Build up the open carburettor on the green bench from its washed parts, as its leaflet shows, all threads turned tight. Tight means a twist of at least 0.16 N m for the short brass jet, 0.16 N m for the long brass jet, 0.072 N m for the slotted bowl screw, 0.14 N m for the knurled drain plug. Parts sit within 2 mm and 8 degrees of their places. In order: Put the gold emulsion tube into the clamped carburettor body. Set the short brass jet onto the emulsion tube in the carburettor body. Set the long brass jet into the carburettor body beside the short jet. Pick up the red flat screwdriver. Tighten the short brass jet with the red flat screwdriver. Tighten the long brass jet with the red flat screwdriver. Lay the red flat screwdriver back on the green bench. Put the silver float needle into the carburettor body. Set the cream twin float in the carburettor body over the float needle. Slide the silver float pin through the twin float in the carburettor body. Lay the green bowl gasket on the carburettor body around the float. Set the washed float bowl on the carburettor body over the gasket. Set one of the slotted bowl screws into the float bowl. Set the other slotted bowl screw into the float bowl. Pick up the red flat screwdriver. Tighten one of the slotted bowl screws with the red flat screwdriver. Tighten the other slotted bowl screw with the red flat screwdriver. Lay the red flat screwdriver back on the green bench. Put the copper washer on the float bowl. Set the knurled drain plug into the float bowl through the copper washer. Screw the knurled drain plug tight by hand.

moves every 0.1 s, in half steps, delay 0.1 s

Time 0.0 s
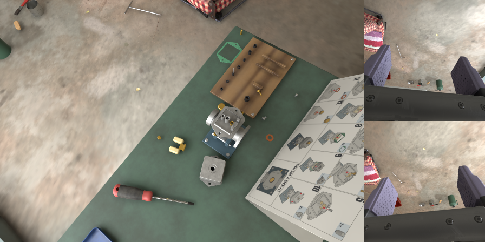C568 R445603386500600500439500421094e367580389 L518591442500600500439500421094e555558514

hold
B504500504
B515500516
B529500532
B543499546
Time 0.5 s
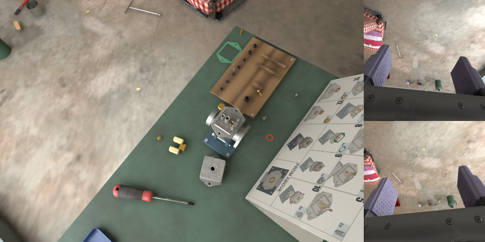C568 R451603384500600500441500419094e371580387 L522592443500600500441500419094e557558515

B553498557
B559495563
B561492566
B558490563
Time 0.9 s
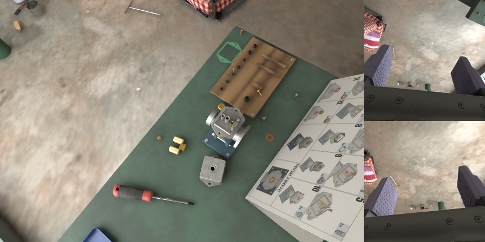C568 R493603373500600500456500410094e410580365 L553592443500600500456500410094e573558520

B550489556
B540489546
B528491532
B513495515
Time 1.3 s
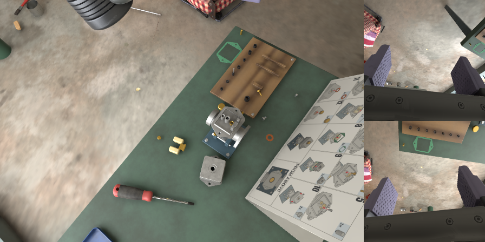C568 R531603367500600500470500405094e453580345 L579591445500600500470500405094e587558526

hold
hold
hold
hold
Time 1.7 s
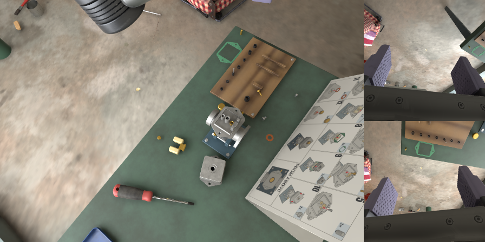C568 R533603367500600500471500404094e459580342 L580592446500600500471500404094e589558526

hold
hold
hold
hold
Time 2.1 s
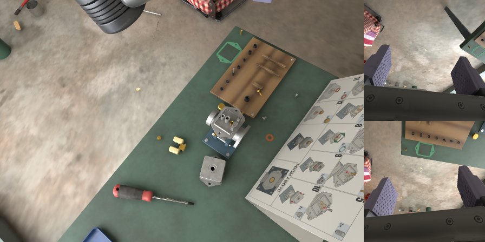C568 R533603367500600500471500404094e459580342 L580592446500600500471500404094e589558526

R498500496503508503460
R497502492506516508460
R495510482510524515460
R495518476512532522500
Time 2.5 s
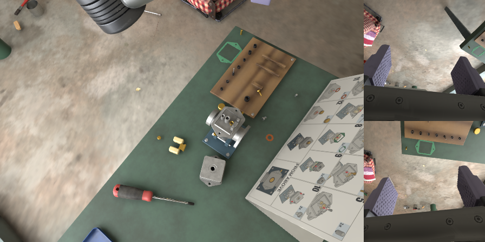C568 R533603366496600503464501407094e460580342 L580592446500600500471500404094e589558526

R493528472512534522460
R495534473509532522460
R495532482506524517460
R497526492503516511460
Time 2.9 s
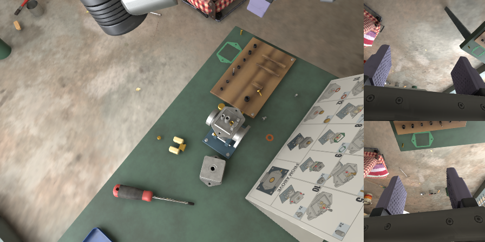C568 R532609360482597514443501418059e461581342 L580592446500600500471500404094e589558526

R500516497502508504460
R500506500501502501468
R500500500500500500500
hold
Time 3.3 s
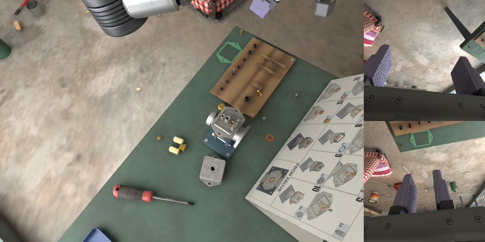C568 R532612359479597516439500421023e462582342 L580592446500600500471500404094e589558526

hold
hold
R500496508499508499500
R499498521499516499500
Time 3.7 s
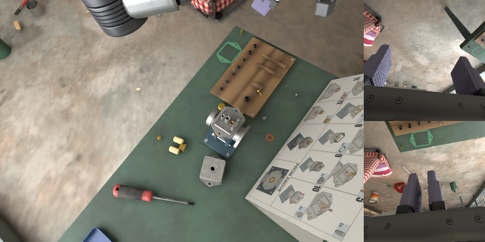C568 R532612359480597516438500421014e461582342 L580591446500600500471500404094e589558526

R500522538497522497500
R499552554496526499500e493528496
R498580564497530497500e494532497
R496594565499532499500e497530497
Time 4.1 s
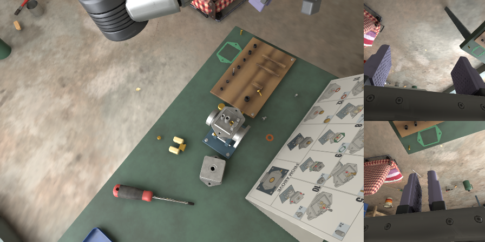C568 R532619368484597516426499433014e461584341 L580592446500600500471500404094e589558526

R496600562499530499500e500524497
R498604558499526499500e508520497
R499606551500524497500e516520498
R500606544500522497500e520520497
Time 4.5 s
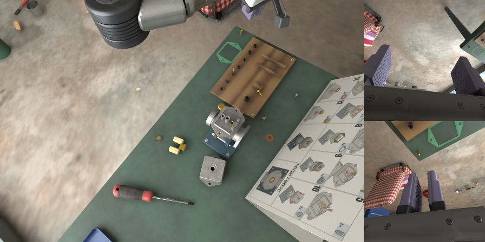C568 R531640381488598518414499450014e461589341 L580591446500600500471500404094e589558526

R498598531500518497500
R499584518500514497500
R500564508
R500542503500504500500e510514498
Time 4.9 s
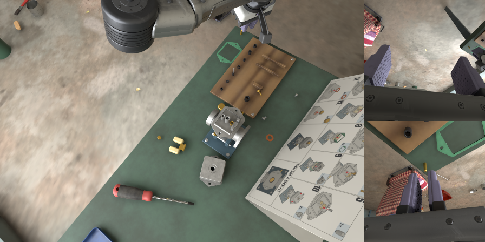C568 R531660387492598519408500461014e465593340 L580591446500600500471500404094e589558526

R500522500
hold
hold
hold
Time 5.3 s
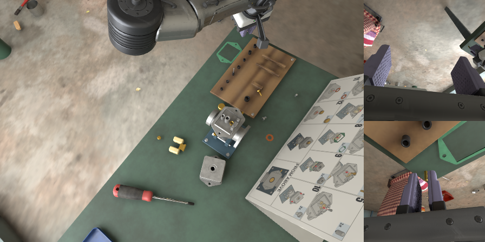C568 R531664387492598519408500462014e467595340 L580591446500600500471500404094e589558526

R500510500
R497522500
R497526500
R500520500
hold
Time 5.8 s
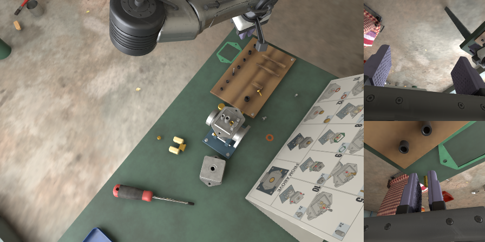C568 R531667388492598519408500462014e468595340 L580592446500600500471500404094e589558526

R500504500
hold
R500500500
R500498500500502500486
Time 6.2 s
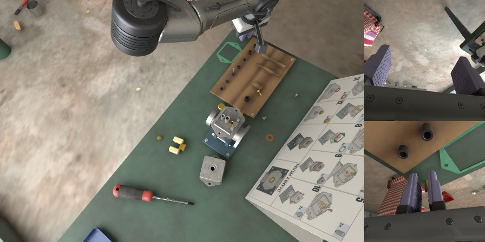C568 R531669387492598519408500462014e468596340 L580592446500600500471500404094e589558526

hold
hold
hold
hold
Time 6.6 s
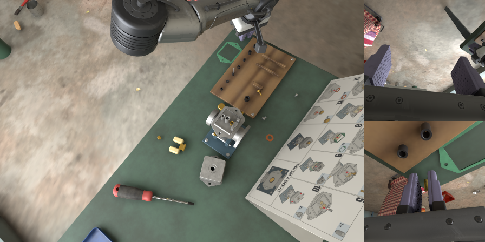C568 R531669387492598519407500463010e468596340 L580592446500600500471500404094e589558526

hold
hold
hold
R500480497500502500500
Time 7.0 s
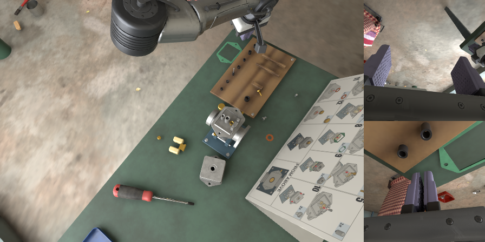C568 R531669387492598519407500463004e468596340 L580591446500600500471500404094e589558526

R497458489500508500500
R492440465499518499500
R484430438497528500500
R477430413497534500500
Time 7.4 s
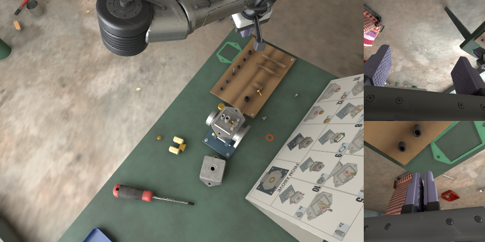C568 R530659383495598519404500471004e462596340 L581591446500600500471500404094e589558526

R472434395497538500500
R471442385497538500500
R471448382499536501500
R469454381499536501500
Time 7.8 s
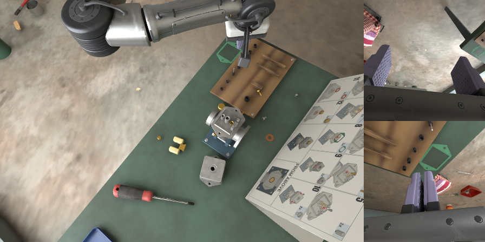C568 R524646360500598519400500498004e444600344 L580592446500600500471500404094e589558526

R469458378497536500500
R468462377497536500500
R469464375500538500500
R469468375500540500500e503500500
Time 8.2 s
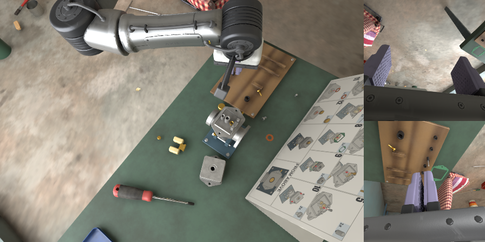C568 R517637335505598518403500524004e437601347 L580592446500600500471500404094e589558526

R470472376500540500500e513500495
R472480386500538500500
R475490400500538500500
R484508430500530500500
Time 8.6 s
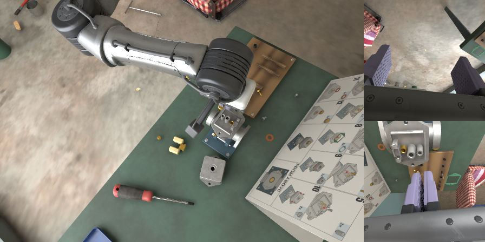C568 R511631310510598517414500551004e438601346 L580592446500600500471500404094e589558526

R492520462500520500500
R498518484500510500500
R501508496500504500500
hold
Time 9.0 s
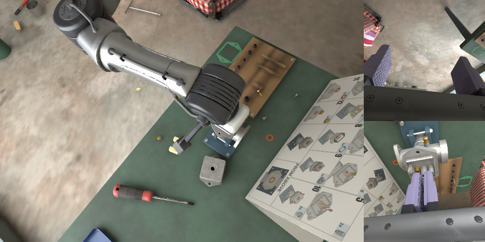C568 R509634303513598516421500561004e440600346 L580592446500600500471500404094e589558526

hold
R500508500499500499500
R500514500497500494500
R500516500
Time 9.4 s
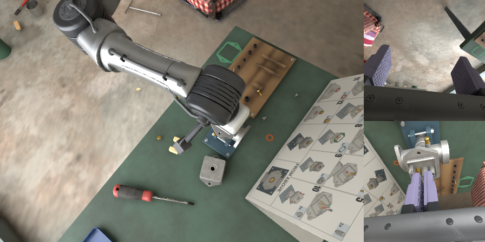C568 R509635303514598516421501562004e440600346 L581591446500600500471500404094e589558526

R500516500
R500514500
R500512500
R500508500
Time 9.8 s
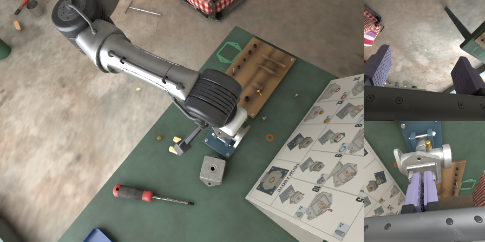C568 R509638303515598515421503562004e439601346 L580591446500600500471500404094e589558526

hold
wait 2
R500500500500500500510
R500500500500500500507
hold
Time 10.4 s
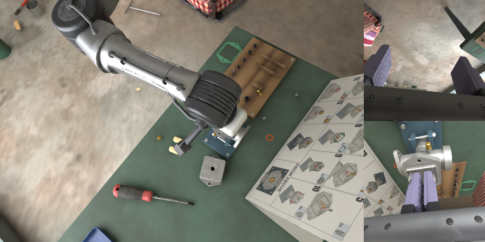C568 R509639303515598515421503562004e438601346 L580592446500600500471500404094e589558526

hold
hold
hold
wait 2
R500492500
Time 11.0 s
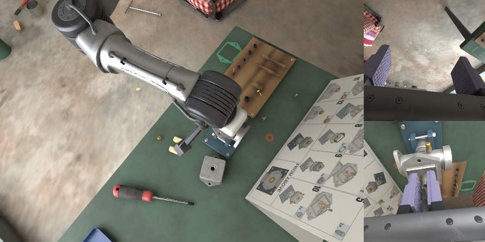C568 R509639303515598515421503562011e438601346 L580591446500600500471500404094e589558526

R500476500
R500474500
R500486500
R500496500
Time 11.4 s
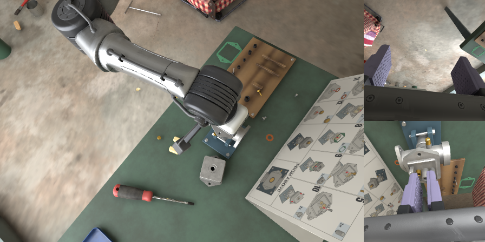C568 R509635303515598515421503562011e439600346 L580591446500600500471500404094e589558526

hold
hold
R490492499497494500507
R476486499494488503500
R452496499492482503500e472516512
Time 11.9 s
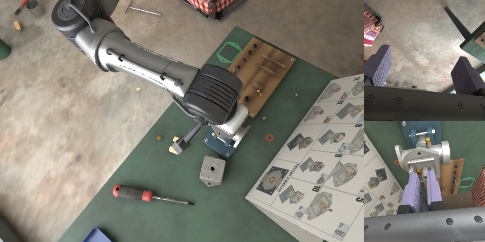C568 R509634303515598515420503560011e438600346 L581591446500600500471500404094e589558526

R429514497490478505500e455526521
R411534499490472505500e440530532
R400546499489470506500e435530538
R398554498489472506500e439532539
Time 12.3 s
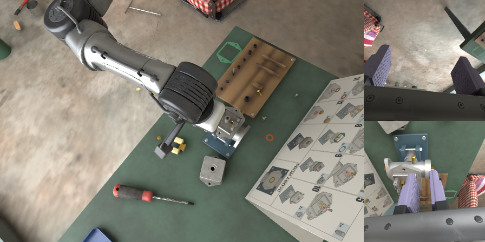C568 R495637302510599510412505546018e430605350 L580592446500600500471500404094e589558526

R402562496490474507500
R409570497490474507500
R419572498492474506500
R438572499495478506500
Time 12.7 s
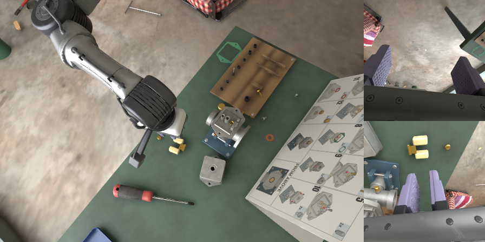C568 R475649302504600504404503527018e417610359 L580591446500600500471500404094e589558526

R459566497495484506500e481512518
R479552496496490504500e492512509
R490536499499494501500e499512504
R497518500
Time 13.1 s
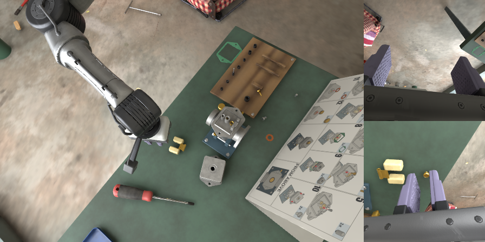C568 R465663301500600500401500515018e412613363 L580592446500600500471500404094e589558526

hold
hold
hold
R503512500
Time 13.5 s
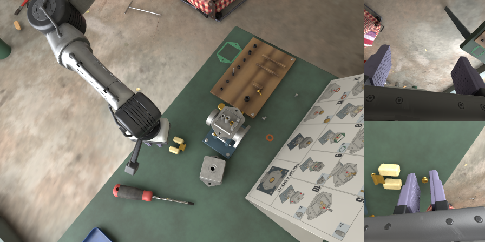C568 R464666301500600500401500514018e412614364 L580592446500600500471500404094e589558526

R504522498
R503524500
R500520500
R500512500
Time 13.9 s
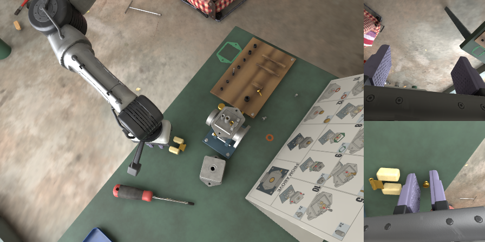C568 R465669301500600500401500513018e413614363 L581591446500600500471500404094e589558526

hold
hold
hold
R500500500500500500482
hold
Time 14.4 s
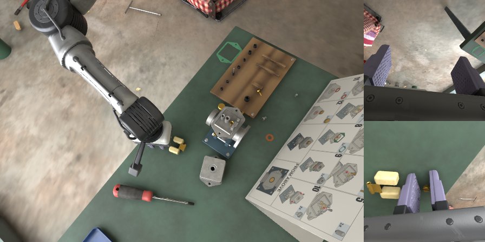C568 R465671301500600500401500514018e413614363 L580591446500600500471500404094e589558526

hold
hold
hold
hold
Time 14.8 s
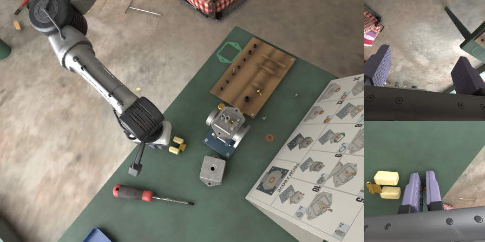C568 R465671301500600500401500514009e413614363 L580592446500600500471500404094e589558526

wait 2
R500482500
R504462501500504500500
R517440499500510500500
R534426499500516500500e514488485
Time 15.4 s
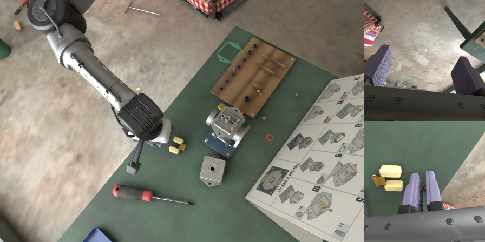C568 R465666301500600500401500516009e412613363 L580592446500600500471500404094e589558526

R557418501500520500500e529490475
R577418503500524500500
R591422503500526500500
R595430504500526500500
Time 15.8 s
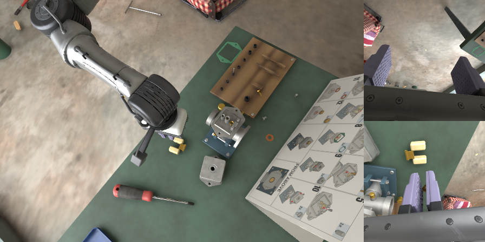C568 R478648302500600500405500531009e418610359 L580591446500600500471500404094e589558526

R599438502500528500500
R601446504500530500500e572472458
R595458504500530500500e570474464
R581474502500528500500e563476471
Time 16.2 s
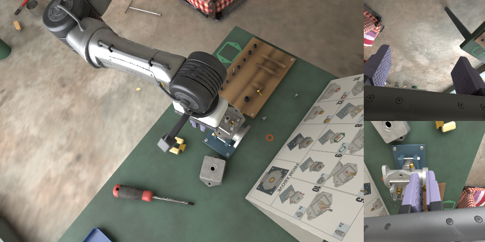C568 R499636302500600500413500550009e431603349 L580592446500600500471500404094e589558526

R552498503501520499500
R527516501501512499500
R507518501500506500500
R501508501
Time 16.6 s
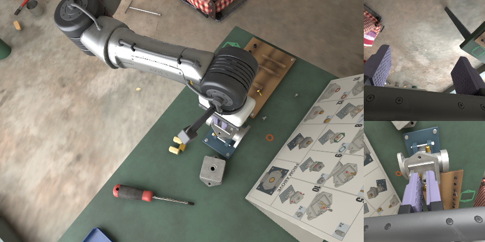C568 R509636303500600501421500561009e440600345 L580591446500600500471500404094e589558526

hold
hold
R499506499503500497500
R500512497503500494500
R500512497
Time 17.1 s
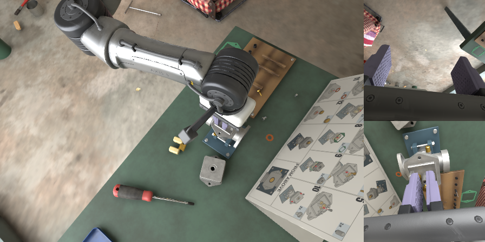C568 R509636303501600501421500562009e440600345 L580591446500600500471500404094e589558526

R500510500
R500506500
hold
hold
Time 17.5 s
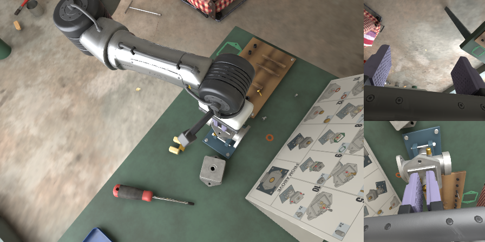C568 R509639303502600501421501562009e440600346 L580592446500600500471500404094e589558526

R500500500500500500510
R500500500500500500508
hold
hold
hold
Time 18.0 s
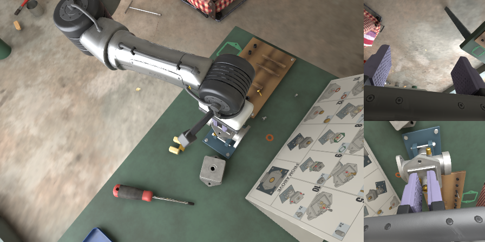C568 R509639303502600502421501562016e440600346 L580592446500600500471500404094e589558526

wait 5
R500492500
R500478500
R500474500
hold
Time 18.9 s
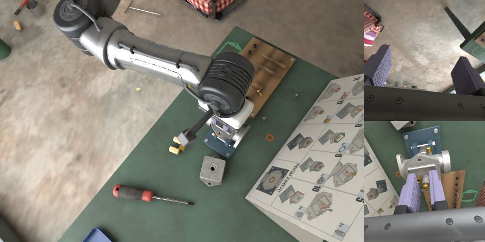C568 R509637303502600502421501562017e440600346 L580592446500600500471500404094e589558526

R500496500
hold
hold
R509492508496492502503
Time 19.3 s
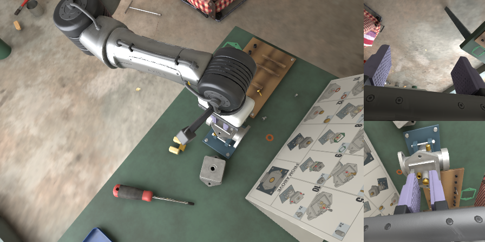C568 R509635303502600502421501562017e440600346 L580592446500600500471500404094e589558526

R521486522490484502500
R541500544487474502500
R557522562485468505500
R570544574483464506503
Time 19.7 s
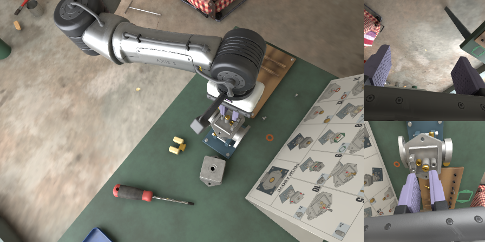C568 R515634309501600494413504550020e441599345 L580592446500600500471500404094e589558526

R575558581483462506500
R573568580485464508500
R566576573485466508500
R553580558488470507500
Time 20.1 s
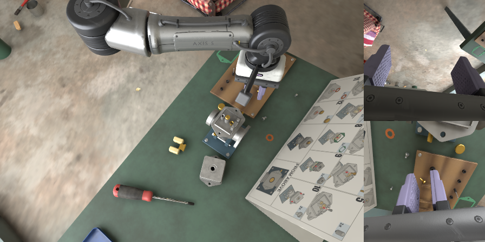C568 R531647325499598482403503525020e448597343 L580591446500600500471500404094e589558526

R538578544489476506500
R522564523493484504500
R510546510496490502500
R501524501
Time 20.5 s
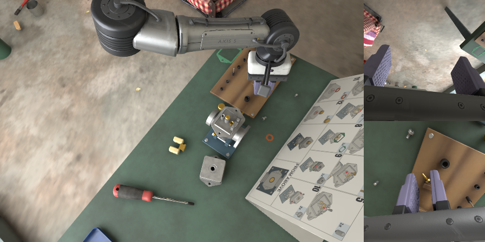C568 R538662333498597475400500509020e459596341 L581591446500600500471500404094e589558526

hold
hold
hold
R500510497
R500522497500502500500
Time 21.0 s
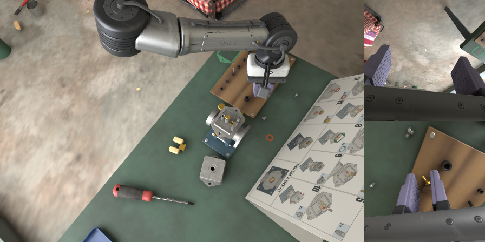C568 R538664333498597474400500508020e460597341 L580591446500600500471500404094e589558526

R499524499
R500520500
R500512500e507494498
hold
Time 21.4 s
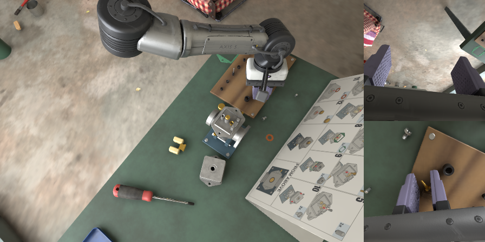C568 R538668333498597474400500509020e461597341 L580591446500600500471500404094e589558526

hold
hold
hold
hold
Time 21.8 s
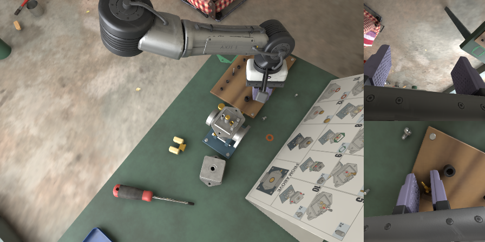C568 R538669333498597474400500509020e462596340 L580592446500600500471500404094e589558526

R500500500500500500480
hold
hold
hold
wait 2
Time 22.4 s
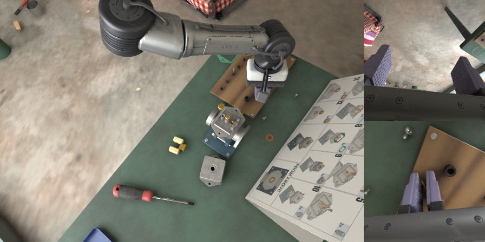C568 R538669333498597474400501509009e462596340 L581591446500600500471500404094e589558526

hold
hold
R497486500501498501500
R501474496501490501500
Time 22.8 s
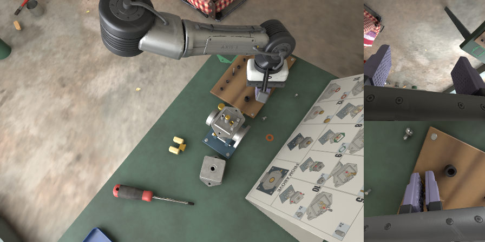C568 R538669333498596474400501509008e462596340 L581591446500600500471500404094e589558526

R516476482500474500500
R534488466497458500500
R544500459496450499500
R543512460496452499500
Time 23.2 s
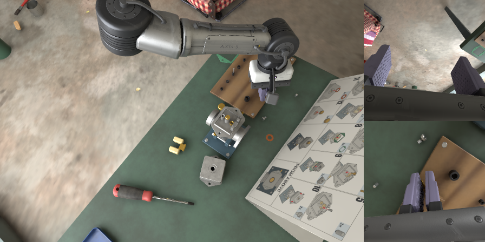C568 R541665329502597474400500491008e462596340 L580592446500600500471500404094e589558526

R529518472496462499500
R516520485496474499500
R507520493
R501520499500496500500
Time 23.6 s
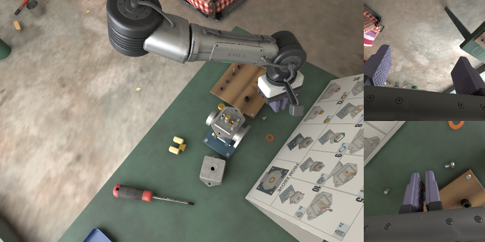C568 R548668323511596473407500464008e466596340 L580591446500600500471500404094e589558526

R500512500
hold
hold
R500500500500500500514
hold
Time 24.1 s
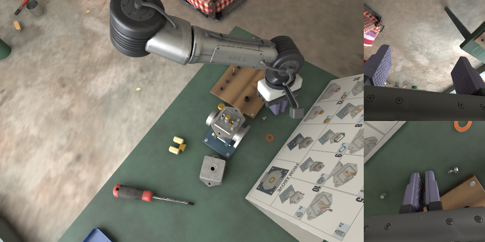C568 R548670323511596473407500462008e467597340 L580591446500600500471500404094e589558526

hold
hold
hold
hold
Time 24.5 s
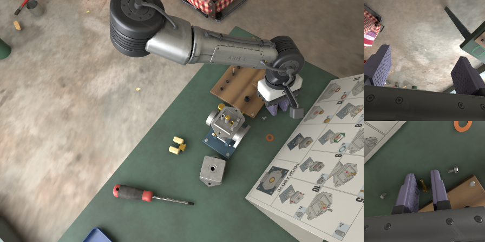C568 R548670323511596473408500462022e467597340 L580591446500600500471500404094e589558526

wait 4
R500498500
R500490500
R500480500
R500476500
R500478500
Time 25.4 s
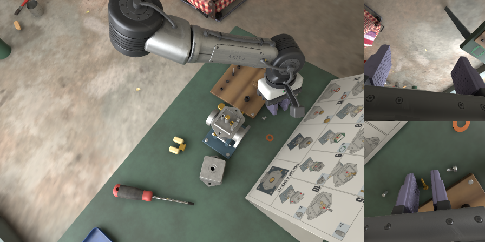C568 R548668323511596473407500462022e466596340 L580591446500600500471500404094e589558526

R500486500
hold
hold
hold
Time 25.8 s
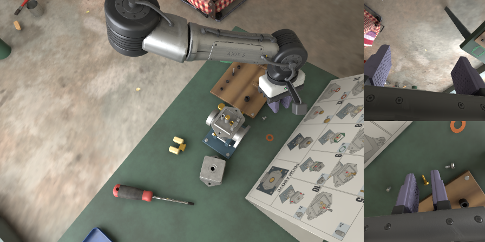C568 R548665323511596473408500462022e465596340 L580592446500600500471500404094e589558526

R500494500494496497495
R501490499488490492500
R503490500477482484500
R501492501468474478500
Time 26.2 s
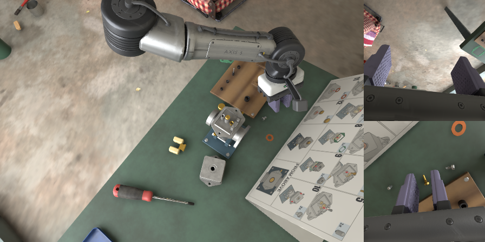C568 R548664323516593468409501458020e464596340 L581591446500600500471500404094e589558526

R502496504463472479500
R502498504465474481500
R503502503474482487500
R500506500483490492500
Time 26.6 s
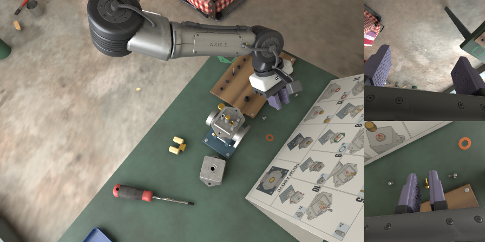C568 R549663323537579451419501441017e456597341 L580592446500600500471500404094e589558526

R500506500491494495500
hold
R500500500500500500500
hold
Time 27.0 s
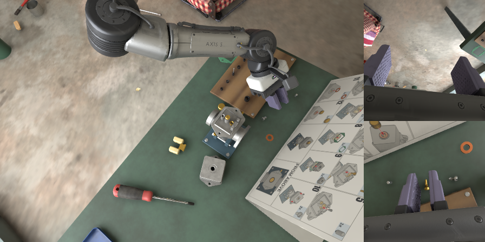C568 R549664324541575449422500438017e455598342 L580592446500600500471500404094e589558526

hold
R501512499
R501522499
R501524499
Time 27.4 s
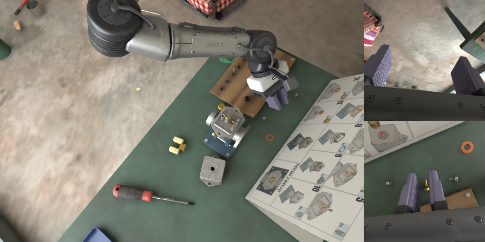C568 R549666323541575448422500438017e455598341 L580592446500600500471500404094e589558526

R501518501
R500512500
R500504500
hold
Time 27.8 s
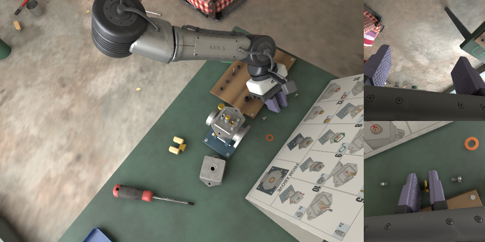C568 R549669323541575448422500438017e457598341 L580591446500600500471500404094e589558526

hold
R500500500500502500483
hold
R500500500500500500500
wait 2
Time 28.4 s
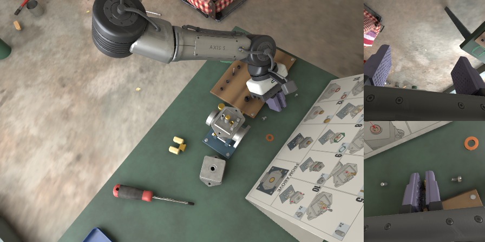C568 R549669323540575448421500438008e457598341 L580591446500600500471500404094e589558526

hold
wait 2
R500482500504504496500
R496462499510512490500
R487446496521524481500
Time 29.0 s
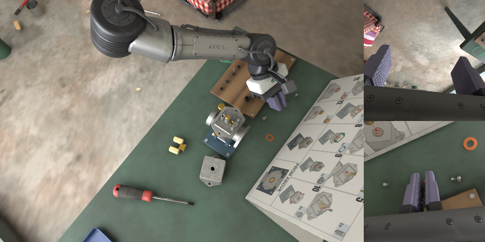C568 R549666323541576449420503440008e457598341 L581591446500600500471500404094e589558526

R476440491533536471500
R463434484543548463500
R451434482548556460500e420506527
R446438479552558459500
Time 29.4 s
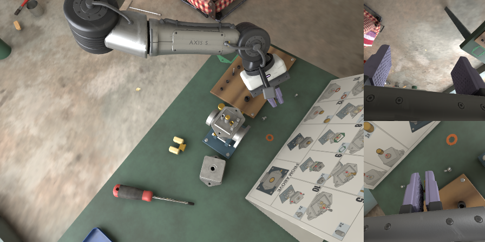C568 R543653321544578456411534470008e445597344 L580591446500600500471500404094e589558526

R443444479552560459500
R440448477554560463500
R440452477554560466500
R440456477557560468500e450524530
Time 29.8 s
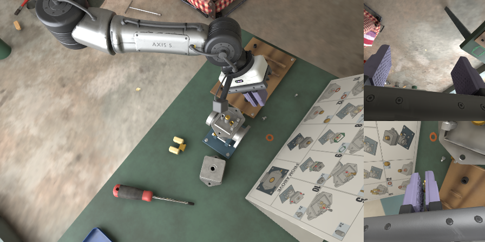C568 R530641316550580467424559528008e430600350 L580592446500600500471500404094e589558526

R438462478558560470500
R438468478560562471500
R441474478560562474500
R444482478560560477500e475518521
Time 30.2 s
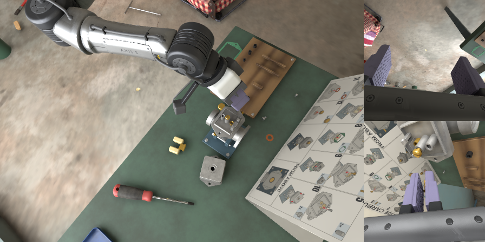C568 R517634312556580478462548579008e419604356 L580592446500600500471500404094e589558526

R450492480559558478500e479522519
R461504486555552483500
R471516490545542487500
R484524493529528492500
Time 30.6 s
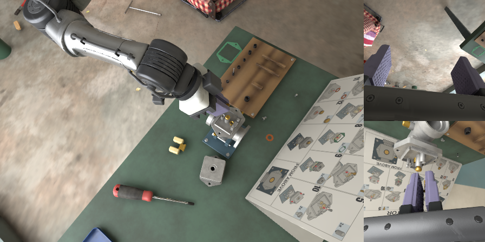C568 R508633308560579489503512599008e415608361 L580592446500600500471500404094e589558526

R493528499518516495500
R499520501
R500506500503502500500
hold
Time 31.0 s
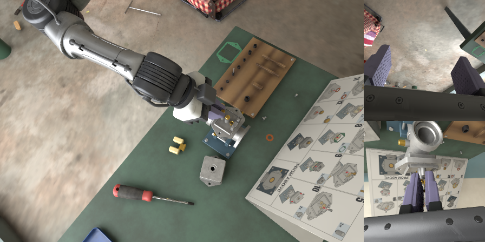C568 R506637308562578491514500599008e413608362 L580592446500600500471500404094e589558526

hold
R501510499
R501518499
R500520500
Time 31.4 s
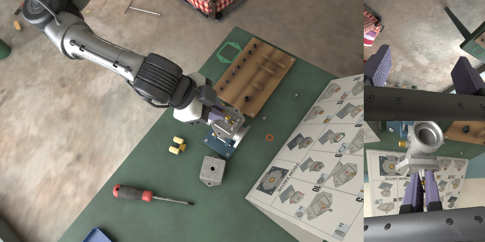C568 R506638307562578491514500599008e414608361 L580592446500600500471500404094e589558526

R500516500
R500510500
hold
hold
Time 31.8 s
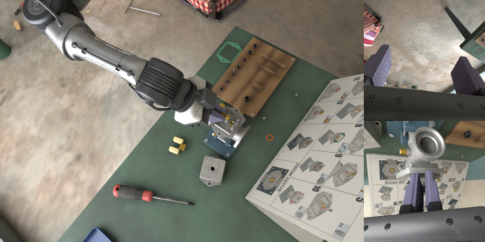C568 R506641307562578491514500599008e413608362 L580591446500600500471500404094e589558526

R500500500499500499510
R500500500499500499507
hold
hold
hold
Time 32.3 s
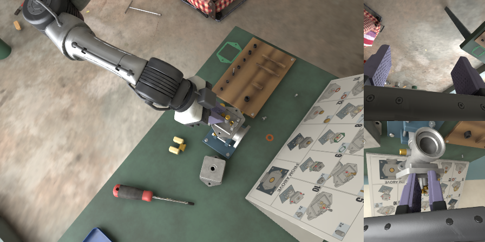C568 R506641307562578491514500599015e413609362 L580591446500600500471500404094e589558526

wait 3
R500496500
R500484500
R500474500e501500499
R500480500e501502499
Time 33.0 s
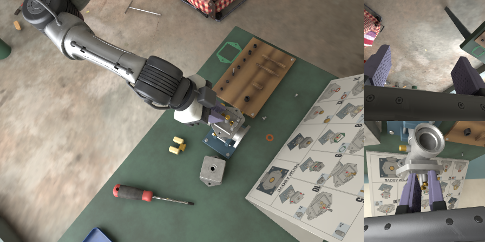C568 R506639308562578491514500599015e413608362 L580592446500600500471500404094e589558526

Re500500500
hold
R500500500
R500500500
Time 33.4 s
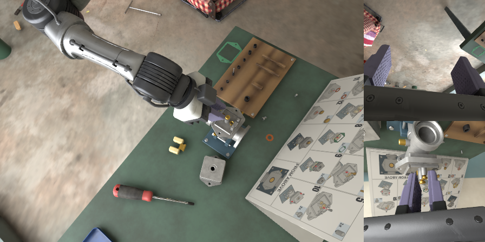C568 R507637308562578491514500599015e413608362 L580591446500600500471500404094e589557526

R504500501 B501500498
R511500505501498501500 B502500494
R520500511501496501500 B504498490
R526500513500494500500 B506497487
R529498513499492499500 B508497484
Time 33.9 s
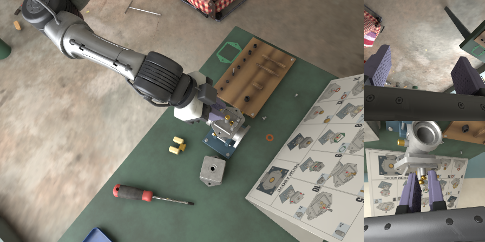C568 R507637308562578491514500599015e413608361 L580592444500600500470500405094e590558524

R535498519500492500500 B509497481
R537500521500492500500e519502485 B510497479
R536500520500492500500 B510497478
R537500519501492499500 B510497478
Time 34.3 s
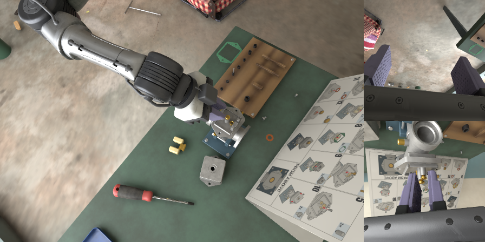C568 R507637308562578491514500599015e412607360 L581592436500600500465500406094e595558516

R535500519500492500500 B510497479
R532500519500492500500 B509498481
R529500516500492500500 B508498483
R523500513500494500500 B506498486
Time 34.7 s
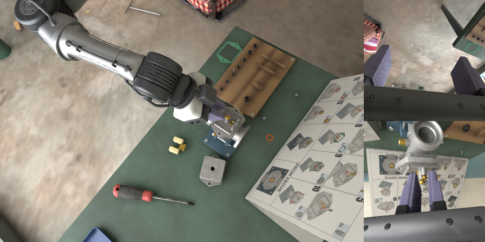C568 R507637308562578491514500599015e411606359 L581591427500600500459500409094e600558506

R517500508500496500500 B505499490
R510500504 B503500494
hold
hold
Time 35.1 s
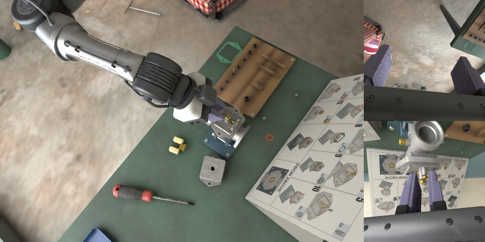C568 R507637307562578491514500599015e411605358 L581591423500600500456500410094e602558501

R499500501
hold
hold
hold
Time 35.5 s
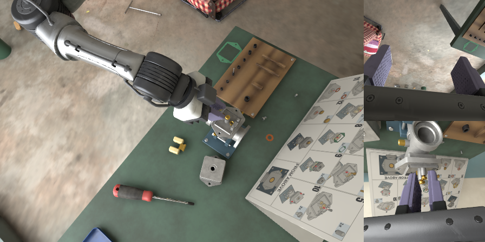C568 R506637308562578491514500599015e411605358 L580592423500600500456500410094e602558501

R499500499
hold
hold
R499498499500500500533
R490490493500500497500
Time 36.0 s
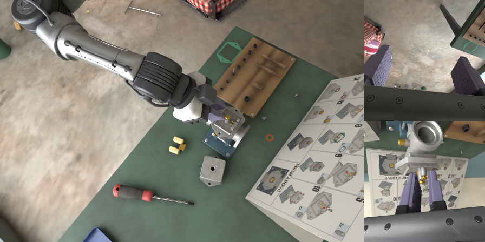C568 R506637308562578491514500599015e411605358 L581591423500600500456500410094e602558501

R477482484
R452488466500502494500
R428498451498502493500
R409510439497502492500e480526525
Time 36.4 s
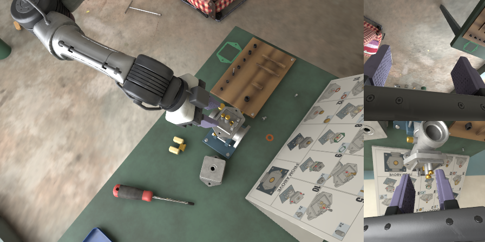C568 R501635304564576491515500599039e409606360 L581591423500600500456500410094e602558501

R400518434497502492500e486524517
R399524430500500492500e495524511
R399526430498500493500
R400532431498502493500
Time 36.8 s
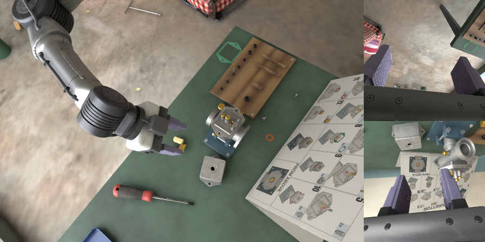C568 R481638290568572489515500599048e406611364 L580592423500600500456500410094e602558501

R399538433498502493500
R402542433498502493500
R407548435498502493500e541510465
R423556445498502493500
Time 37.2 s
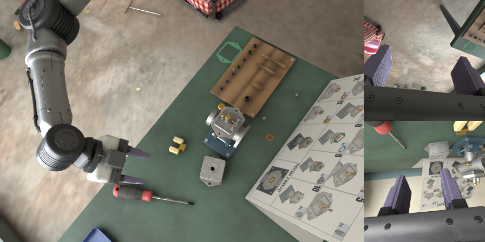C568 R460646276572568488516500599048e409612361 L580592423500600500456500410094e602557501

R441562458498502493500
R467556477
R487544491
R497528497
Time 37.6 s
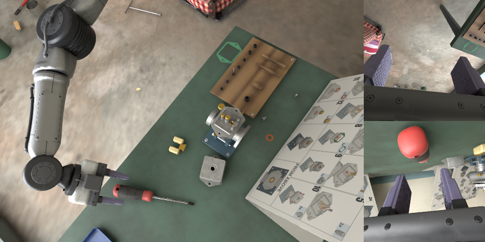C568 R447658267576564487517500599048e420615353 L581591423500600500456500410094e602558501

hold
hold
hold
R500516500e509518503
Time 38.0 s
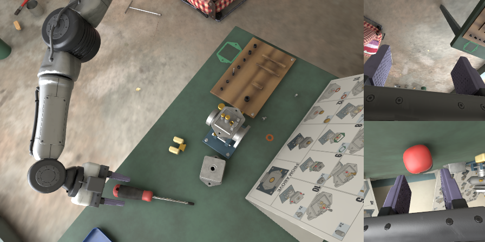C568 R446661267576564487517500599048e422616352 L580591423500600500456500410094e602558501

R500530500e517530499
R500536500500502500500e517528499
R500530500e514518497
R500516500e510510498
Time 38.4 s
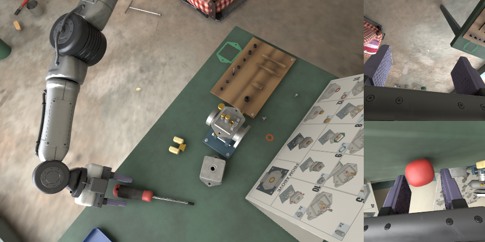C568 R446666267575564486518500598048e424621352 L581592423500600500456500410094e602558501

Re503504500
hold
hold
R500498500500500500460
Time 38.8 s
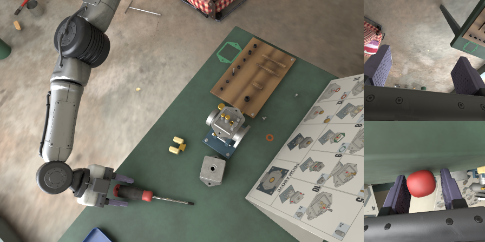C568 R446668267575564486518500598048e425622352 L581592423500600500456500410094e602558501

R500500500500500500460
R500500500500500500460
R500500500500500500460
R500500500500500500466
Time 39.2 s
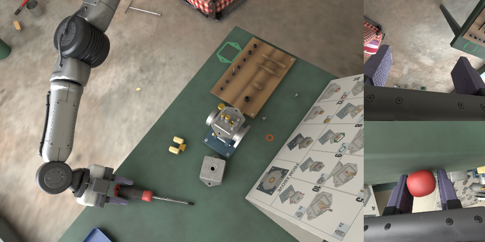C568 R446668267575564486518500598034e425622352 L581591423500600500456500410094e602558501

hold
hold
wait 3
R500482500
R500462500497498500500
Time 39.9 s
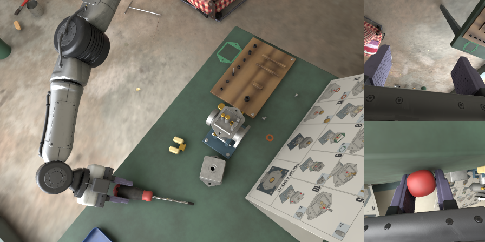C568 R446668267575565486518500598032e425622352 L581591423500600500456500410094e602558501

R499448499490494505500
R500442500479490511500
R503440503460480520500
R503438506443470529500
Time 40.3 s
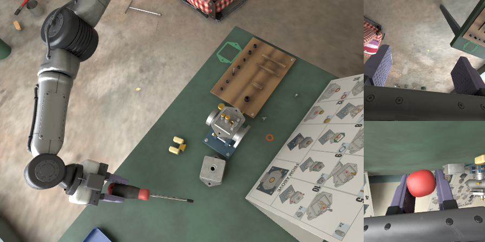C568 R446657267572567483512512599032e419618355 L581591423500600500456500410094e602558501

R505438510436462536500
R506438511433460542500
R507442510435458546500
R507448510439458547500e471494528
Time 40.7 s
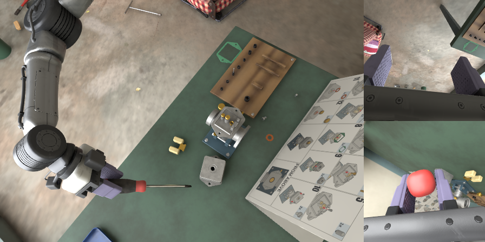C568 R447644269558574467477554581032e408616363 L581591423500600500456500410094e602558501

R509452511442456550500e477494522
R507454512444456554500e477490522
R506456511447456557500e478484521
R506460511450458560500e481482518
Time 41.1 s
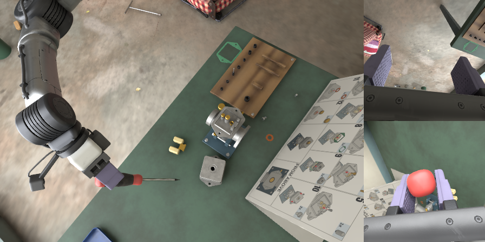C568 R449634271542576450432562539032e402614369 L581592423500600500456500410094e602558501

R507464510453458562500e482478516
R506466511457458564500e484476515
R505474510462462561500e486478512
R503484506466468556500e489478509
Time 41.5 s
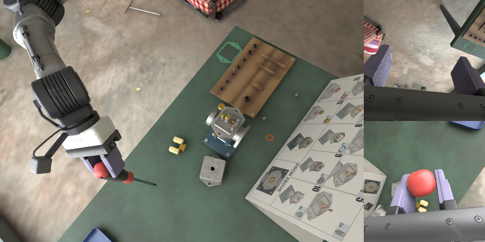C568 R450626273525572435405530496032e398609372 L581591423500600500456500410094e602558501

R503504503476476543500e492488509
R500520506485486527500
R495530517495494511500
R491532533
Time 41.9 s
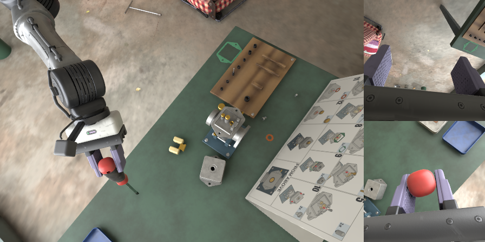C568 R450627275516567427402500479032e396607374 L581591423500600500456500410094e602557501

R489528547
R488530557
R486538558
R486544556e480516542
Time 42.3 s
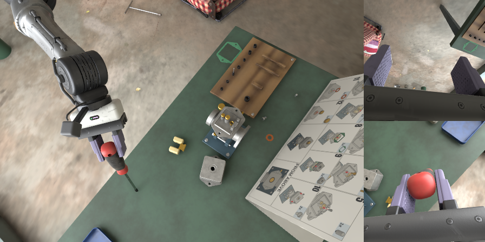C568 R448632285517565426402501478032e391609382 L581591423500600500456500410094e602557501

R486548550e484518537
R489552547e484520540
R489558544
R490562540
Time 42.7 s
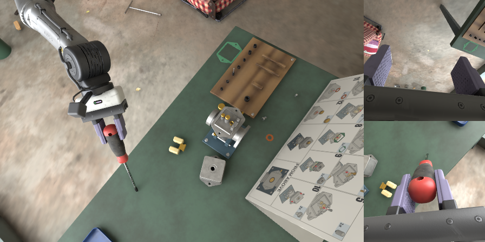C568 R445639296517564425402500478032e387613392 L580591423500600500456500410094e602558501

R491560533
R496550521
R499530513
R500516506
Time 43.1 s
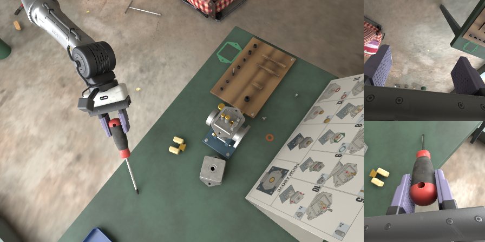C568 R444648302516565426402500479031e385617399 L581592423500600500456500410094e602558501

hold
hold
R501486501503496500500
R506460500499490499500e494480500
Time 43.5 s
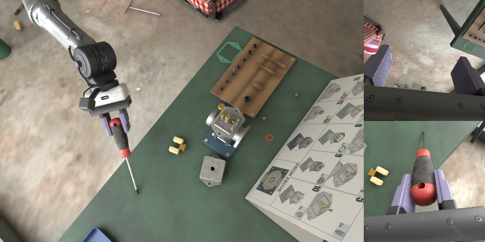C568 R444649302516565426402500479031e385617400 L581591423500600500456500410094e602558501

R521428495483476495500e492480509
R538406494467464494500e491484516
R558392497455456496500e495486509
R576390497448454497500
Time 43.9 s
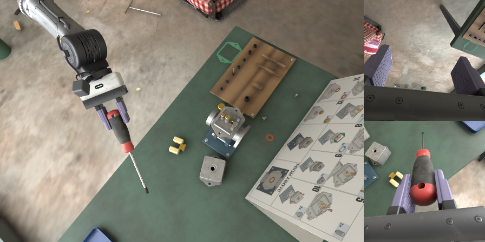C568 R450633302533553422409498460031e383613401 L580591423500600500456500410094e602558501

R589392496446456505500
R595398495451462514500
R599408497457468528500e520464434
R600416498467472541500e526442423
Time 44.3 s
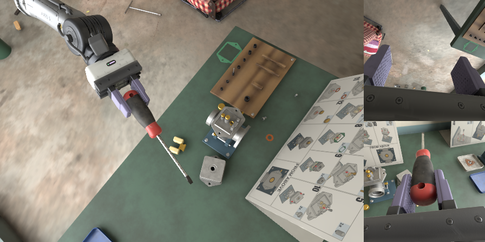C568 R469610301555527421426473439031e384609396 L581591423500600500456500410094e602558501

R602422497479472557500e538408410 Le500500500
R602430497492472570500e556394399 Le500498500
R595444498507470580500e577412391
R585456503520470584500e599440385
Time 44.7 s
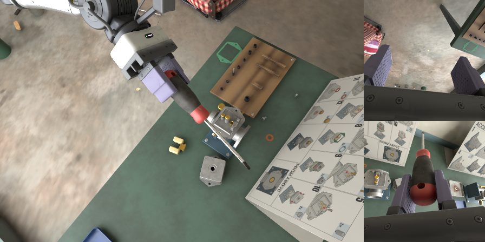C568 R490595301556544429460439431031e393591377 L580591423500600500456500410094e602557501

R571466506525468578500e615472386
R555474505529470571500
R538480506526476557500
R521490504518486533500
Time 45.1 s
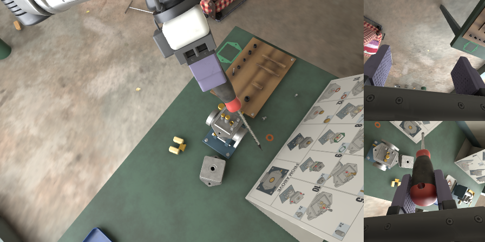C568 R504588302534581453512447416031e416584354 L581591423500600500456500410094e602557501

R507496501509494514500
R499498501504496507500
R500498500503498506500
R504498498503498506500
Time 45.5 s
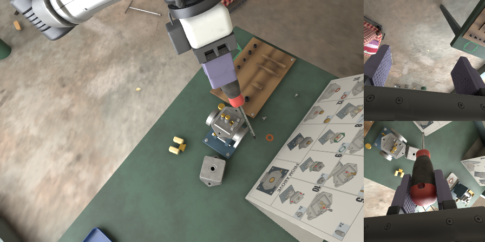C568 R506587303526588461523455414031e427587346 L580592423500600500456500410094e602557501

R504498498503498506500
R503498500504496507500
R501500501504496507500
R504500501503498506500
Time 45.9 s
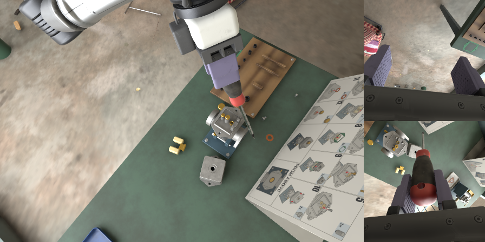C568 R507587303523591464527459413031e431588344 L580592423500600500456500410094e602557501

R504498501503498506500
R503498500504496507500
R503498500504496507500
R504498501504498507500
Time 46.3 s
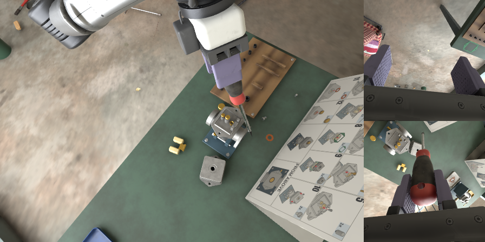C568 R507587303519593467531463413031e435589343 L581591423500600500456500410094e602557501

R504498501503498506500
R503500500503496506500
R503500500504496507500
R503498500504498507500
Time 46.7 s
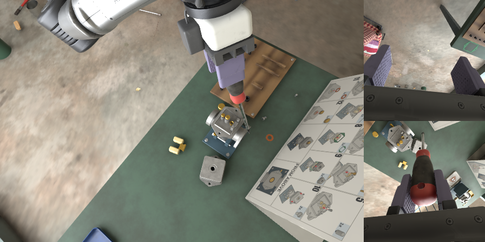C568 R508587303515594470535467412031e438591341 L581591423500600500456500410094e602557501

R504498501504498507500
R504498501504496507500e511494497 Le500500500
R506498500504496507500
R503496500503496506500e503484500 Le500502500
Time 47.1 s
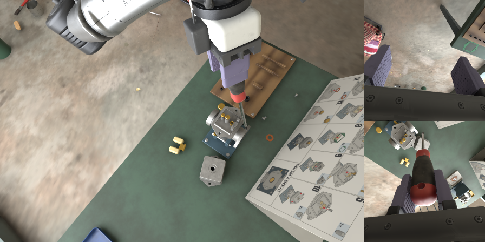C568 R509587303511596474538471412031e442591340 L581591423500600500456500410094e602557501

R504500501503496506500e501482501
R501498501506496505500e499476501 Le499498499
R501500501507496507500e503476503
R501498501507496507500e502474504
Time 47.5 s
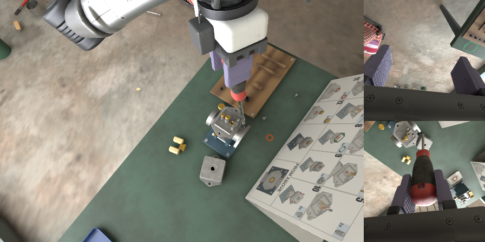C568 R510587303508597477542476412031e443588340 L581592423500600500456500410094e602557501

R501498501506496508500
R500500500506496508500e503476503
R501500501506496508500
R500498500506496505500e504478501
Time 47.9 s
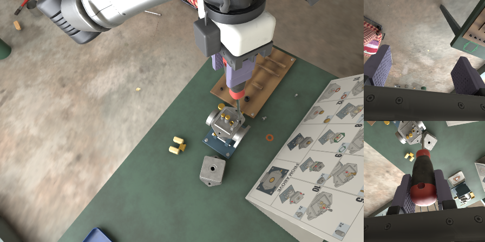C568 R510587304503598482545483413031e444583340 L581591423500600500456500410094e602557501

R501502501507496507500
R501498501504496507500e507476501
R501500501506496508500
R501498501507496507500e506478503
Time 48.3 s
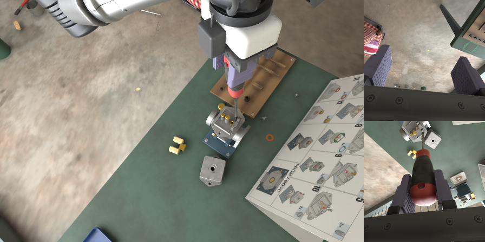C568 R510587304498599486549489413031e445579340 L581592423500600500456500410094e602557501

R501502501507496507500
R500506500506496508500
R500518500507494510500e508488500
R501516501507496507500e504490501
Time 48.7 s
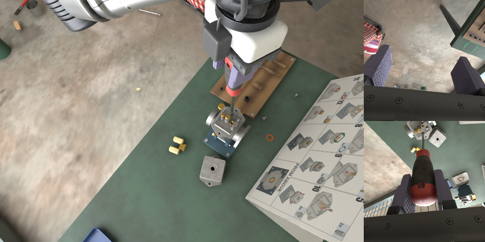C568 R510588304492599492552497415031e446575340 L581592423500600500456500410094e602557501

hold
R500502500
hold
R500500500
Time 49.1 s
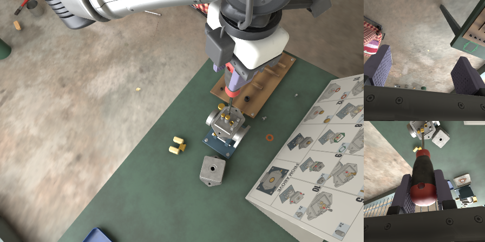C568 R510589304490599494553500415031e447574341 L581591423500600500456500410094e602557501

hold
R500500500
R500508500500496500500
R500512500
R500510500
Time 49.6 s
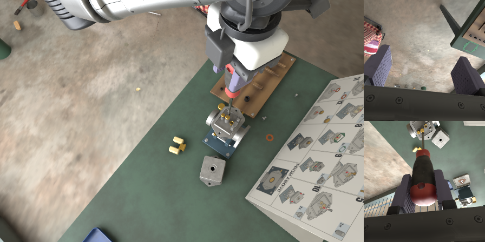C568 R510591304490599494554500416031e447575341 L581591423500600500456500410094e602557501

hold
hold
R500508503
R500516503
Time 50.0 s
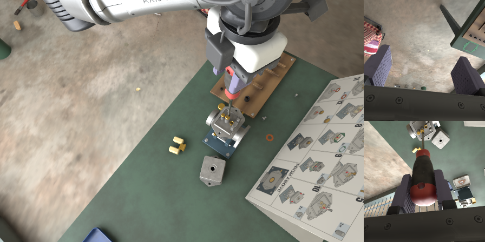C568 R510591304490599494554500416031e446575340 L581591423500600500456500410094e602557501

R499514501
hold
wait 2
R500498500
R500492500
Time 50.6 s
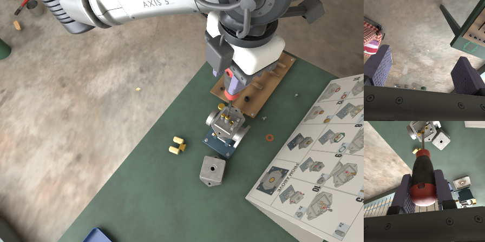C568 R510593305491599494554500416031e446577340 L581591423500600500456500410094e602557501

R500490500
R500492500
R500502500
R500512500
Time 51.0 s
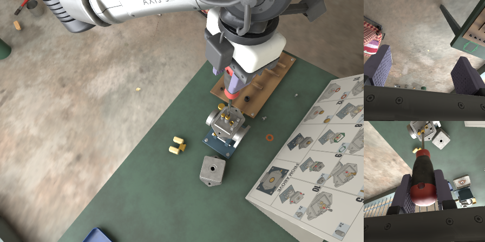C568 R510592305490599494554500416031e446576340 L581592423500600500456500410094e602557501

hold
hold
hold
R499500501500544500500
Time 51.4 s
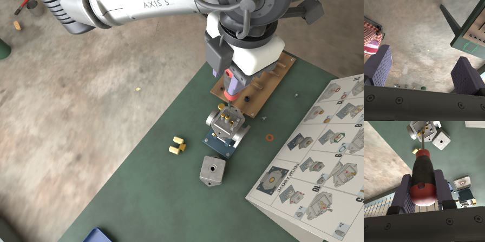C568 R510594305490599494554500416031e446577340 L581591423500600500456500410094e602557501

R500500503500590500500
R500500503500608500500e508490500
R502500504500610500500
R500500506500610500500e501494501
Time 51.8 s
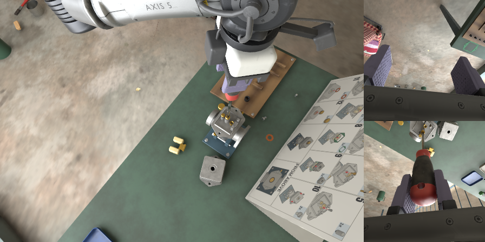C568 R510594305488599500506500400031e447576340 L581591423500600500456500410094e602557501

R502500504499610499500
R502500504500612497500
R503502503500612500500
R506502503500610500500
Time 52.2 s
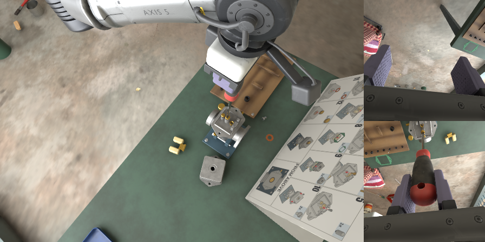C568 R510594306492599508432500427031e447576340 L580592423500600500456500410094e602557501

R504502501500610500500
R504500501499610499500
R506500500499612499500
R504500498500612500500
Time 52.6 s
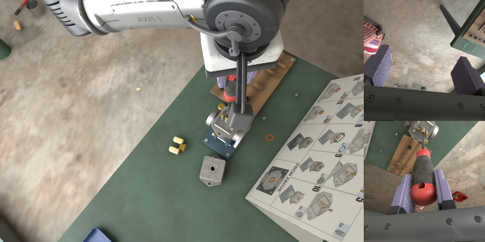C568 R511594307500599511400501499031e446578340 L581591423500600500456500410094e602557501

R506500497500612500500
R506500497500610500500
R503500497500602500500
R501498499
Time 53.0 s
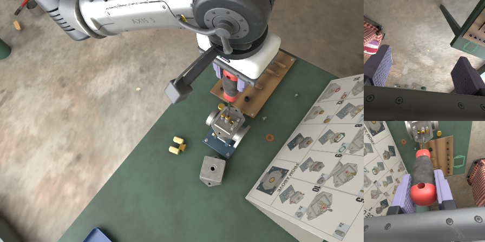C568 R512594306508599508430500572031e444581340 L581591423500600500456500410094e602557501

R500494500500506500500
R500488500500478500500
R500486500500464500500
R497490503500432500500
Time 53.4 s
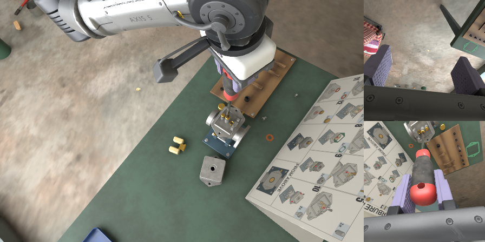C568 R512593306510599506444501583031e444581340 L581592423500600500456500410094e602557501

R496494504500400500500
R494496503500386500500e513482498
R494498500499382501500
R494498500500382500500e510476501
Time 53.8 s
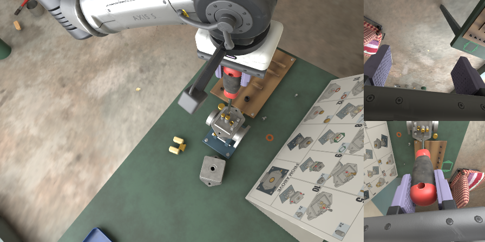C568 R512591307505599511406501533031e446579340 L581591423500600500456500410094e602557501

R494502500500382500500e506474503
R494498497500382500500e504474504
R496500496500382500500e502482504
R497500494500382500500
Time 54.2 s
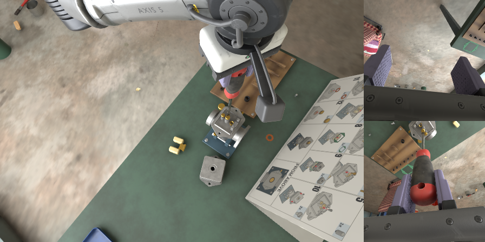C568 R511591307495599510414501449031e447574341 L580591423500600500456500410094e602557501

R498498496500380500500e501492501
R498498496500380500500
R500498494500380500500
R500502494500382500500
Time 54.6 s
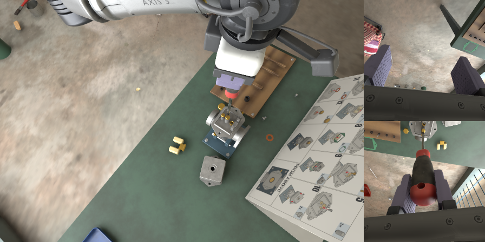C568 R510591306489599503483501401031e447573341 L581591423500600500456500410094e602557501

R501500496500390500500
R501500496500430500500
R500498497500474500500
hold
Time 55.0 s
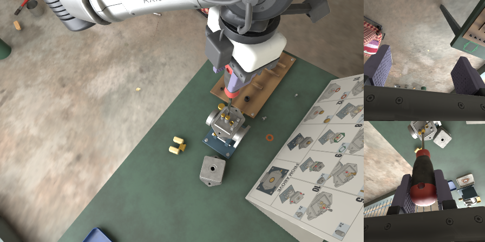C568 R510591305490599495553501415031e447575340 L581592423500600500456500410094e602557501

hold
R500512500500498500500
R501520499500496500500
R500516500500496500500
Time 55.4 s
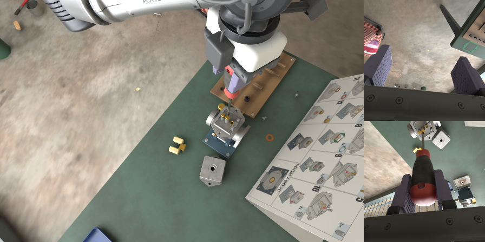C568 R510592304490599494555500416031e446576340 L581591423500600500456500410094e602557501

hold
R500500500
hold
R500500500500508500500
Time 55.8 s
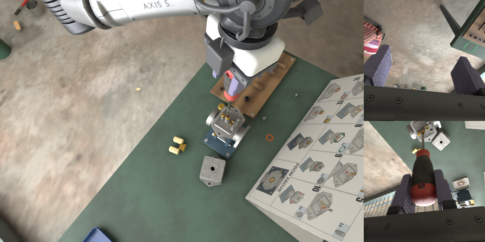C568 R510594304490599494556501417031e446577340 L581591423500600500456500410094e602557501

R500500503500546500500
R499502504500586500500
R500502506500606500500
R502502504500610500500e504490501
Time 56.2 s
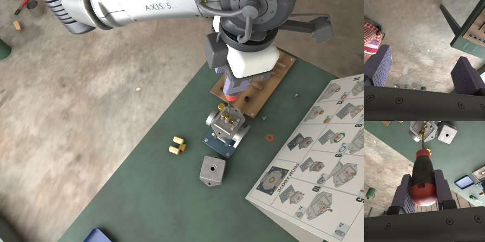C568 R510594305489599499518501402031e447577340 L581591423500600500456500410094e602557501

R502502504499612499500
R502502504499612499500
R503502503499612499500
R503502503499610499500
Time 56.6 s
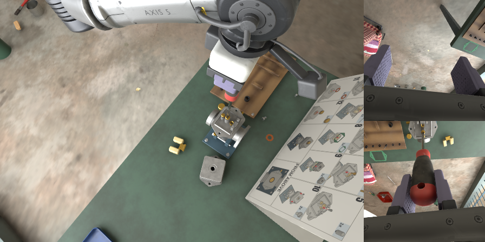C568 R510594306491599507441501420031e448576340 L580592423500600500456500410094e602557501

R503502503499610499500
R504502501499612499500
R506502500500612500500
R506502500500612500500
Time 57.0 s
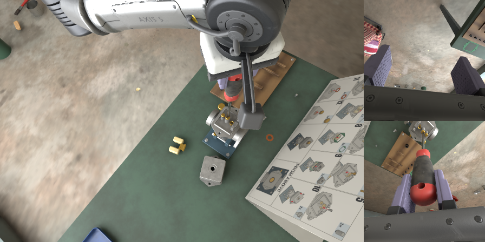C568 R511594307499599512401501487031e446578340 L580592423500600500456500410094e602557501

R506502500499610501500
R504502498499610501500
R503502497500610500500
R503502497500604500500
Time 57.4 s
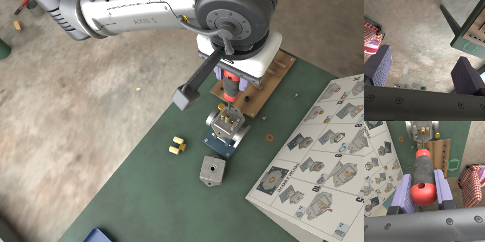C568 R512594306508599509422500563031e445581340 L581591423500600500456500410094e602557501

R501498499
R501496501500506500500
R499490501500478500500e501486501
R499486501500464500500
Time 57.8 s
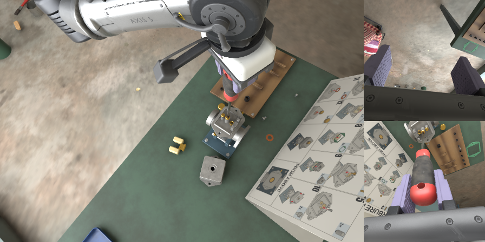C568 R513594306510599506445501584031e444582340 L581592423500600500456500410094e602557501

R499488501500432500500
R497494503500400500500
R494496503500384500500
R493498502500382500500
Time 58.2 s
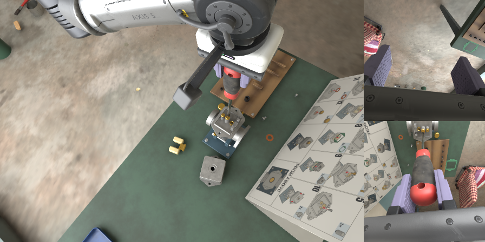C568 R512592307506599510409501542031e445579340 L581591423500600500456500410094e602557501

R494500500500382500500e511480500
R496500499500382500500e503472506
R494498497500382500500
R496498496499382501500e502484504
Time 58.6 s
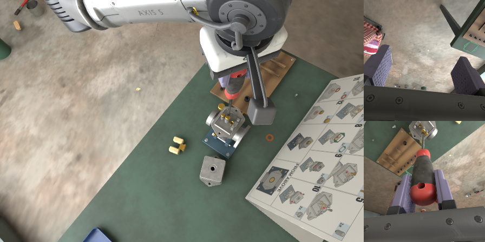C568 R511592307496599511409501457031e447576340 L581592423500600500456500410094e602557501

R496500496500382500500
R497498494500380500500e500490503
R498500493500382500500
R500498494500382500500
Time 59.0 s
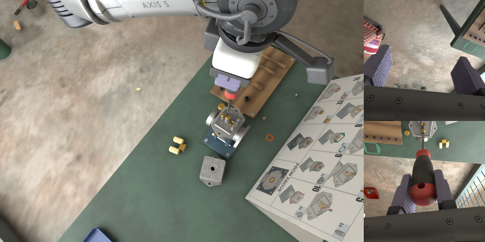C568 R510592306489599503474501403031e447574341 L581592423500600500456500410094e602557501

R501500496500382500500
R501500496500388500500
R503500497500428500500
hold
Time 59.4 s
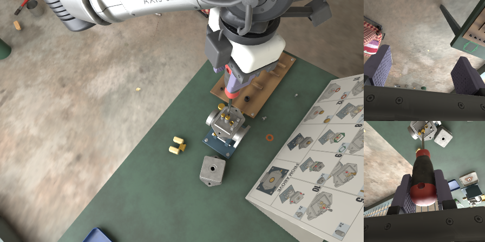C568 R510591305490599495552500414031e447575340 L581591423500600500456500410094e602557501

R500500500500496500500
hold
hold
R500508500
R500516500
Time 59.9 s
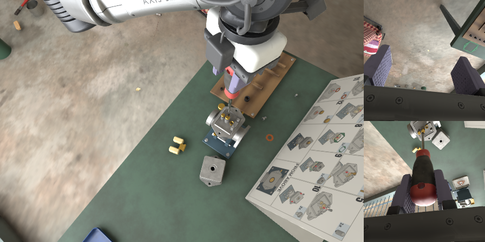C568 R510592305490599494556500417031e446576340 L581592423500600500456500410094e602557501

R499514499
hold
hold
R500500500
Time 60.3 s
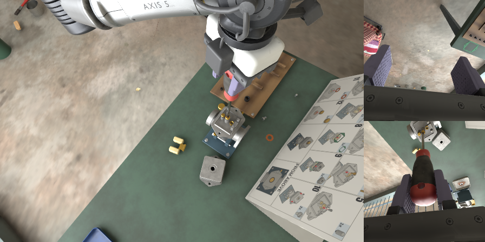C568 R510594304490599494556501417031e446577340 L581592423500600500456500410094e602557501

R500500500500506500500
R500500503500542500500
R499502504500584500500
R500502506500606500500e506490500
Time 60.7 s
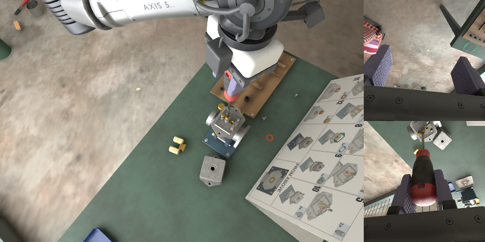C568 R510594305490599496545501411031e446577340 L580592423500600500456500410094e602557501

R502502504500610500500
R502502504500610500500
R502502504499610499500e500498500
R503502506499610499500
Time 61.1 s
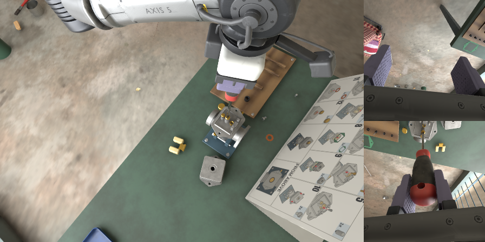C568 R510594306489599504469501405031e447576340 L580592423500600500456500410094e602557501

R504502504499612499500
R504502501500610500500
R504502501500610500500
R504502501497612500500
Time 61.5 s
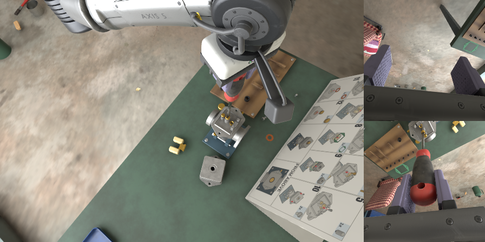C568 R511594306496599511410501457031e447576340 L581592423500600500456500410094e602557501

R504502501497612500500
R504502498500612500500
R503502497500610500500
R503502497500610500500
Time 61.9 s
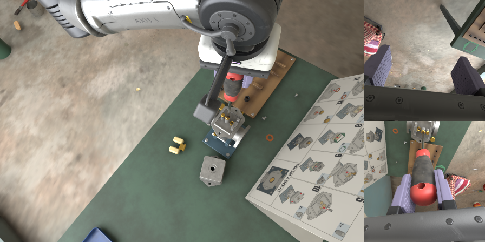C568 R512594307505599510407501536031e445580340 L581591423500600500456500410094e602557501

R503502497500602500500
R501498499
R500496500500508500500
R500490503500478500500
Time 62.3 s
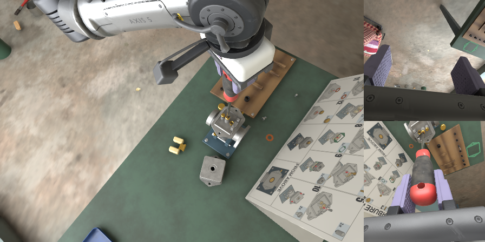C568 R512594306510599505447501585031e443582340 L581592423500600500456500410094e602557501

R500486500500464500500
R499488501499432501500
R497492503499400501500e511482500
R494496503501386501500e511482500
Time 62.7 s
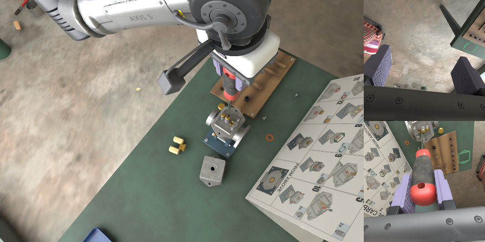C568 R512592306508599508425501566031e445580340 L581591423500600500456500410094e602557501

R493498502501382501500
R494500500500382500500e507486501
R496500499500382500500e504478504
R494498497500380500500e504476504
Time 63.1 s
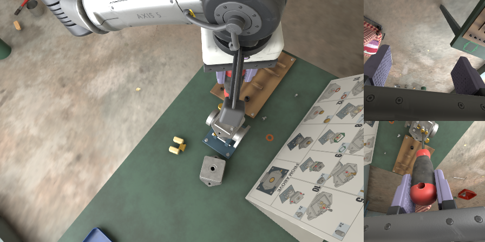C568 R511592307499599511401500488031e447577340 L581592423500600500456500410094e602557501

R496498496500380500500e502482504
R497500494500382500500
R497500494500382500500e503494500
R498500496500380500500
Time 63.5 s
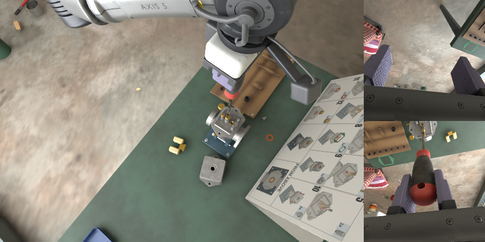C568 R510591306491599506445500416031e447574341 L581591423500600500456500410094e602557501

R500498494500380500500
R501500493500382500500
R503500494500390500500
R501500499500430500500
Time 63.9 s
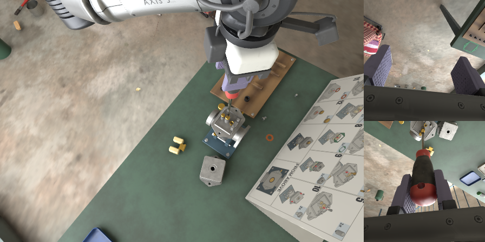C568 R510592305489599497529501404031e447575340 L581591423500600500456500410094e602557501

R500500500500474500500
hold
R500500500500498500500
hold
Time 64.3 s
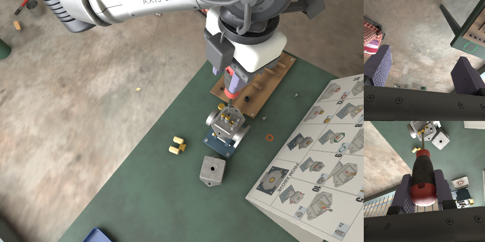C568 R510592305491599494557500418031e446576340 L581591423500600500456500410094e602557501

hold
R501508499
R500516497
R499514499
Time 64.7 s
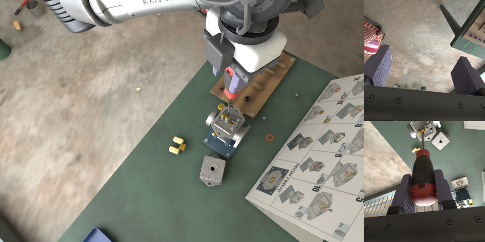C568 R510592304491599494557500418031e446576340 L581591423500600500456500410094e602557501

hold
R500500500
hold
R500500500500508500500
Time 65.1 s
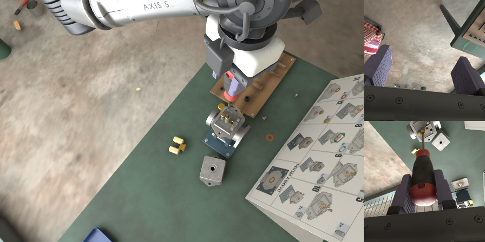C568 R510594304491599494557500418031e446577340 L581591423500600500456500410094e602557501

R500500503500544500500
R499500504500582500500
R500500506500602500500e506492500
R500500506500608500500
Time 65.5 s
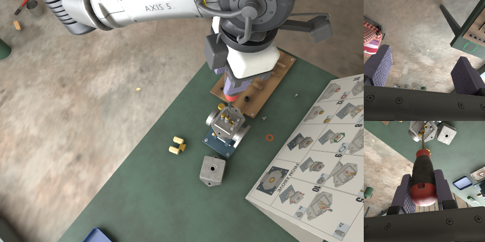C568 R510594305489599498521500402031e447577340 L581591423500600500456500410094e602557501

R502502504500610500500e500490503
R502502504500612500500
R503502506499612499500
R504502504499610499500
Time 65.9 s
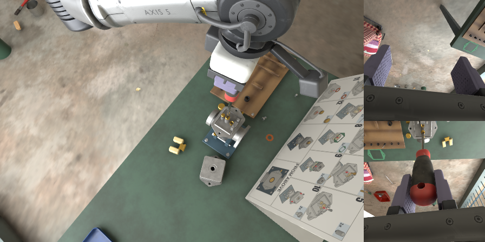C568 R510594306491599507443501418031e447575340 L581592423500600500456500410094e602557501

R504502501500610500500
R504502501500612500500
R504502501499612499500
R504502501499610499500
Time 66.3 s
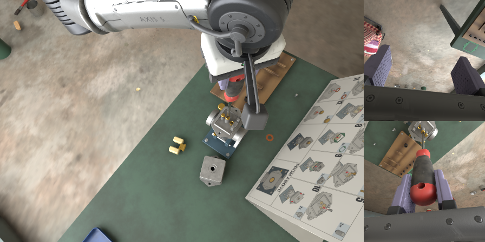C568 R511594307498599512401500484031e447577340 L581591423500600500456500410094e602557501

R504502498500610500500
R506502497500612500500
R504502498499612501500
R503500497500602500500
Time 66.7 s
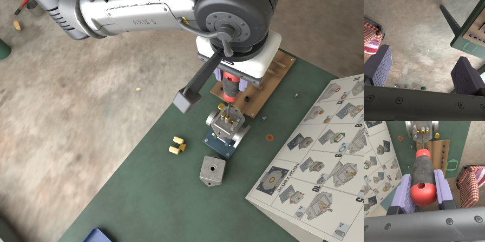C568 R512594306507599509421500561031e444580340 L581591423500600500456500410094e602557501

R501498499500556500500
R500494500500506500500
R500490503500478500500
R499486501500462500500
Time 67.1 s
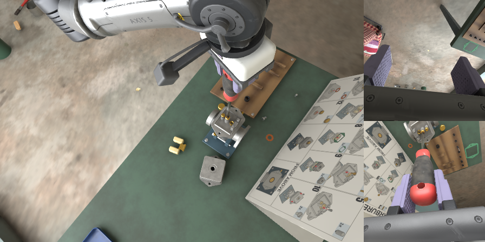C568 R512594306510599506442501582031e443582340 L581592423500600500456500410094e602557501

R499490501499432501500
R497494503500400500500e511482500
R496496502500386500500
R493496502500382500500
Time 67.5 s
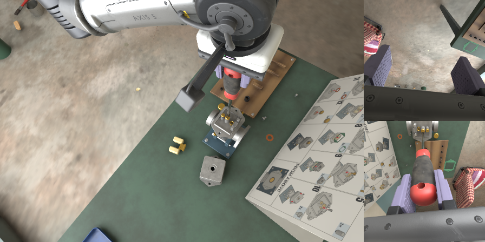C568 R512592307505599510408501538031e445579340 L581592423500600500456500410094e602557501

R494500500500382500500e507484501
R494500497500380500500e504476504
R494498497500382500500e504476504
R496500496499382501500e502482504
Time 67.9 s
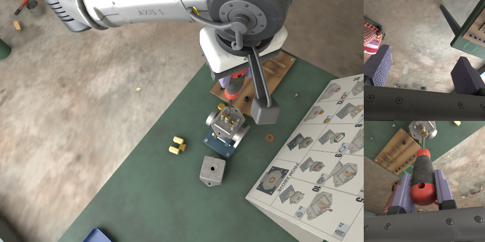C568 R511592306496599510411501454031e447576340 L581592423500600500456500410094e602557501

R496498496500380500500
R497498494500382500500e499496501
R500500494500382500500
R500500494500382500500
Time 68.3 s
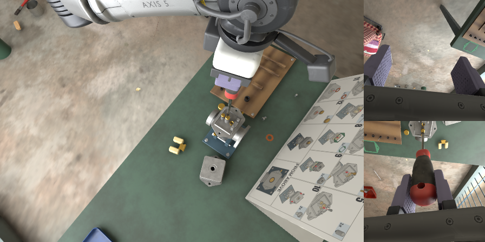C568 R510592306489599503477500403031e447573341 L581591423500600500456500410094e602557501

R500500494500382500500
R501500496500388500500
R503500497500428500500
R501500499
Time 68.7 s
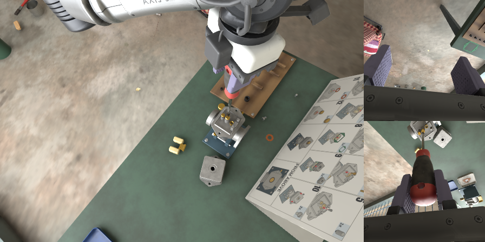C568 R510592305490599494555500416031e446576340 L581592423500600500456500410094e602557501

R500498500500496500500
hold
R500502500
R500510500
R500518500
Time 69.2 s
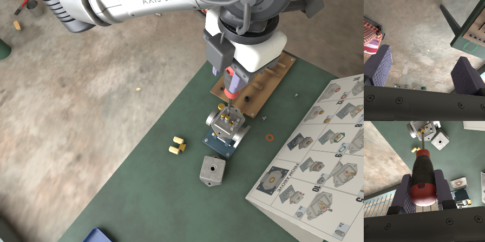C568 R510592304491599494559500419031e446576340 L581592423500600500456500410094e602557501

hold
hold
hold
hold
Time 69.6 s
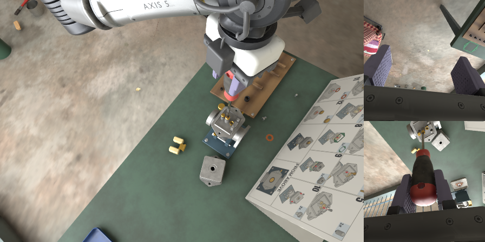C568 R510594304491599494559500419031e446577340 L581592423500600500456500410094e602557501

R500500500500544500500
R500502503500588500500
R500502506500606500500
R500500506499608499500e501492501
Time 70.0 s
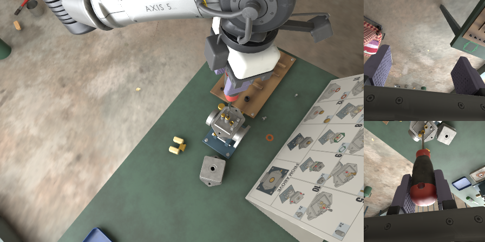C568 R510594305489599498522501402031e447577340 L580591423500600500456500410094e602557501

R502500504499610499500
R502500504499612499500
R503500503500612500500
R503500503499610499500
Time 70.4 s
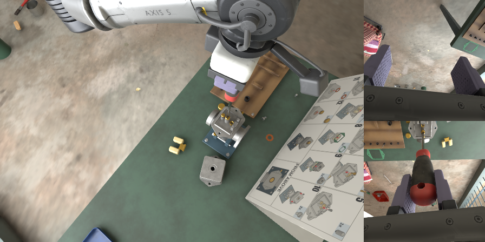C568 R510594306491599507444500417031e447576340 L581592423500600500456500410094e602557501

R503500503499610499500
R504500501499612499500
R506500500500612500500
R506500500500610500500
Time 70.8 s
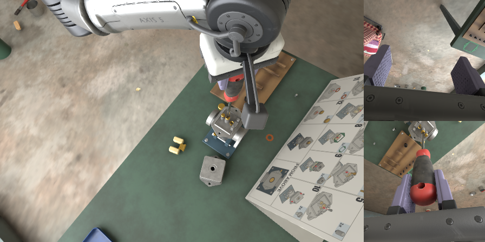C568 R511594307499599512401501483031e446578340 L580592423500600500456500410094e602557501

R504500498499610501500
R504502498499612501500
R504502498500612500500
R503500497500602500500
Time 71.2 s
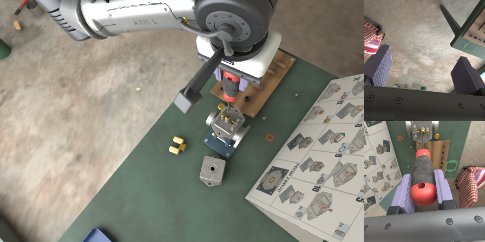C568 R512594306507599509420501560031e445581340 L581591423500600500456500410094e602557501

R501498499
R500494500500506500500
R500490500500478500500e501488501
R500486500500464500500e504482501
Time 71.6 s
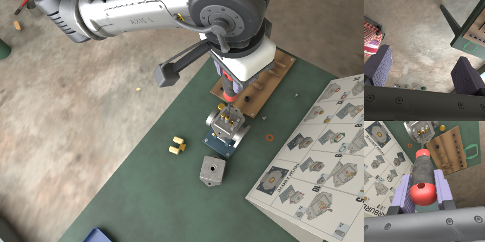C568 R512594306510599506441501581031e443582340 L581592423500600500456500410094e602557501

R497488503500432500500
R496494504499400501500
R494498503499386501500
R494498500501384501500e516486498
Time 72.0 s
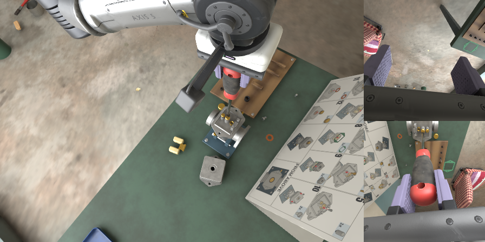C568 R512592307505599510407501537031e445579340 L581592423500600500456500410094e602557501

R496498499501382501500e509480503
R494498497500382500500e504474504
R494498497500380500500e500478506
R496500496500382500500e502484504
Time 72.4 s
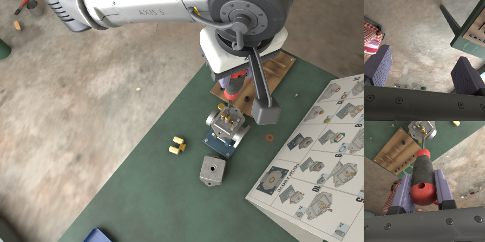C568 R511592306495599510411500454031e447576340 L581591423500600500456500410094e602557501

R496500496500382500500
R497498494500382500500e499494501
R500500494500380500500
R503500494500380500500
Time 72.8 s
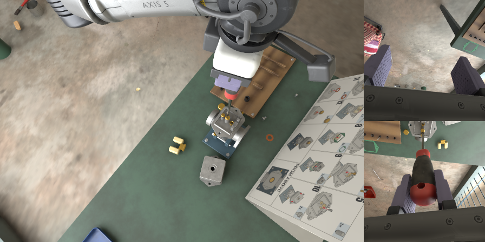C568 R510592305489599503478500402031e447574341 L580591423500600500456500410094e602557501

R500500494500382500500
R501498496500390500500
R501500496500428500500
R501500499
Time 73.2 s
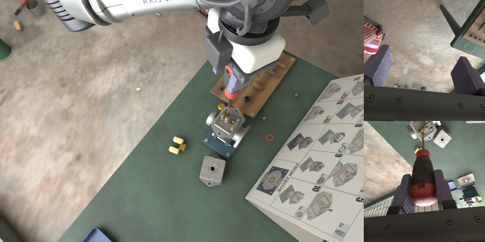C568 R510592304490599494555500417031e446575340 L580592423500600500456500410094e602557501

hold
R500500500500500500500
R500500500
hold
R500508500500498500500
R500518500500496500500
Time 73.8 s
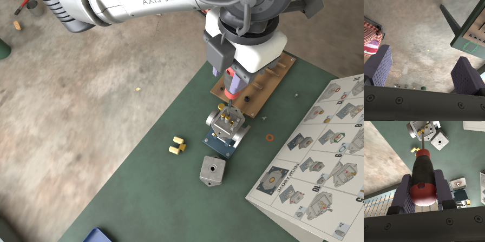C568 R510592304491599493560500420031e446576340 L581592423500600500456500410094e602557501

R499514501500496500500
hold
hold
R500500497
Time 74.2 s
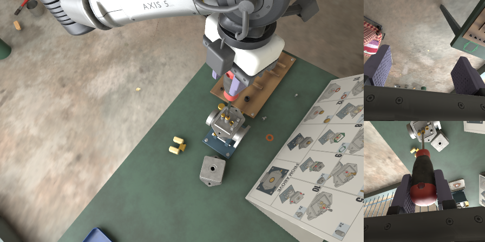C568 R510594305491599493562500421031e445578340 L581592423500600500456500410094e602557501

R500500500500506500500
R499500501500542500500
R499500504500580500500
R499500504500600500500
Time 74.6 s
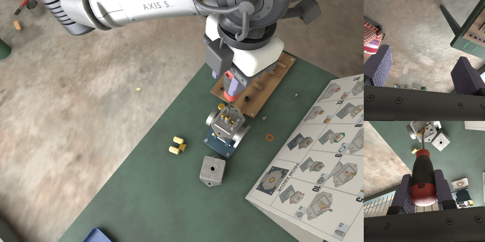C568 R510594305490599494551500414031e446577340 L580592423500600500456500410094e602557501

R499500504500602500500e504490501
R502500504500602500500
R502500504500602500500
R502500504499602501500
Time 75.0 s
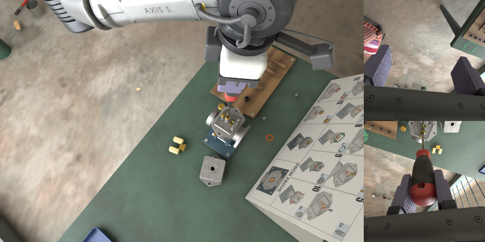C568 R510594305489599503481501402031e447576340 L581592423500600500456500410094e602557501

R502500504500602500500
R503500503500602500500
R503500503500604500500
R506500503499602501500
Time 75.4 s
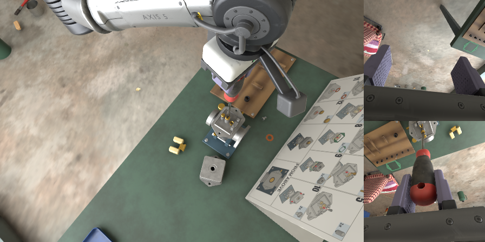C568 R510594306494599510419501441031e447577340 L581591423500600500456500410094e602557501

R504500501499602501500
R504500498500602500500
R504500498500604500500
R504502498500602500500
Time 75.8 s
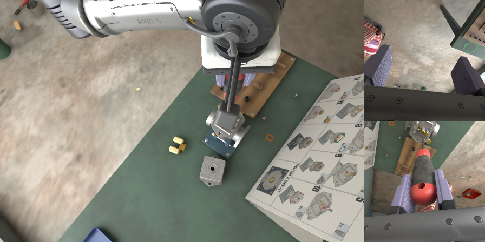C568 R511594307502599511401501512031e445580340 L581591423500600500456500410094e602557501

R504502498500600500500
R503500497500586500500
R501500499500570500500
R501500499500554500500e492500503
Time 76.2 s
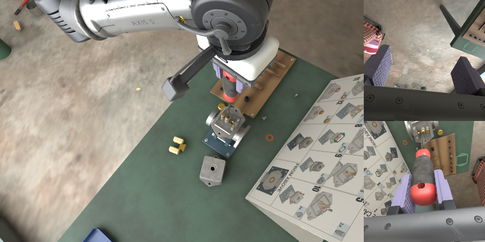C568 R512594306509599507432501573031e444582340 L581591423500600500456500410094e602557501

R501500499500540500500
R501500499500526500500
R500500500500516500500
hold
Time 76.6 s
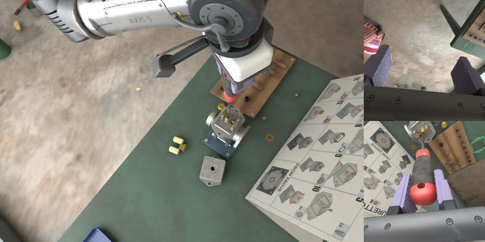C568 R513594306511599504456501590031e443582340 L580592423500600500456500410094e602557501

R499500499500508500500
R499500499501510501500
hold
hold
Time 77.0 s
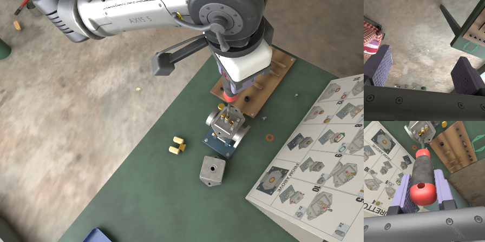C568 R513594306511599504458501591031e443582340 L581592423500600500456500410094e602557501

R500500500500498500500
R500500500500490500500
R500500500500492500500
hold
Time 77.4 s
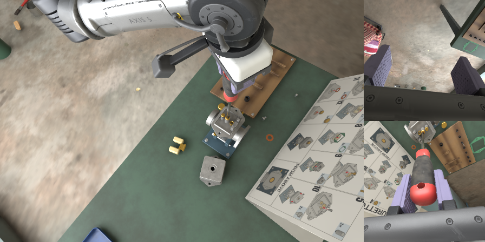C568 R513594306511599504454501589031e443582340 L580592423500600500456500410094e602557501

hold
R500496500
R500492500500500500500
R500488500
R500482500500492500500
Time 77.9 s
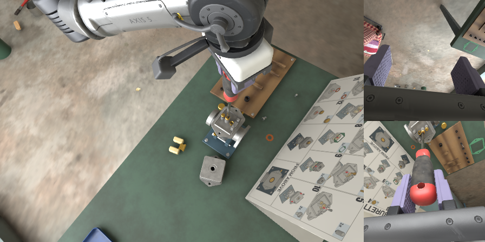C568 R513594306511599504453501588031e443582340 L581592423500600500456500410094e602557501

R499478501501456501500
R496484502501416501500
R493498504501396501500e508488500
R493500507500392500500e504488501
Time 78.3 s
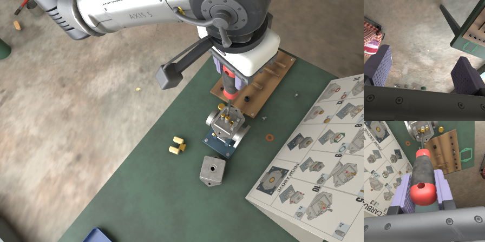C568 R512591306508599508428501570031e444580340 L581591423500600500456500410094e602557501

R493500504500392500500e508486500
R493500502500392500500e508484500
R494500500500392500500e502482504
R493498499500392500500e502478504
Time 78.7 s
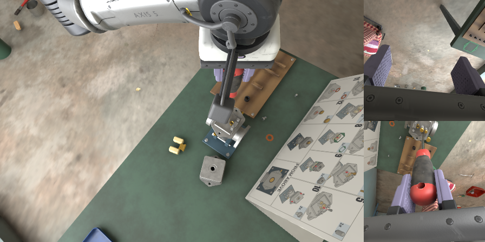C568 R511591307500599511400500498031e446577340 L581592423500600500456500410094e602557501

R493498499500392500500e502480504
R493500499500392500500
R494502497500392500500e497492503
R497500497500392500500
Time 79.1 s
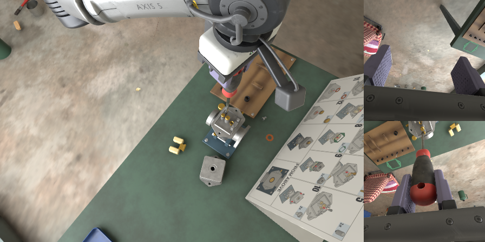C568 R509591307492599508431501427031e446574341 L581592423500600500456500410094e602557501

R497498497500392500500
R497500497500392500500e493504502
R498500496500392500500
R500498494500392500500
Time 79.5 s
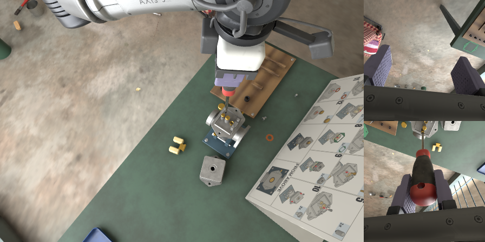C568 R508592307489599500503501400031e445574341 L581592423500600500456500410094e602557501

R501500496500392500500
R501500499500392500500
R503500500500392500500e491530497
R503500500500392500500
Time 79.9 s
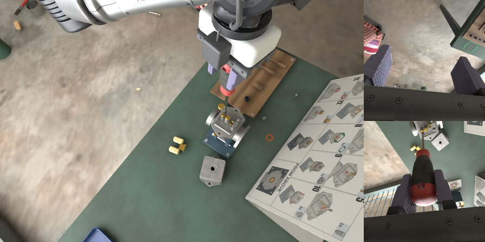C568 R509591306492599492574500432031e444577341 L581591423500600500456500410094e602557501

R503502500500392500500
R503498500500400500500
R501500501500436500500
R500500500500476500500
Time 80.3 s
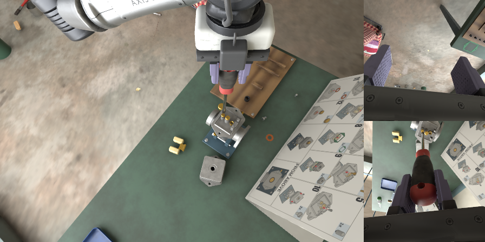C568 R509592306500599489600500502031e442582341 L581591423500600500456500410094e602557501

R500500500
hold
R500500500500500500500
R500510500
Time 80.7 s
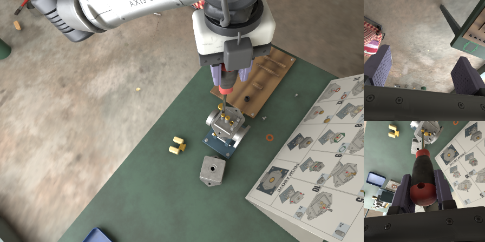C568 R509592306501599489599500513031e442582341 L581592423500600500456500410094e602557501

R500520500
R500518500
hold
hold
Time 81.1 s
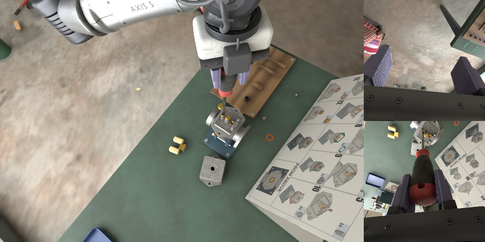C568 R509594306501599489599500513031e441584341 L581591423500600500456500410094e602557501

R501496499
R501492499
R500490500
hold
R500502500
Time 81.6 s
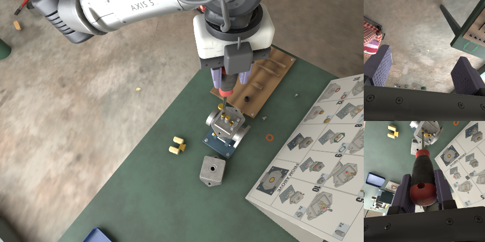C568 R509593306501599489599500513031e442583341 L581592423500600500456500410094e602557501

R500512500
hold
hold
hold
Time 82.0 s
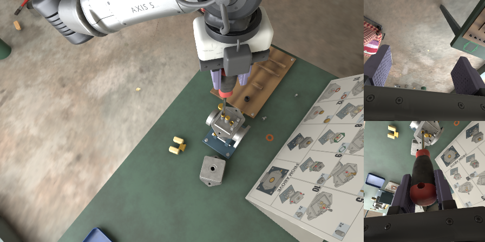C568 R509595306501599489599501513031e441584341 L581592423500600500456500410094e602557501

R497500500500544500500
R496500502500588500500
R494502503500608500500
R496502504500610500500e508482500
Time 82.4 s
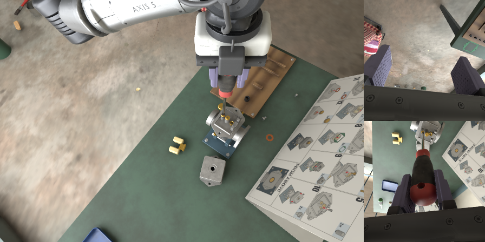C568 R509595306498599489598500482031e442583341 L581591423500600500456500410094e602557501

R497500503501612499500
R497500503501612499500e507476501
R499500504501610499500e502474504
R497500506501610499500
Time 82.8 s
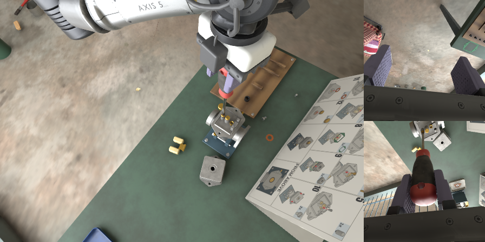C568 R508595306490599494555500416031e444580341 L580591423500600500456500410094e602557501

R500500506500610500500e504488501
R502500507500610500500
R503500506501610499500
R502500504501612499500
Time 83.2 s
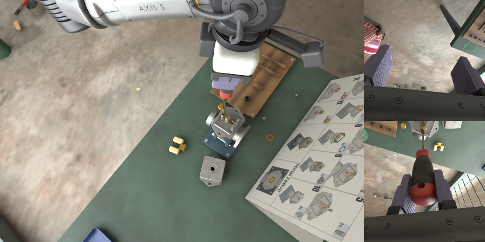C568 R508595308488599503478500403031e444577341 L581591423500600500456500410094e602557501

R504500504501612499500
R504500504501610499500
R504500504501610499500
R506500503501602499500
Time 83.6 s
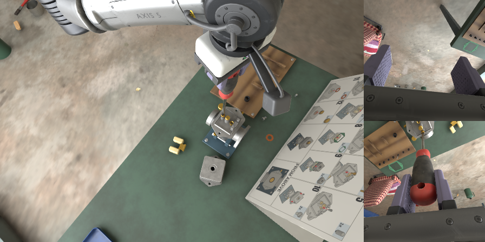C568 R508595308494599510414500449031e444578341 L580591423500600500456500410094e602557501

R503496503501556499500
R501494501501506499500
R497490500501478499500
R499488499500464500500e503480503
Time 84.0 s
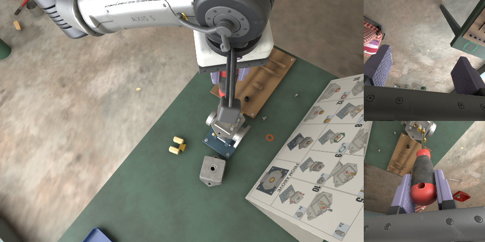C568 R509594309500599512401501490031e443580341 L581591423500600500456500410094e602557501

R497490497499432501500e504474504
R496492496497400500500e504474504
R496496496500386500500e502482504
R497496497500382500500
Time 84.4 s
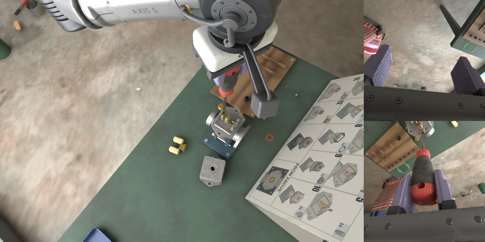C568 R508593308494599510416501445031e444576341 L581592423500600500456500410094e602557501

R497500494499382501500e499496501
R497502494499382501500
R500498494500382500500
R503500494500382500500
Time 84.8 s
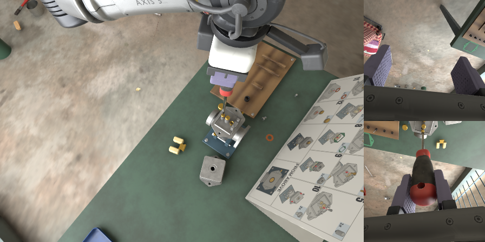C568 R508592307489599501487500401031e444574341 L581591423500600500456500410094e602557501

R503500494500382500500
R504500496500380500500
R504500496500380500500e496530496
R504498496500380500500
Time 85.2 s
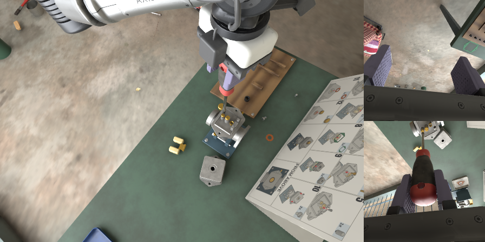C568 R508592306491599492567500426031e443578341 L581592423500600500456500410094e602557501

R504500498501382501500
R506498500500390500500
R503500500500430500500
R500500500500472500500
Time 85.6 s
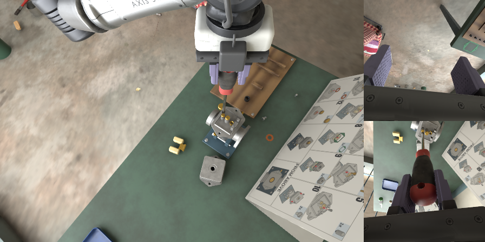C568 R509592306500599489600500501031e442582341 L581591423500600500456500410094e602557501

hold
hold
R500510500500498500500
R500518500500494500500
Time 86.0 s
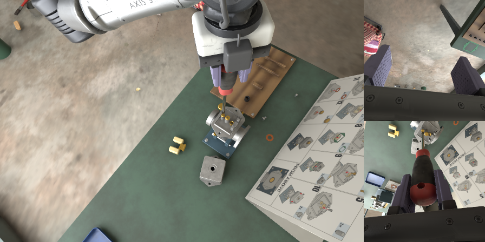C568 R509592306501599489599500514031e442583341 L581591423500600500456500410094e602557501

R500514500
hold
hold
hold
R499500501500544500500
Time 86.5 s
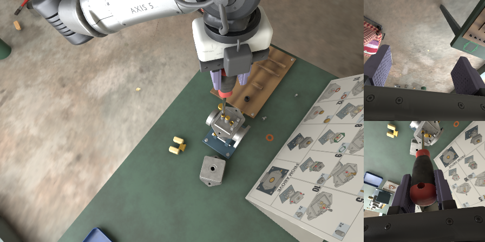C568 R509595306501599489599500516031e441584341 L581591423500600500456500410094e602557501

R496500502500590500500
R497500503500610500500
R497500503501610499500e508484500
R497500503501610499500e507474501
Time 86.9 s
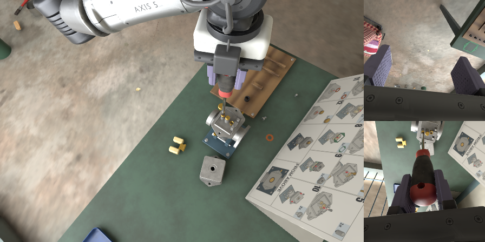C568 R509595306495599489594500466031e442583340 L580592423500600500456500410094e602557501

R496500504501612499500
R497500506501612499500e503478503
R500500506501610499500
R500498506501610499500e503482503
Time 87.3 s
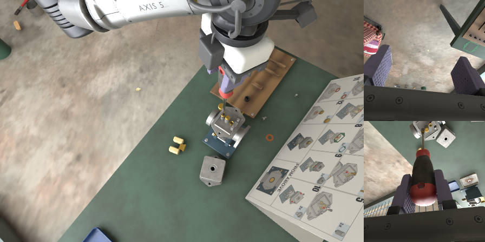C568 R508595307489599496539500408031e444579341 L581591423500600500456500410094e602557501

R502500504500612500500
R502500504500612500500
R503500506500610500500
R503500506499610499500
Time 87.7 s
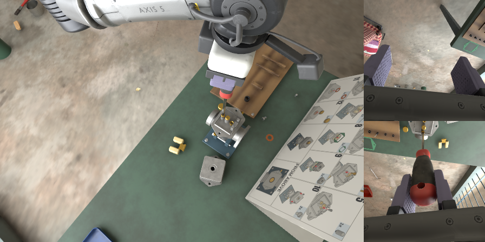C568 R508595308489599505460500408031e445576341 L581592423500600500456500410094e602557501

R504500504500610497500
R504500501501612499500
R504498501501602499500
R503496503
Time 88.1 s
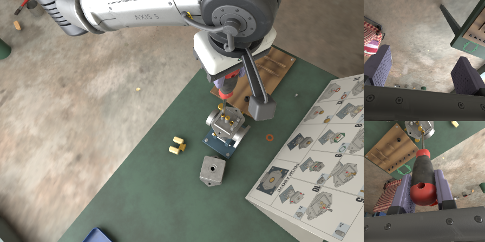C568 R509595308496599511406500465031e444579341 L580592423500600500456500410094e602557501

R500492503500506500500
R499488499501478499500
R499488499500464500500e504484501
R497490497499432501500e506476503
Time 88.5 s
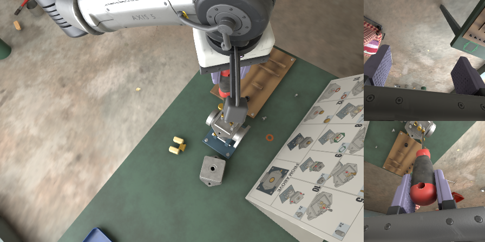C568 R509594309499599512402501482031e444579341 L581591423500600500456500410094e602557501

R497492497499400501500e504474504
R496498496500386500500e502480504
R496498496500382500500
R497500494500382500500e499496501
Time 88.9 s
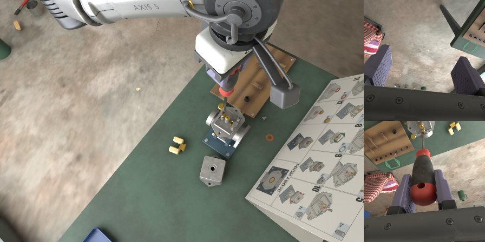C568 R508592308492599508432500427031e444574341 L581591423500600500456500410094e602557501

R500500494500382500500
R500500494500382500500
R500500494500382500500
R503500494500382500500
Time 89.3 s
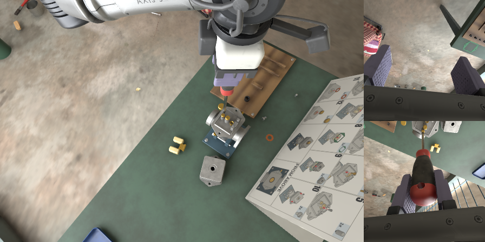C568 R508592307489599499512500401031e444575341 L581591423500600500456500410094e602557501

R504498496500380500500
R504500496500380500500e496530496
R506500497500382500500
R504500498500382500500
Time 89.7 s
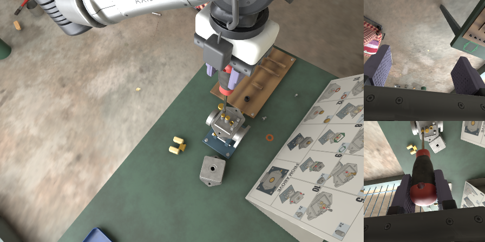C568 R508592306494599491584500445031e443579341 L581592423500600500456500410094e602557501

R506498500500390500500
R503498500500430500500
R501500501500474500500
R500500500
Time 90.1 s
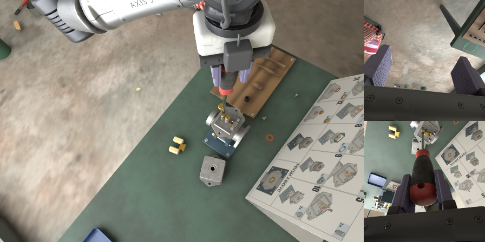C568 R509592306501599489599500514031e442583341 L580592423500600500456500410094e602557501

R500500500500500500500
R500502500
R500510500500496500500
R499518499500492500500
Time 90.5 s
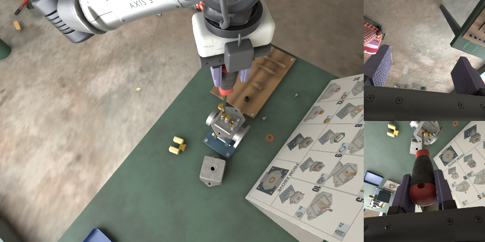C568 R509593306502599489599500517031e442583341 L581591423500600500456500410094e602557501

hold
R500504500
hold
hold
R499500499500546500500
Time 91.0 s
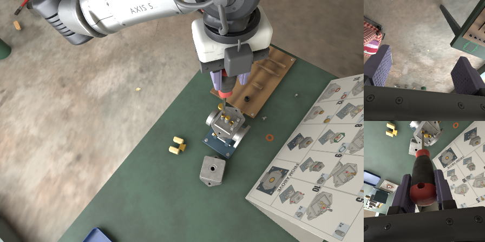C568 R509595306502599489598500520031e441584341 L581591423500600500456500410094e602557501

R497500500500592500500
R496500502500610500500
R496500504500610500500
R496500504500610500500e507478501
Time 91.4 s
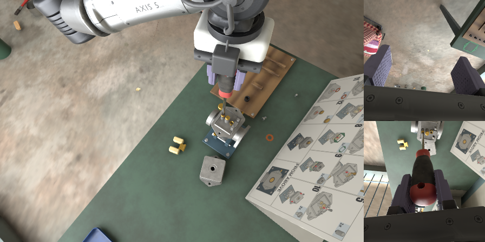C568 R508595306495599490591500459031e442583340 L581591423500600500456500410094e602557501

R497500503500612500500e506472503
R496498504501612499500e502472504
R499498504500610500500
R500498506500610500500e503484503
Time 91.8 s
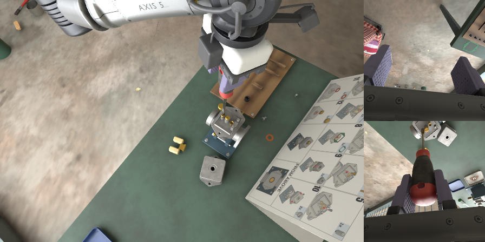C568 R508595307489599496533500406031e444578341 L580591423500600500456500410094e602557501

R500500506500612500500
R502500504500612500500
R502498504501612499500
R503500506499610499500
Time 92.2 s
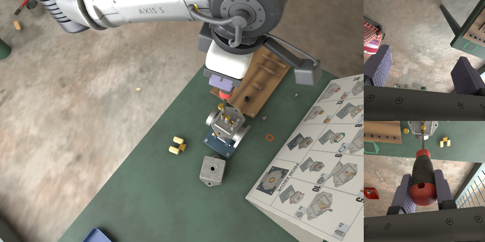C568 R508595308490599506454500411031e445577341 L580592423500600500456500410094e602557501

R504500504499610499500
R506500503501610499500
R504498501501602499500
R501496501
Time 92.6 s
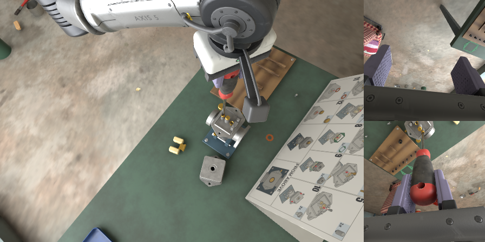C568 R509595308497599511404500471031e444579341 L580591423500600500456500410094e602557501

R500492500501506499500
R499490499500478500500
R499488499500464500500e503482503
R499490499500432500500e506474503
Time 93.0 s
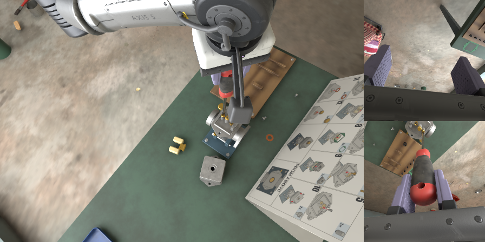C568 R509594308498599511403501476031e444579341 L581591423500600500456500410094e602557501

R497492497500402500500e504474504
R496498496499386501500e502480504
R496498496497382500500
R497498494500382500500e499496501
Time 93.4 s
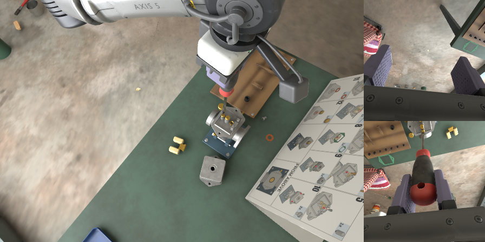C568 R508592308491599507442500418031e444574341 L581592423500600500456500410094e602557501

R498500493500382500500
R500500494500382500500
R501500496500382500500
R503500494500382500500
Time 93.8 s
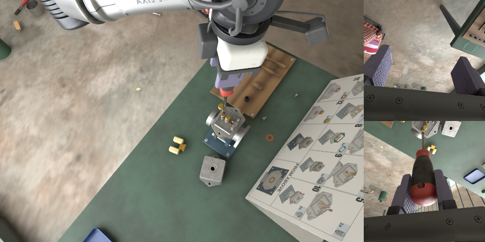C568 R508592307489599498525500403031e444575341 L581592423500600500456500410094e602557501

R504498496500382500500
R504500496500382500500e496530496
R506500497500380500500
R504502498500382500500
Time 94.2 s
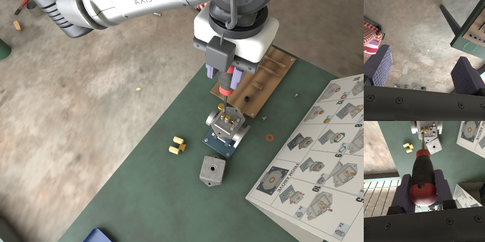C568 R508592306495599490590500456031e443579341 L581592423500600500456500410094e602557501

R506498500500390500500
R503498500500430500500
R501500501500472500500
R500500500
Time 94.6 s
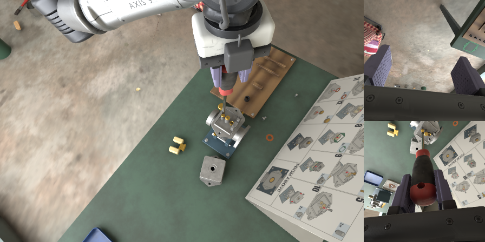C568 R509592306502599489598500518031e442583341 L581591423500600500456500410094e602557501

hold
R500500500
R500508500500498500500
R500518500500496500500
R500514500500496500500
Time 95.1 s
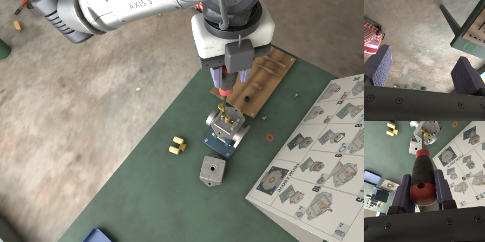C568 R509593306502599489598500520031e441583341 L581591423500600500456500410094e602557501

hold
hold
R497500500500546500500
R496502502500590500500
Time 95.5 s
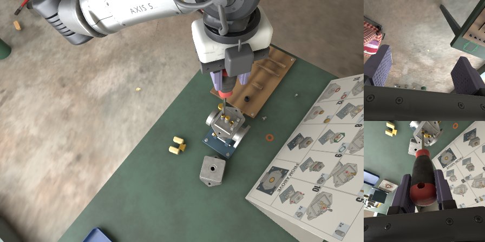C568 R509595306502599489598500521031e441584341 L581591423500600500456500410094e602557501

R496500502500610500500
R496500502500610500500
R497500503500610500500e507478501
R496500504500612500500e502472504
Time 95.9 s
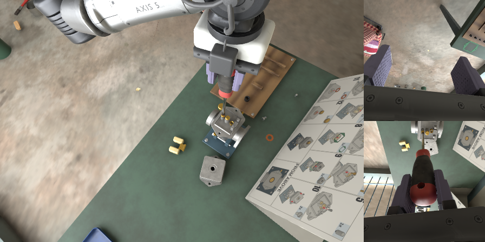C568 R508595306494599490588500452031e443583340 L581592423500600500456500410094e602557501

R496498504501612499500
R499498504501610499500e507478501
R500498506500610500500
R500498506500612500500e504484501
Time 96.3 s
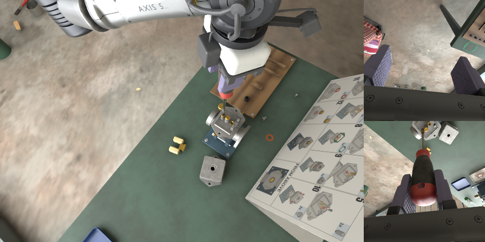C568 R508595307489599497525500403031e444578341 L580591423500600500456500410094e602557501

R502500504500612500500
R502500504501610499500
R504500504499610499500
R504500504499610499500
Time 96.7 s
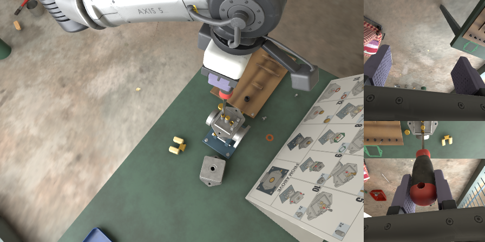C568 R508595308490599507447500415031e444576341 L580591423500600500456500410094e602557501

R506500503499610499500
R504500501500602497500
R501498501
R500494500500506500500
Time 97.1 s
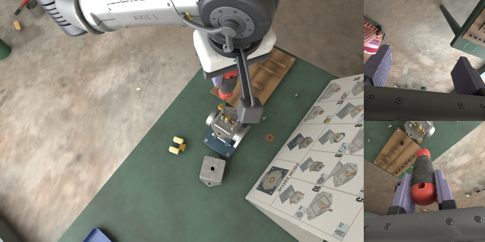C568 R509595309498599511403500478031e444579341 L580592423500600500456500410094e602557501

R500488500500478500500
R499488499500464500500
R497490497500432500500e502480504
R496492496500400500500e504472504
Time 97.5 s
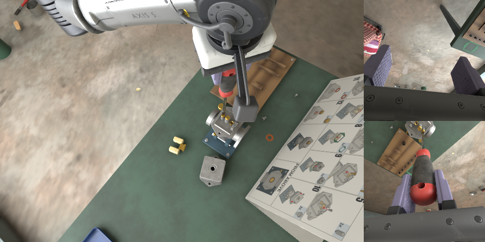C568 R508593308497599511405501470031e444578341 L581591423500600500456500410094e602557501

R496494496500386500500e500476506
R497500494499382501500
R498500496499382501500
R498500496500382500500e497502500
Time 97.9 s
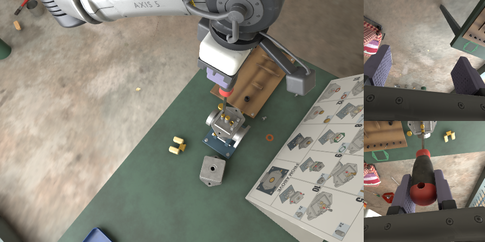C568 R508592308490599505454500411031e444574341 L581592423500600500456500410094e602557501

R500500494500382500500
R501498493500382500500
R503500494501380501500
R504500496500380500500e496528496
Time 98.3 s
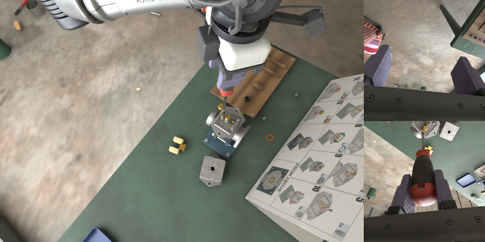C568 R508592306489599496537500407031e444575341 L580591423500600500456500410094e602557501

R504500496500382500500
R504500498500382500500e496532496
R506498500500380500500
R504500498500388500500
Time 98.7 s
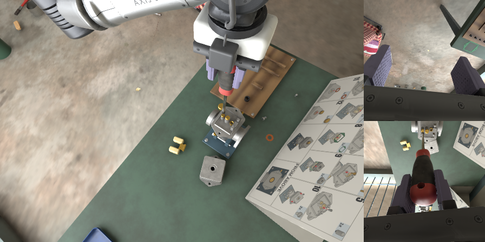C568 R509592306496599489595500468031e443581340 L580591423500600500456500410094e602557501

R504498498500430500500
R501500499500474500500
R500500500500496500500
hold
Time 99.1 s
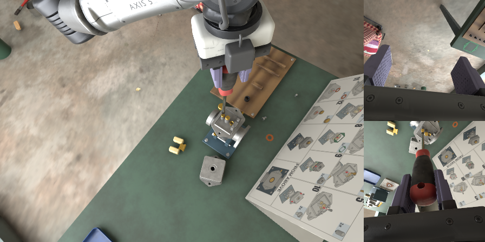C568 R509592306502599489598500521031e442583340 L580592423500600500456500410094e602557501

hold
R501508501500496500500
R501516501500494500500
R500514500
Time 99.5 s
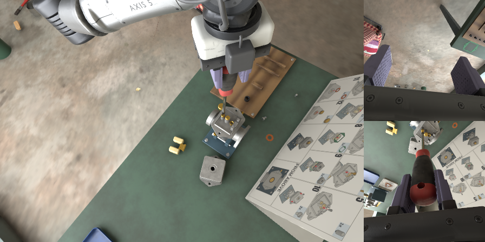C568 R509594306502599489597500523031e442584341 L581591423500600500456500410094e602557501

R500506500500498500500
hold
hold
R497500500500546500500
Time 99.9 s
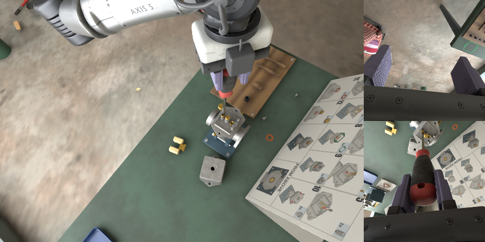C568 R509595306502599489597500524031e441585341 L581591423500600500456500410094e602557501

R494500500500592500500
R496500502500610500500
R496500502500610500500e508482500
R496500504500610500500e507474501
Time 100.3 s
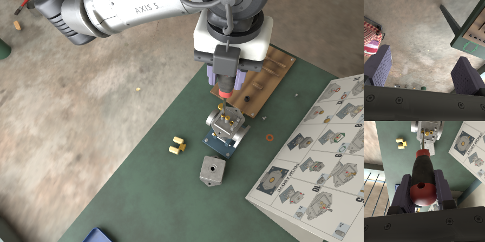C568 R509595306495599489593500463031e442584340 L581591423500600500456500410094e602557501

R496500504500610500500e502472504
R497500506500612500500
R499500504501612499500e507478501
R499498504501610499500
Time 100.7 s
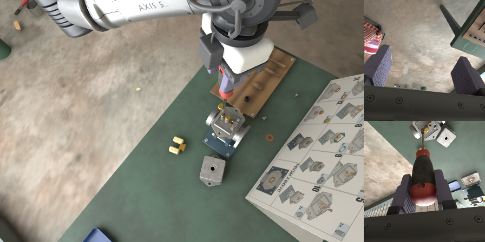C568 R508595307489599496537500407031e443579341 L581591423500600500456500410094e602557501

R500498506501610499500e504484501
R502500504500610500500
R502500504500612500500
R503500506500610500500
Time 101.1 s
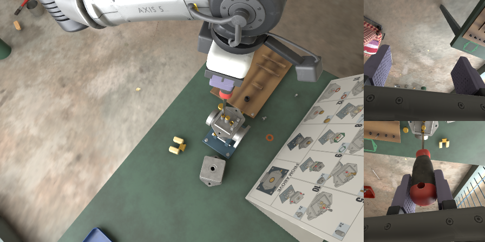C568 R508595308490599505458500409031e444576341 L581591423500600500456500410094e602557501

R504500504499610499500
R504500504500610500500
R504498501501602499500
R501496501
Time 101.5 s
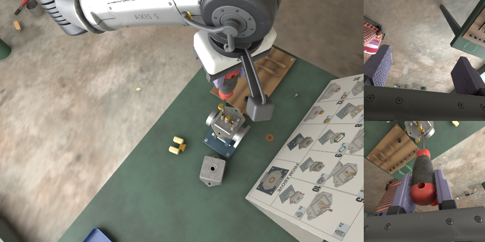C568 R509595309496599511406500467031e444578341 L581591423500600500456500410094e602557501

R500492500500506500500
R500490500500478500500
R499488499500464500500
R497490497500432500500e502480504
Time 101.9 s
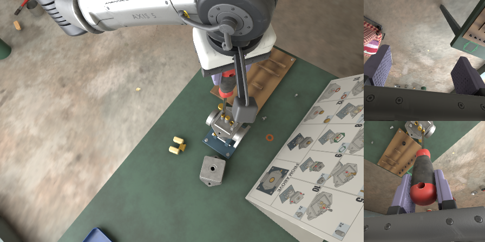C568 R509594309497599511404501471031e444578341 L581591423500600500456500410094e602557501

R496494496500402500500e504472504
R496496496500386500500
R496498496499382501500e500490503
R498500496500382500500
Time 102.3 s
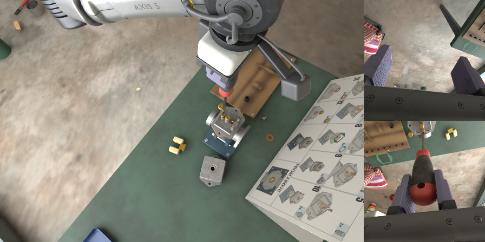C568 R508592308491599507446501416031e445575341 L581592423500600500456500410094e602557501

R500498494500382500500
R500500494500382500500
R503500494500382500500
R503500494500382500500
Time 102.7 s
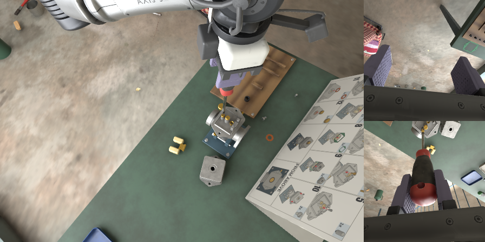C568 R508592307489599497529500404031e444575341 L581591423500600500456500410094e602557501

R504498496500380500500
R504500496500382500500e496528496
R506500497500382500500
R504500498500380500500
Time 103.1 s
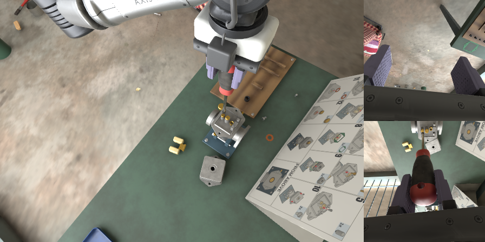C568 R509592306495599489592500460031e443580341 L580591423500600500456500410094e602557501

R504498501500388500500
R503500500500430500500
R503500500500474500500
hold
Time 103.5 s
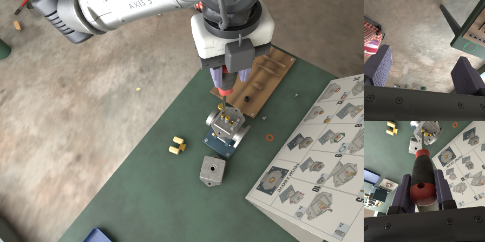C568 R509592306502599489597500523031e442583341 L580592423500600500456500410094e602557501

hold
R499510501500498500500
R499518501500496500500
R500514500500496500500
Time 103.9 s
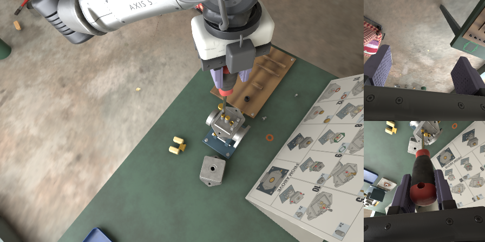C568 R509594306502599488597500524031e441583341 L581591423500600500456500410094e602557501

R500504500
hold
R499500499
R499500499500508500500
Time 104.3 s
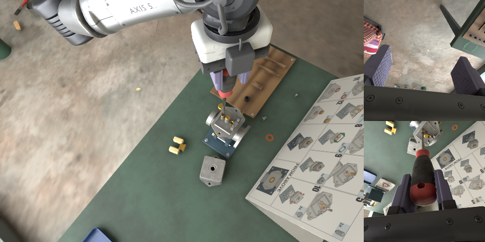C568 R509595306503599488597500526031e441585341 L581591423500600500456500410094e602557501

R499500499500542500500
R497500500500580500500
R496500502500600500500
R496500502500604500500
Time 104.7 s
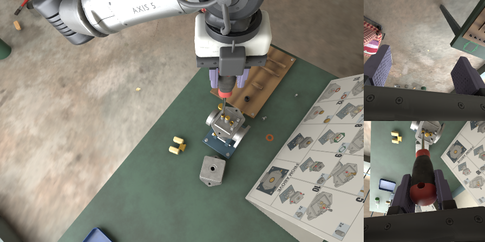C568 R509595306498599488599500487031e442584341 L581591423500600500456500410094e602557501

R496500502500604500500e508482500
R497500503500604500500e502472504
R496498504500604500500
R496498504500604500500e503480503
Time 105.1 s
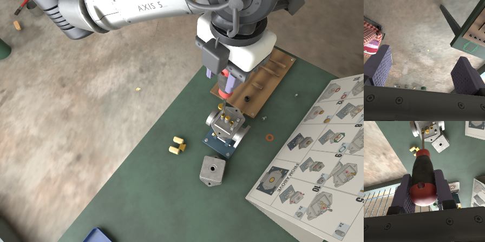C568 R508595306491599493562501422031e443580341 L580592423500600500456500410094e602557501

R499500504500602500500
R500500506500604500500e503482503
R500500506500604500500
R500498506500604500500
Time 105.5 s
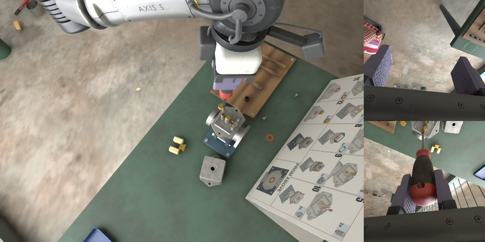C568 R508595307489599502492501400031e444577341 L581592423500600500456500410094e602557501

R502498504500604500500
R504498504500604500500
R504498504500604500500
R504498501500602500500
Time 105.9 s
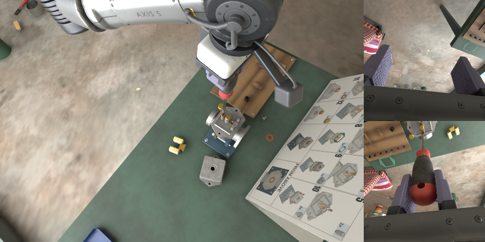C568 R508595308493599509425500433031e444577341 L581591423500600500456500410094e602557501

R503500500500588500500
R503498500500570500500
R501498501500552500500e500514497
R501498501500540500500
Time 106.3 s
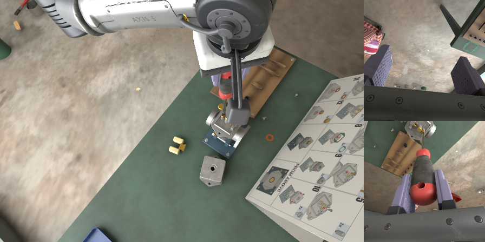C568 R509595309499599511401501486031e443579341 L581591423500600500456500410094e602557501

R500498500500526500500
R501498499500516500500
hold
hold
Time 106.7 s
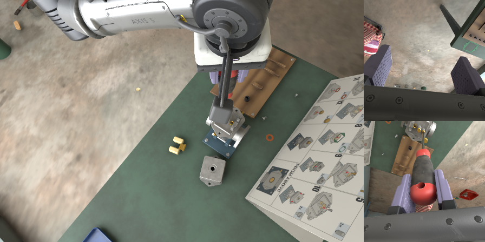C568 R509595309501599511400501500031e443581340 L580592423500600500456500410094e602557501

hold
R499498499500498500500
R499498499500490500500
R500498500500492500500
R500498500
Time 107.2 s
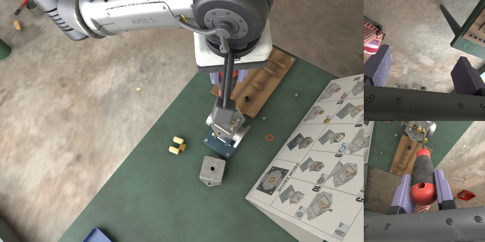C568 R509595309500599511400501496031e443581340 L581592423500600500456500410094e602557501

hold
hold
R500494500
R500490500
R500486500
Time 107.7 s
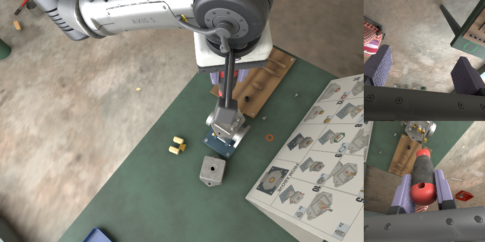C568 R509595309500599511400501495031e443581340 L581592423500600500456500410094e602557501

R499486499e501484501
R500486500e500482503
R500484503e500484503
R506486517493504502500
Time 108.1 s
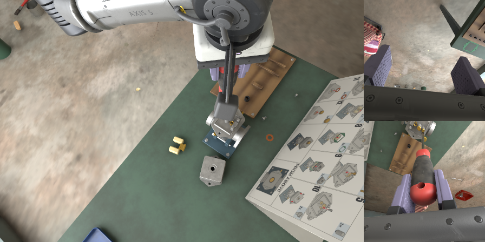C568 R509592309500599511400501495031e444578341 L581592423500600500456500410094e602557501

R515486536484508502500
R529496560477512504500
R538508579475516504500e503512497
R542524586470518502500
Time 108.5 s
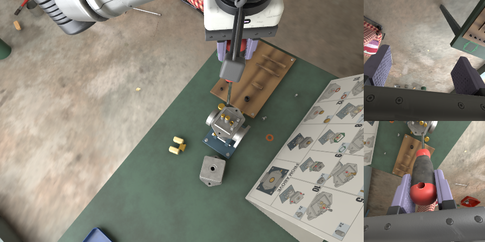C568 R513590318498600498400498502031e443578341 L580592423500600500456500410094e602557501

R542538586469520504500
R541552582469520504500
R538564571470518502500
R527576544473516502500
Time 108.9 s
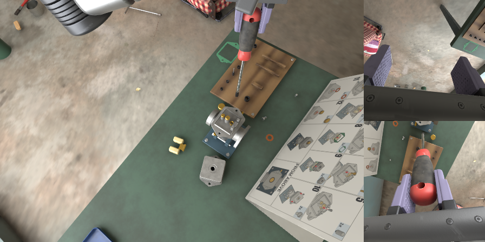C568 R522599336494597476401498516031e446578340 L581591423500600500456500410094e602557501

R515582516479514502500
R504580496484510502500
R499574483490506502500
R495562476
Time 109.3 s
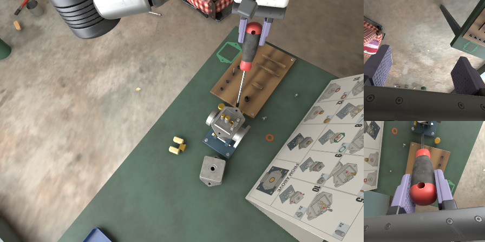C568 R525616339490592463403500525031e450579339 L581591423500600500456500410094e602557501

R494550475497500500500
R494538478
R495528485
R497516492
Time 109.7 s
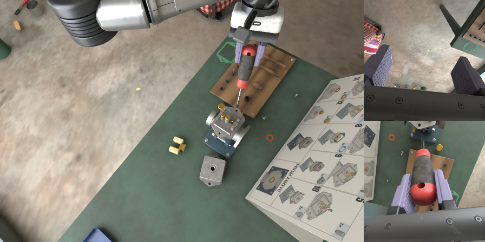C568 R523626334489592461403500526031e448584339 L580592423500600500456500410094e602557501

hold
hold
hold
R508504500497508500500e517498497
R518510501493516502500
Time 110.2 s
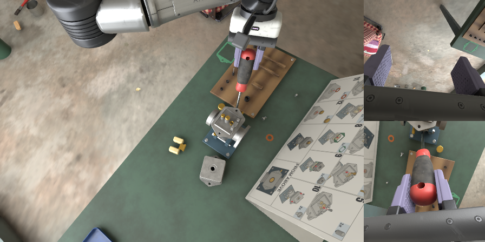C568 R523627333490592461403500526031e447585339 L581592423500600500456500410094e602557501

R523512502492520503500
R523510502492520503500
R520512502492518503500
R517512502492516503500
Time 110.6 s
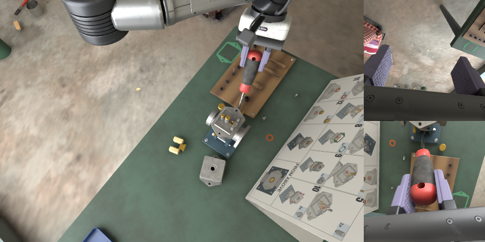C568 R527630333483589458408500538031e455581337 L581591423500600500456500410094e602557501

R510512498494512503500
R503512494
R497512492
R496512493
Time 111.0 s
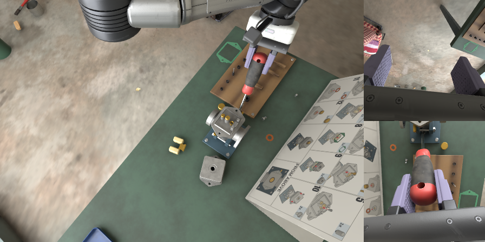C568 R530632333477587457411500546031e461580337 L581591423500600500456500410094e602557501

R497508494
hold
hold
hold
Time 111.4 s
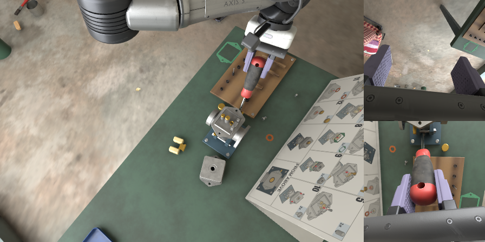C568 R529634332477587457411500546031e460580337 L581591423500600500456500410094e602557501

R497498503
R497500506
R500500506
R504500504
R506500503
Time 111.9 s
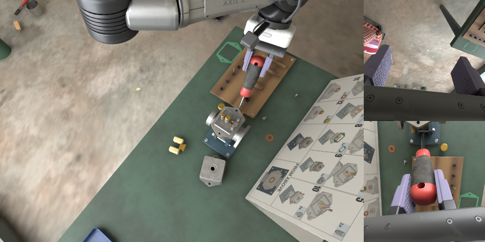C568 R529634333477587456411500546031e460580337 L580592423500600500456500410094e602557501

R506500503
hold
hold
hold
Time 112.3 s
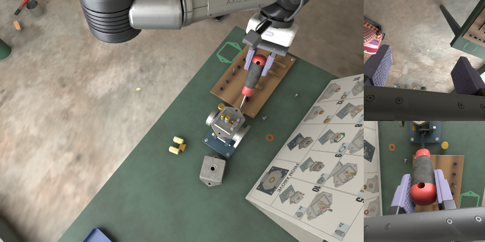C568 R530634333477587456411500546031e461580337 L581591423500600500456500410094e602557501

hold
R499500504
R497500506
R496500507
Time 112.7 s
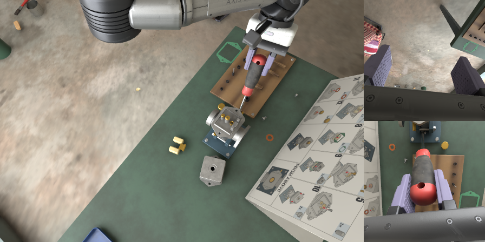C568 R530634334477587456411500546031e461580337 L581591423500600500456500410094e602557501

R496500507
R497500506
hold
hold
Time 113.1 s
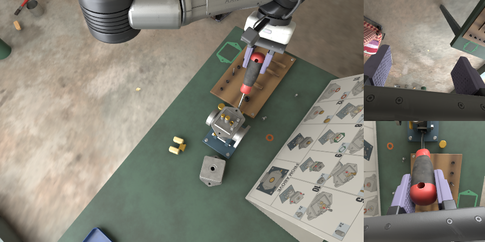C568 R529634335477587456411500546031e461580337 L581592423500600500456500410094e602557501

hold
R504496496501506499500
R507492493503510497500
R510490490503512497500
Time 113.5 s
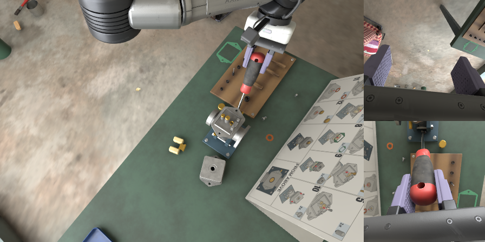C568 R529634335477587457412500547031e461580337 L580592423500600500456500410094e602557501

R510490490501512499500
R508492488501514499500
R504496487504516498500
R502496486504516498500
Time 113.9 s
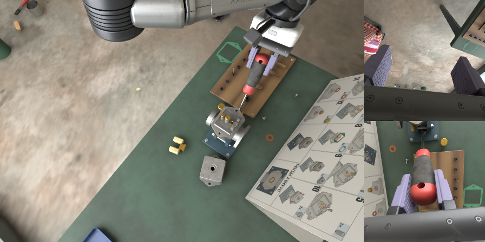C568 R531632333475589461417500555031e463579337 L581591423500600500456500410094e602557501

R502496486503516497500
R504496484501514499500e507490501
R502498486501512499500
R501502490501508499500
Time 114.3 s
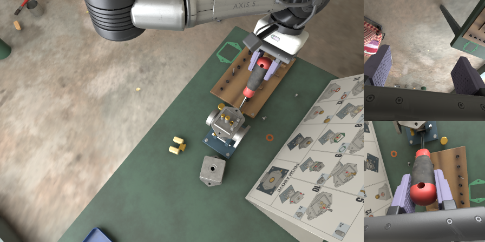C568 R531632330472590467424500565031e464578337 L581591423500600500456500410094e602557501

R498508493
R496510496
R494510495
hold
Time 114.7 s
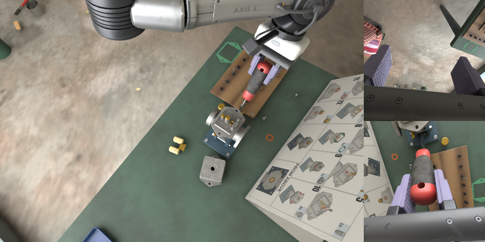C568 R531633328471590468426500567031e464579337 L581592423500600500456500410094e602557501

hold
hold
R501496499503504497500
R503494494504506496500
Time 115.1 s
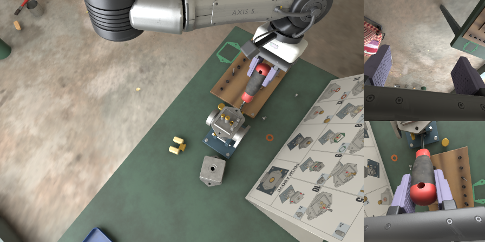C568 R531633327471590469426500567031e464579337 L581592423500600500456500410094e602557501

R501494490505506494500
R500494492505506494500
R500494494505506494500
R503492494505506494500
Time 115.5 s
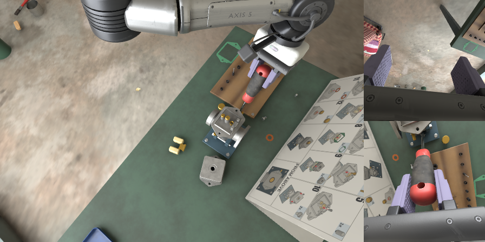C568 R531632326474593474430500571031e462579337 L581592423500600500456500410094e602557501

R503492491505506494500
R501494493505504494500
R501496496503502497500
hold
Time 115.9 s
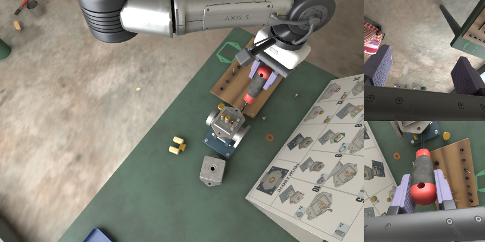C568 R531631324477595478432500573031e461580337 L581591423500600500456500410094e602557501

R500500500
hold
hold
hold
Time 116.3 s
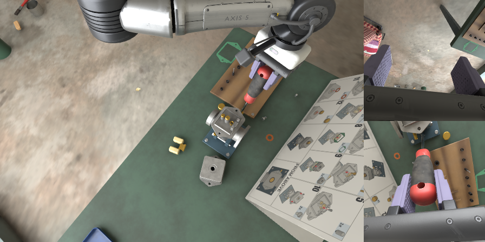C568 R531631324477595478432500573031e461580337 L581591423500600500456500410094e602557501

hold
R503500503
R506500505
R507498507
R504498507
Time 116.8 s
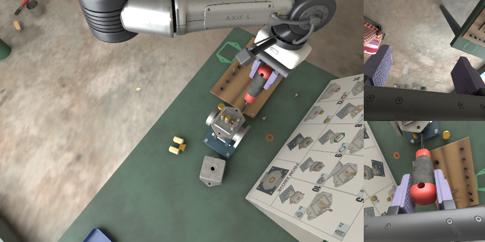C568 R532631325477595478432500574031e461580337 L580592423500600500456500410094e602557501

hold
R501500501
hold
hold
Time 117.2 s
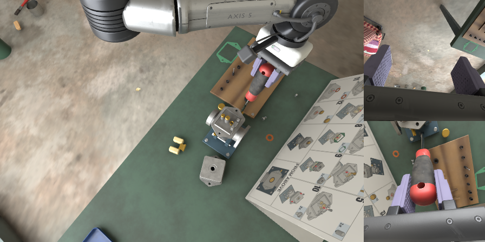C568 R533631326477595478432500573031e462580337 L580592423500600500456500410094e602557501

R501500501
R504500501
R501498501
R500496500
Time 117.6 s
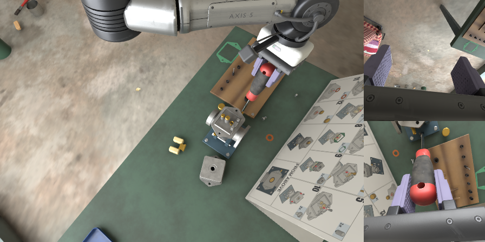C568 R533631326477595478432500573031e463579337 L580592423500600500456500410094e602557501

R501486501
R506476505
R506480505
hold
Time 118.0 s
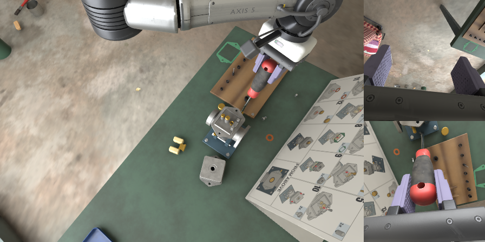C568 R534628327477595478432500573031e463579337 L581592423500600500456500410094e602557501

hold
hold
R503492503
R506482505
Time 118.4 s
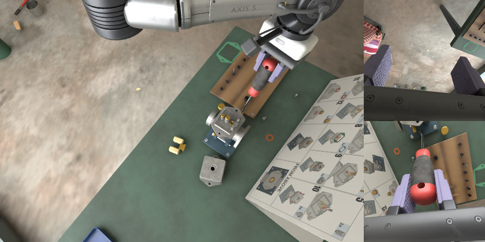C568 R534627327477595478432500573031e463578337 L580592423500600500456500410094e602557501

R512468508
R515460511
R517452514e517472505
R516448515
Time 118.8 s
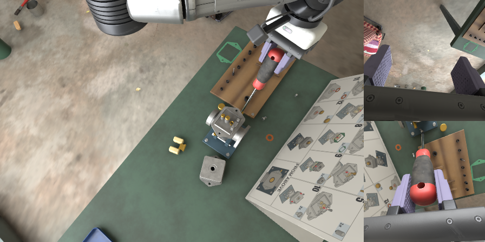C568 R536620329477595478432500573031e465576337 L581592423500600500456500410094e602557501

R510446510499502499500
R500446500497502494500
R482442481489508476500
R462440459482514455500
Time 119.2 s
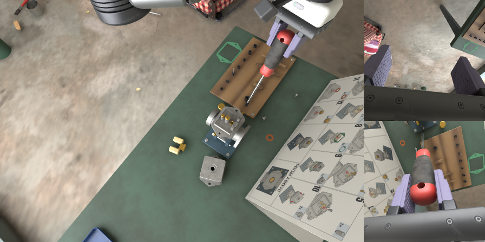C568 R538609330480595477433504574031e466571338 L581591423500600500456500410094e602557501

R436456437480520443500
R417480422481522438500
R408500417485520440500
R405512417490520444500
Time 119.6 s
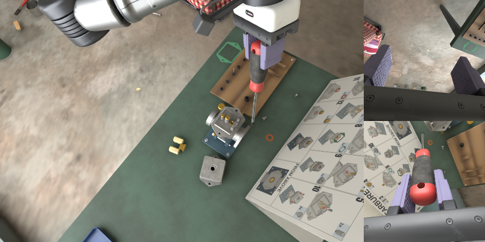C568 R523601316516592464454539580031e444585340 L580592423500600500456500410094e602557501

R405522420497518451500e411618548
R405526420501516455500e435610549
R408532420507516457500e449594548
R407536421513514460500e462576544
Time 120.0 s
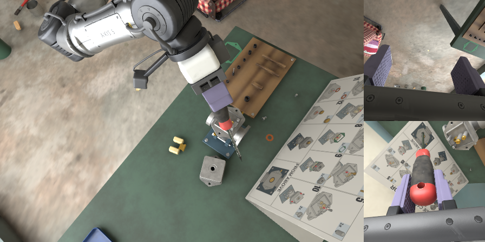C568 R503606299543581460481552584031e424609349 L581592423500600500456500410094e602557501

R407540424517514464500e477564536
R407542424520512467500e490550526
R410548427524512468500e496532516
R408552428530512471500e503514503
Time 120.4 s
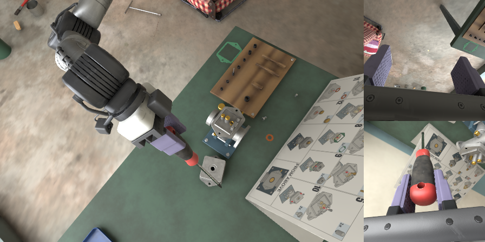C568 R484615283560572466502542591031e419623357 L581591423500600500456500410094e602557501

R411558431535510475500e511498491
R417562436536508476500e512476481
R432566447536508479500e513462474
R448570459535508483500
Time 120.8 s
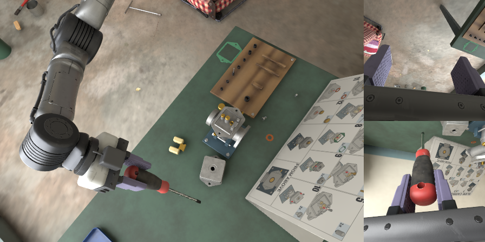C568 R466628269572566479514516598031e420623356 L581591423500600500456500410094e602557501

R463566479525506491500
R472560495511502497500
R468560505
R459564508
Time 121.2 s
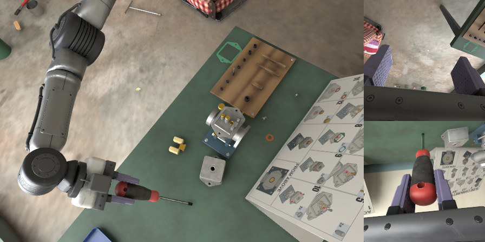C568 R458641265576563486518500598031e423619352 L581591423500600500456500410094e602557501

R462572511
R469574510
R475572506
R479564505
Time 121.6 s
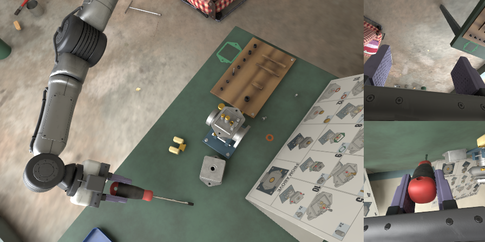C568 R450655266577562486518500598032e423624354 L580592423500600500456500410094e602557501

R486552503
R492542503
R496536502
R496534502
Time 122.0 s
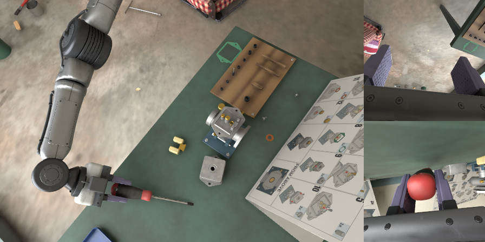C568 R447664267577562486518500598031e425626353 L580592423500600500456500410094e602557501

R499524501
hold
hold
hold
R500504500503500506517
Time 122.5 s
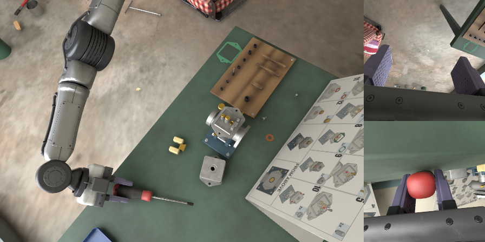C568 R446668267577562486518500598031e427627353 L580592423500600500456500410094e602557501

hold
hold
hold
hold
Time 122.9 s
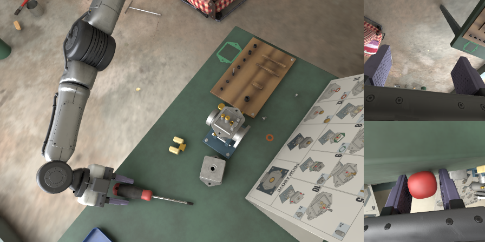C568 R447668267576563487518499598047e428627352 L581592423500600500456500410094e602557501

hold
hold
hold
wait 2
R500490500
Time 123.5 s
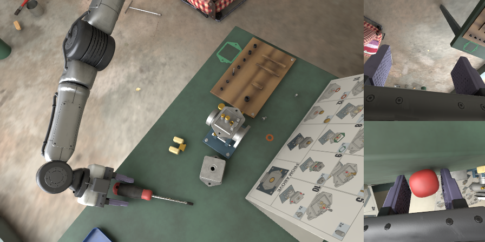C568 R446668267575564487518499598048e427626352 L581591423500600500456500410094e602557501

R500476500
R500468500
R500466500
R500474500
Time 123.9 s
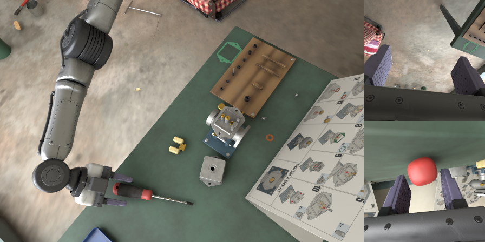C568 R446664267575564487518499598048e425625353 L581591423500600500456500410094e602557501

R500488500
hold
hold
R503480503496498507465
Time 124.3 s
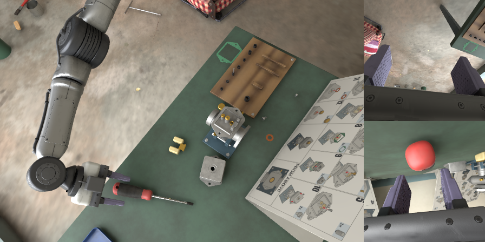C568 R446661267575564487518499598048e424625354 L581591423500600500456500410094e602557501

R510460507495494517500
R530446517493490531500
R553440531490486543500
R578442546489480547500e471478514
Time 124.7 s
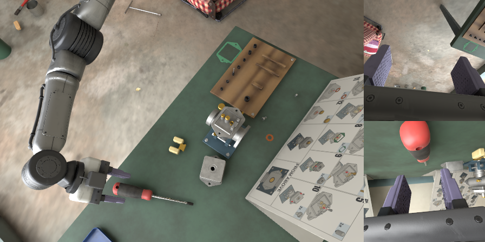C568 R449654269567573487514505599045e419623356 L580592423500600500456500410094e602557501

R592450554490478548500e487474502
R602458557490478548500e501466487
R607466559492478547500e513458477
R608472560493476543500e529454467
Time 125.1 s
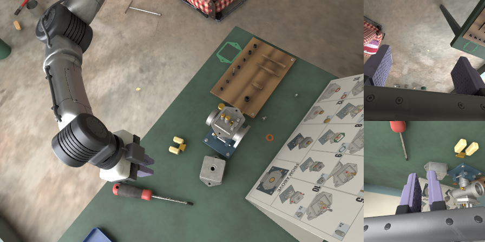C568 R467643279539591488496515599013e415617357 L581591423500600500456500410094e602557501

R610476561496476540500e541446459
R610482561497476535500e548442457
R611486560497476533500
R611490560497476530500
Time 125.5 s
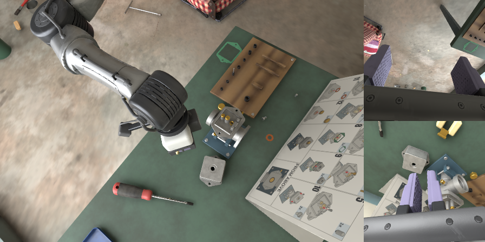C568 R490638292512598488475515595013e423606349 L581592423500600500456500410094e602557501

R612494561498476528500
R612498561498476526500
R612502559498476523500
R612510559496476521500
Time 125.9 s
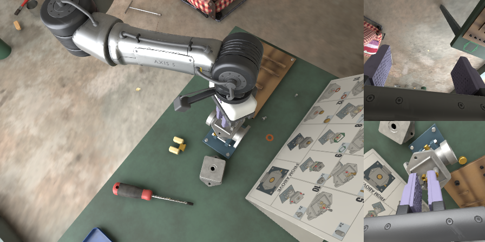C568 R514636305494599485455510589013e440593340 L581591423500600500456500410094e602557501

R614516560496476519500e620450480
R612524559496474516500e623458489
R609534556495474514500e626472497
R604552553493474513500e625490504
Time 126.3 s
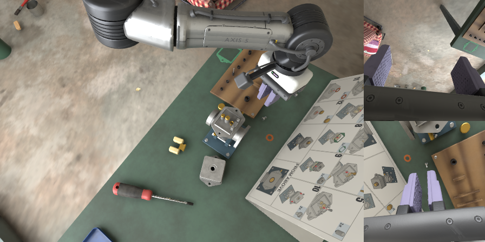C568 R538639318482596480439505579013e466582336 L581591423500600500456500410094e602557501

R596564549495474511500e619504510
R573576536496476510500e595516512
R549580524496480507500e571524512
R524568512497488506500e544526508
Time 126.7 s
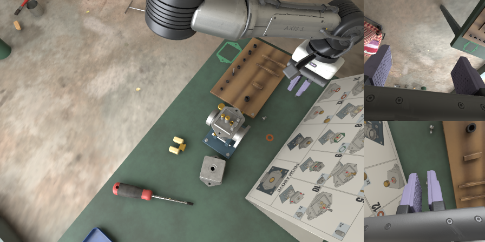C568 R558652328478594473425501566013e491583338 L581591423500600500456500410094e602557501

R509548505499494501500e526518505
R503524500
R500508500500498500500
hold
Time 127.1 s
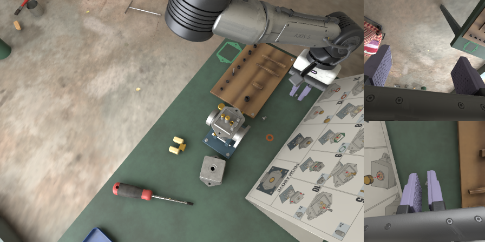C568 R561663330477593470421500562013e498586339 L581592423500600500456500410094e602557501

R499500499
R499502499
R497510497
R494520497e497520497
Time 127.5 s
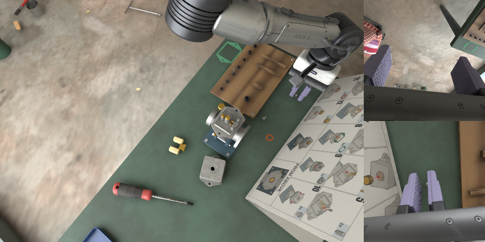C568 R561664329477593470421500561013e498587339 L581591423500600500456500410094e602557501

R496522499e493528496
R499520499
hold
R500504500
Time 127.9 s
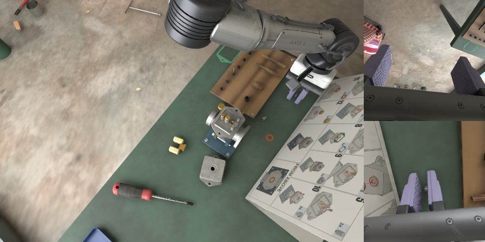C568 R560668329477593470421500561013e497591339 L580591423500600500456500410094e602557501

hold
R500500500
R500500500500500500487
hold
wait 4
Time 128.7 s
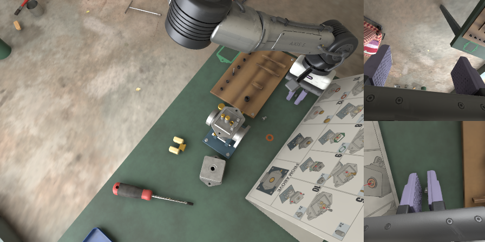C568 R560668329477593470421500561013e497591339 L581591423500600500456500410094e602557501

hold
hold
hold
hold
R500482500501496499500
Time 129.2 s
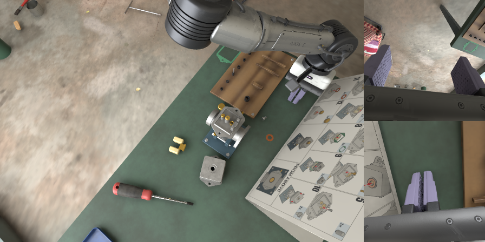C568 R560668329477593470421500561004e497591339 L581591423500600500456500410094e602557501

R497462497503490500500
R485442489507476498500
R468430478510460498500
R449424466511444497500
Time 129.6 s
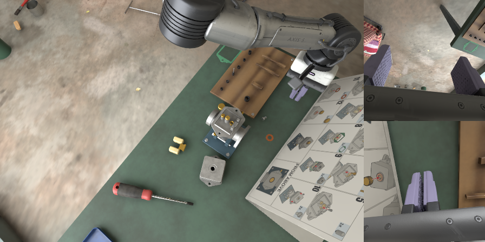C568 R559661328480593470416499554004e492588338 L581591423500600500456500410094e602557501

R433426457510434498500
R423430450508430497500
R419436449506428497500
R416444446501426496500
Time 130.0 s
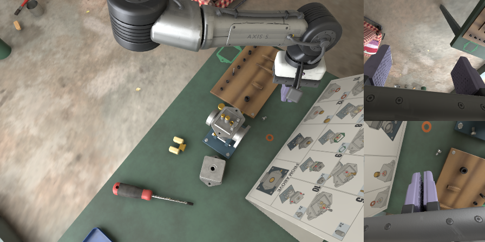C568 R546645320496596472401499511004e468586336 L581592423500600500456500410094e602557501

R415450445498424496500
R415458445496422496500
R418464448491422495500
R432478456489432495500
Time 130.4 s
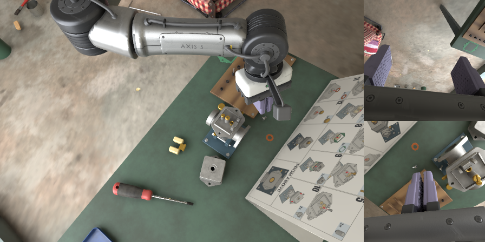C568 R528634308515596475410503457004e442592340 L580592423500600500456500410094e602557501

R451492468489442495500e448532526
R474508481490460496500e468524517
R490518493493478499500e483516509
R499514499497490500500
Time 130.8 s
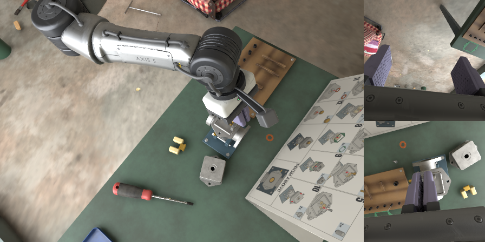C568 R517632301529593477435501424004e430598345 L580592423500600500456500410094e602557501

R500506500
hold
hold
R501512501
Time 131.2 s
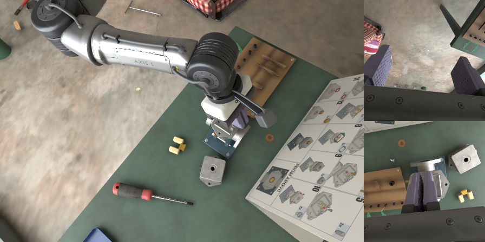C568 R517634301530593477438500421004e429599345 L581591423500600500456500410094e602557501

R501522501497500500500
R500524500
R499518499
hold
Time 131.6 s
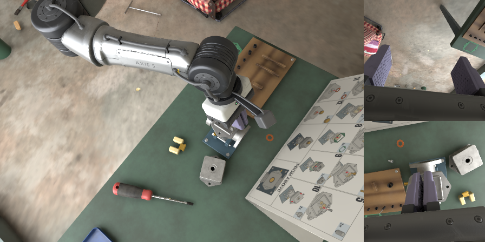C568 R517638301530592476439499421004e429599345 L581591423500600500456500410094e602557501

R500502500
hold
hold
R500500500500500500510
R500500500500500500508
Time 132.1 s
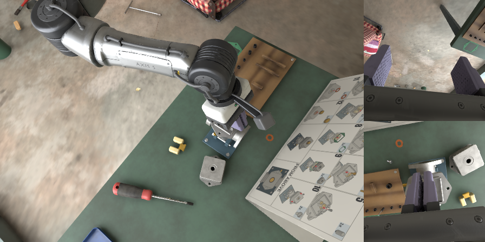C568 R517639301530592476438499421004e429599345 L581592423500600500456500410094e602557501

hold
hold
hold
hold
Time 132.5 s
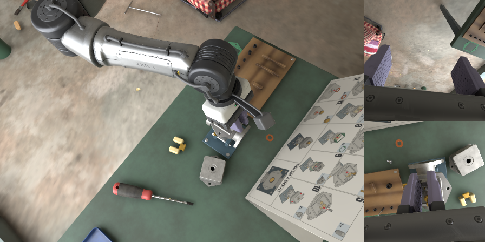C568 R517639301530592476438499421012e429599345 L581591423500600500456500410094e602557501

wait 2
R500498500
R500484500
R501472499
R501478499
hold
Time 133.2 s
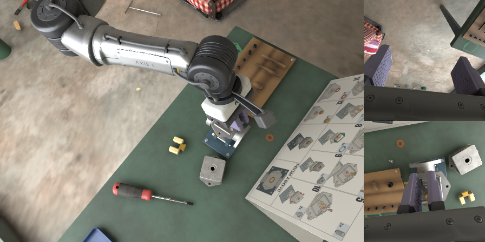C568 R517636301530592476438499421012e429599345 L581592423500600500456500410094e602557501

hold
hold
R494482500503498506540
R482470499505496513540
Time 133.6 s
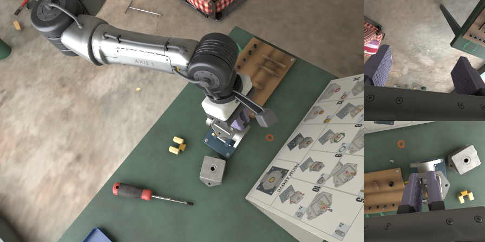C568 R517635301530592476439499421012e429599345 L581592423500600500456500410094e602557501

R449480496512490525540
R415504494520486535540
R392534495523484540540
R387558495523484540538
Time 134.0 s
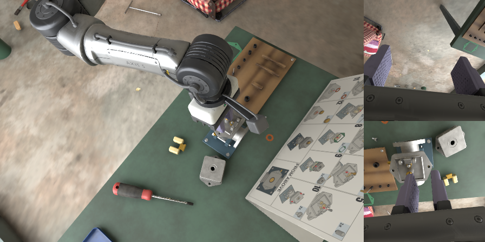C568 R504632300512598487445496416027e429598345 L581591423500600500456500410094e602557501

R392576495524484539500e483518512
R402584496524486536500e492516506
R425584495519488529500e500504500
R445582498516490524500
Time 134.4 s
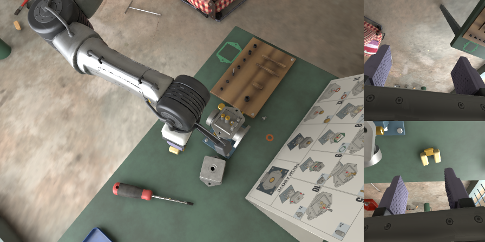C568 R483648299486599504456498410060e425601348 L580591423500600500456500410094e602557501

R469566498510494515500
R487544499506496508500
R497524500
R500508500
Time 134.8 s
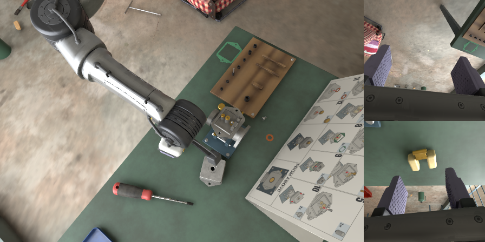C568 R477661299476596510461500408060e427600346 L581592423500600500456500410094e602557501

hold
hold
hold
R500518500
R500538500
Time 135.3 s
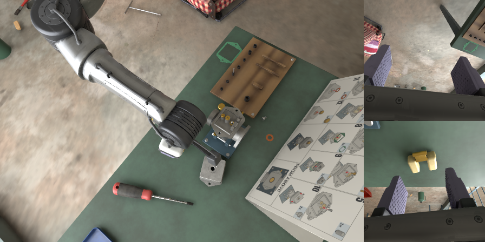C568 R477661299476597510461500408060e427600346 L581591423500600500456500410094e602557501

R500542500
R501534499
R500520500
hold
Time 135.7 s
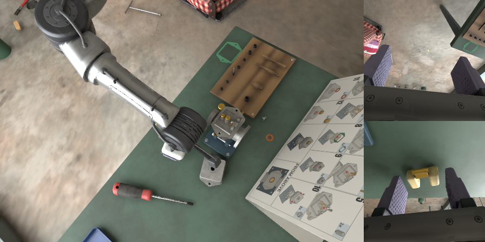C568 R477669299476597510461500408060e429599345 L581591423500600500456500410094e602557501

hold
hold
R501498499500500500497
hold
R500500500
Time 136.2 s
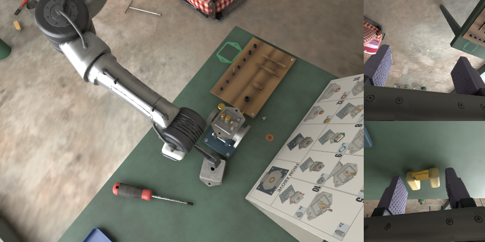C568 R477670299476597510461500408060e429599345 L581591423500600500456500410094e602557501

R500500500500500500497
hold
R500500500500500500497
hold
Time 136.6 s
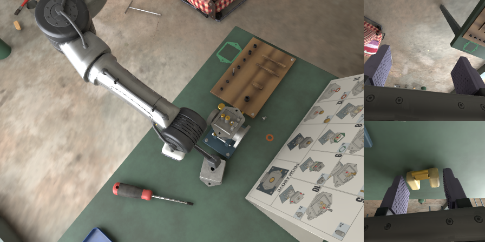C568 R477670299476597510461500408054e430599345 L581592423500600500456500410094e602557501

R500500500500500500497
hold
R500500500500500500497
hold
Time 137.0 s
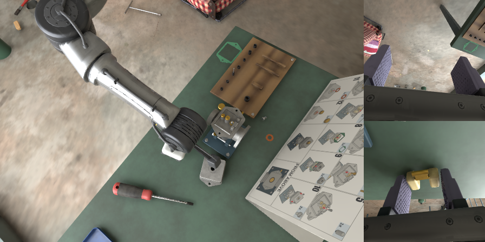C568 R477670299476597510461500408048e430599345 L581592423500600500456500410094e602557501

R500500500500500500497
hold
hold
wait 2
R500480500
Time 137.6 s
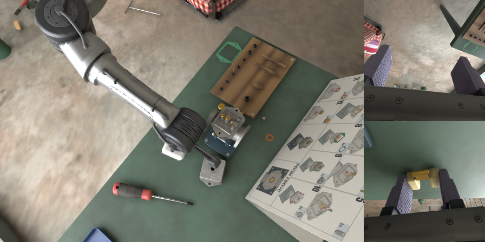C568 R477670299476597510461500408044e430599345 L581591423500600500456500410094e602557501

R504456501
R513430504500504500500
R527414506500508500500
R548404510500512500500
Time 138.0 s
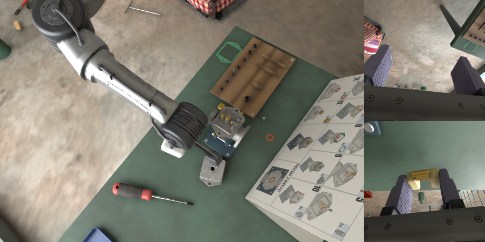C568 R478661299476597510460500409044e428599346 L580592423500600500456500410094e602557501

R564400513500514500500
R580404517500516500500
R588414520500518500500
R593430521500518500500
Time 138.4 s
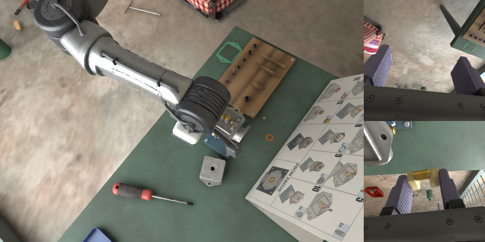C568 R490641302478597512451500413044e434596343 L581592423500600500456500410094e602557501

R590452521501518501500
R568492515501516501500
R538528509500512500500
R514544505
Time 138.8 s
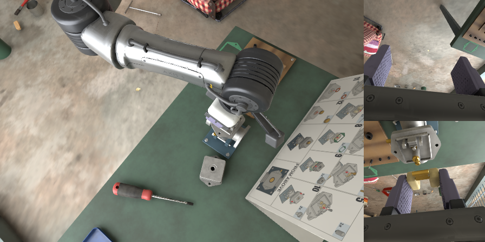C568 R508631306479597515440499420044e447590338 L581591423500600500456500410094e602557501

R503540503
R501524499
hold
hold
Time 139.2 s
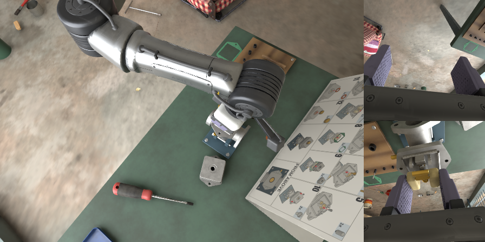C568 R510638306479597516438499422044e448591338 L580592423500600500456500410094e602557501

hold
R500504500
R500510500
R500510500
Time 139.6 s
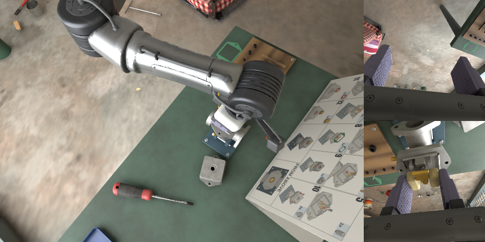C568 R510639306480597516438500421044e448591338 L581591423500600500456500410094e602557501

R500508500
hold
R499504499
hold
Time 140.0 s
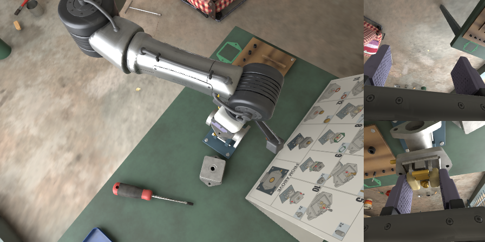C568 R510640306480597516438500421044e448591338 L581591423500600500456500410094e602557501

R499502499
R499500499
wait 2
R499504499
R500508500
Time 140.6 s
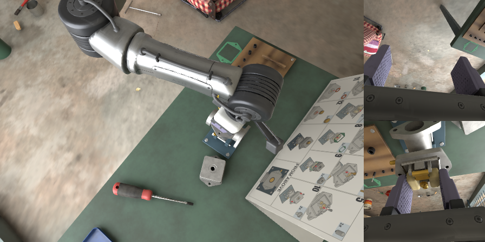C568 R510641306480597516438500421044e448591338 L581591423500600500456500410094e602557501

hold
hold
hold
R500502500500500500510
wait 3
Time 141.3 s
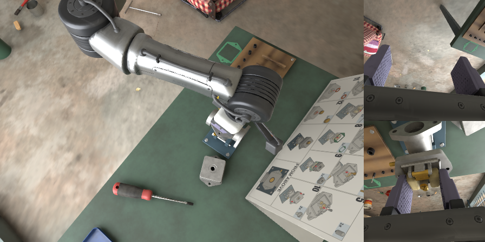C568 R510642306480597516438500421044e448592338 L581592423500600500456500410094e602557501

hold
hold
hold
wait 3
R500492500
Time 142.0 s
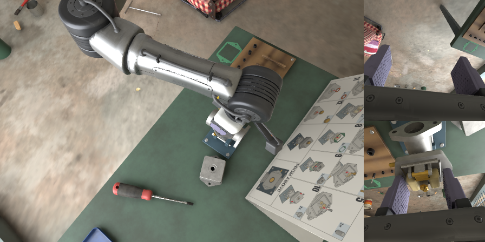C568 R510642306480597516438500421054e448592338 L581591423500600500456500410094e602557501

R500480500
R500474500
R500472500
R500480500
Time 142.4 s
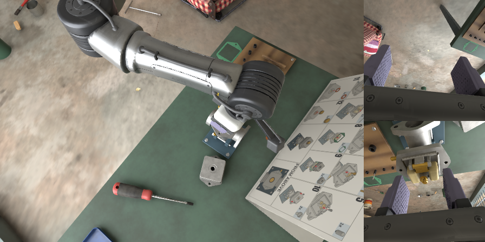C568 R510638306480597516438500421054e448591338 L581591423500600500456500410094e602557501

R500490500
hold
hold
hold
R502486504503494494460
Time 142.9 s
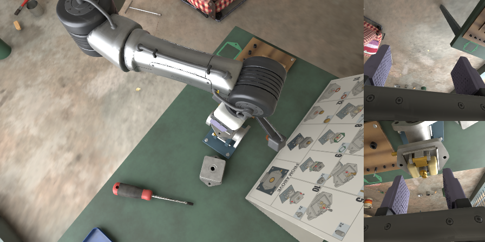C568 R510636306480597516438500421054e448591338 L581591423500600500456500410094e602557501

R503472511505488483500
R508472529507476469500
R510484551510466457500
R515502574508456445500
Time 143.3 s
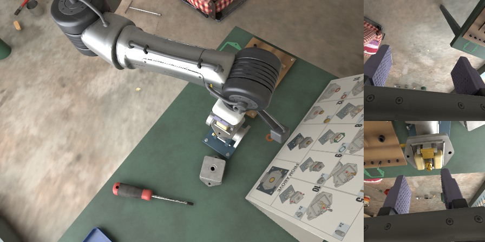C568 R511631309490598517446509416044e444591339 L581591423500600500456500410094e602557501

R519518594504452435500e415536538
R521534607499450431500e410550547
R521546610493448428500
R522556605489450427500
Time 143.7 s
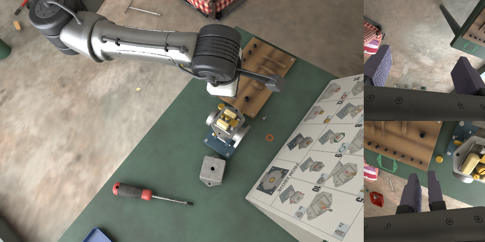C568 R515634327526594522486527405014e427599346 L580592423500600500456500410094e602557501

R517564598485456428500
R514566579482464437500e444548551
R510564559483472448500e460548542
R511552535487482464500e480532525
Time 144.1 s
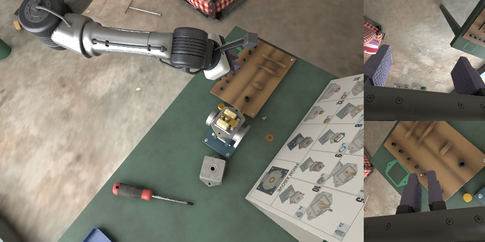C568 R519647347561575528528512405014e412609357 L580592423500600500456500410094e602557501

R509538517492490479500e493508507
R504520504497496492500e499494499
hold
hold
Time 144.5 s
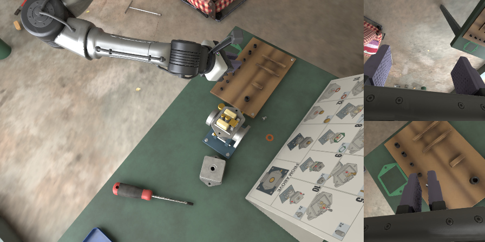C568 R520655352571564529538500408014e410612360 L581592423500600500456500410094e602557501

hold
R506510503
R510518504e509486487
R511518505e512480484
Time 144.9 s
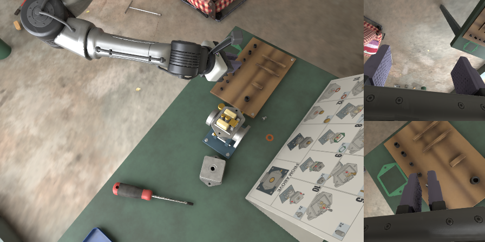C568 R521656352571564529538500407014e410611360 L580592423500600500456500410094e602557501

R510514504e511480485
R506508503
hold
hold
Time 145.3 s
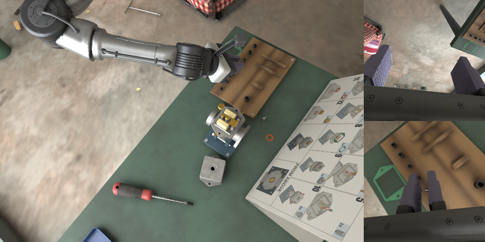C568 R523659353571564529538500407014e413608357 L581591423500600500456500410094e602557501

R501500501499500499486
hold
R500500500500500500500
hold
hold
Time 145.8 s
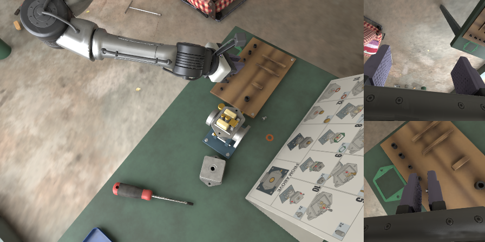C568 R523659353571564529538500407010e413608357 L581591423500600500456500410094e602557501

hold
hold
hold
R500482500e497490500
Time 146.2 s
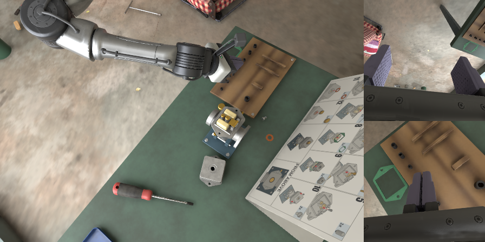C568 R523659353571564529538500407001e413608357 L581591423500600500456500410094e602557501

R500462500499500501500e497482500
R501454493489498512500
R502454483477496522500
R506458464462490538500
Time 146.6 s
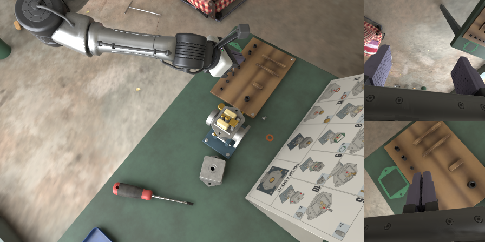C568 R523652352567570526539497408001e413605356 L580592423500600500456500410094e602557501

R508462447449486551500
R512468432444484560500
R513472422443484567500
R513476419446482570500
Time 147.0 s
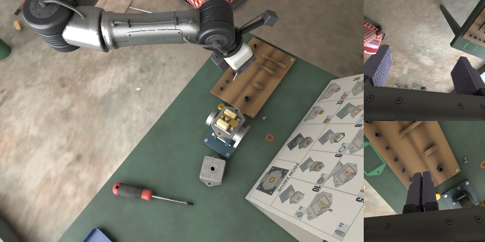C568 R524644340534594501552482417001e424598348 L580592423500600500456500410094e602557501

R513480419449480572500
R510488422453480574500e621470465
R509492429456482574500e615470474
R507498446462486564500e600474484
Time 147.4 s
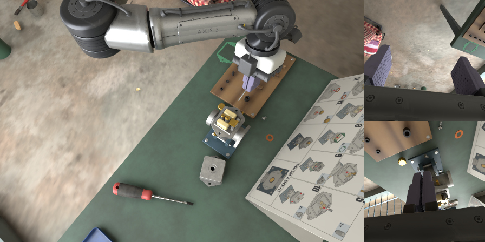C568 R527640324486593467572486432001e449592338 L581591423500600500456500410094e602557501

R502508463472488553500e575488490
R493516472484492534500
R488524478492496517500
R488518486
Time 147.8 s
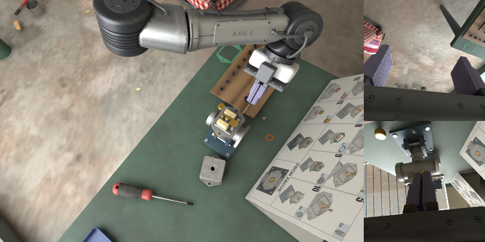C568 R527642316461578450579499438001e465589336 L581591423500600500456500410094e602557501

hold
hold
hold
R496498496
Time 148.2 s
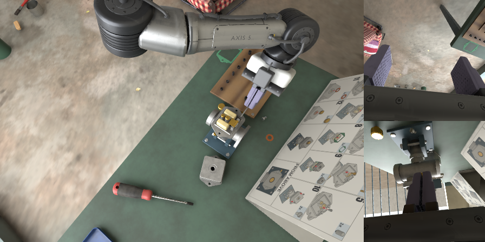C568 R526644315461577449579500439001e465590335 L581591423500600500456500410094e602557501

R493496490
R491498489
R493500490
R493500490
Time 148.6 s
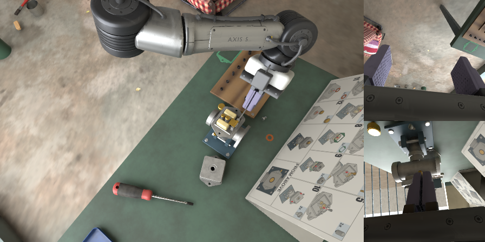C568 R524643313461577449579500438001e463590336 L581592423500600500456500410094e602557501

R491500489
R490500488
R491500489
hold
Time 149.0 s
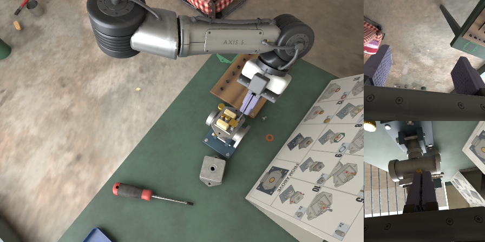C568 R523643311461577449579500439001e461590336 L581591423500600500456500410094e602557501

R497500497
hold
hold
R500500500500500500511
hold
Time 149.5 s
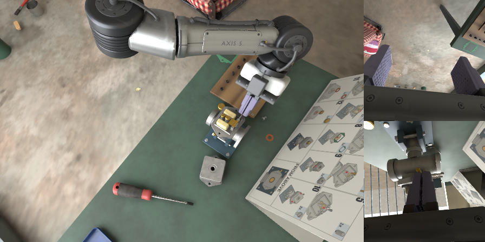C568 R522643310461577449579500439001e460590336 L581591423500600500456500410094e602557501

hold
hold
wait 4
R501500501
R509498508506500497500
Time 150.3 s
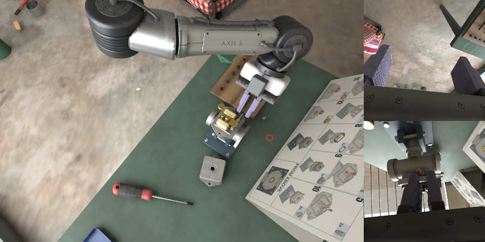C568 R522643310461577449579500439012e460590336 L581591423500600500456500410094e602557501

R516498512514500491500
R519500509529500478500
R517502502540500469500
R510500498543500466500
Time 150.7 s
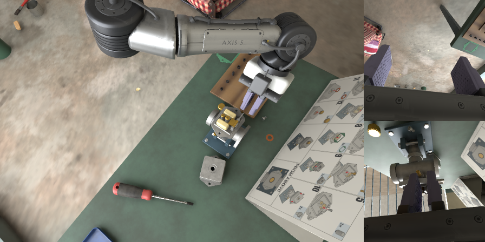C568 R525643312467585458579500439012e460590336 L581591423500600500456500410094e602557501

R503496497539500468500
R497496494528500476500
R491496492515500487500
R491498489507500496500
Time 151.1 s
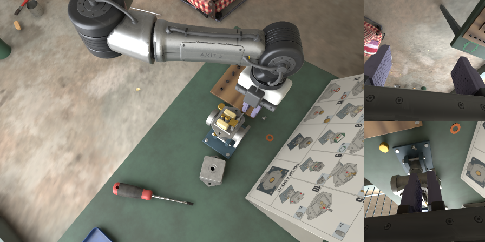C568 R526643311487598483579500439012e452591337 L580592423500600500456500410094e602557501

R490500488
R488502486
R490500488
R494500492
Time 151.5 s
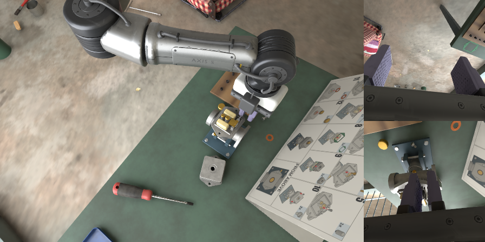C568 R524643309489598486579500439012e450592338 L581591423500600500456500410094e602557501

hold
hold
hold
R504494507
R510486512
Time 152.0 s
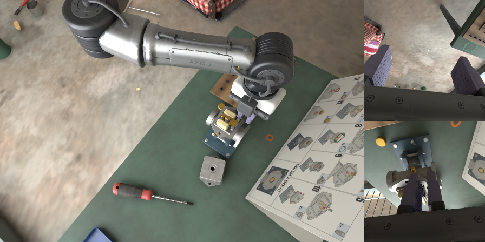C568 R523643308489598486579500439012e450592338 L581591423500600500456500410094e602557501

R510476512
R506474508
R503482503
R501494501
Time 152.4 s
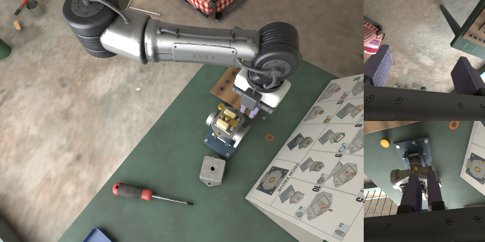C568 R525638310489598486579500439012e451591337 L581591423500600500456500410094e602557501

hold
hold
R499490507501510499540
R496482521501520499540
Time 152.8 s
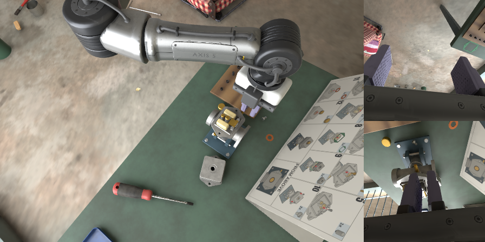C568 R525638310489598486579500439012e451591337 L581591423500600500456500410094e602557501

R493490548501532499540
R488504577501542499540
R485518601503550500540
R484528611503552500540
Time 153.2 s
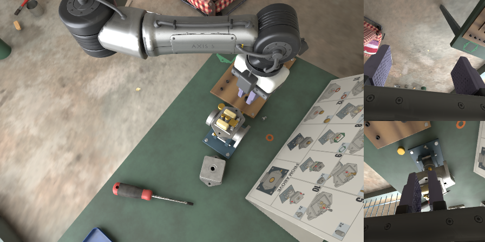C568 R524636320488599489564500423019e449591338 L581591423500600500456500410094e602557501

R484534614501552501540
R484538614501550501540
R484544614503550503540e504500498 Le500502500
R485550612503548503532
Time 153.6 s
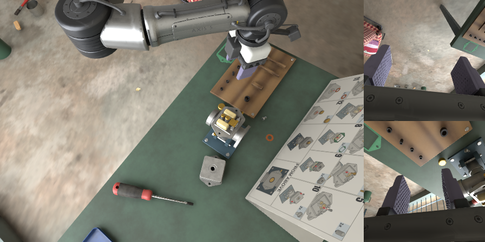C568 R520643343485599495531500405055e446593339 L581591423500600500456500410094e602557501

R487554608500548503500
R485560601500548506500
R489564582502544504500
R492562561502536504500
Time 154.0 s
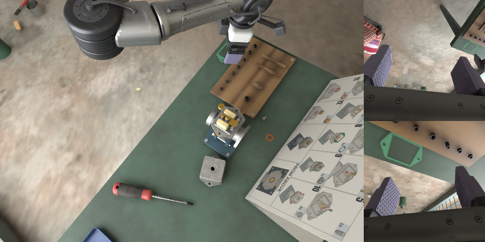C568 R517654366481598501496500400087e450594338 L580592423500600500456500410094e602557501

R495552534500524503500
R496540516499514501500
R499522504500506500500
hold
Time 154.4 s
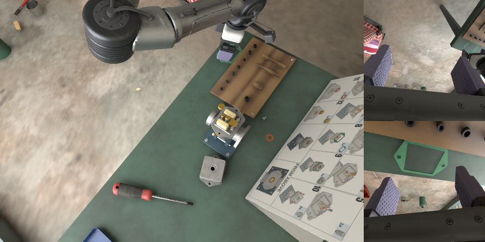C568 R516665375480598505476500403087e456596336 L581591423500600500456500410094e602557501

hold
hold
R499512499
R497524497
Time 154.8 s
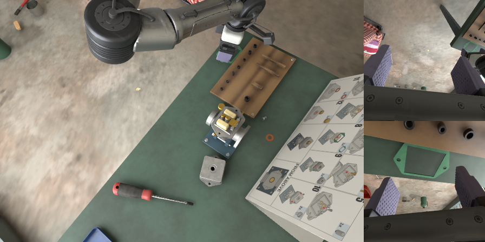C568 R516666375480598505476500403087e456596336 L581591423500600500456500410094e602557501

R497528500
R499522501
R500512500
hold
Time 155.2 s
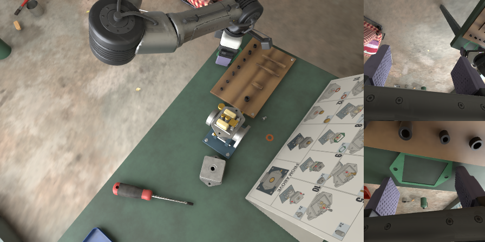C568 R515671375480598505476500403087e457598336 L581591423500600500456500410094e602557501

hold
R500502500500500500497
hold
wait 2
R500502500500500500497
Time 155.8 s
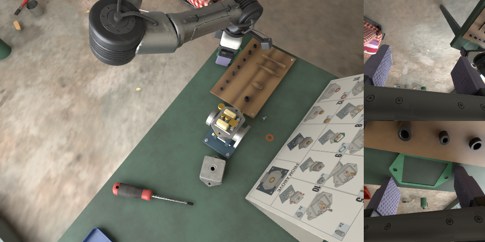C568 R515671375480598505476500403084e457598336 L580592423500600500456500410094e602557501

hold
R500502500500500500497
hold
R500502500500500500497
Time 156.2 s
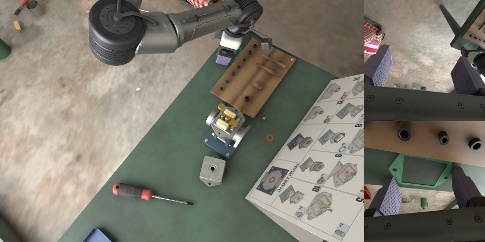C568 R515671375480598505476500403078e457598336 L581592423500600500456500410094e602557501

hold
hold
R500502500500500500497
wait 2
R500482500
R500460494
R498436473
R494424448
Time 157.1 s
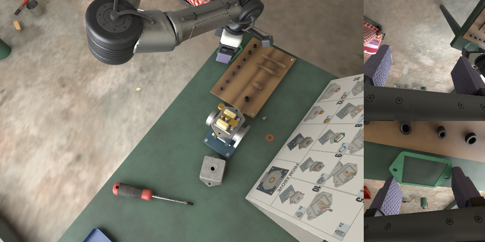C568 R515667374480598505476500403077e455597337 L581592423500600500456500410094e602557501

R492420424
R490422408500498500500
R490426397
R489432391
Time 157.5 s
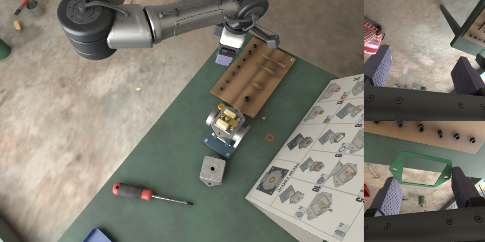C568 R514651360481598505476500403077e444595339 L580592423500600500456500410094e602557501

R489440386
R489446383499498501500
R488452382
R489458380
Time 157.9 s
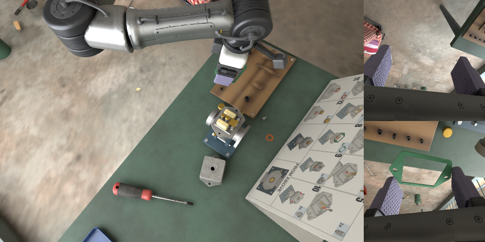C568 R511638336480598505477500403077e439594341 L581592423500600500456500410094e602557501

R488472382
R489486391500498500500
R492512421
R496536452497498500500e511494497 Le500500500
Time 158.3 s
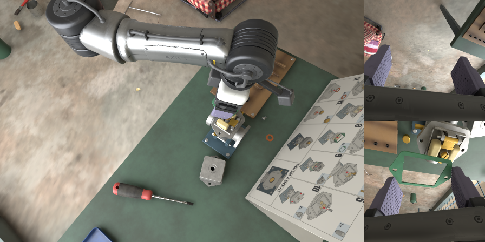C568 R509631312480598506478501403077e442593340 L581591423500600500456500410094e602557501

R498546479
R500538494
R500526500
hold
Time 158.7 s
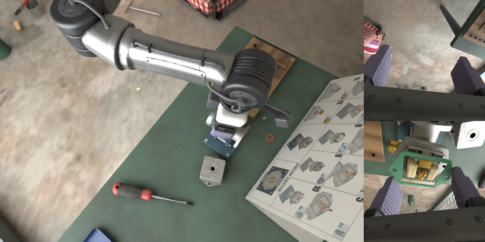C568 R508639306480598505479500402077e444592339 L581591423500600500456500410094e602557501

hold
hold
R499506499
R499512499
R500516500
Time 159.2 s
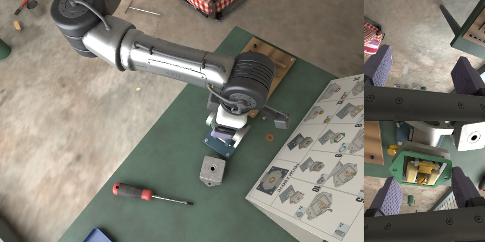C568 R508640306480598504479500402077e444593339 L581591423500600500456500410094e602557501

R500512500
R500506500
hold
hold
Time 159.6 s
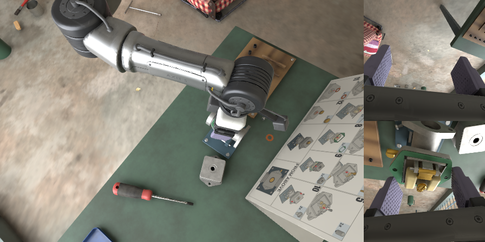C568 R508643306480598504479500402077e444593339 L581591423500600500456500410094e602557501

R500500500500500500510
hold
hold
hold
hold
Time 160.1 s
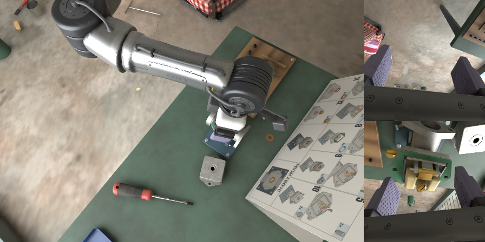C568 R508643306480598504479500402087e444593339 L581591423500600500456500410094e602557501

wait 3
R500498500
R500486500
R500474500
R500470500
R500472500
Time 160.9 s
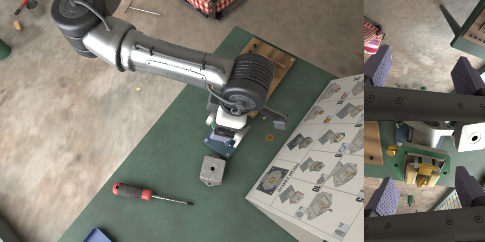C568 R508640306480598504479500402087e444593339 L581591423500600500456500410094e602557501

R500484500
hold
R500500500
hold
R500498500500500500485
R500486497501492499500
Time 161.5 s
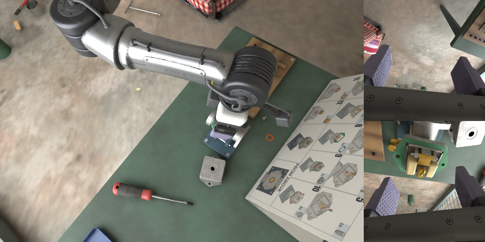C568 R508636306480598504479500402087e444592339 L581591423500600500456500410094e602557501

R500474494504480496500
R497476483507464493500
R493486472508448491500
R489506459508432488500
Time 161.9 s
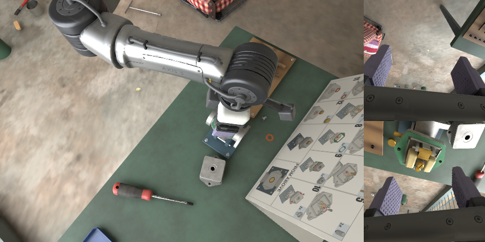C568 R508632304483598504493503400074e444592339 L581591423500600500456500410094e602557501

R487524449508420486500
R485540442507416487500
R485552442505414489500
R487562444504414487500
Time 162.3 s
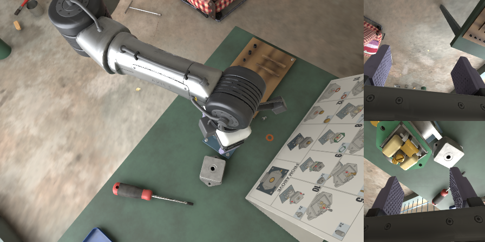C568 R505637294490599503546507412072e443593339 L580592423500600500456500410094e602557501

R487570447501416487500
R489572457500426489500
R493570469500438492500
R497558483500460494500
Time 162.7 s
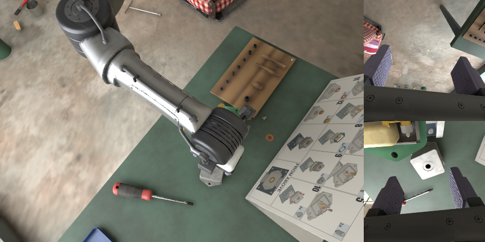C568 R503651283497600501588503453072e446594339 L581592423500600500456500410094e602557501

R498542493498480496500
R499522499499492499500
R500508500
hold
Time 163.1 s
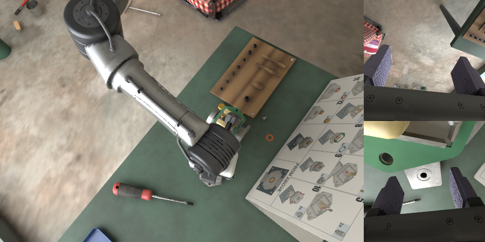C568 R502660281500600500596500472072e447596338 L581591423500600500456500410094e602557501

hold
R499520501e504496498
R499540501e507500496
R500544500e511502497
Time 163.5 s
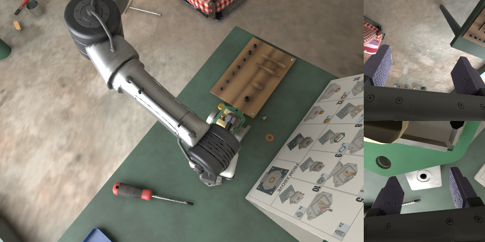C568 R502661281500600500596500472072e448596338 L580591423500600500456500410094e602557501

R500536500
R499518499
R499508499
hold
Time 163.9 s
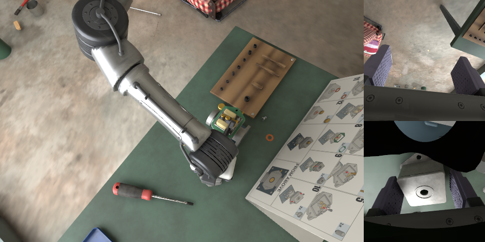C568 R502669281500600501596500472072e450597338 L581591423500600500456500410094e602557501

hold
R501498501499500499460
R500498500499500499460
R500500500500500500460
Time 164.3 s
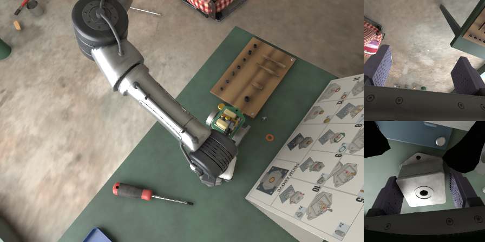C568 R502669281500600500596500472072e450597338 L581591423500600500456500410094e602557501

hold
R500500500500500500460
R500500500500500500460
R500500500500500500490
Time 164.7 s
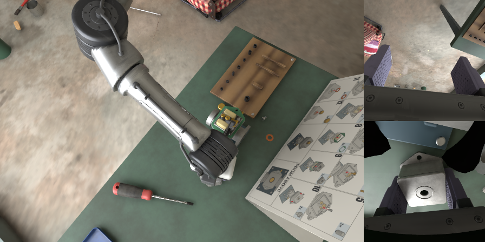C568 R502669281500600500596500472056e450597338 L581591423500600500456500410094e602557501

R500500500500500500490
R500500500500500500490
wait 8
R497480497500502500500
R497460492
R491442475500504500500
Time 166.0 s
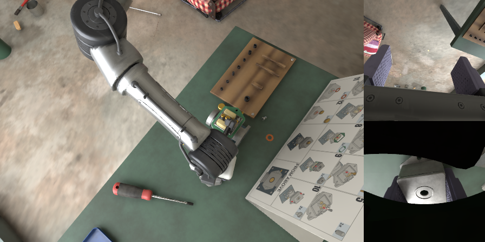C568 R502666280500600500596500471055e449596338 L581592423500600500456500410094e602557501

R485428464500510500500
R492408476500518500500
R503396503500524500500
R517400538500526500500
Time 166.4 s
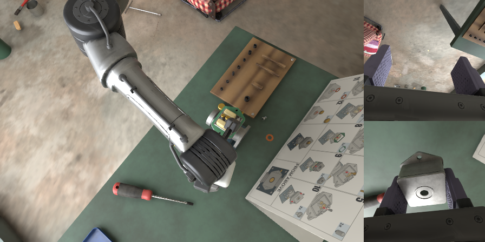C568 R500650275500600500592500462055e449594338 L581591423500600500456500410094e602557501

R528414567501526501500
R535436588501524501500
R541456596500522500500
R540478592500518500500
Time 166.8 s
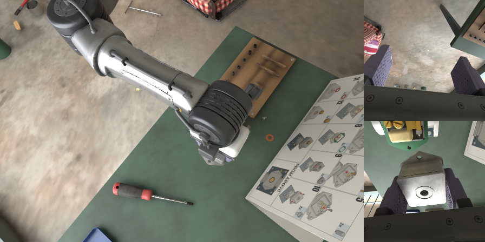C568 R506633290500600500584500446055e442593340 L581591423500600500456500410094e602557501

R532496580503514500500
R523514554
R514524529
R506518511
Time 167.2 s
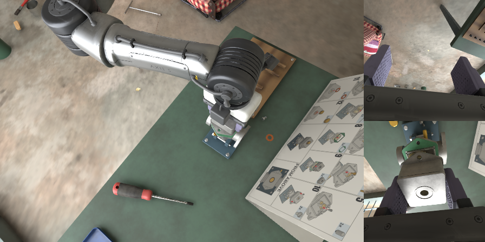C568 R512633304500600500579500439055e439593341 L581591423500600500456500410094e602557501

R500506503500502500500
R500500500
R500500500500500500500
R501502499
R501512499
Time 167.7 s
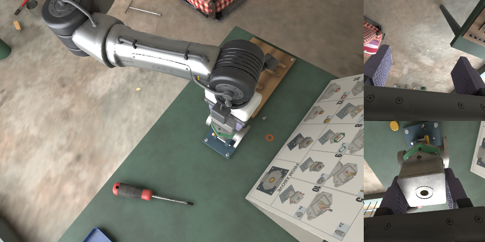C568 R512634305500600500579500438055e439593341 L580592423500600500456500410094e602557501

R501520501
R500522503
R500518500
R500516500
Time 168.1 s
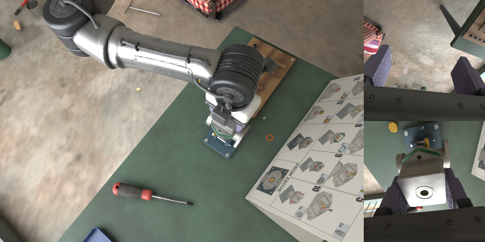C568 R512638305500600500579500438055e439594341 L581591423500600500456500410094e602557501

R500514500
R500510500
hold
hold
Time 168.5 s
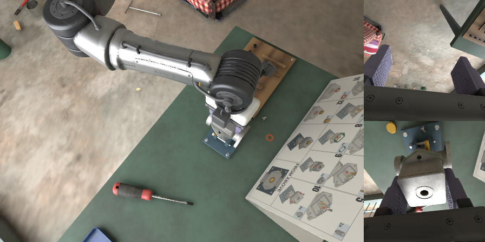C568 R512641305500600500579500438055e439594341 L580591423500600500456500410094e602557501

R501500501500500500512
hold
hold
hold
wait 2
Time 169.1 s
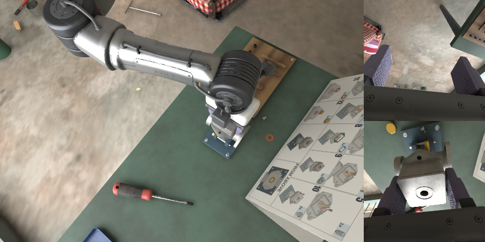C568 R512641305500600500579500439064e439594341 L581592423500600500456500410094e602557501

R499500499
hold
hold
hold
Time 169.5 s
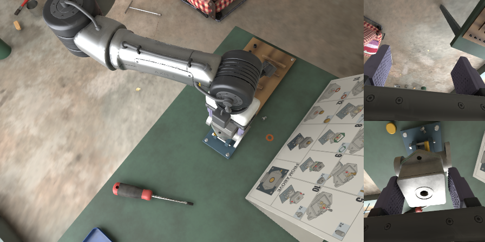C568 R512641305500600500579500439067e439594341 L581591423500600500456500410094e602557501

R500498500
R500488500
R500476500
R500470500
R500470500
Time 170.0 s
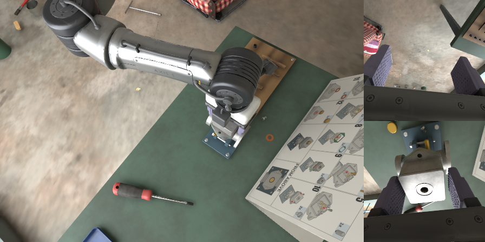C568 R512638305500600500579500439067e439594341 L581592423500600500456500410094e602557501

R500482500
hold
hold
R500484500499502501460
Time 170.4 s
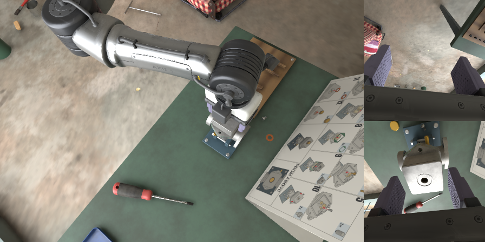C568 R512634305500600500579500438067e439593341 L581592423500600500456500410094e602557501

R504466501496504504460
R520456505491508513460
R537464513485514522500
R554502521478520529460
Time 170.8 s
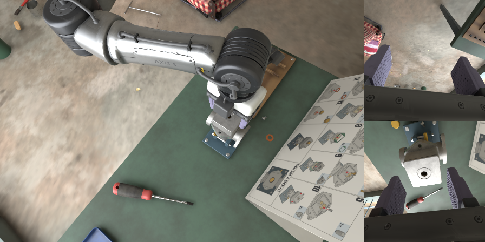C568 R514629305496600497577501436060e442592340 L580592423500600500456500410094e602557501

R564548525474522531463
R563580526475520529500
R557592524477518525500
R549596518478516521500e586514493
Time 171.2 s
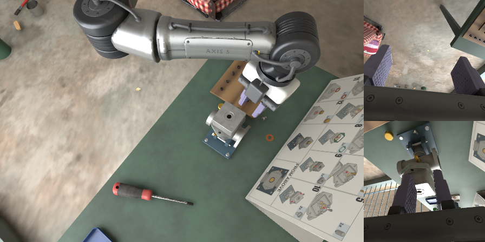C568 R526636310474595483566505425026e459591336 L581591423500600500456500410094e602557501

R542596517481512518500e581518496
R530588512484510515500e568522501
R520576508486508512500
R509556503490504507500
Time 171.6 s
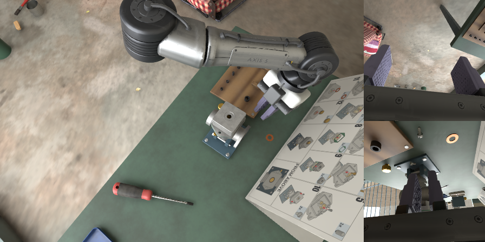C568 R535656314458587473557502418014e476595335 L581592423500600500456500410094e602557501

R503538503496502504500
R500518500
R500506500
hold
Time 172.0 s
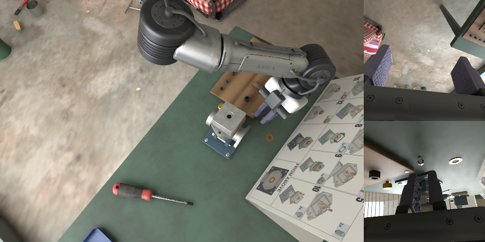C568 R536665314454584470555500417014e481599336 L580591423500600500456500410094e602557501

hold
R499510499
R497522500500498500500
R497526500
R499520501
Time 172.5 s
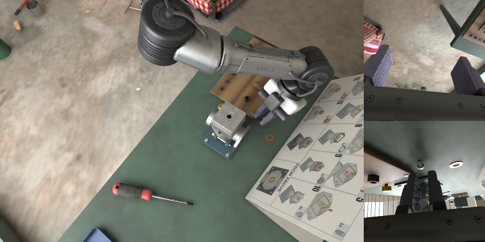C568 R536667314454584470556500417014e481599336 L581591423500600500456500410094e602557501

R500510500
hold
hold
R500500500499500499485
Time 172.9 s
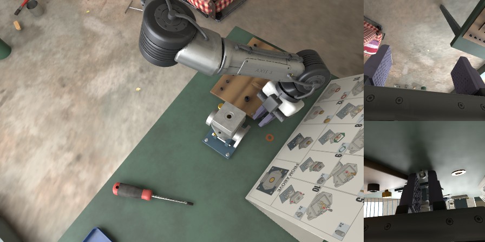C568 R536669314455584470556500417014e481600336 L581591423500600500456500410094e602557501

hold
hold
hold
hold
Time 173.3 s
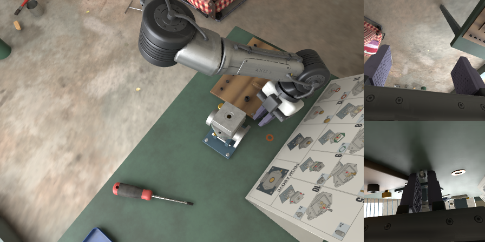C568 R536669314455584469556500417009e481600336 L581592423500600500456500410094e602557501

hold
hold
hold
R500486500501506499500
R503474503501514496500
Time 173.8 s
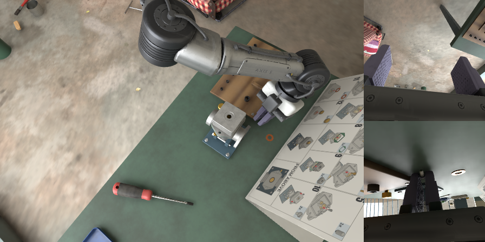C568 R536669314455584469556500417008e481600336 L581592423500600500456500410094e602557501

R509476511503532491500
R516486521504552487500
R525492529505570489500e524500503
R531496534505580491500e531500505
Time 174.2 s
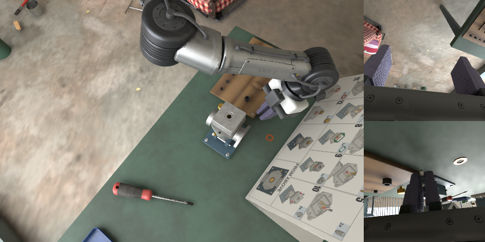C568 R538665317454588484529498404008e482600336 L580591423500600500456500410094e602557501

R534498537506584497500
R534502537506584503500
R528506534505576510500
R524510528505566513500
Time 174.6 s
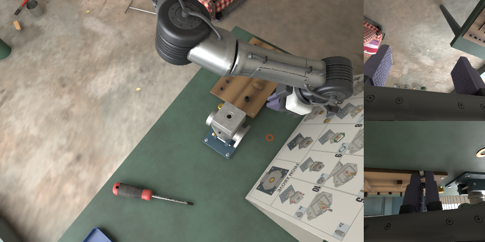C568 R545665325455588516469502405008e489601337 L581591423500600500456500410094e602557501

R516510518503550511500
R509512511503536508500
R503516506503520506500
R500518503
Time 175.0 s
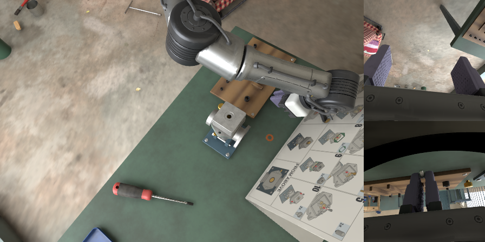C568 R548667328457584533439501420008e494605338 L581591423500600500456500410094e602557501

R500512500
hold
hold
hold
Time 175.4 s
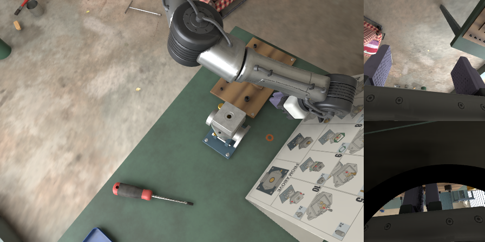C568 R548669328457583534439501421008e494607339 L581591423500600500456500410094e602557501

R500500500499500501510
R500500500499500501509
hold
hold
hold
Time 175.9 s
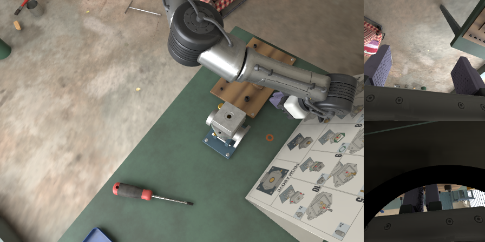C568 R548669328456583534439500421008e495607339 L581591423500600500456500410094e602557501

hold
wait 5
R500490500
R500480500
R500476500
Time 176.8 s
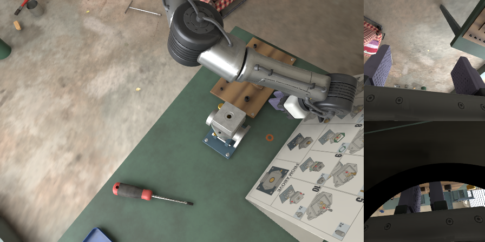C568 R548669329456583534439500421017e494606339 L581592423500600500456500410094e602557501

R500478500e497484497
R501486501
hold
hold
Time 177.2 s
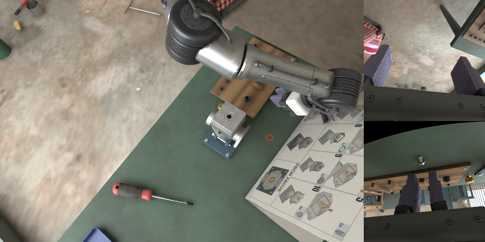C568 R548664329456583534439500421017e494604338 L581592423500600500456500410094e602558501

hold
R501496499494500492500
R503494497485500481500
R503496494472502468500
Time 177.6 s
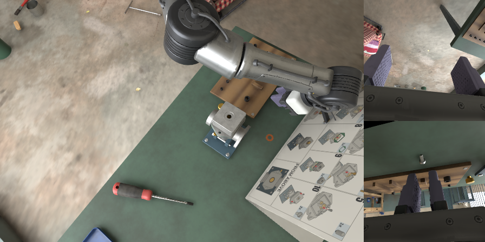C568 R549664329460586531439500421017e493603338 L581591423500600500456500410094e602558501

R504502493462502456500
R508504491453502442500
R511504488447502434500
R512500490444502431500
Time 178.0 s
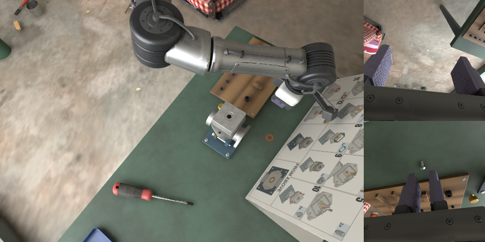C568 R550664327493600503437498422017e477601335 L581591423500600500456500410094e602558501

R512496490444502431500
R510494493451502438500
R508496494460502449500
R506500497472500463500
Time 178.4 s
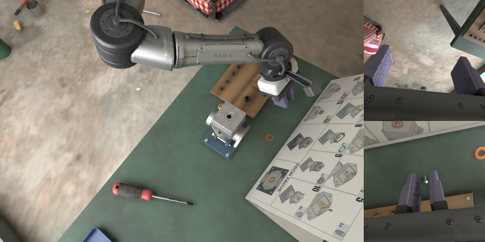C568 R552663325538586466435499424017e457601336 L580592423500600500456500410094e602558501

R504506498484500476500
R501506499493500490500
R501502499497500497500
hold
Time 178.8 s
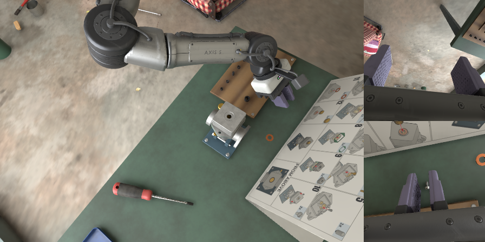C568 R553664325550576458435500424017e453602337 L581592423500600500456500410094e602558501

hold
R500512500e507496498
R500524500500498500500
R503524500
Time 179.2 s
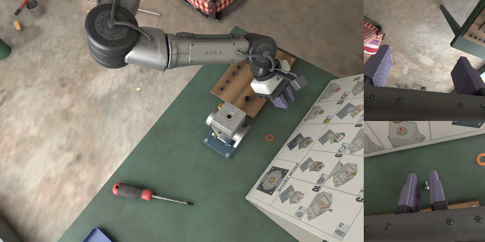C568 R553666325550575457435500424017e453602337 L580591423500600500456500410094e602557501

R500522500
hold
R499504499
hold
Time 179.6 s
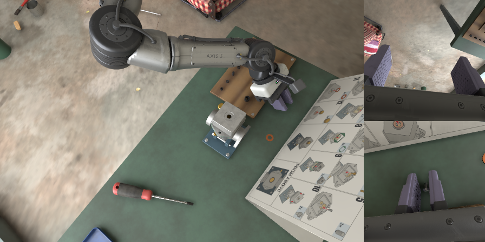C568 R553669325551575458436500423017e455603337 L581592423500600500456500410094e602557501

hold
R500500500500500500483
hold
hold
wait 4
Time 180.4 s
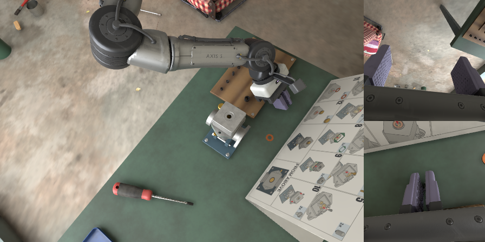C568 R553669324551575458436500423008e455603337 L581591423500600500456500410094e602557501

hold
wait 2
R499482499497496506500
R494460497493490516500
R484442493487480532500
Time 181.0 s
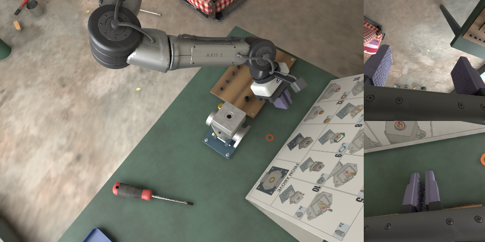C568 R553667324549576458438497422008e454602337 L581592423500600500456500410094e602557501

R471436490480468547500
R457434487477456560500
R447438483478450570500
R439442481483446574500
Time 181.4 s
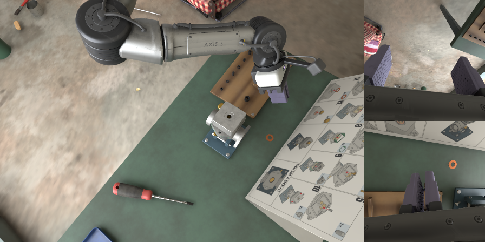C568 R546653322531585456466467412008e452598337 L581591423500600500456500410094e602557501

R437448479487444575500
R436454478493442575500
R436462478498442575500
R437468479502442573500
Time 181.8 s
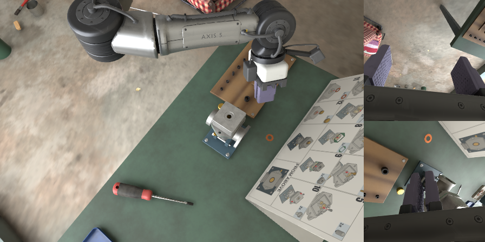C568 R532643318501590456525457413008e451595337 L581592423500600500456500410094e602557501

R443474482507444572500
R451484485509452566500
R464496488510460556500
R480512492508472538500e514494497 Le500502500
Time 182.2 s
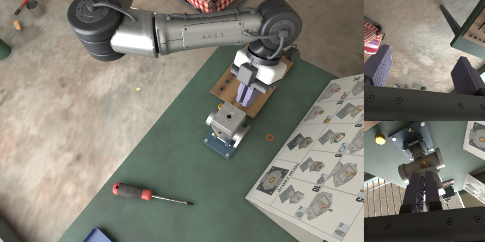C568 R521638315474586456571486431008e451594337 L581592423500600500456500410094e602557501

R491520497506484522500
R496514499
R497506500502498504500
hold
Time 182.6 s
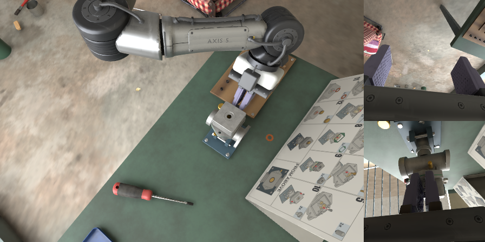C568 R519641314466583456579500438008e454593337 L581591423500600500456500410094e602558501

hold
R503506500
R503512500
R503514500
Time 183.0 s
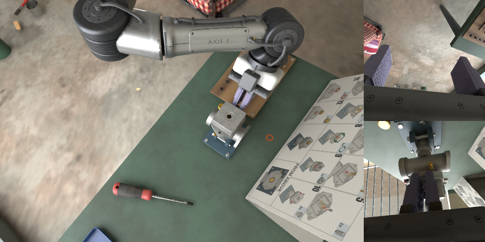C568 R519642314466583456579500438008e454594337 L581591423500600500456500410094e602558501

R501512501501500499500
hold
R500502500
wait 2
R500502500500500500510
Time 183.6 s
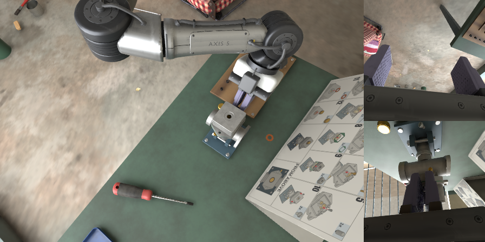C568 R519643314466583457579500438008e454594337 L581592423500600500456500410094e602558501

R500502500500500500507
hold
hold
hold
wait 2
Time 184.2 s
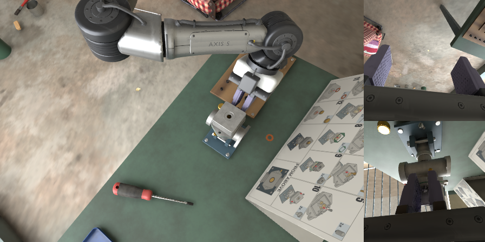C568 R519644314466583457579500438015e454594337 L581592423500600500456500410094e602558501

hold
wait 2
R500492500
R500476500
R500474500
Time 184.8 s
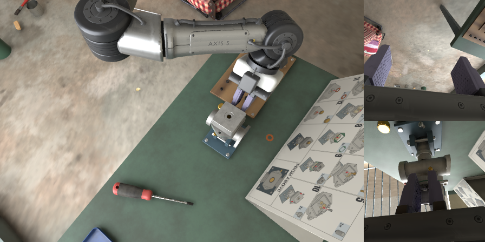C568 R519642314466583457579500438015e454594337 L581591423500600500456500410094e602558501

R500486500
hold
R500500500
hold
R500500500507500496500
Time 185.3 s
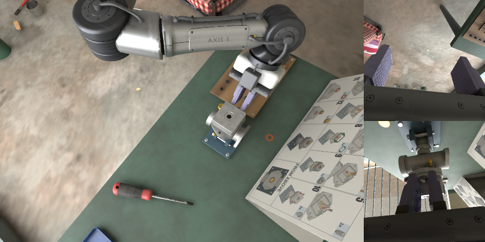C568 R519640314466583457579500438015e454593337 L581592423500600500456500410094e602558501

R500502503519500485500
R496504504526500478500
R496506504528500476500
R497510503521500484500
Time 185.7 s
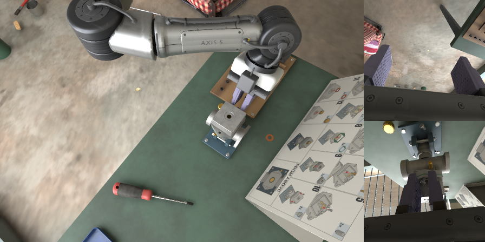C568 R519640314474591467579500438015e450593338 L581591423500600500456500410094e602558501

R500514500511500491500
R503514500
R504510498
R507504498
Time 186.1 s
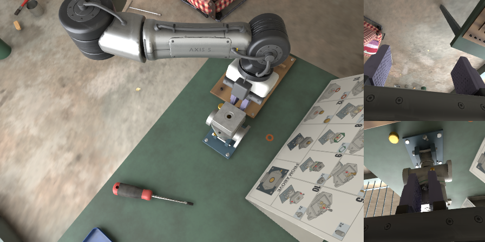C568 R519643315481595476579500438015e447594338 L581591423500600500456500410094e602558501

R507502498
R506500500
hold
R499494501493500504500
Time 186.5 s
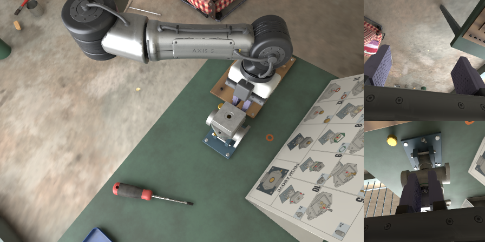C568 R520643315481595476579500438015e448594338 L581591423500600500456500410094e602558501

R497486500482500513500
R499482499475500521500
R497484497472500524500
R497490497477500519500
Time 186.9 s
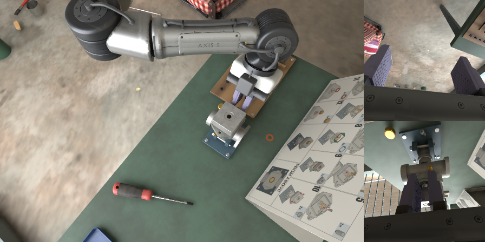C568 R520641314473590466579500439015e451594337 L580592423500600500456500410094e602558501

R499496499
hold
hold
hold
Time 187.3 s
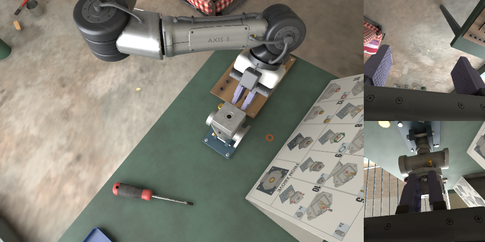C568 R520640314466584457579500438015e454594337 L580592423500600500456500410094e602558501

R500502500510500493500
R500504500521500484500
R499506501529500478500
R499508501530498476500
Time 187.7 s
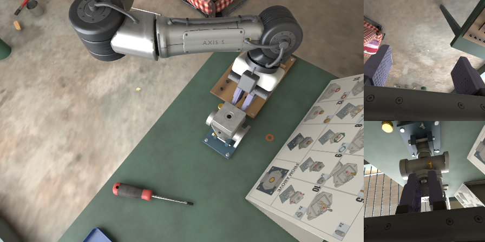C568 R520640314473590465579500438015e452594337 L581591423500600500456500410094e602558501

R500510500525498479500
R500510500516500485500
R500508500510500493500
hold
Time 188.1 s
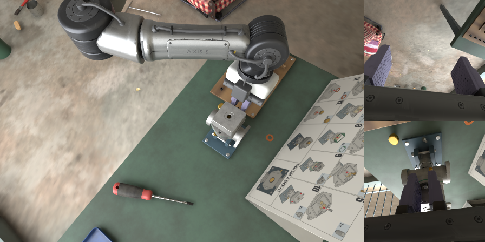C568 R519642314485597480579500439015e447594338 L581592423500600500456500410094e602558501

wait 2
R501500501500500500497
R501500501500500500496
R500500500
R500500500500500500497
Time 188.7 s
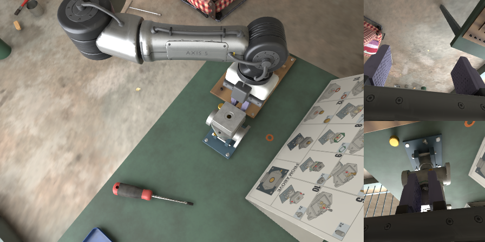C568 R520642314485597481579500439011e446594338 L581592423500600500456500410094e602558501

hold
hold
hold
hold
R501500499492500506500
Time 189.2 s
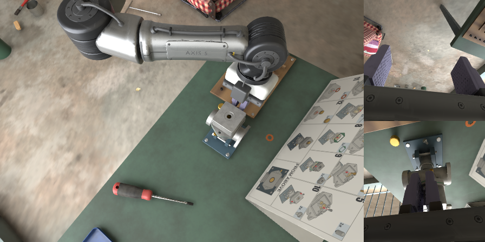C568 R519642314485597481579500439008e446594339 L580592423500600500456500410094e602558501

R501502499483500512500
R503504500481500515500
R503504500482500513500
R503504500
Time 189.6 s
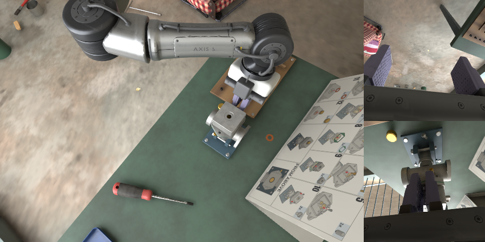C568 R519643314477593471579500439008e449594338 L580592423500600500456500410094e602558501

R503506500496500502500
hold
hold
hold
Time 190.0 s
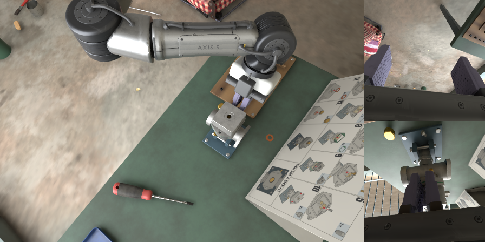C568 R519643314475591468579500439008e450595338 L580592423500600500456500410094e602558501

R503502500
hold
hold
R506500500
R506502500
hold
hold
R503504500
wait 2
R503502500501498499507
hold
R503500500
hold
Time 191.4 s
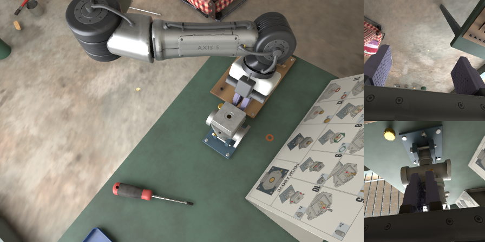C568 R520643314475591468579500439012e450595338 L580592423500600500456500410094e602558501

R500500500500500500500
hold
hold
R500498500
R501484501
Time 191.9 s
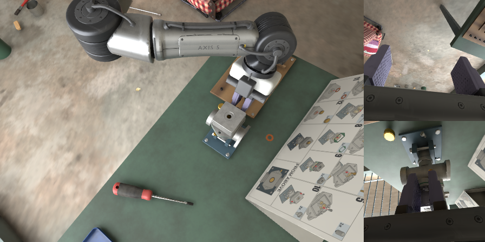C568 R520643314475591468579500439015e450595338 L581591423500600500456500410094e602558501

R501470501
R501476501
hold
hold
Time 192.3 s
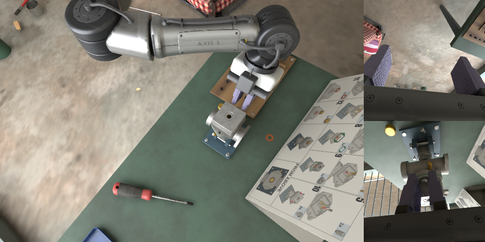C568 R520639315475591468579500439015e450594338 L581591423500600500456500410094e602558501

hold
R496496516497498500500
R493496534493494502500
R489510558482482505500
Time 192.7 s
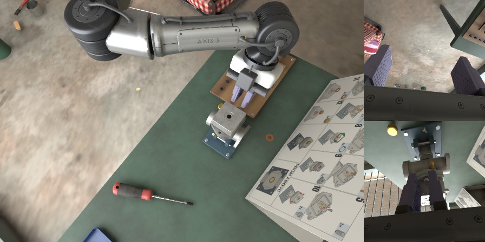C568 R520639317475591466580499440015e450594338 L581591423500600500456500410094e602558501

R488534568469472512500
R493568543454460520500e515512495
R503592500446454526500e535518492
R511586459453462524500
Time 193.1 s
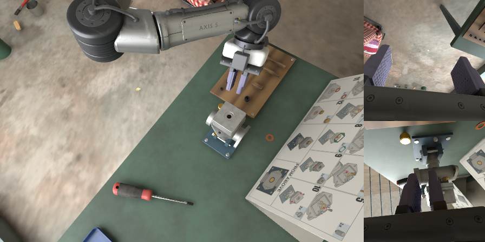C568 R518649327478575438592495461015e449596338 L580591423500600500456500410094e602557501

R513566436467476518500
R509544440482488511500
R507528457493496504500
R504514479499498501500
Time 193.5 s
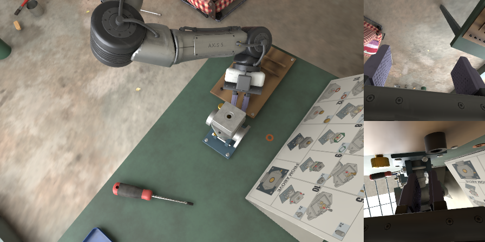C568 R520661316481558421597500477015e456600336 L581591423500600500456500410094e602557501

hold
hold
hold
R500508492500498500500
R500518486500496500500
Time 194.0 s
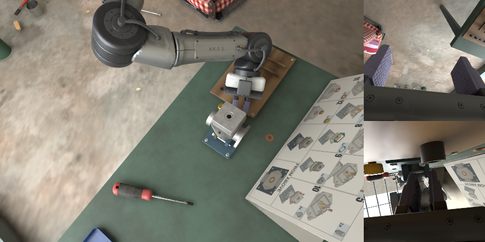C568 R520663314481558420597500477015e457600336 L580592423500600500456500410094e602557501

R497522486500496500500
R497518489
hold
hold
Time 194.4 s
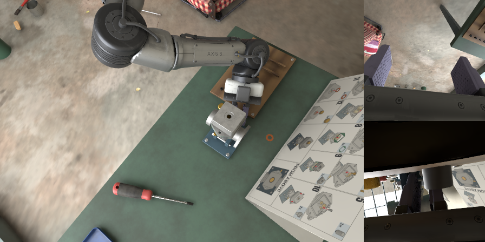C568 R520666311483557420598500479015e457601337 L580592423500600500456500410094e602557501

hold
R500500500499500499485
hold
R500502500500500500500
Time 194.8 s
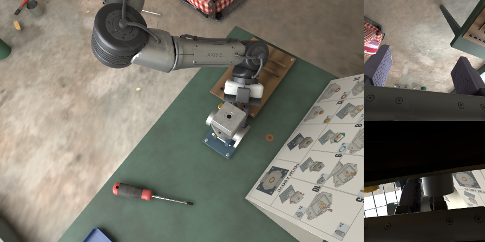C568 R520667311483557420598500480015e457601336 L581591423500600500456500410094e602557501

hold
hold
hold
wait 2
R500486514506500497500
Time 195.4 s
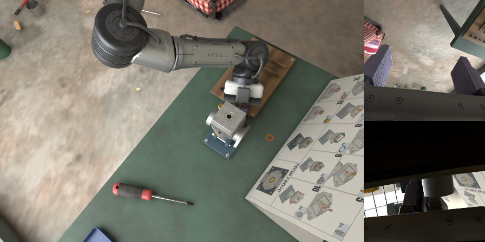C568 R520667311483557420598500479008e457601336 L581592423500600500456500410094e602557501

R499468527512500493500
R496446540529500481500
R489430544546502469500
R483414536562504460500
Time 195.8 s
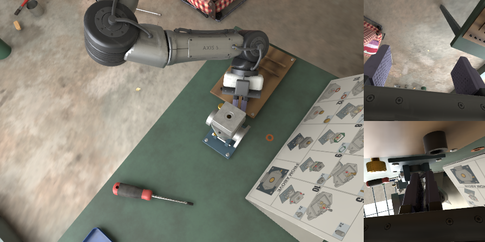C568 R520661316488566426598495479008e451599337 L581591423500600500456500410094e602558501

R477404522572506455500
R472396504578510455500
R468392487579514459500e435506535
R465398462577518468500e467508518
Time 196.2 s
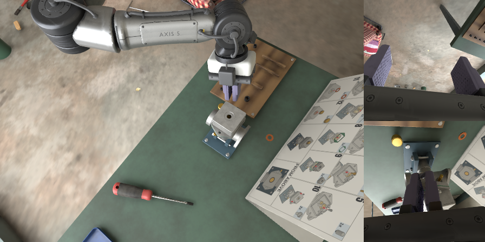C568 R515641321510594467592479468008e429595345 L580592423500600500456500410094e602558501

R461416439571520479500e501502499
R462464418559522492500
R469514408545520504500
R482554420527514509500
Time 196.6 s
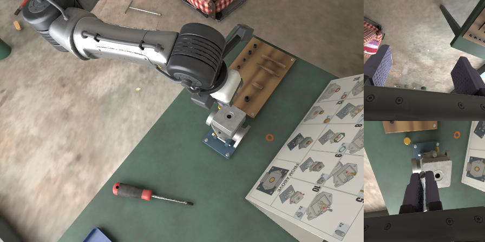C568 R507625310525596514583487446008e428596346 L580591423500600500456500410094e602558501

R492570438514508508500
R497566462506504505500
R499550480502504504500
R498540493
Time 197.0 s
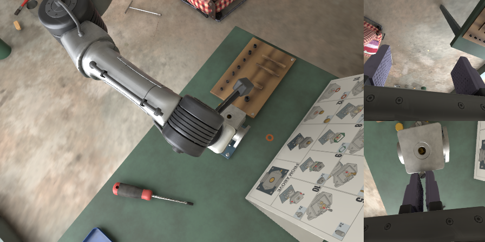C568 R505635296523593528579499439008e437594342 L580591423500600500456500410094e602558501

R504520504
hold
hold
R500500500494500503500
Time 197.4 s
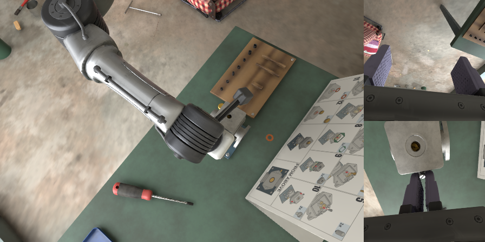C568 R504640295521594526578500438008e438595341 L580592423500600500456500410094e602558501

R499500499490500507500
R498498496483500512500
R498498496476500514500
R500498497469500518500
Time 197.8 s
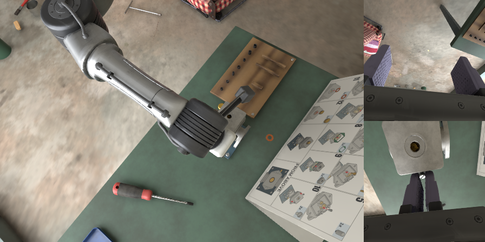C568 R504640295517597520578499438008e437595341 L581591423500600500456500410094e602558501

R499498499468502519500
R499496499468502519500
R499496499471502519500
R500498500476500516500
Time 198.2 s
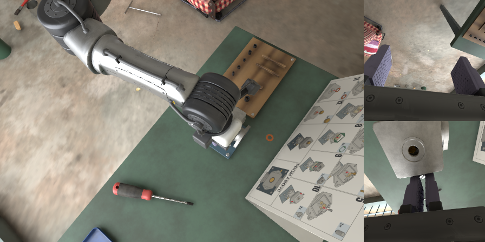C568 R504639294504600497578496438008e435595342 L581591423500600500456500410094e602558501

R501500501483500509500
R501500501490500505500
hold
hold
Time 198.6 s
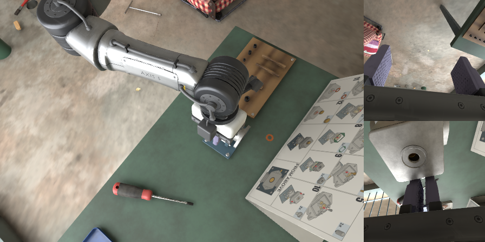C568 R504639294496599484578493438008e435595342 L581591423500600500456500410094e602558501

hold
R499506499
R496514499
R497516500
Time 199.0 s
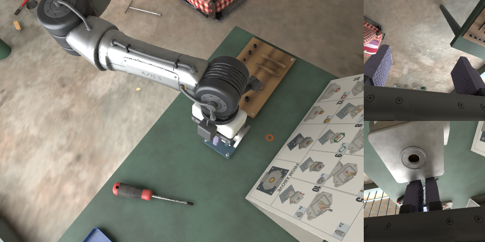C568 R504640294495599484579494438008e435595342 L581591423500600500456500410094e602558501

R500512500
R500508500
hold
R499504499499502501500
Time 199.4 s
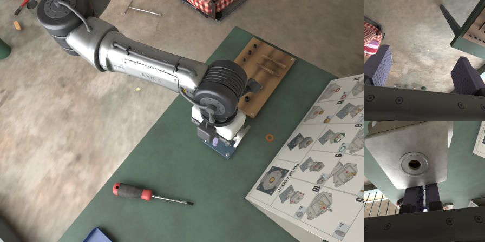C568 R504642294496599484579494439008e435595342 L581591423500600500456500410094e602558501

hold
R500500500500500500510
R500500500500500500507
hold
hold
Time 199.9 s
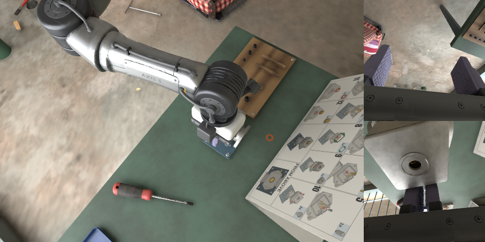C568 R504642294495599484578494438008e435595342 L581592423500600500456500410094e602558501

hold
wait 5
R500498500
R499486499
R498472496
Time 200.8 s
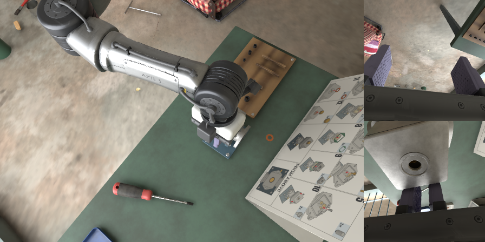C568 R504642294495599484578494438015e435595342 L581591423500600500456500410094e602558501

R498478496
hold
hold
R500492500493494496533
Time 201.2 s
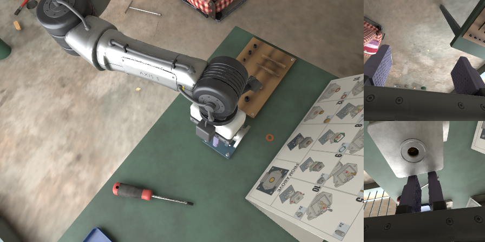C568 R503638294495599484578494438015e435595342 L581591423500600500456500410094e602558501

R498484496484486488500
R493484488471474478500
R484490482457464470500e424520541 Le500498500
R472492477444458466500e404528558
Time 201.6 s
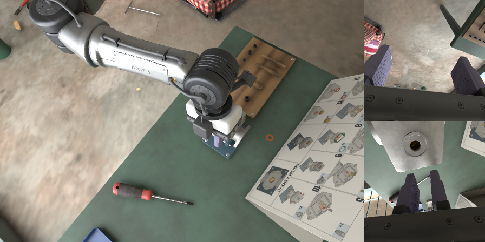C568 R503636292506596473583480448025e429595345 L581591423500600500456500410094e602558501

R465494473434452465500e396530573
R452496469427452473500e405534578
R444498466423454477500
R434502463419454484500
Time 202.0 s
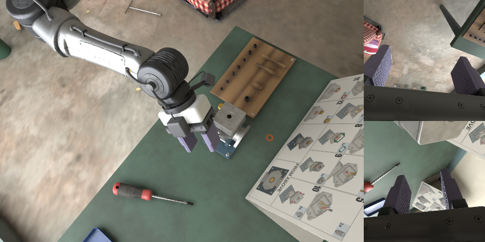C568 R496634287540571441585447494048e409601359 L580592423500600500456500410094e602557501

R421508462419456493500
R404516456422456507500
R395524454431458521500
R404528459452460531500
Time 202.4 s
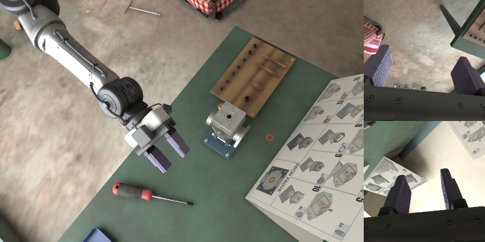C568 R480636278565530430574456550048e398603371 L581592423500600500456500410094e602557501

R420530466471464536500
R428534471484462540500
R427544473494454544500
R427552476503446549500
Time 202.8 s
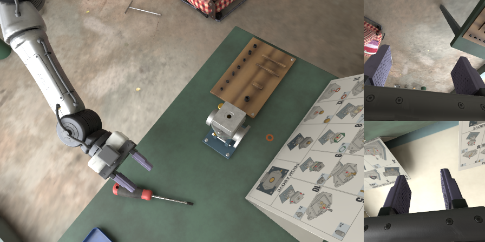C568 R461643271576531443562491578048e403588365 L581592423500600500456500410094e602557501

R440556482510446548500
R454556490513448539500
R474552498512460525500
R490548499508478515500
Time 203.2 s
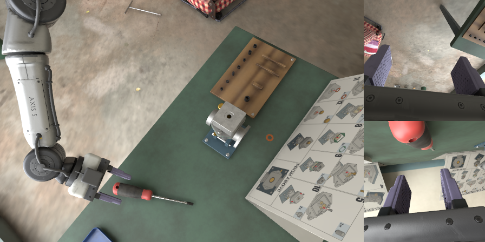C568 R448654267577559476528502596048e420590350 L580591423500600500456500410094e602557501

R499534499503492506500
R500516500
hold
R500500500500500500500
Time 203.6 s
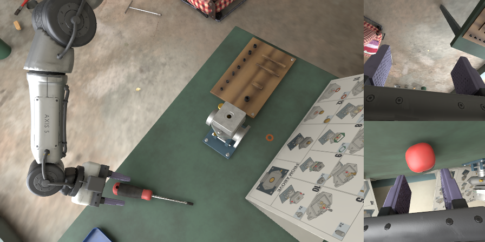C568 R446661267575564487518500598048e429597345 L581591423500600500456500410094e602557501

R501500499
hold
hold
R499508501
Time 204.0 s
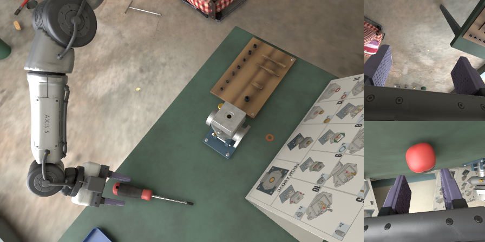C568 R446661267575565487518500598048e429597345 L581591423500600500456500410094e602557501

R497524506500504500500
R497534506
R499534504500504500500
R500522500
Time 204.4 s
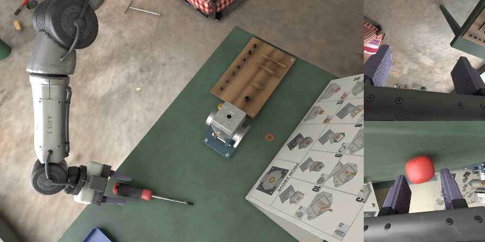C568 R446665268575565485519500598048e430599345 L580592423500600500456500410094e602557501

hold
R500502500
hold
R500500500500500500460
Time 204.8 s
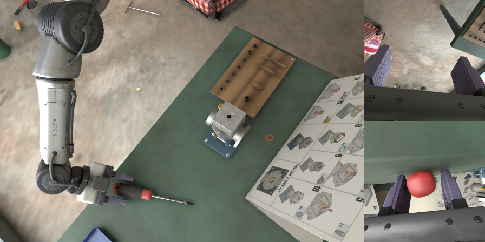C568 R446668268575564485520500598048e431600344 L581591423500600500456500410094e602557501

R500500500500500500460
R500500500500500500460
hold
R500500500500500500460
R500500500500500500467
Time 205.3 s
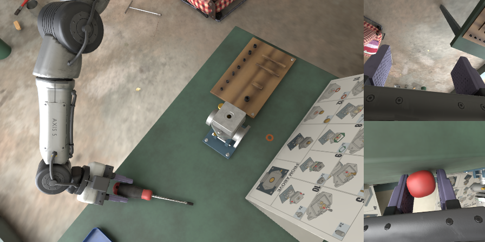C568 R446668268575564485520500598033e431600344 L581591423500600500456500410094e602557501

hold
hold
R500480500
R500460500499500501500
R499444501496494507500
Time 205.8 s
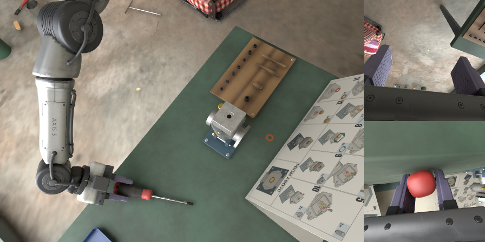C568 R446667268575565485520500598032e430599345 L581591423500600500456500410094e602557501

R500438503493486516500
R507432507487476532500
R512428511482466543500
R516426512476456552500
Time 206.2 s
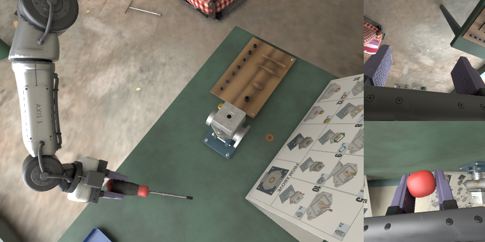C568 R446654269567573488510507599032e422589349 L580592423500600500456500410094e602557501

R520426513471450560500
R523430513465448563500
R522438512462450564500
R519448509461454565500
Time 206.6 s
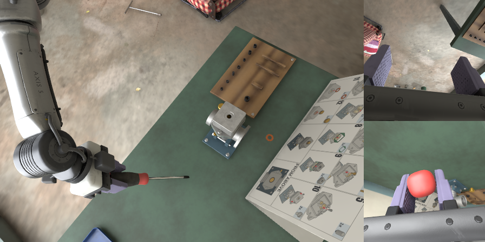C568 R450639272534593487470524592032e419573354 L581591423500600500456500410094e602557501

R516454507458458565500
R514458505457460567500
R513462504457464567500
R513470501461468565500
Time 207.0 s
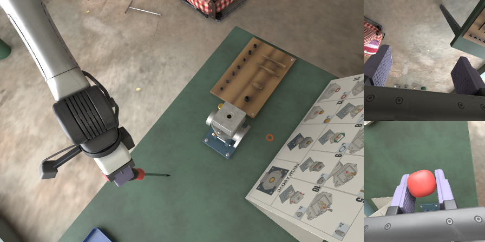C568 R454629273495593463431524569032e425553358 L580592423500600500456500410094e602557501

R508480500465472561500
R506498500472480548500
R503516500483488530500
R505528510491494516500
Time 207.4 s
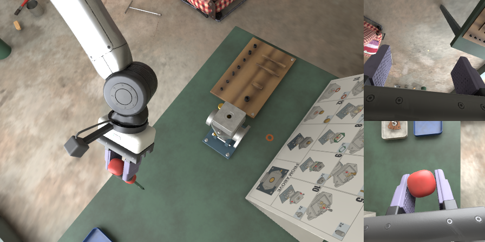C568 R456625274469572438413505549032e441540358 L581591423500600500456500410094e602557501

R512530525496498507500
R521528539
R526528549
R524536553
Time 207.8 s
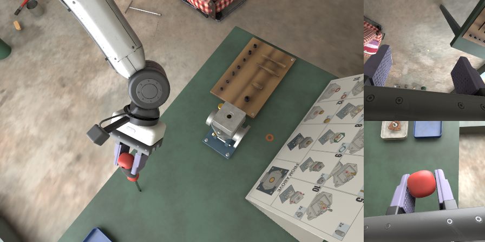C568 R459630278465565432411500546032e442542357 L580591423500600500456500410094e602557501

R522542553
R519548550
R517552546
R516556542
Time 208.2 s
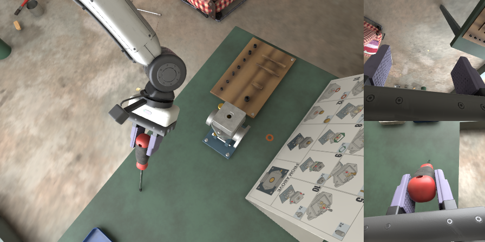C568 R465635289466565432411501546032e442543356 L581591423500600500456500410094e602557501

R515560539
R512560534
R508556524
R505538513
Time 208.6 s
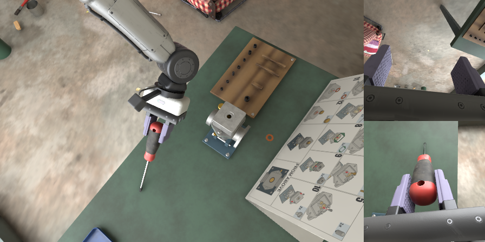C568 R469645297465565432411500546032e443549352 L581592423500600500456500410094e602557501

R502520507
hold
hold
R496492502506504505500
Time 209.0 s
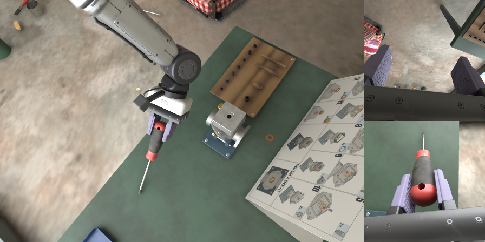C568 R470649299465565432411500546031e442553350 L581591423500600500456500410094e602557501

R496474502506508517500e524480503
R496454499501514537500e551480495
R499438499500518555500
R510412501510518559500
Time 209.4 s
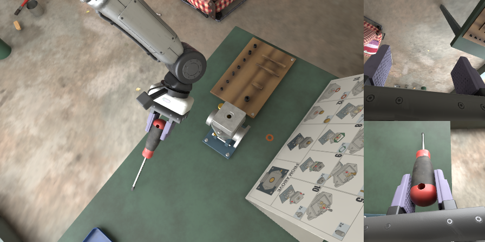C568 R469644299453561436415488551031e447550350 L580592423500600500456500410094e602557501

R524388501522516553500
R540380499531510532500
R551386498538506509500
R559394498545500487500
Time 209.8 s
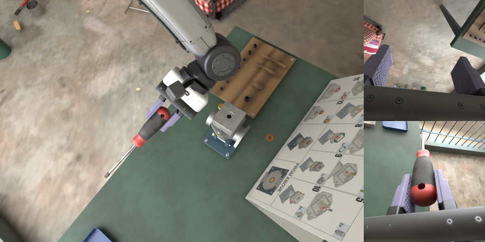C568 R474622299428547450431452554031e461540353 L581591423500600500456500410094e602557501

R568400498550496470500
R576404497555490453500
R582408497557488441500
R582420497557486433500
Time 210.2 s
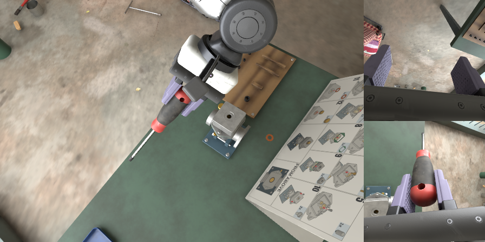C568 R488601299441575470420451534031e455535358 L581591423500600500456500410094e602557501

R575438499553484432500
R559460501543486439500
R542482501534488452500
R524508501522492468500
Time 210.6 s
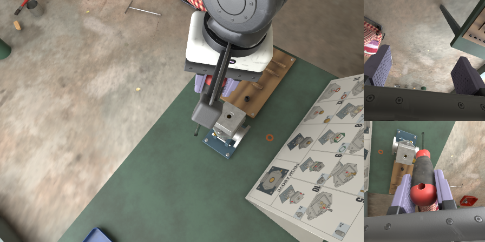C568 R504586299485599501402485511031e450543354 L581591423500600500456500410094e602557501

R510522501511496483500
R501518501
hold
hold
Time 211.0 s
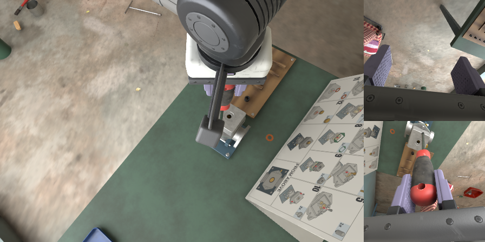C568 R507589300501599511400500506031e447549350 L580592423500600500456500410094e602557501

hold
R500510497
R498522496
R499528499
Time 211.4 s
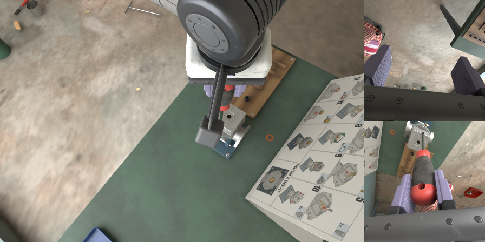C568 R507589299501599511400500506031e447549350 L581591423500600500456500410094e602557501

R500524500
R500514500
hold
hold
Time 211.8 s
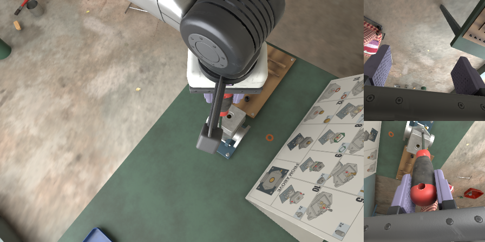C568 R507594299501599511400500507031e446551349 L581592423500600500456500410094e602557501

R500510500
R501518499
R501514499
hold
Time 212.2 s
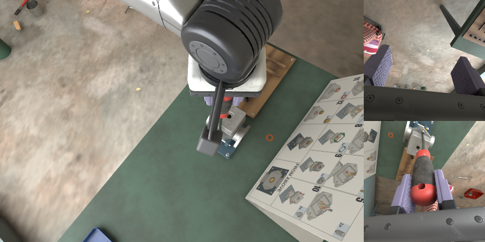C568 R507597299501599511400500507031e446552349 L580592423500600500456500410094e602557501

hold
R501500499500546500500
R504502498500590500500
R506500497499608499500
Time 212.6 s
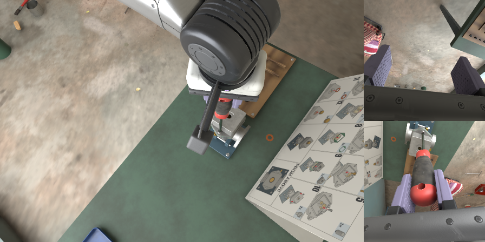C568 R507597299503599511404500528031e446552349 L581591423500600500456500410094e602557501

R504500496499610499500
R503500494500610500500
R503500494501610501500
R503498494500610500500e518454525
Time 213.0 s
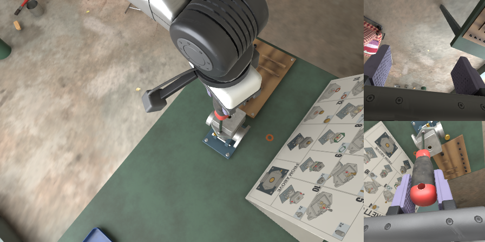C568 R508597298510599505453500588031e445547352 L580591423500600500456500410094e602557501

R500498494499610501500
R500498494499608501500
R500500494500610500500
R497498494500608500500e533462523
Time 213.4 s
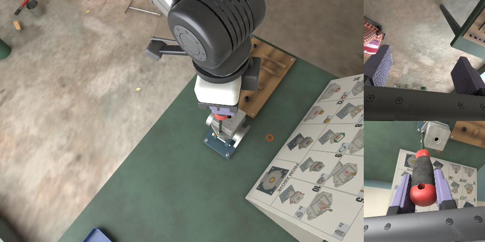C568 R508597297510599496531500595031e449537358 L580592423500600500456500410094e602557501

R497498494500608500500e522478512
R496498496500610500500e510492504
R497498497500602500500e504500498
R499496499e491512492
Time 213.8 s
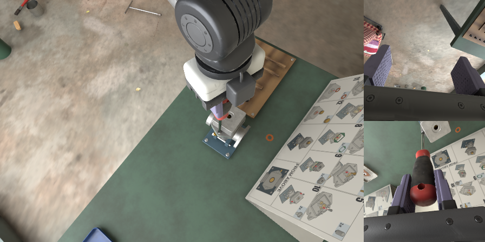C568 R507597296504599490590500544031e454532361 L581592423500600500456500410094e602557501

R501492499500506500500e483516489
R501488499499478499500e483514492
R501488499499464499500e484512493
R503490503500432500500
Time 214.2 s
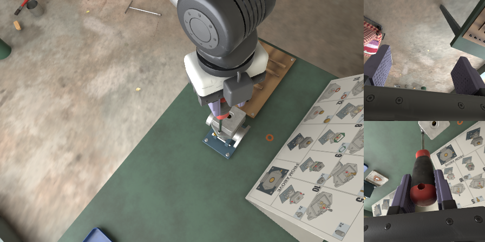C568 R507596296504599490592500540031e452534359 L581592423500600500456500410094e602557501

R504494504500400500500
R506498505500386500500
R504500507500382500500
R502500507501382501500
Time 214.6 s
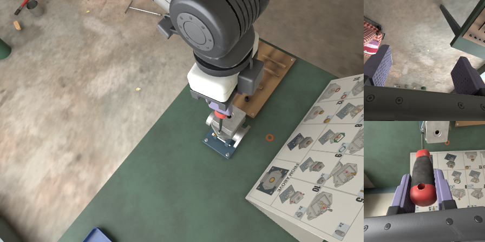C568 R508594297510599495543501590031e445542356 L580592423500600500456500410094e602558501

R500500506501380501500
R500500506500382500500
R499500507501382499500
R496500507500384500500e508514488
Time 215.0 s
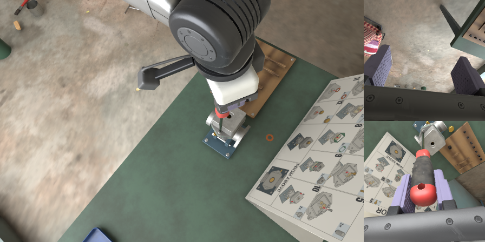C568 R508594298510599504458501591031e443552350 L581591423500600500456500410094e602558501

R495500506500386500500e510508493
R494498503500386500500
R493502502500384500500
R493500502500382500500
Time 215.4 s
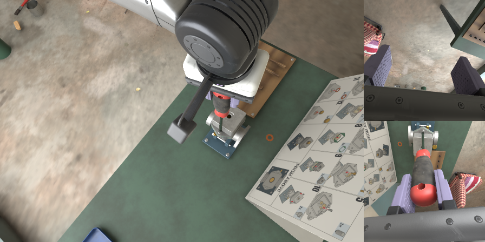C568 R507594299504599510405500530031e444555348 L581592423500600500456500410094e602558501

R493500502500386500500
R496500499501424501500
R499500499501470501500
R500498500500494500500
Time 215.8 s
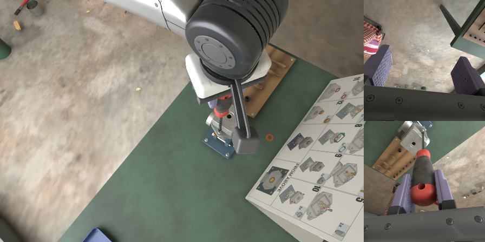C568 R506595299496599511406500465031e445558346 L581592423500600500456500410094e602558501

hold
R500502500
R500508500
R500516500
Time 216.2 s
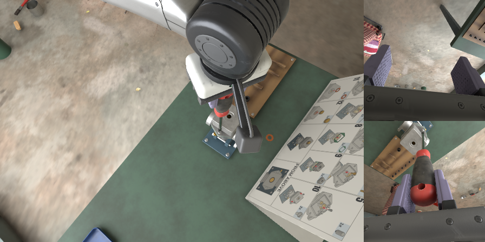C568 R506595299496599510407500464031e446558346 L580592423500600500456500410094e602558501

R499514501
hold
hold
hold
R504500498500544500500
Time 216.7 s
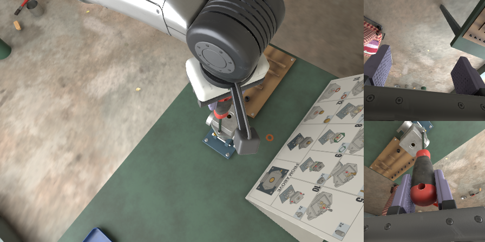C568 R506597299496599510407500464031e445560346 L581592423500600500456500410094e602558501

R507500498500590500500
R507500496500610500500
R507500496500610500500
R507500496497610500500
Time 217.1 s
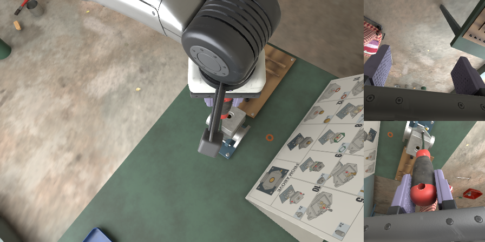C568 R507597299502599511401500515031e444558347 L580592423500600500456500410094e602558501

R504500496497610500500
R503500494497612500500
R503500494497612500500
R503500494499610501500e502460521
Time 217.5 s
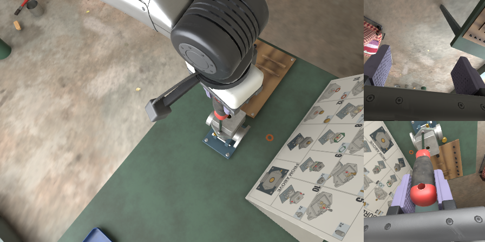C568 R508597298510599507443500582031e442555349 L581592423500600500456500410094e602558501

R501500493499610501500
R501500493497610500500
R498500493497610500500
R498500493497612500500
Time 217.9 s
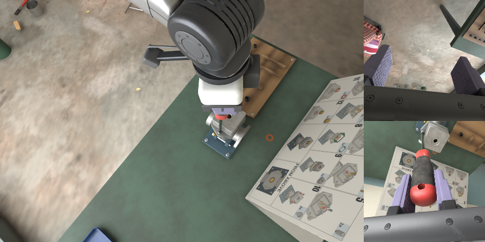C568 R508597297511599498520500598031e444546353 L580592423500600500456500410094e602558501

R497500494499612501500
R497500494499610501500
R496500496497600500500
R497496497497556500500
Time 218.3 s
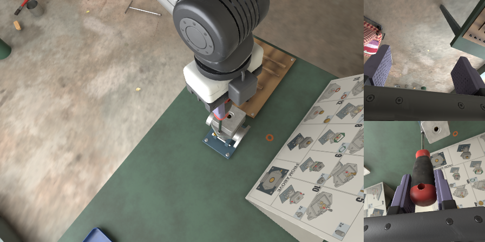C568 R507597296506599491585500553031e450536358 L580592423500600500456500410094e602558501

R501492499497506500500
R501488499497478500500
R501486499497464500500
R503490503500432500500e477522487
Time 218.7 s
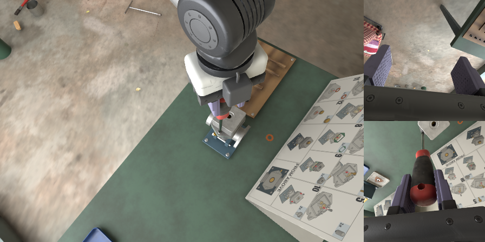C568 R507596296504599489593500538031e452534360 L581592423500600500456500410094e602558501

R506494505501400501500e470538477
R504496504501386501500e468548473
R504498504501382499500
R503500506501382499500
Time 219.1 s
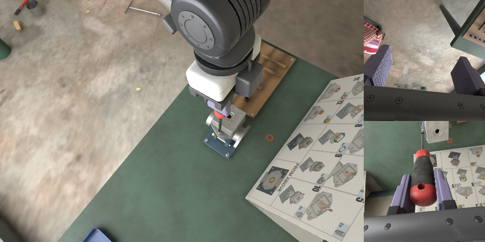C568 R508595296509599494552501586031e446541356 L581591423500600500456500410094e602557501

R500502508500382500500
R499500507500382500500
R499500507500382500500
R497500506500382500500
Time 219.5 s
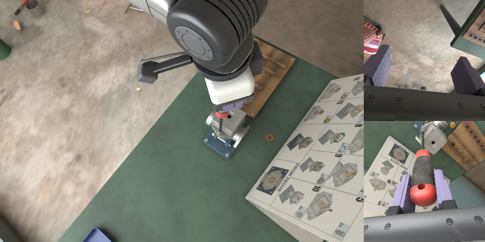C568 R508595298511599503468501595031e442551351 L581592423500600500456500410094e602557501

R495500506500380500500
R493500504500382500500
R493500502500382500500
R494500500500382500500
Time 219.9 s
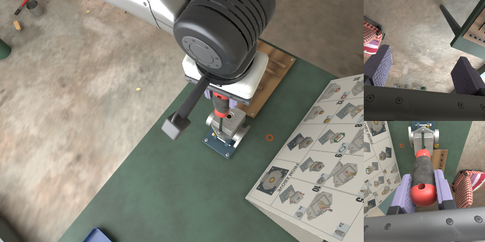C568 R507595299505599510407501537031e443557347 L581592423500600500456500410094e602557501

R494500500500390500500
R496500499500430500500
hold
R500500500500496500500
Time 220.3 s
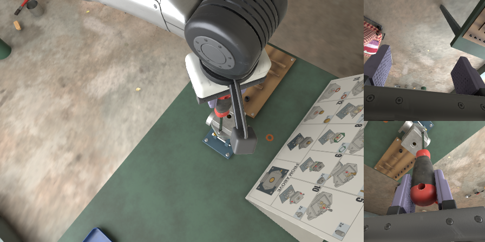C568 R506595299497599510406501466031e445559346 L581591423500600500456500410094e602557501

hold
R500500500
R499508501
R499516501
R499514501
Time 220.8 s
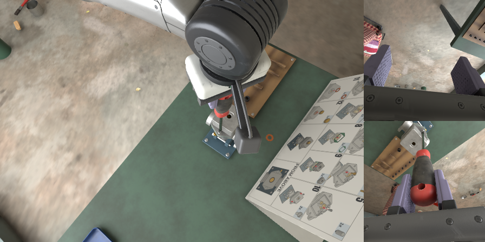C568 R506595299497599510407501465031e445560346 L581591423500600500456500410094e602557501

hold
hold
hold
R503500500501544501500
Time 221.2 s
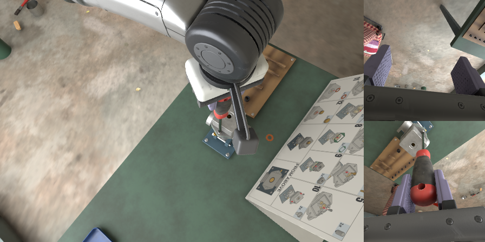C568 R506597299497599510406501465031e444561346 L581591423500600500456500410094e602557501

R507500498501588501500
R507500498500608500500
R506500497499610501500
R506500497499610501500
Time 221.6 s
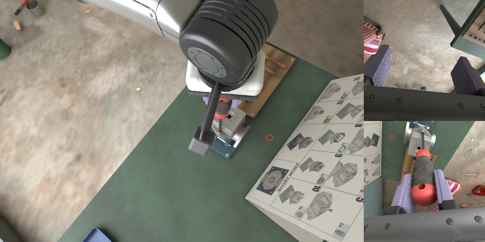C568 R507597299503599511403500525031e444559346 L581591423500600500456500410094e602557501

R504500496499610501500e491478513
R503500494499612501500
R503500494499612501500
R501500493499610501500
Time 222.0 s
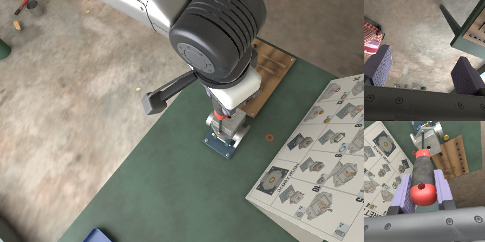C568 R508597298510599506451500587031e442555349 L580591423500600500456500410094e602557501

R501500493499610501500
R500500494499610501500e512450525
R498500493497612503500
R497500494497610503500
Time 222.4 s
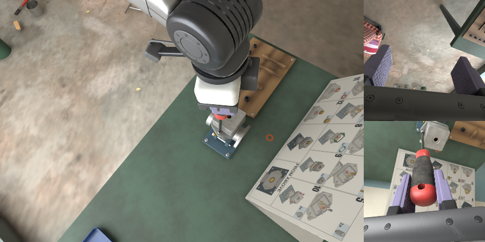C568 R508597297511599497530499595031e442548353 L580592423500600500456500410094e602557501

R497500494497610503500
R494500495497612503500
R494500495499602501500
R497498497
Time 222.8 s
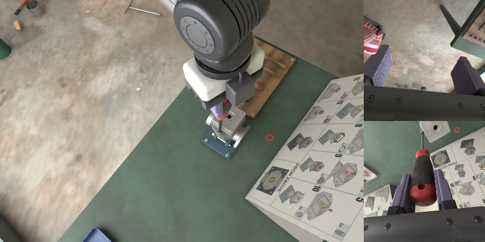C568 R507598296505599490590500544031e449537358 L581592423500600500456500410094e602557501

R500494500497506503500
R500488500497478503500
R503486500499462499500
R504488501501432499500
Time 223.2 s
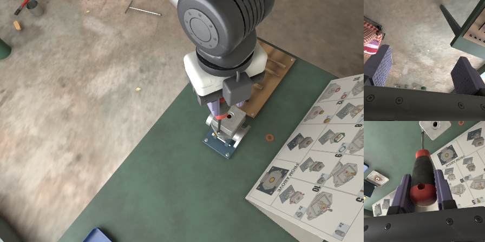C568 R507596296503599489591501540031e451534360 L581591423500600500456500410094e602557501

R504492504501400499500
R504498504500386500500
R504500507500382500500
R503500508500382500500
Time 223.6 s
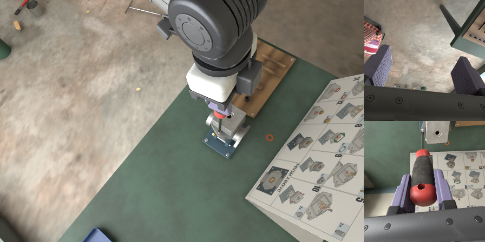C568 R508595297510599495542501591031e445543355 L580591423500600500456500410094e602557501

R502500507500382500500
R499500507501382501500
R497500506501382501500
R497500506500382500500
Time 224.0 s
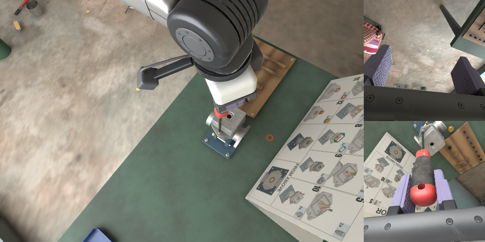C568 R508595298510599504458500591031e442552350 L581592423500600500456500410094e602557501

R495500506500382500500
R493500504500380500500
R493500502500382500500
R494500500501382501500
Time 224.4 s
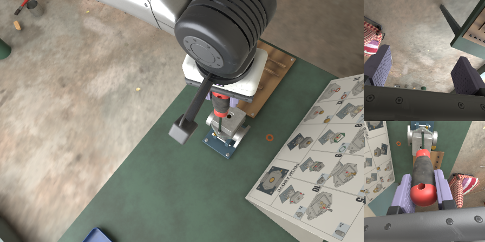C568 R507595299503599510404500527031e443558347 L581592423500600500456500410094e602557501

R493500499501388501500
R496500499500428500500
hold
hold
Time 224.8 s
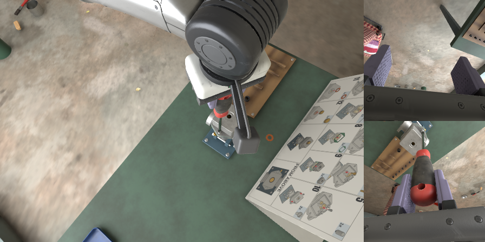C568 R506595299496599510407500464031e445560346 L581591423500600500456500410094e602557501

hold
R500508503500498500500
R502516504501496499500
R500514503
R500504500500498500500
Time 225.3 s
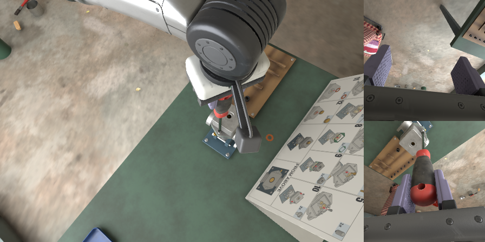C568 R506597300496599510407500463031e444561346 L581591423500600500456500410094e602557501

hold
hold
R500498500
R500492500
R501490499
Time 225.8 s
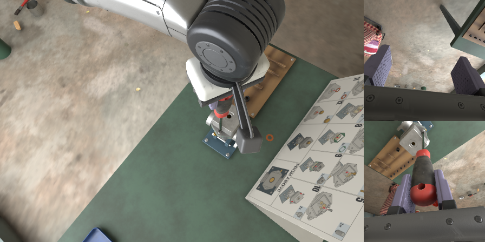C568 R506597300496599511408501462031e444561345 L581592423500600500456500410094e602557501

R500492497
R499504499
R500512500
R500512500
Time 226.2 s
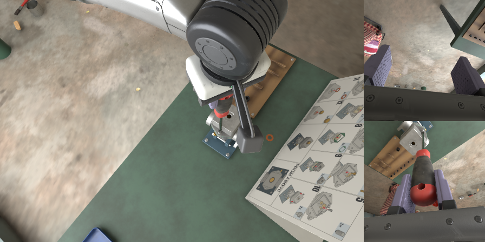C568 R506596299496599510408500462031e445560346 L581591423500600500456500410094e602557501

hold
hold
R503500500500546500500
R506500500500592500500
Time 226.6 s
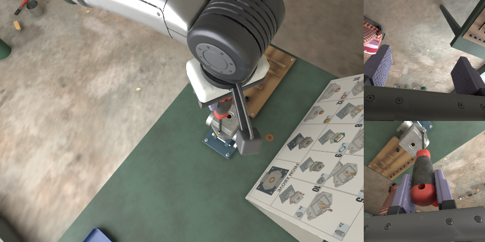C568 R506598299496599510408500462031e445561345 L581591423500600500456500410094e602557501

R507502498500610500500
R506502497500610500500
R506502497500612500500
R504502496499612501500
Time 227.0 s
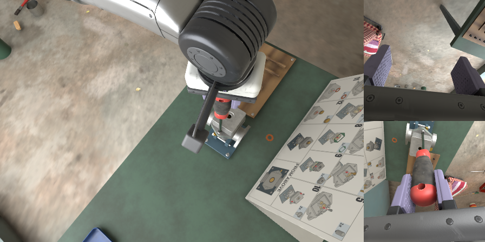C568 R507598299504599511406500533031e443560346 L581591423500600500456500410094e602557501

R504502496499612501500e493472516
R503502494499610501500
R503502494499610501500
R501502493499610501500
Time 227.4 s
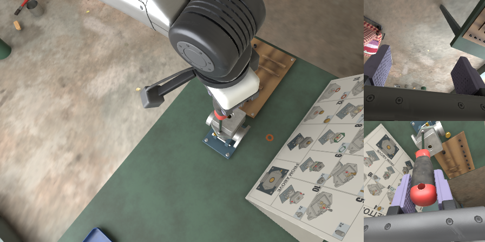C568 R508598298511599505459500591031e441555349 L581592423500600500456500410094e602558501

R500502494499610501500
R498502493499612501500
R497502494499612501500
R497502494499612501500
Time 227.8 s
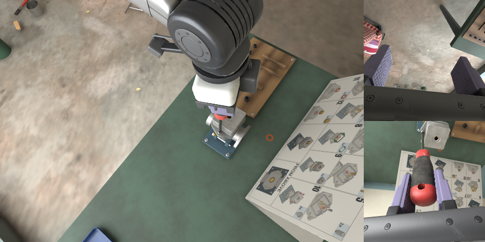C568 R508598297511599496538500592031e443547353 L580592423500600500456500410094e602558501

R496502496499610501500
R497500497499602501500e542450525
R499498499
R500494500499506501500
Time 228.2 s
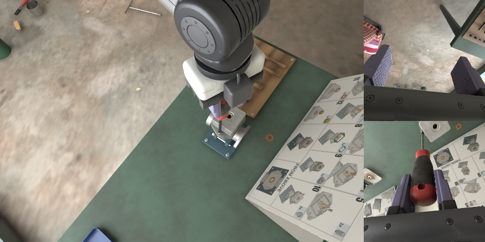C568 R507598296505599490593500538031e449537358 L580592423500600500456500410094e602558501

R501490499499476499500
R503486500499462499500
R503488503500432500500
R504492504500402500500
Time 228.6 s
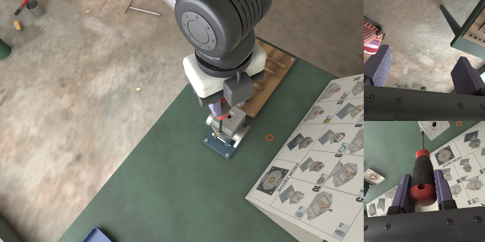C568 R507596296505599490589500546031e449537358 L580592423500600500456500410094e602558501

R506498505500386500500
R504500507500382500500
R502500507500382500500
R500500506500382500500
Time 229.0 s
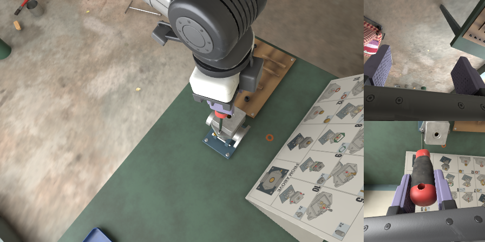C568 R508595297511599496531500595031e443547353 L580591423500600500456500410094e602558501

R499500507500382500500
R499500507500382500500
R497500506500380500500
R494500503500380500500
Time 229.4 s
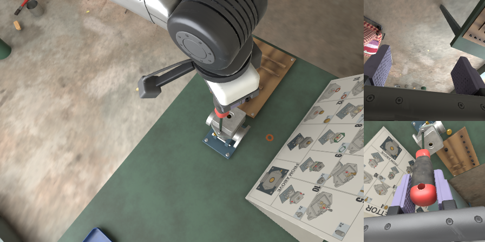C568 R508595299510599505448501585031e442555349 L581591423500600500456500410094e602558501

R493500504500382500500
R492500503500382500500
R493500502500382500500
R494500500500390500500
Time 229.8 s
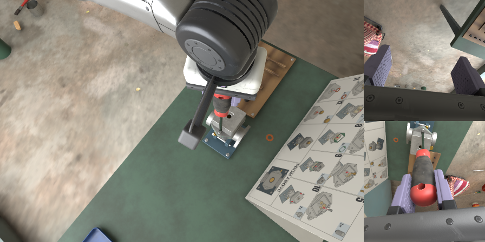C568 R507595299502599511401501515031e444560346 L581591423500600500456500410094e602558501

R496500499500428500500
hold
hold
hold
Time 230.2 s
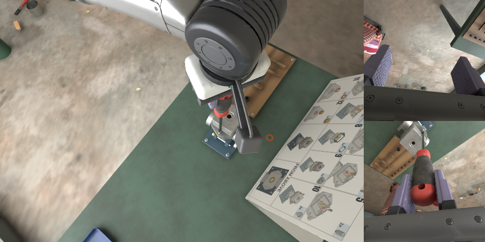C568 R506595299496599511407501463031e445560346 L581591423500600500456500410094e602557501

R500508500
R500516500
R500514500
hold
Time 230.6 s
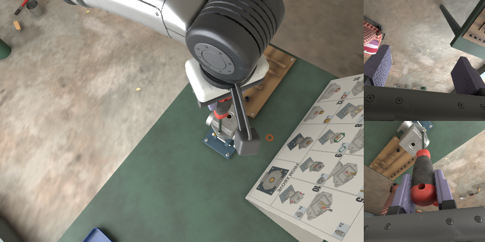C568 R506597299497599511407501463031e444561345 L581591423500600500456500410094e602558501

hold
R503500500500544500500
R506502500500590500500
R507502498500608500500
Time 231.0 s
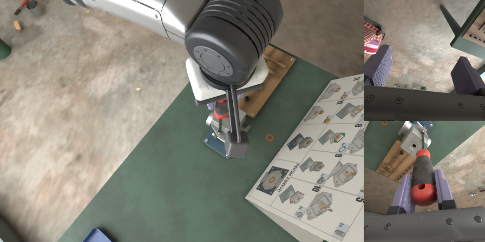C568 R506598299499599512401501484031e444561345 L581591423500600500456500410094e602558501

R507502496499610501500
R507502496499612501500
R504502496499612501500
R503502494497610500500
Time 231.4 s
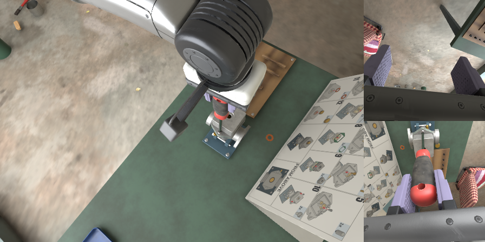C568 R508598299507599510420500560031e443559347 L581591423500600500456500410094e602558501

R503502494497610500500
R501502493499612501500e496464519
R501502493499612501500
R500502494499610501500
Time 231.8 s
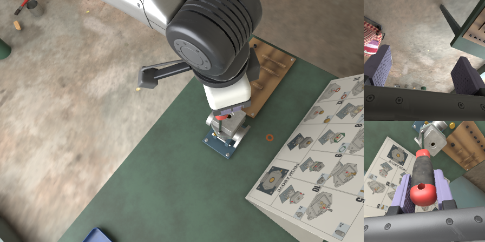C568 R508598297512599502489499599031e441555350 L580591423500600500456500410094e602557501

R498502493499610501500
R497502494499610501500
R497502494499612501500
R496502496499610501500
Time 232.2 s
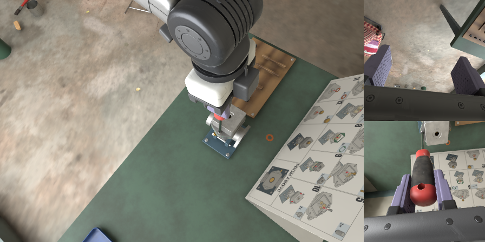C568 R508598296510599493564499577031e443546354 L580592423500600500456500410094e602557501

R496500496499602501500
R499498499
R501496499497506503500
R503490500499478501500
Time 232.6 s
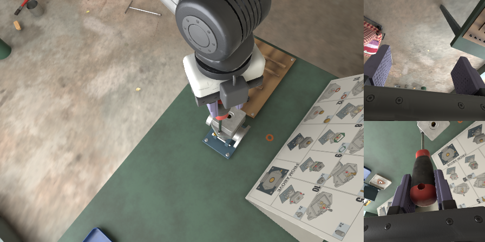C568 R507598296504599490595500532031e449537358 L581592423500600500456500410094e602557501

R503486500499462499500
R504488501499432499500
R504492504500402500500
R506496505500386500500
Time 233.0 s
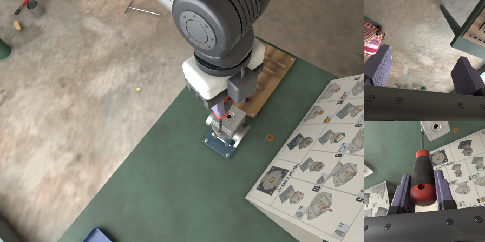C568 R508596296508599491576500565031e446540357 L581591423500600500456500410094e602557501

R503498506500382500500
R502500507500380500500
R502500507500382500500
R499500507500382500500
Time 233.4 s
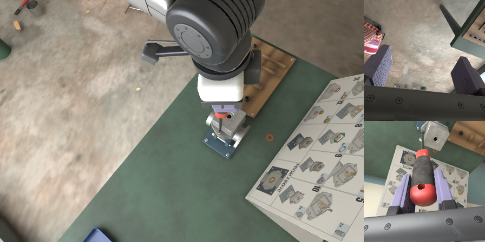C568 R508595297512599500499500600031e441551351 L581591423500600500456500410094e602557501

R497500506500382500500
R497500506500380500500
R495500506500382500500
R493502504500382500500
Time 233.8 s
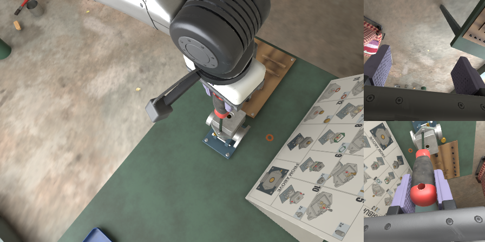C568 R508595299508599508423501564031e442558348 L581591423500600500456500410094e602557501

R493500502500382500500
R494500500500382500500
R494500500500388500500
R496500499500428500500
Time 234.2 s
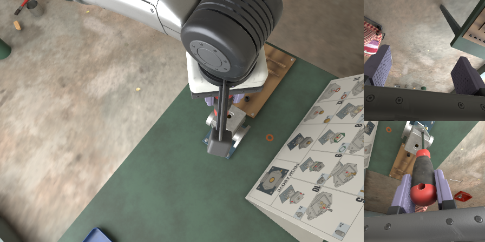C568 R506595299499599511401501484031e444560346 L581591423500600500456500410094e602557501

hold
hold
hold
R500510500
R500518500
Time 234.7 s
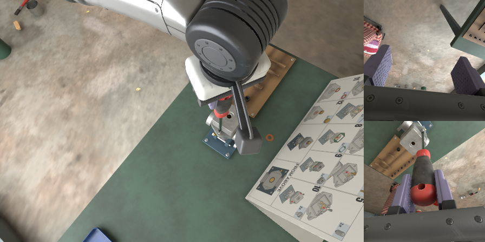C568 R506595299496599511407501463031e445561345 L581591423500600500456500410094e602557501

hold
R500504500
hold
hold
R499498501
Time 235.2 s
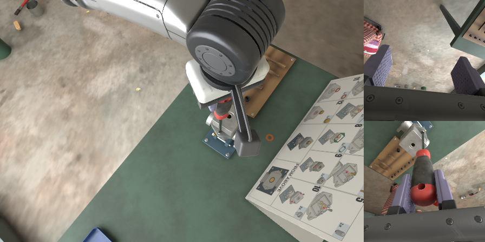C568 R506597299496599511407501463031e445562345 L581591423500600500456500410094e602557501

R499494501
R500492503
R500492500
R500502500
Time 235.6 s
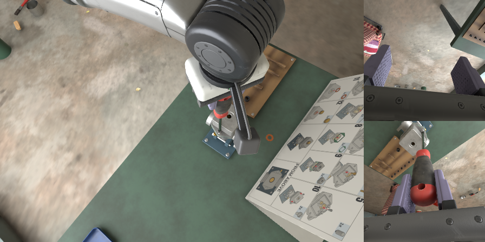C568 R506596299496599511407501464031e445562345 L581592423500600500456500410094e602557501

R500512500
hold
R500504500
hold
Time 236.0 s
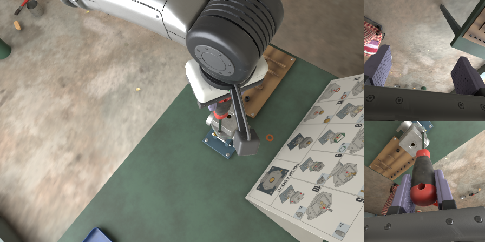C568 R506598299496599511407501464031e444562345 L581591423500600500456500410094e602557501

hold
R503502500500544500500
R507502498500588500500
R507502498500606500500
R506502497499610501500
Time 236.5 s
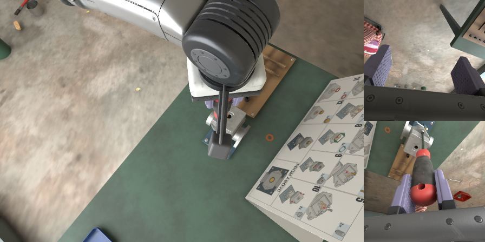C568 R507598299501599512400500503031e444562345 L580591423500600500456500410094e602557501

R506502497499610501500
R505502494499610501500
R503502494499612501500
R503502494497612500500
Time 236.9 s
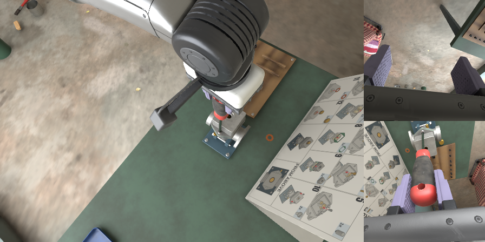C568 R508598298509599509433500574031e442560347 L581592423500600500456500410094e602557501

R503502494497612500500
R501502493499612501500e501460520
R498502493499610501500
R498502493499610501500
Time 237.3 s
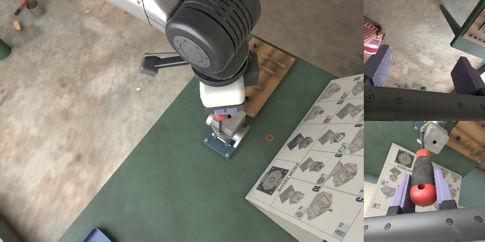C568 R508598297512599500509499600031e440554350 L580592423500600500456500410094e602557501

R497502494499610501500
R497502494499610501500
R496502496499612501500
R497502497499602501500
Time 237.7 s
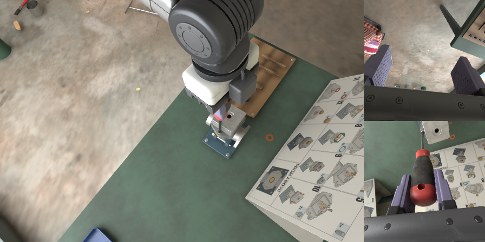C568 R507598296508599492578499562031e443544355 L580592423500600500456500410094e602557501

R499498499499556501500
R501496499499506501500
R503490500499478501500
R503486500497462500500
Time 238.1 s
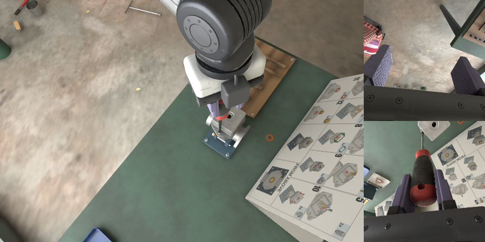C568 R507598296504599490593500536031e448539357 L581592423500600500456500410094e602558501

R504488501499430499500
R504494504501400499500
R503498506500386500500
R503498506500382500500
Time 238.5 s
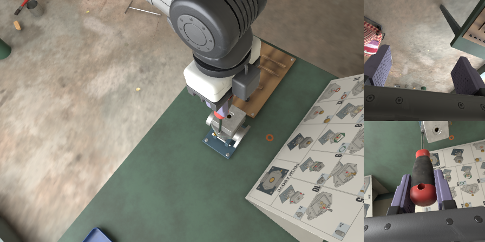C568 R508596296510599493559500581031e443544355 L581591423500600500456500410094e602557501

R503498506500382500500
R502500507500382500500
R499500507500382500500
R497500509500382500500
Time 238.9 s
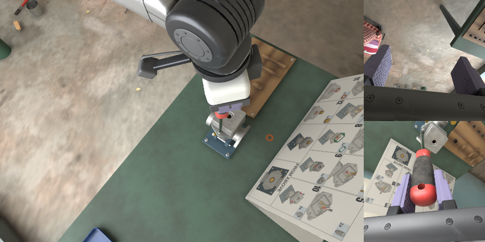C568 R508595298512599502477501597031e441554350 L581591423500600500456500410094e602557501

R496500507500382500500
R496500504500382500500
R494500503500380500500
R493500502500380500500
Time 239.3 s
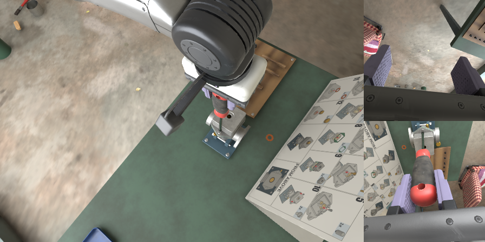C568 R507595299506599510411501546031e442560347 L581591423500600500456500410094e602557501

R492500500500382500500
R493500499500390500500
R496500499500430500500
R500500500500472500500
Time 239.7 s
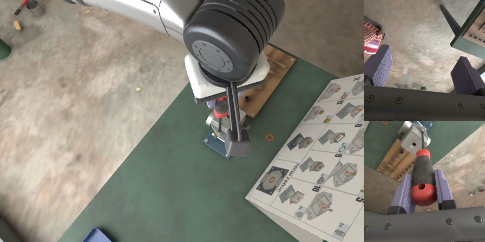C568 R506595299497599511405501467031e445561345 L581591423500600500456500410094e602557501

hold
hold
R500508500
R500516500
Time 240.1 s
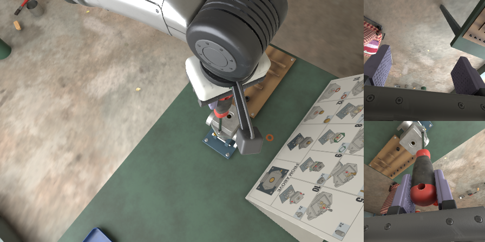C568 R506596299496599511407501462031e445561345 L581591423500600500456500410094e602557501

R499514501
hold
hold
hold
R504502498500544500500
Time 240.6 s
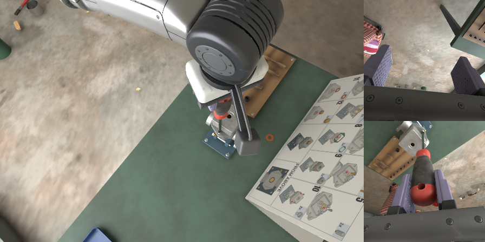C568 R506598299496599511407501462031e444563345 L581591423500600500456500410094e602557501

R507502498500588500500
R506502497500608500500
R506502497500610500500
R506502497499610501500
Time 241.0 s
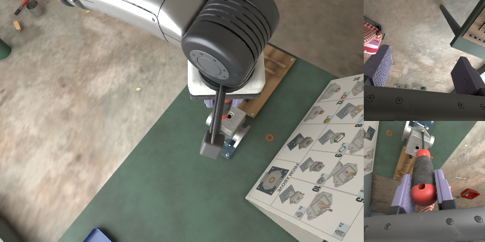C568 R507598299502599512401500513031e444562345 L581591423500600500456500410094e602557501

R506502497499612501500
R504502496499612501500
R503502494499612501500
R501502493499610501500
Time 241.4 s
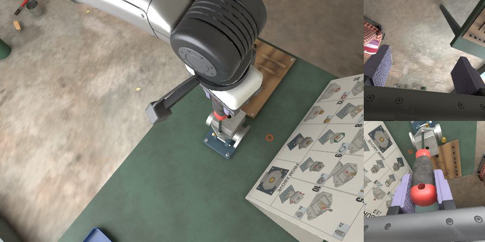C568 R508598298510599508441500581031e441559347 L581592423500600500456500410094e602557501

R501502493499610501500
R500502494499610501500
R497502494499610501500
R497502494499610501500
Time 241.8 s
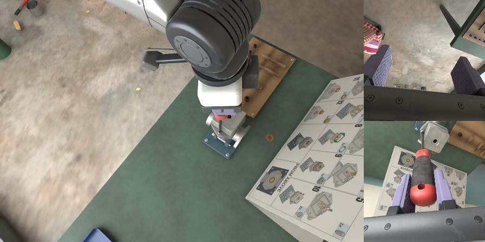C568 R508598297512599499518499598031e440553350 L581592423500600500456500410094e602557501

R497502494499612501500
R496502496499612504500
R496502496497600503500
R497498497499556501500
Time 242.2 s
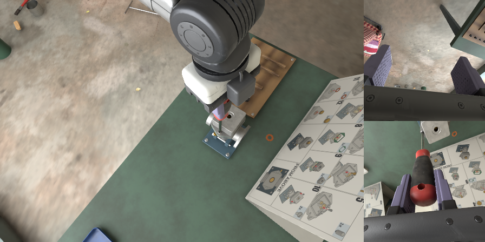C568 R507598296507599491584499555031e444544355 L580592423500600500456500410094e602557501

R499496499499506501500
R503490500499478501500
R504486501497462500500
R504488501499432499500
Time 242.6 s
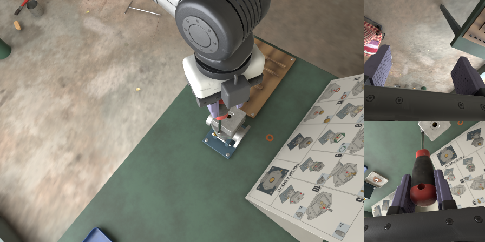C568 R507597296504599490592500539031e446541356 L580592423500600500456500410094e602558501

R504494504500400500500
R503496506500384500500
R504498507500382500500
R503500506500382500500
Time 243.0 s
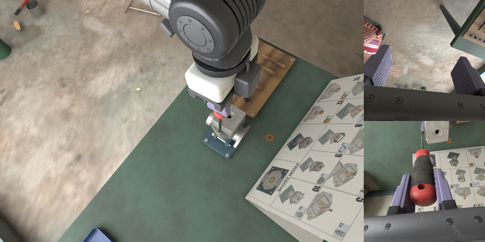C568 R508596297510599494549500587031e441549353 L580591423500600500456500410094e602557501

R502500507500382500500
R499500507500382500500
R496500507500382500500
R495500506500382500500
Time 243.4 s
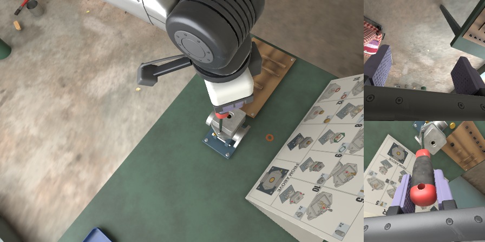C568 R508595298511599503466501594031e440557348 L581591423500600500456500410094e602557501

R496500504500382500500
R494500503501382501500
R493500502500382500500
R493500502500382500500
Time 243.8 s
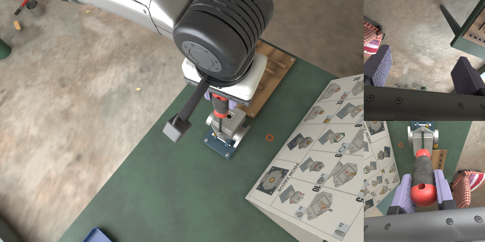C568 R507596299504599511406500535031e443561346 L581592423500600500456500410094e602557501

R493500502500390500500
R496500499500430500500
R499500499500472500500
hold
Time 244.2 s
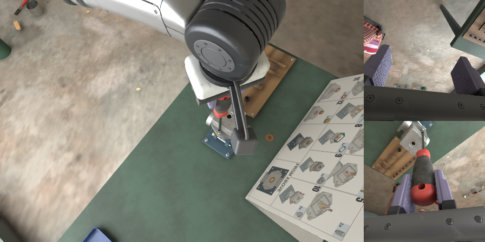C568 R506596299496599511407501464031e445562345 L581591423500600500456500410094e602557501

hold
R500508500500498500500
R503516500500496500500
hold
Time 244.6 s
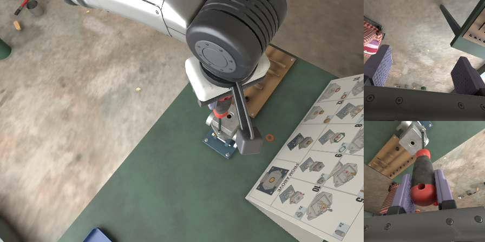C568 R506596299496599511408500461031e445562345 L581591423500600500456500410094e602557501

R500504500
hold
R500500500
R500500500500508500500
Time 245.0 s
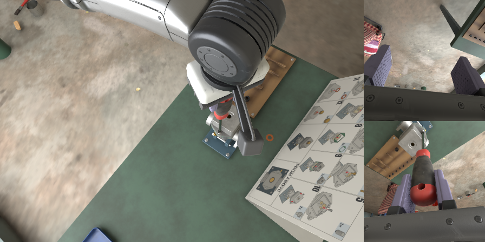C568 R506598299496599511408500460031e445563345 L581591423500600500456500410094e602557501

R503500500500546500500
R506500500500586500500
R506500500500606500500
R507500498500608500500
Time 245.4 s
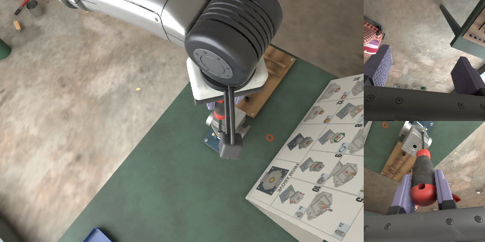C568 R506598299499599512400500491031e444562345 L581592423500600500456500410094e602557501

R507500498499608501500
R506500497499610501500
R505500494499610499500
R504500493499610499500
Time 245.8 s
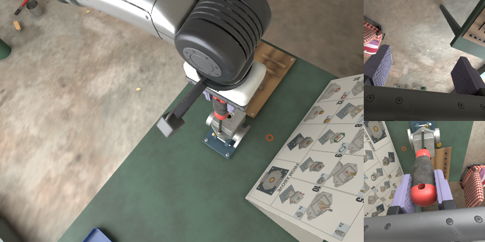C568 R508598299508599509424500565031e442561347 L581591423500600500456500410094e602557501

R504500493499608501500
R503500491499608501500
R501500493497610500500
R498500493497610500500
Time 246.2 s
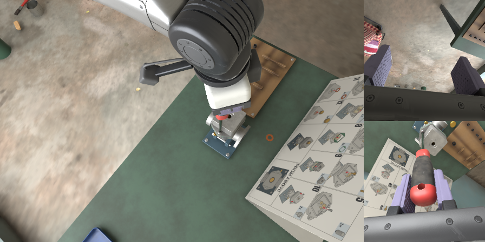C568 R508598298512599501493499600031e440556349 L581592423500600500456500410094e602557501

R498500493497608500500
R496500493497610500500
R496500493497610500500
R494500495497608500500
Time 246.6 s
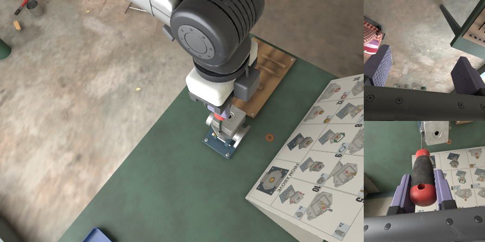C568 R508598296509599493567500574031e442548353 L581592423500600500456500410094e602557501

R494500497499608501500
R494500497499610501500
R494500500499610501500
R494500500499608501500
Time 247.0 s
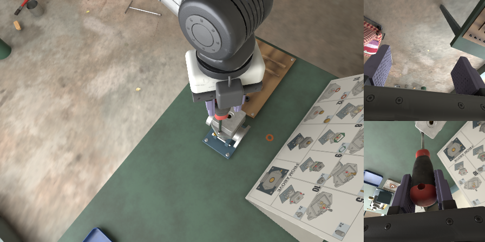C568 R506598296501599489600499503031e449538357 L580592423500600500456500410094e602557501

R494500503499608501500e540476510
R496500504499610501500e524492501
R496500504499610501500e517500497
R496500504499606501500e512504493
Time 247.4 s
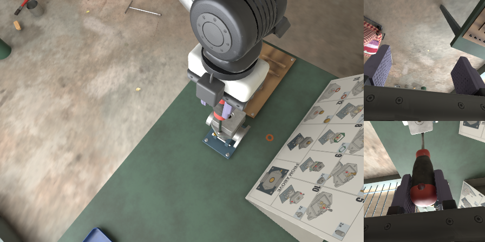C568 R505598296492599492572500431031e457533360 L581591423500600500456500410094e602557501

R496500504497590500500
R497500503497570500500e503506494
R500500503499554501500
R500500500499540501500
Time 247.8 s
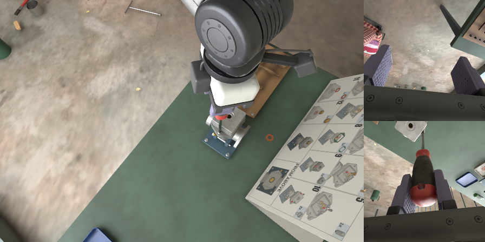C568 R505598297489599498515500401031e459533359 L581592423500600500456500410094e602557501

R499500501500526500500
R500500500499516499500
R500500500
hold
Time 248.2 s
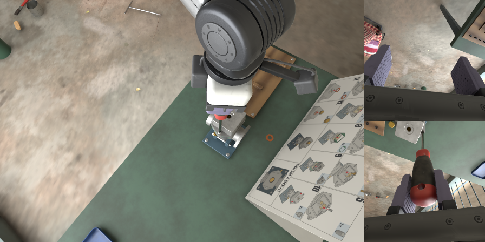C568 R505598298489599501494500400031e460533359 L581591423500600500456500410094e602557501

hold
R500500497499490501500
R500500497499482501500
R500500500500486500500
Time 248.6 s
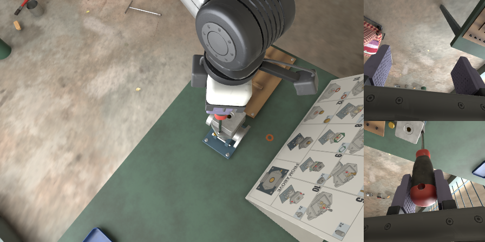C568 R505598298488599500496500400031e460533359 L581591423500600500456500410094e602558501

hold
hold
R500500500
R500500500500504500500
R499500501500528500500
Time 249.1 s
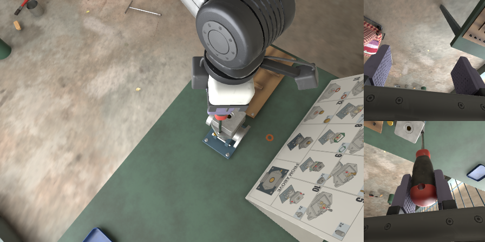C568 R505598297488599500502500400031e459533359 L581591423500600500456500410094e602558501

R500500503500552500500
R500500503500540500500
R501500501500518500500
hold
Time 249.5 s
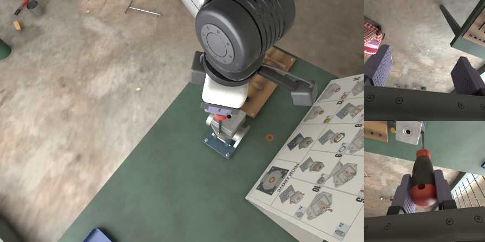C568 R505598298489599503478500402031e462532359 L581591423500600500456500410094e602557501

hold
hold
R500500500500520500500
R500500503500536500500e506498500
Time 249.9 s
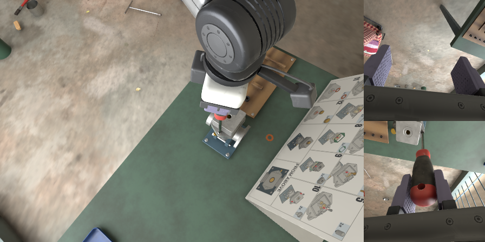C568 R505598298489599503476500403031e462532360 L581591423500600500456500410094e602558501

R501500501500530500500
hold
R500500500
hold
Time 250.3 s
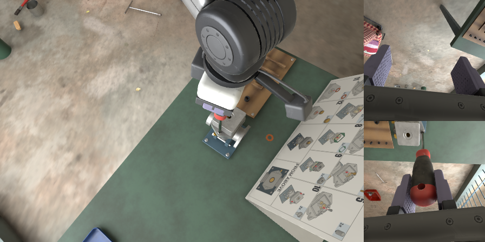C568 R505598298489599505459500409031e463532360 L580591423500600500456500410094e602557501

hold
R500500500501494499500
R499500499501486499500
R499500499500484500500
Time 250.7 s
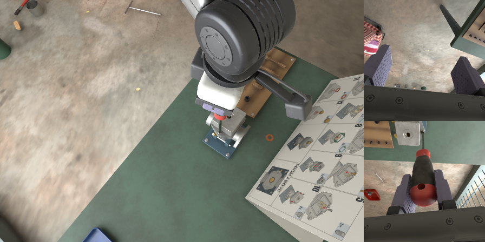C568 R505598298489599505462500408031e463532360 L581592423500600500456500410094e602557501

hold
hold
hold
R500496500
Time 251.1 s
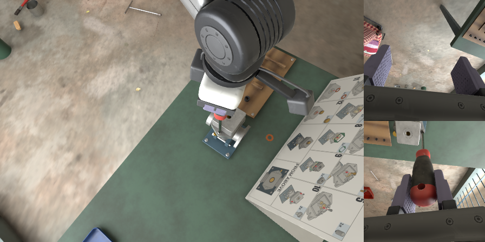C568 R505598298489599504467500406031e462532359 L581591423500600500456500410094e602557501

R500492500
R500488500
R500486500500492500500
R500490497500456500500
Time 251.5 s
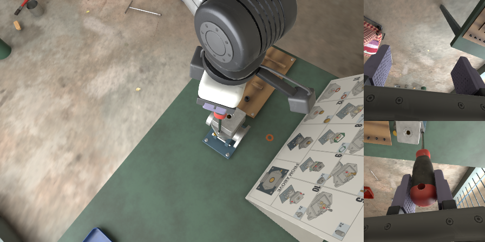C568 R505596298489599504467500405031e462532360 L581591423500600500456500410094e602557501

R500496494500418500500
R500500494500398500500
R501500493500394500500
R503500491500394500500
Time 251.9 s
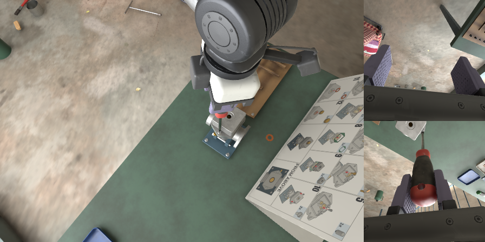C568 R505596297489599497526500404031e458534359 L581591423500600500456500410094e602557501

R503500494500394500500
R504500496500394500500
R506500497500394500500
R507500498500394500500
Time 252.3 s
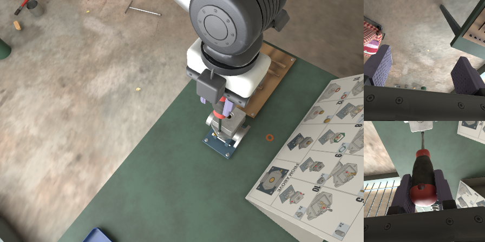C568 R506596296494599490586500450031e450539356 L580592423500600500456500410094e602557501

R507498498501394499500
R507500498500394500500
R506500500500394500500
R506500503500394500500
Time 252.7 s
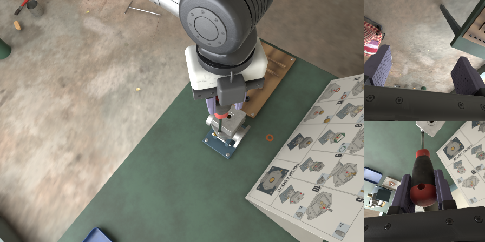C568 R507596296503599488597500525031e443548353 L581592423500600500456500410094e602557501

R506500503500394500500
R506500505500394500500
R504500504500400500500
R503500503500436500500
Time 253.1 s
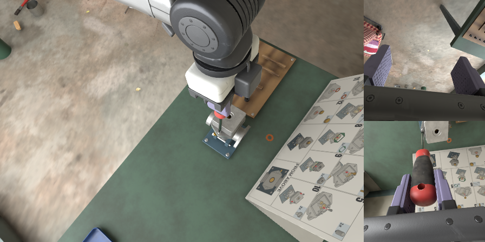C568 R508596297510599494552500586031e439556350 L581591423500600500456500410094e602557501

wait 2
R500498500500500500500
hold
R500500500
R500510500
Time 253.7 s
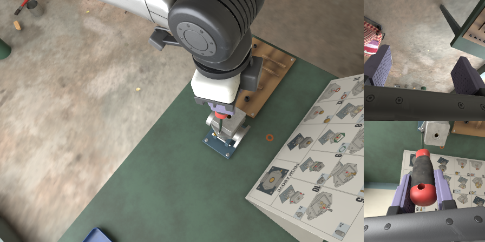C568 R508596297511599496535500594031e439558348 L581592423500600500456500410094e602557501

R500518500
R500514500
hold
hold
hold
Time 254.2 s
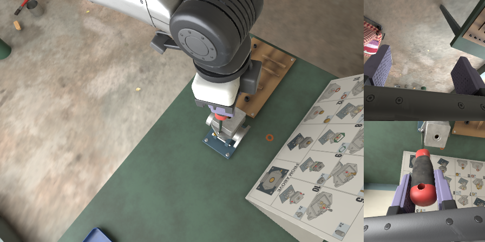C568 R508598297511599496535500594031e439559348 L581591423500600500456500410094e602557501

hold
R500498500
R503492500
R501488499
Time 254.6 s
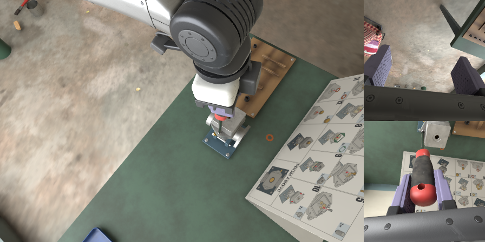C568 R508598297511599496535500594031e439560348 L581592423500600500456500410094e602558501

hold
R500502500
R501510501
R500510500
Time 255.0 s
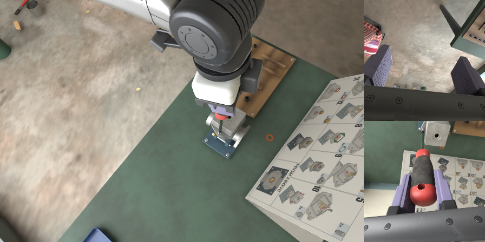C568 R509597297511599495535500594031e439559348 L581591423500600500456500410094e602557501

hold
hold
hold
R500504500
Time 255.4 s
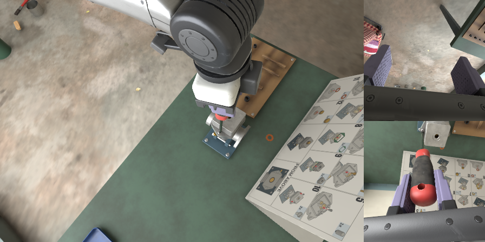C568 R509598297511599496535500594031e439559348 L581591423500600500456500410094e602557501

hold
R500502500
R500496500
R500492500
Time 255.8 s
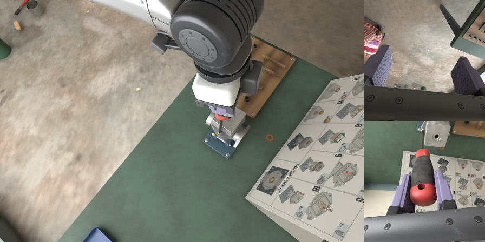C568 R509598297511599496535500594031e439559348 L581591423500600500456500410094e602557501

R500490500
R500496500
R500506500
R500512500
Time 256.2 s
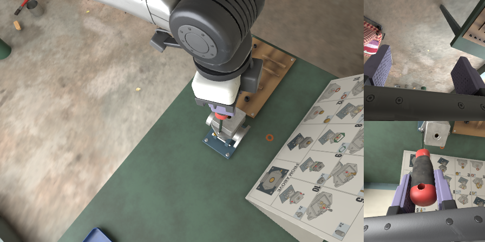C568 R509596297511599495535500594031e439559348 L581591423500600500456500410094e602557501

R500508500
hold
hold
hold
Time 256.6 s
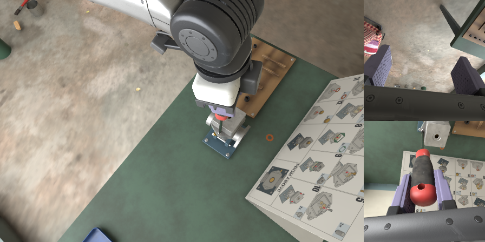C568 R509598297511599496535500594031e439559348 L581591423500600500456500410094e602557501

hold
R500498500
R500494500
R500488500
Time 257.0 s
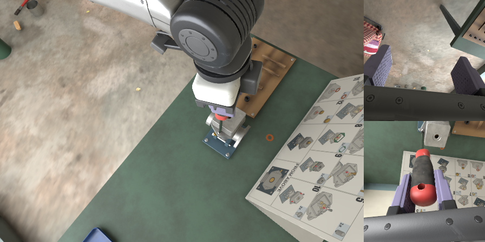C568 R509598297511599496535500594031e439559348 L581592423500600500456500410094e602557501

R500486500
hold
hold
hold
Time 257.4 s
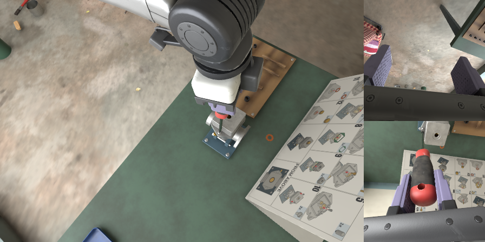C568 R509596297511599495535500594031e439558348 L581591423500600500456500410094e602557501

R500510500500490500500
R501518501500482500500e496522493
R500514503500486500500
hold
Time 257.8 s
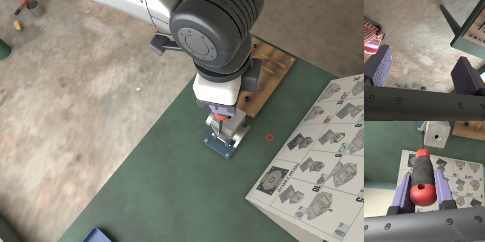C568 R509598297511599496528500596031e439560348 L581592423500600500456500410094e602558501

R500504500
hold
hold
hold
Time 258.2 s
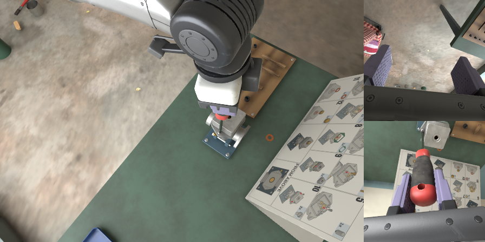C568 R509598297511599496526500597031e439561348 L581591423500600500456500410094e602558501

R500498500
R500494500
R499490501
hold
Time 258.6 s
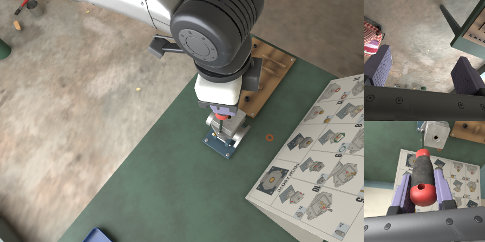C568 R509597297511599496526500597031e439561348 L581592423500600500456500410094e602558501

R500502500
R500512500
R500510500
hold
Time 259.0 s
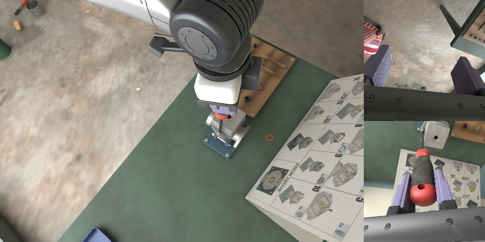C568 R509598297511599496526501597031e439561348 L581591423500600500456500410094e602558501

R500504500
hold
hold
hold
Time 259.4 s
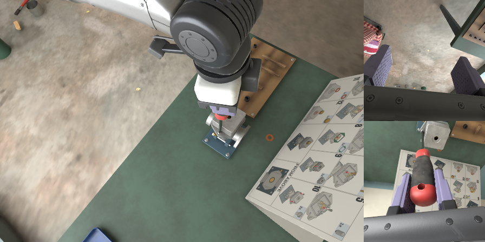C568 R509598297511599496526501596031e438561348 L581592423500600500456500410094e602558501

hold
hold
R497500497500532500500
R496500496500560500500
R497500497500550500500
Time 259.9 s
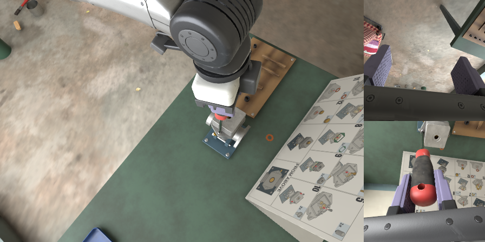C568 R508598297511599495540500592031e438561348 L581591423500600500456500410094e602558501

R499500499500528500500
hold
R500500500499504501500
hold
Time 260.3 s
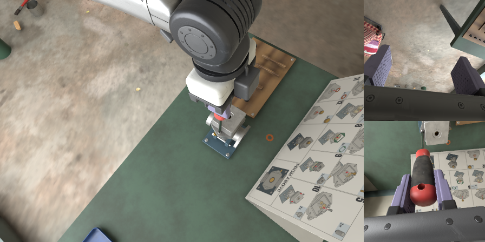C568 R508598297510599493556500583031e438559349 L581592423500600500456500410094e602558501

hold
hold
R500500500500490500500
R500500500500482500500
R500500500500486500500
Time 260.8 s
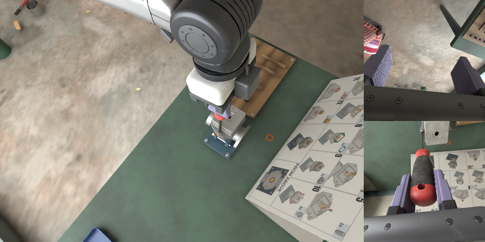C568 R508598297510599493554500584031e438559349 L581591423500600500456500410094e602558501

hold
hold
hold
R499500499500528500500
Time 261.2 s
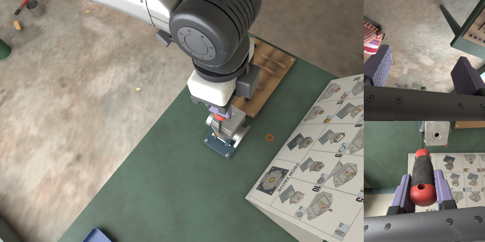C568 R508598297511599494549500587031e438559348 L581591423500600500456500410094e602558501

R500500497500552500500
R499502499500542500500
R500500500500520500500
hold
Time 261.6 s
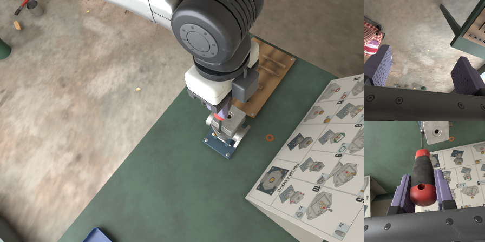C568 R508598296509599492568500573031e439557349 L580591423500600500456500410094e602558501

hold
R500500500500500500500
R500500500500504500500
R499500499500520500500
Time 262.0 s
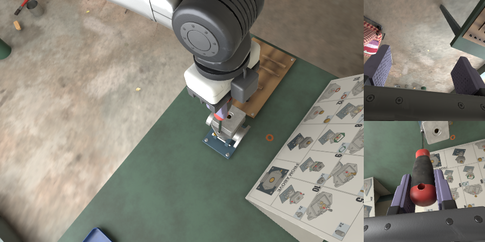C568 R508598296509599491570500571031e439556350 L581592423500600500456500410094e602558501

R499500499500534500500
R499500499500528500500
hold
hold
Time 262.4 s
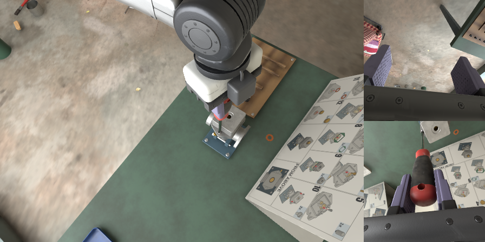C568 R507598296507599490581500559031e439555350 L581592423500600500456500410094e602558501

hold
R499500499500520500500
R499500499500536500500
R499500499500530500500
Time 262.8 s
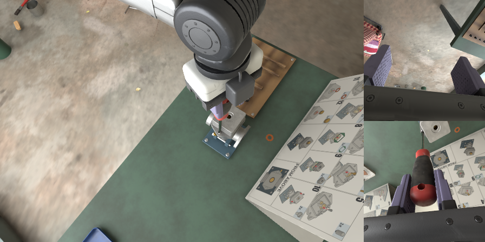C568 R507598296506599490586500552031e440554350 L581591423500600500456500410094e602558501

hold
hold
hold
R500500500499520501500
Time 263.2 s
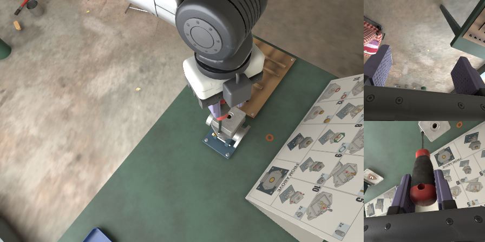C568 R507598296505599489590500543031e440553351 L581592423500600500456500410094e602558501

R499500499499536501500
R499502499500530500500
hold
hold
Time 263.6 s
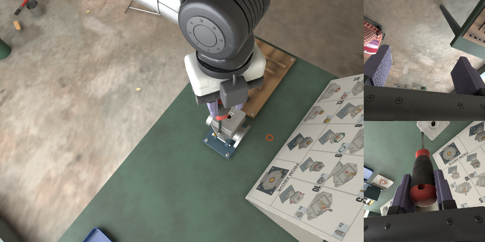C568 R507598296503599489596500528031e441550352 L581591423500600500456500410094e602558501

hold
hold
R499500499500520500500
R497500500500536500500
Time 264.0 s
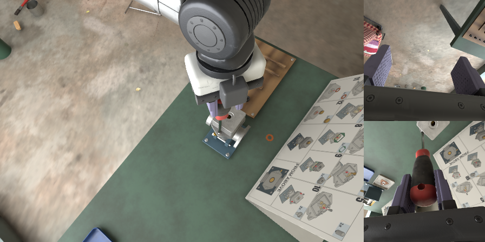C568 R507598296503599488597500526031e441550352 L581592423500600500456500410094e602558501

R497500500499530501500
R500500500
hold
hold
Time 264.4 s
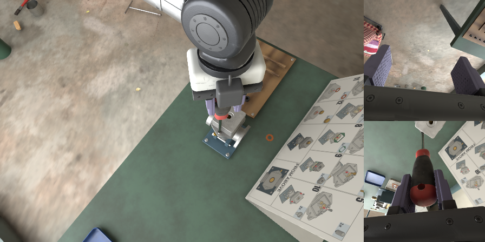C568 R507598296501599488600500510031e443548352 L581591423500600500456500410094e602558501

hold
R499502499500520500500
R497500500500536500500
R497500500500528500500
R500500500499512501500
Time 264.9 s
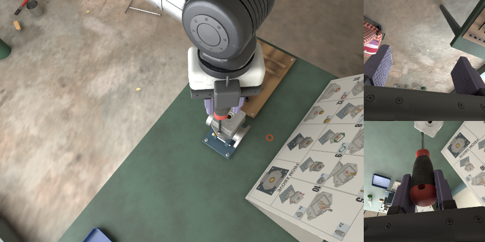C568 R506598296500599488600500498031e444547353 L580591423500600500456500410094e602558501

hold
R500500500500502500500
hold
R500500500500506500500
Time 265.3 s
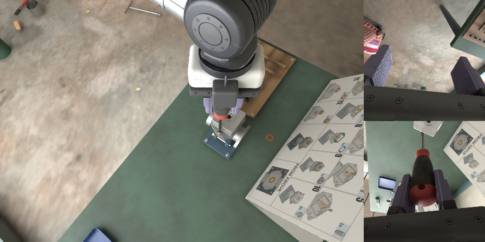C568 R506598296499599488600500493031e444546353 L581591423500600500456500410094e602558501

R499500499500522500500
R497500500500534500500e506494500
R499500501500528500500
hold
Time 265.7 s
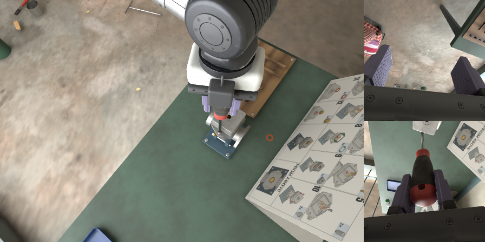C568 R506598296497599488598500478031e445545353 L581591423500600500456500410094e602557501

hold
hold
R499502499500520500500
R497500500500536500500
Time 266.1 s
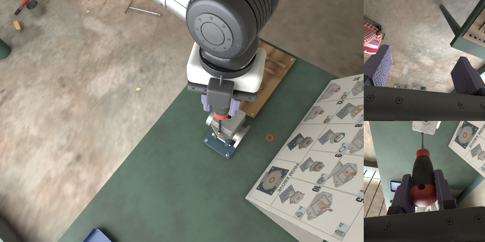C568 R506598296497599488597500474031e445545353 L581592423500600500456500410094e602557501

R499500501500530500500
hold
hold
hold
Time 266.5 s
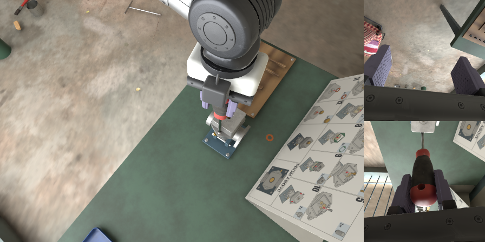C568 R506598296495599489591500459031e447543354 L581592423500600500456500410094e602557501

R500500500500504500500
R499502501500520500500
R497502500500534500500
R499500501500530500500
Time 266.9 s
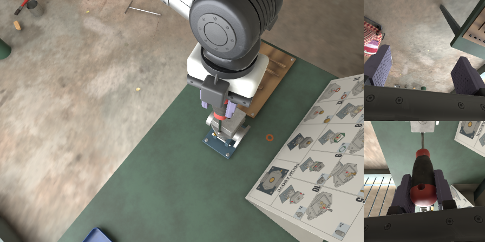C568 R506598296494599489588500452031e447543354 L581591423500600500456500410094e602557501

hold
hold
hold
hold
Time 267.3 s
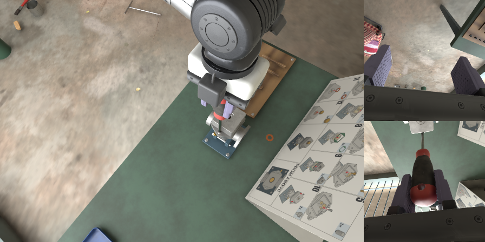C568 R505598296493599490583500443031e448542355 L581591423500600500456500410094e602557501

hold
hold
hold
hold
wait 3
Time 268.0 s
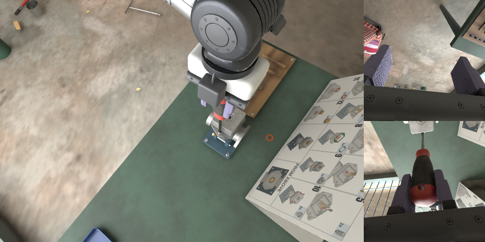C568 R506598296493599490583500444031e449542355 L581592423500600500456500410094e602557501

hold
hold
hold
hold
hold
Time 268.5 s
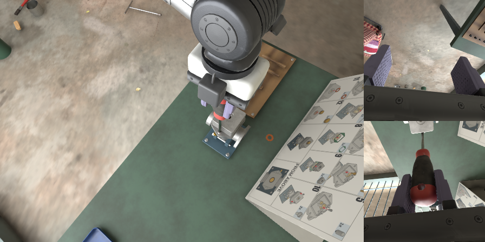C568 R505598296493599490583500444031e449542355 L581591423500600500456500410094e602557501

hold
hold
hold
hold
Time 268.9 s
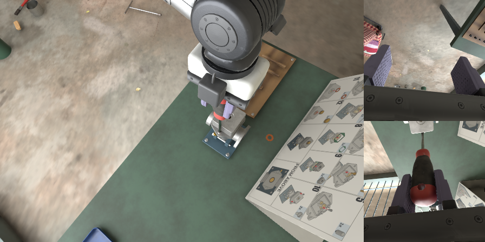C568 R505598296493599490583500444031e448542355 L581591423500600500456500410094e602557501

hold
hold
hold
hold
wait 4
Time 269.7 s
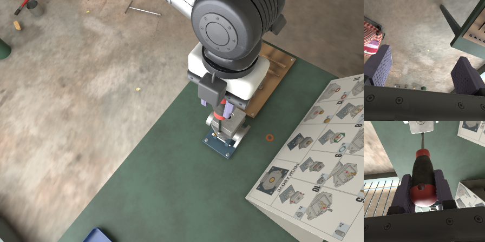C568 R506598296493599490583500444031e449541355 L580591423500600500456500410094e602557501

hold
hold
hold
hold
hold
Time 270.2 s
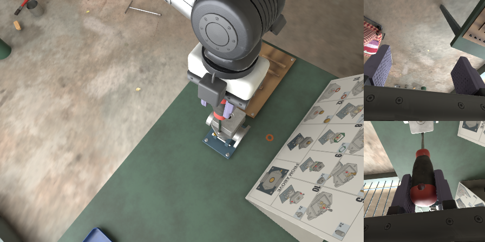C568 R506598296493599490583500444031e449542355 L581591423500600500456500410094e602557501

hold
hold
hold
hold
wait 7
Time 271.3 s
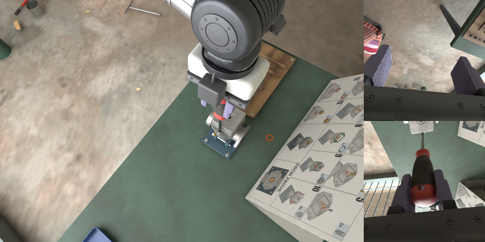C568 R505598296493599490583500444031e449542355 L581591423500600500456500410094e602557501

hold
hold
hold
hold
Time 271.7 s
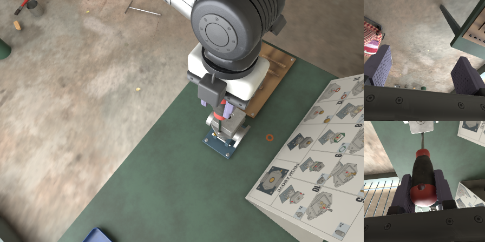C568 R505598296493599490583500444031e449542355 L581592423500600500456500410094e602557501

hold
hold
hold
hold
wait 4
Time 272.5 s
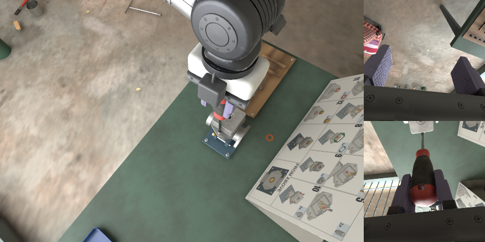C568 R506598296493599490583500444031e449542355 L581592423500600500456500410094e602557501

hold
hold
R500500500500500500500
hold
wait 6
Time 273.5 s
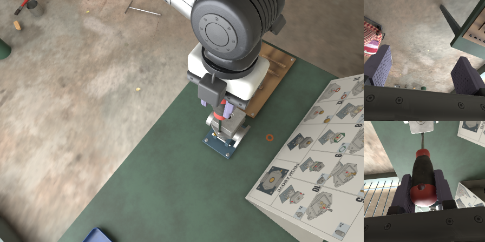C568 R506598296493599490583500444031e448542355 L581591423500600500456500410094e602557501

hold
hold
hold
hold
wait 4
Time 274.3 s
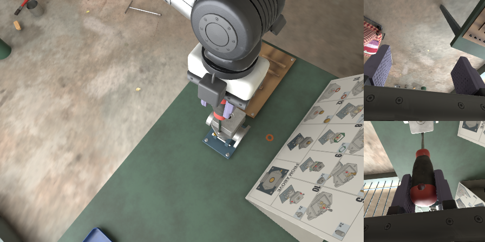C568 R506598296493599490583500444031e448542355 L581592423500600500456500410094e602557501

hold
hold
hold
hold
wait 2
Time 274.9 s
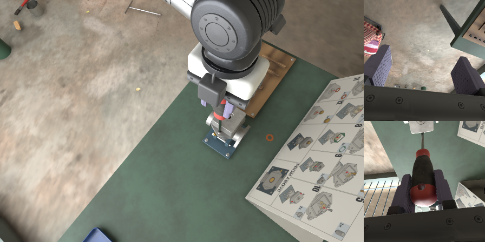C568 R505598296493599490583500444031e448542355 L581591423500600500456500410094e602557501

hold
hold
hold
hold
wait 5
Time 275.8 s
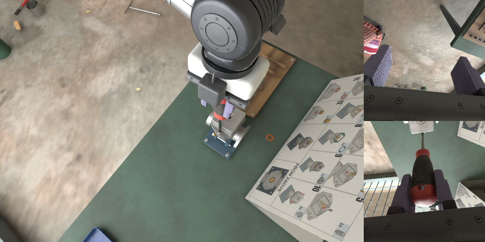C568 R506598296493599490583500444031e448542355 L581592423500600500456500410094e602557501

hold
hold
hold
hold
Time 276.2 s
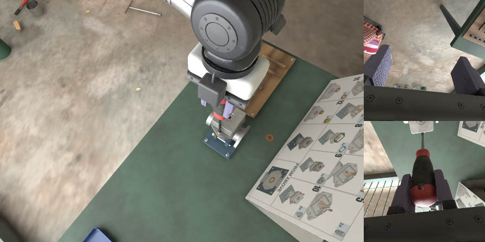C568 R506598296493599490583500444031e448542355 L581591423500600500456500410094e602557501

hold
hold
hold
hold
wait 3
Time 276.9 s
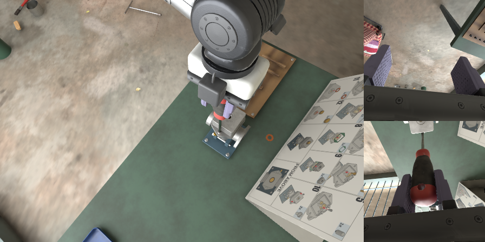C568 R506598296493599490583500444031e448542355 L581591423500600500456500410094e602557501

hold
hold
hold
hold
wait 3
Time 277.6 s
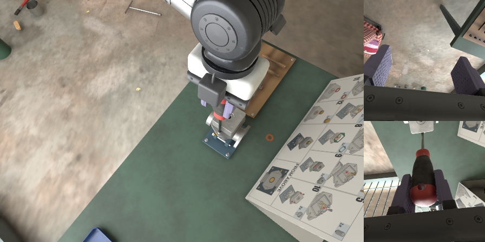C568 R505598296493599490583500444031e448542355 L581591423500600500456500410094e602557501

hold
hold
hold
hold
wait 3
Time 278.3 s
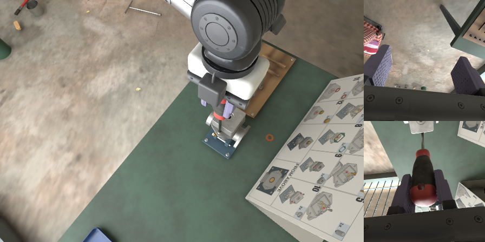C568 R506598296493599490583500444031e448542355 L581591423500600500456500410094e602557501

R499502501500528500500
R496502502500550500500
R499502501500542500500
hold
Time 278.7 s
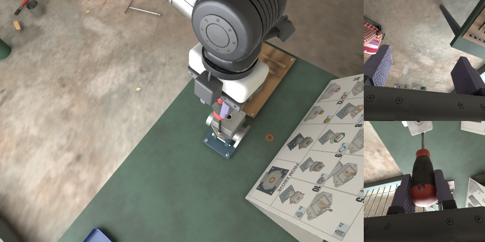C568 R505598296491599492570500429031e450540355 L581591423500600500456500410094e602557501

R500502500500508500500
hold
hold
R499502501500528500500
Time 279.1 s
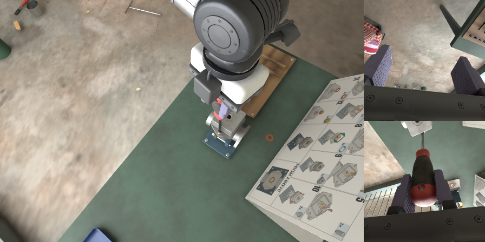C568 R505598296491599492567501425031e451539355 L581592423500600500456500410094e602557501

R497502503500550500500
R497502503500542500500
hold
hold
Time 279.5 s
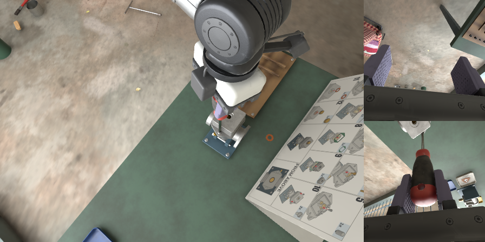C568 R505598297489599495548501412031e453538356 L581591423500600500456500410094e602557501

R500500500
hold
R500500500500506500500
R499502501500530500500
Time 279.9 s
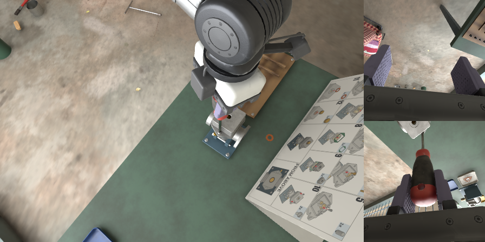C568 R505598297489599495546501411031e453538356 L581591423500600500456500410094e602557501

R499502504500548500500
R500502503499540501500
hold
R500502500500508500500
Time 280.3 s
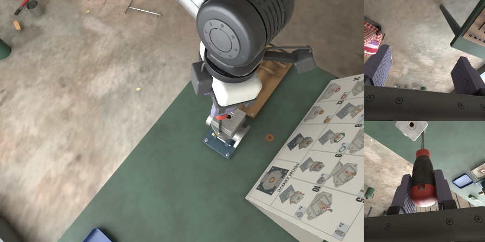C568 R505598297488599497525501403031e456536357 L581591423500600500456500410094e602557501

hold
hold
R499502501500528500500
R500502503500550500500
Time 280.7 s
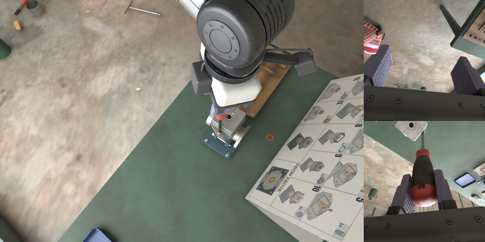C568 R505598297488599498522501402031e456536357 L581591423500600500456500410094e602557501

R500502503500542500500
hold
hold
hold
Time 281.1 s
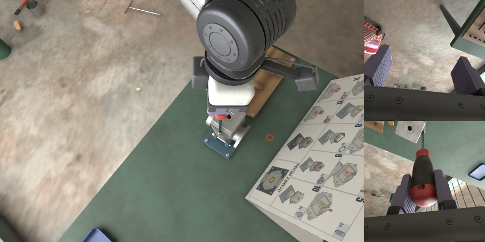C568 R505598298488599501500501400031e459534358 L581591423500600500456500410094e602557501

R499502501500528500500
R500502503500550500500
R500502503499542501500
R501502501499522501500
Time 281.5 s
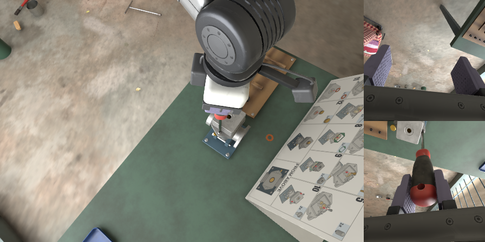C568 R505598298488599503480501402031e460534358 L581591423500600500456500410094e602557501

hold
hold
R499502501500528500500
R500502503500550500500
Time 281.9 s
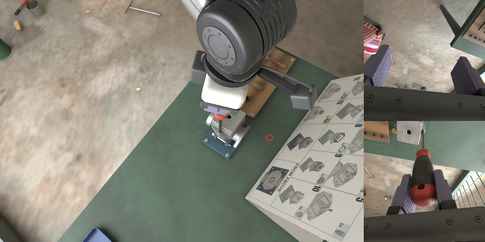C568 R505598298488599504473501404031e461533359 L581591423500600500456500410094e602557501

R500502503499542501500
Re501500501
R500500500500508500500
hold
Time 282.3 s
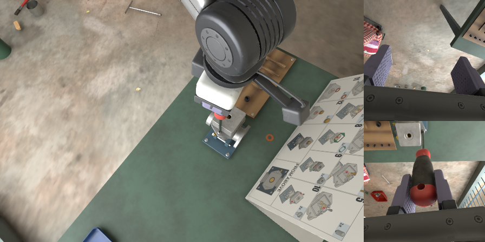C568 R505598299490599506453501412031e463532359 L581592423500600500456500410094e602557501

hold
hold
hold
hold
hold
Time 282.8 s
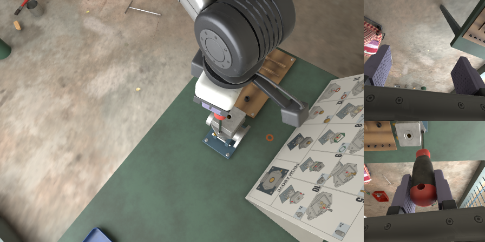C568 R505598298490599507452501412031e462532359 L581591423500600500456500410094e602557501

hold
hold
hold
hold
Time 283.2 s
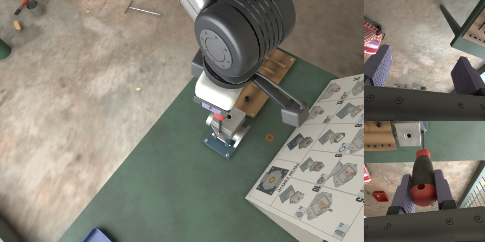C568 R505598298490599506452501412031e462532359 L581591423500600500456500410094e602557501

hold
hold
hold
hold
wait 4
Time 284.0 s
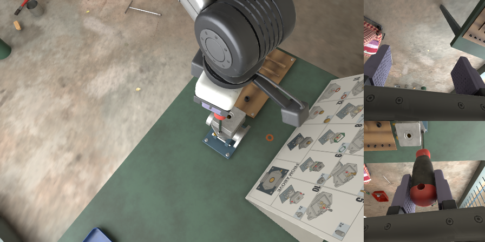C568 R505598298490599506452501412031e462532359 L581591423500600500456500410094e602557501

hold
hold
hold
hold
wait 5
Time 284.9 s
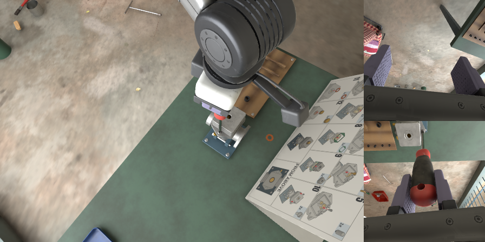C568 R505598298490599506452501412031e462532359 L581591423500600500456500410094e602557501

hold
hold
hold
hold
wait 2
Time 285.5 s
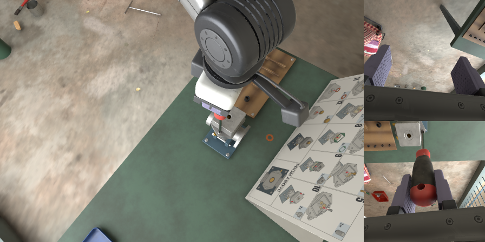C568 R505598298490599506452501412031e462532359 L581591423500600500456500410094e602557501

hold
hold
hold
hold
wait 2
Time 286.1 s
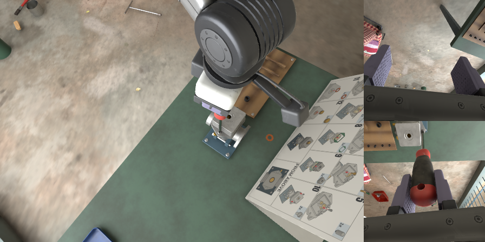C568 R505598298490599506453501412031e462532359 L581591423500600500456500410094e602557501

hold
hold
hold
hold
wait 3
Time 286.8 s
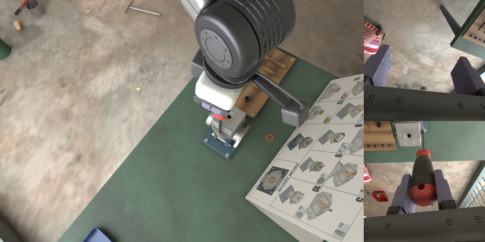C568 R505598298490599506453501412031e462532359 L581591423500600500456500410094e602557501

hold
hold
hold
hold
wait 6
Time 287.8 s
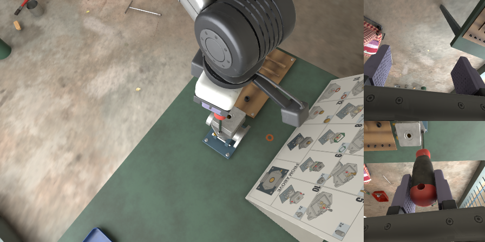C568 R505598298490599507452501412031e462532359 L581591423500600500456500410094e602557501

hold
hold
hold
hold
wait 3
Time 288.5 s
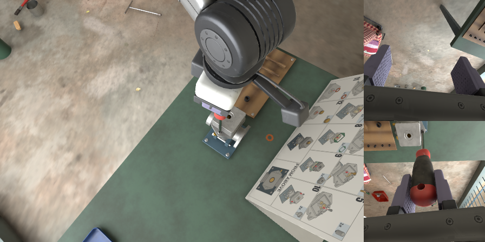C568 R505598298490599506452501412031e462532359 L581591423500600500456500410094e602557501

hold
hold
hold
hold
hold
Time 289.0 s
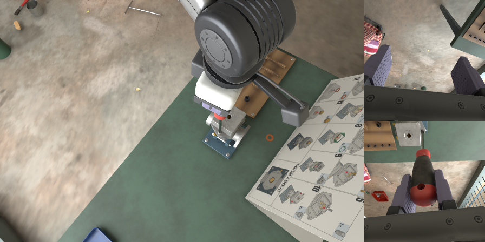C568 R505598298490599506453501412031e462532359 L581592423500600500456500410094e602557501

hold
hold
hold
hold
hold
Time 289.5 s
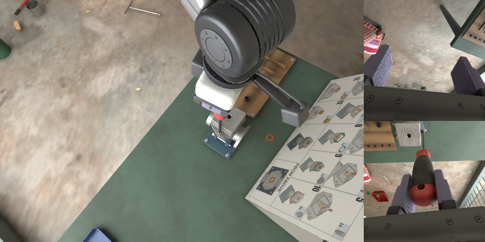C568 R505598298490599506452501412031e462532359 L581591423500600500456500410094e602557501

hold
hold
hold
hold
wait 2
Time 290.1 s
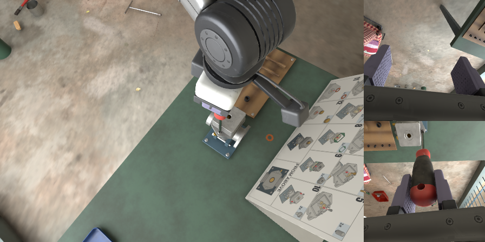C568 R505598298490599506452501412031e462532359 L581591423500600500456500410094e602557501

hold
hold
hold
hold
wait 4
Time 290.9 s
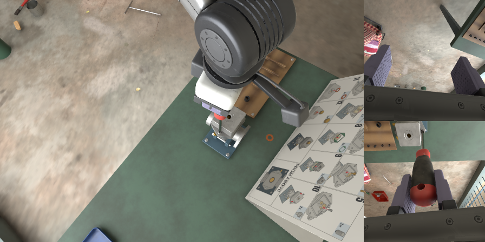C568 R505598298490599506453501412031e462532359 L581591423500600500456500410094e602557501

hold
hold
hold
hold
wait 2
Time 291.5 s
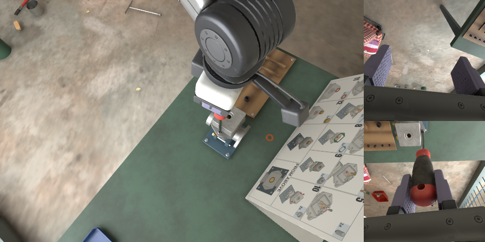C568 R505598298490599506452501412031e462532359 L581591423500600500456500410094e602557501

hold
hold
hold
hold
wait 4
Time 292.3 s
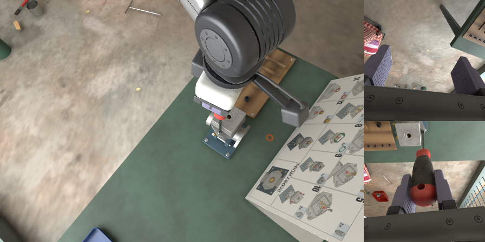C568 R505598298490599506453501412031e462532359 L581591423500600500456500410094e602557501

hold
hold
hold
hold
hold
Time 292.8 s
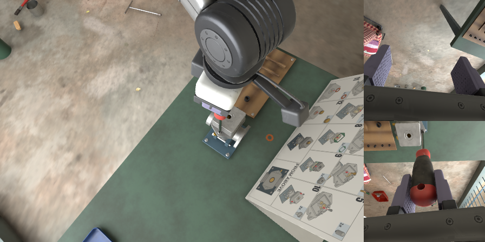C568 R505598298490599506453501412031e462532359 L581591423500600500456500410094e602557501

hold
hold
hold
hold
hold
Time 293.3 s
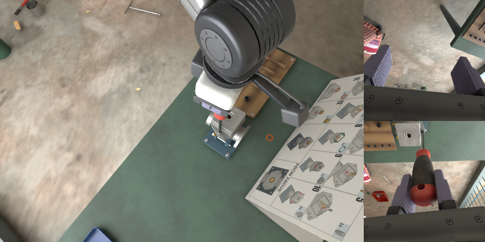C568 R505598298490599506452501412031e462532359 L581591423500600500456500410094e602557501

hold
hold
hold
hold
hold
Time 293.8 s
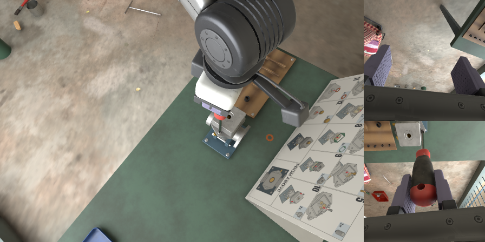C568 R505598298490599506452501412031e462532359 L581592423500600500456500410094e602557501

hold
hold
hold
hold
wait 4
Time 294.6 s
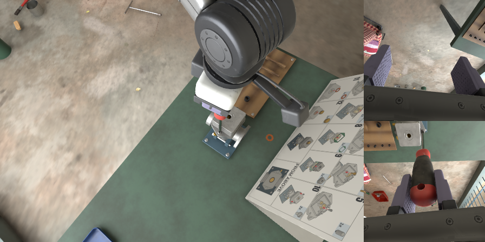C568 R505598298490599506452501412031e462532359 L581591423500600500456500410094e602557501

hold
hold
hold
hold
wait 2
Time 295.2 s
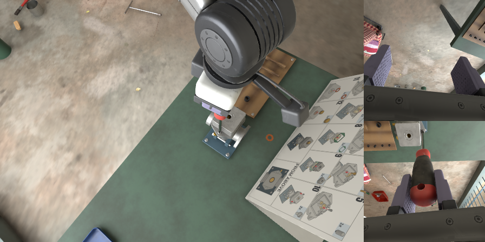C568 R505598298490599506452501412031e462532359 L581591423500600500456500410094e602557501

hold
R500502500500500500500
hold
hold
hold
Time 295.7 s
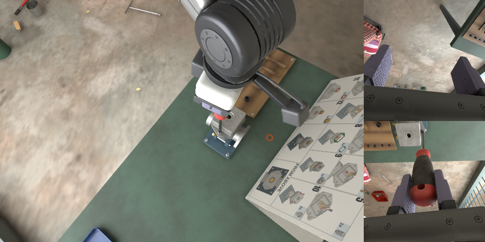C568 R505598298489599506453501412031e463532359 L581591423500600500456500410094e602557501

hold
hold
hold
R500502500500490500500
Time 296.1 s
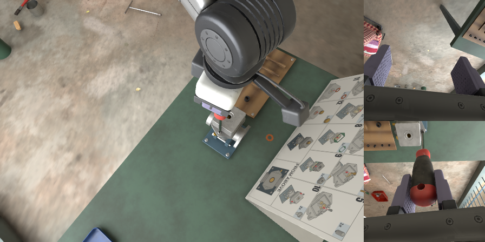C568 R505598298489599506453501412031e462532359 L581591423500600500456500410094e602557501

R499502499500480500500
R499502499500484500500
hold
hold
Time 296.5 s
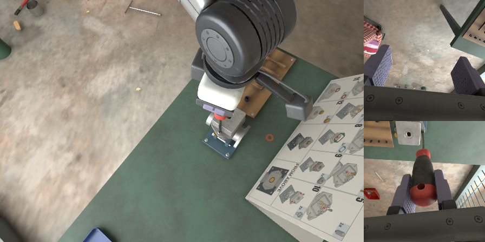C568 R505598298489599506462501408031e462533359 L581592423500600500456500410094e602557501

hold
hold
R499502501
R499504501
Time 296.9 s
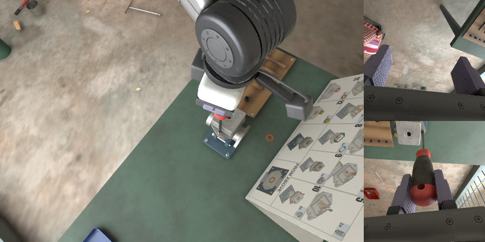C568 R505598298489599506462501408031e462533359 L581591423500600500456500410094e602557501

hold
hold
hold
hold
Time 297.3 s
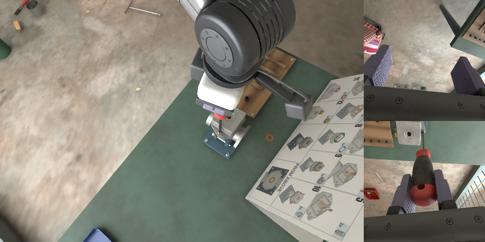C568 R505598298489599505462501408031e462533359 L581591423500600500456500410094e602557501

hold
hold
hold
hold
hold
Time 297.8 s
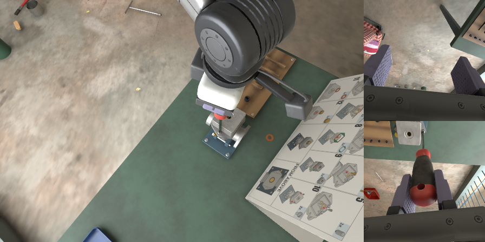C568 R505598298489599506462501408031e461533359 L581591423500600500456500410094e602557501

hold
hold
hold
hold
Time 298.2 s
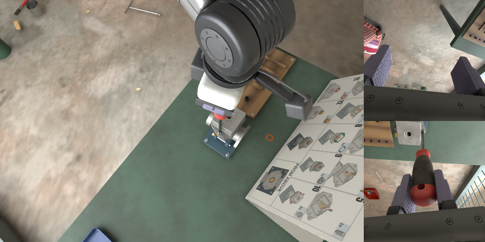C568 R505598298489599506462501408031e461533359 L581591423500600500456500410094e602557501

hold
hold
hold
hold
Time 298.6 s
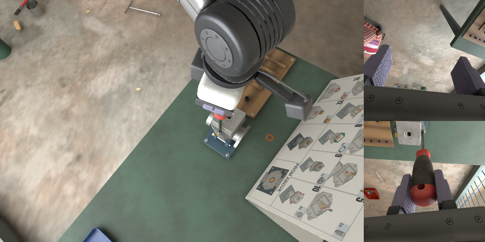C568 R505598298489599506462501408031e461533359 L581591423500600500456500410094e602557501

hold
hold
hold
hold
hold
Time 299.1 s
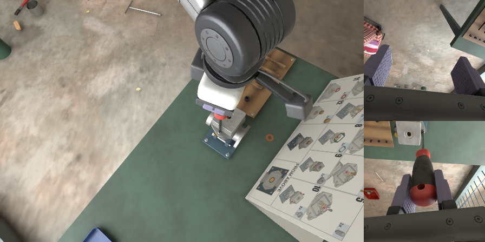C568 R505598298489599505462501408031e462533359 L581591423500600500456500410094e602557501

hold
hold
hold
hold
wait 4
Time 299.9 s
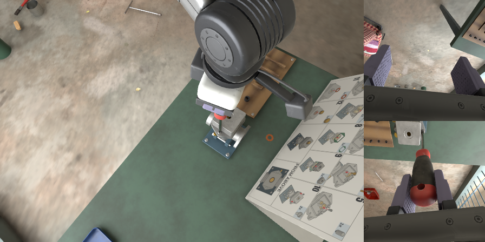C568 R505598298489599505462501408031e461533359 L581591423500600500456500410094e602557501

hold
hold
hold
hold
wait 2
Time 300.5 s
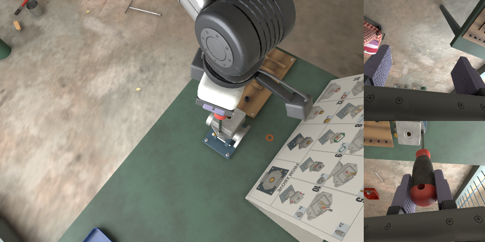C568 R505598298489599505462501408031e462533359 L581591423500600500456500410094e602557501

R499500501
R499496501
R500490500
R500484500500492500500
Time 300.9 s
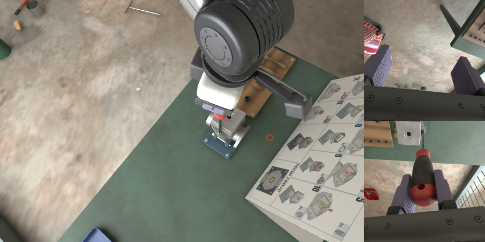C568 R505598298489599505462501408031e461533359 L581592423500600500456500410094e602557501

R500484497500456500500
R498492493500416500500
R498500493500396500500
R501500493500394500500
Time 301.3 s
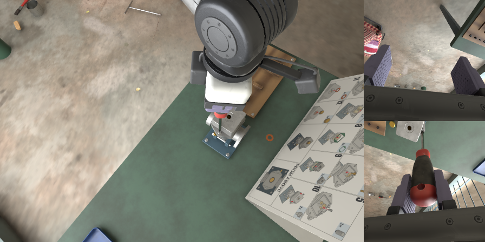C568 R504596298488599500502501400031e459534358 L581591423500600500456500410094e602557501

R503498494500394500500
R505498494500394500500
R505500494500392500500
R504502496500394500500
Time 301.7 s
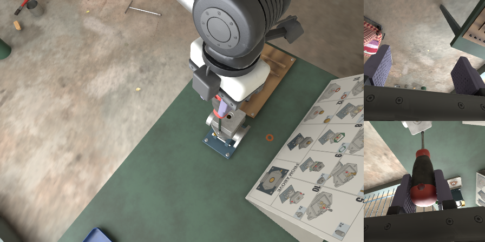C568 R505596296491599492572501430031e452538356 L581591423500600500456500410094e602557501

R506500497499394499500
R507500498501394499500
R508500500500392500500
R507500501500392500500
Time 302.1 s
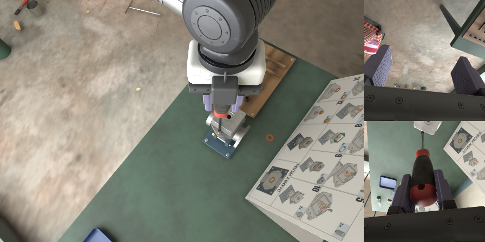C568 R506596296500599488600500501031e444546353 L580591423500600500456500410094e602557501

R506498503500392500500
R506500503500394500500
R504500504500394500500
R504500504501400499500
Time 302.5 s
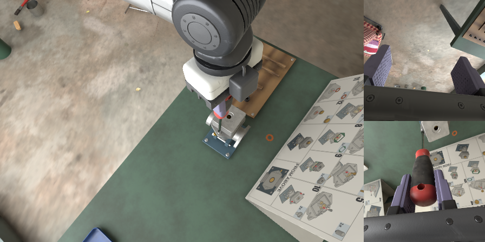C568 R508596296508599491570500572031e439554350 L580591423500600500456500410094e602557501

R503500503500436500500
R500500500500476500500
R500500500500496500500
hold
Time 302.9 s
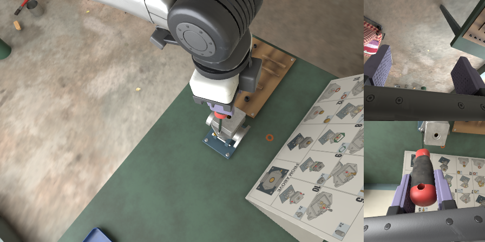C568 R508596297511599495538500593031e439559348 L581591423500600500456500410094e602557501

hold
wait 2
R501508501500490500500
R501516501500480500500
R501512501500484500500
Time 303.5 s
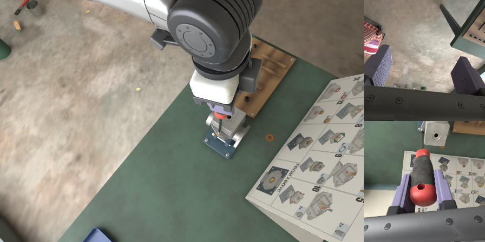C568 R508597297511599496535500593031e438560348 L581591423500600500456500410094e602557501

hold
hold
hold
hold
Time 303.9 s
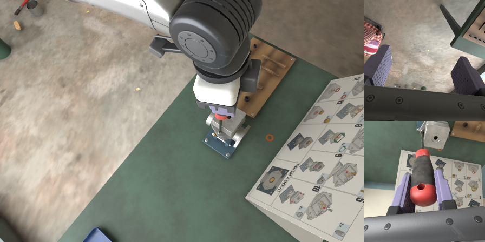C568 R508598297512599497529500596031e438561348 L581591423500600500456500410094e602557501

hold
R501500499
hold
hold
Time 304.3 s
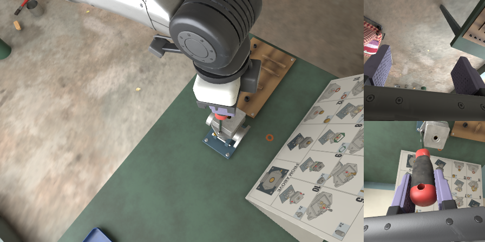C568 R509598297512599497529500596031e438561348 L581592423500600500456500410094e602557501

hold
hold
hold
R497500497499542499500e496500502
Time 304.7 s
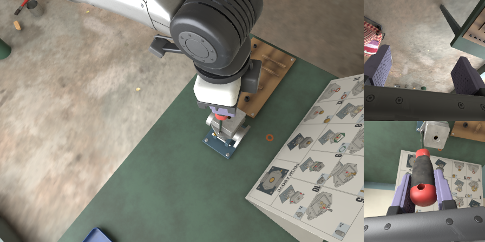C568 R509598297511599497529500596031e439561348 L581592423500600500456500410094e602557501

R496500496499576499500
R496500496499562499500
R500500497500530500500
hold
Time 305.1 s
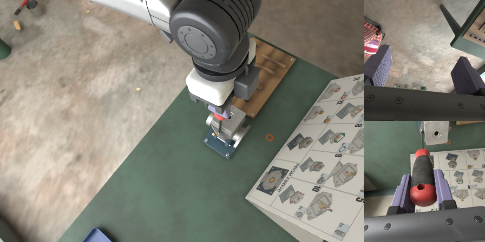C568 R508598297511599493558500581031e438560348 L580592423500600500456500410094e602557501

hold
R500500500
hold
hold
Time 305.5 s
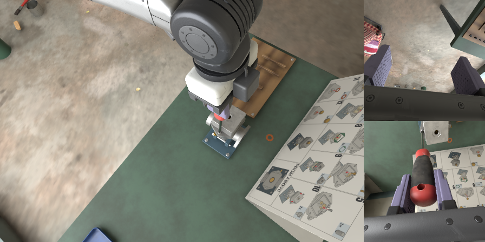C568 R508598296510599493562500579031e438559349 L581591423500600500456500410094e602557501

hold
hold
hold
hold
hold
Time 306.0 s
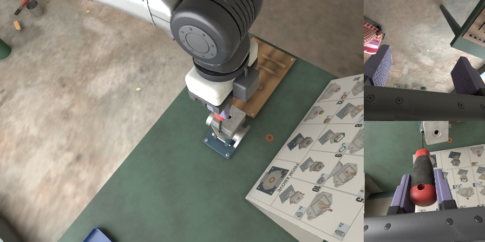C568 R508598296510599493562500579031e438559349 L581591423500600500456500410094e602557501

hold
hold
hold
hold
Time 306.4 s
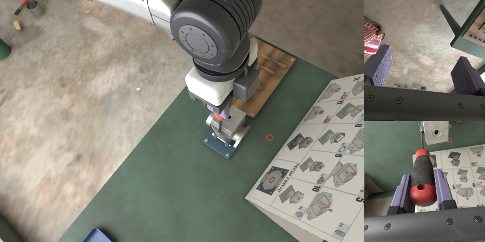C568 R508598296510599493561500579031e438559349 L581591423500600500456500410094e602557501

hold
hold
hold
hold
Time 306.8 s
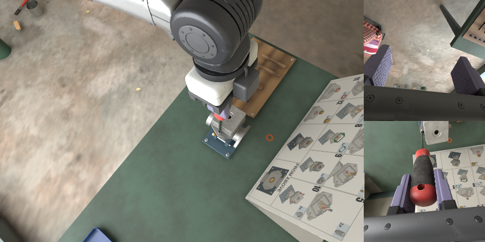C568 R508598296510599493561500579031e438559349 L581592423500600500456500410094e602557501

hold
hold
hold
hold
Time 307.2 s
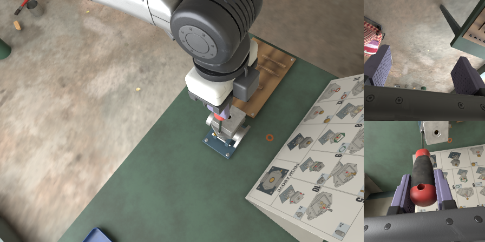C568 R508598296510599493561500579031e438559349 L581592423500600500456500410094e602557501

hold
hold
hold
hold
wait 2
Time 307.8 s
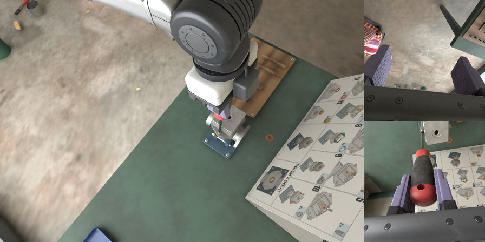C568 R508598296510599493561500579031e438559349 L580591423500600500456500410094e602557501

hold
hold
hold
hold
hold
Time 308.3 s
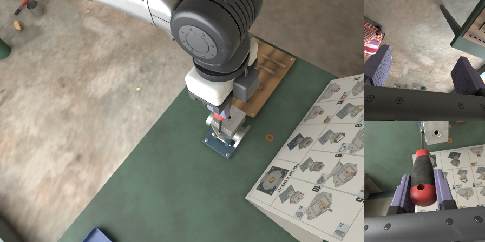C568 R508598296510599493561500579031e438559349 L581592423500600500456500410094e602557501

hold
hold
hold
hold
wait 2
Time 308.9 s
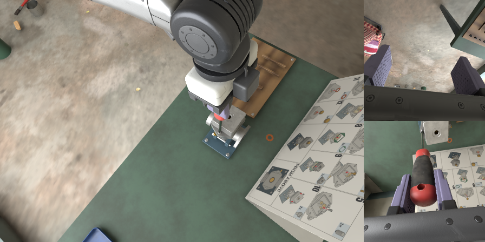C568 R508598296510599493561500579031e438559349 L581591423500600500456500410094e602557501

hold
R499500499500532500500
R497500497500556500500
R499500499499546501500
R499500499499526501500
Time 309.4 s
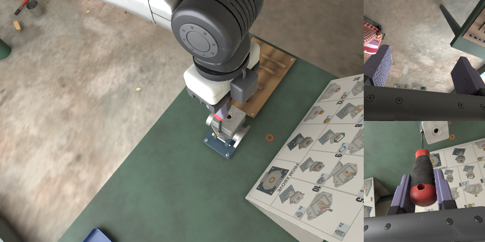C568 R508598296509599491574500568031e438557349 L580592423500600500456500410094e602557501

hold
hold
hold
hold
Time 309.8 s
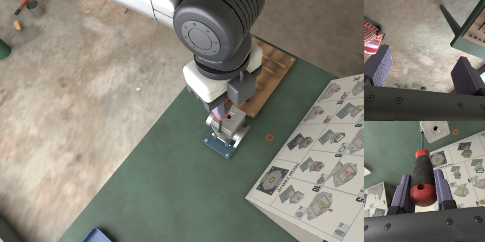C568 R508598296508599490580500559031e439556350 L581591423500600500456500410094e602557501

R499500499500530500500
R497500497499552501500
R497500497500548500500
R499500499500530500500
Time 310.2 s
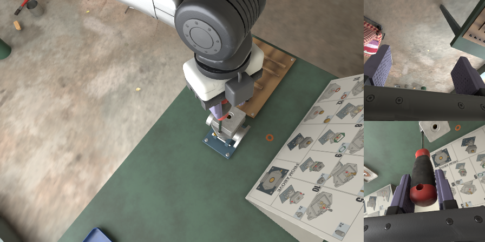C568 R507598296506599489588500547033e440554350 L580592423500600500456500410094e602557501

hold
hold
hold
hold
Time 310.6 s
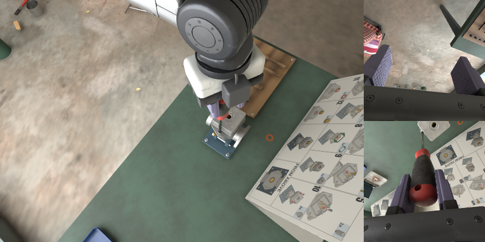C568 R507598296505599489593500537033e440553351 L581592423500600500456500410094e602557501

hold
hold
hold
hold
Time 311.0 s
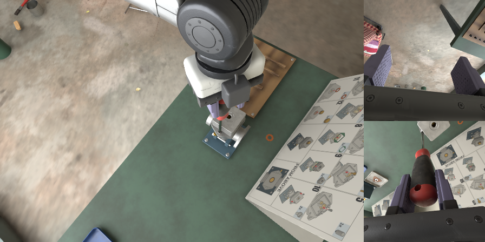C568 R507598296505599489593500537033e440553351 L581591423500600500456500410094e602557501

hold
hold
hold
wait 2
R500500500500502500500
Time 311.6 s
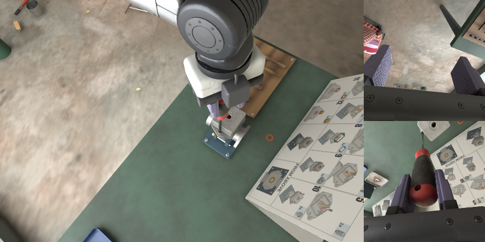C568 R507598296505599489593500536033e440553351 L581592423500600500456500410094e602557501

hold
hold
hold
hold
hold
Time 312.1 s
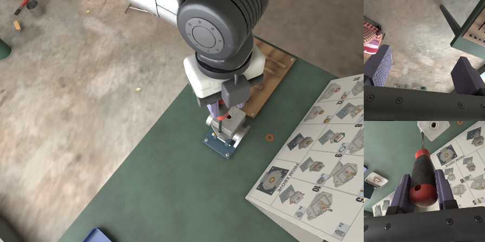C568 R507598296505599489593500536033e440553351 L581591423500600500456500410094e602557501

hold
hold
hold
hold
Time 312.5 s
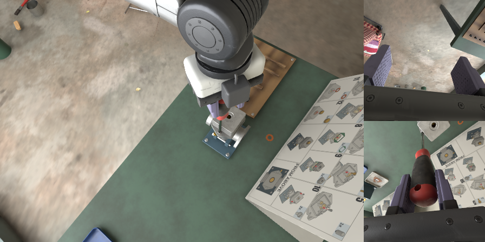C568 R507598296504599489593500536033e440553351 L581591423500600500456500410094e602557501

hold
hold
hold
hold
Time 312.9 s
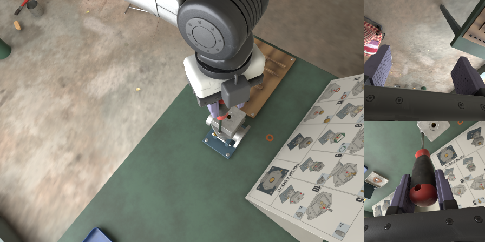C568 R507598296504599489593500536033e440553351 L581591423500600500456500410094e602557501

hold
hold
hold
hold
R500500500497500500500
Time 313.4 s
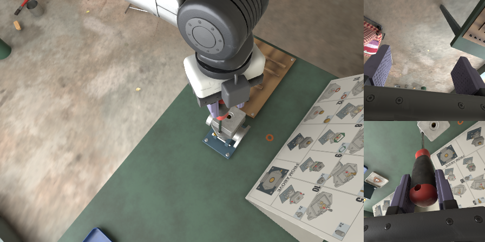C568 R507598296504599489593500536033e440553351 L581591423500600500456500410094e602557501

hold
hold
R500500497
R500500497500500500500
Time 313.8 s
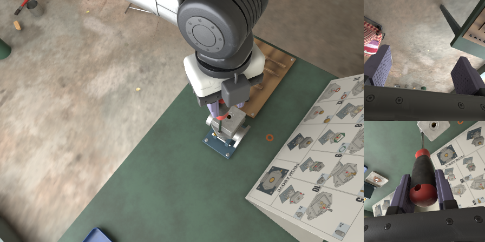C568 R507598296504599488593500536033e440553351 L581592423500600500456500410094e602557501

hold
hold
R500500500497490500500
R501500501497482500500
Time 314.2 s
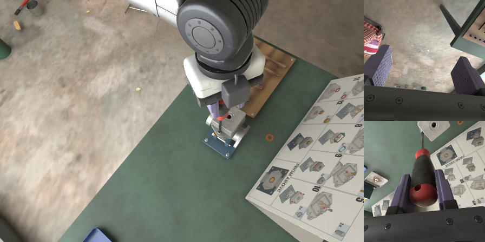C568 R507598296505599489593500537033e440553351 L581591423500600500456500410094e602557501

R501500501500486500500
R501500499
hold
hold
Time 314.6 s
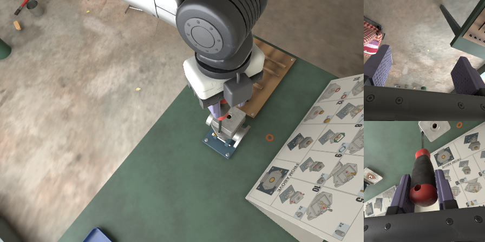C568 R507598296505599489589500545033e440554350 L581591423500600500456500410094e602557501

hold
hold
hold
hold
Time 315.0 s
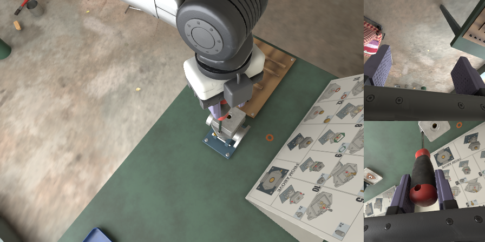C568 R507598296505599489589500545033e440554350 L581592423500600500456500410094e602557501

hold
hold
hold
hold
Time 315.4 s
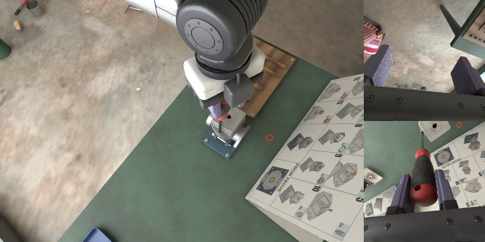C568 R507598296505599489589500545033e440554350 L581591423500600500456500410094e602557501

hold
hold
hold
hold
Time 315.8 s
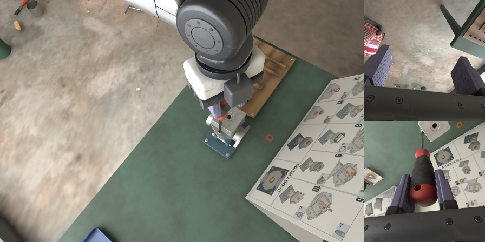C568 R507598296505599489589500545033e440554350 L581591423500600500456500410094e602557501

hold
hold
hold
hold
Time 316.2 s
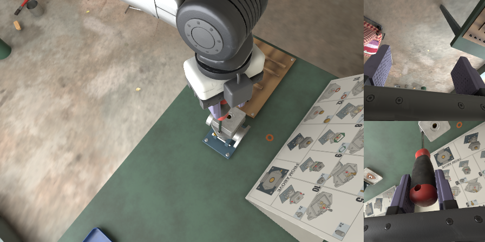C568 R507598296505599489589500545033e440554350 L581591423500600500456500410094e602557501

hold
hold
hold
hold
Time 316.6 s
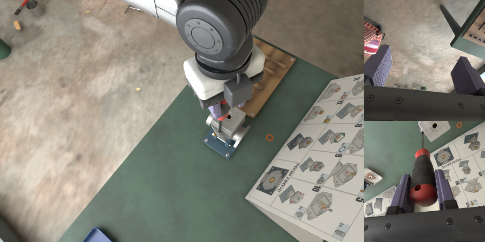C568 R507598296505599489589500545033e440554350 L581591423500600500456500410094e602557501

hold
hold
hold
hold
hold
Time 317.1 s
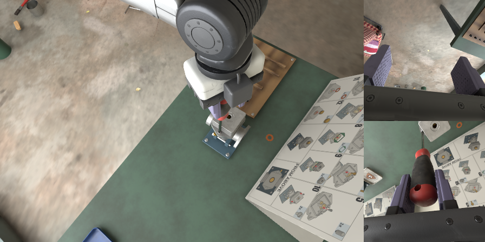C568 R507598296505599489589500545033e440554350 L581591423500600500456500410094e602557501

hold
hold
hold
hold
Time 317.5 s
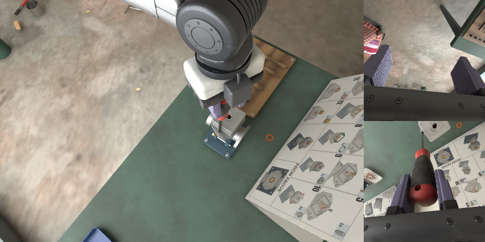C568 R507598296505599489589500545033e440554350 L581591423500600500456500410094e602557501

hold
hold
hold
hold
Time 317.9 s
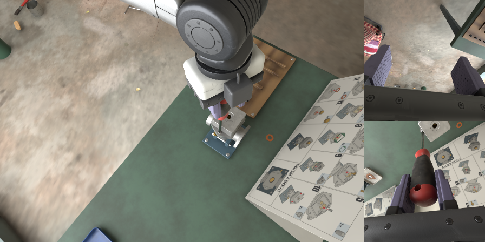C568 R507598296505599489589500545033e440554350 L581591423500600500456500410094e602557501

hold
hold
hold
hold
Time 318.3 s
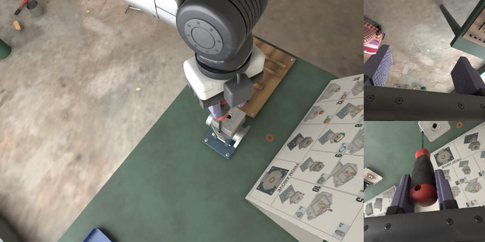C568 R507598296505599489589500545033e440554350 L581592423500600500456500410094e602557501

R500496500
R500492500
R500486500
R500478500500500500500
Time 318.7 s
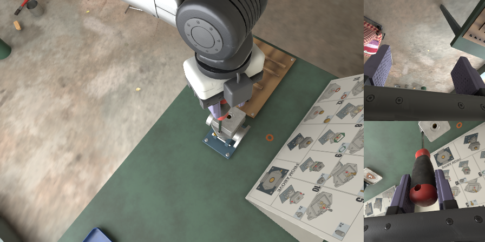C568 R507598296505599489589500545033e440554350 L581592423500600500456500410094e602557501

R501460499500494500500
R503450500500484500500
R512460514500468500500
R524466530500454500500
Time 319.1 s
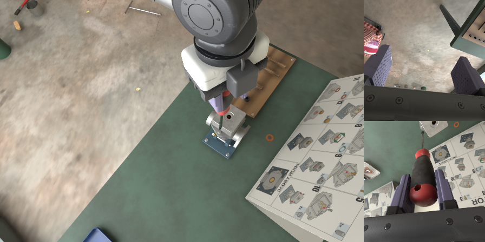C568 R508590296506599489585500552033e441551351 L581591423500600500456500410094e602557501

R537478548500442500500
R547494558500434500500
R544508555501438499500
R533518541501450499500
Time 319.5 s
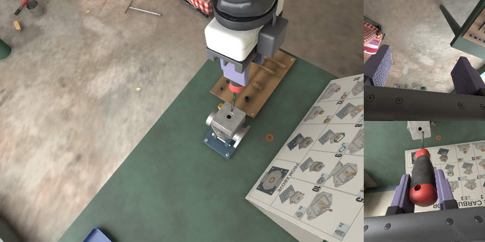C568 R516587307510599492555501583033e441551351 L581592423500600500456500410094e602557501

R516528524500466500500
R506532508500480500500
R500522500
hold
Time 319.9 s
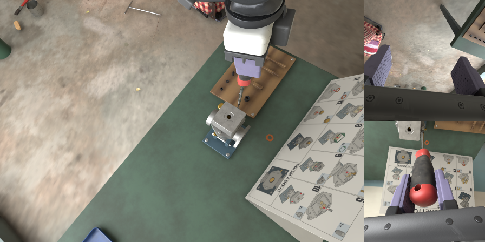C568 R519593311512599495535500594033e441554350 L581592423500600500456500410094e602557501

R500500500500500500500
hold
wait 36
R499504501
R497510503
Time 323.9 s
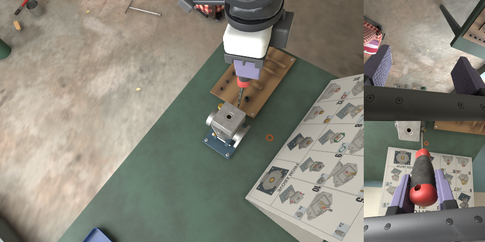C568 R519593311512599495535500594033e441555349 L581592423500600500456500410094e602557501

hold
hold
R500500500
hold
R500502500
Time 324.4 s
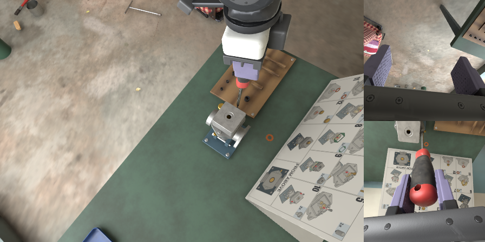C568 R519594311512599495535500594033e440556349 L581591423500600500456500410094e602557501

R500510500
R500518500
R500514500
hold
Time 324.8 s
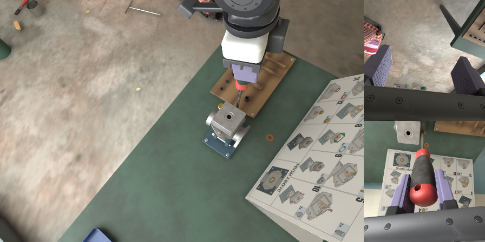C568 R519597311512599495535500594033e440557349 L581592423500600500456500410094e602557501

hold
hold
hold
R499500499500542500500
R497500497500588500500
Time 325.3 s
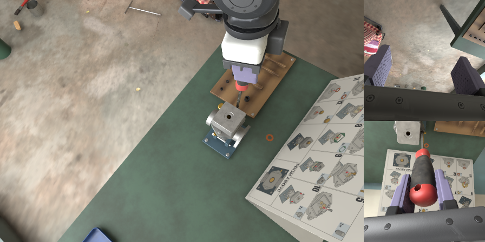C568 R519597311512599495538500593033e440557349 L581592423500600500456500410094e602557501

R496500496499608501500
R494500497500608503500
R494500497500606503500e525454518
R494500500500608503500
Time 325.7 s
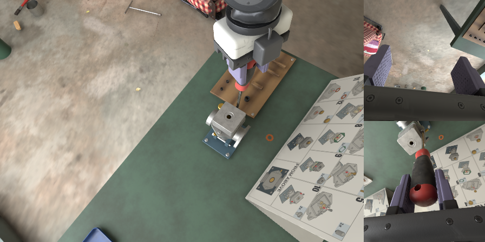C568 R518597310505599488592500540033e442549352 L581591423500600500456500410094e602557501

R494500500500608503500
R493500502500608503500
R494500503500608503500
R494500503500608503500
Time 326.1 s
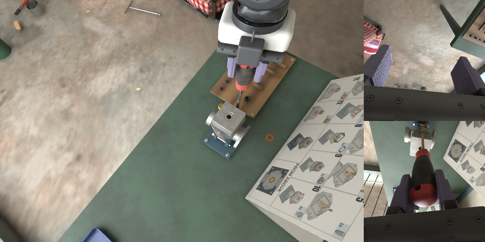C568 R517597310495599488593500463033e449539356 L581591423500600500456500410094e602557501

R496500504501608501500
R496498504501598501500e526488505
R497496503500554503500e505506494
R497494500501506501500
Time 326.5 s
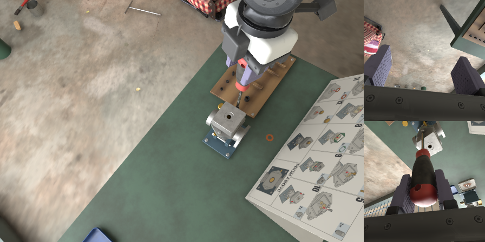C568 R516597311488599494545500411033e456533360 L581592423500600500456500410094e602557501

R499490499500476500500
R500486497500462500500
R503488497500432500500
R504494496500402500500
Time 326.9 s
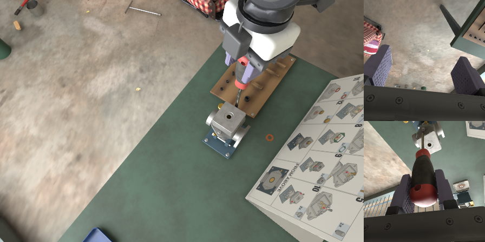C568 R516595311489599493562501422033e454534359 L581591423500600500456500410094e602557501

R506498497501386499500
R506498497501382499500
R507500498500382500500
R508500500500382500500
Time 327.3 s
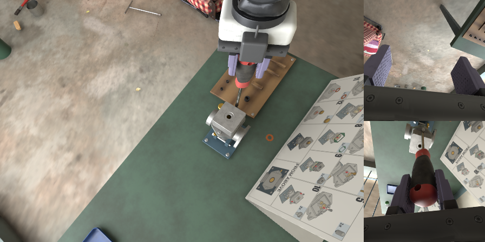C568 R517595310498599488600501493033e447542355 L580591423500600500456500410094e602557501

R507500501501382499500
R506500503501382499500
R504500504501382499500
R503500506500382500500
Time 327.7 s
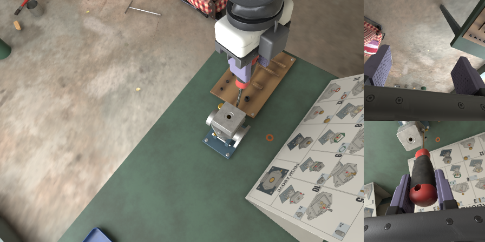C568 R519595311509599491570500571033e441553350 L580592423500600500456500410094e602557501

R503500506499384499500
R502500507500386500500
R500500506500384500500
R499498504501388499500
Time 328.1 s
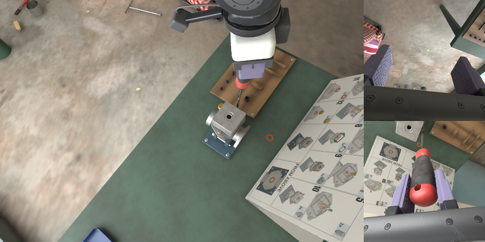C568 R519595312512599501493500600033e440561347 L580592423500600500456500410094e602557501

R499500504501424499500
R499500501500470500500
hold
R500498500
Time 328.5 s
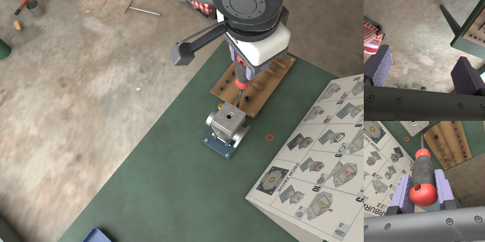C568 R519595313511599506451500587033e441563346 L581592423500600500456500410094e602557501

R500498500500500500500
hold
R500504500
R500514500
R501516501
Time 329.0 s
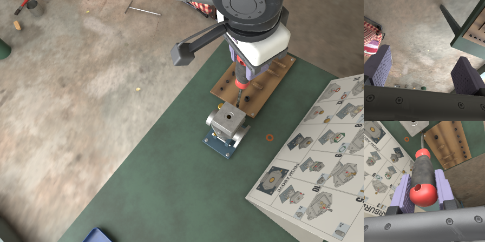C568 R519595313511599506451500587033e441563346 L581591423500600500456500410094e602557501

R500510500
hold
hold
hold
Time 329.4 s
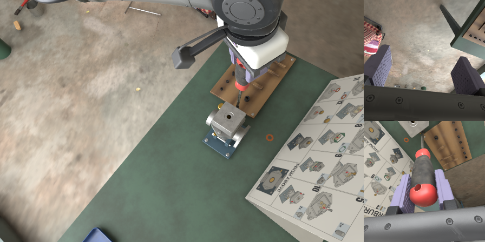C568 R519597313512599507451500587033e441565345 L581591423500600500456500410094e602557501

R501496499
R501492499
R499490499
R499492499
R500502500
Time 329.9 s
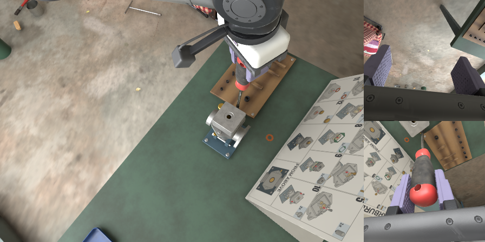C568 R519596312511599506451500587033e441564345 L581592423500600500456500410094e602557501

R500512500
hold
R500504500
hold
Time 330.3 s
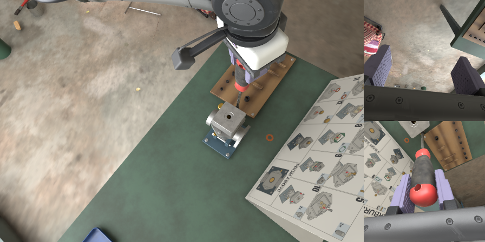C568 R519597312511599506451500587033e441565345 L581592423500600500456500410094e602557501

hold
R500500497500542500500
R501500496499588501500
R498500496499608501500
R498500496499610501500
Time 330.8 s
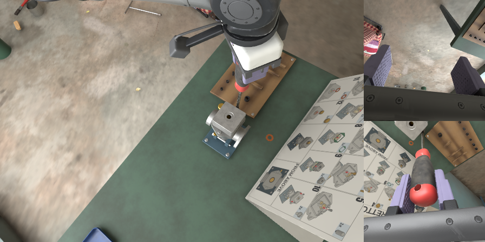C568 R519597312513599503480500598033e440563346 L581591423500600500456500410094e602557501

R497500494499610501500
R497500494499612501500
R496500496500610503500
R496498496500612503500
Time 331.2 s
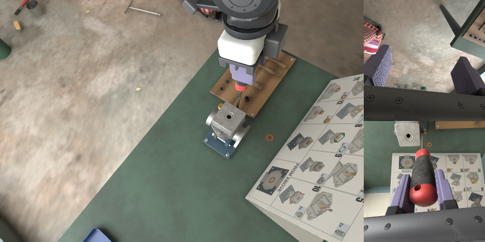C568 R518598311511599493557500582033e440557349 L581592423500600500456500410094e602557501

R496498499499610504500
R494498500497610503500
R494500500499610501500e530456517
R493500499500612503500
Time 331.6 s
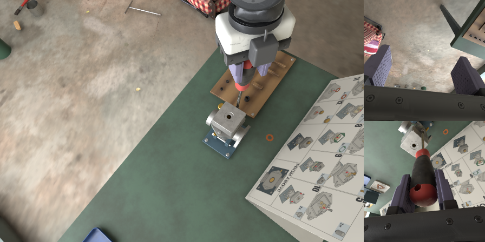C568 R518598310502599487599500516033e444546353 L581592423500600500456500410094e602557501

R494500500500610503500
R494498503499610501500
R494498503499610501500
R494498503499602501500
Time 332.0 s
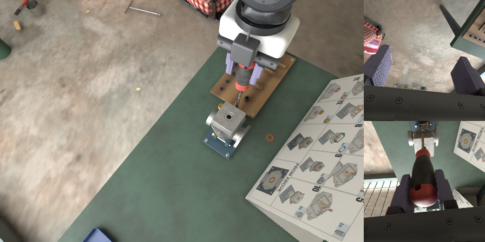C568 R517598311492599490579501439033e452537357 L581591423500600500456500410094e602557501

R497496500
R499492499499506501500
R499490499499478501500
R500488497499462501500
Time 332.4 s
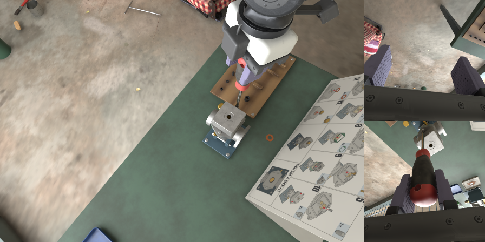C568 R516597311488599495547501412033e456533359 L581591423500600500456500410094e602557501

R503490497500432500500
R506492497501400499500
R506496497501386499500
R506498497501382499500
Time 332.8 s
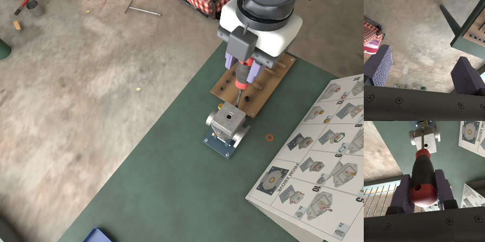C568 R516595310492599489582501443033e452536358 L581591423500600500456500410094e602557501

R507500498500382500500
R507500501500382500500
R506500503500382500500
R506500503501382499500
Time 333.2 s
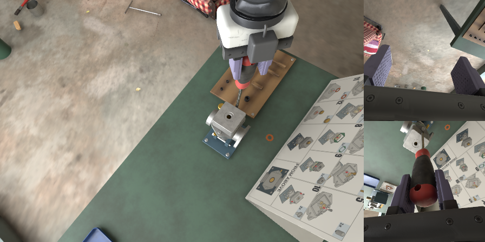C568 R518595310503599487597501526033e444546353 L581591423500600500456500410094e602557501

R504500504501382499500
R504500504500382500500
R503500506500382500500
R502500507500382500500
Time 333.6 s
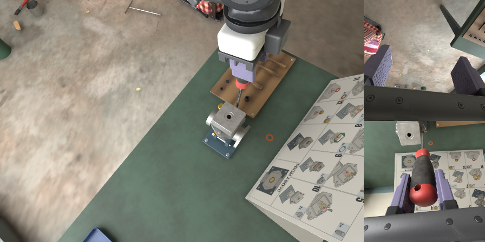C568 R519595311512599494543500590033e440557349 L581592423500600500456500410094e602557501

R499500507500382500500
R497500506500390500500
R500500503501430499500
R500500500500474500500
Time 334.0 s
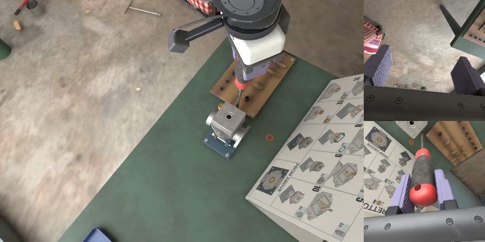C568 R519595312512599505461500592033e441563346 L581592423500600500456500410094e602557501

hold
hold
R501508501500500500500e501510496
R501516501
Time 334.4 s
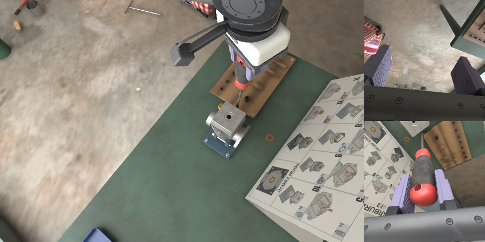C568 R519595312511599506451500587033e441563346 L581592423500600500456500410094e602557501

R499514501
hold
R500500500
hold
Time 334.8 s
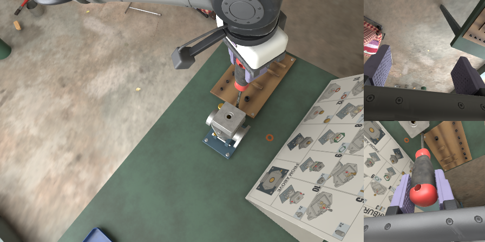C568 R519597313512599506450500587033e441565345 L580592423500600500456500410094e602557501

R501500499500506500500
R500500497500542500500
R500500494500584500500
R500500494500606500500
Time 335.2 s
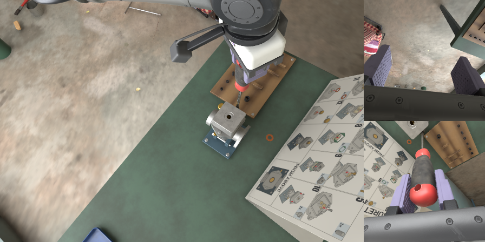C568 R519597312513599504469500595033e441565345 L581591423500600500456500410094e602557501

R497500494500610503500
R497500494500610503500
R496500496500610503500e505466513
R496500496500610503500
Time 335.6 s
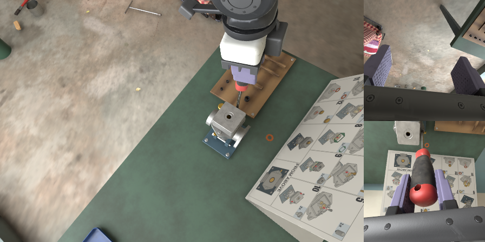C568 R519597311512599494547500588033e439560348 L581591423500600500456500410094e602557501

R494500497500610503500
R496500499500612503500
R494498500500612503500
R494498500500610503500
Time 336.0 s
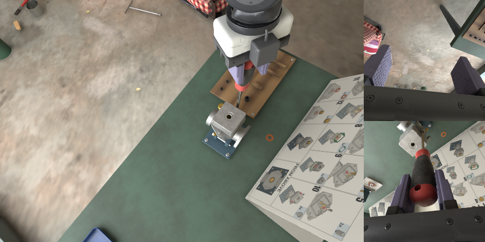C568 R518598310504599487596500526033e442551351 L581592423500600500456500410094e602557501

R494498500500610503500
R494498500500610503500
R494498503500610503500
R494500503500612503500
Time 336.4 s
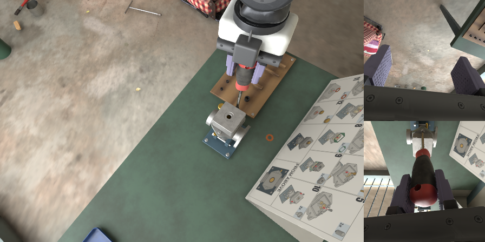C568 R517598310493599489586500448033e449541355 L581591423500600500456500410094e602557501

R496500504499602501500
R496496502
R497492500499506501500
R499488499499478501500e489508495
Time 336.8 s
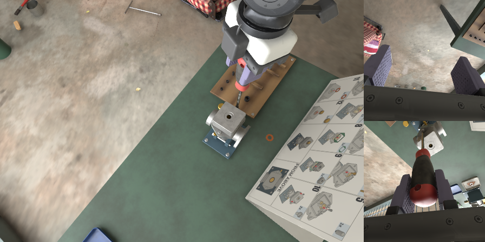C568 R516597311488599495546501411033e456534359 L581591423500600500456500410094e602557501

R500488497500462500500e483514492
R503492497501432499500
R506494497501400499500
R506496497500386500500
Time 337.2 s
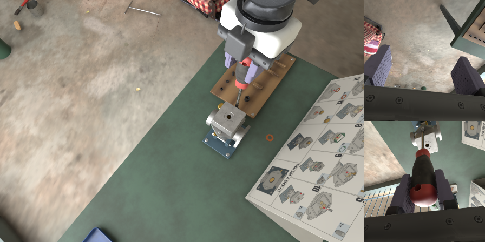C568 R516595311491599491576501435033e452537357 L581592423500600500456500410094e602557501

R506498497500382500500
R507500498500382500500
R508500500501382499500
R507498501501382499500
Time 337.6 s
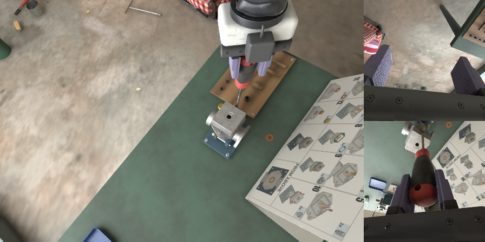C568 R518595310501599487599501516033e445546353 L581591423500600500456500410094e602557501

R506500503500382500500
R504500504500382500500
R503500506500382500500
R502500507501380499500
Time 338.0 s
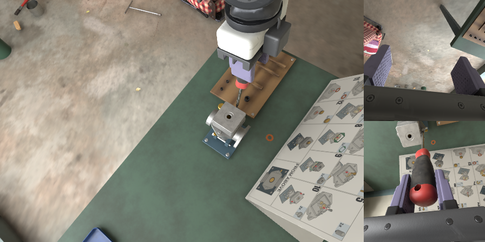C568 R519595311511599493552500585033e440556349 L581591423500600500456500410094e602557501

R502500507501382499500
R500500506500382500500
R499500504500390500500
R499500504500430500500
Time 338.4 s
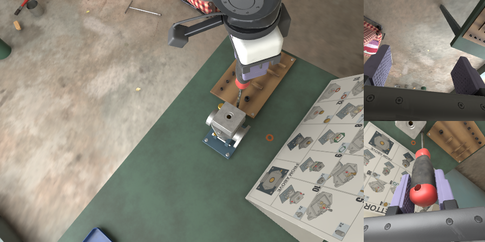C568 R519595312512599504469500595033e441563346 L581591423500600500456500410094e602557501

R499500501500472500500
hold
hold
R501508499500498500500
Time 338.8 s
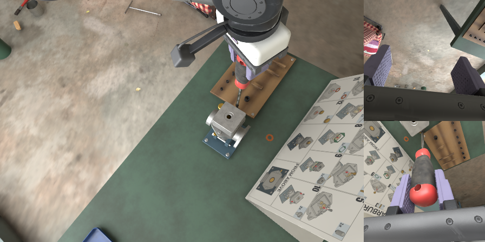C568 R519595313511599507449500586033e441564345 L580592423500600500456500410094e602557501

R501516499500496500500
R500514500500496500500
R500506500
R500500500
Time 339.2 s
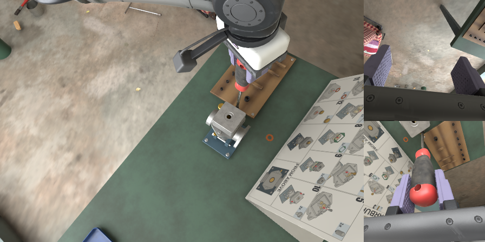C568 R519597313511599507447500585033e441565345 L581592423500600500456500410094e602557501

hold
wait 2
R500500497500544500500e494506500
R500500494500590500500
R500500494499610501500
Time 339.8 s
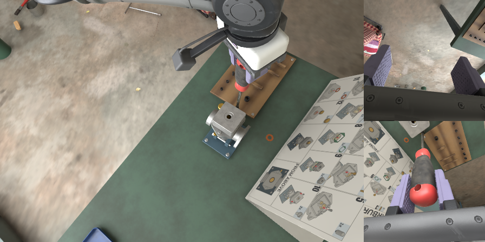C568 R519597312512599506457500590033e441565345 L581592423500600500456500410094e602557501

R498500496499610501500
R497500494499610501500
R497500494499610501500
R496500496500612503500e507462512
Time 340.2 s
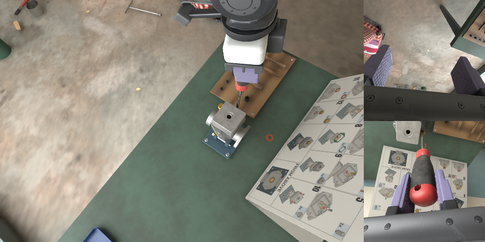C568 R519597311513599495535500594033e439562347 L581591423500600500456500410094e602557501

R496500496499610504500
R494500497499610504500
R493500499499612501500
R493500499499612501500
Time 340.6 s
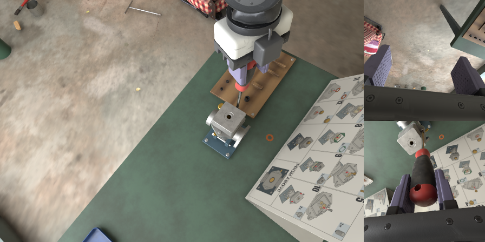C568 R518598310505599488592500539033e441553350 L581591423500600500456500410094e602557501

R494498500500610503500
R496498502500610503500
R494498503499610501500
R494500503499612501500
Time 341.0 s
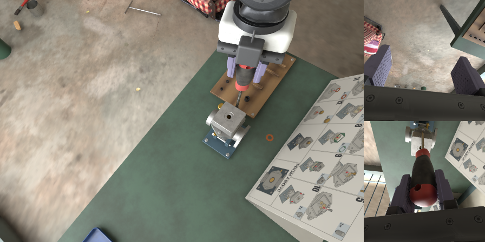C568 R517598310494599488592501460033e448543354 L581591423500600500456500410094e602557501

R496498502499602501500
R497496500
R499492499499506501500
R499488499499478501500
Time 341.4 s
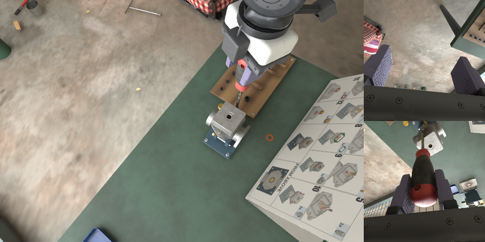C568 R516597311488599495548501412033e454536357 L581591423500600500456500410094e602557501

R500486497499462501500e483514495
R503490497500432500500e473526488
R506494497501400499500
R506498497501386499500
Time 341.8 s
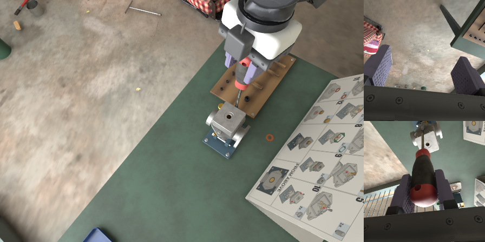C568 R516595310490599490572501430033e451539356 L581592423500600500456500410094e602557501

R506500497501384499500
R506500500500382500500
R507500501500382500500
R507500501500382500500
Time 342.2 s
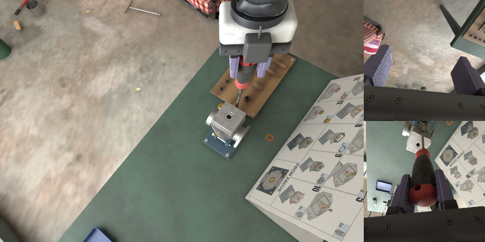C568 R517595310500599487600501507033e444548352 L581591423500600500456500410094e602557501

R506500503501382499500
R504498504501382499500
R503500506500380500500
R503500506500380500500
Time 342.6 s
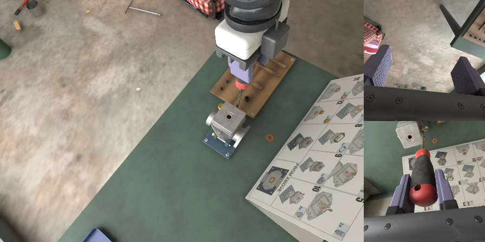C568 R519595311511599492559500581033e440558348 L581592423500600500456500410094e602557501

R502500507500382500500
R499500507500382500500
R497500506500390500500
R500500503500430500500
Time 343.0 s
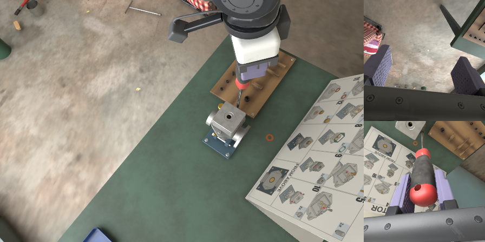C568 R519595312513599503476500597033e440564346 L581591423500600500456500410094e602557501

R500498500500472500500
R500498500
hold
R500502500
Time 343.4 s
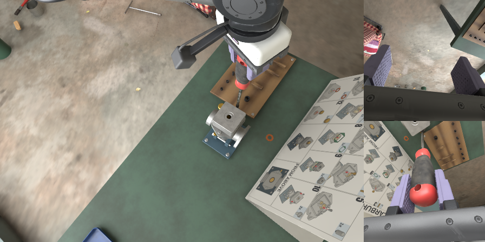C568 R519595312511599507447500585033e442564345 L581592423500600500456500410094e602557501

R500510500500496500500e498514496
R500518503500494500500
R500516503
R500506500500498500500
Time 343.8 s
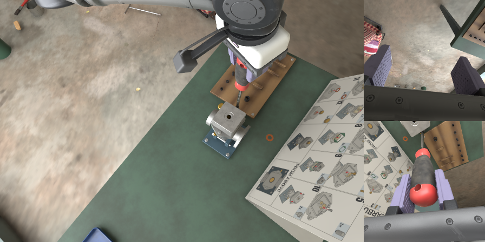C568 R519597313511599507445500583033e441566344 L581592423500600500456500410094e602557501

hold
hold
R500500497500544500500
R500500494500590500500
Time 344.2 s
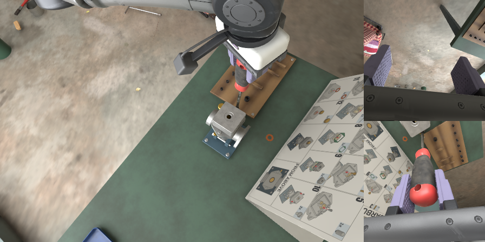C568 R519598313511599507447500585033e441567344 L581591423500600500456500410094e602557501

R498500493500610500500
R497500494499610501500
R498500496500610503500
R498500496499610504500e505470510
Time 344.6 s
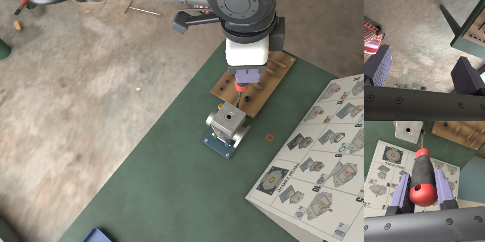C568 R519598311514599497523500597033e439565346 L581591423500600500456500410094e602557501

R496500496500610503500
R494500497500612503500
R494500497500612503500
R494500497500610503500
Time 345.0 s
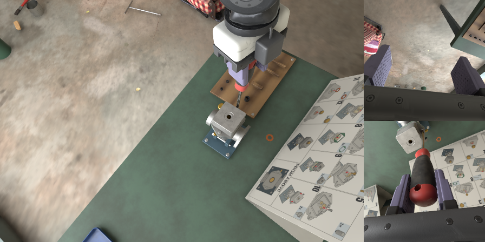C568 R518598311507599488586500551033e440559348 L581591423500600500456500410094e602557501

R494500500500610503500
R494498500500610503500
R494498503500612503500
R494498503500612503500
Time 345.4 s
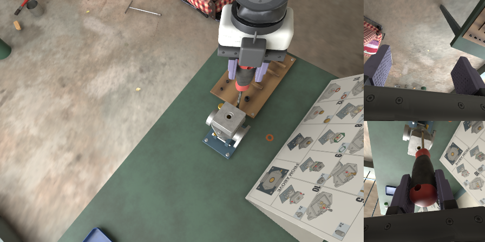C568 R517598310496599487596500473033e445548352 L581592423500600500456500410094e602557501

R494500503500610503500
R494498503500602503500
R496496502
R497492500499506501500
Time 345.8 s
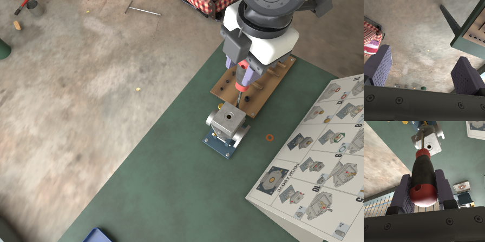C568 R516598311488599494552501414033e452540355 L581591423500600500456500410094e602557501

R499490499500478500500
R500488497500462500500
R504490496500432500500e476526488
R506494497500400500500
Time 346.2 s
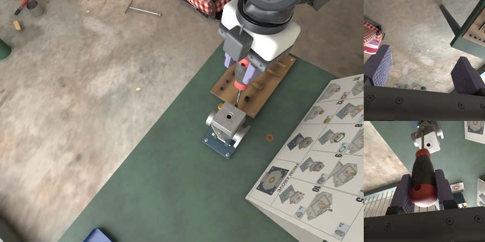C568 R516596311489599491568501427033e451540355 L581591423500600500456500410094e602557501

R506498497501386499500
R507498498501384499500
R508498500501382499500
R507500501500382500500
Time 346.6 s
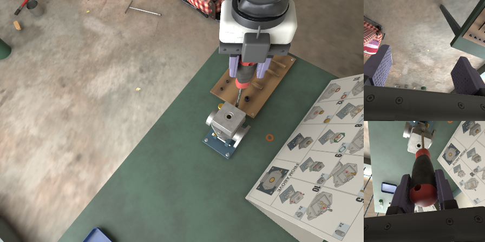C568 R517595310499599487600501500033e445548352 L580592423500600500456500410094e602557501

R506500503500382500500
R504500504501380499500
R504500504501382499500
R504500504500382500500
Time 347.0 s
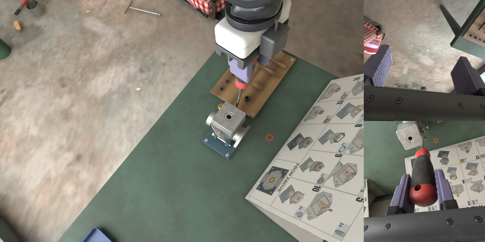C568 R519595311510599492564500577033e440558348 L581592423500600500456500410094e602557501

R503500506500382500500
R500500506501382499500
R499500507501380499500
R497500506500390500500
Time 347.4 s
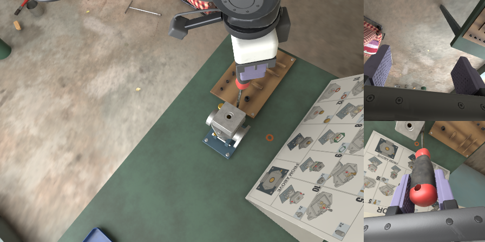C568 R519595312513599502483500599033e440564346 L581592423500600500456500410094e602557501

R499498504500430500500
hold
R500500500500496500500
hold
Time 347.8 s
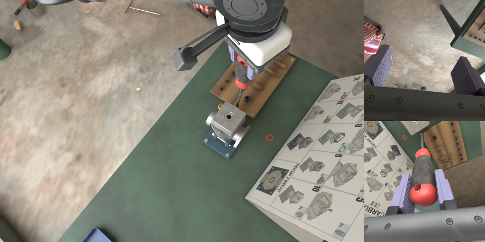C568 R519595313511599508445500583033e442565345 L581591423500600500456500410094e602557501

R500502500500498500500
R499510499500494500500
R500518497500492500500
R500514497500494500500
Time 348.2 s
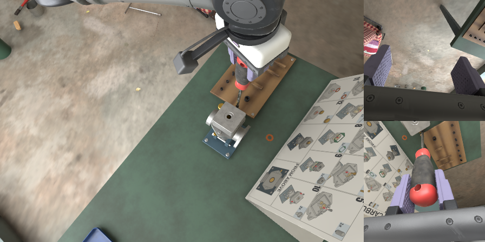C568 R519597312511599508442500582033e442566345 L581591423500600500456500410094e602557501

R500504500
hold
hold
R500496500
R500492500
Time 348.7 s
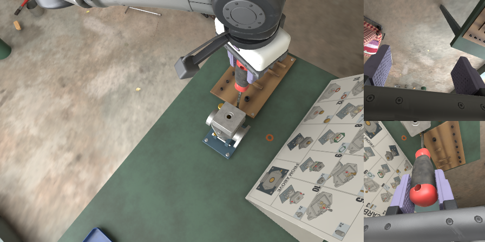C568 R519597312511599508441500580033e442567344 L581592423500600500456500410094e602557501

R500490500
hold
R500502500e500508497
R500510500
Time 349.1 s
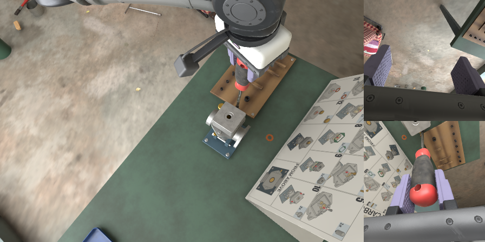C568 R519596312511599508441500580033e442566345 L581591423500600500456500410094e602557501

R501510501
hold
hold
R500502500
hold
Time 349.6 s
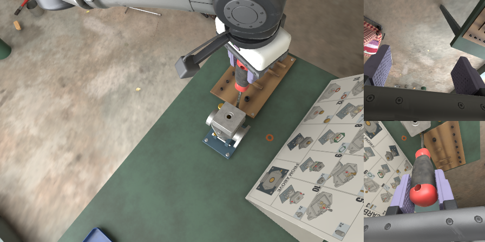C568 R519597312511599508441500580033e442567344 L581592423500600500456500410094e602557501

R500498500
R500492500
R500490500
R500492500
R500502500
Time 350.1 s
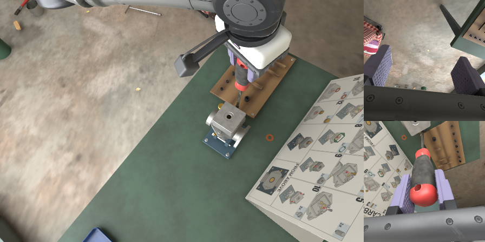C568 R519596312511599508441500580033e442567344 L581592423500600500456500410094e602557501

R501512501
hold
R500504500
hold
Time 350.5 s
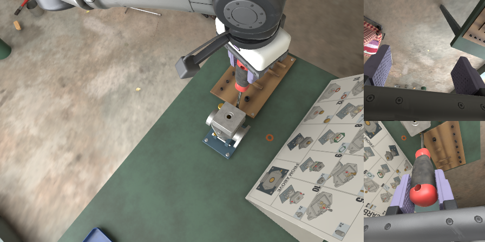C568 R519598313511599508441500580033e442567344 L581591423500600500456500410094e602557501

hold
R500500497500546500500
R500500494499592501500
R498500493499610501500
R497500494499610501500e489496506
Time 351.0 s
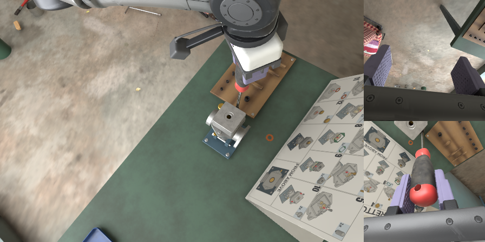C568 R519598312514599503479500598033e440567345 L581591423500600500456500410094e602557501

R497500494499612501500
R497500494500612503500
R497500494500612503500
R496500496500610503500
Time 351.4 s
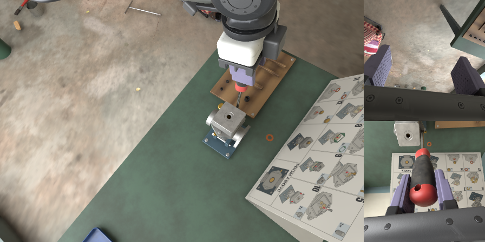C568 R518598311512599493557499582033e439565346 L581591423500600500456500410094e602557501

R496500499499610504500
R494500500499610504500e520454513
R494500500499610504500
R494500500500610503500
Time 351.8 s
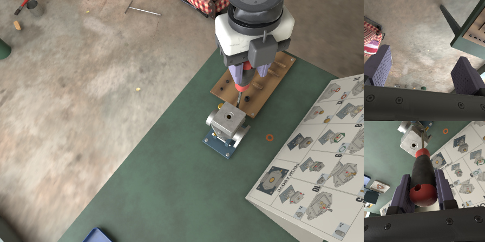C568 R518598310502599486599500516033e441556349 L581591423500600500456500410094e602557501

R493500502500612503500
R493500502500612503500
R494500503500610503500
R494500503500600503500
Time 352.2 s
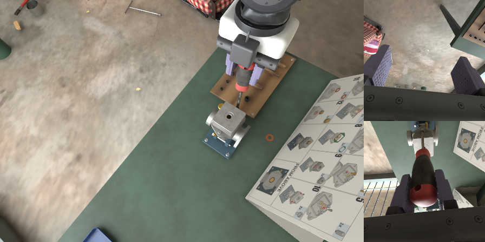C568 R517598310492599490579500439033e447546352 L581591423500600500456500410094e602557501

R496498502500556503500
R497494500500506503500
R499488499500478503500e490508496
R500486497499464501500e486512495
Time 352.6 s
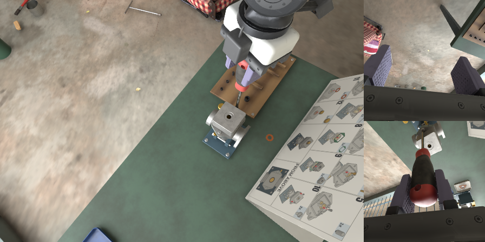C568 R516597311488599493558501418033e451542354 L581591423500600500456500410094e602557501

R504490496499432499500
R506494497501400499500
R507496498501386499500
R506498500501382499500
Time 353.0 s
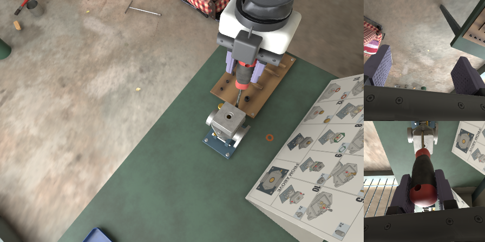C568 R517595310494599488592501462033e447546352 L581592423500600500456500410094e602557501

R506500500501382499500
R506500500501382499500
R507500501500382500500
R507500504500382500500
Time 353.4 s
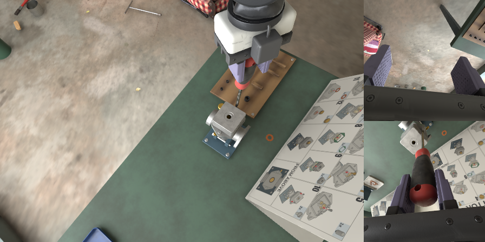C568 R518595310506599488589500545033e441555349 L581591423500600500456500410094e602557501

R504500507501382499500
R503500506501382499500e497540486
R502500504500382500500
R500500506500380500500
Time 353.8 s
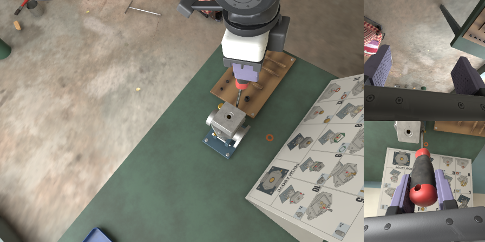C568 R519595311513599497523500597033e440564346 L580592423500600500456500410094e602557501

R499498507500382500500
R497498506501390499500
R499500504501428499500
R499500501500472500500
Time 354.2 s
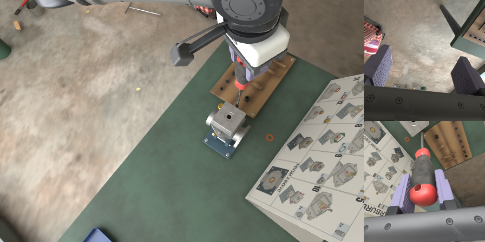C568 R519595312512599508446500584033e441566344 L581591423500600500456500410094e602557501

R500500500
hold
R501502499500500500500
R503508500500498500500
R501516501500496500500
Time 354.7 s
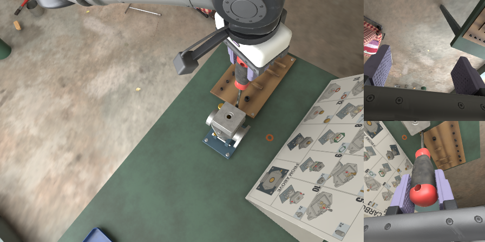C568 R519596312511599508441500581033e442566344 L581591423500600500456500410094e602557501

R501514501500496500500
hold
hold
hold
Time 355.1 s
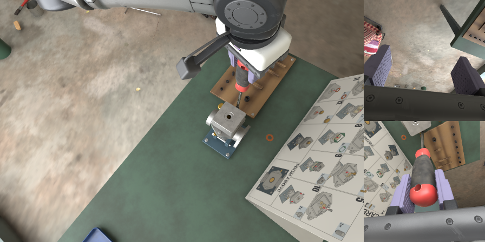C568 R519598313511599508440500580033e442567344 L581592423500600500456500410094e602557501

R498500496500546500500
R497500494500590500500e484514502
R497500494500610500500
R497500494499610501500
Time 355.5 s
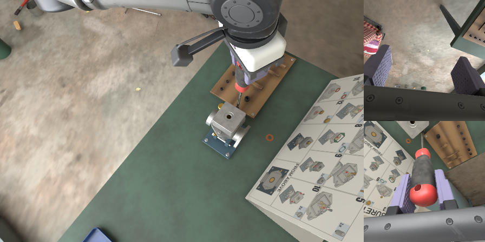C568 R519598312514599505468500595033e440569344 L581592423500600500456500410094e602558501

R497500494499610501500
R497500494500612503500
R497500494500612503500e502468510
R497500497500610503500
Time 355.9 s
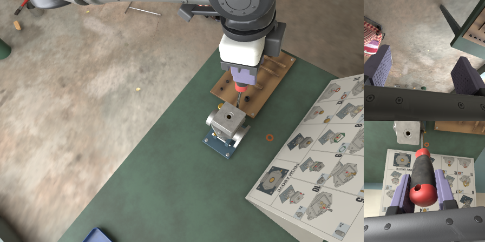C568 R519598311513599494546500589033e439566346 L581591423500600500456500410094e602558501

R496500499499610501500
R496500499500610503500
R496500499500610503500
R494500500500612503500e526456513
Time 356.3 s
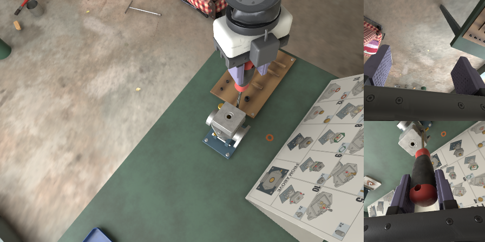C568 R518598310504599486596500528033e441558348 L580592423500600500456500410094e602557501

R493500502500612503500
R494500503499610501500
R494500503499610504500
R496500502500602503500
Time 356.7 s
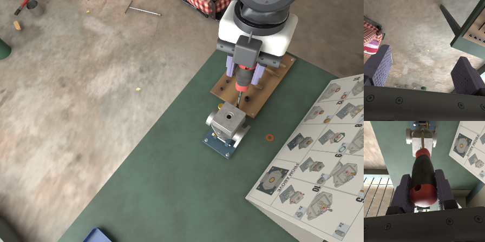C568 R517598310493599488586500450033e446549351 L581591423500600500456500410094e602558501

R496496502500556503500
R497494500499506501500
R499488499499478501500
R500486497499464501500
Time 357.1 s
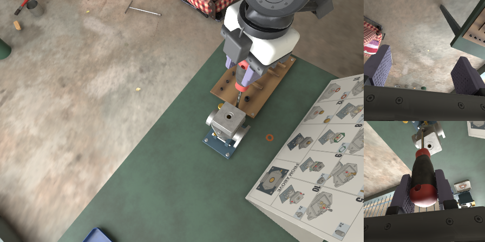C568 R516598311488599493558501418033e450544353 L581592423500600500456500410094e602558501

R504488496500432500500e478524491
R506494497501400499500
R506498497501386499500
R507498498501382499500
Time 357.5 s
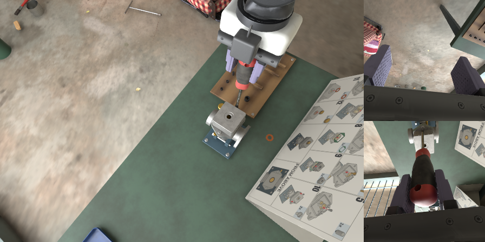C568 R517595310492599488589501454033e446549351 L581591423500600500456500410094e602557501

R508500500501382499500
R507500501500382500500
R506500503500382500500
R504500504501382499500
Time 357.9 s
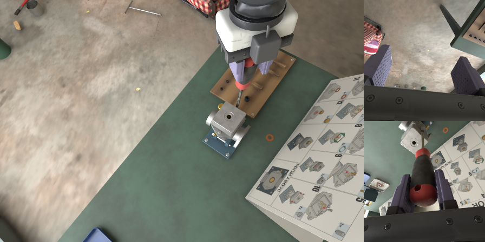C568 R518595310504599487593501537033e441558348 L581592423500600500456500410094e602557501

R503500506501382499500
R503500506500382500500
R503500506500382500500e501528490
R500500506501382499500
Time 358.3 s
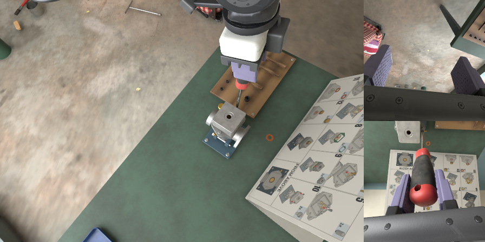C568 R519595311513599495532500595033e440565346 L580592423500600500456500410094e602557501

R497500506501382499500
R497498506500388500500
R499498504500428500500
hold
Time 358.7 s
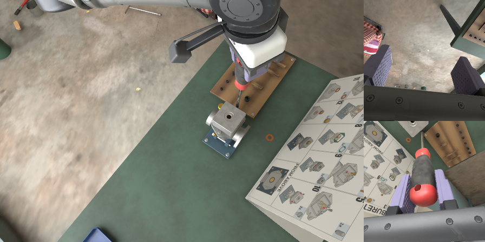C568 R519595312512599507450500587033e441568344 L580592423500600500456500410094e602557501

R500500500500496500500
hold
hold
R500510500500498500500
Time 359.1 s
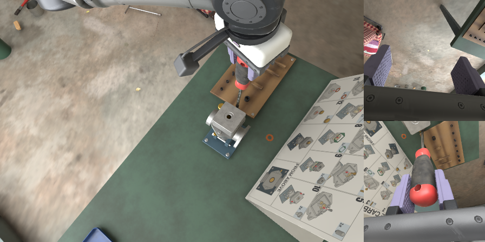C568 R519595313511599509440500580033e442567344 L580592423500600500456500410094e602557501

R500518500500494500500
R500514500
hold
R501500499
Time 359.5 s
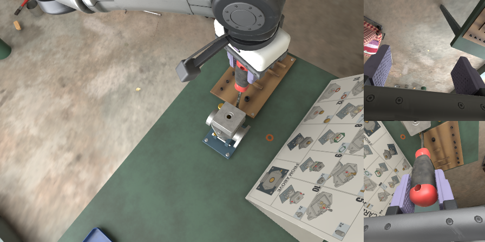C568 R519598313511599509438500578033e442569344 L581592423500600500456500410094e602557501

hold
R500500500500508500500
R500500497500546500500
R500500494500586500500e487512502
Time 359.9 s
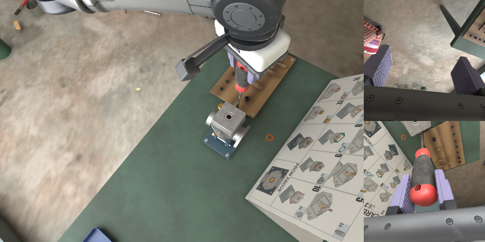C568 R519598312512599508442500582033e442569344 L581591423500600500456500410094e602557501

R500500494499606501500
R498500496499610501500
R497500494499610501500
R497500494499610501500e497484506
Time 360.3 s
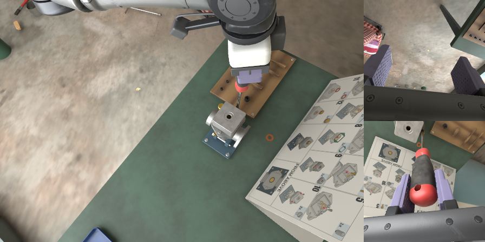C568 R519598311515599498515500599033e439570344 L581591423500600500456500410094e602558501

R497500494499612501500
R496500496499610501500
R494500497499610501500
R494500497500612503500
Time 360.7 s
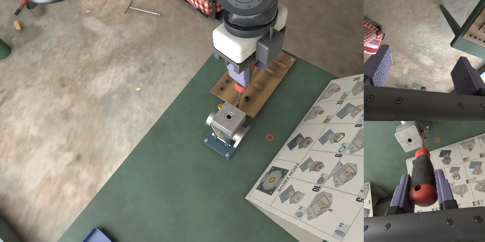C568 R518598310509599488582500557033e439565346 L581591423500600500456500410094e602558501

R496500499499612504500
R494500500499610504500e526456510
R494500500499610504500
R493500502499610501500
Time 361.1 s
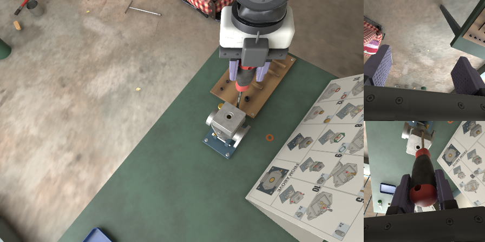C568 R517598310497599486598500480033e443556348 L581591423500600500456500410094e602558501

R493500502499610501500
R494498503499602501500
R497496500499556504500
R499492499499506504500
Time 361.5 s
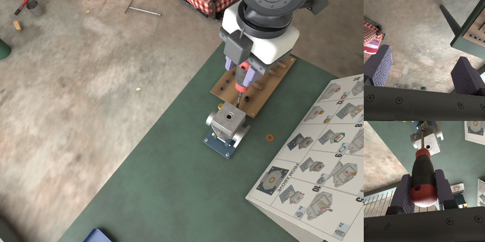C568 R516598311488599492558501419033e448548351 L581592423500600500456500410094e602558501

R498488496499478501500
R500486497499462501500
R504490498501432499500
R506494497501402499500e471538487
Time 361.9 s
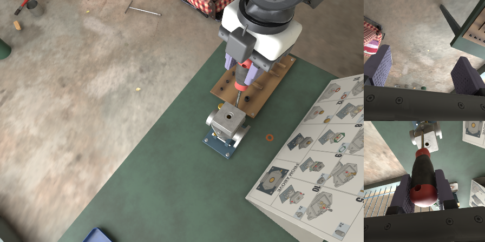C568 R516596310488599489573501432033e449547351 L580591423500600500456500410094e602557501

R506498497501386499500
R506498500501382499500
R507500501501380499500
R507500501500380500500
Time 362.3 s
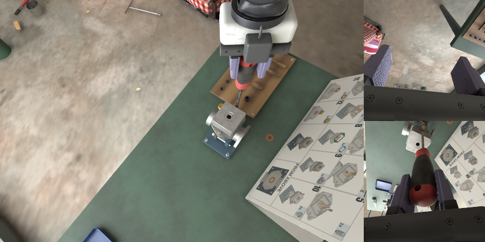C568 R517595310500599486600501508033e443555348 L580592423500600500456500410094e602557501

R506500503500382500500
R504500504500382500500
R504500504501382499500e495540487
R503500506501382499500
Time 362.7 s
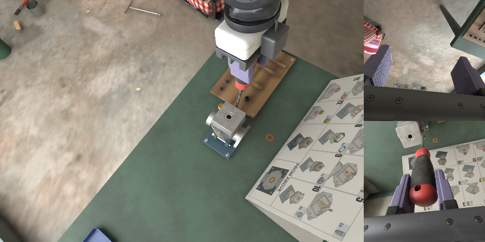C568 R519595311511599491558501581033e440564346 L581592423500600500456500410094e602557501

R502500507500382500500
R500498506500382500500
R499498507500382500500
R497500506500388500500
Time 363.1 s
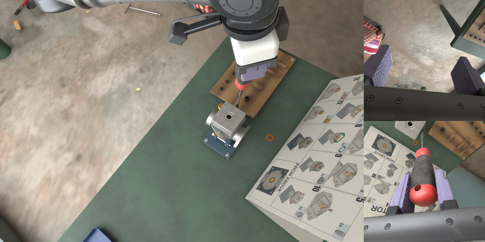C568 R519595312514599503476500597033e440569344 L581592423500600500456500410094e602557501

R497500503500428500500
hold
R500500500500496500500
hold
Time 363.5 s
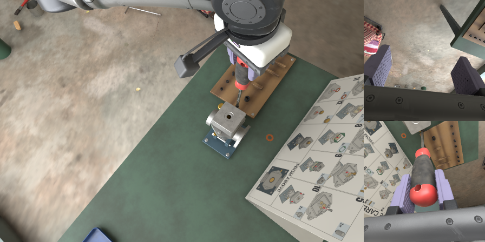C568 R519595313512599509438500579033e442568344 L581591423500600500456500410094e602557501

hold
hold
hold
hold
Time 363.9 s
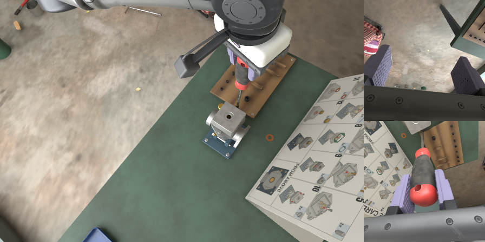C568 R519595313512599509438500579033e442568344 L581591423500600500456500410094e602557501

R500498500500490500500
R500498500500478500500
R499500501500470500500
R499500501500466500500
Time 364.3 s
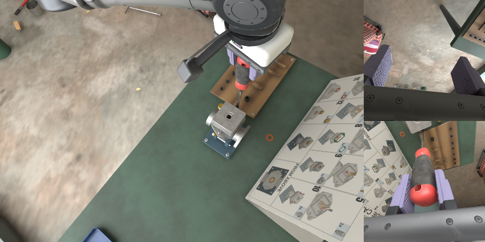C568 R519595313511599510430500572033e442568344 L581592423500600500456500410094e602557501

R499500501501468499500
R499500501501476499500
R500500500500486500500
hold
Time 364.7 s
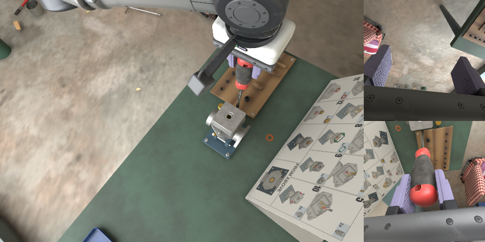C568 R518596313509599513417500556033e443567344 L581591423500600500456500410094e602557501

hold
hold
hold
hold
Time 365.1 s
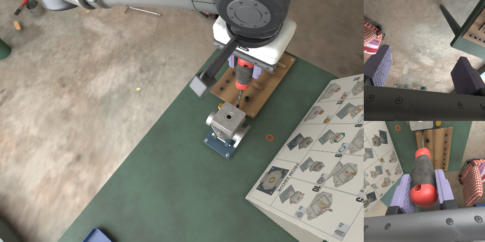C568 R518595313509599512417500555033e443567344 L581592423500600500456500410094e602557501

R497500500500488500500
R497500500500476500500
R499500501500472500500e506504497
R499498501500474500500
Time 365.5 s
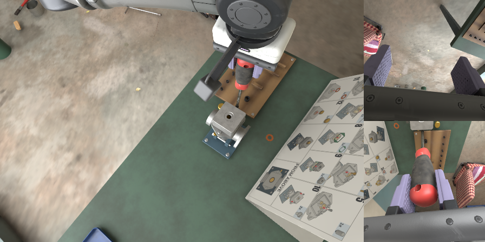C568 R518596313507599513411500546033e444567344 L580592423500600500456500410094e602557501

R500498500500484500500
R500500500500494500500
R500500500
hold
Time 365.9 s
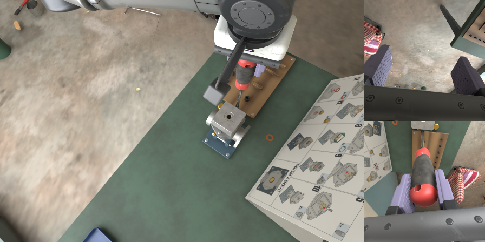C568 R518596313506599514407500536033e444567343 L581591423500600500456500410094e602557501

hold
hold
hold
hold
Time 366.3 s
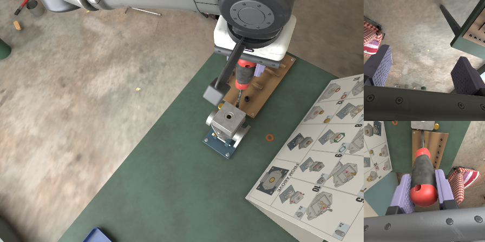C568 R518595313506599514407500537033e444567343 L581591423500600500456500410094e602557501

R500500500500484500500
R499500499500470500500
R497498500500466500500
R499498501500468500500
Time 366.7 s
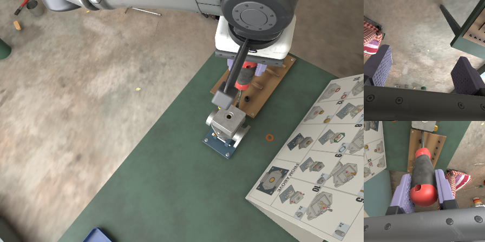C568 R518596313504599515403500523033e445567343 L581591423500600500456500410094e602557501

R500500500500480500500
R500500500
hold
hold
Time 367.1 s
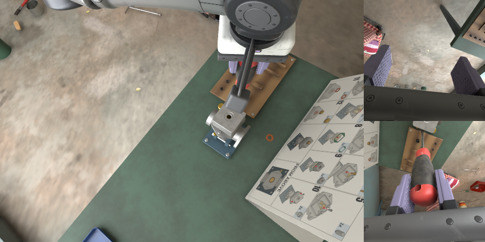C568 R518595313502599515401500512033e446566343 L581591423500600500456500410094e602557501

hold
hold
hold
R497510500500478500500
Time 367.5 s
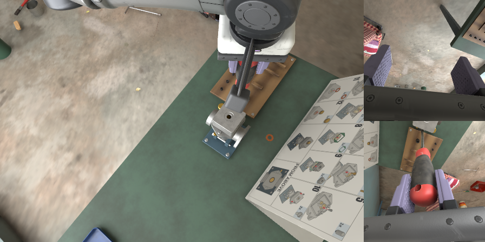C568 R518595313502599515401500512033e446566343 L581591423500600500456500410094e602557501

R497518500500458500500
R499514501500468500500
R500504500500488500500
hold
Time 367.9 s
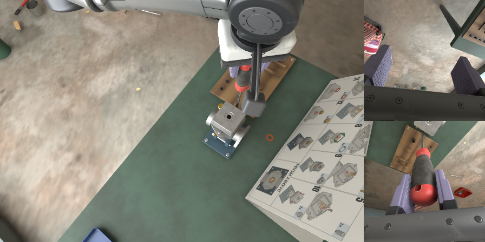C568 R517598313499599515400500492033e446567343 L581591423500600500456500410094e602557501

hold
hold
hold
R500498500
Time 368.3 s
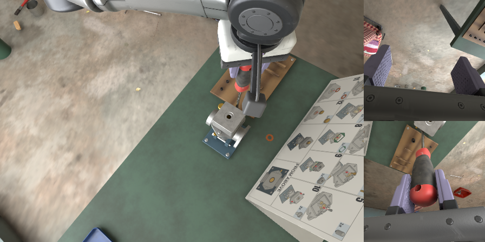C568 R517598313499599515400500492033e446567343 L581592423500600500456500410094e602557501

R500492500
R500490500
R500492500
R500502500
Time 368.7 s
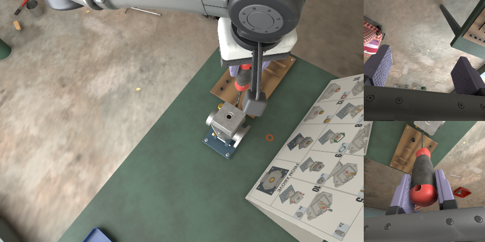C568 R517597313499599515400500492033e446566343 L581592423500600500456500410094e602558501

R500510500
R500510500
R500504500
hold
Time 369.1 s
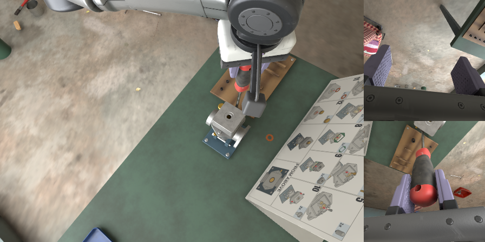C568 R517598313499599515400500492033e446567343 L581591423500600500456500410094e602557501

hold
hold
hold
hold
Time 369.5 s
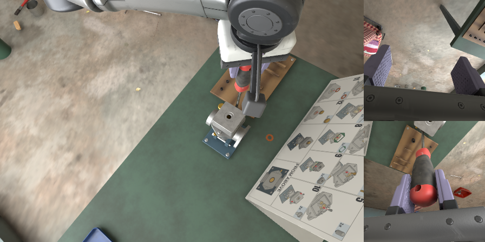C568 R517598313499599515400500492033e446567343 L581591423500600500456500410094e602557501

R500496500
R500492500
R500490500
hold
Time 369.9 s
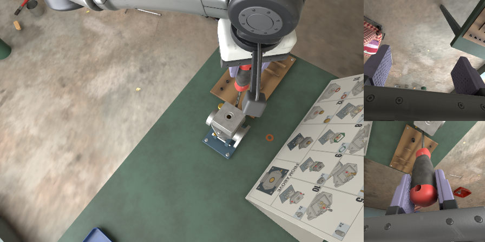C568 R517597313499599515400500492033e446567343 L581592423500600500456500410094e602558501

R500502500
R500510500
R500510500
hold
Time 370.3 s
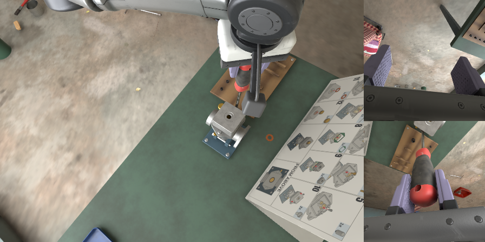C568 R517598313499599515400500492033e446567343 L581591423500600500456500410094e602557501

hold
hold
hold
R500498500500504500500
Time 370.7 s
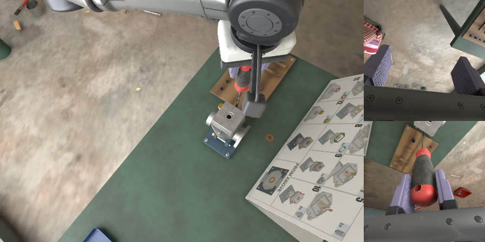C568 R517598313499599515400500492033e446567343 L581591423500600500456500410094e602557501

R501492499500508500500
R501488499
R501488499
R500492500
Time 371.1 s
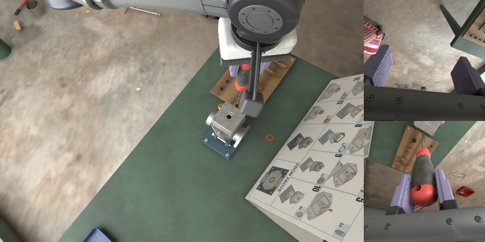C568 R517596313500599515400500495033e446566343 L581592423500600500456500410094e602558501

hold
hold
hold
hold
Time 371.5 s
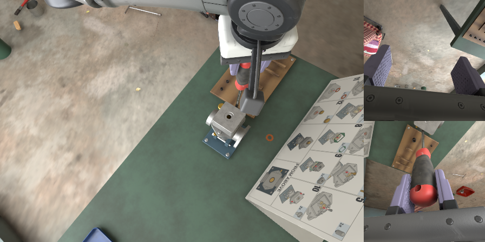C568 R517596313500599515400500495033e446566343 L581591423500600500456500410094e602557501

hold
hold
R500500500500484500500
R500500500500466500500
R499498499500460500500
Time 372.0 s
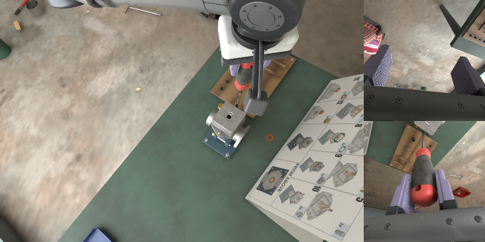C568 R517596313498599515401500487033e447566343 L580592423500600500456500410094e602557501

R497498500500464500500
R497500500500478500500
R500500500
R500500500500498500500
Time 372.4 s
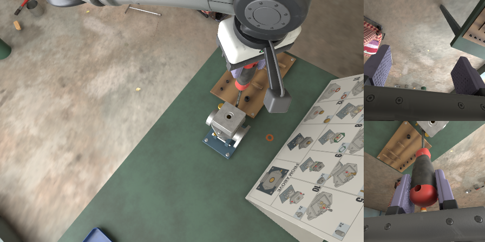C568 R517596313495599515406500467033e447565343 L581592423500600500456500410094e602557501

R500498500
hold
hold
hold
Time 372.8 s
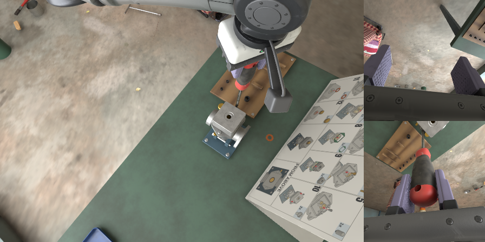C568 R517596313495599515406500466033e448565343 L581592423500600500456500410094e602557501

hold
hold
R501510499500496500500
R501518499500492500500
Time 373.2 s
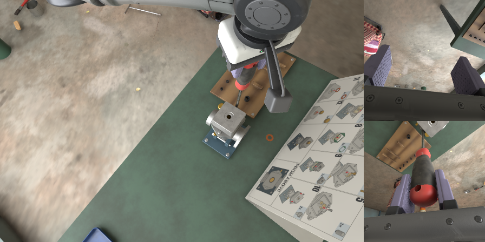C568 R517596313495599514406500466033e448565343 L581591423500600500456500410094e602557501

R500514500
hold
R500502500
hold
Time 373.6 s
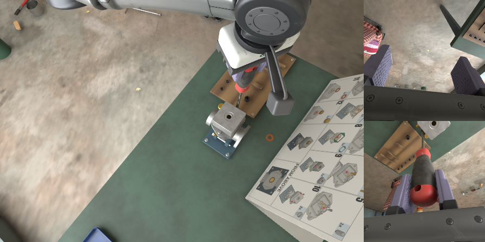C568 R517598313495599514407500463033e447566343 L581591423500600500456500410094e602557501

hold
hold
hold
R501500501500542500500e494512497
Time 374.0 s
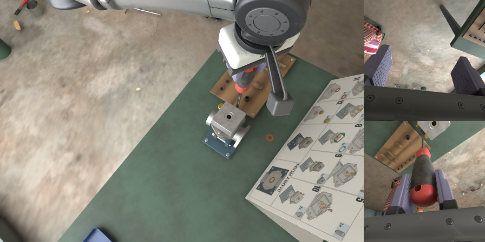C568 R517598313495599514407500463033e447566343 L581592423500600500456500410094e602557501

R504500501500586500500
R506500500500604500500
R507500498500604500500
R506500497500604500500
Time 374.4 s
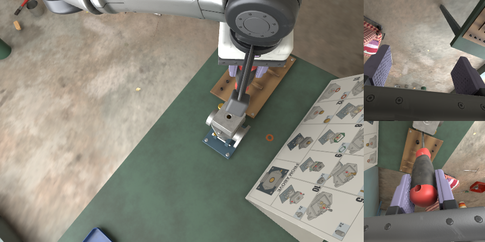C568 R518598313503599515402500520033e445568343 L580592423500600500456500410094e602557501

R506500497499606499500
R504500496499606499500
R504500496499606499500e483518501
R504500493499604499500
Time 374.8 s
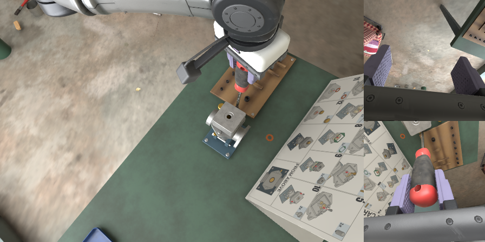C568 R519598312512599508444500583033e442570343 L580592423500600500456500410094e602557501

R503500491499604499500
R501500493497604500500
R501500493497606500500e494496503
R498500493497606500500
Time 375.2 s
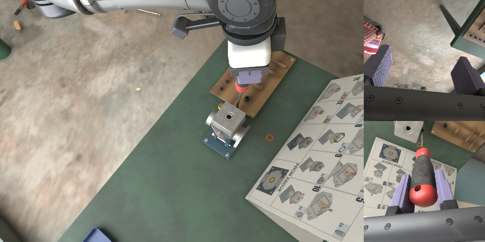C568 R519598311514599498516500599033e439571344 L580592423500600500456500410094e602557501

R497500492497606500500
R496500493497606500500
R497500494497600500500
R497500497496564502500
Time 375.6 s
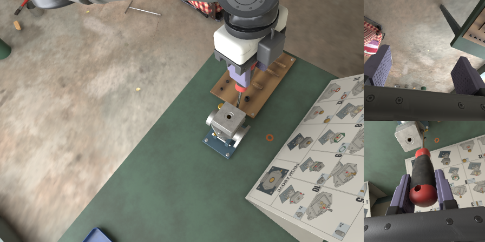C568 R518598310509599489580500560033e439567345 L580592423500600500456500410094e602557501

hold
R500500497499506501500
hold
hold
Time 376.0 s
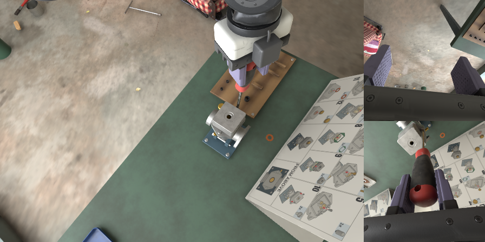C568 R518598310506599487590500544033e440564346 L581592423500600500456500410094e602557501

R499500499497528500500e506496500
R496500499497550500500
R497500497497540500500
hold
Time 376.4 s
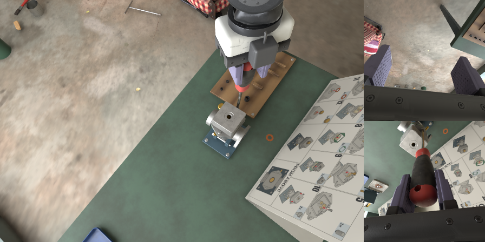C568 R518598310503599486597500524033e441563346 L581592423500600500456500410094e602558501

R500500497499506501500
hold
hold
R497500500496528502500
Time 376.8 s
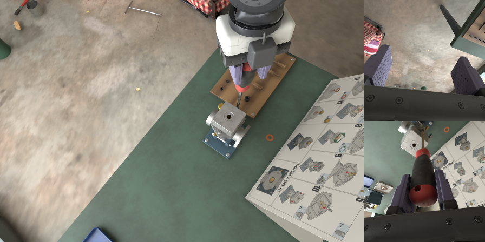C568 R518598310503599487598500521033e441562346 L581591423500600500456500410094e602557501

R496500499496552502500
R497500497499542501500
hold
hold
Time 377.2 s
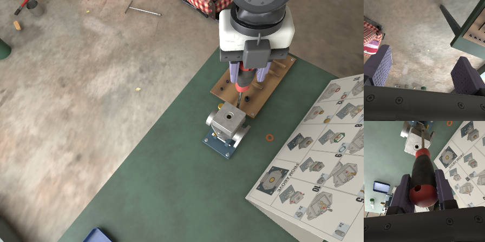C568 R517598310499599486600500497033e442560347 L581591423500600500456500410094e602557501

hold
R497500500497530503500
R497500500497552503500
R497500500499542501500
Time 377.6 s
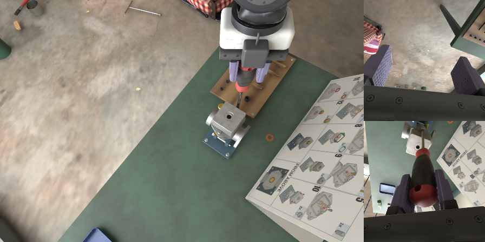C568 R517598310497599486599500485033e443558347 L581591423500600500456500410094e602557501

R499500499499518501500
hold
R499500499
R499500499499508501500
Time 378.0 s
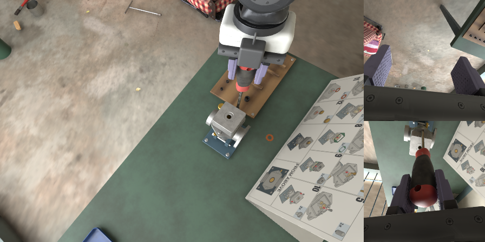C568 R517598310496599487596501474033e444556348 L581592423500600500456500410094e602557501

R497500500499530501500
R496500499499552501500e511486502
R497500500499542501500
hold
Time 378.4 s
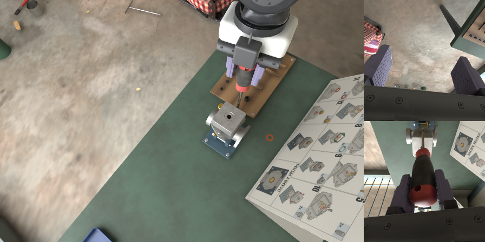C568 R517598310493599488589501453033e445555348 L581591423500600500456500410094e602557501

hold
hold
R497500500499532501500
R497500500499554501500
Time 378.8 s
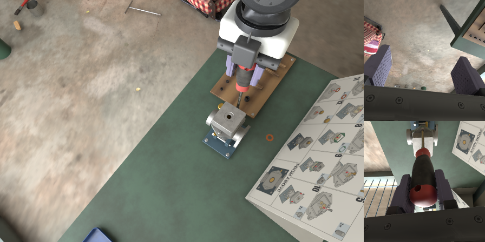C568 R517598310492599488586501450033e445555348 L581592423500600500456500410094e602557501

R497500500499544501500
hold
hold
hold
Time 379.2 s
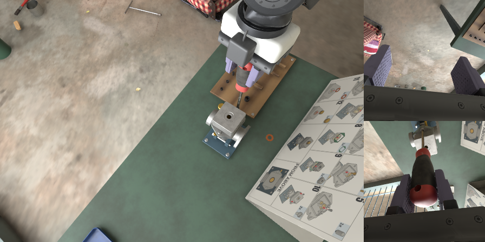C568 R516598310490599490573501432033e447552349 L581592423500600500456500410094e602557501

R499500499499496501500
R500500497499488501500
R500500497499488501500
hold
hold
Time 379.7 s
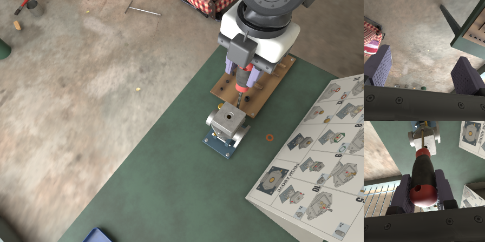C568 R516598310490599490577501436033e447553349 L581591423500600500456500410094e602557501

R500492500
R500486500
R499482499
R500482500
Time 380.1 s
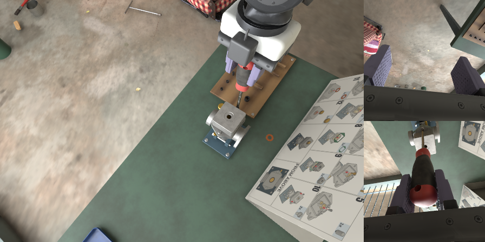C568 R516597310490599489577501437033e447552349 L581592423500600500456500410094e602557501

R500482500
R500480500
R497470500503498500500
R490462499504494498500
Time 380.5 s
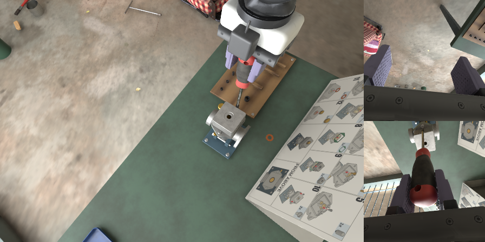C568 R516593310490599489577501437033e447550350 L581592423500600500456500410094e602557501

R462470491510478490500
R430486484519460480500e427580487
R417504474520450475500
R423514469518448475500e440590491
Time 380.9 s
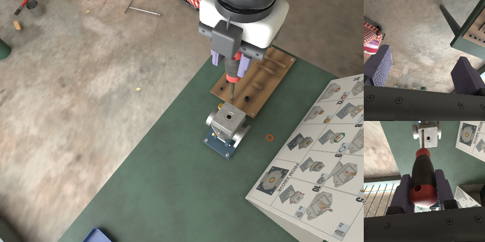C568 R508587308499600496586499450033e439557349 L581591423500600500456500410094e602558501

R428520466515448473500e448554506
R425524460510446469500e451518520
R418530453505442466500e455514521
R413536446497438462500e462526514
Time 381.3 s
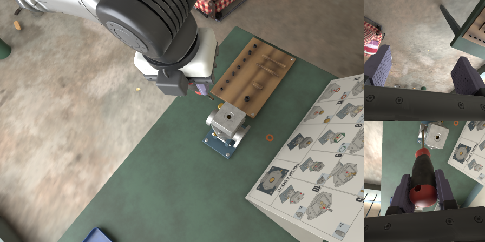C568 R493591301518598510597483485033e427570350 L581592423500600500456500410094e602558501

R415544439489436457500
R414552434476434456500
R417558431465436456500
R424562429453438456500
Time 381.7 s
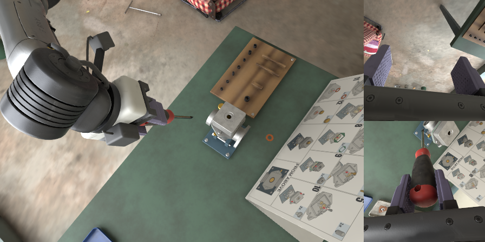C568 R474600288541590517584456531033e420576352 L581591423500600500456500410094e602557501

R434566430445442459500
R445572432435448464500
R460578435428452468500
R483582445428458474500
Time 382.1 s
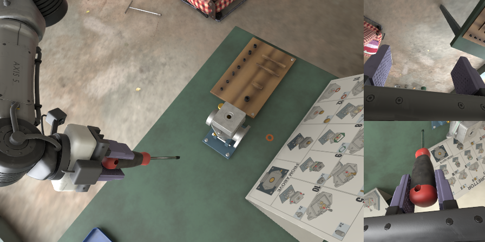C568 R460614274562578506546457577033e419584351 L581591423500600500456500410094e602557501

R506582456431466480500
R516574474449476488500
R515566490469486493500
R496560499486494498500
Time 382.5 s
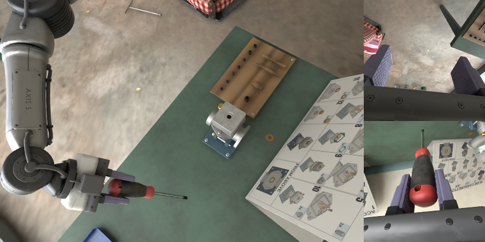C568 R459631264574566489520494598033e420591350 L581591423500600500456500410094e602557501

R470556505
R456554509
R456562509
R463568507
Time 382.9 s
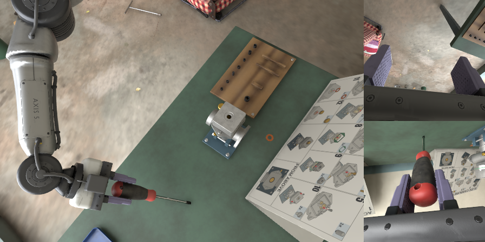C568 R455643265577563487517499599033e420593350 L580591423500600500456500410094e602557501

R470570505
R477564504
R484554502
R489544500
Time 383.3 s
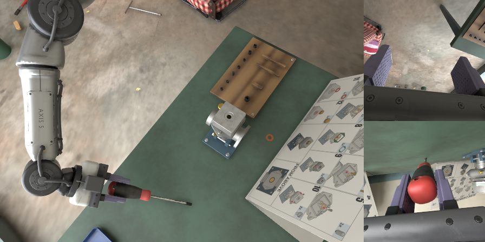C568 R448656267576563488517499599033e424597348 L581592423500600500456500410094e602557501

R491538497
R493534499
R496530499
R496520499
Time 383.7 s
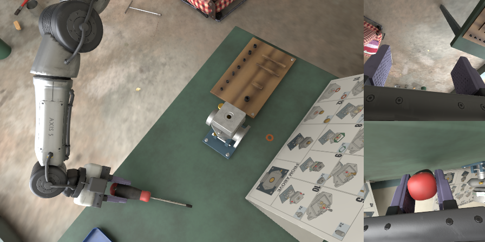C568 R446664267576564487517500599032e431601344 L581591423500600500456500410094e602557501

hold
hold
hold
R501500499499500501516
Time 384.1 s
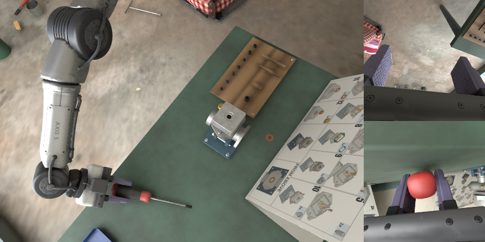C568 R446667267575564487517500599032e435603343 L581591423500600500456500410094e602557501

hold
hold
hold
hold
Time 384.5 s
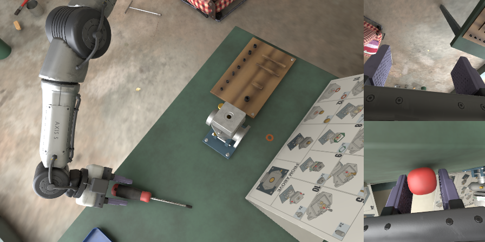C568 R446667267575565487517500599047e434603343 L580592423500600500456500410094e602557501

hold
hold
hold
hold
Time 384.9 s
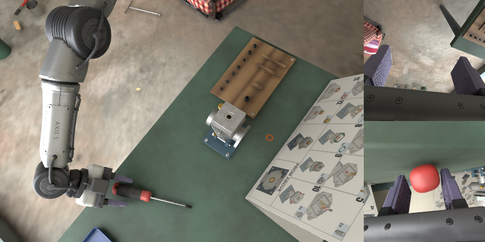C568 R446667267575565487517500599048e434603343 L581591423500600500456500410094e602557501

hold
R499496501
R499482501501500499500
R499468499
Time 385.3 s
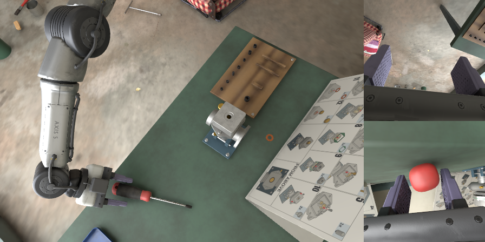C568 R446666267575565487517500599048e434602343 L581591423500600500456500410094e602557501

R499464499e465476514
R500470500e473478511
R500484500e492486506
hold
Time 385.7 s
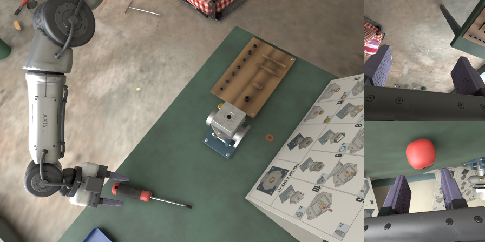C568 R446660267575565487517500599048e428598346 L580592423500600500456500410094e602557501

hold
R500500500
R499494499500502503480
R500478497500506506500
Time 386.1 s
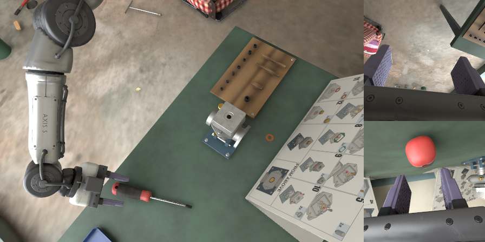C568 R446659266575565487517500599048e428598346 L581591423500600500456500410094e602557501

R508462494502512513500
R526456486504520523500
R547452481504528528500
R577456488502532530500
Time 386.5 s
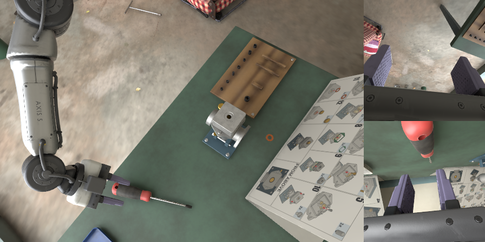C568 R449652265565574481528501596032e421591350 L580592423500600500456500410094e602557501

R602464497502534530500
R615472509504532525500
R619476519505530521500
R617480527506528517500
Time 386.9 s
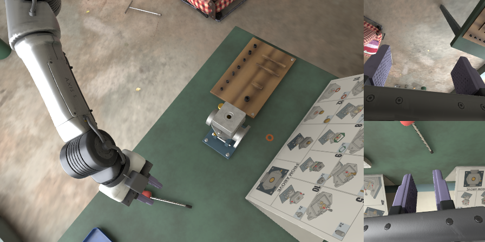C568 R471645265542585470549506587028e422579351 L581591423500600500456500410094e602557501

R617486533508526515500e540490480
R617490539509526514500e539516476
R616492543509524511500
R605492543510522510500
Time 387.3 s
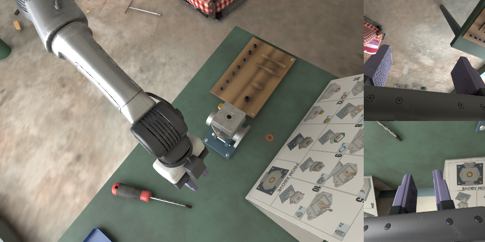C568 R496642273526591468563508577028e430577347 L581591423500600500456500410094e602558501

R595496542510520510500
R588498544512522508500
R589504551514524508500e580658482
R597508558519524506500e603622487
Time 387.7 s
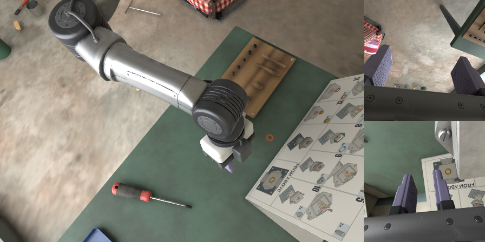C568 R515641282515595473574507567028e439599341 L580592423500600500456500410094e602557501

R603514566520524508500
R594532572524528509500
R576560574529530510500
R553582566529528510500
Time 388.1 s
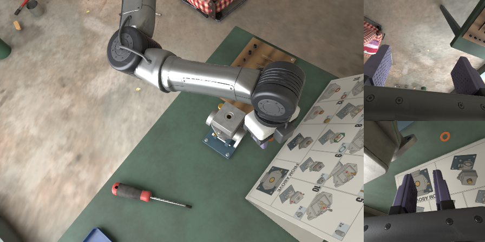C568 R535646296505599487586502551028e460620339 L581591423500600500456500410094e602557501

R528592546523520508500
R509586525517514505500
R500566511509510503500
R499542504504504501500
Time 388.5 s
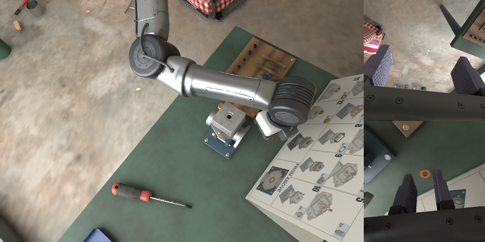C568 R540665305499600502592500539028e470630342 L581592423500600500456500410094e602557501

R500518500
hold
hold
R497512503
R496522504
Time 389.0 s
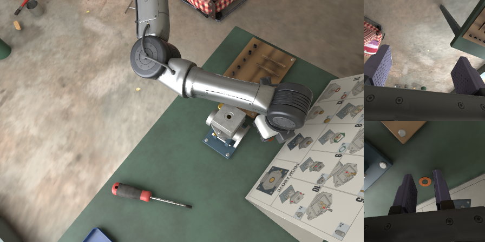C568 R541668305499600503593500538028e470631343 L581592423500600500456500410094e602557501

R493528504
R492530506
R495504506500500500500
R495502506
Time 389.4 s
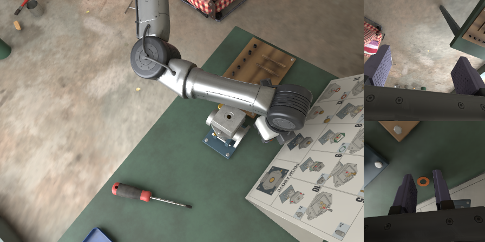C568 R542669304501600502592499538028e469632343 L581591423500600500456500410094e602557501

hold
hold
hold
R494500503500500500500
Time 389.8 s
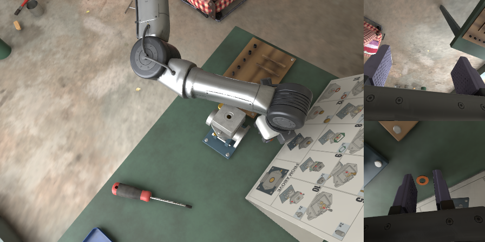C568 R542668304501600502592498538028e469632343 L581591423500600500456500410094e602558501

R495494506
R493490507
R496488507
R499490504
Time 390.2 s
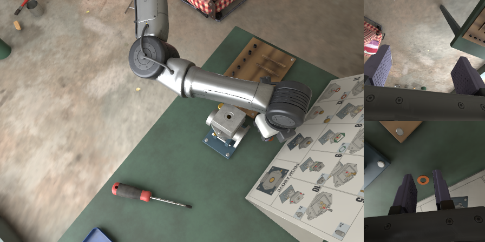C568 R541667305502600501592498538028e469631343 L581591423500600500456500410094e602557501

hold
hold
hold
R500500500
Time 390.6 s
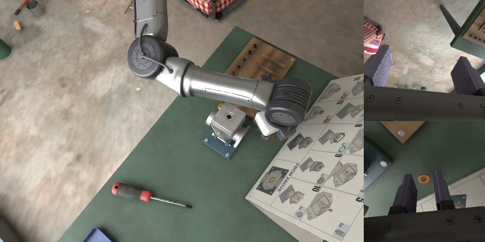C568 R541666306501600501592498538028e468631343 L581591423500600500456500410094e602557501

Re496488496
Re490468488
Re487456485
Re490456485
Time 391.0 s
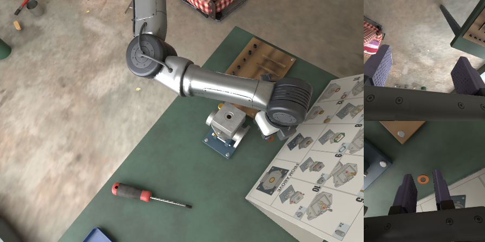C568 R541666306501600501592498538028e468628341 L581591423500600500456500410094e602557501

Re493460488
Re494460489
Re495460490
Re497464492
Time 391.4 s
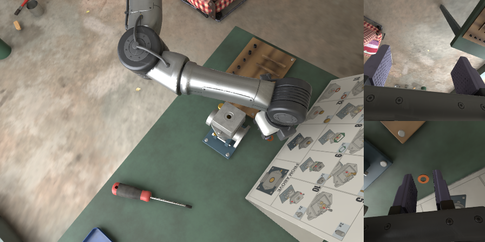C568 R541666306501600501592498538028e466619339 L581591423500600500456500410094e602557501

Re500466492
Re497468494
Re500468494
Re503468494
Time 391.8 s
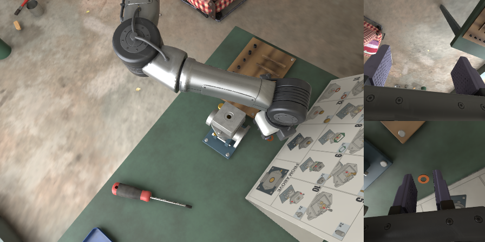C568 R541666306501600501592498538028e466611337 L581592423500600500456500410094e602557501

Re505468494
Re503474497
Re503472497
Re506474497
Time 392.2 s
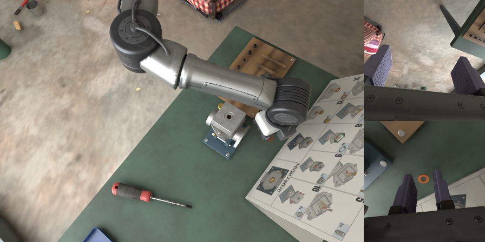C568 R541666306501600502592498538028e466605336 L581591423500600500456500410094e602557501

Re506474497
Re508472497
Re504472498
Re507472498
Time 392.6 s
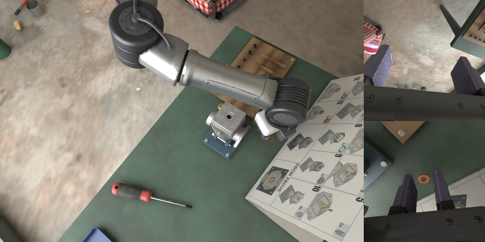C568 R541666306501600502592498538028e467599335 L581592423500600500456500410094e602558501

Re510470498 Le500498500
Re511468500 Le500498500
Re510474501
hold
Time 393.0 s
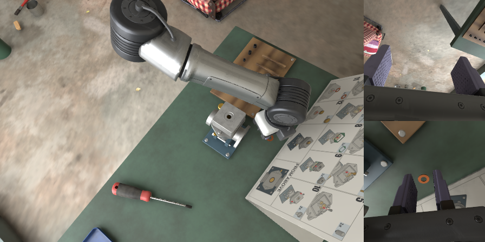C568 R541666306502600502592498538028e469593335 L581592423500600500456500410094e602557501

hold
hold
R497514500500500503500
R494530497503500506500
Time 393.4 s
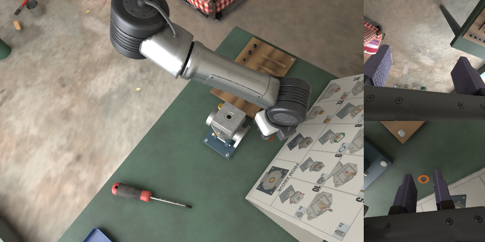C568 R541666306501600502592498538028e470591335 L581591423500600500456500410094e602557501

R496534499
R499526499
R500514500
hold
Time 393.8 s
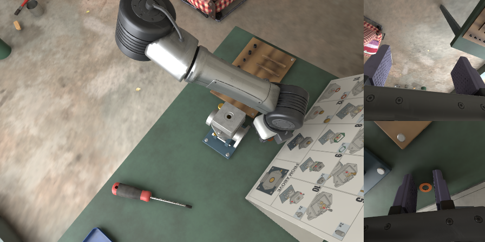C568 R540672305499600503592500538028e472593335 L581591423500600500456500410094e602557501

hold
hold
R500502500500500500472
hold
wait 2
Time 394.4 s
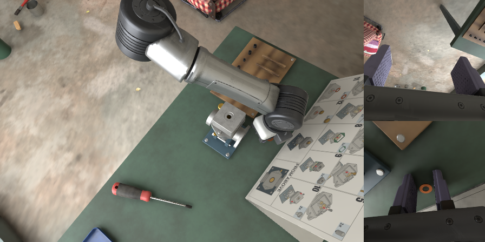C568 R540672305499600503592500538026e472593335 L580592423500600500456500410094e602557501

hold
hold
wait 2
R507486501501498501500
R517466502501492501500
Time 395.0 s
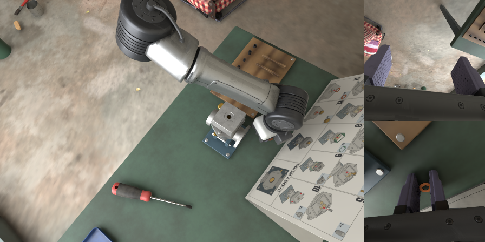C568 R540672305499600503592500538018e472593335 L581591423500600500456500410094e602557501

R530436503500482500500
R531416505499468499500
R510396504499452499500e487460502
R480386503500440500500
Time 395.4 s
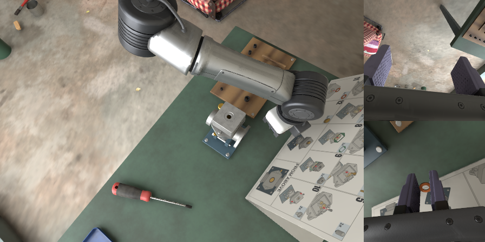C568 R546657306499600502584500554018e474590335 L581591423500600500456500410094e602557501

R445392500500434500500
R421406500500432500500
R401424498501434501500
R391444497501438501500
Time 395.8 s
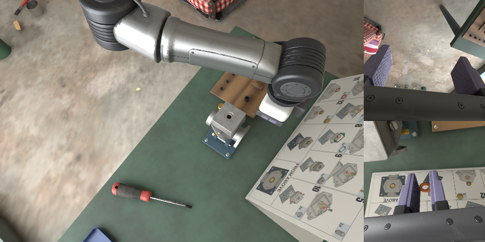C568 R533635306498600501549500587018e461585336 L580592423500600500456500410094e602557501

R391468497501448501500
R404490498501462501500
R432510497501476501500
R462518497500488500500
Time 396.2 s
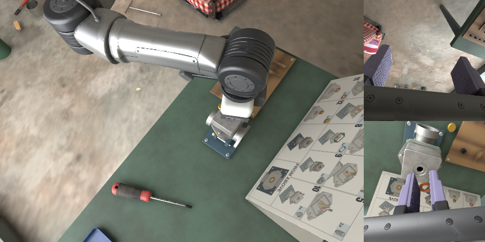C568 R512630306498600501517500599018e442591340 L580592423500600500456500410094e602557501

R484514499
hold
hold
hold
R501508499
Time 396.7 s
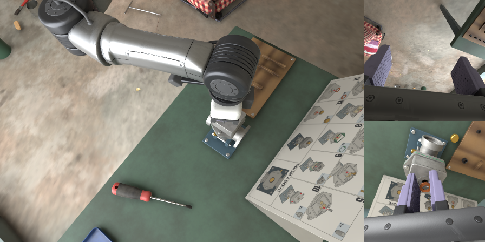C568 R509632305498600501514500599018e437593341 L581591423500600500456500410094e602557501

R503516497
R503516497
R501512499
hold
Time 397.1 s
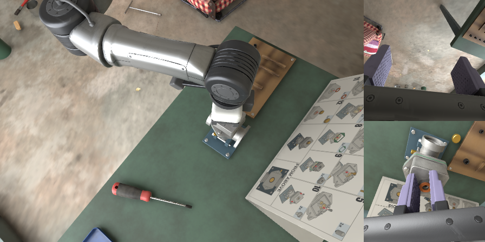C568 R509635305498600501514500599018e438593341 L581591423500600500456500410094e602557501

R500502500
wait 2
R500500500500498500510
R500500500500498500509
hold
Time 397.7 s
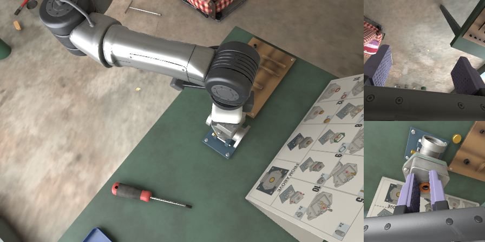C568 R509635305498600501514500599018e438594341 L581591423500600500456500410094e602557501

hold
hold
hold
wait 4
R500494500
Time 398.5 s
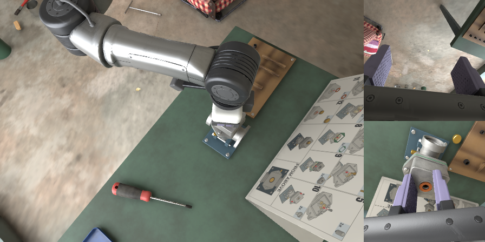C568 R509635305498600501513500599027e438594341 L581591423500600500456500410094e602557501

R500482500
R500478500
hold
hold
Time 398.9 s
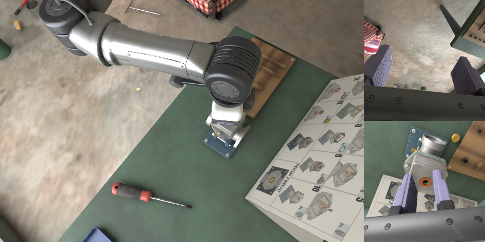C568 R509632305498600500513500599027e438593341 L581591423500600500456500410094e602557501

hold
R499492516499494501500
R495488534496482502500
R493496560493462502500
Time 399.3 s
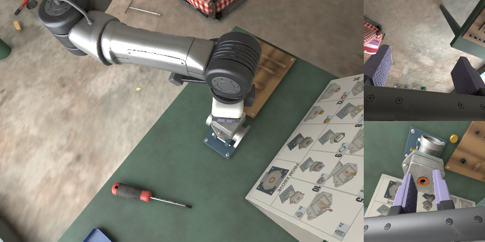C568 R509631307497600500510501599027e437593341 L581591423500600500456500410094e602557501

R493512578489444503500
R493528584486426506500
R494542577485414510500e474524516
R498556561486410515500e483520509
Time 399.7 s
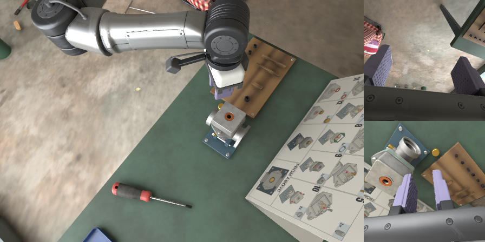C568 R508634323496599489465509593027e431597344 L580592423500600500456500410094e602557501

R501562545485410516500
R502572524487410520500
R504578504485414522500
R509578478488426522500
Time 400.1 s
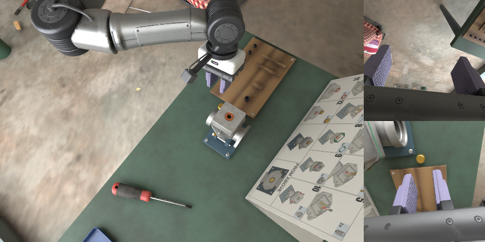C568 R508648331495597475414509551027e428599346 L580592423500600500456500410094e602557501

R509572462491440519500
R507554460493462513500
R505536472496480507500
R502518486
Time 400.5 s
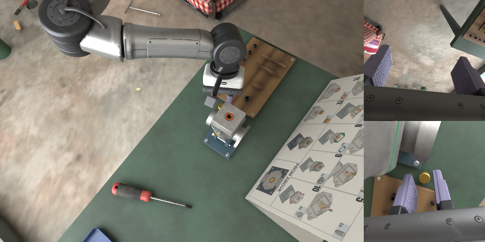C568 R510662324495594467401500515027e433598344 L581591423500600500456500410094e602557501

hold
hold
hold
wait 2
R500512500
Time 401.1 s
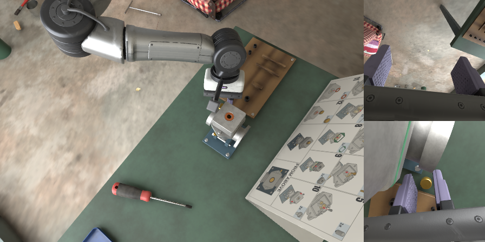C568 R510663323495594466401499514027e434598343 L581591423500600500456500410094e602557501

R499522499
R499524499
R501520499
R501512499
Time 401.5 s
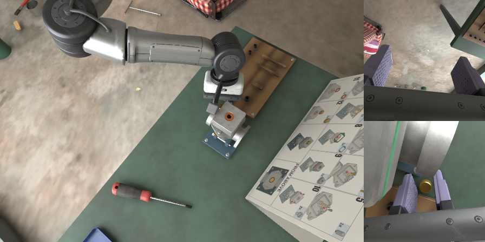C568 R510667323495594466401499514027e435598343 L581592423500600500456500410094e602557501

hold
hold
R499500501500500500473
hold
hold
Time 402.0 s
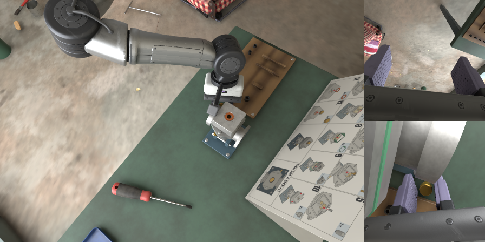C568 R510668323495594466401499514027e435598342 L581592423500600500456500410094e602557501

hold
hold
hold
hold
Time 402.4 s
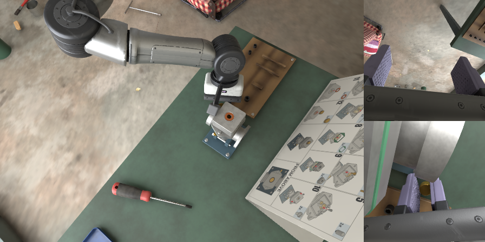C568 R510668323495594466401499514018e435598342 L581591423500600500456500410094e602557501

hold
R499484504
R498466514500502500500
R495446528500508500500
R494432538501514499500
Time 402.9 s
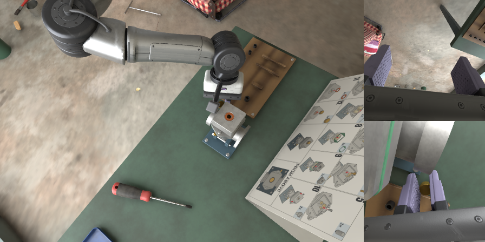C568 R509665324495594466401500514018e434598343 L581591423500600500456500410094e602557501

R494412530501522499500
R496396510500530500500
R499392480501536501500
R503398450501538501500
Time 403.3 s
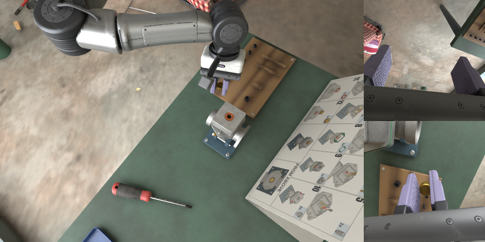C568 R508647330491594468404500529018e431597344 L580592423500600500456500410094e602557501

R506416423500538500500
R508438409499534501500
R510464411499526501500
R509484420497520500500
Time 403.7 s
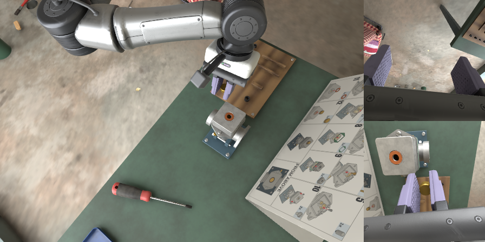C568 R509629315482594473415500553018e437594342 L581592423500600500456500410094e602557501

R507504443497512500500
R503516467
R500516486499500501500
hold
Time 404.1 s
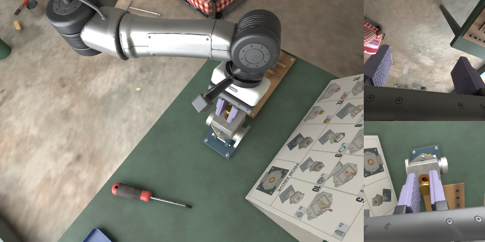C568 R510629303479594474421500562018e442592340 L581591423500600500456500410094e602557501

hold
hold
R501506499501500499500
R500512497504500496500
R499512499
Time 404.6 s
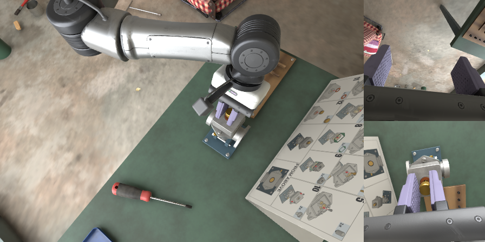C568 R510630302479594474421500561018e443592340 L581591423500600500456500410094e602557501

R499510499
R500508500
hold
hold
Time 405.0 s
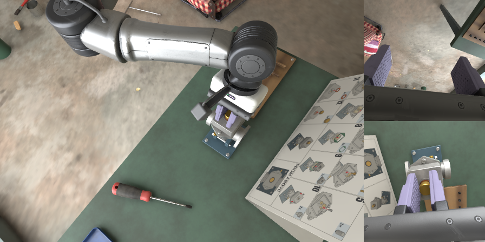C568 R510632302481595475421500561018e442592340 L580592423500600500456500410094e602557501

R501500499500500500510
R501500499500500500507
hold
hold
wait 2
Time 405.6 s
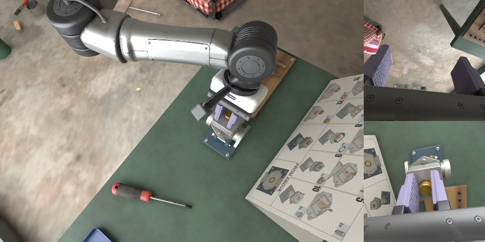C568 R510632302481595475421500561025e442592340 L580592423500600500456500410094e602557501

hold
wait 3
R500496500
R500484500
R500472500
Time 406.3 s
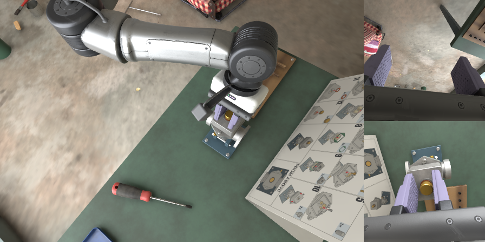C568 R510632302481595475421500561025e442592340 L581591423500600500456500410094e602557501

R500478500
hold
hold
hold
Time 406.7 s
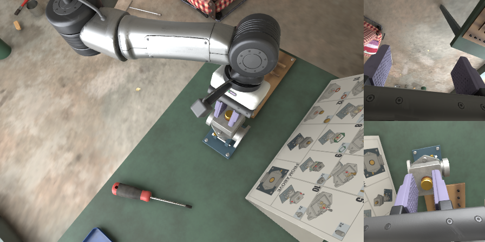C568 R510628302481595475421500561025e442592340 L581591423500600500456500410094e602557501

R500488500503494500500
R500480500507484501500
R501486501514462502500
R503500506521442504500
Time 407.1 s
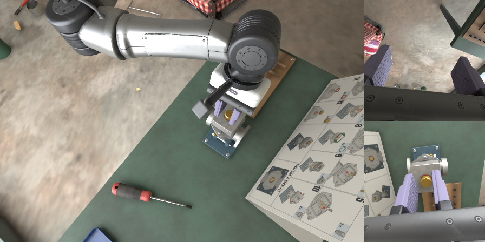C568 R510626302482596477416497554025e442592340 L581591423500600500456500410094e602557501

R503510506528422502500
R504514507531410499500
R504514507528408496500
R503514506524414495500
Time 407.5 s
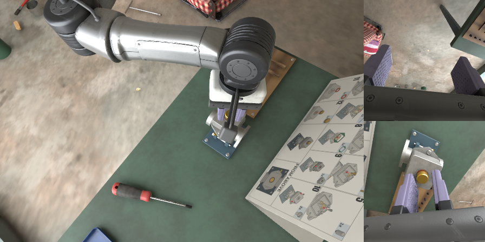C568 R511628304492599489400491498025e441592340 L581591423500600500456500410094e602557501

R504514504518426492500
R503516503512442493500
R501520501507466496500
R500524503504484498500
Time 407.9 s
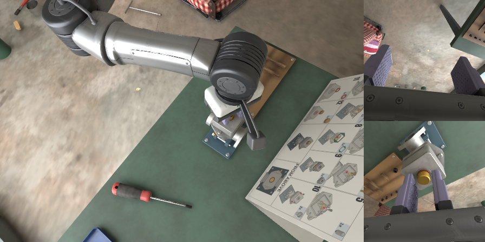C568 R512631304500600499413499450025e439593341 L581591423500600500456500410094e602557501

R500518503
hold
hold
hold
hold
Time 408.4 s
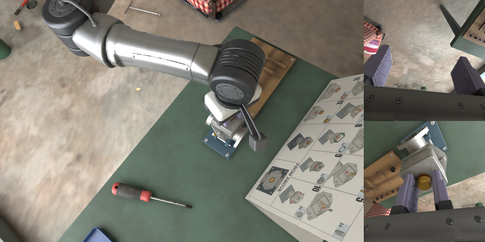C568 R512634305500600500415500447025e439593341 L581591423500600500456500410094e602557501

R500500500500500500475
hold
R501500499
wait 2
R500500500500508500500
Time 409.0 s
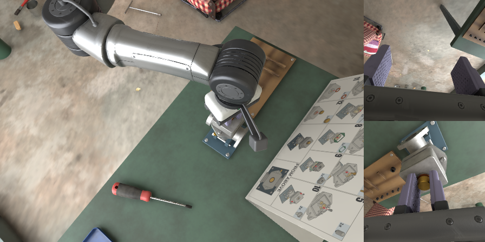C568 R512634305500600500415500447018e439593341 L580592423500600500456500410094e602557501

R500500500500546500500
R500500500500588500500
R501500499499610499500
R501500499500614500500
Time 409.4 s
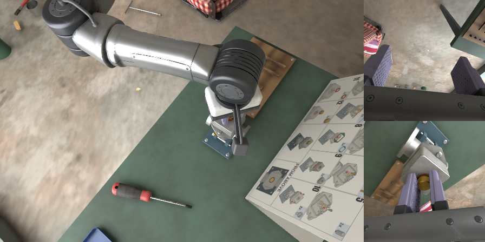C568 R512634305500600500401500487018e439593341 L581592423500600500456500410094e602557501

R500500500500614500500
R500500500500614500500
R500500500500614500500
R501500499499614501500
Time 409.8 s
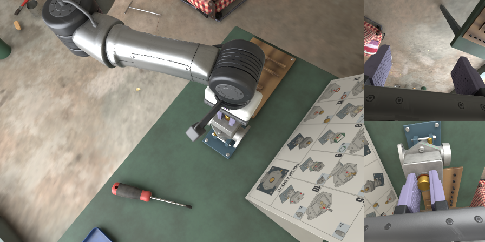C568 R512634305500600500424500565018e439594341 L581591423500600500456500410094e602557501

R501500499499616501500
R500500500500614500500
R500500500500614500500
R500500500500614500500
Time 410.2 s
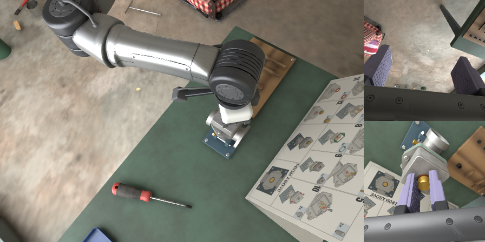C568 R512634305500600500497500600018e439594341 L581591423500600500456500410094e602557501

R501500499500614500500
R501500499499616501500
R500500500499616501500
R500500500500614500500
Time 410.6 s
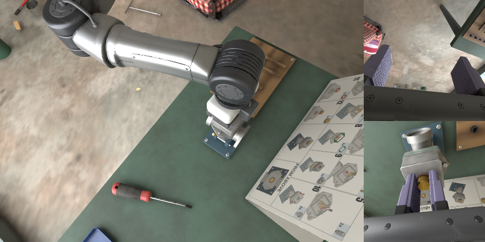C568 R512634305500600500573500569018e439594341 L580592423500600500456500410094e602557501

R500500500500614500500
R500500500499614501500
R501500499499616501500
R501500499500614500500
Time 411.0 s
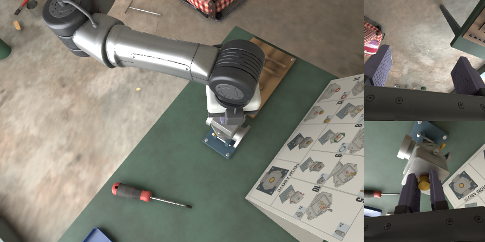C568 R512634305500600500600500493018e439594341 L581592423500600500456500410094e602557501

R500500500500614500500
R500500500500614500500
R500500500500614500500
R500500500500608500500
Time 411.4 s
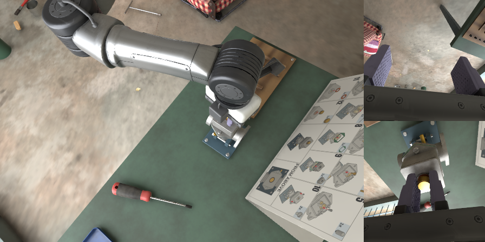C568 R512634305500600500561500421018e439594341 L581592423500600500456500410094e602557501

R501500499500568500500
R501500499500526500500
hold
hold
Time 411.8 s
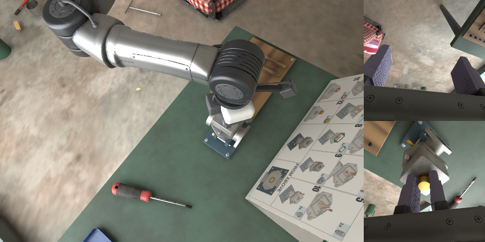C568 R512634305500600500524500403018e439594341 L580592423500600500456500410094e602557501

R500500500500500500510
R500500500500500500507
hold
hold
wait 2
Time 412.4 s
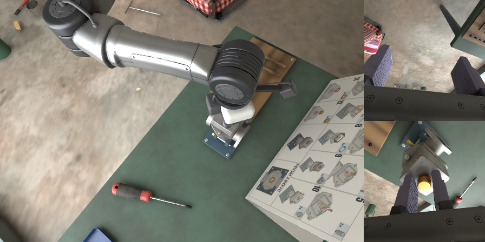C568 R512634305500600500524500403025e439594341 L581591423500600500456500410094e602557501

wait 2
R500500500500492500500
R500500500500454500500
R500500500500412500500
R500500500500390500500
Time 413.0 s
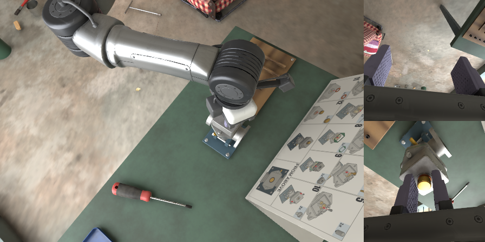C568 R512634305500600500545500411025e439594341 L581591423500600500456500410094e602557501

R500500500500386500500
R500500500500386500500
R500500500500386500500
R500500500500386500500
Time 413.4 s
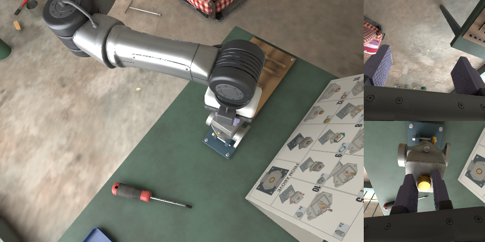C568 R512634305500600500596500474025e439594341 L581591423500600500456500410094e602557501

R500500500500384500500
R500500500500384500500
R500500500500386500500
R500500500500386500500
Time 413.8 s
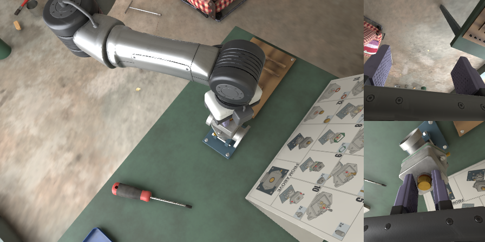C568 R512634305500600500584500554025e439594341 L581591423500600500456500410094e602557501

R500500500500386500500
R500500500500386500500
R500500500500386500500
R500500500500386500500
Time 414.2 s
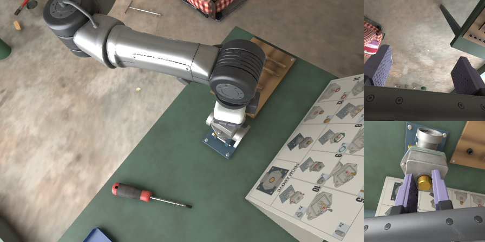C568 R512634305500600500516500599025e439594341 L581591423500600500456500410094e602557501

R500500500500384500500
R500500500500384500500
R500500500500386500500
R500500500500386500500
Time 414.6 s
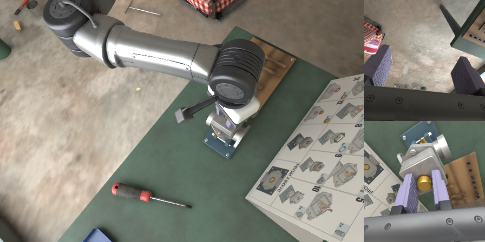C568 R512634305500600499437500578025e439594341 L581591423500600500456500410094e602557501

R500500500501386501500
R500500500501386501500
R500500500500386500500
R500500500500386500500
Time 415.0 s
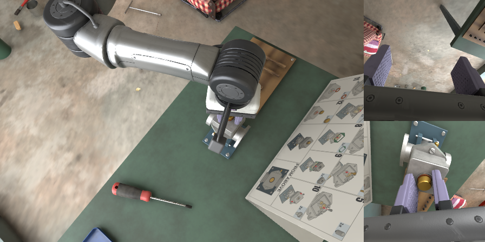C568 R512634305500600500400500506025e439594341 L581591423500600500456500410094e602557501

R500500500500394500500
R500500500500432500500
R500500500500474500500
hold
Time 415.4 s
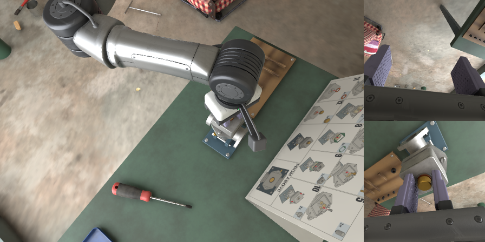C568 R512634305500600500415500447025e439594341 L581591423500600500456500410094e602557501

hold
R500500500500500500475
hold
hold
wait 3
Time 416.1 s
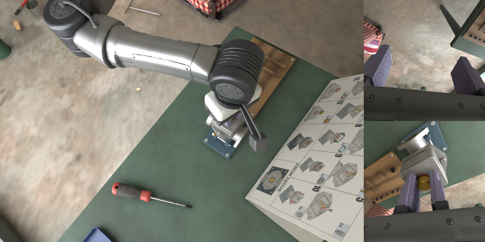C568 R512634305500600500416500446018e439594341 L581591423500600500456500410094e602557501

hold
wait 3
R500500500500508500500
R500500500500548500500
R500500500500588500500
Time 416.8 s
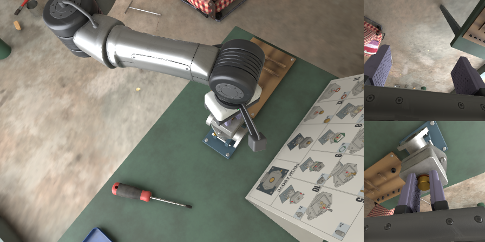C568 R512634305500600500412500452018e439594341 L581591423500600500456500410094e602557501

R500500500500608500500
R500500500500614500500
R500500500500616500500
R500500500500616500500
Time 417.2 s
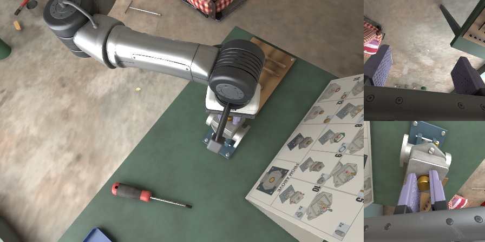C568 R512634305500600500404500528018e439594341 L581591423500600500456500410094e602557501

R500500500500614500500
R500500500500614500500
R500500500500614500500
R501500499500616500500
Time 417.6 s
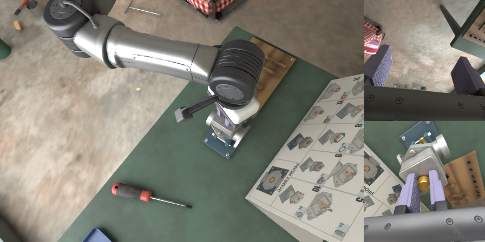C568 R512634305500600500457500590018e439594341 L581591423500600500456500410094e602557501

R501500499500616500500
R501500499500616500500
R500500500500614500500
R500500500500614500500
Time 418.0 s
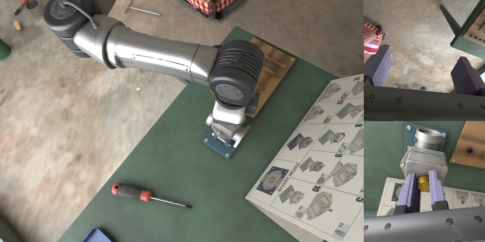C568 R512634305500600500538500592018e439595341 L580592423500600500456500410094e602557501

R501500499499614501500
R501500499499614501500
R501500499500616500500
R501500499500614500500
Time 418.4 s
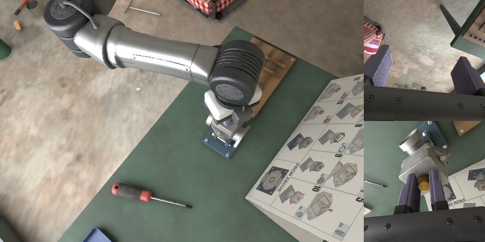C568 R512634305500600500594500534018e439595341 L580592423500600500456500410094e602557501

R501500499499614501500
R501500499499616501500
R501500499500614500500
R500500500500614500500
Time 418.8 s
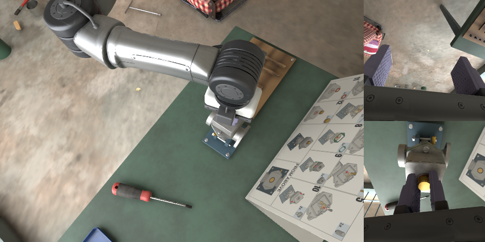C568 R512634305500600500588500452018e439595341 L580592423500600500456500410094e602557501

R500500500500614500500
R501500499500608500500
R501500499500568500500
R501500499500526500500
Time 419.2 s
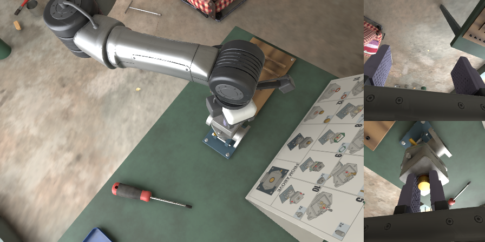C568 R512634305500600500529500404018e439595341 L580592423500600500456500410094e602557501

hold
hold
R500500500500498500510
R500500500500498500507
hold
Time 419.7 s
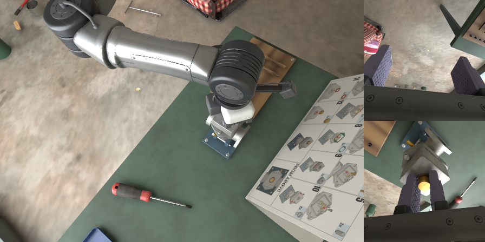C568 R512634305500600500524500403018e439595341 L581592423500600500456500410094e602557501

hold
hold
hold
R500500500500492500500
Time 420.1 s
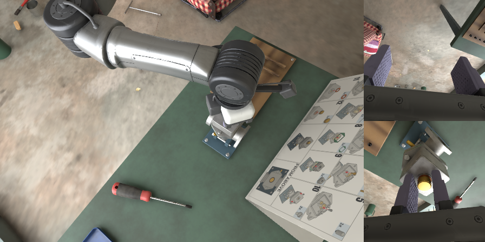C568 R512634305500600500525500403025e439595341 L581591423500600500456500410094e602557501

R500500500500454500500
R500500500500412500500
R500500500500390500500
R500500500500386500500
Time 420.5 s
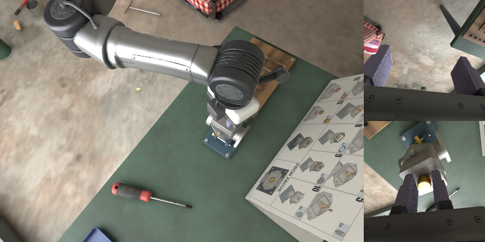C568 R512634305500600500563500422025e439595341 L581591423500600500456500410094e602557501

R500500500500386500500
R500500500500384500500
R500500500500386500500
R500500500500386500500
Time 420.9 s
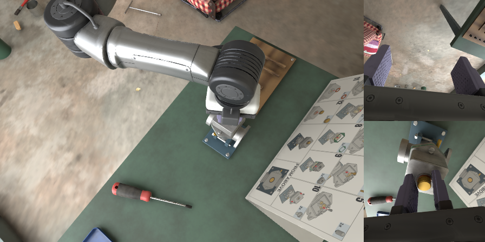C568 R512634305500600500600500494025e439595341 L581591423500600500456500410094e602557501

R500500500500384500500
R500500500500386500500
R500500500500386500500
R500500500500386500500
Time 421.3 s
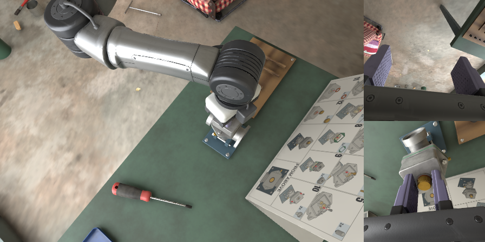C568 R512634305500600500571500570025e439595341 L581591423500600500456500410094e602557501

R500500500500386500500
R500500500500386500500
R500500500500384500500
R500500500500384500500
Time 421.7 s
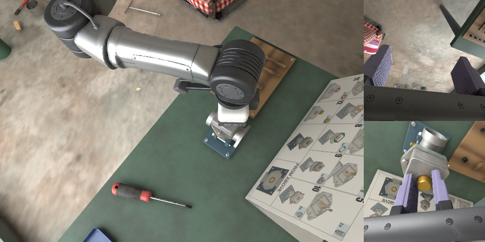C568 R512634305500600500495500600025e439595341 L581591423500600500456500410094e602557501

R500500500500386500500
R500500500500386500500
R500500500500386500500
R500500500501386501500
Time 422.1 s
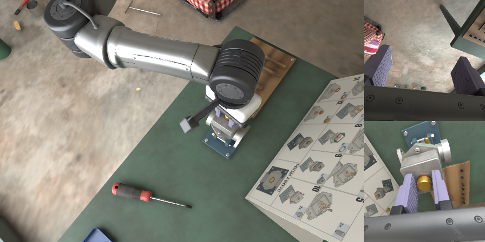C568 R512634305500600499422500563025e439595341 L581591423500600500456500410094e602557501

R500500500501386501500
R500500500500384500500
R500500500500386500500
R500500500500392500500
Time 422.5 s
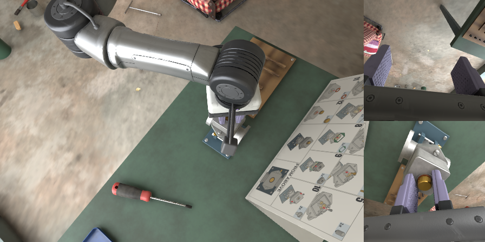C568 R512634305500600500401500485025e439595341 L581591423500600500456500410094e602557501

R501500499500432500500
R500500500500474500500
hold
hold
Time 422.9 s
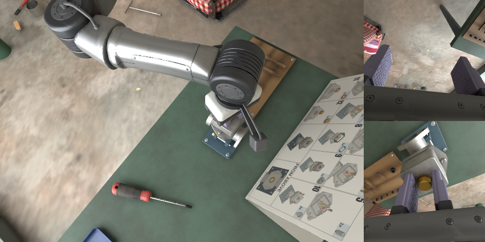C568 R512634305500600500416500446025e439595341 L581591423500600500456500410094e602557501

R500500500500500500475
hold
hold
hold
hold
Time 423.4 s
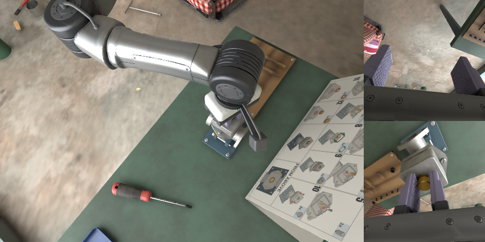C568 R512634305500600500416500446018e439595341 L580592423500600500456500410094e602557501

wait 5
R500500500500508500500
R500500500500548500500
R500500500500590500500
R500500500500610500500
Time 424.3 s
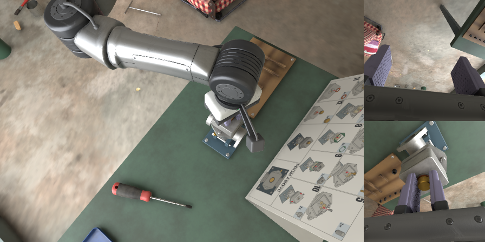C568 R512634305500600500409500459018e439595341 L581592423500600500456500410094e602557501

R500500500500612500500
R500500500500614500500
R500500500500614500500
R500500500500616500500
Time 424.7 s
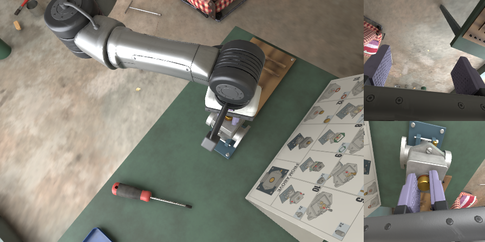C568 R512634305500600500407500538018e439595341 L581591423500600500456500410094e602557501

R500500500500616500500
R501500499500614500500
R501500499500614500500
R501500499500616500500
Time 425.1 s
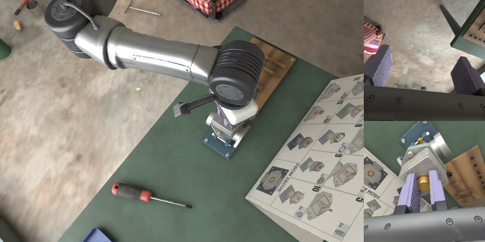C568 R512634305500600500466500594018e439595341 L580592423500600500456500410094e602557501

R500500500500614500500
R500500500499614501500
R501500499499616501500
R501502499500616500500
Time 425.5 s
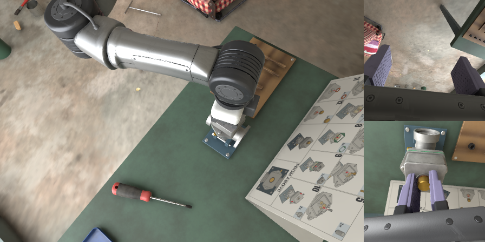C568 R512634305500600500547500588018e439595341 L581592423500600500456500410094e602557501

R501502499499614499500
R501502499499614501500
R501502499499616501500
R501502499500614500500
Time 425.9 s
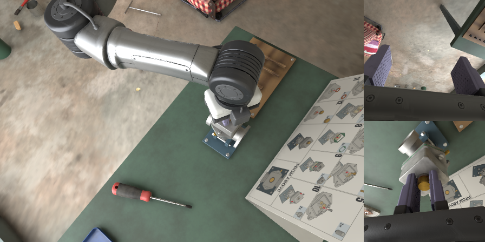C568 R512634305500600500597500524018e439595341 L580592423500600500456500410094e602557501

R501502499500614500500
R501502499499616501500
R501502499499614501500
R500502500500614500500
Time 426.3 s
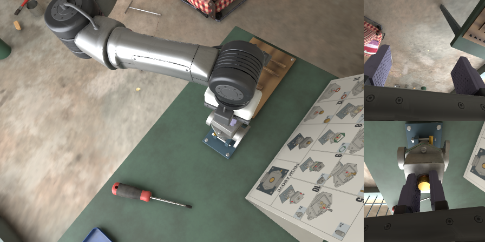C568 R512634305500600500582500443018e439595341 L580592423500600500456500410094e602557501

R500502500500606500500
R500502500500568500500
R501502499500526500500
hold
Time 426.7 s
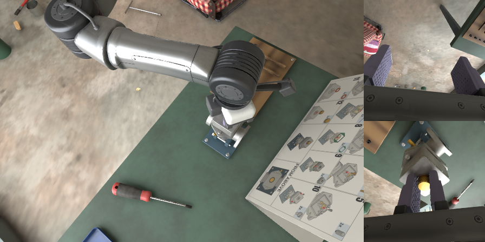C568 R512634305500600500527500404018e439595341 L581592423500600500456500410094e602557501

hold
R500502500500500500510
R500502500500500500507
hold
hold
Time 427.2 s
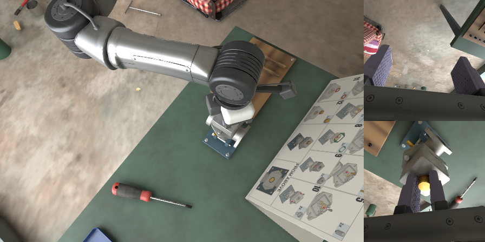C568 R512634305500600500524500403018e439595341 L581591423500600500456500410094e602557501

hold
hold
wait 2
R500498500500474500500
R500498500500430500500
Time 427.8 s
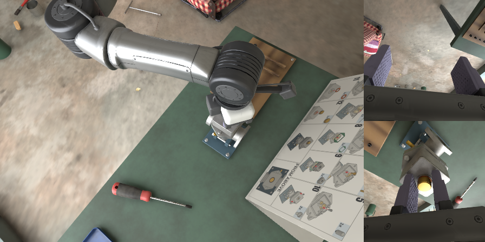C568 R512635305500600500526500403025e439595341 L581591423500600500456500410094e602557501

R500500500500398500500
R500502500500386500500
R500500500500386500500
R500500500500386500500
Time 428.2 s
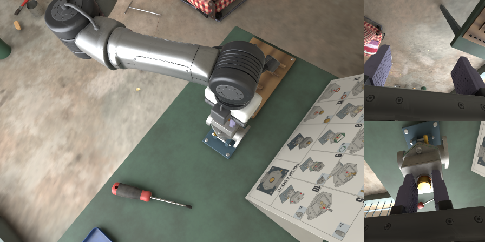C568 R512635305500600500584500445025e439596341 L581591423500600500456500410094e602557501

R500500500500384500500
R500500500500384500500
R500500500500386500500
R500500500500386500500
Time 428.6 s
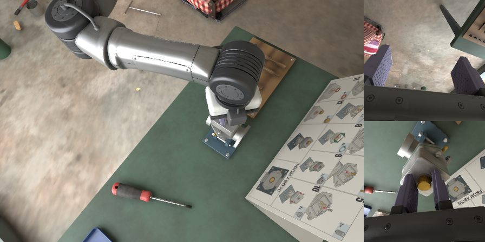C568 R512635305500600500597500525025e439596341 L581591423500600500456500410094e602557501

R500500500500384500500
R500500500500386500500
R500500500500386500500
R500500500500386500500
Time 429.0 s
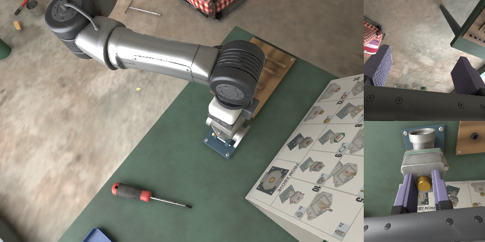C568 R512635305500600500546500589025e439596341 L581591423500600500456500410094e602557501

R500500500500386500500
R500500500500386500500
R500500500501386501500
R500500500501386501500
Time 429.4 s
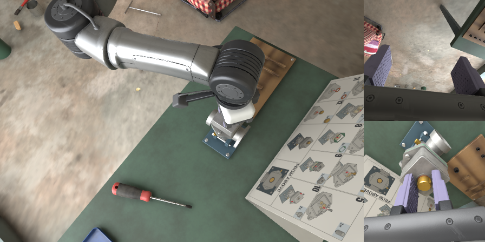C568 R512635305500600499465501594025e439596341 L581591423500600500456500410094e602557501

R501500499500386500500
R500500500501384499500
R500500500500384500500
R500500500500386500500
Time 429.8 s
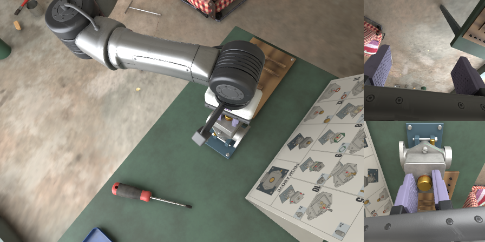C568 R512635305500600500407500536025e439596341 L581591423500600500456500410094e602557501

R500500500500386500500
R500500500500386500500
R500500500500410500500
R500500500500454500500
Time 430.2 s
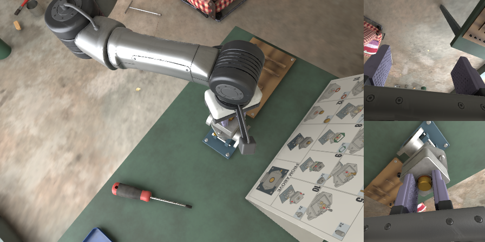C568 R512635305500600500410500457025e439596341 L581591423500600500456500410094e602557501

hold
hold
R500500500500502500475
hold
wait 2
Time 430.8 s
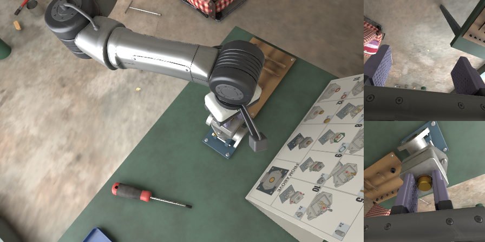C568 R512635305500600500415500447025e439596341 L581591423500600500456500410094e602557501

hold
hold
R500500500
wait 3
R500500500500508500500
R500500500500546500500
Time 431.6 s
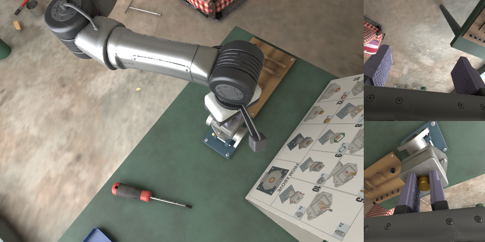C568 R512635304500600500415500447018e439596341 L581591423500600500456500410094e602557501

R500500500500588500500
R500500500500610500500
R500500500500614500500
R500500500500614500500
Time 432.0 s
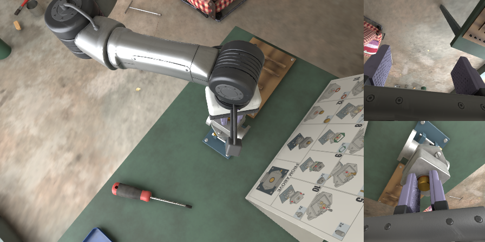C568 R512635304500600500400500497018e439596341 L581592423500600500456500410094e602557501

R500500500500614500500
R501500501500614500500
R501500501500614500500
R501500501500616500500
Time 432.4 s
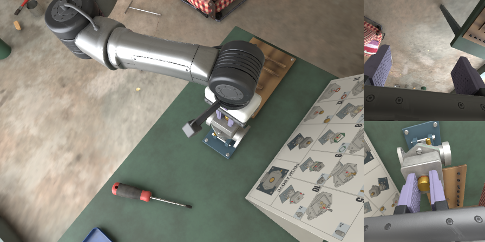C568 R512635304500600500431500572018e439596341 L580592423500600500456500410094e602557501

R501500499500616500500
R501500499500614500500
R501500499500614500500
R501500499500616500500
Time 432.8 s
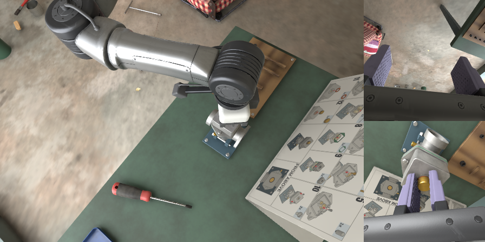C568 R512635305500600500507500600018e439596341 L580592423500600500456500410094e602557501

R501500499500616500500
R501500499500614500500
R501500499500614500500
R501500499500616500500
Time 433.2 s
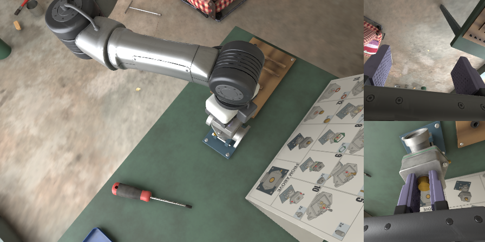C568 R512635305500600500579500561018e439596341 L580592423500600500456500410094e602557501

R501500499500612500500
R501500499499602501500
R501500499499594501500
R501500499500590500500
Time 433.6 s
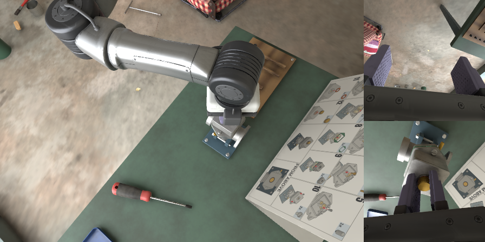C568 R512635305500600500599500486018e439596341 L580592423500600500456500410094e602557501

R500500500500582500500
R500500500500552500500
R500500500500520500500
hold
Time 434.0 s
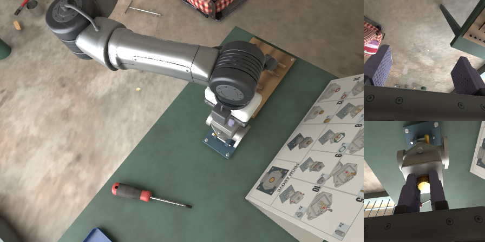C568 R512635305500600500578500438018e439596341 L581591423500600500456500410094e602557501

hold
R501500499500514500500
R501500499500526500500
R500500500500520500500
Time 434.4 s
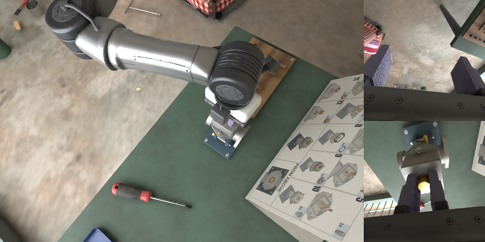C568 R512635305500600500575500434018e439596341 L581592423500600500456500410094e602557501

hold
R501500501500504500500
hold
hold
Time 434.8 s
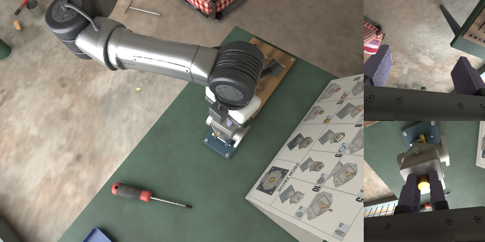C568 R512635305500600500569500428018e439596341 L580592423500600500456500410094e602557501

R501500499500500500522
hold
hold
hold
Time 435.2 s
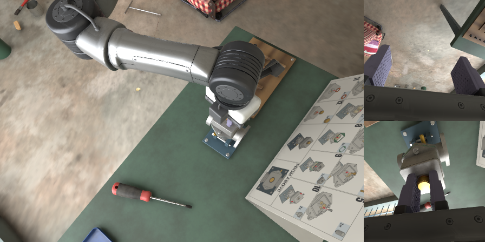C568 R512635304500600500569500427022e439596341 L580592423500600500456500410094e602557501

R500500500
hold
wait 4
R499498501
R500480503
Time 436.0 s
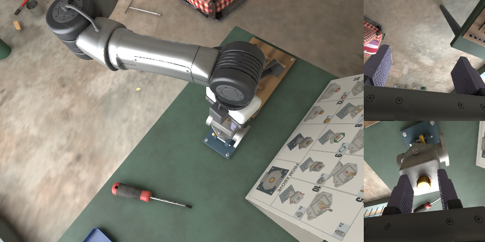C568 R512635304500600500569500427040e439596341 L581591423500600500456500410094e602557501

R499458510500494500500
R495442534500474500500
R492436558500454500500
R491436571500446500500
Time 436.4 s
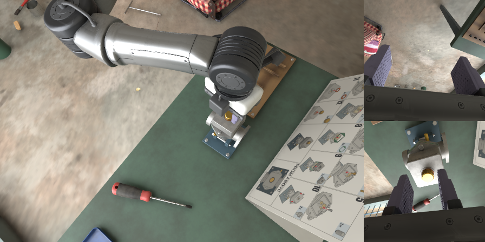C568 R512627308500600500574500433040e438594341 L581591423500600500456500410094e602557501

R491440571500448500500
R493450557500456500500
R494464541501468501500
R496482521503484500500
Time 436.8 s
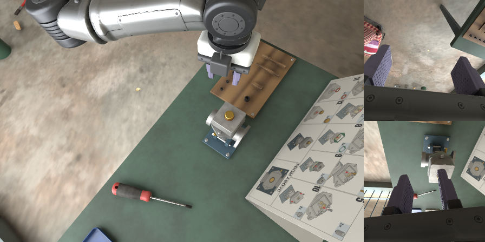C568 R510615322500600499593500464040e434589343 L581592423500600500456500410094e602557501

hold
hold
R500500500500500500500
hold
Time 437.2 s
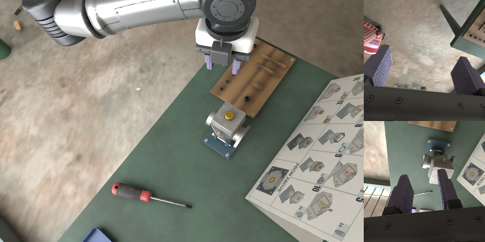C568 R509612324500600500596500471040e433588344 L580592423500600500456500410094e602557501

hold
hold
hold
hold
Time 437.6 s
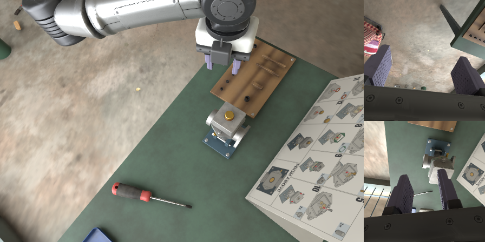C568 R509612324500600500596500471040e433588344 L581591423500600500456500410094e602557501

hold
hold
hold
hold
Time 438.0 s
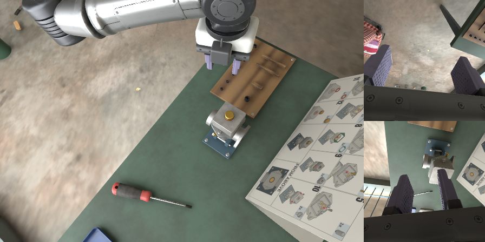C568 R509612324500600500596500471040e433588344 L581591423500600500456500410094e602557501

done
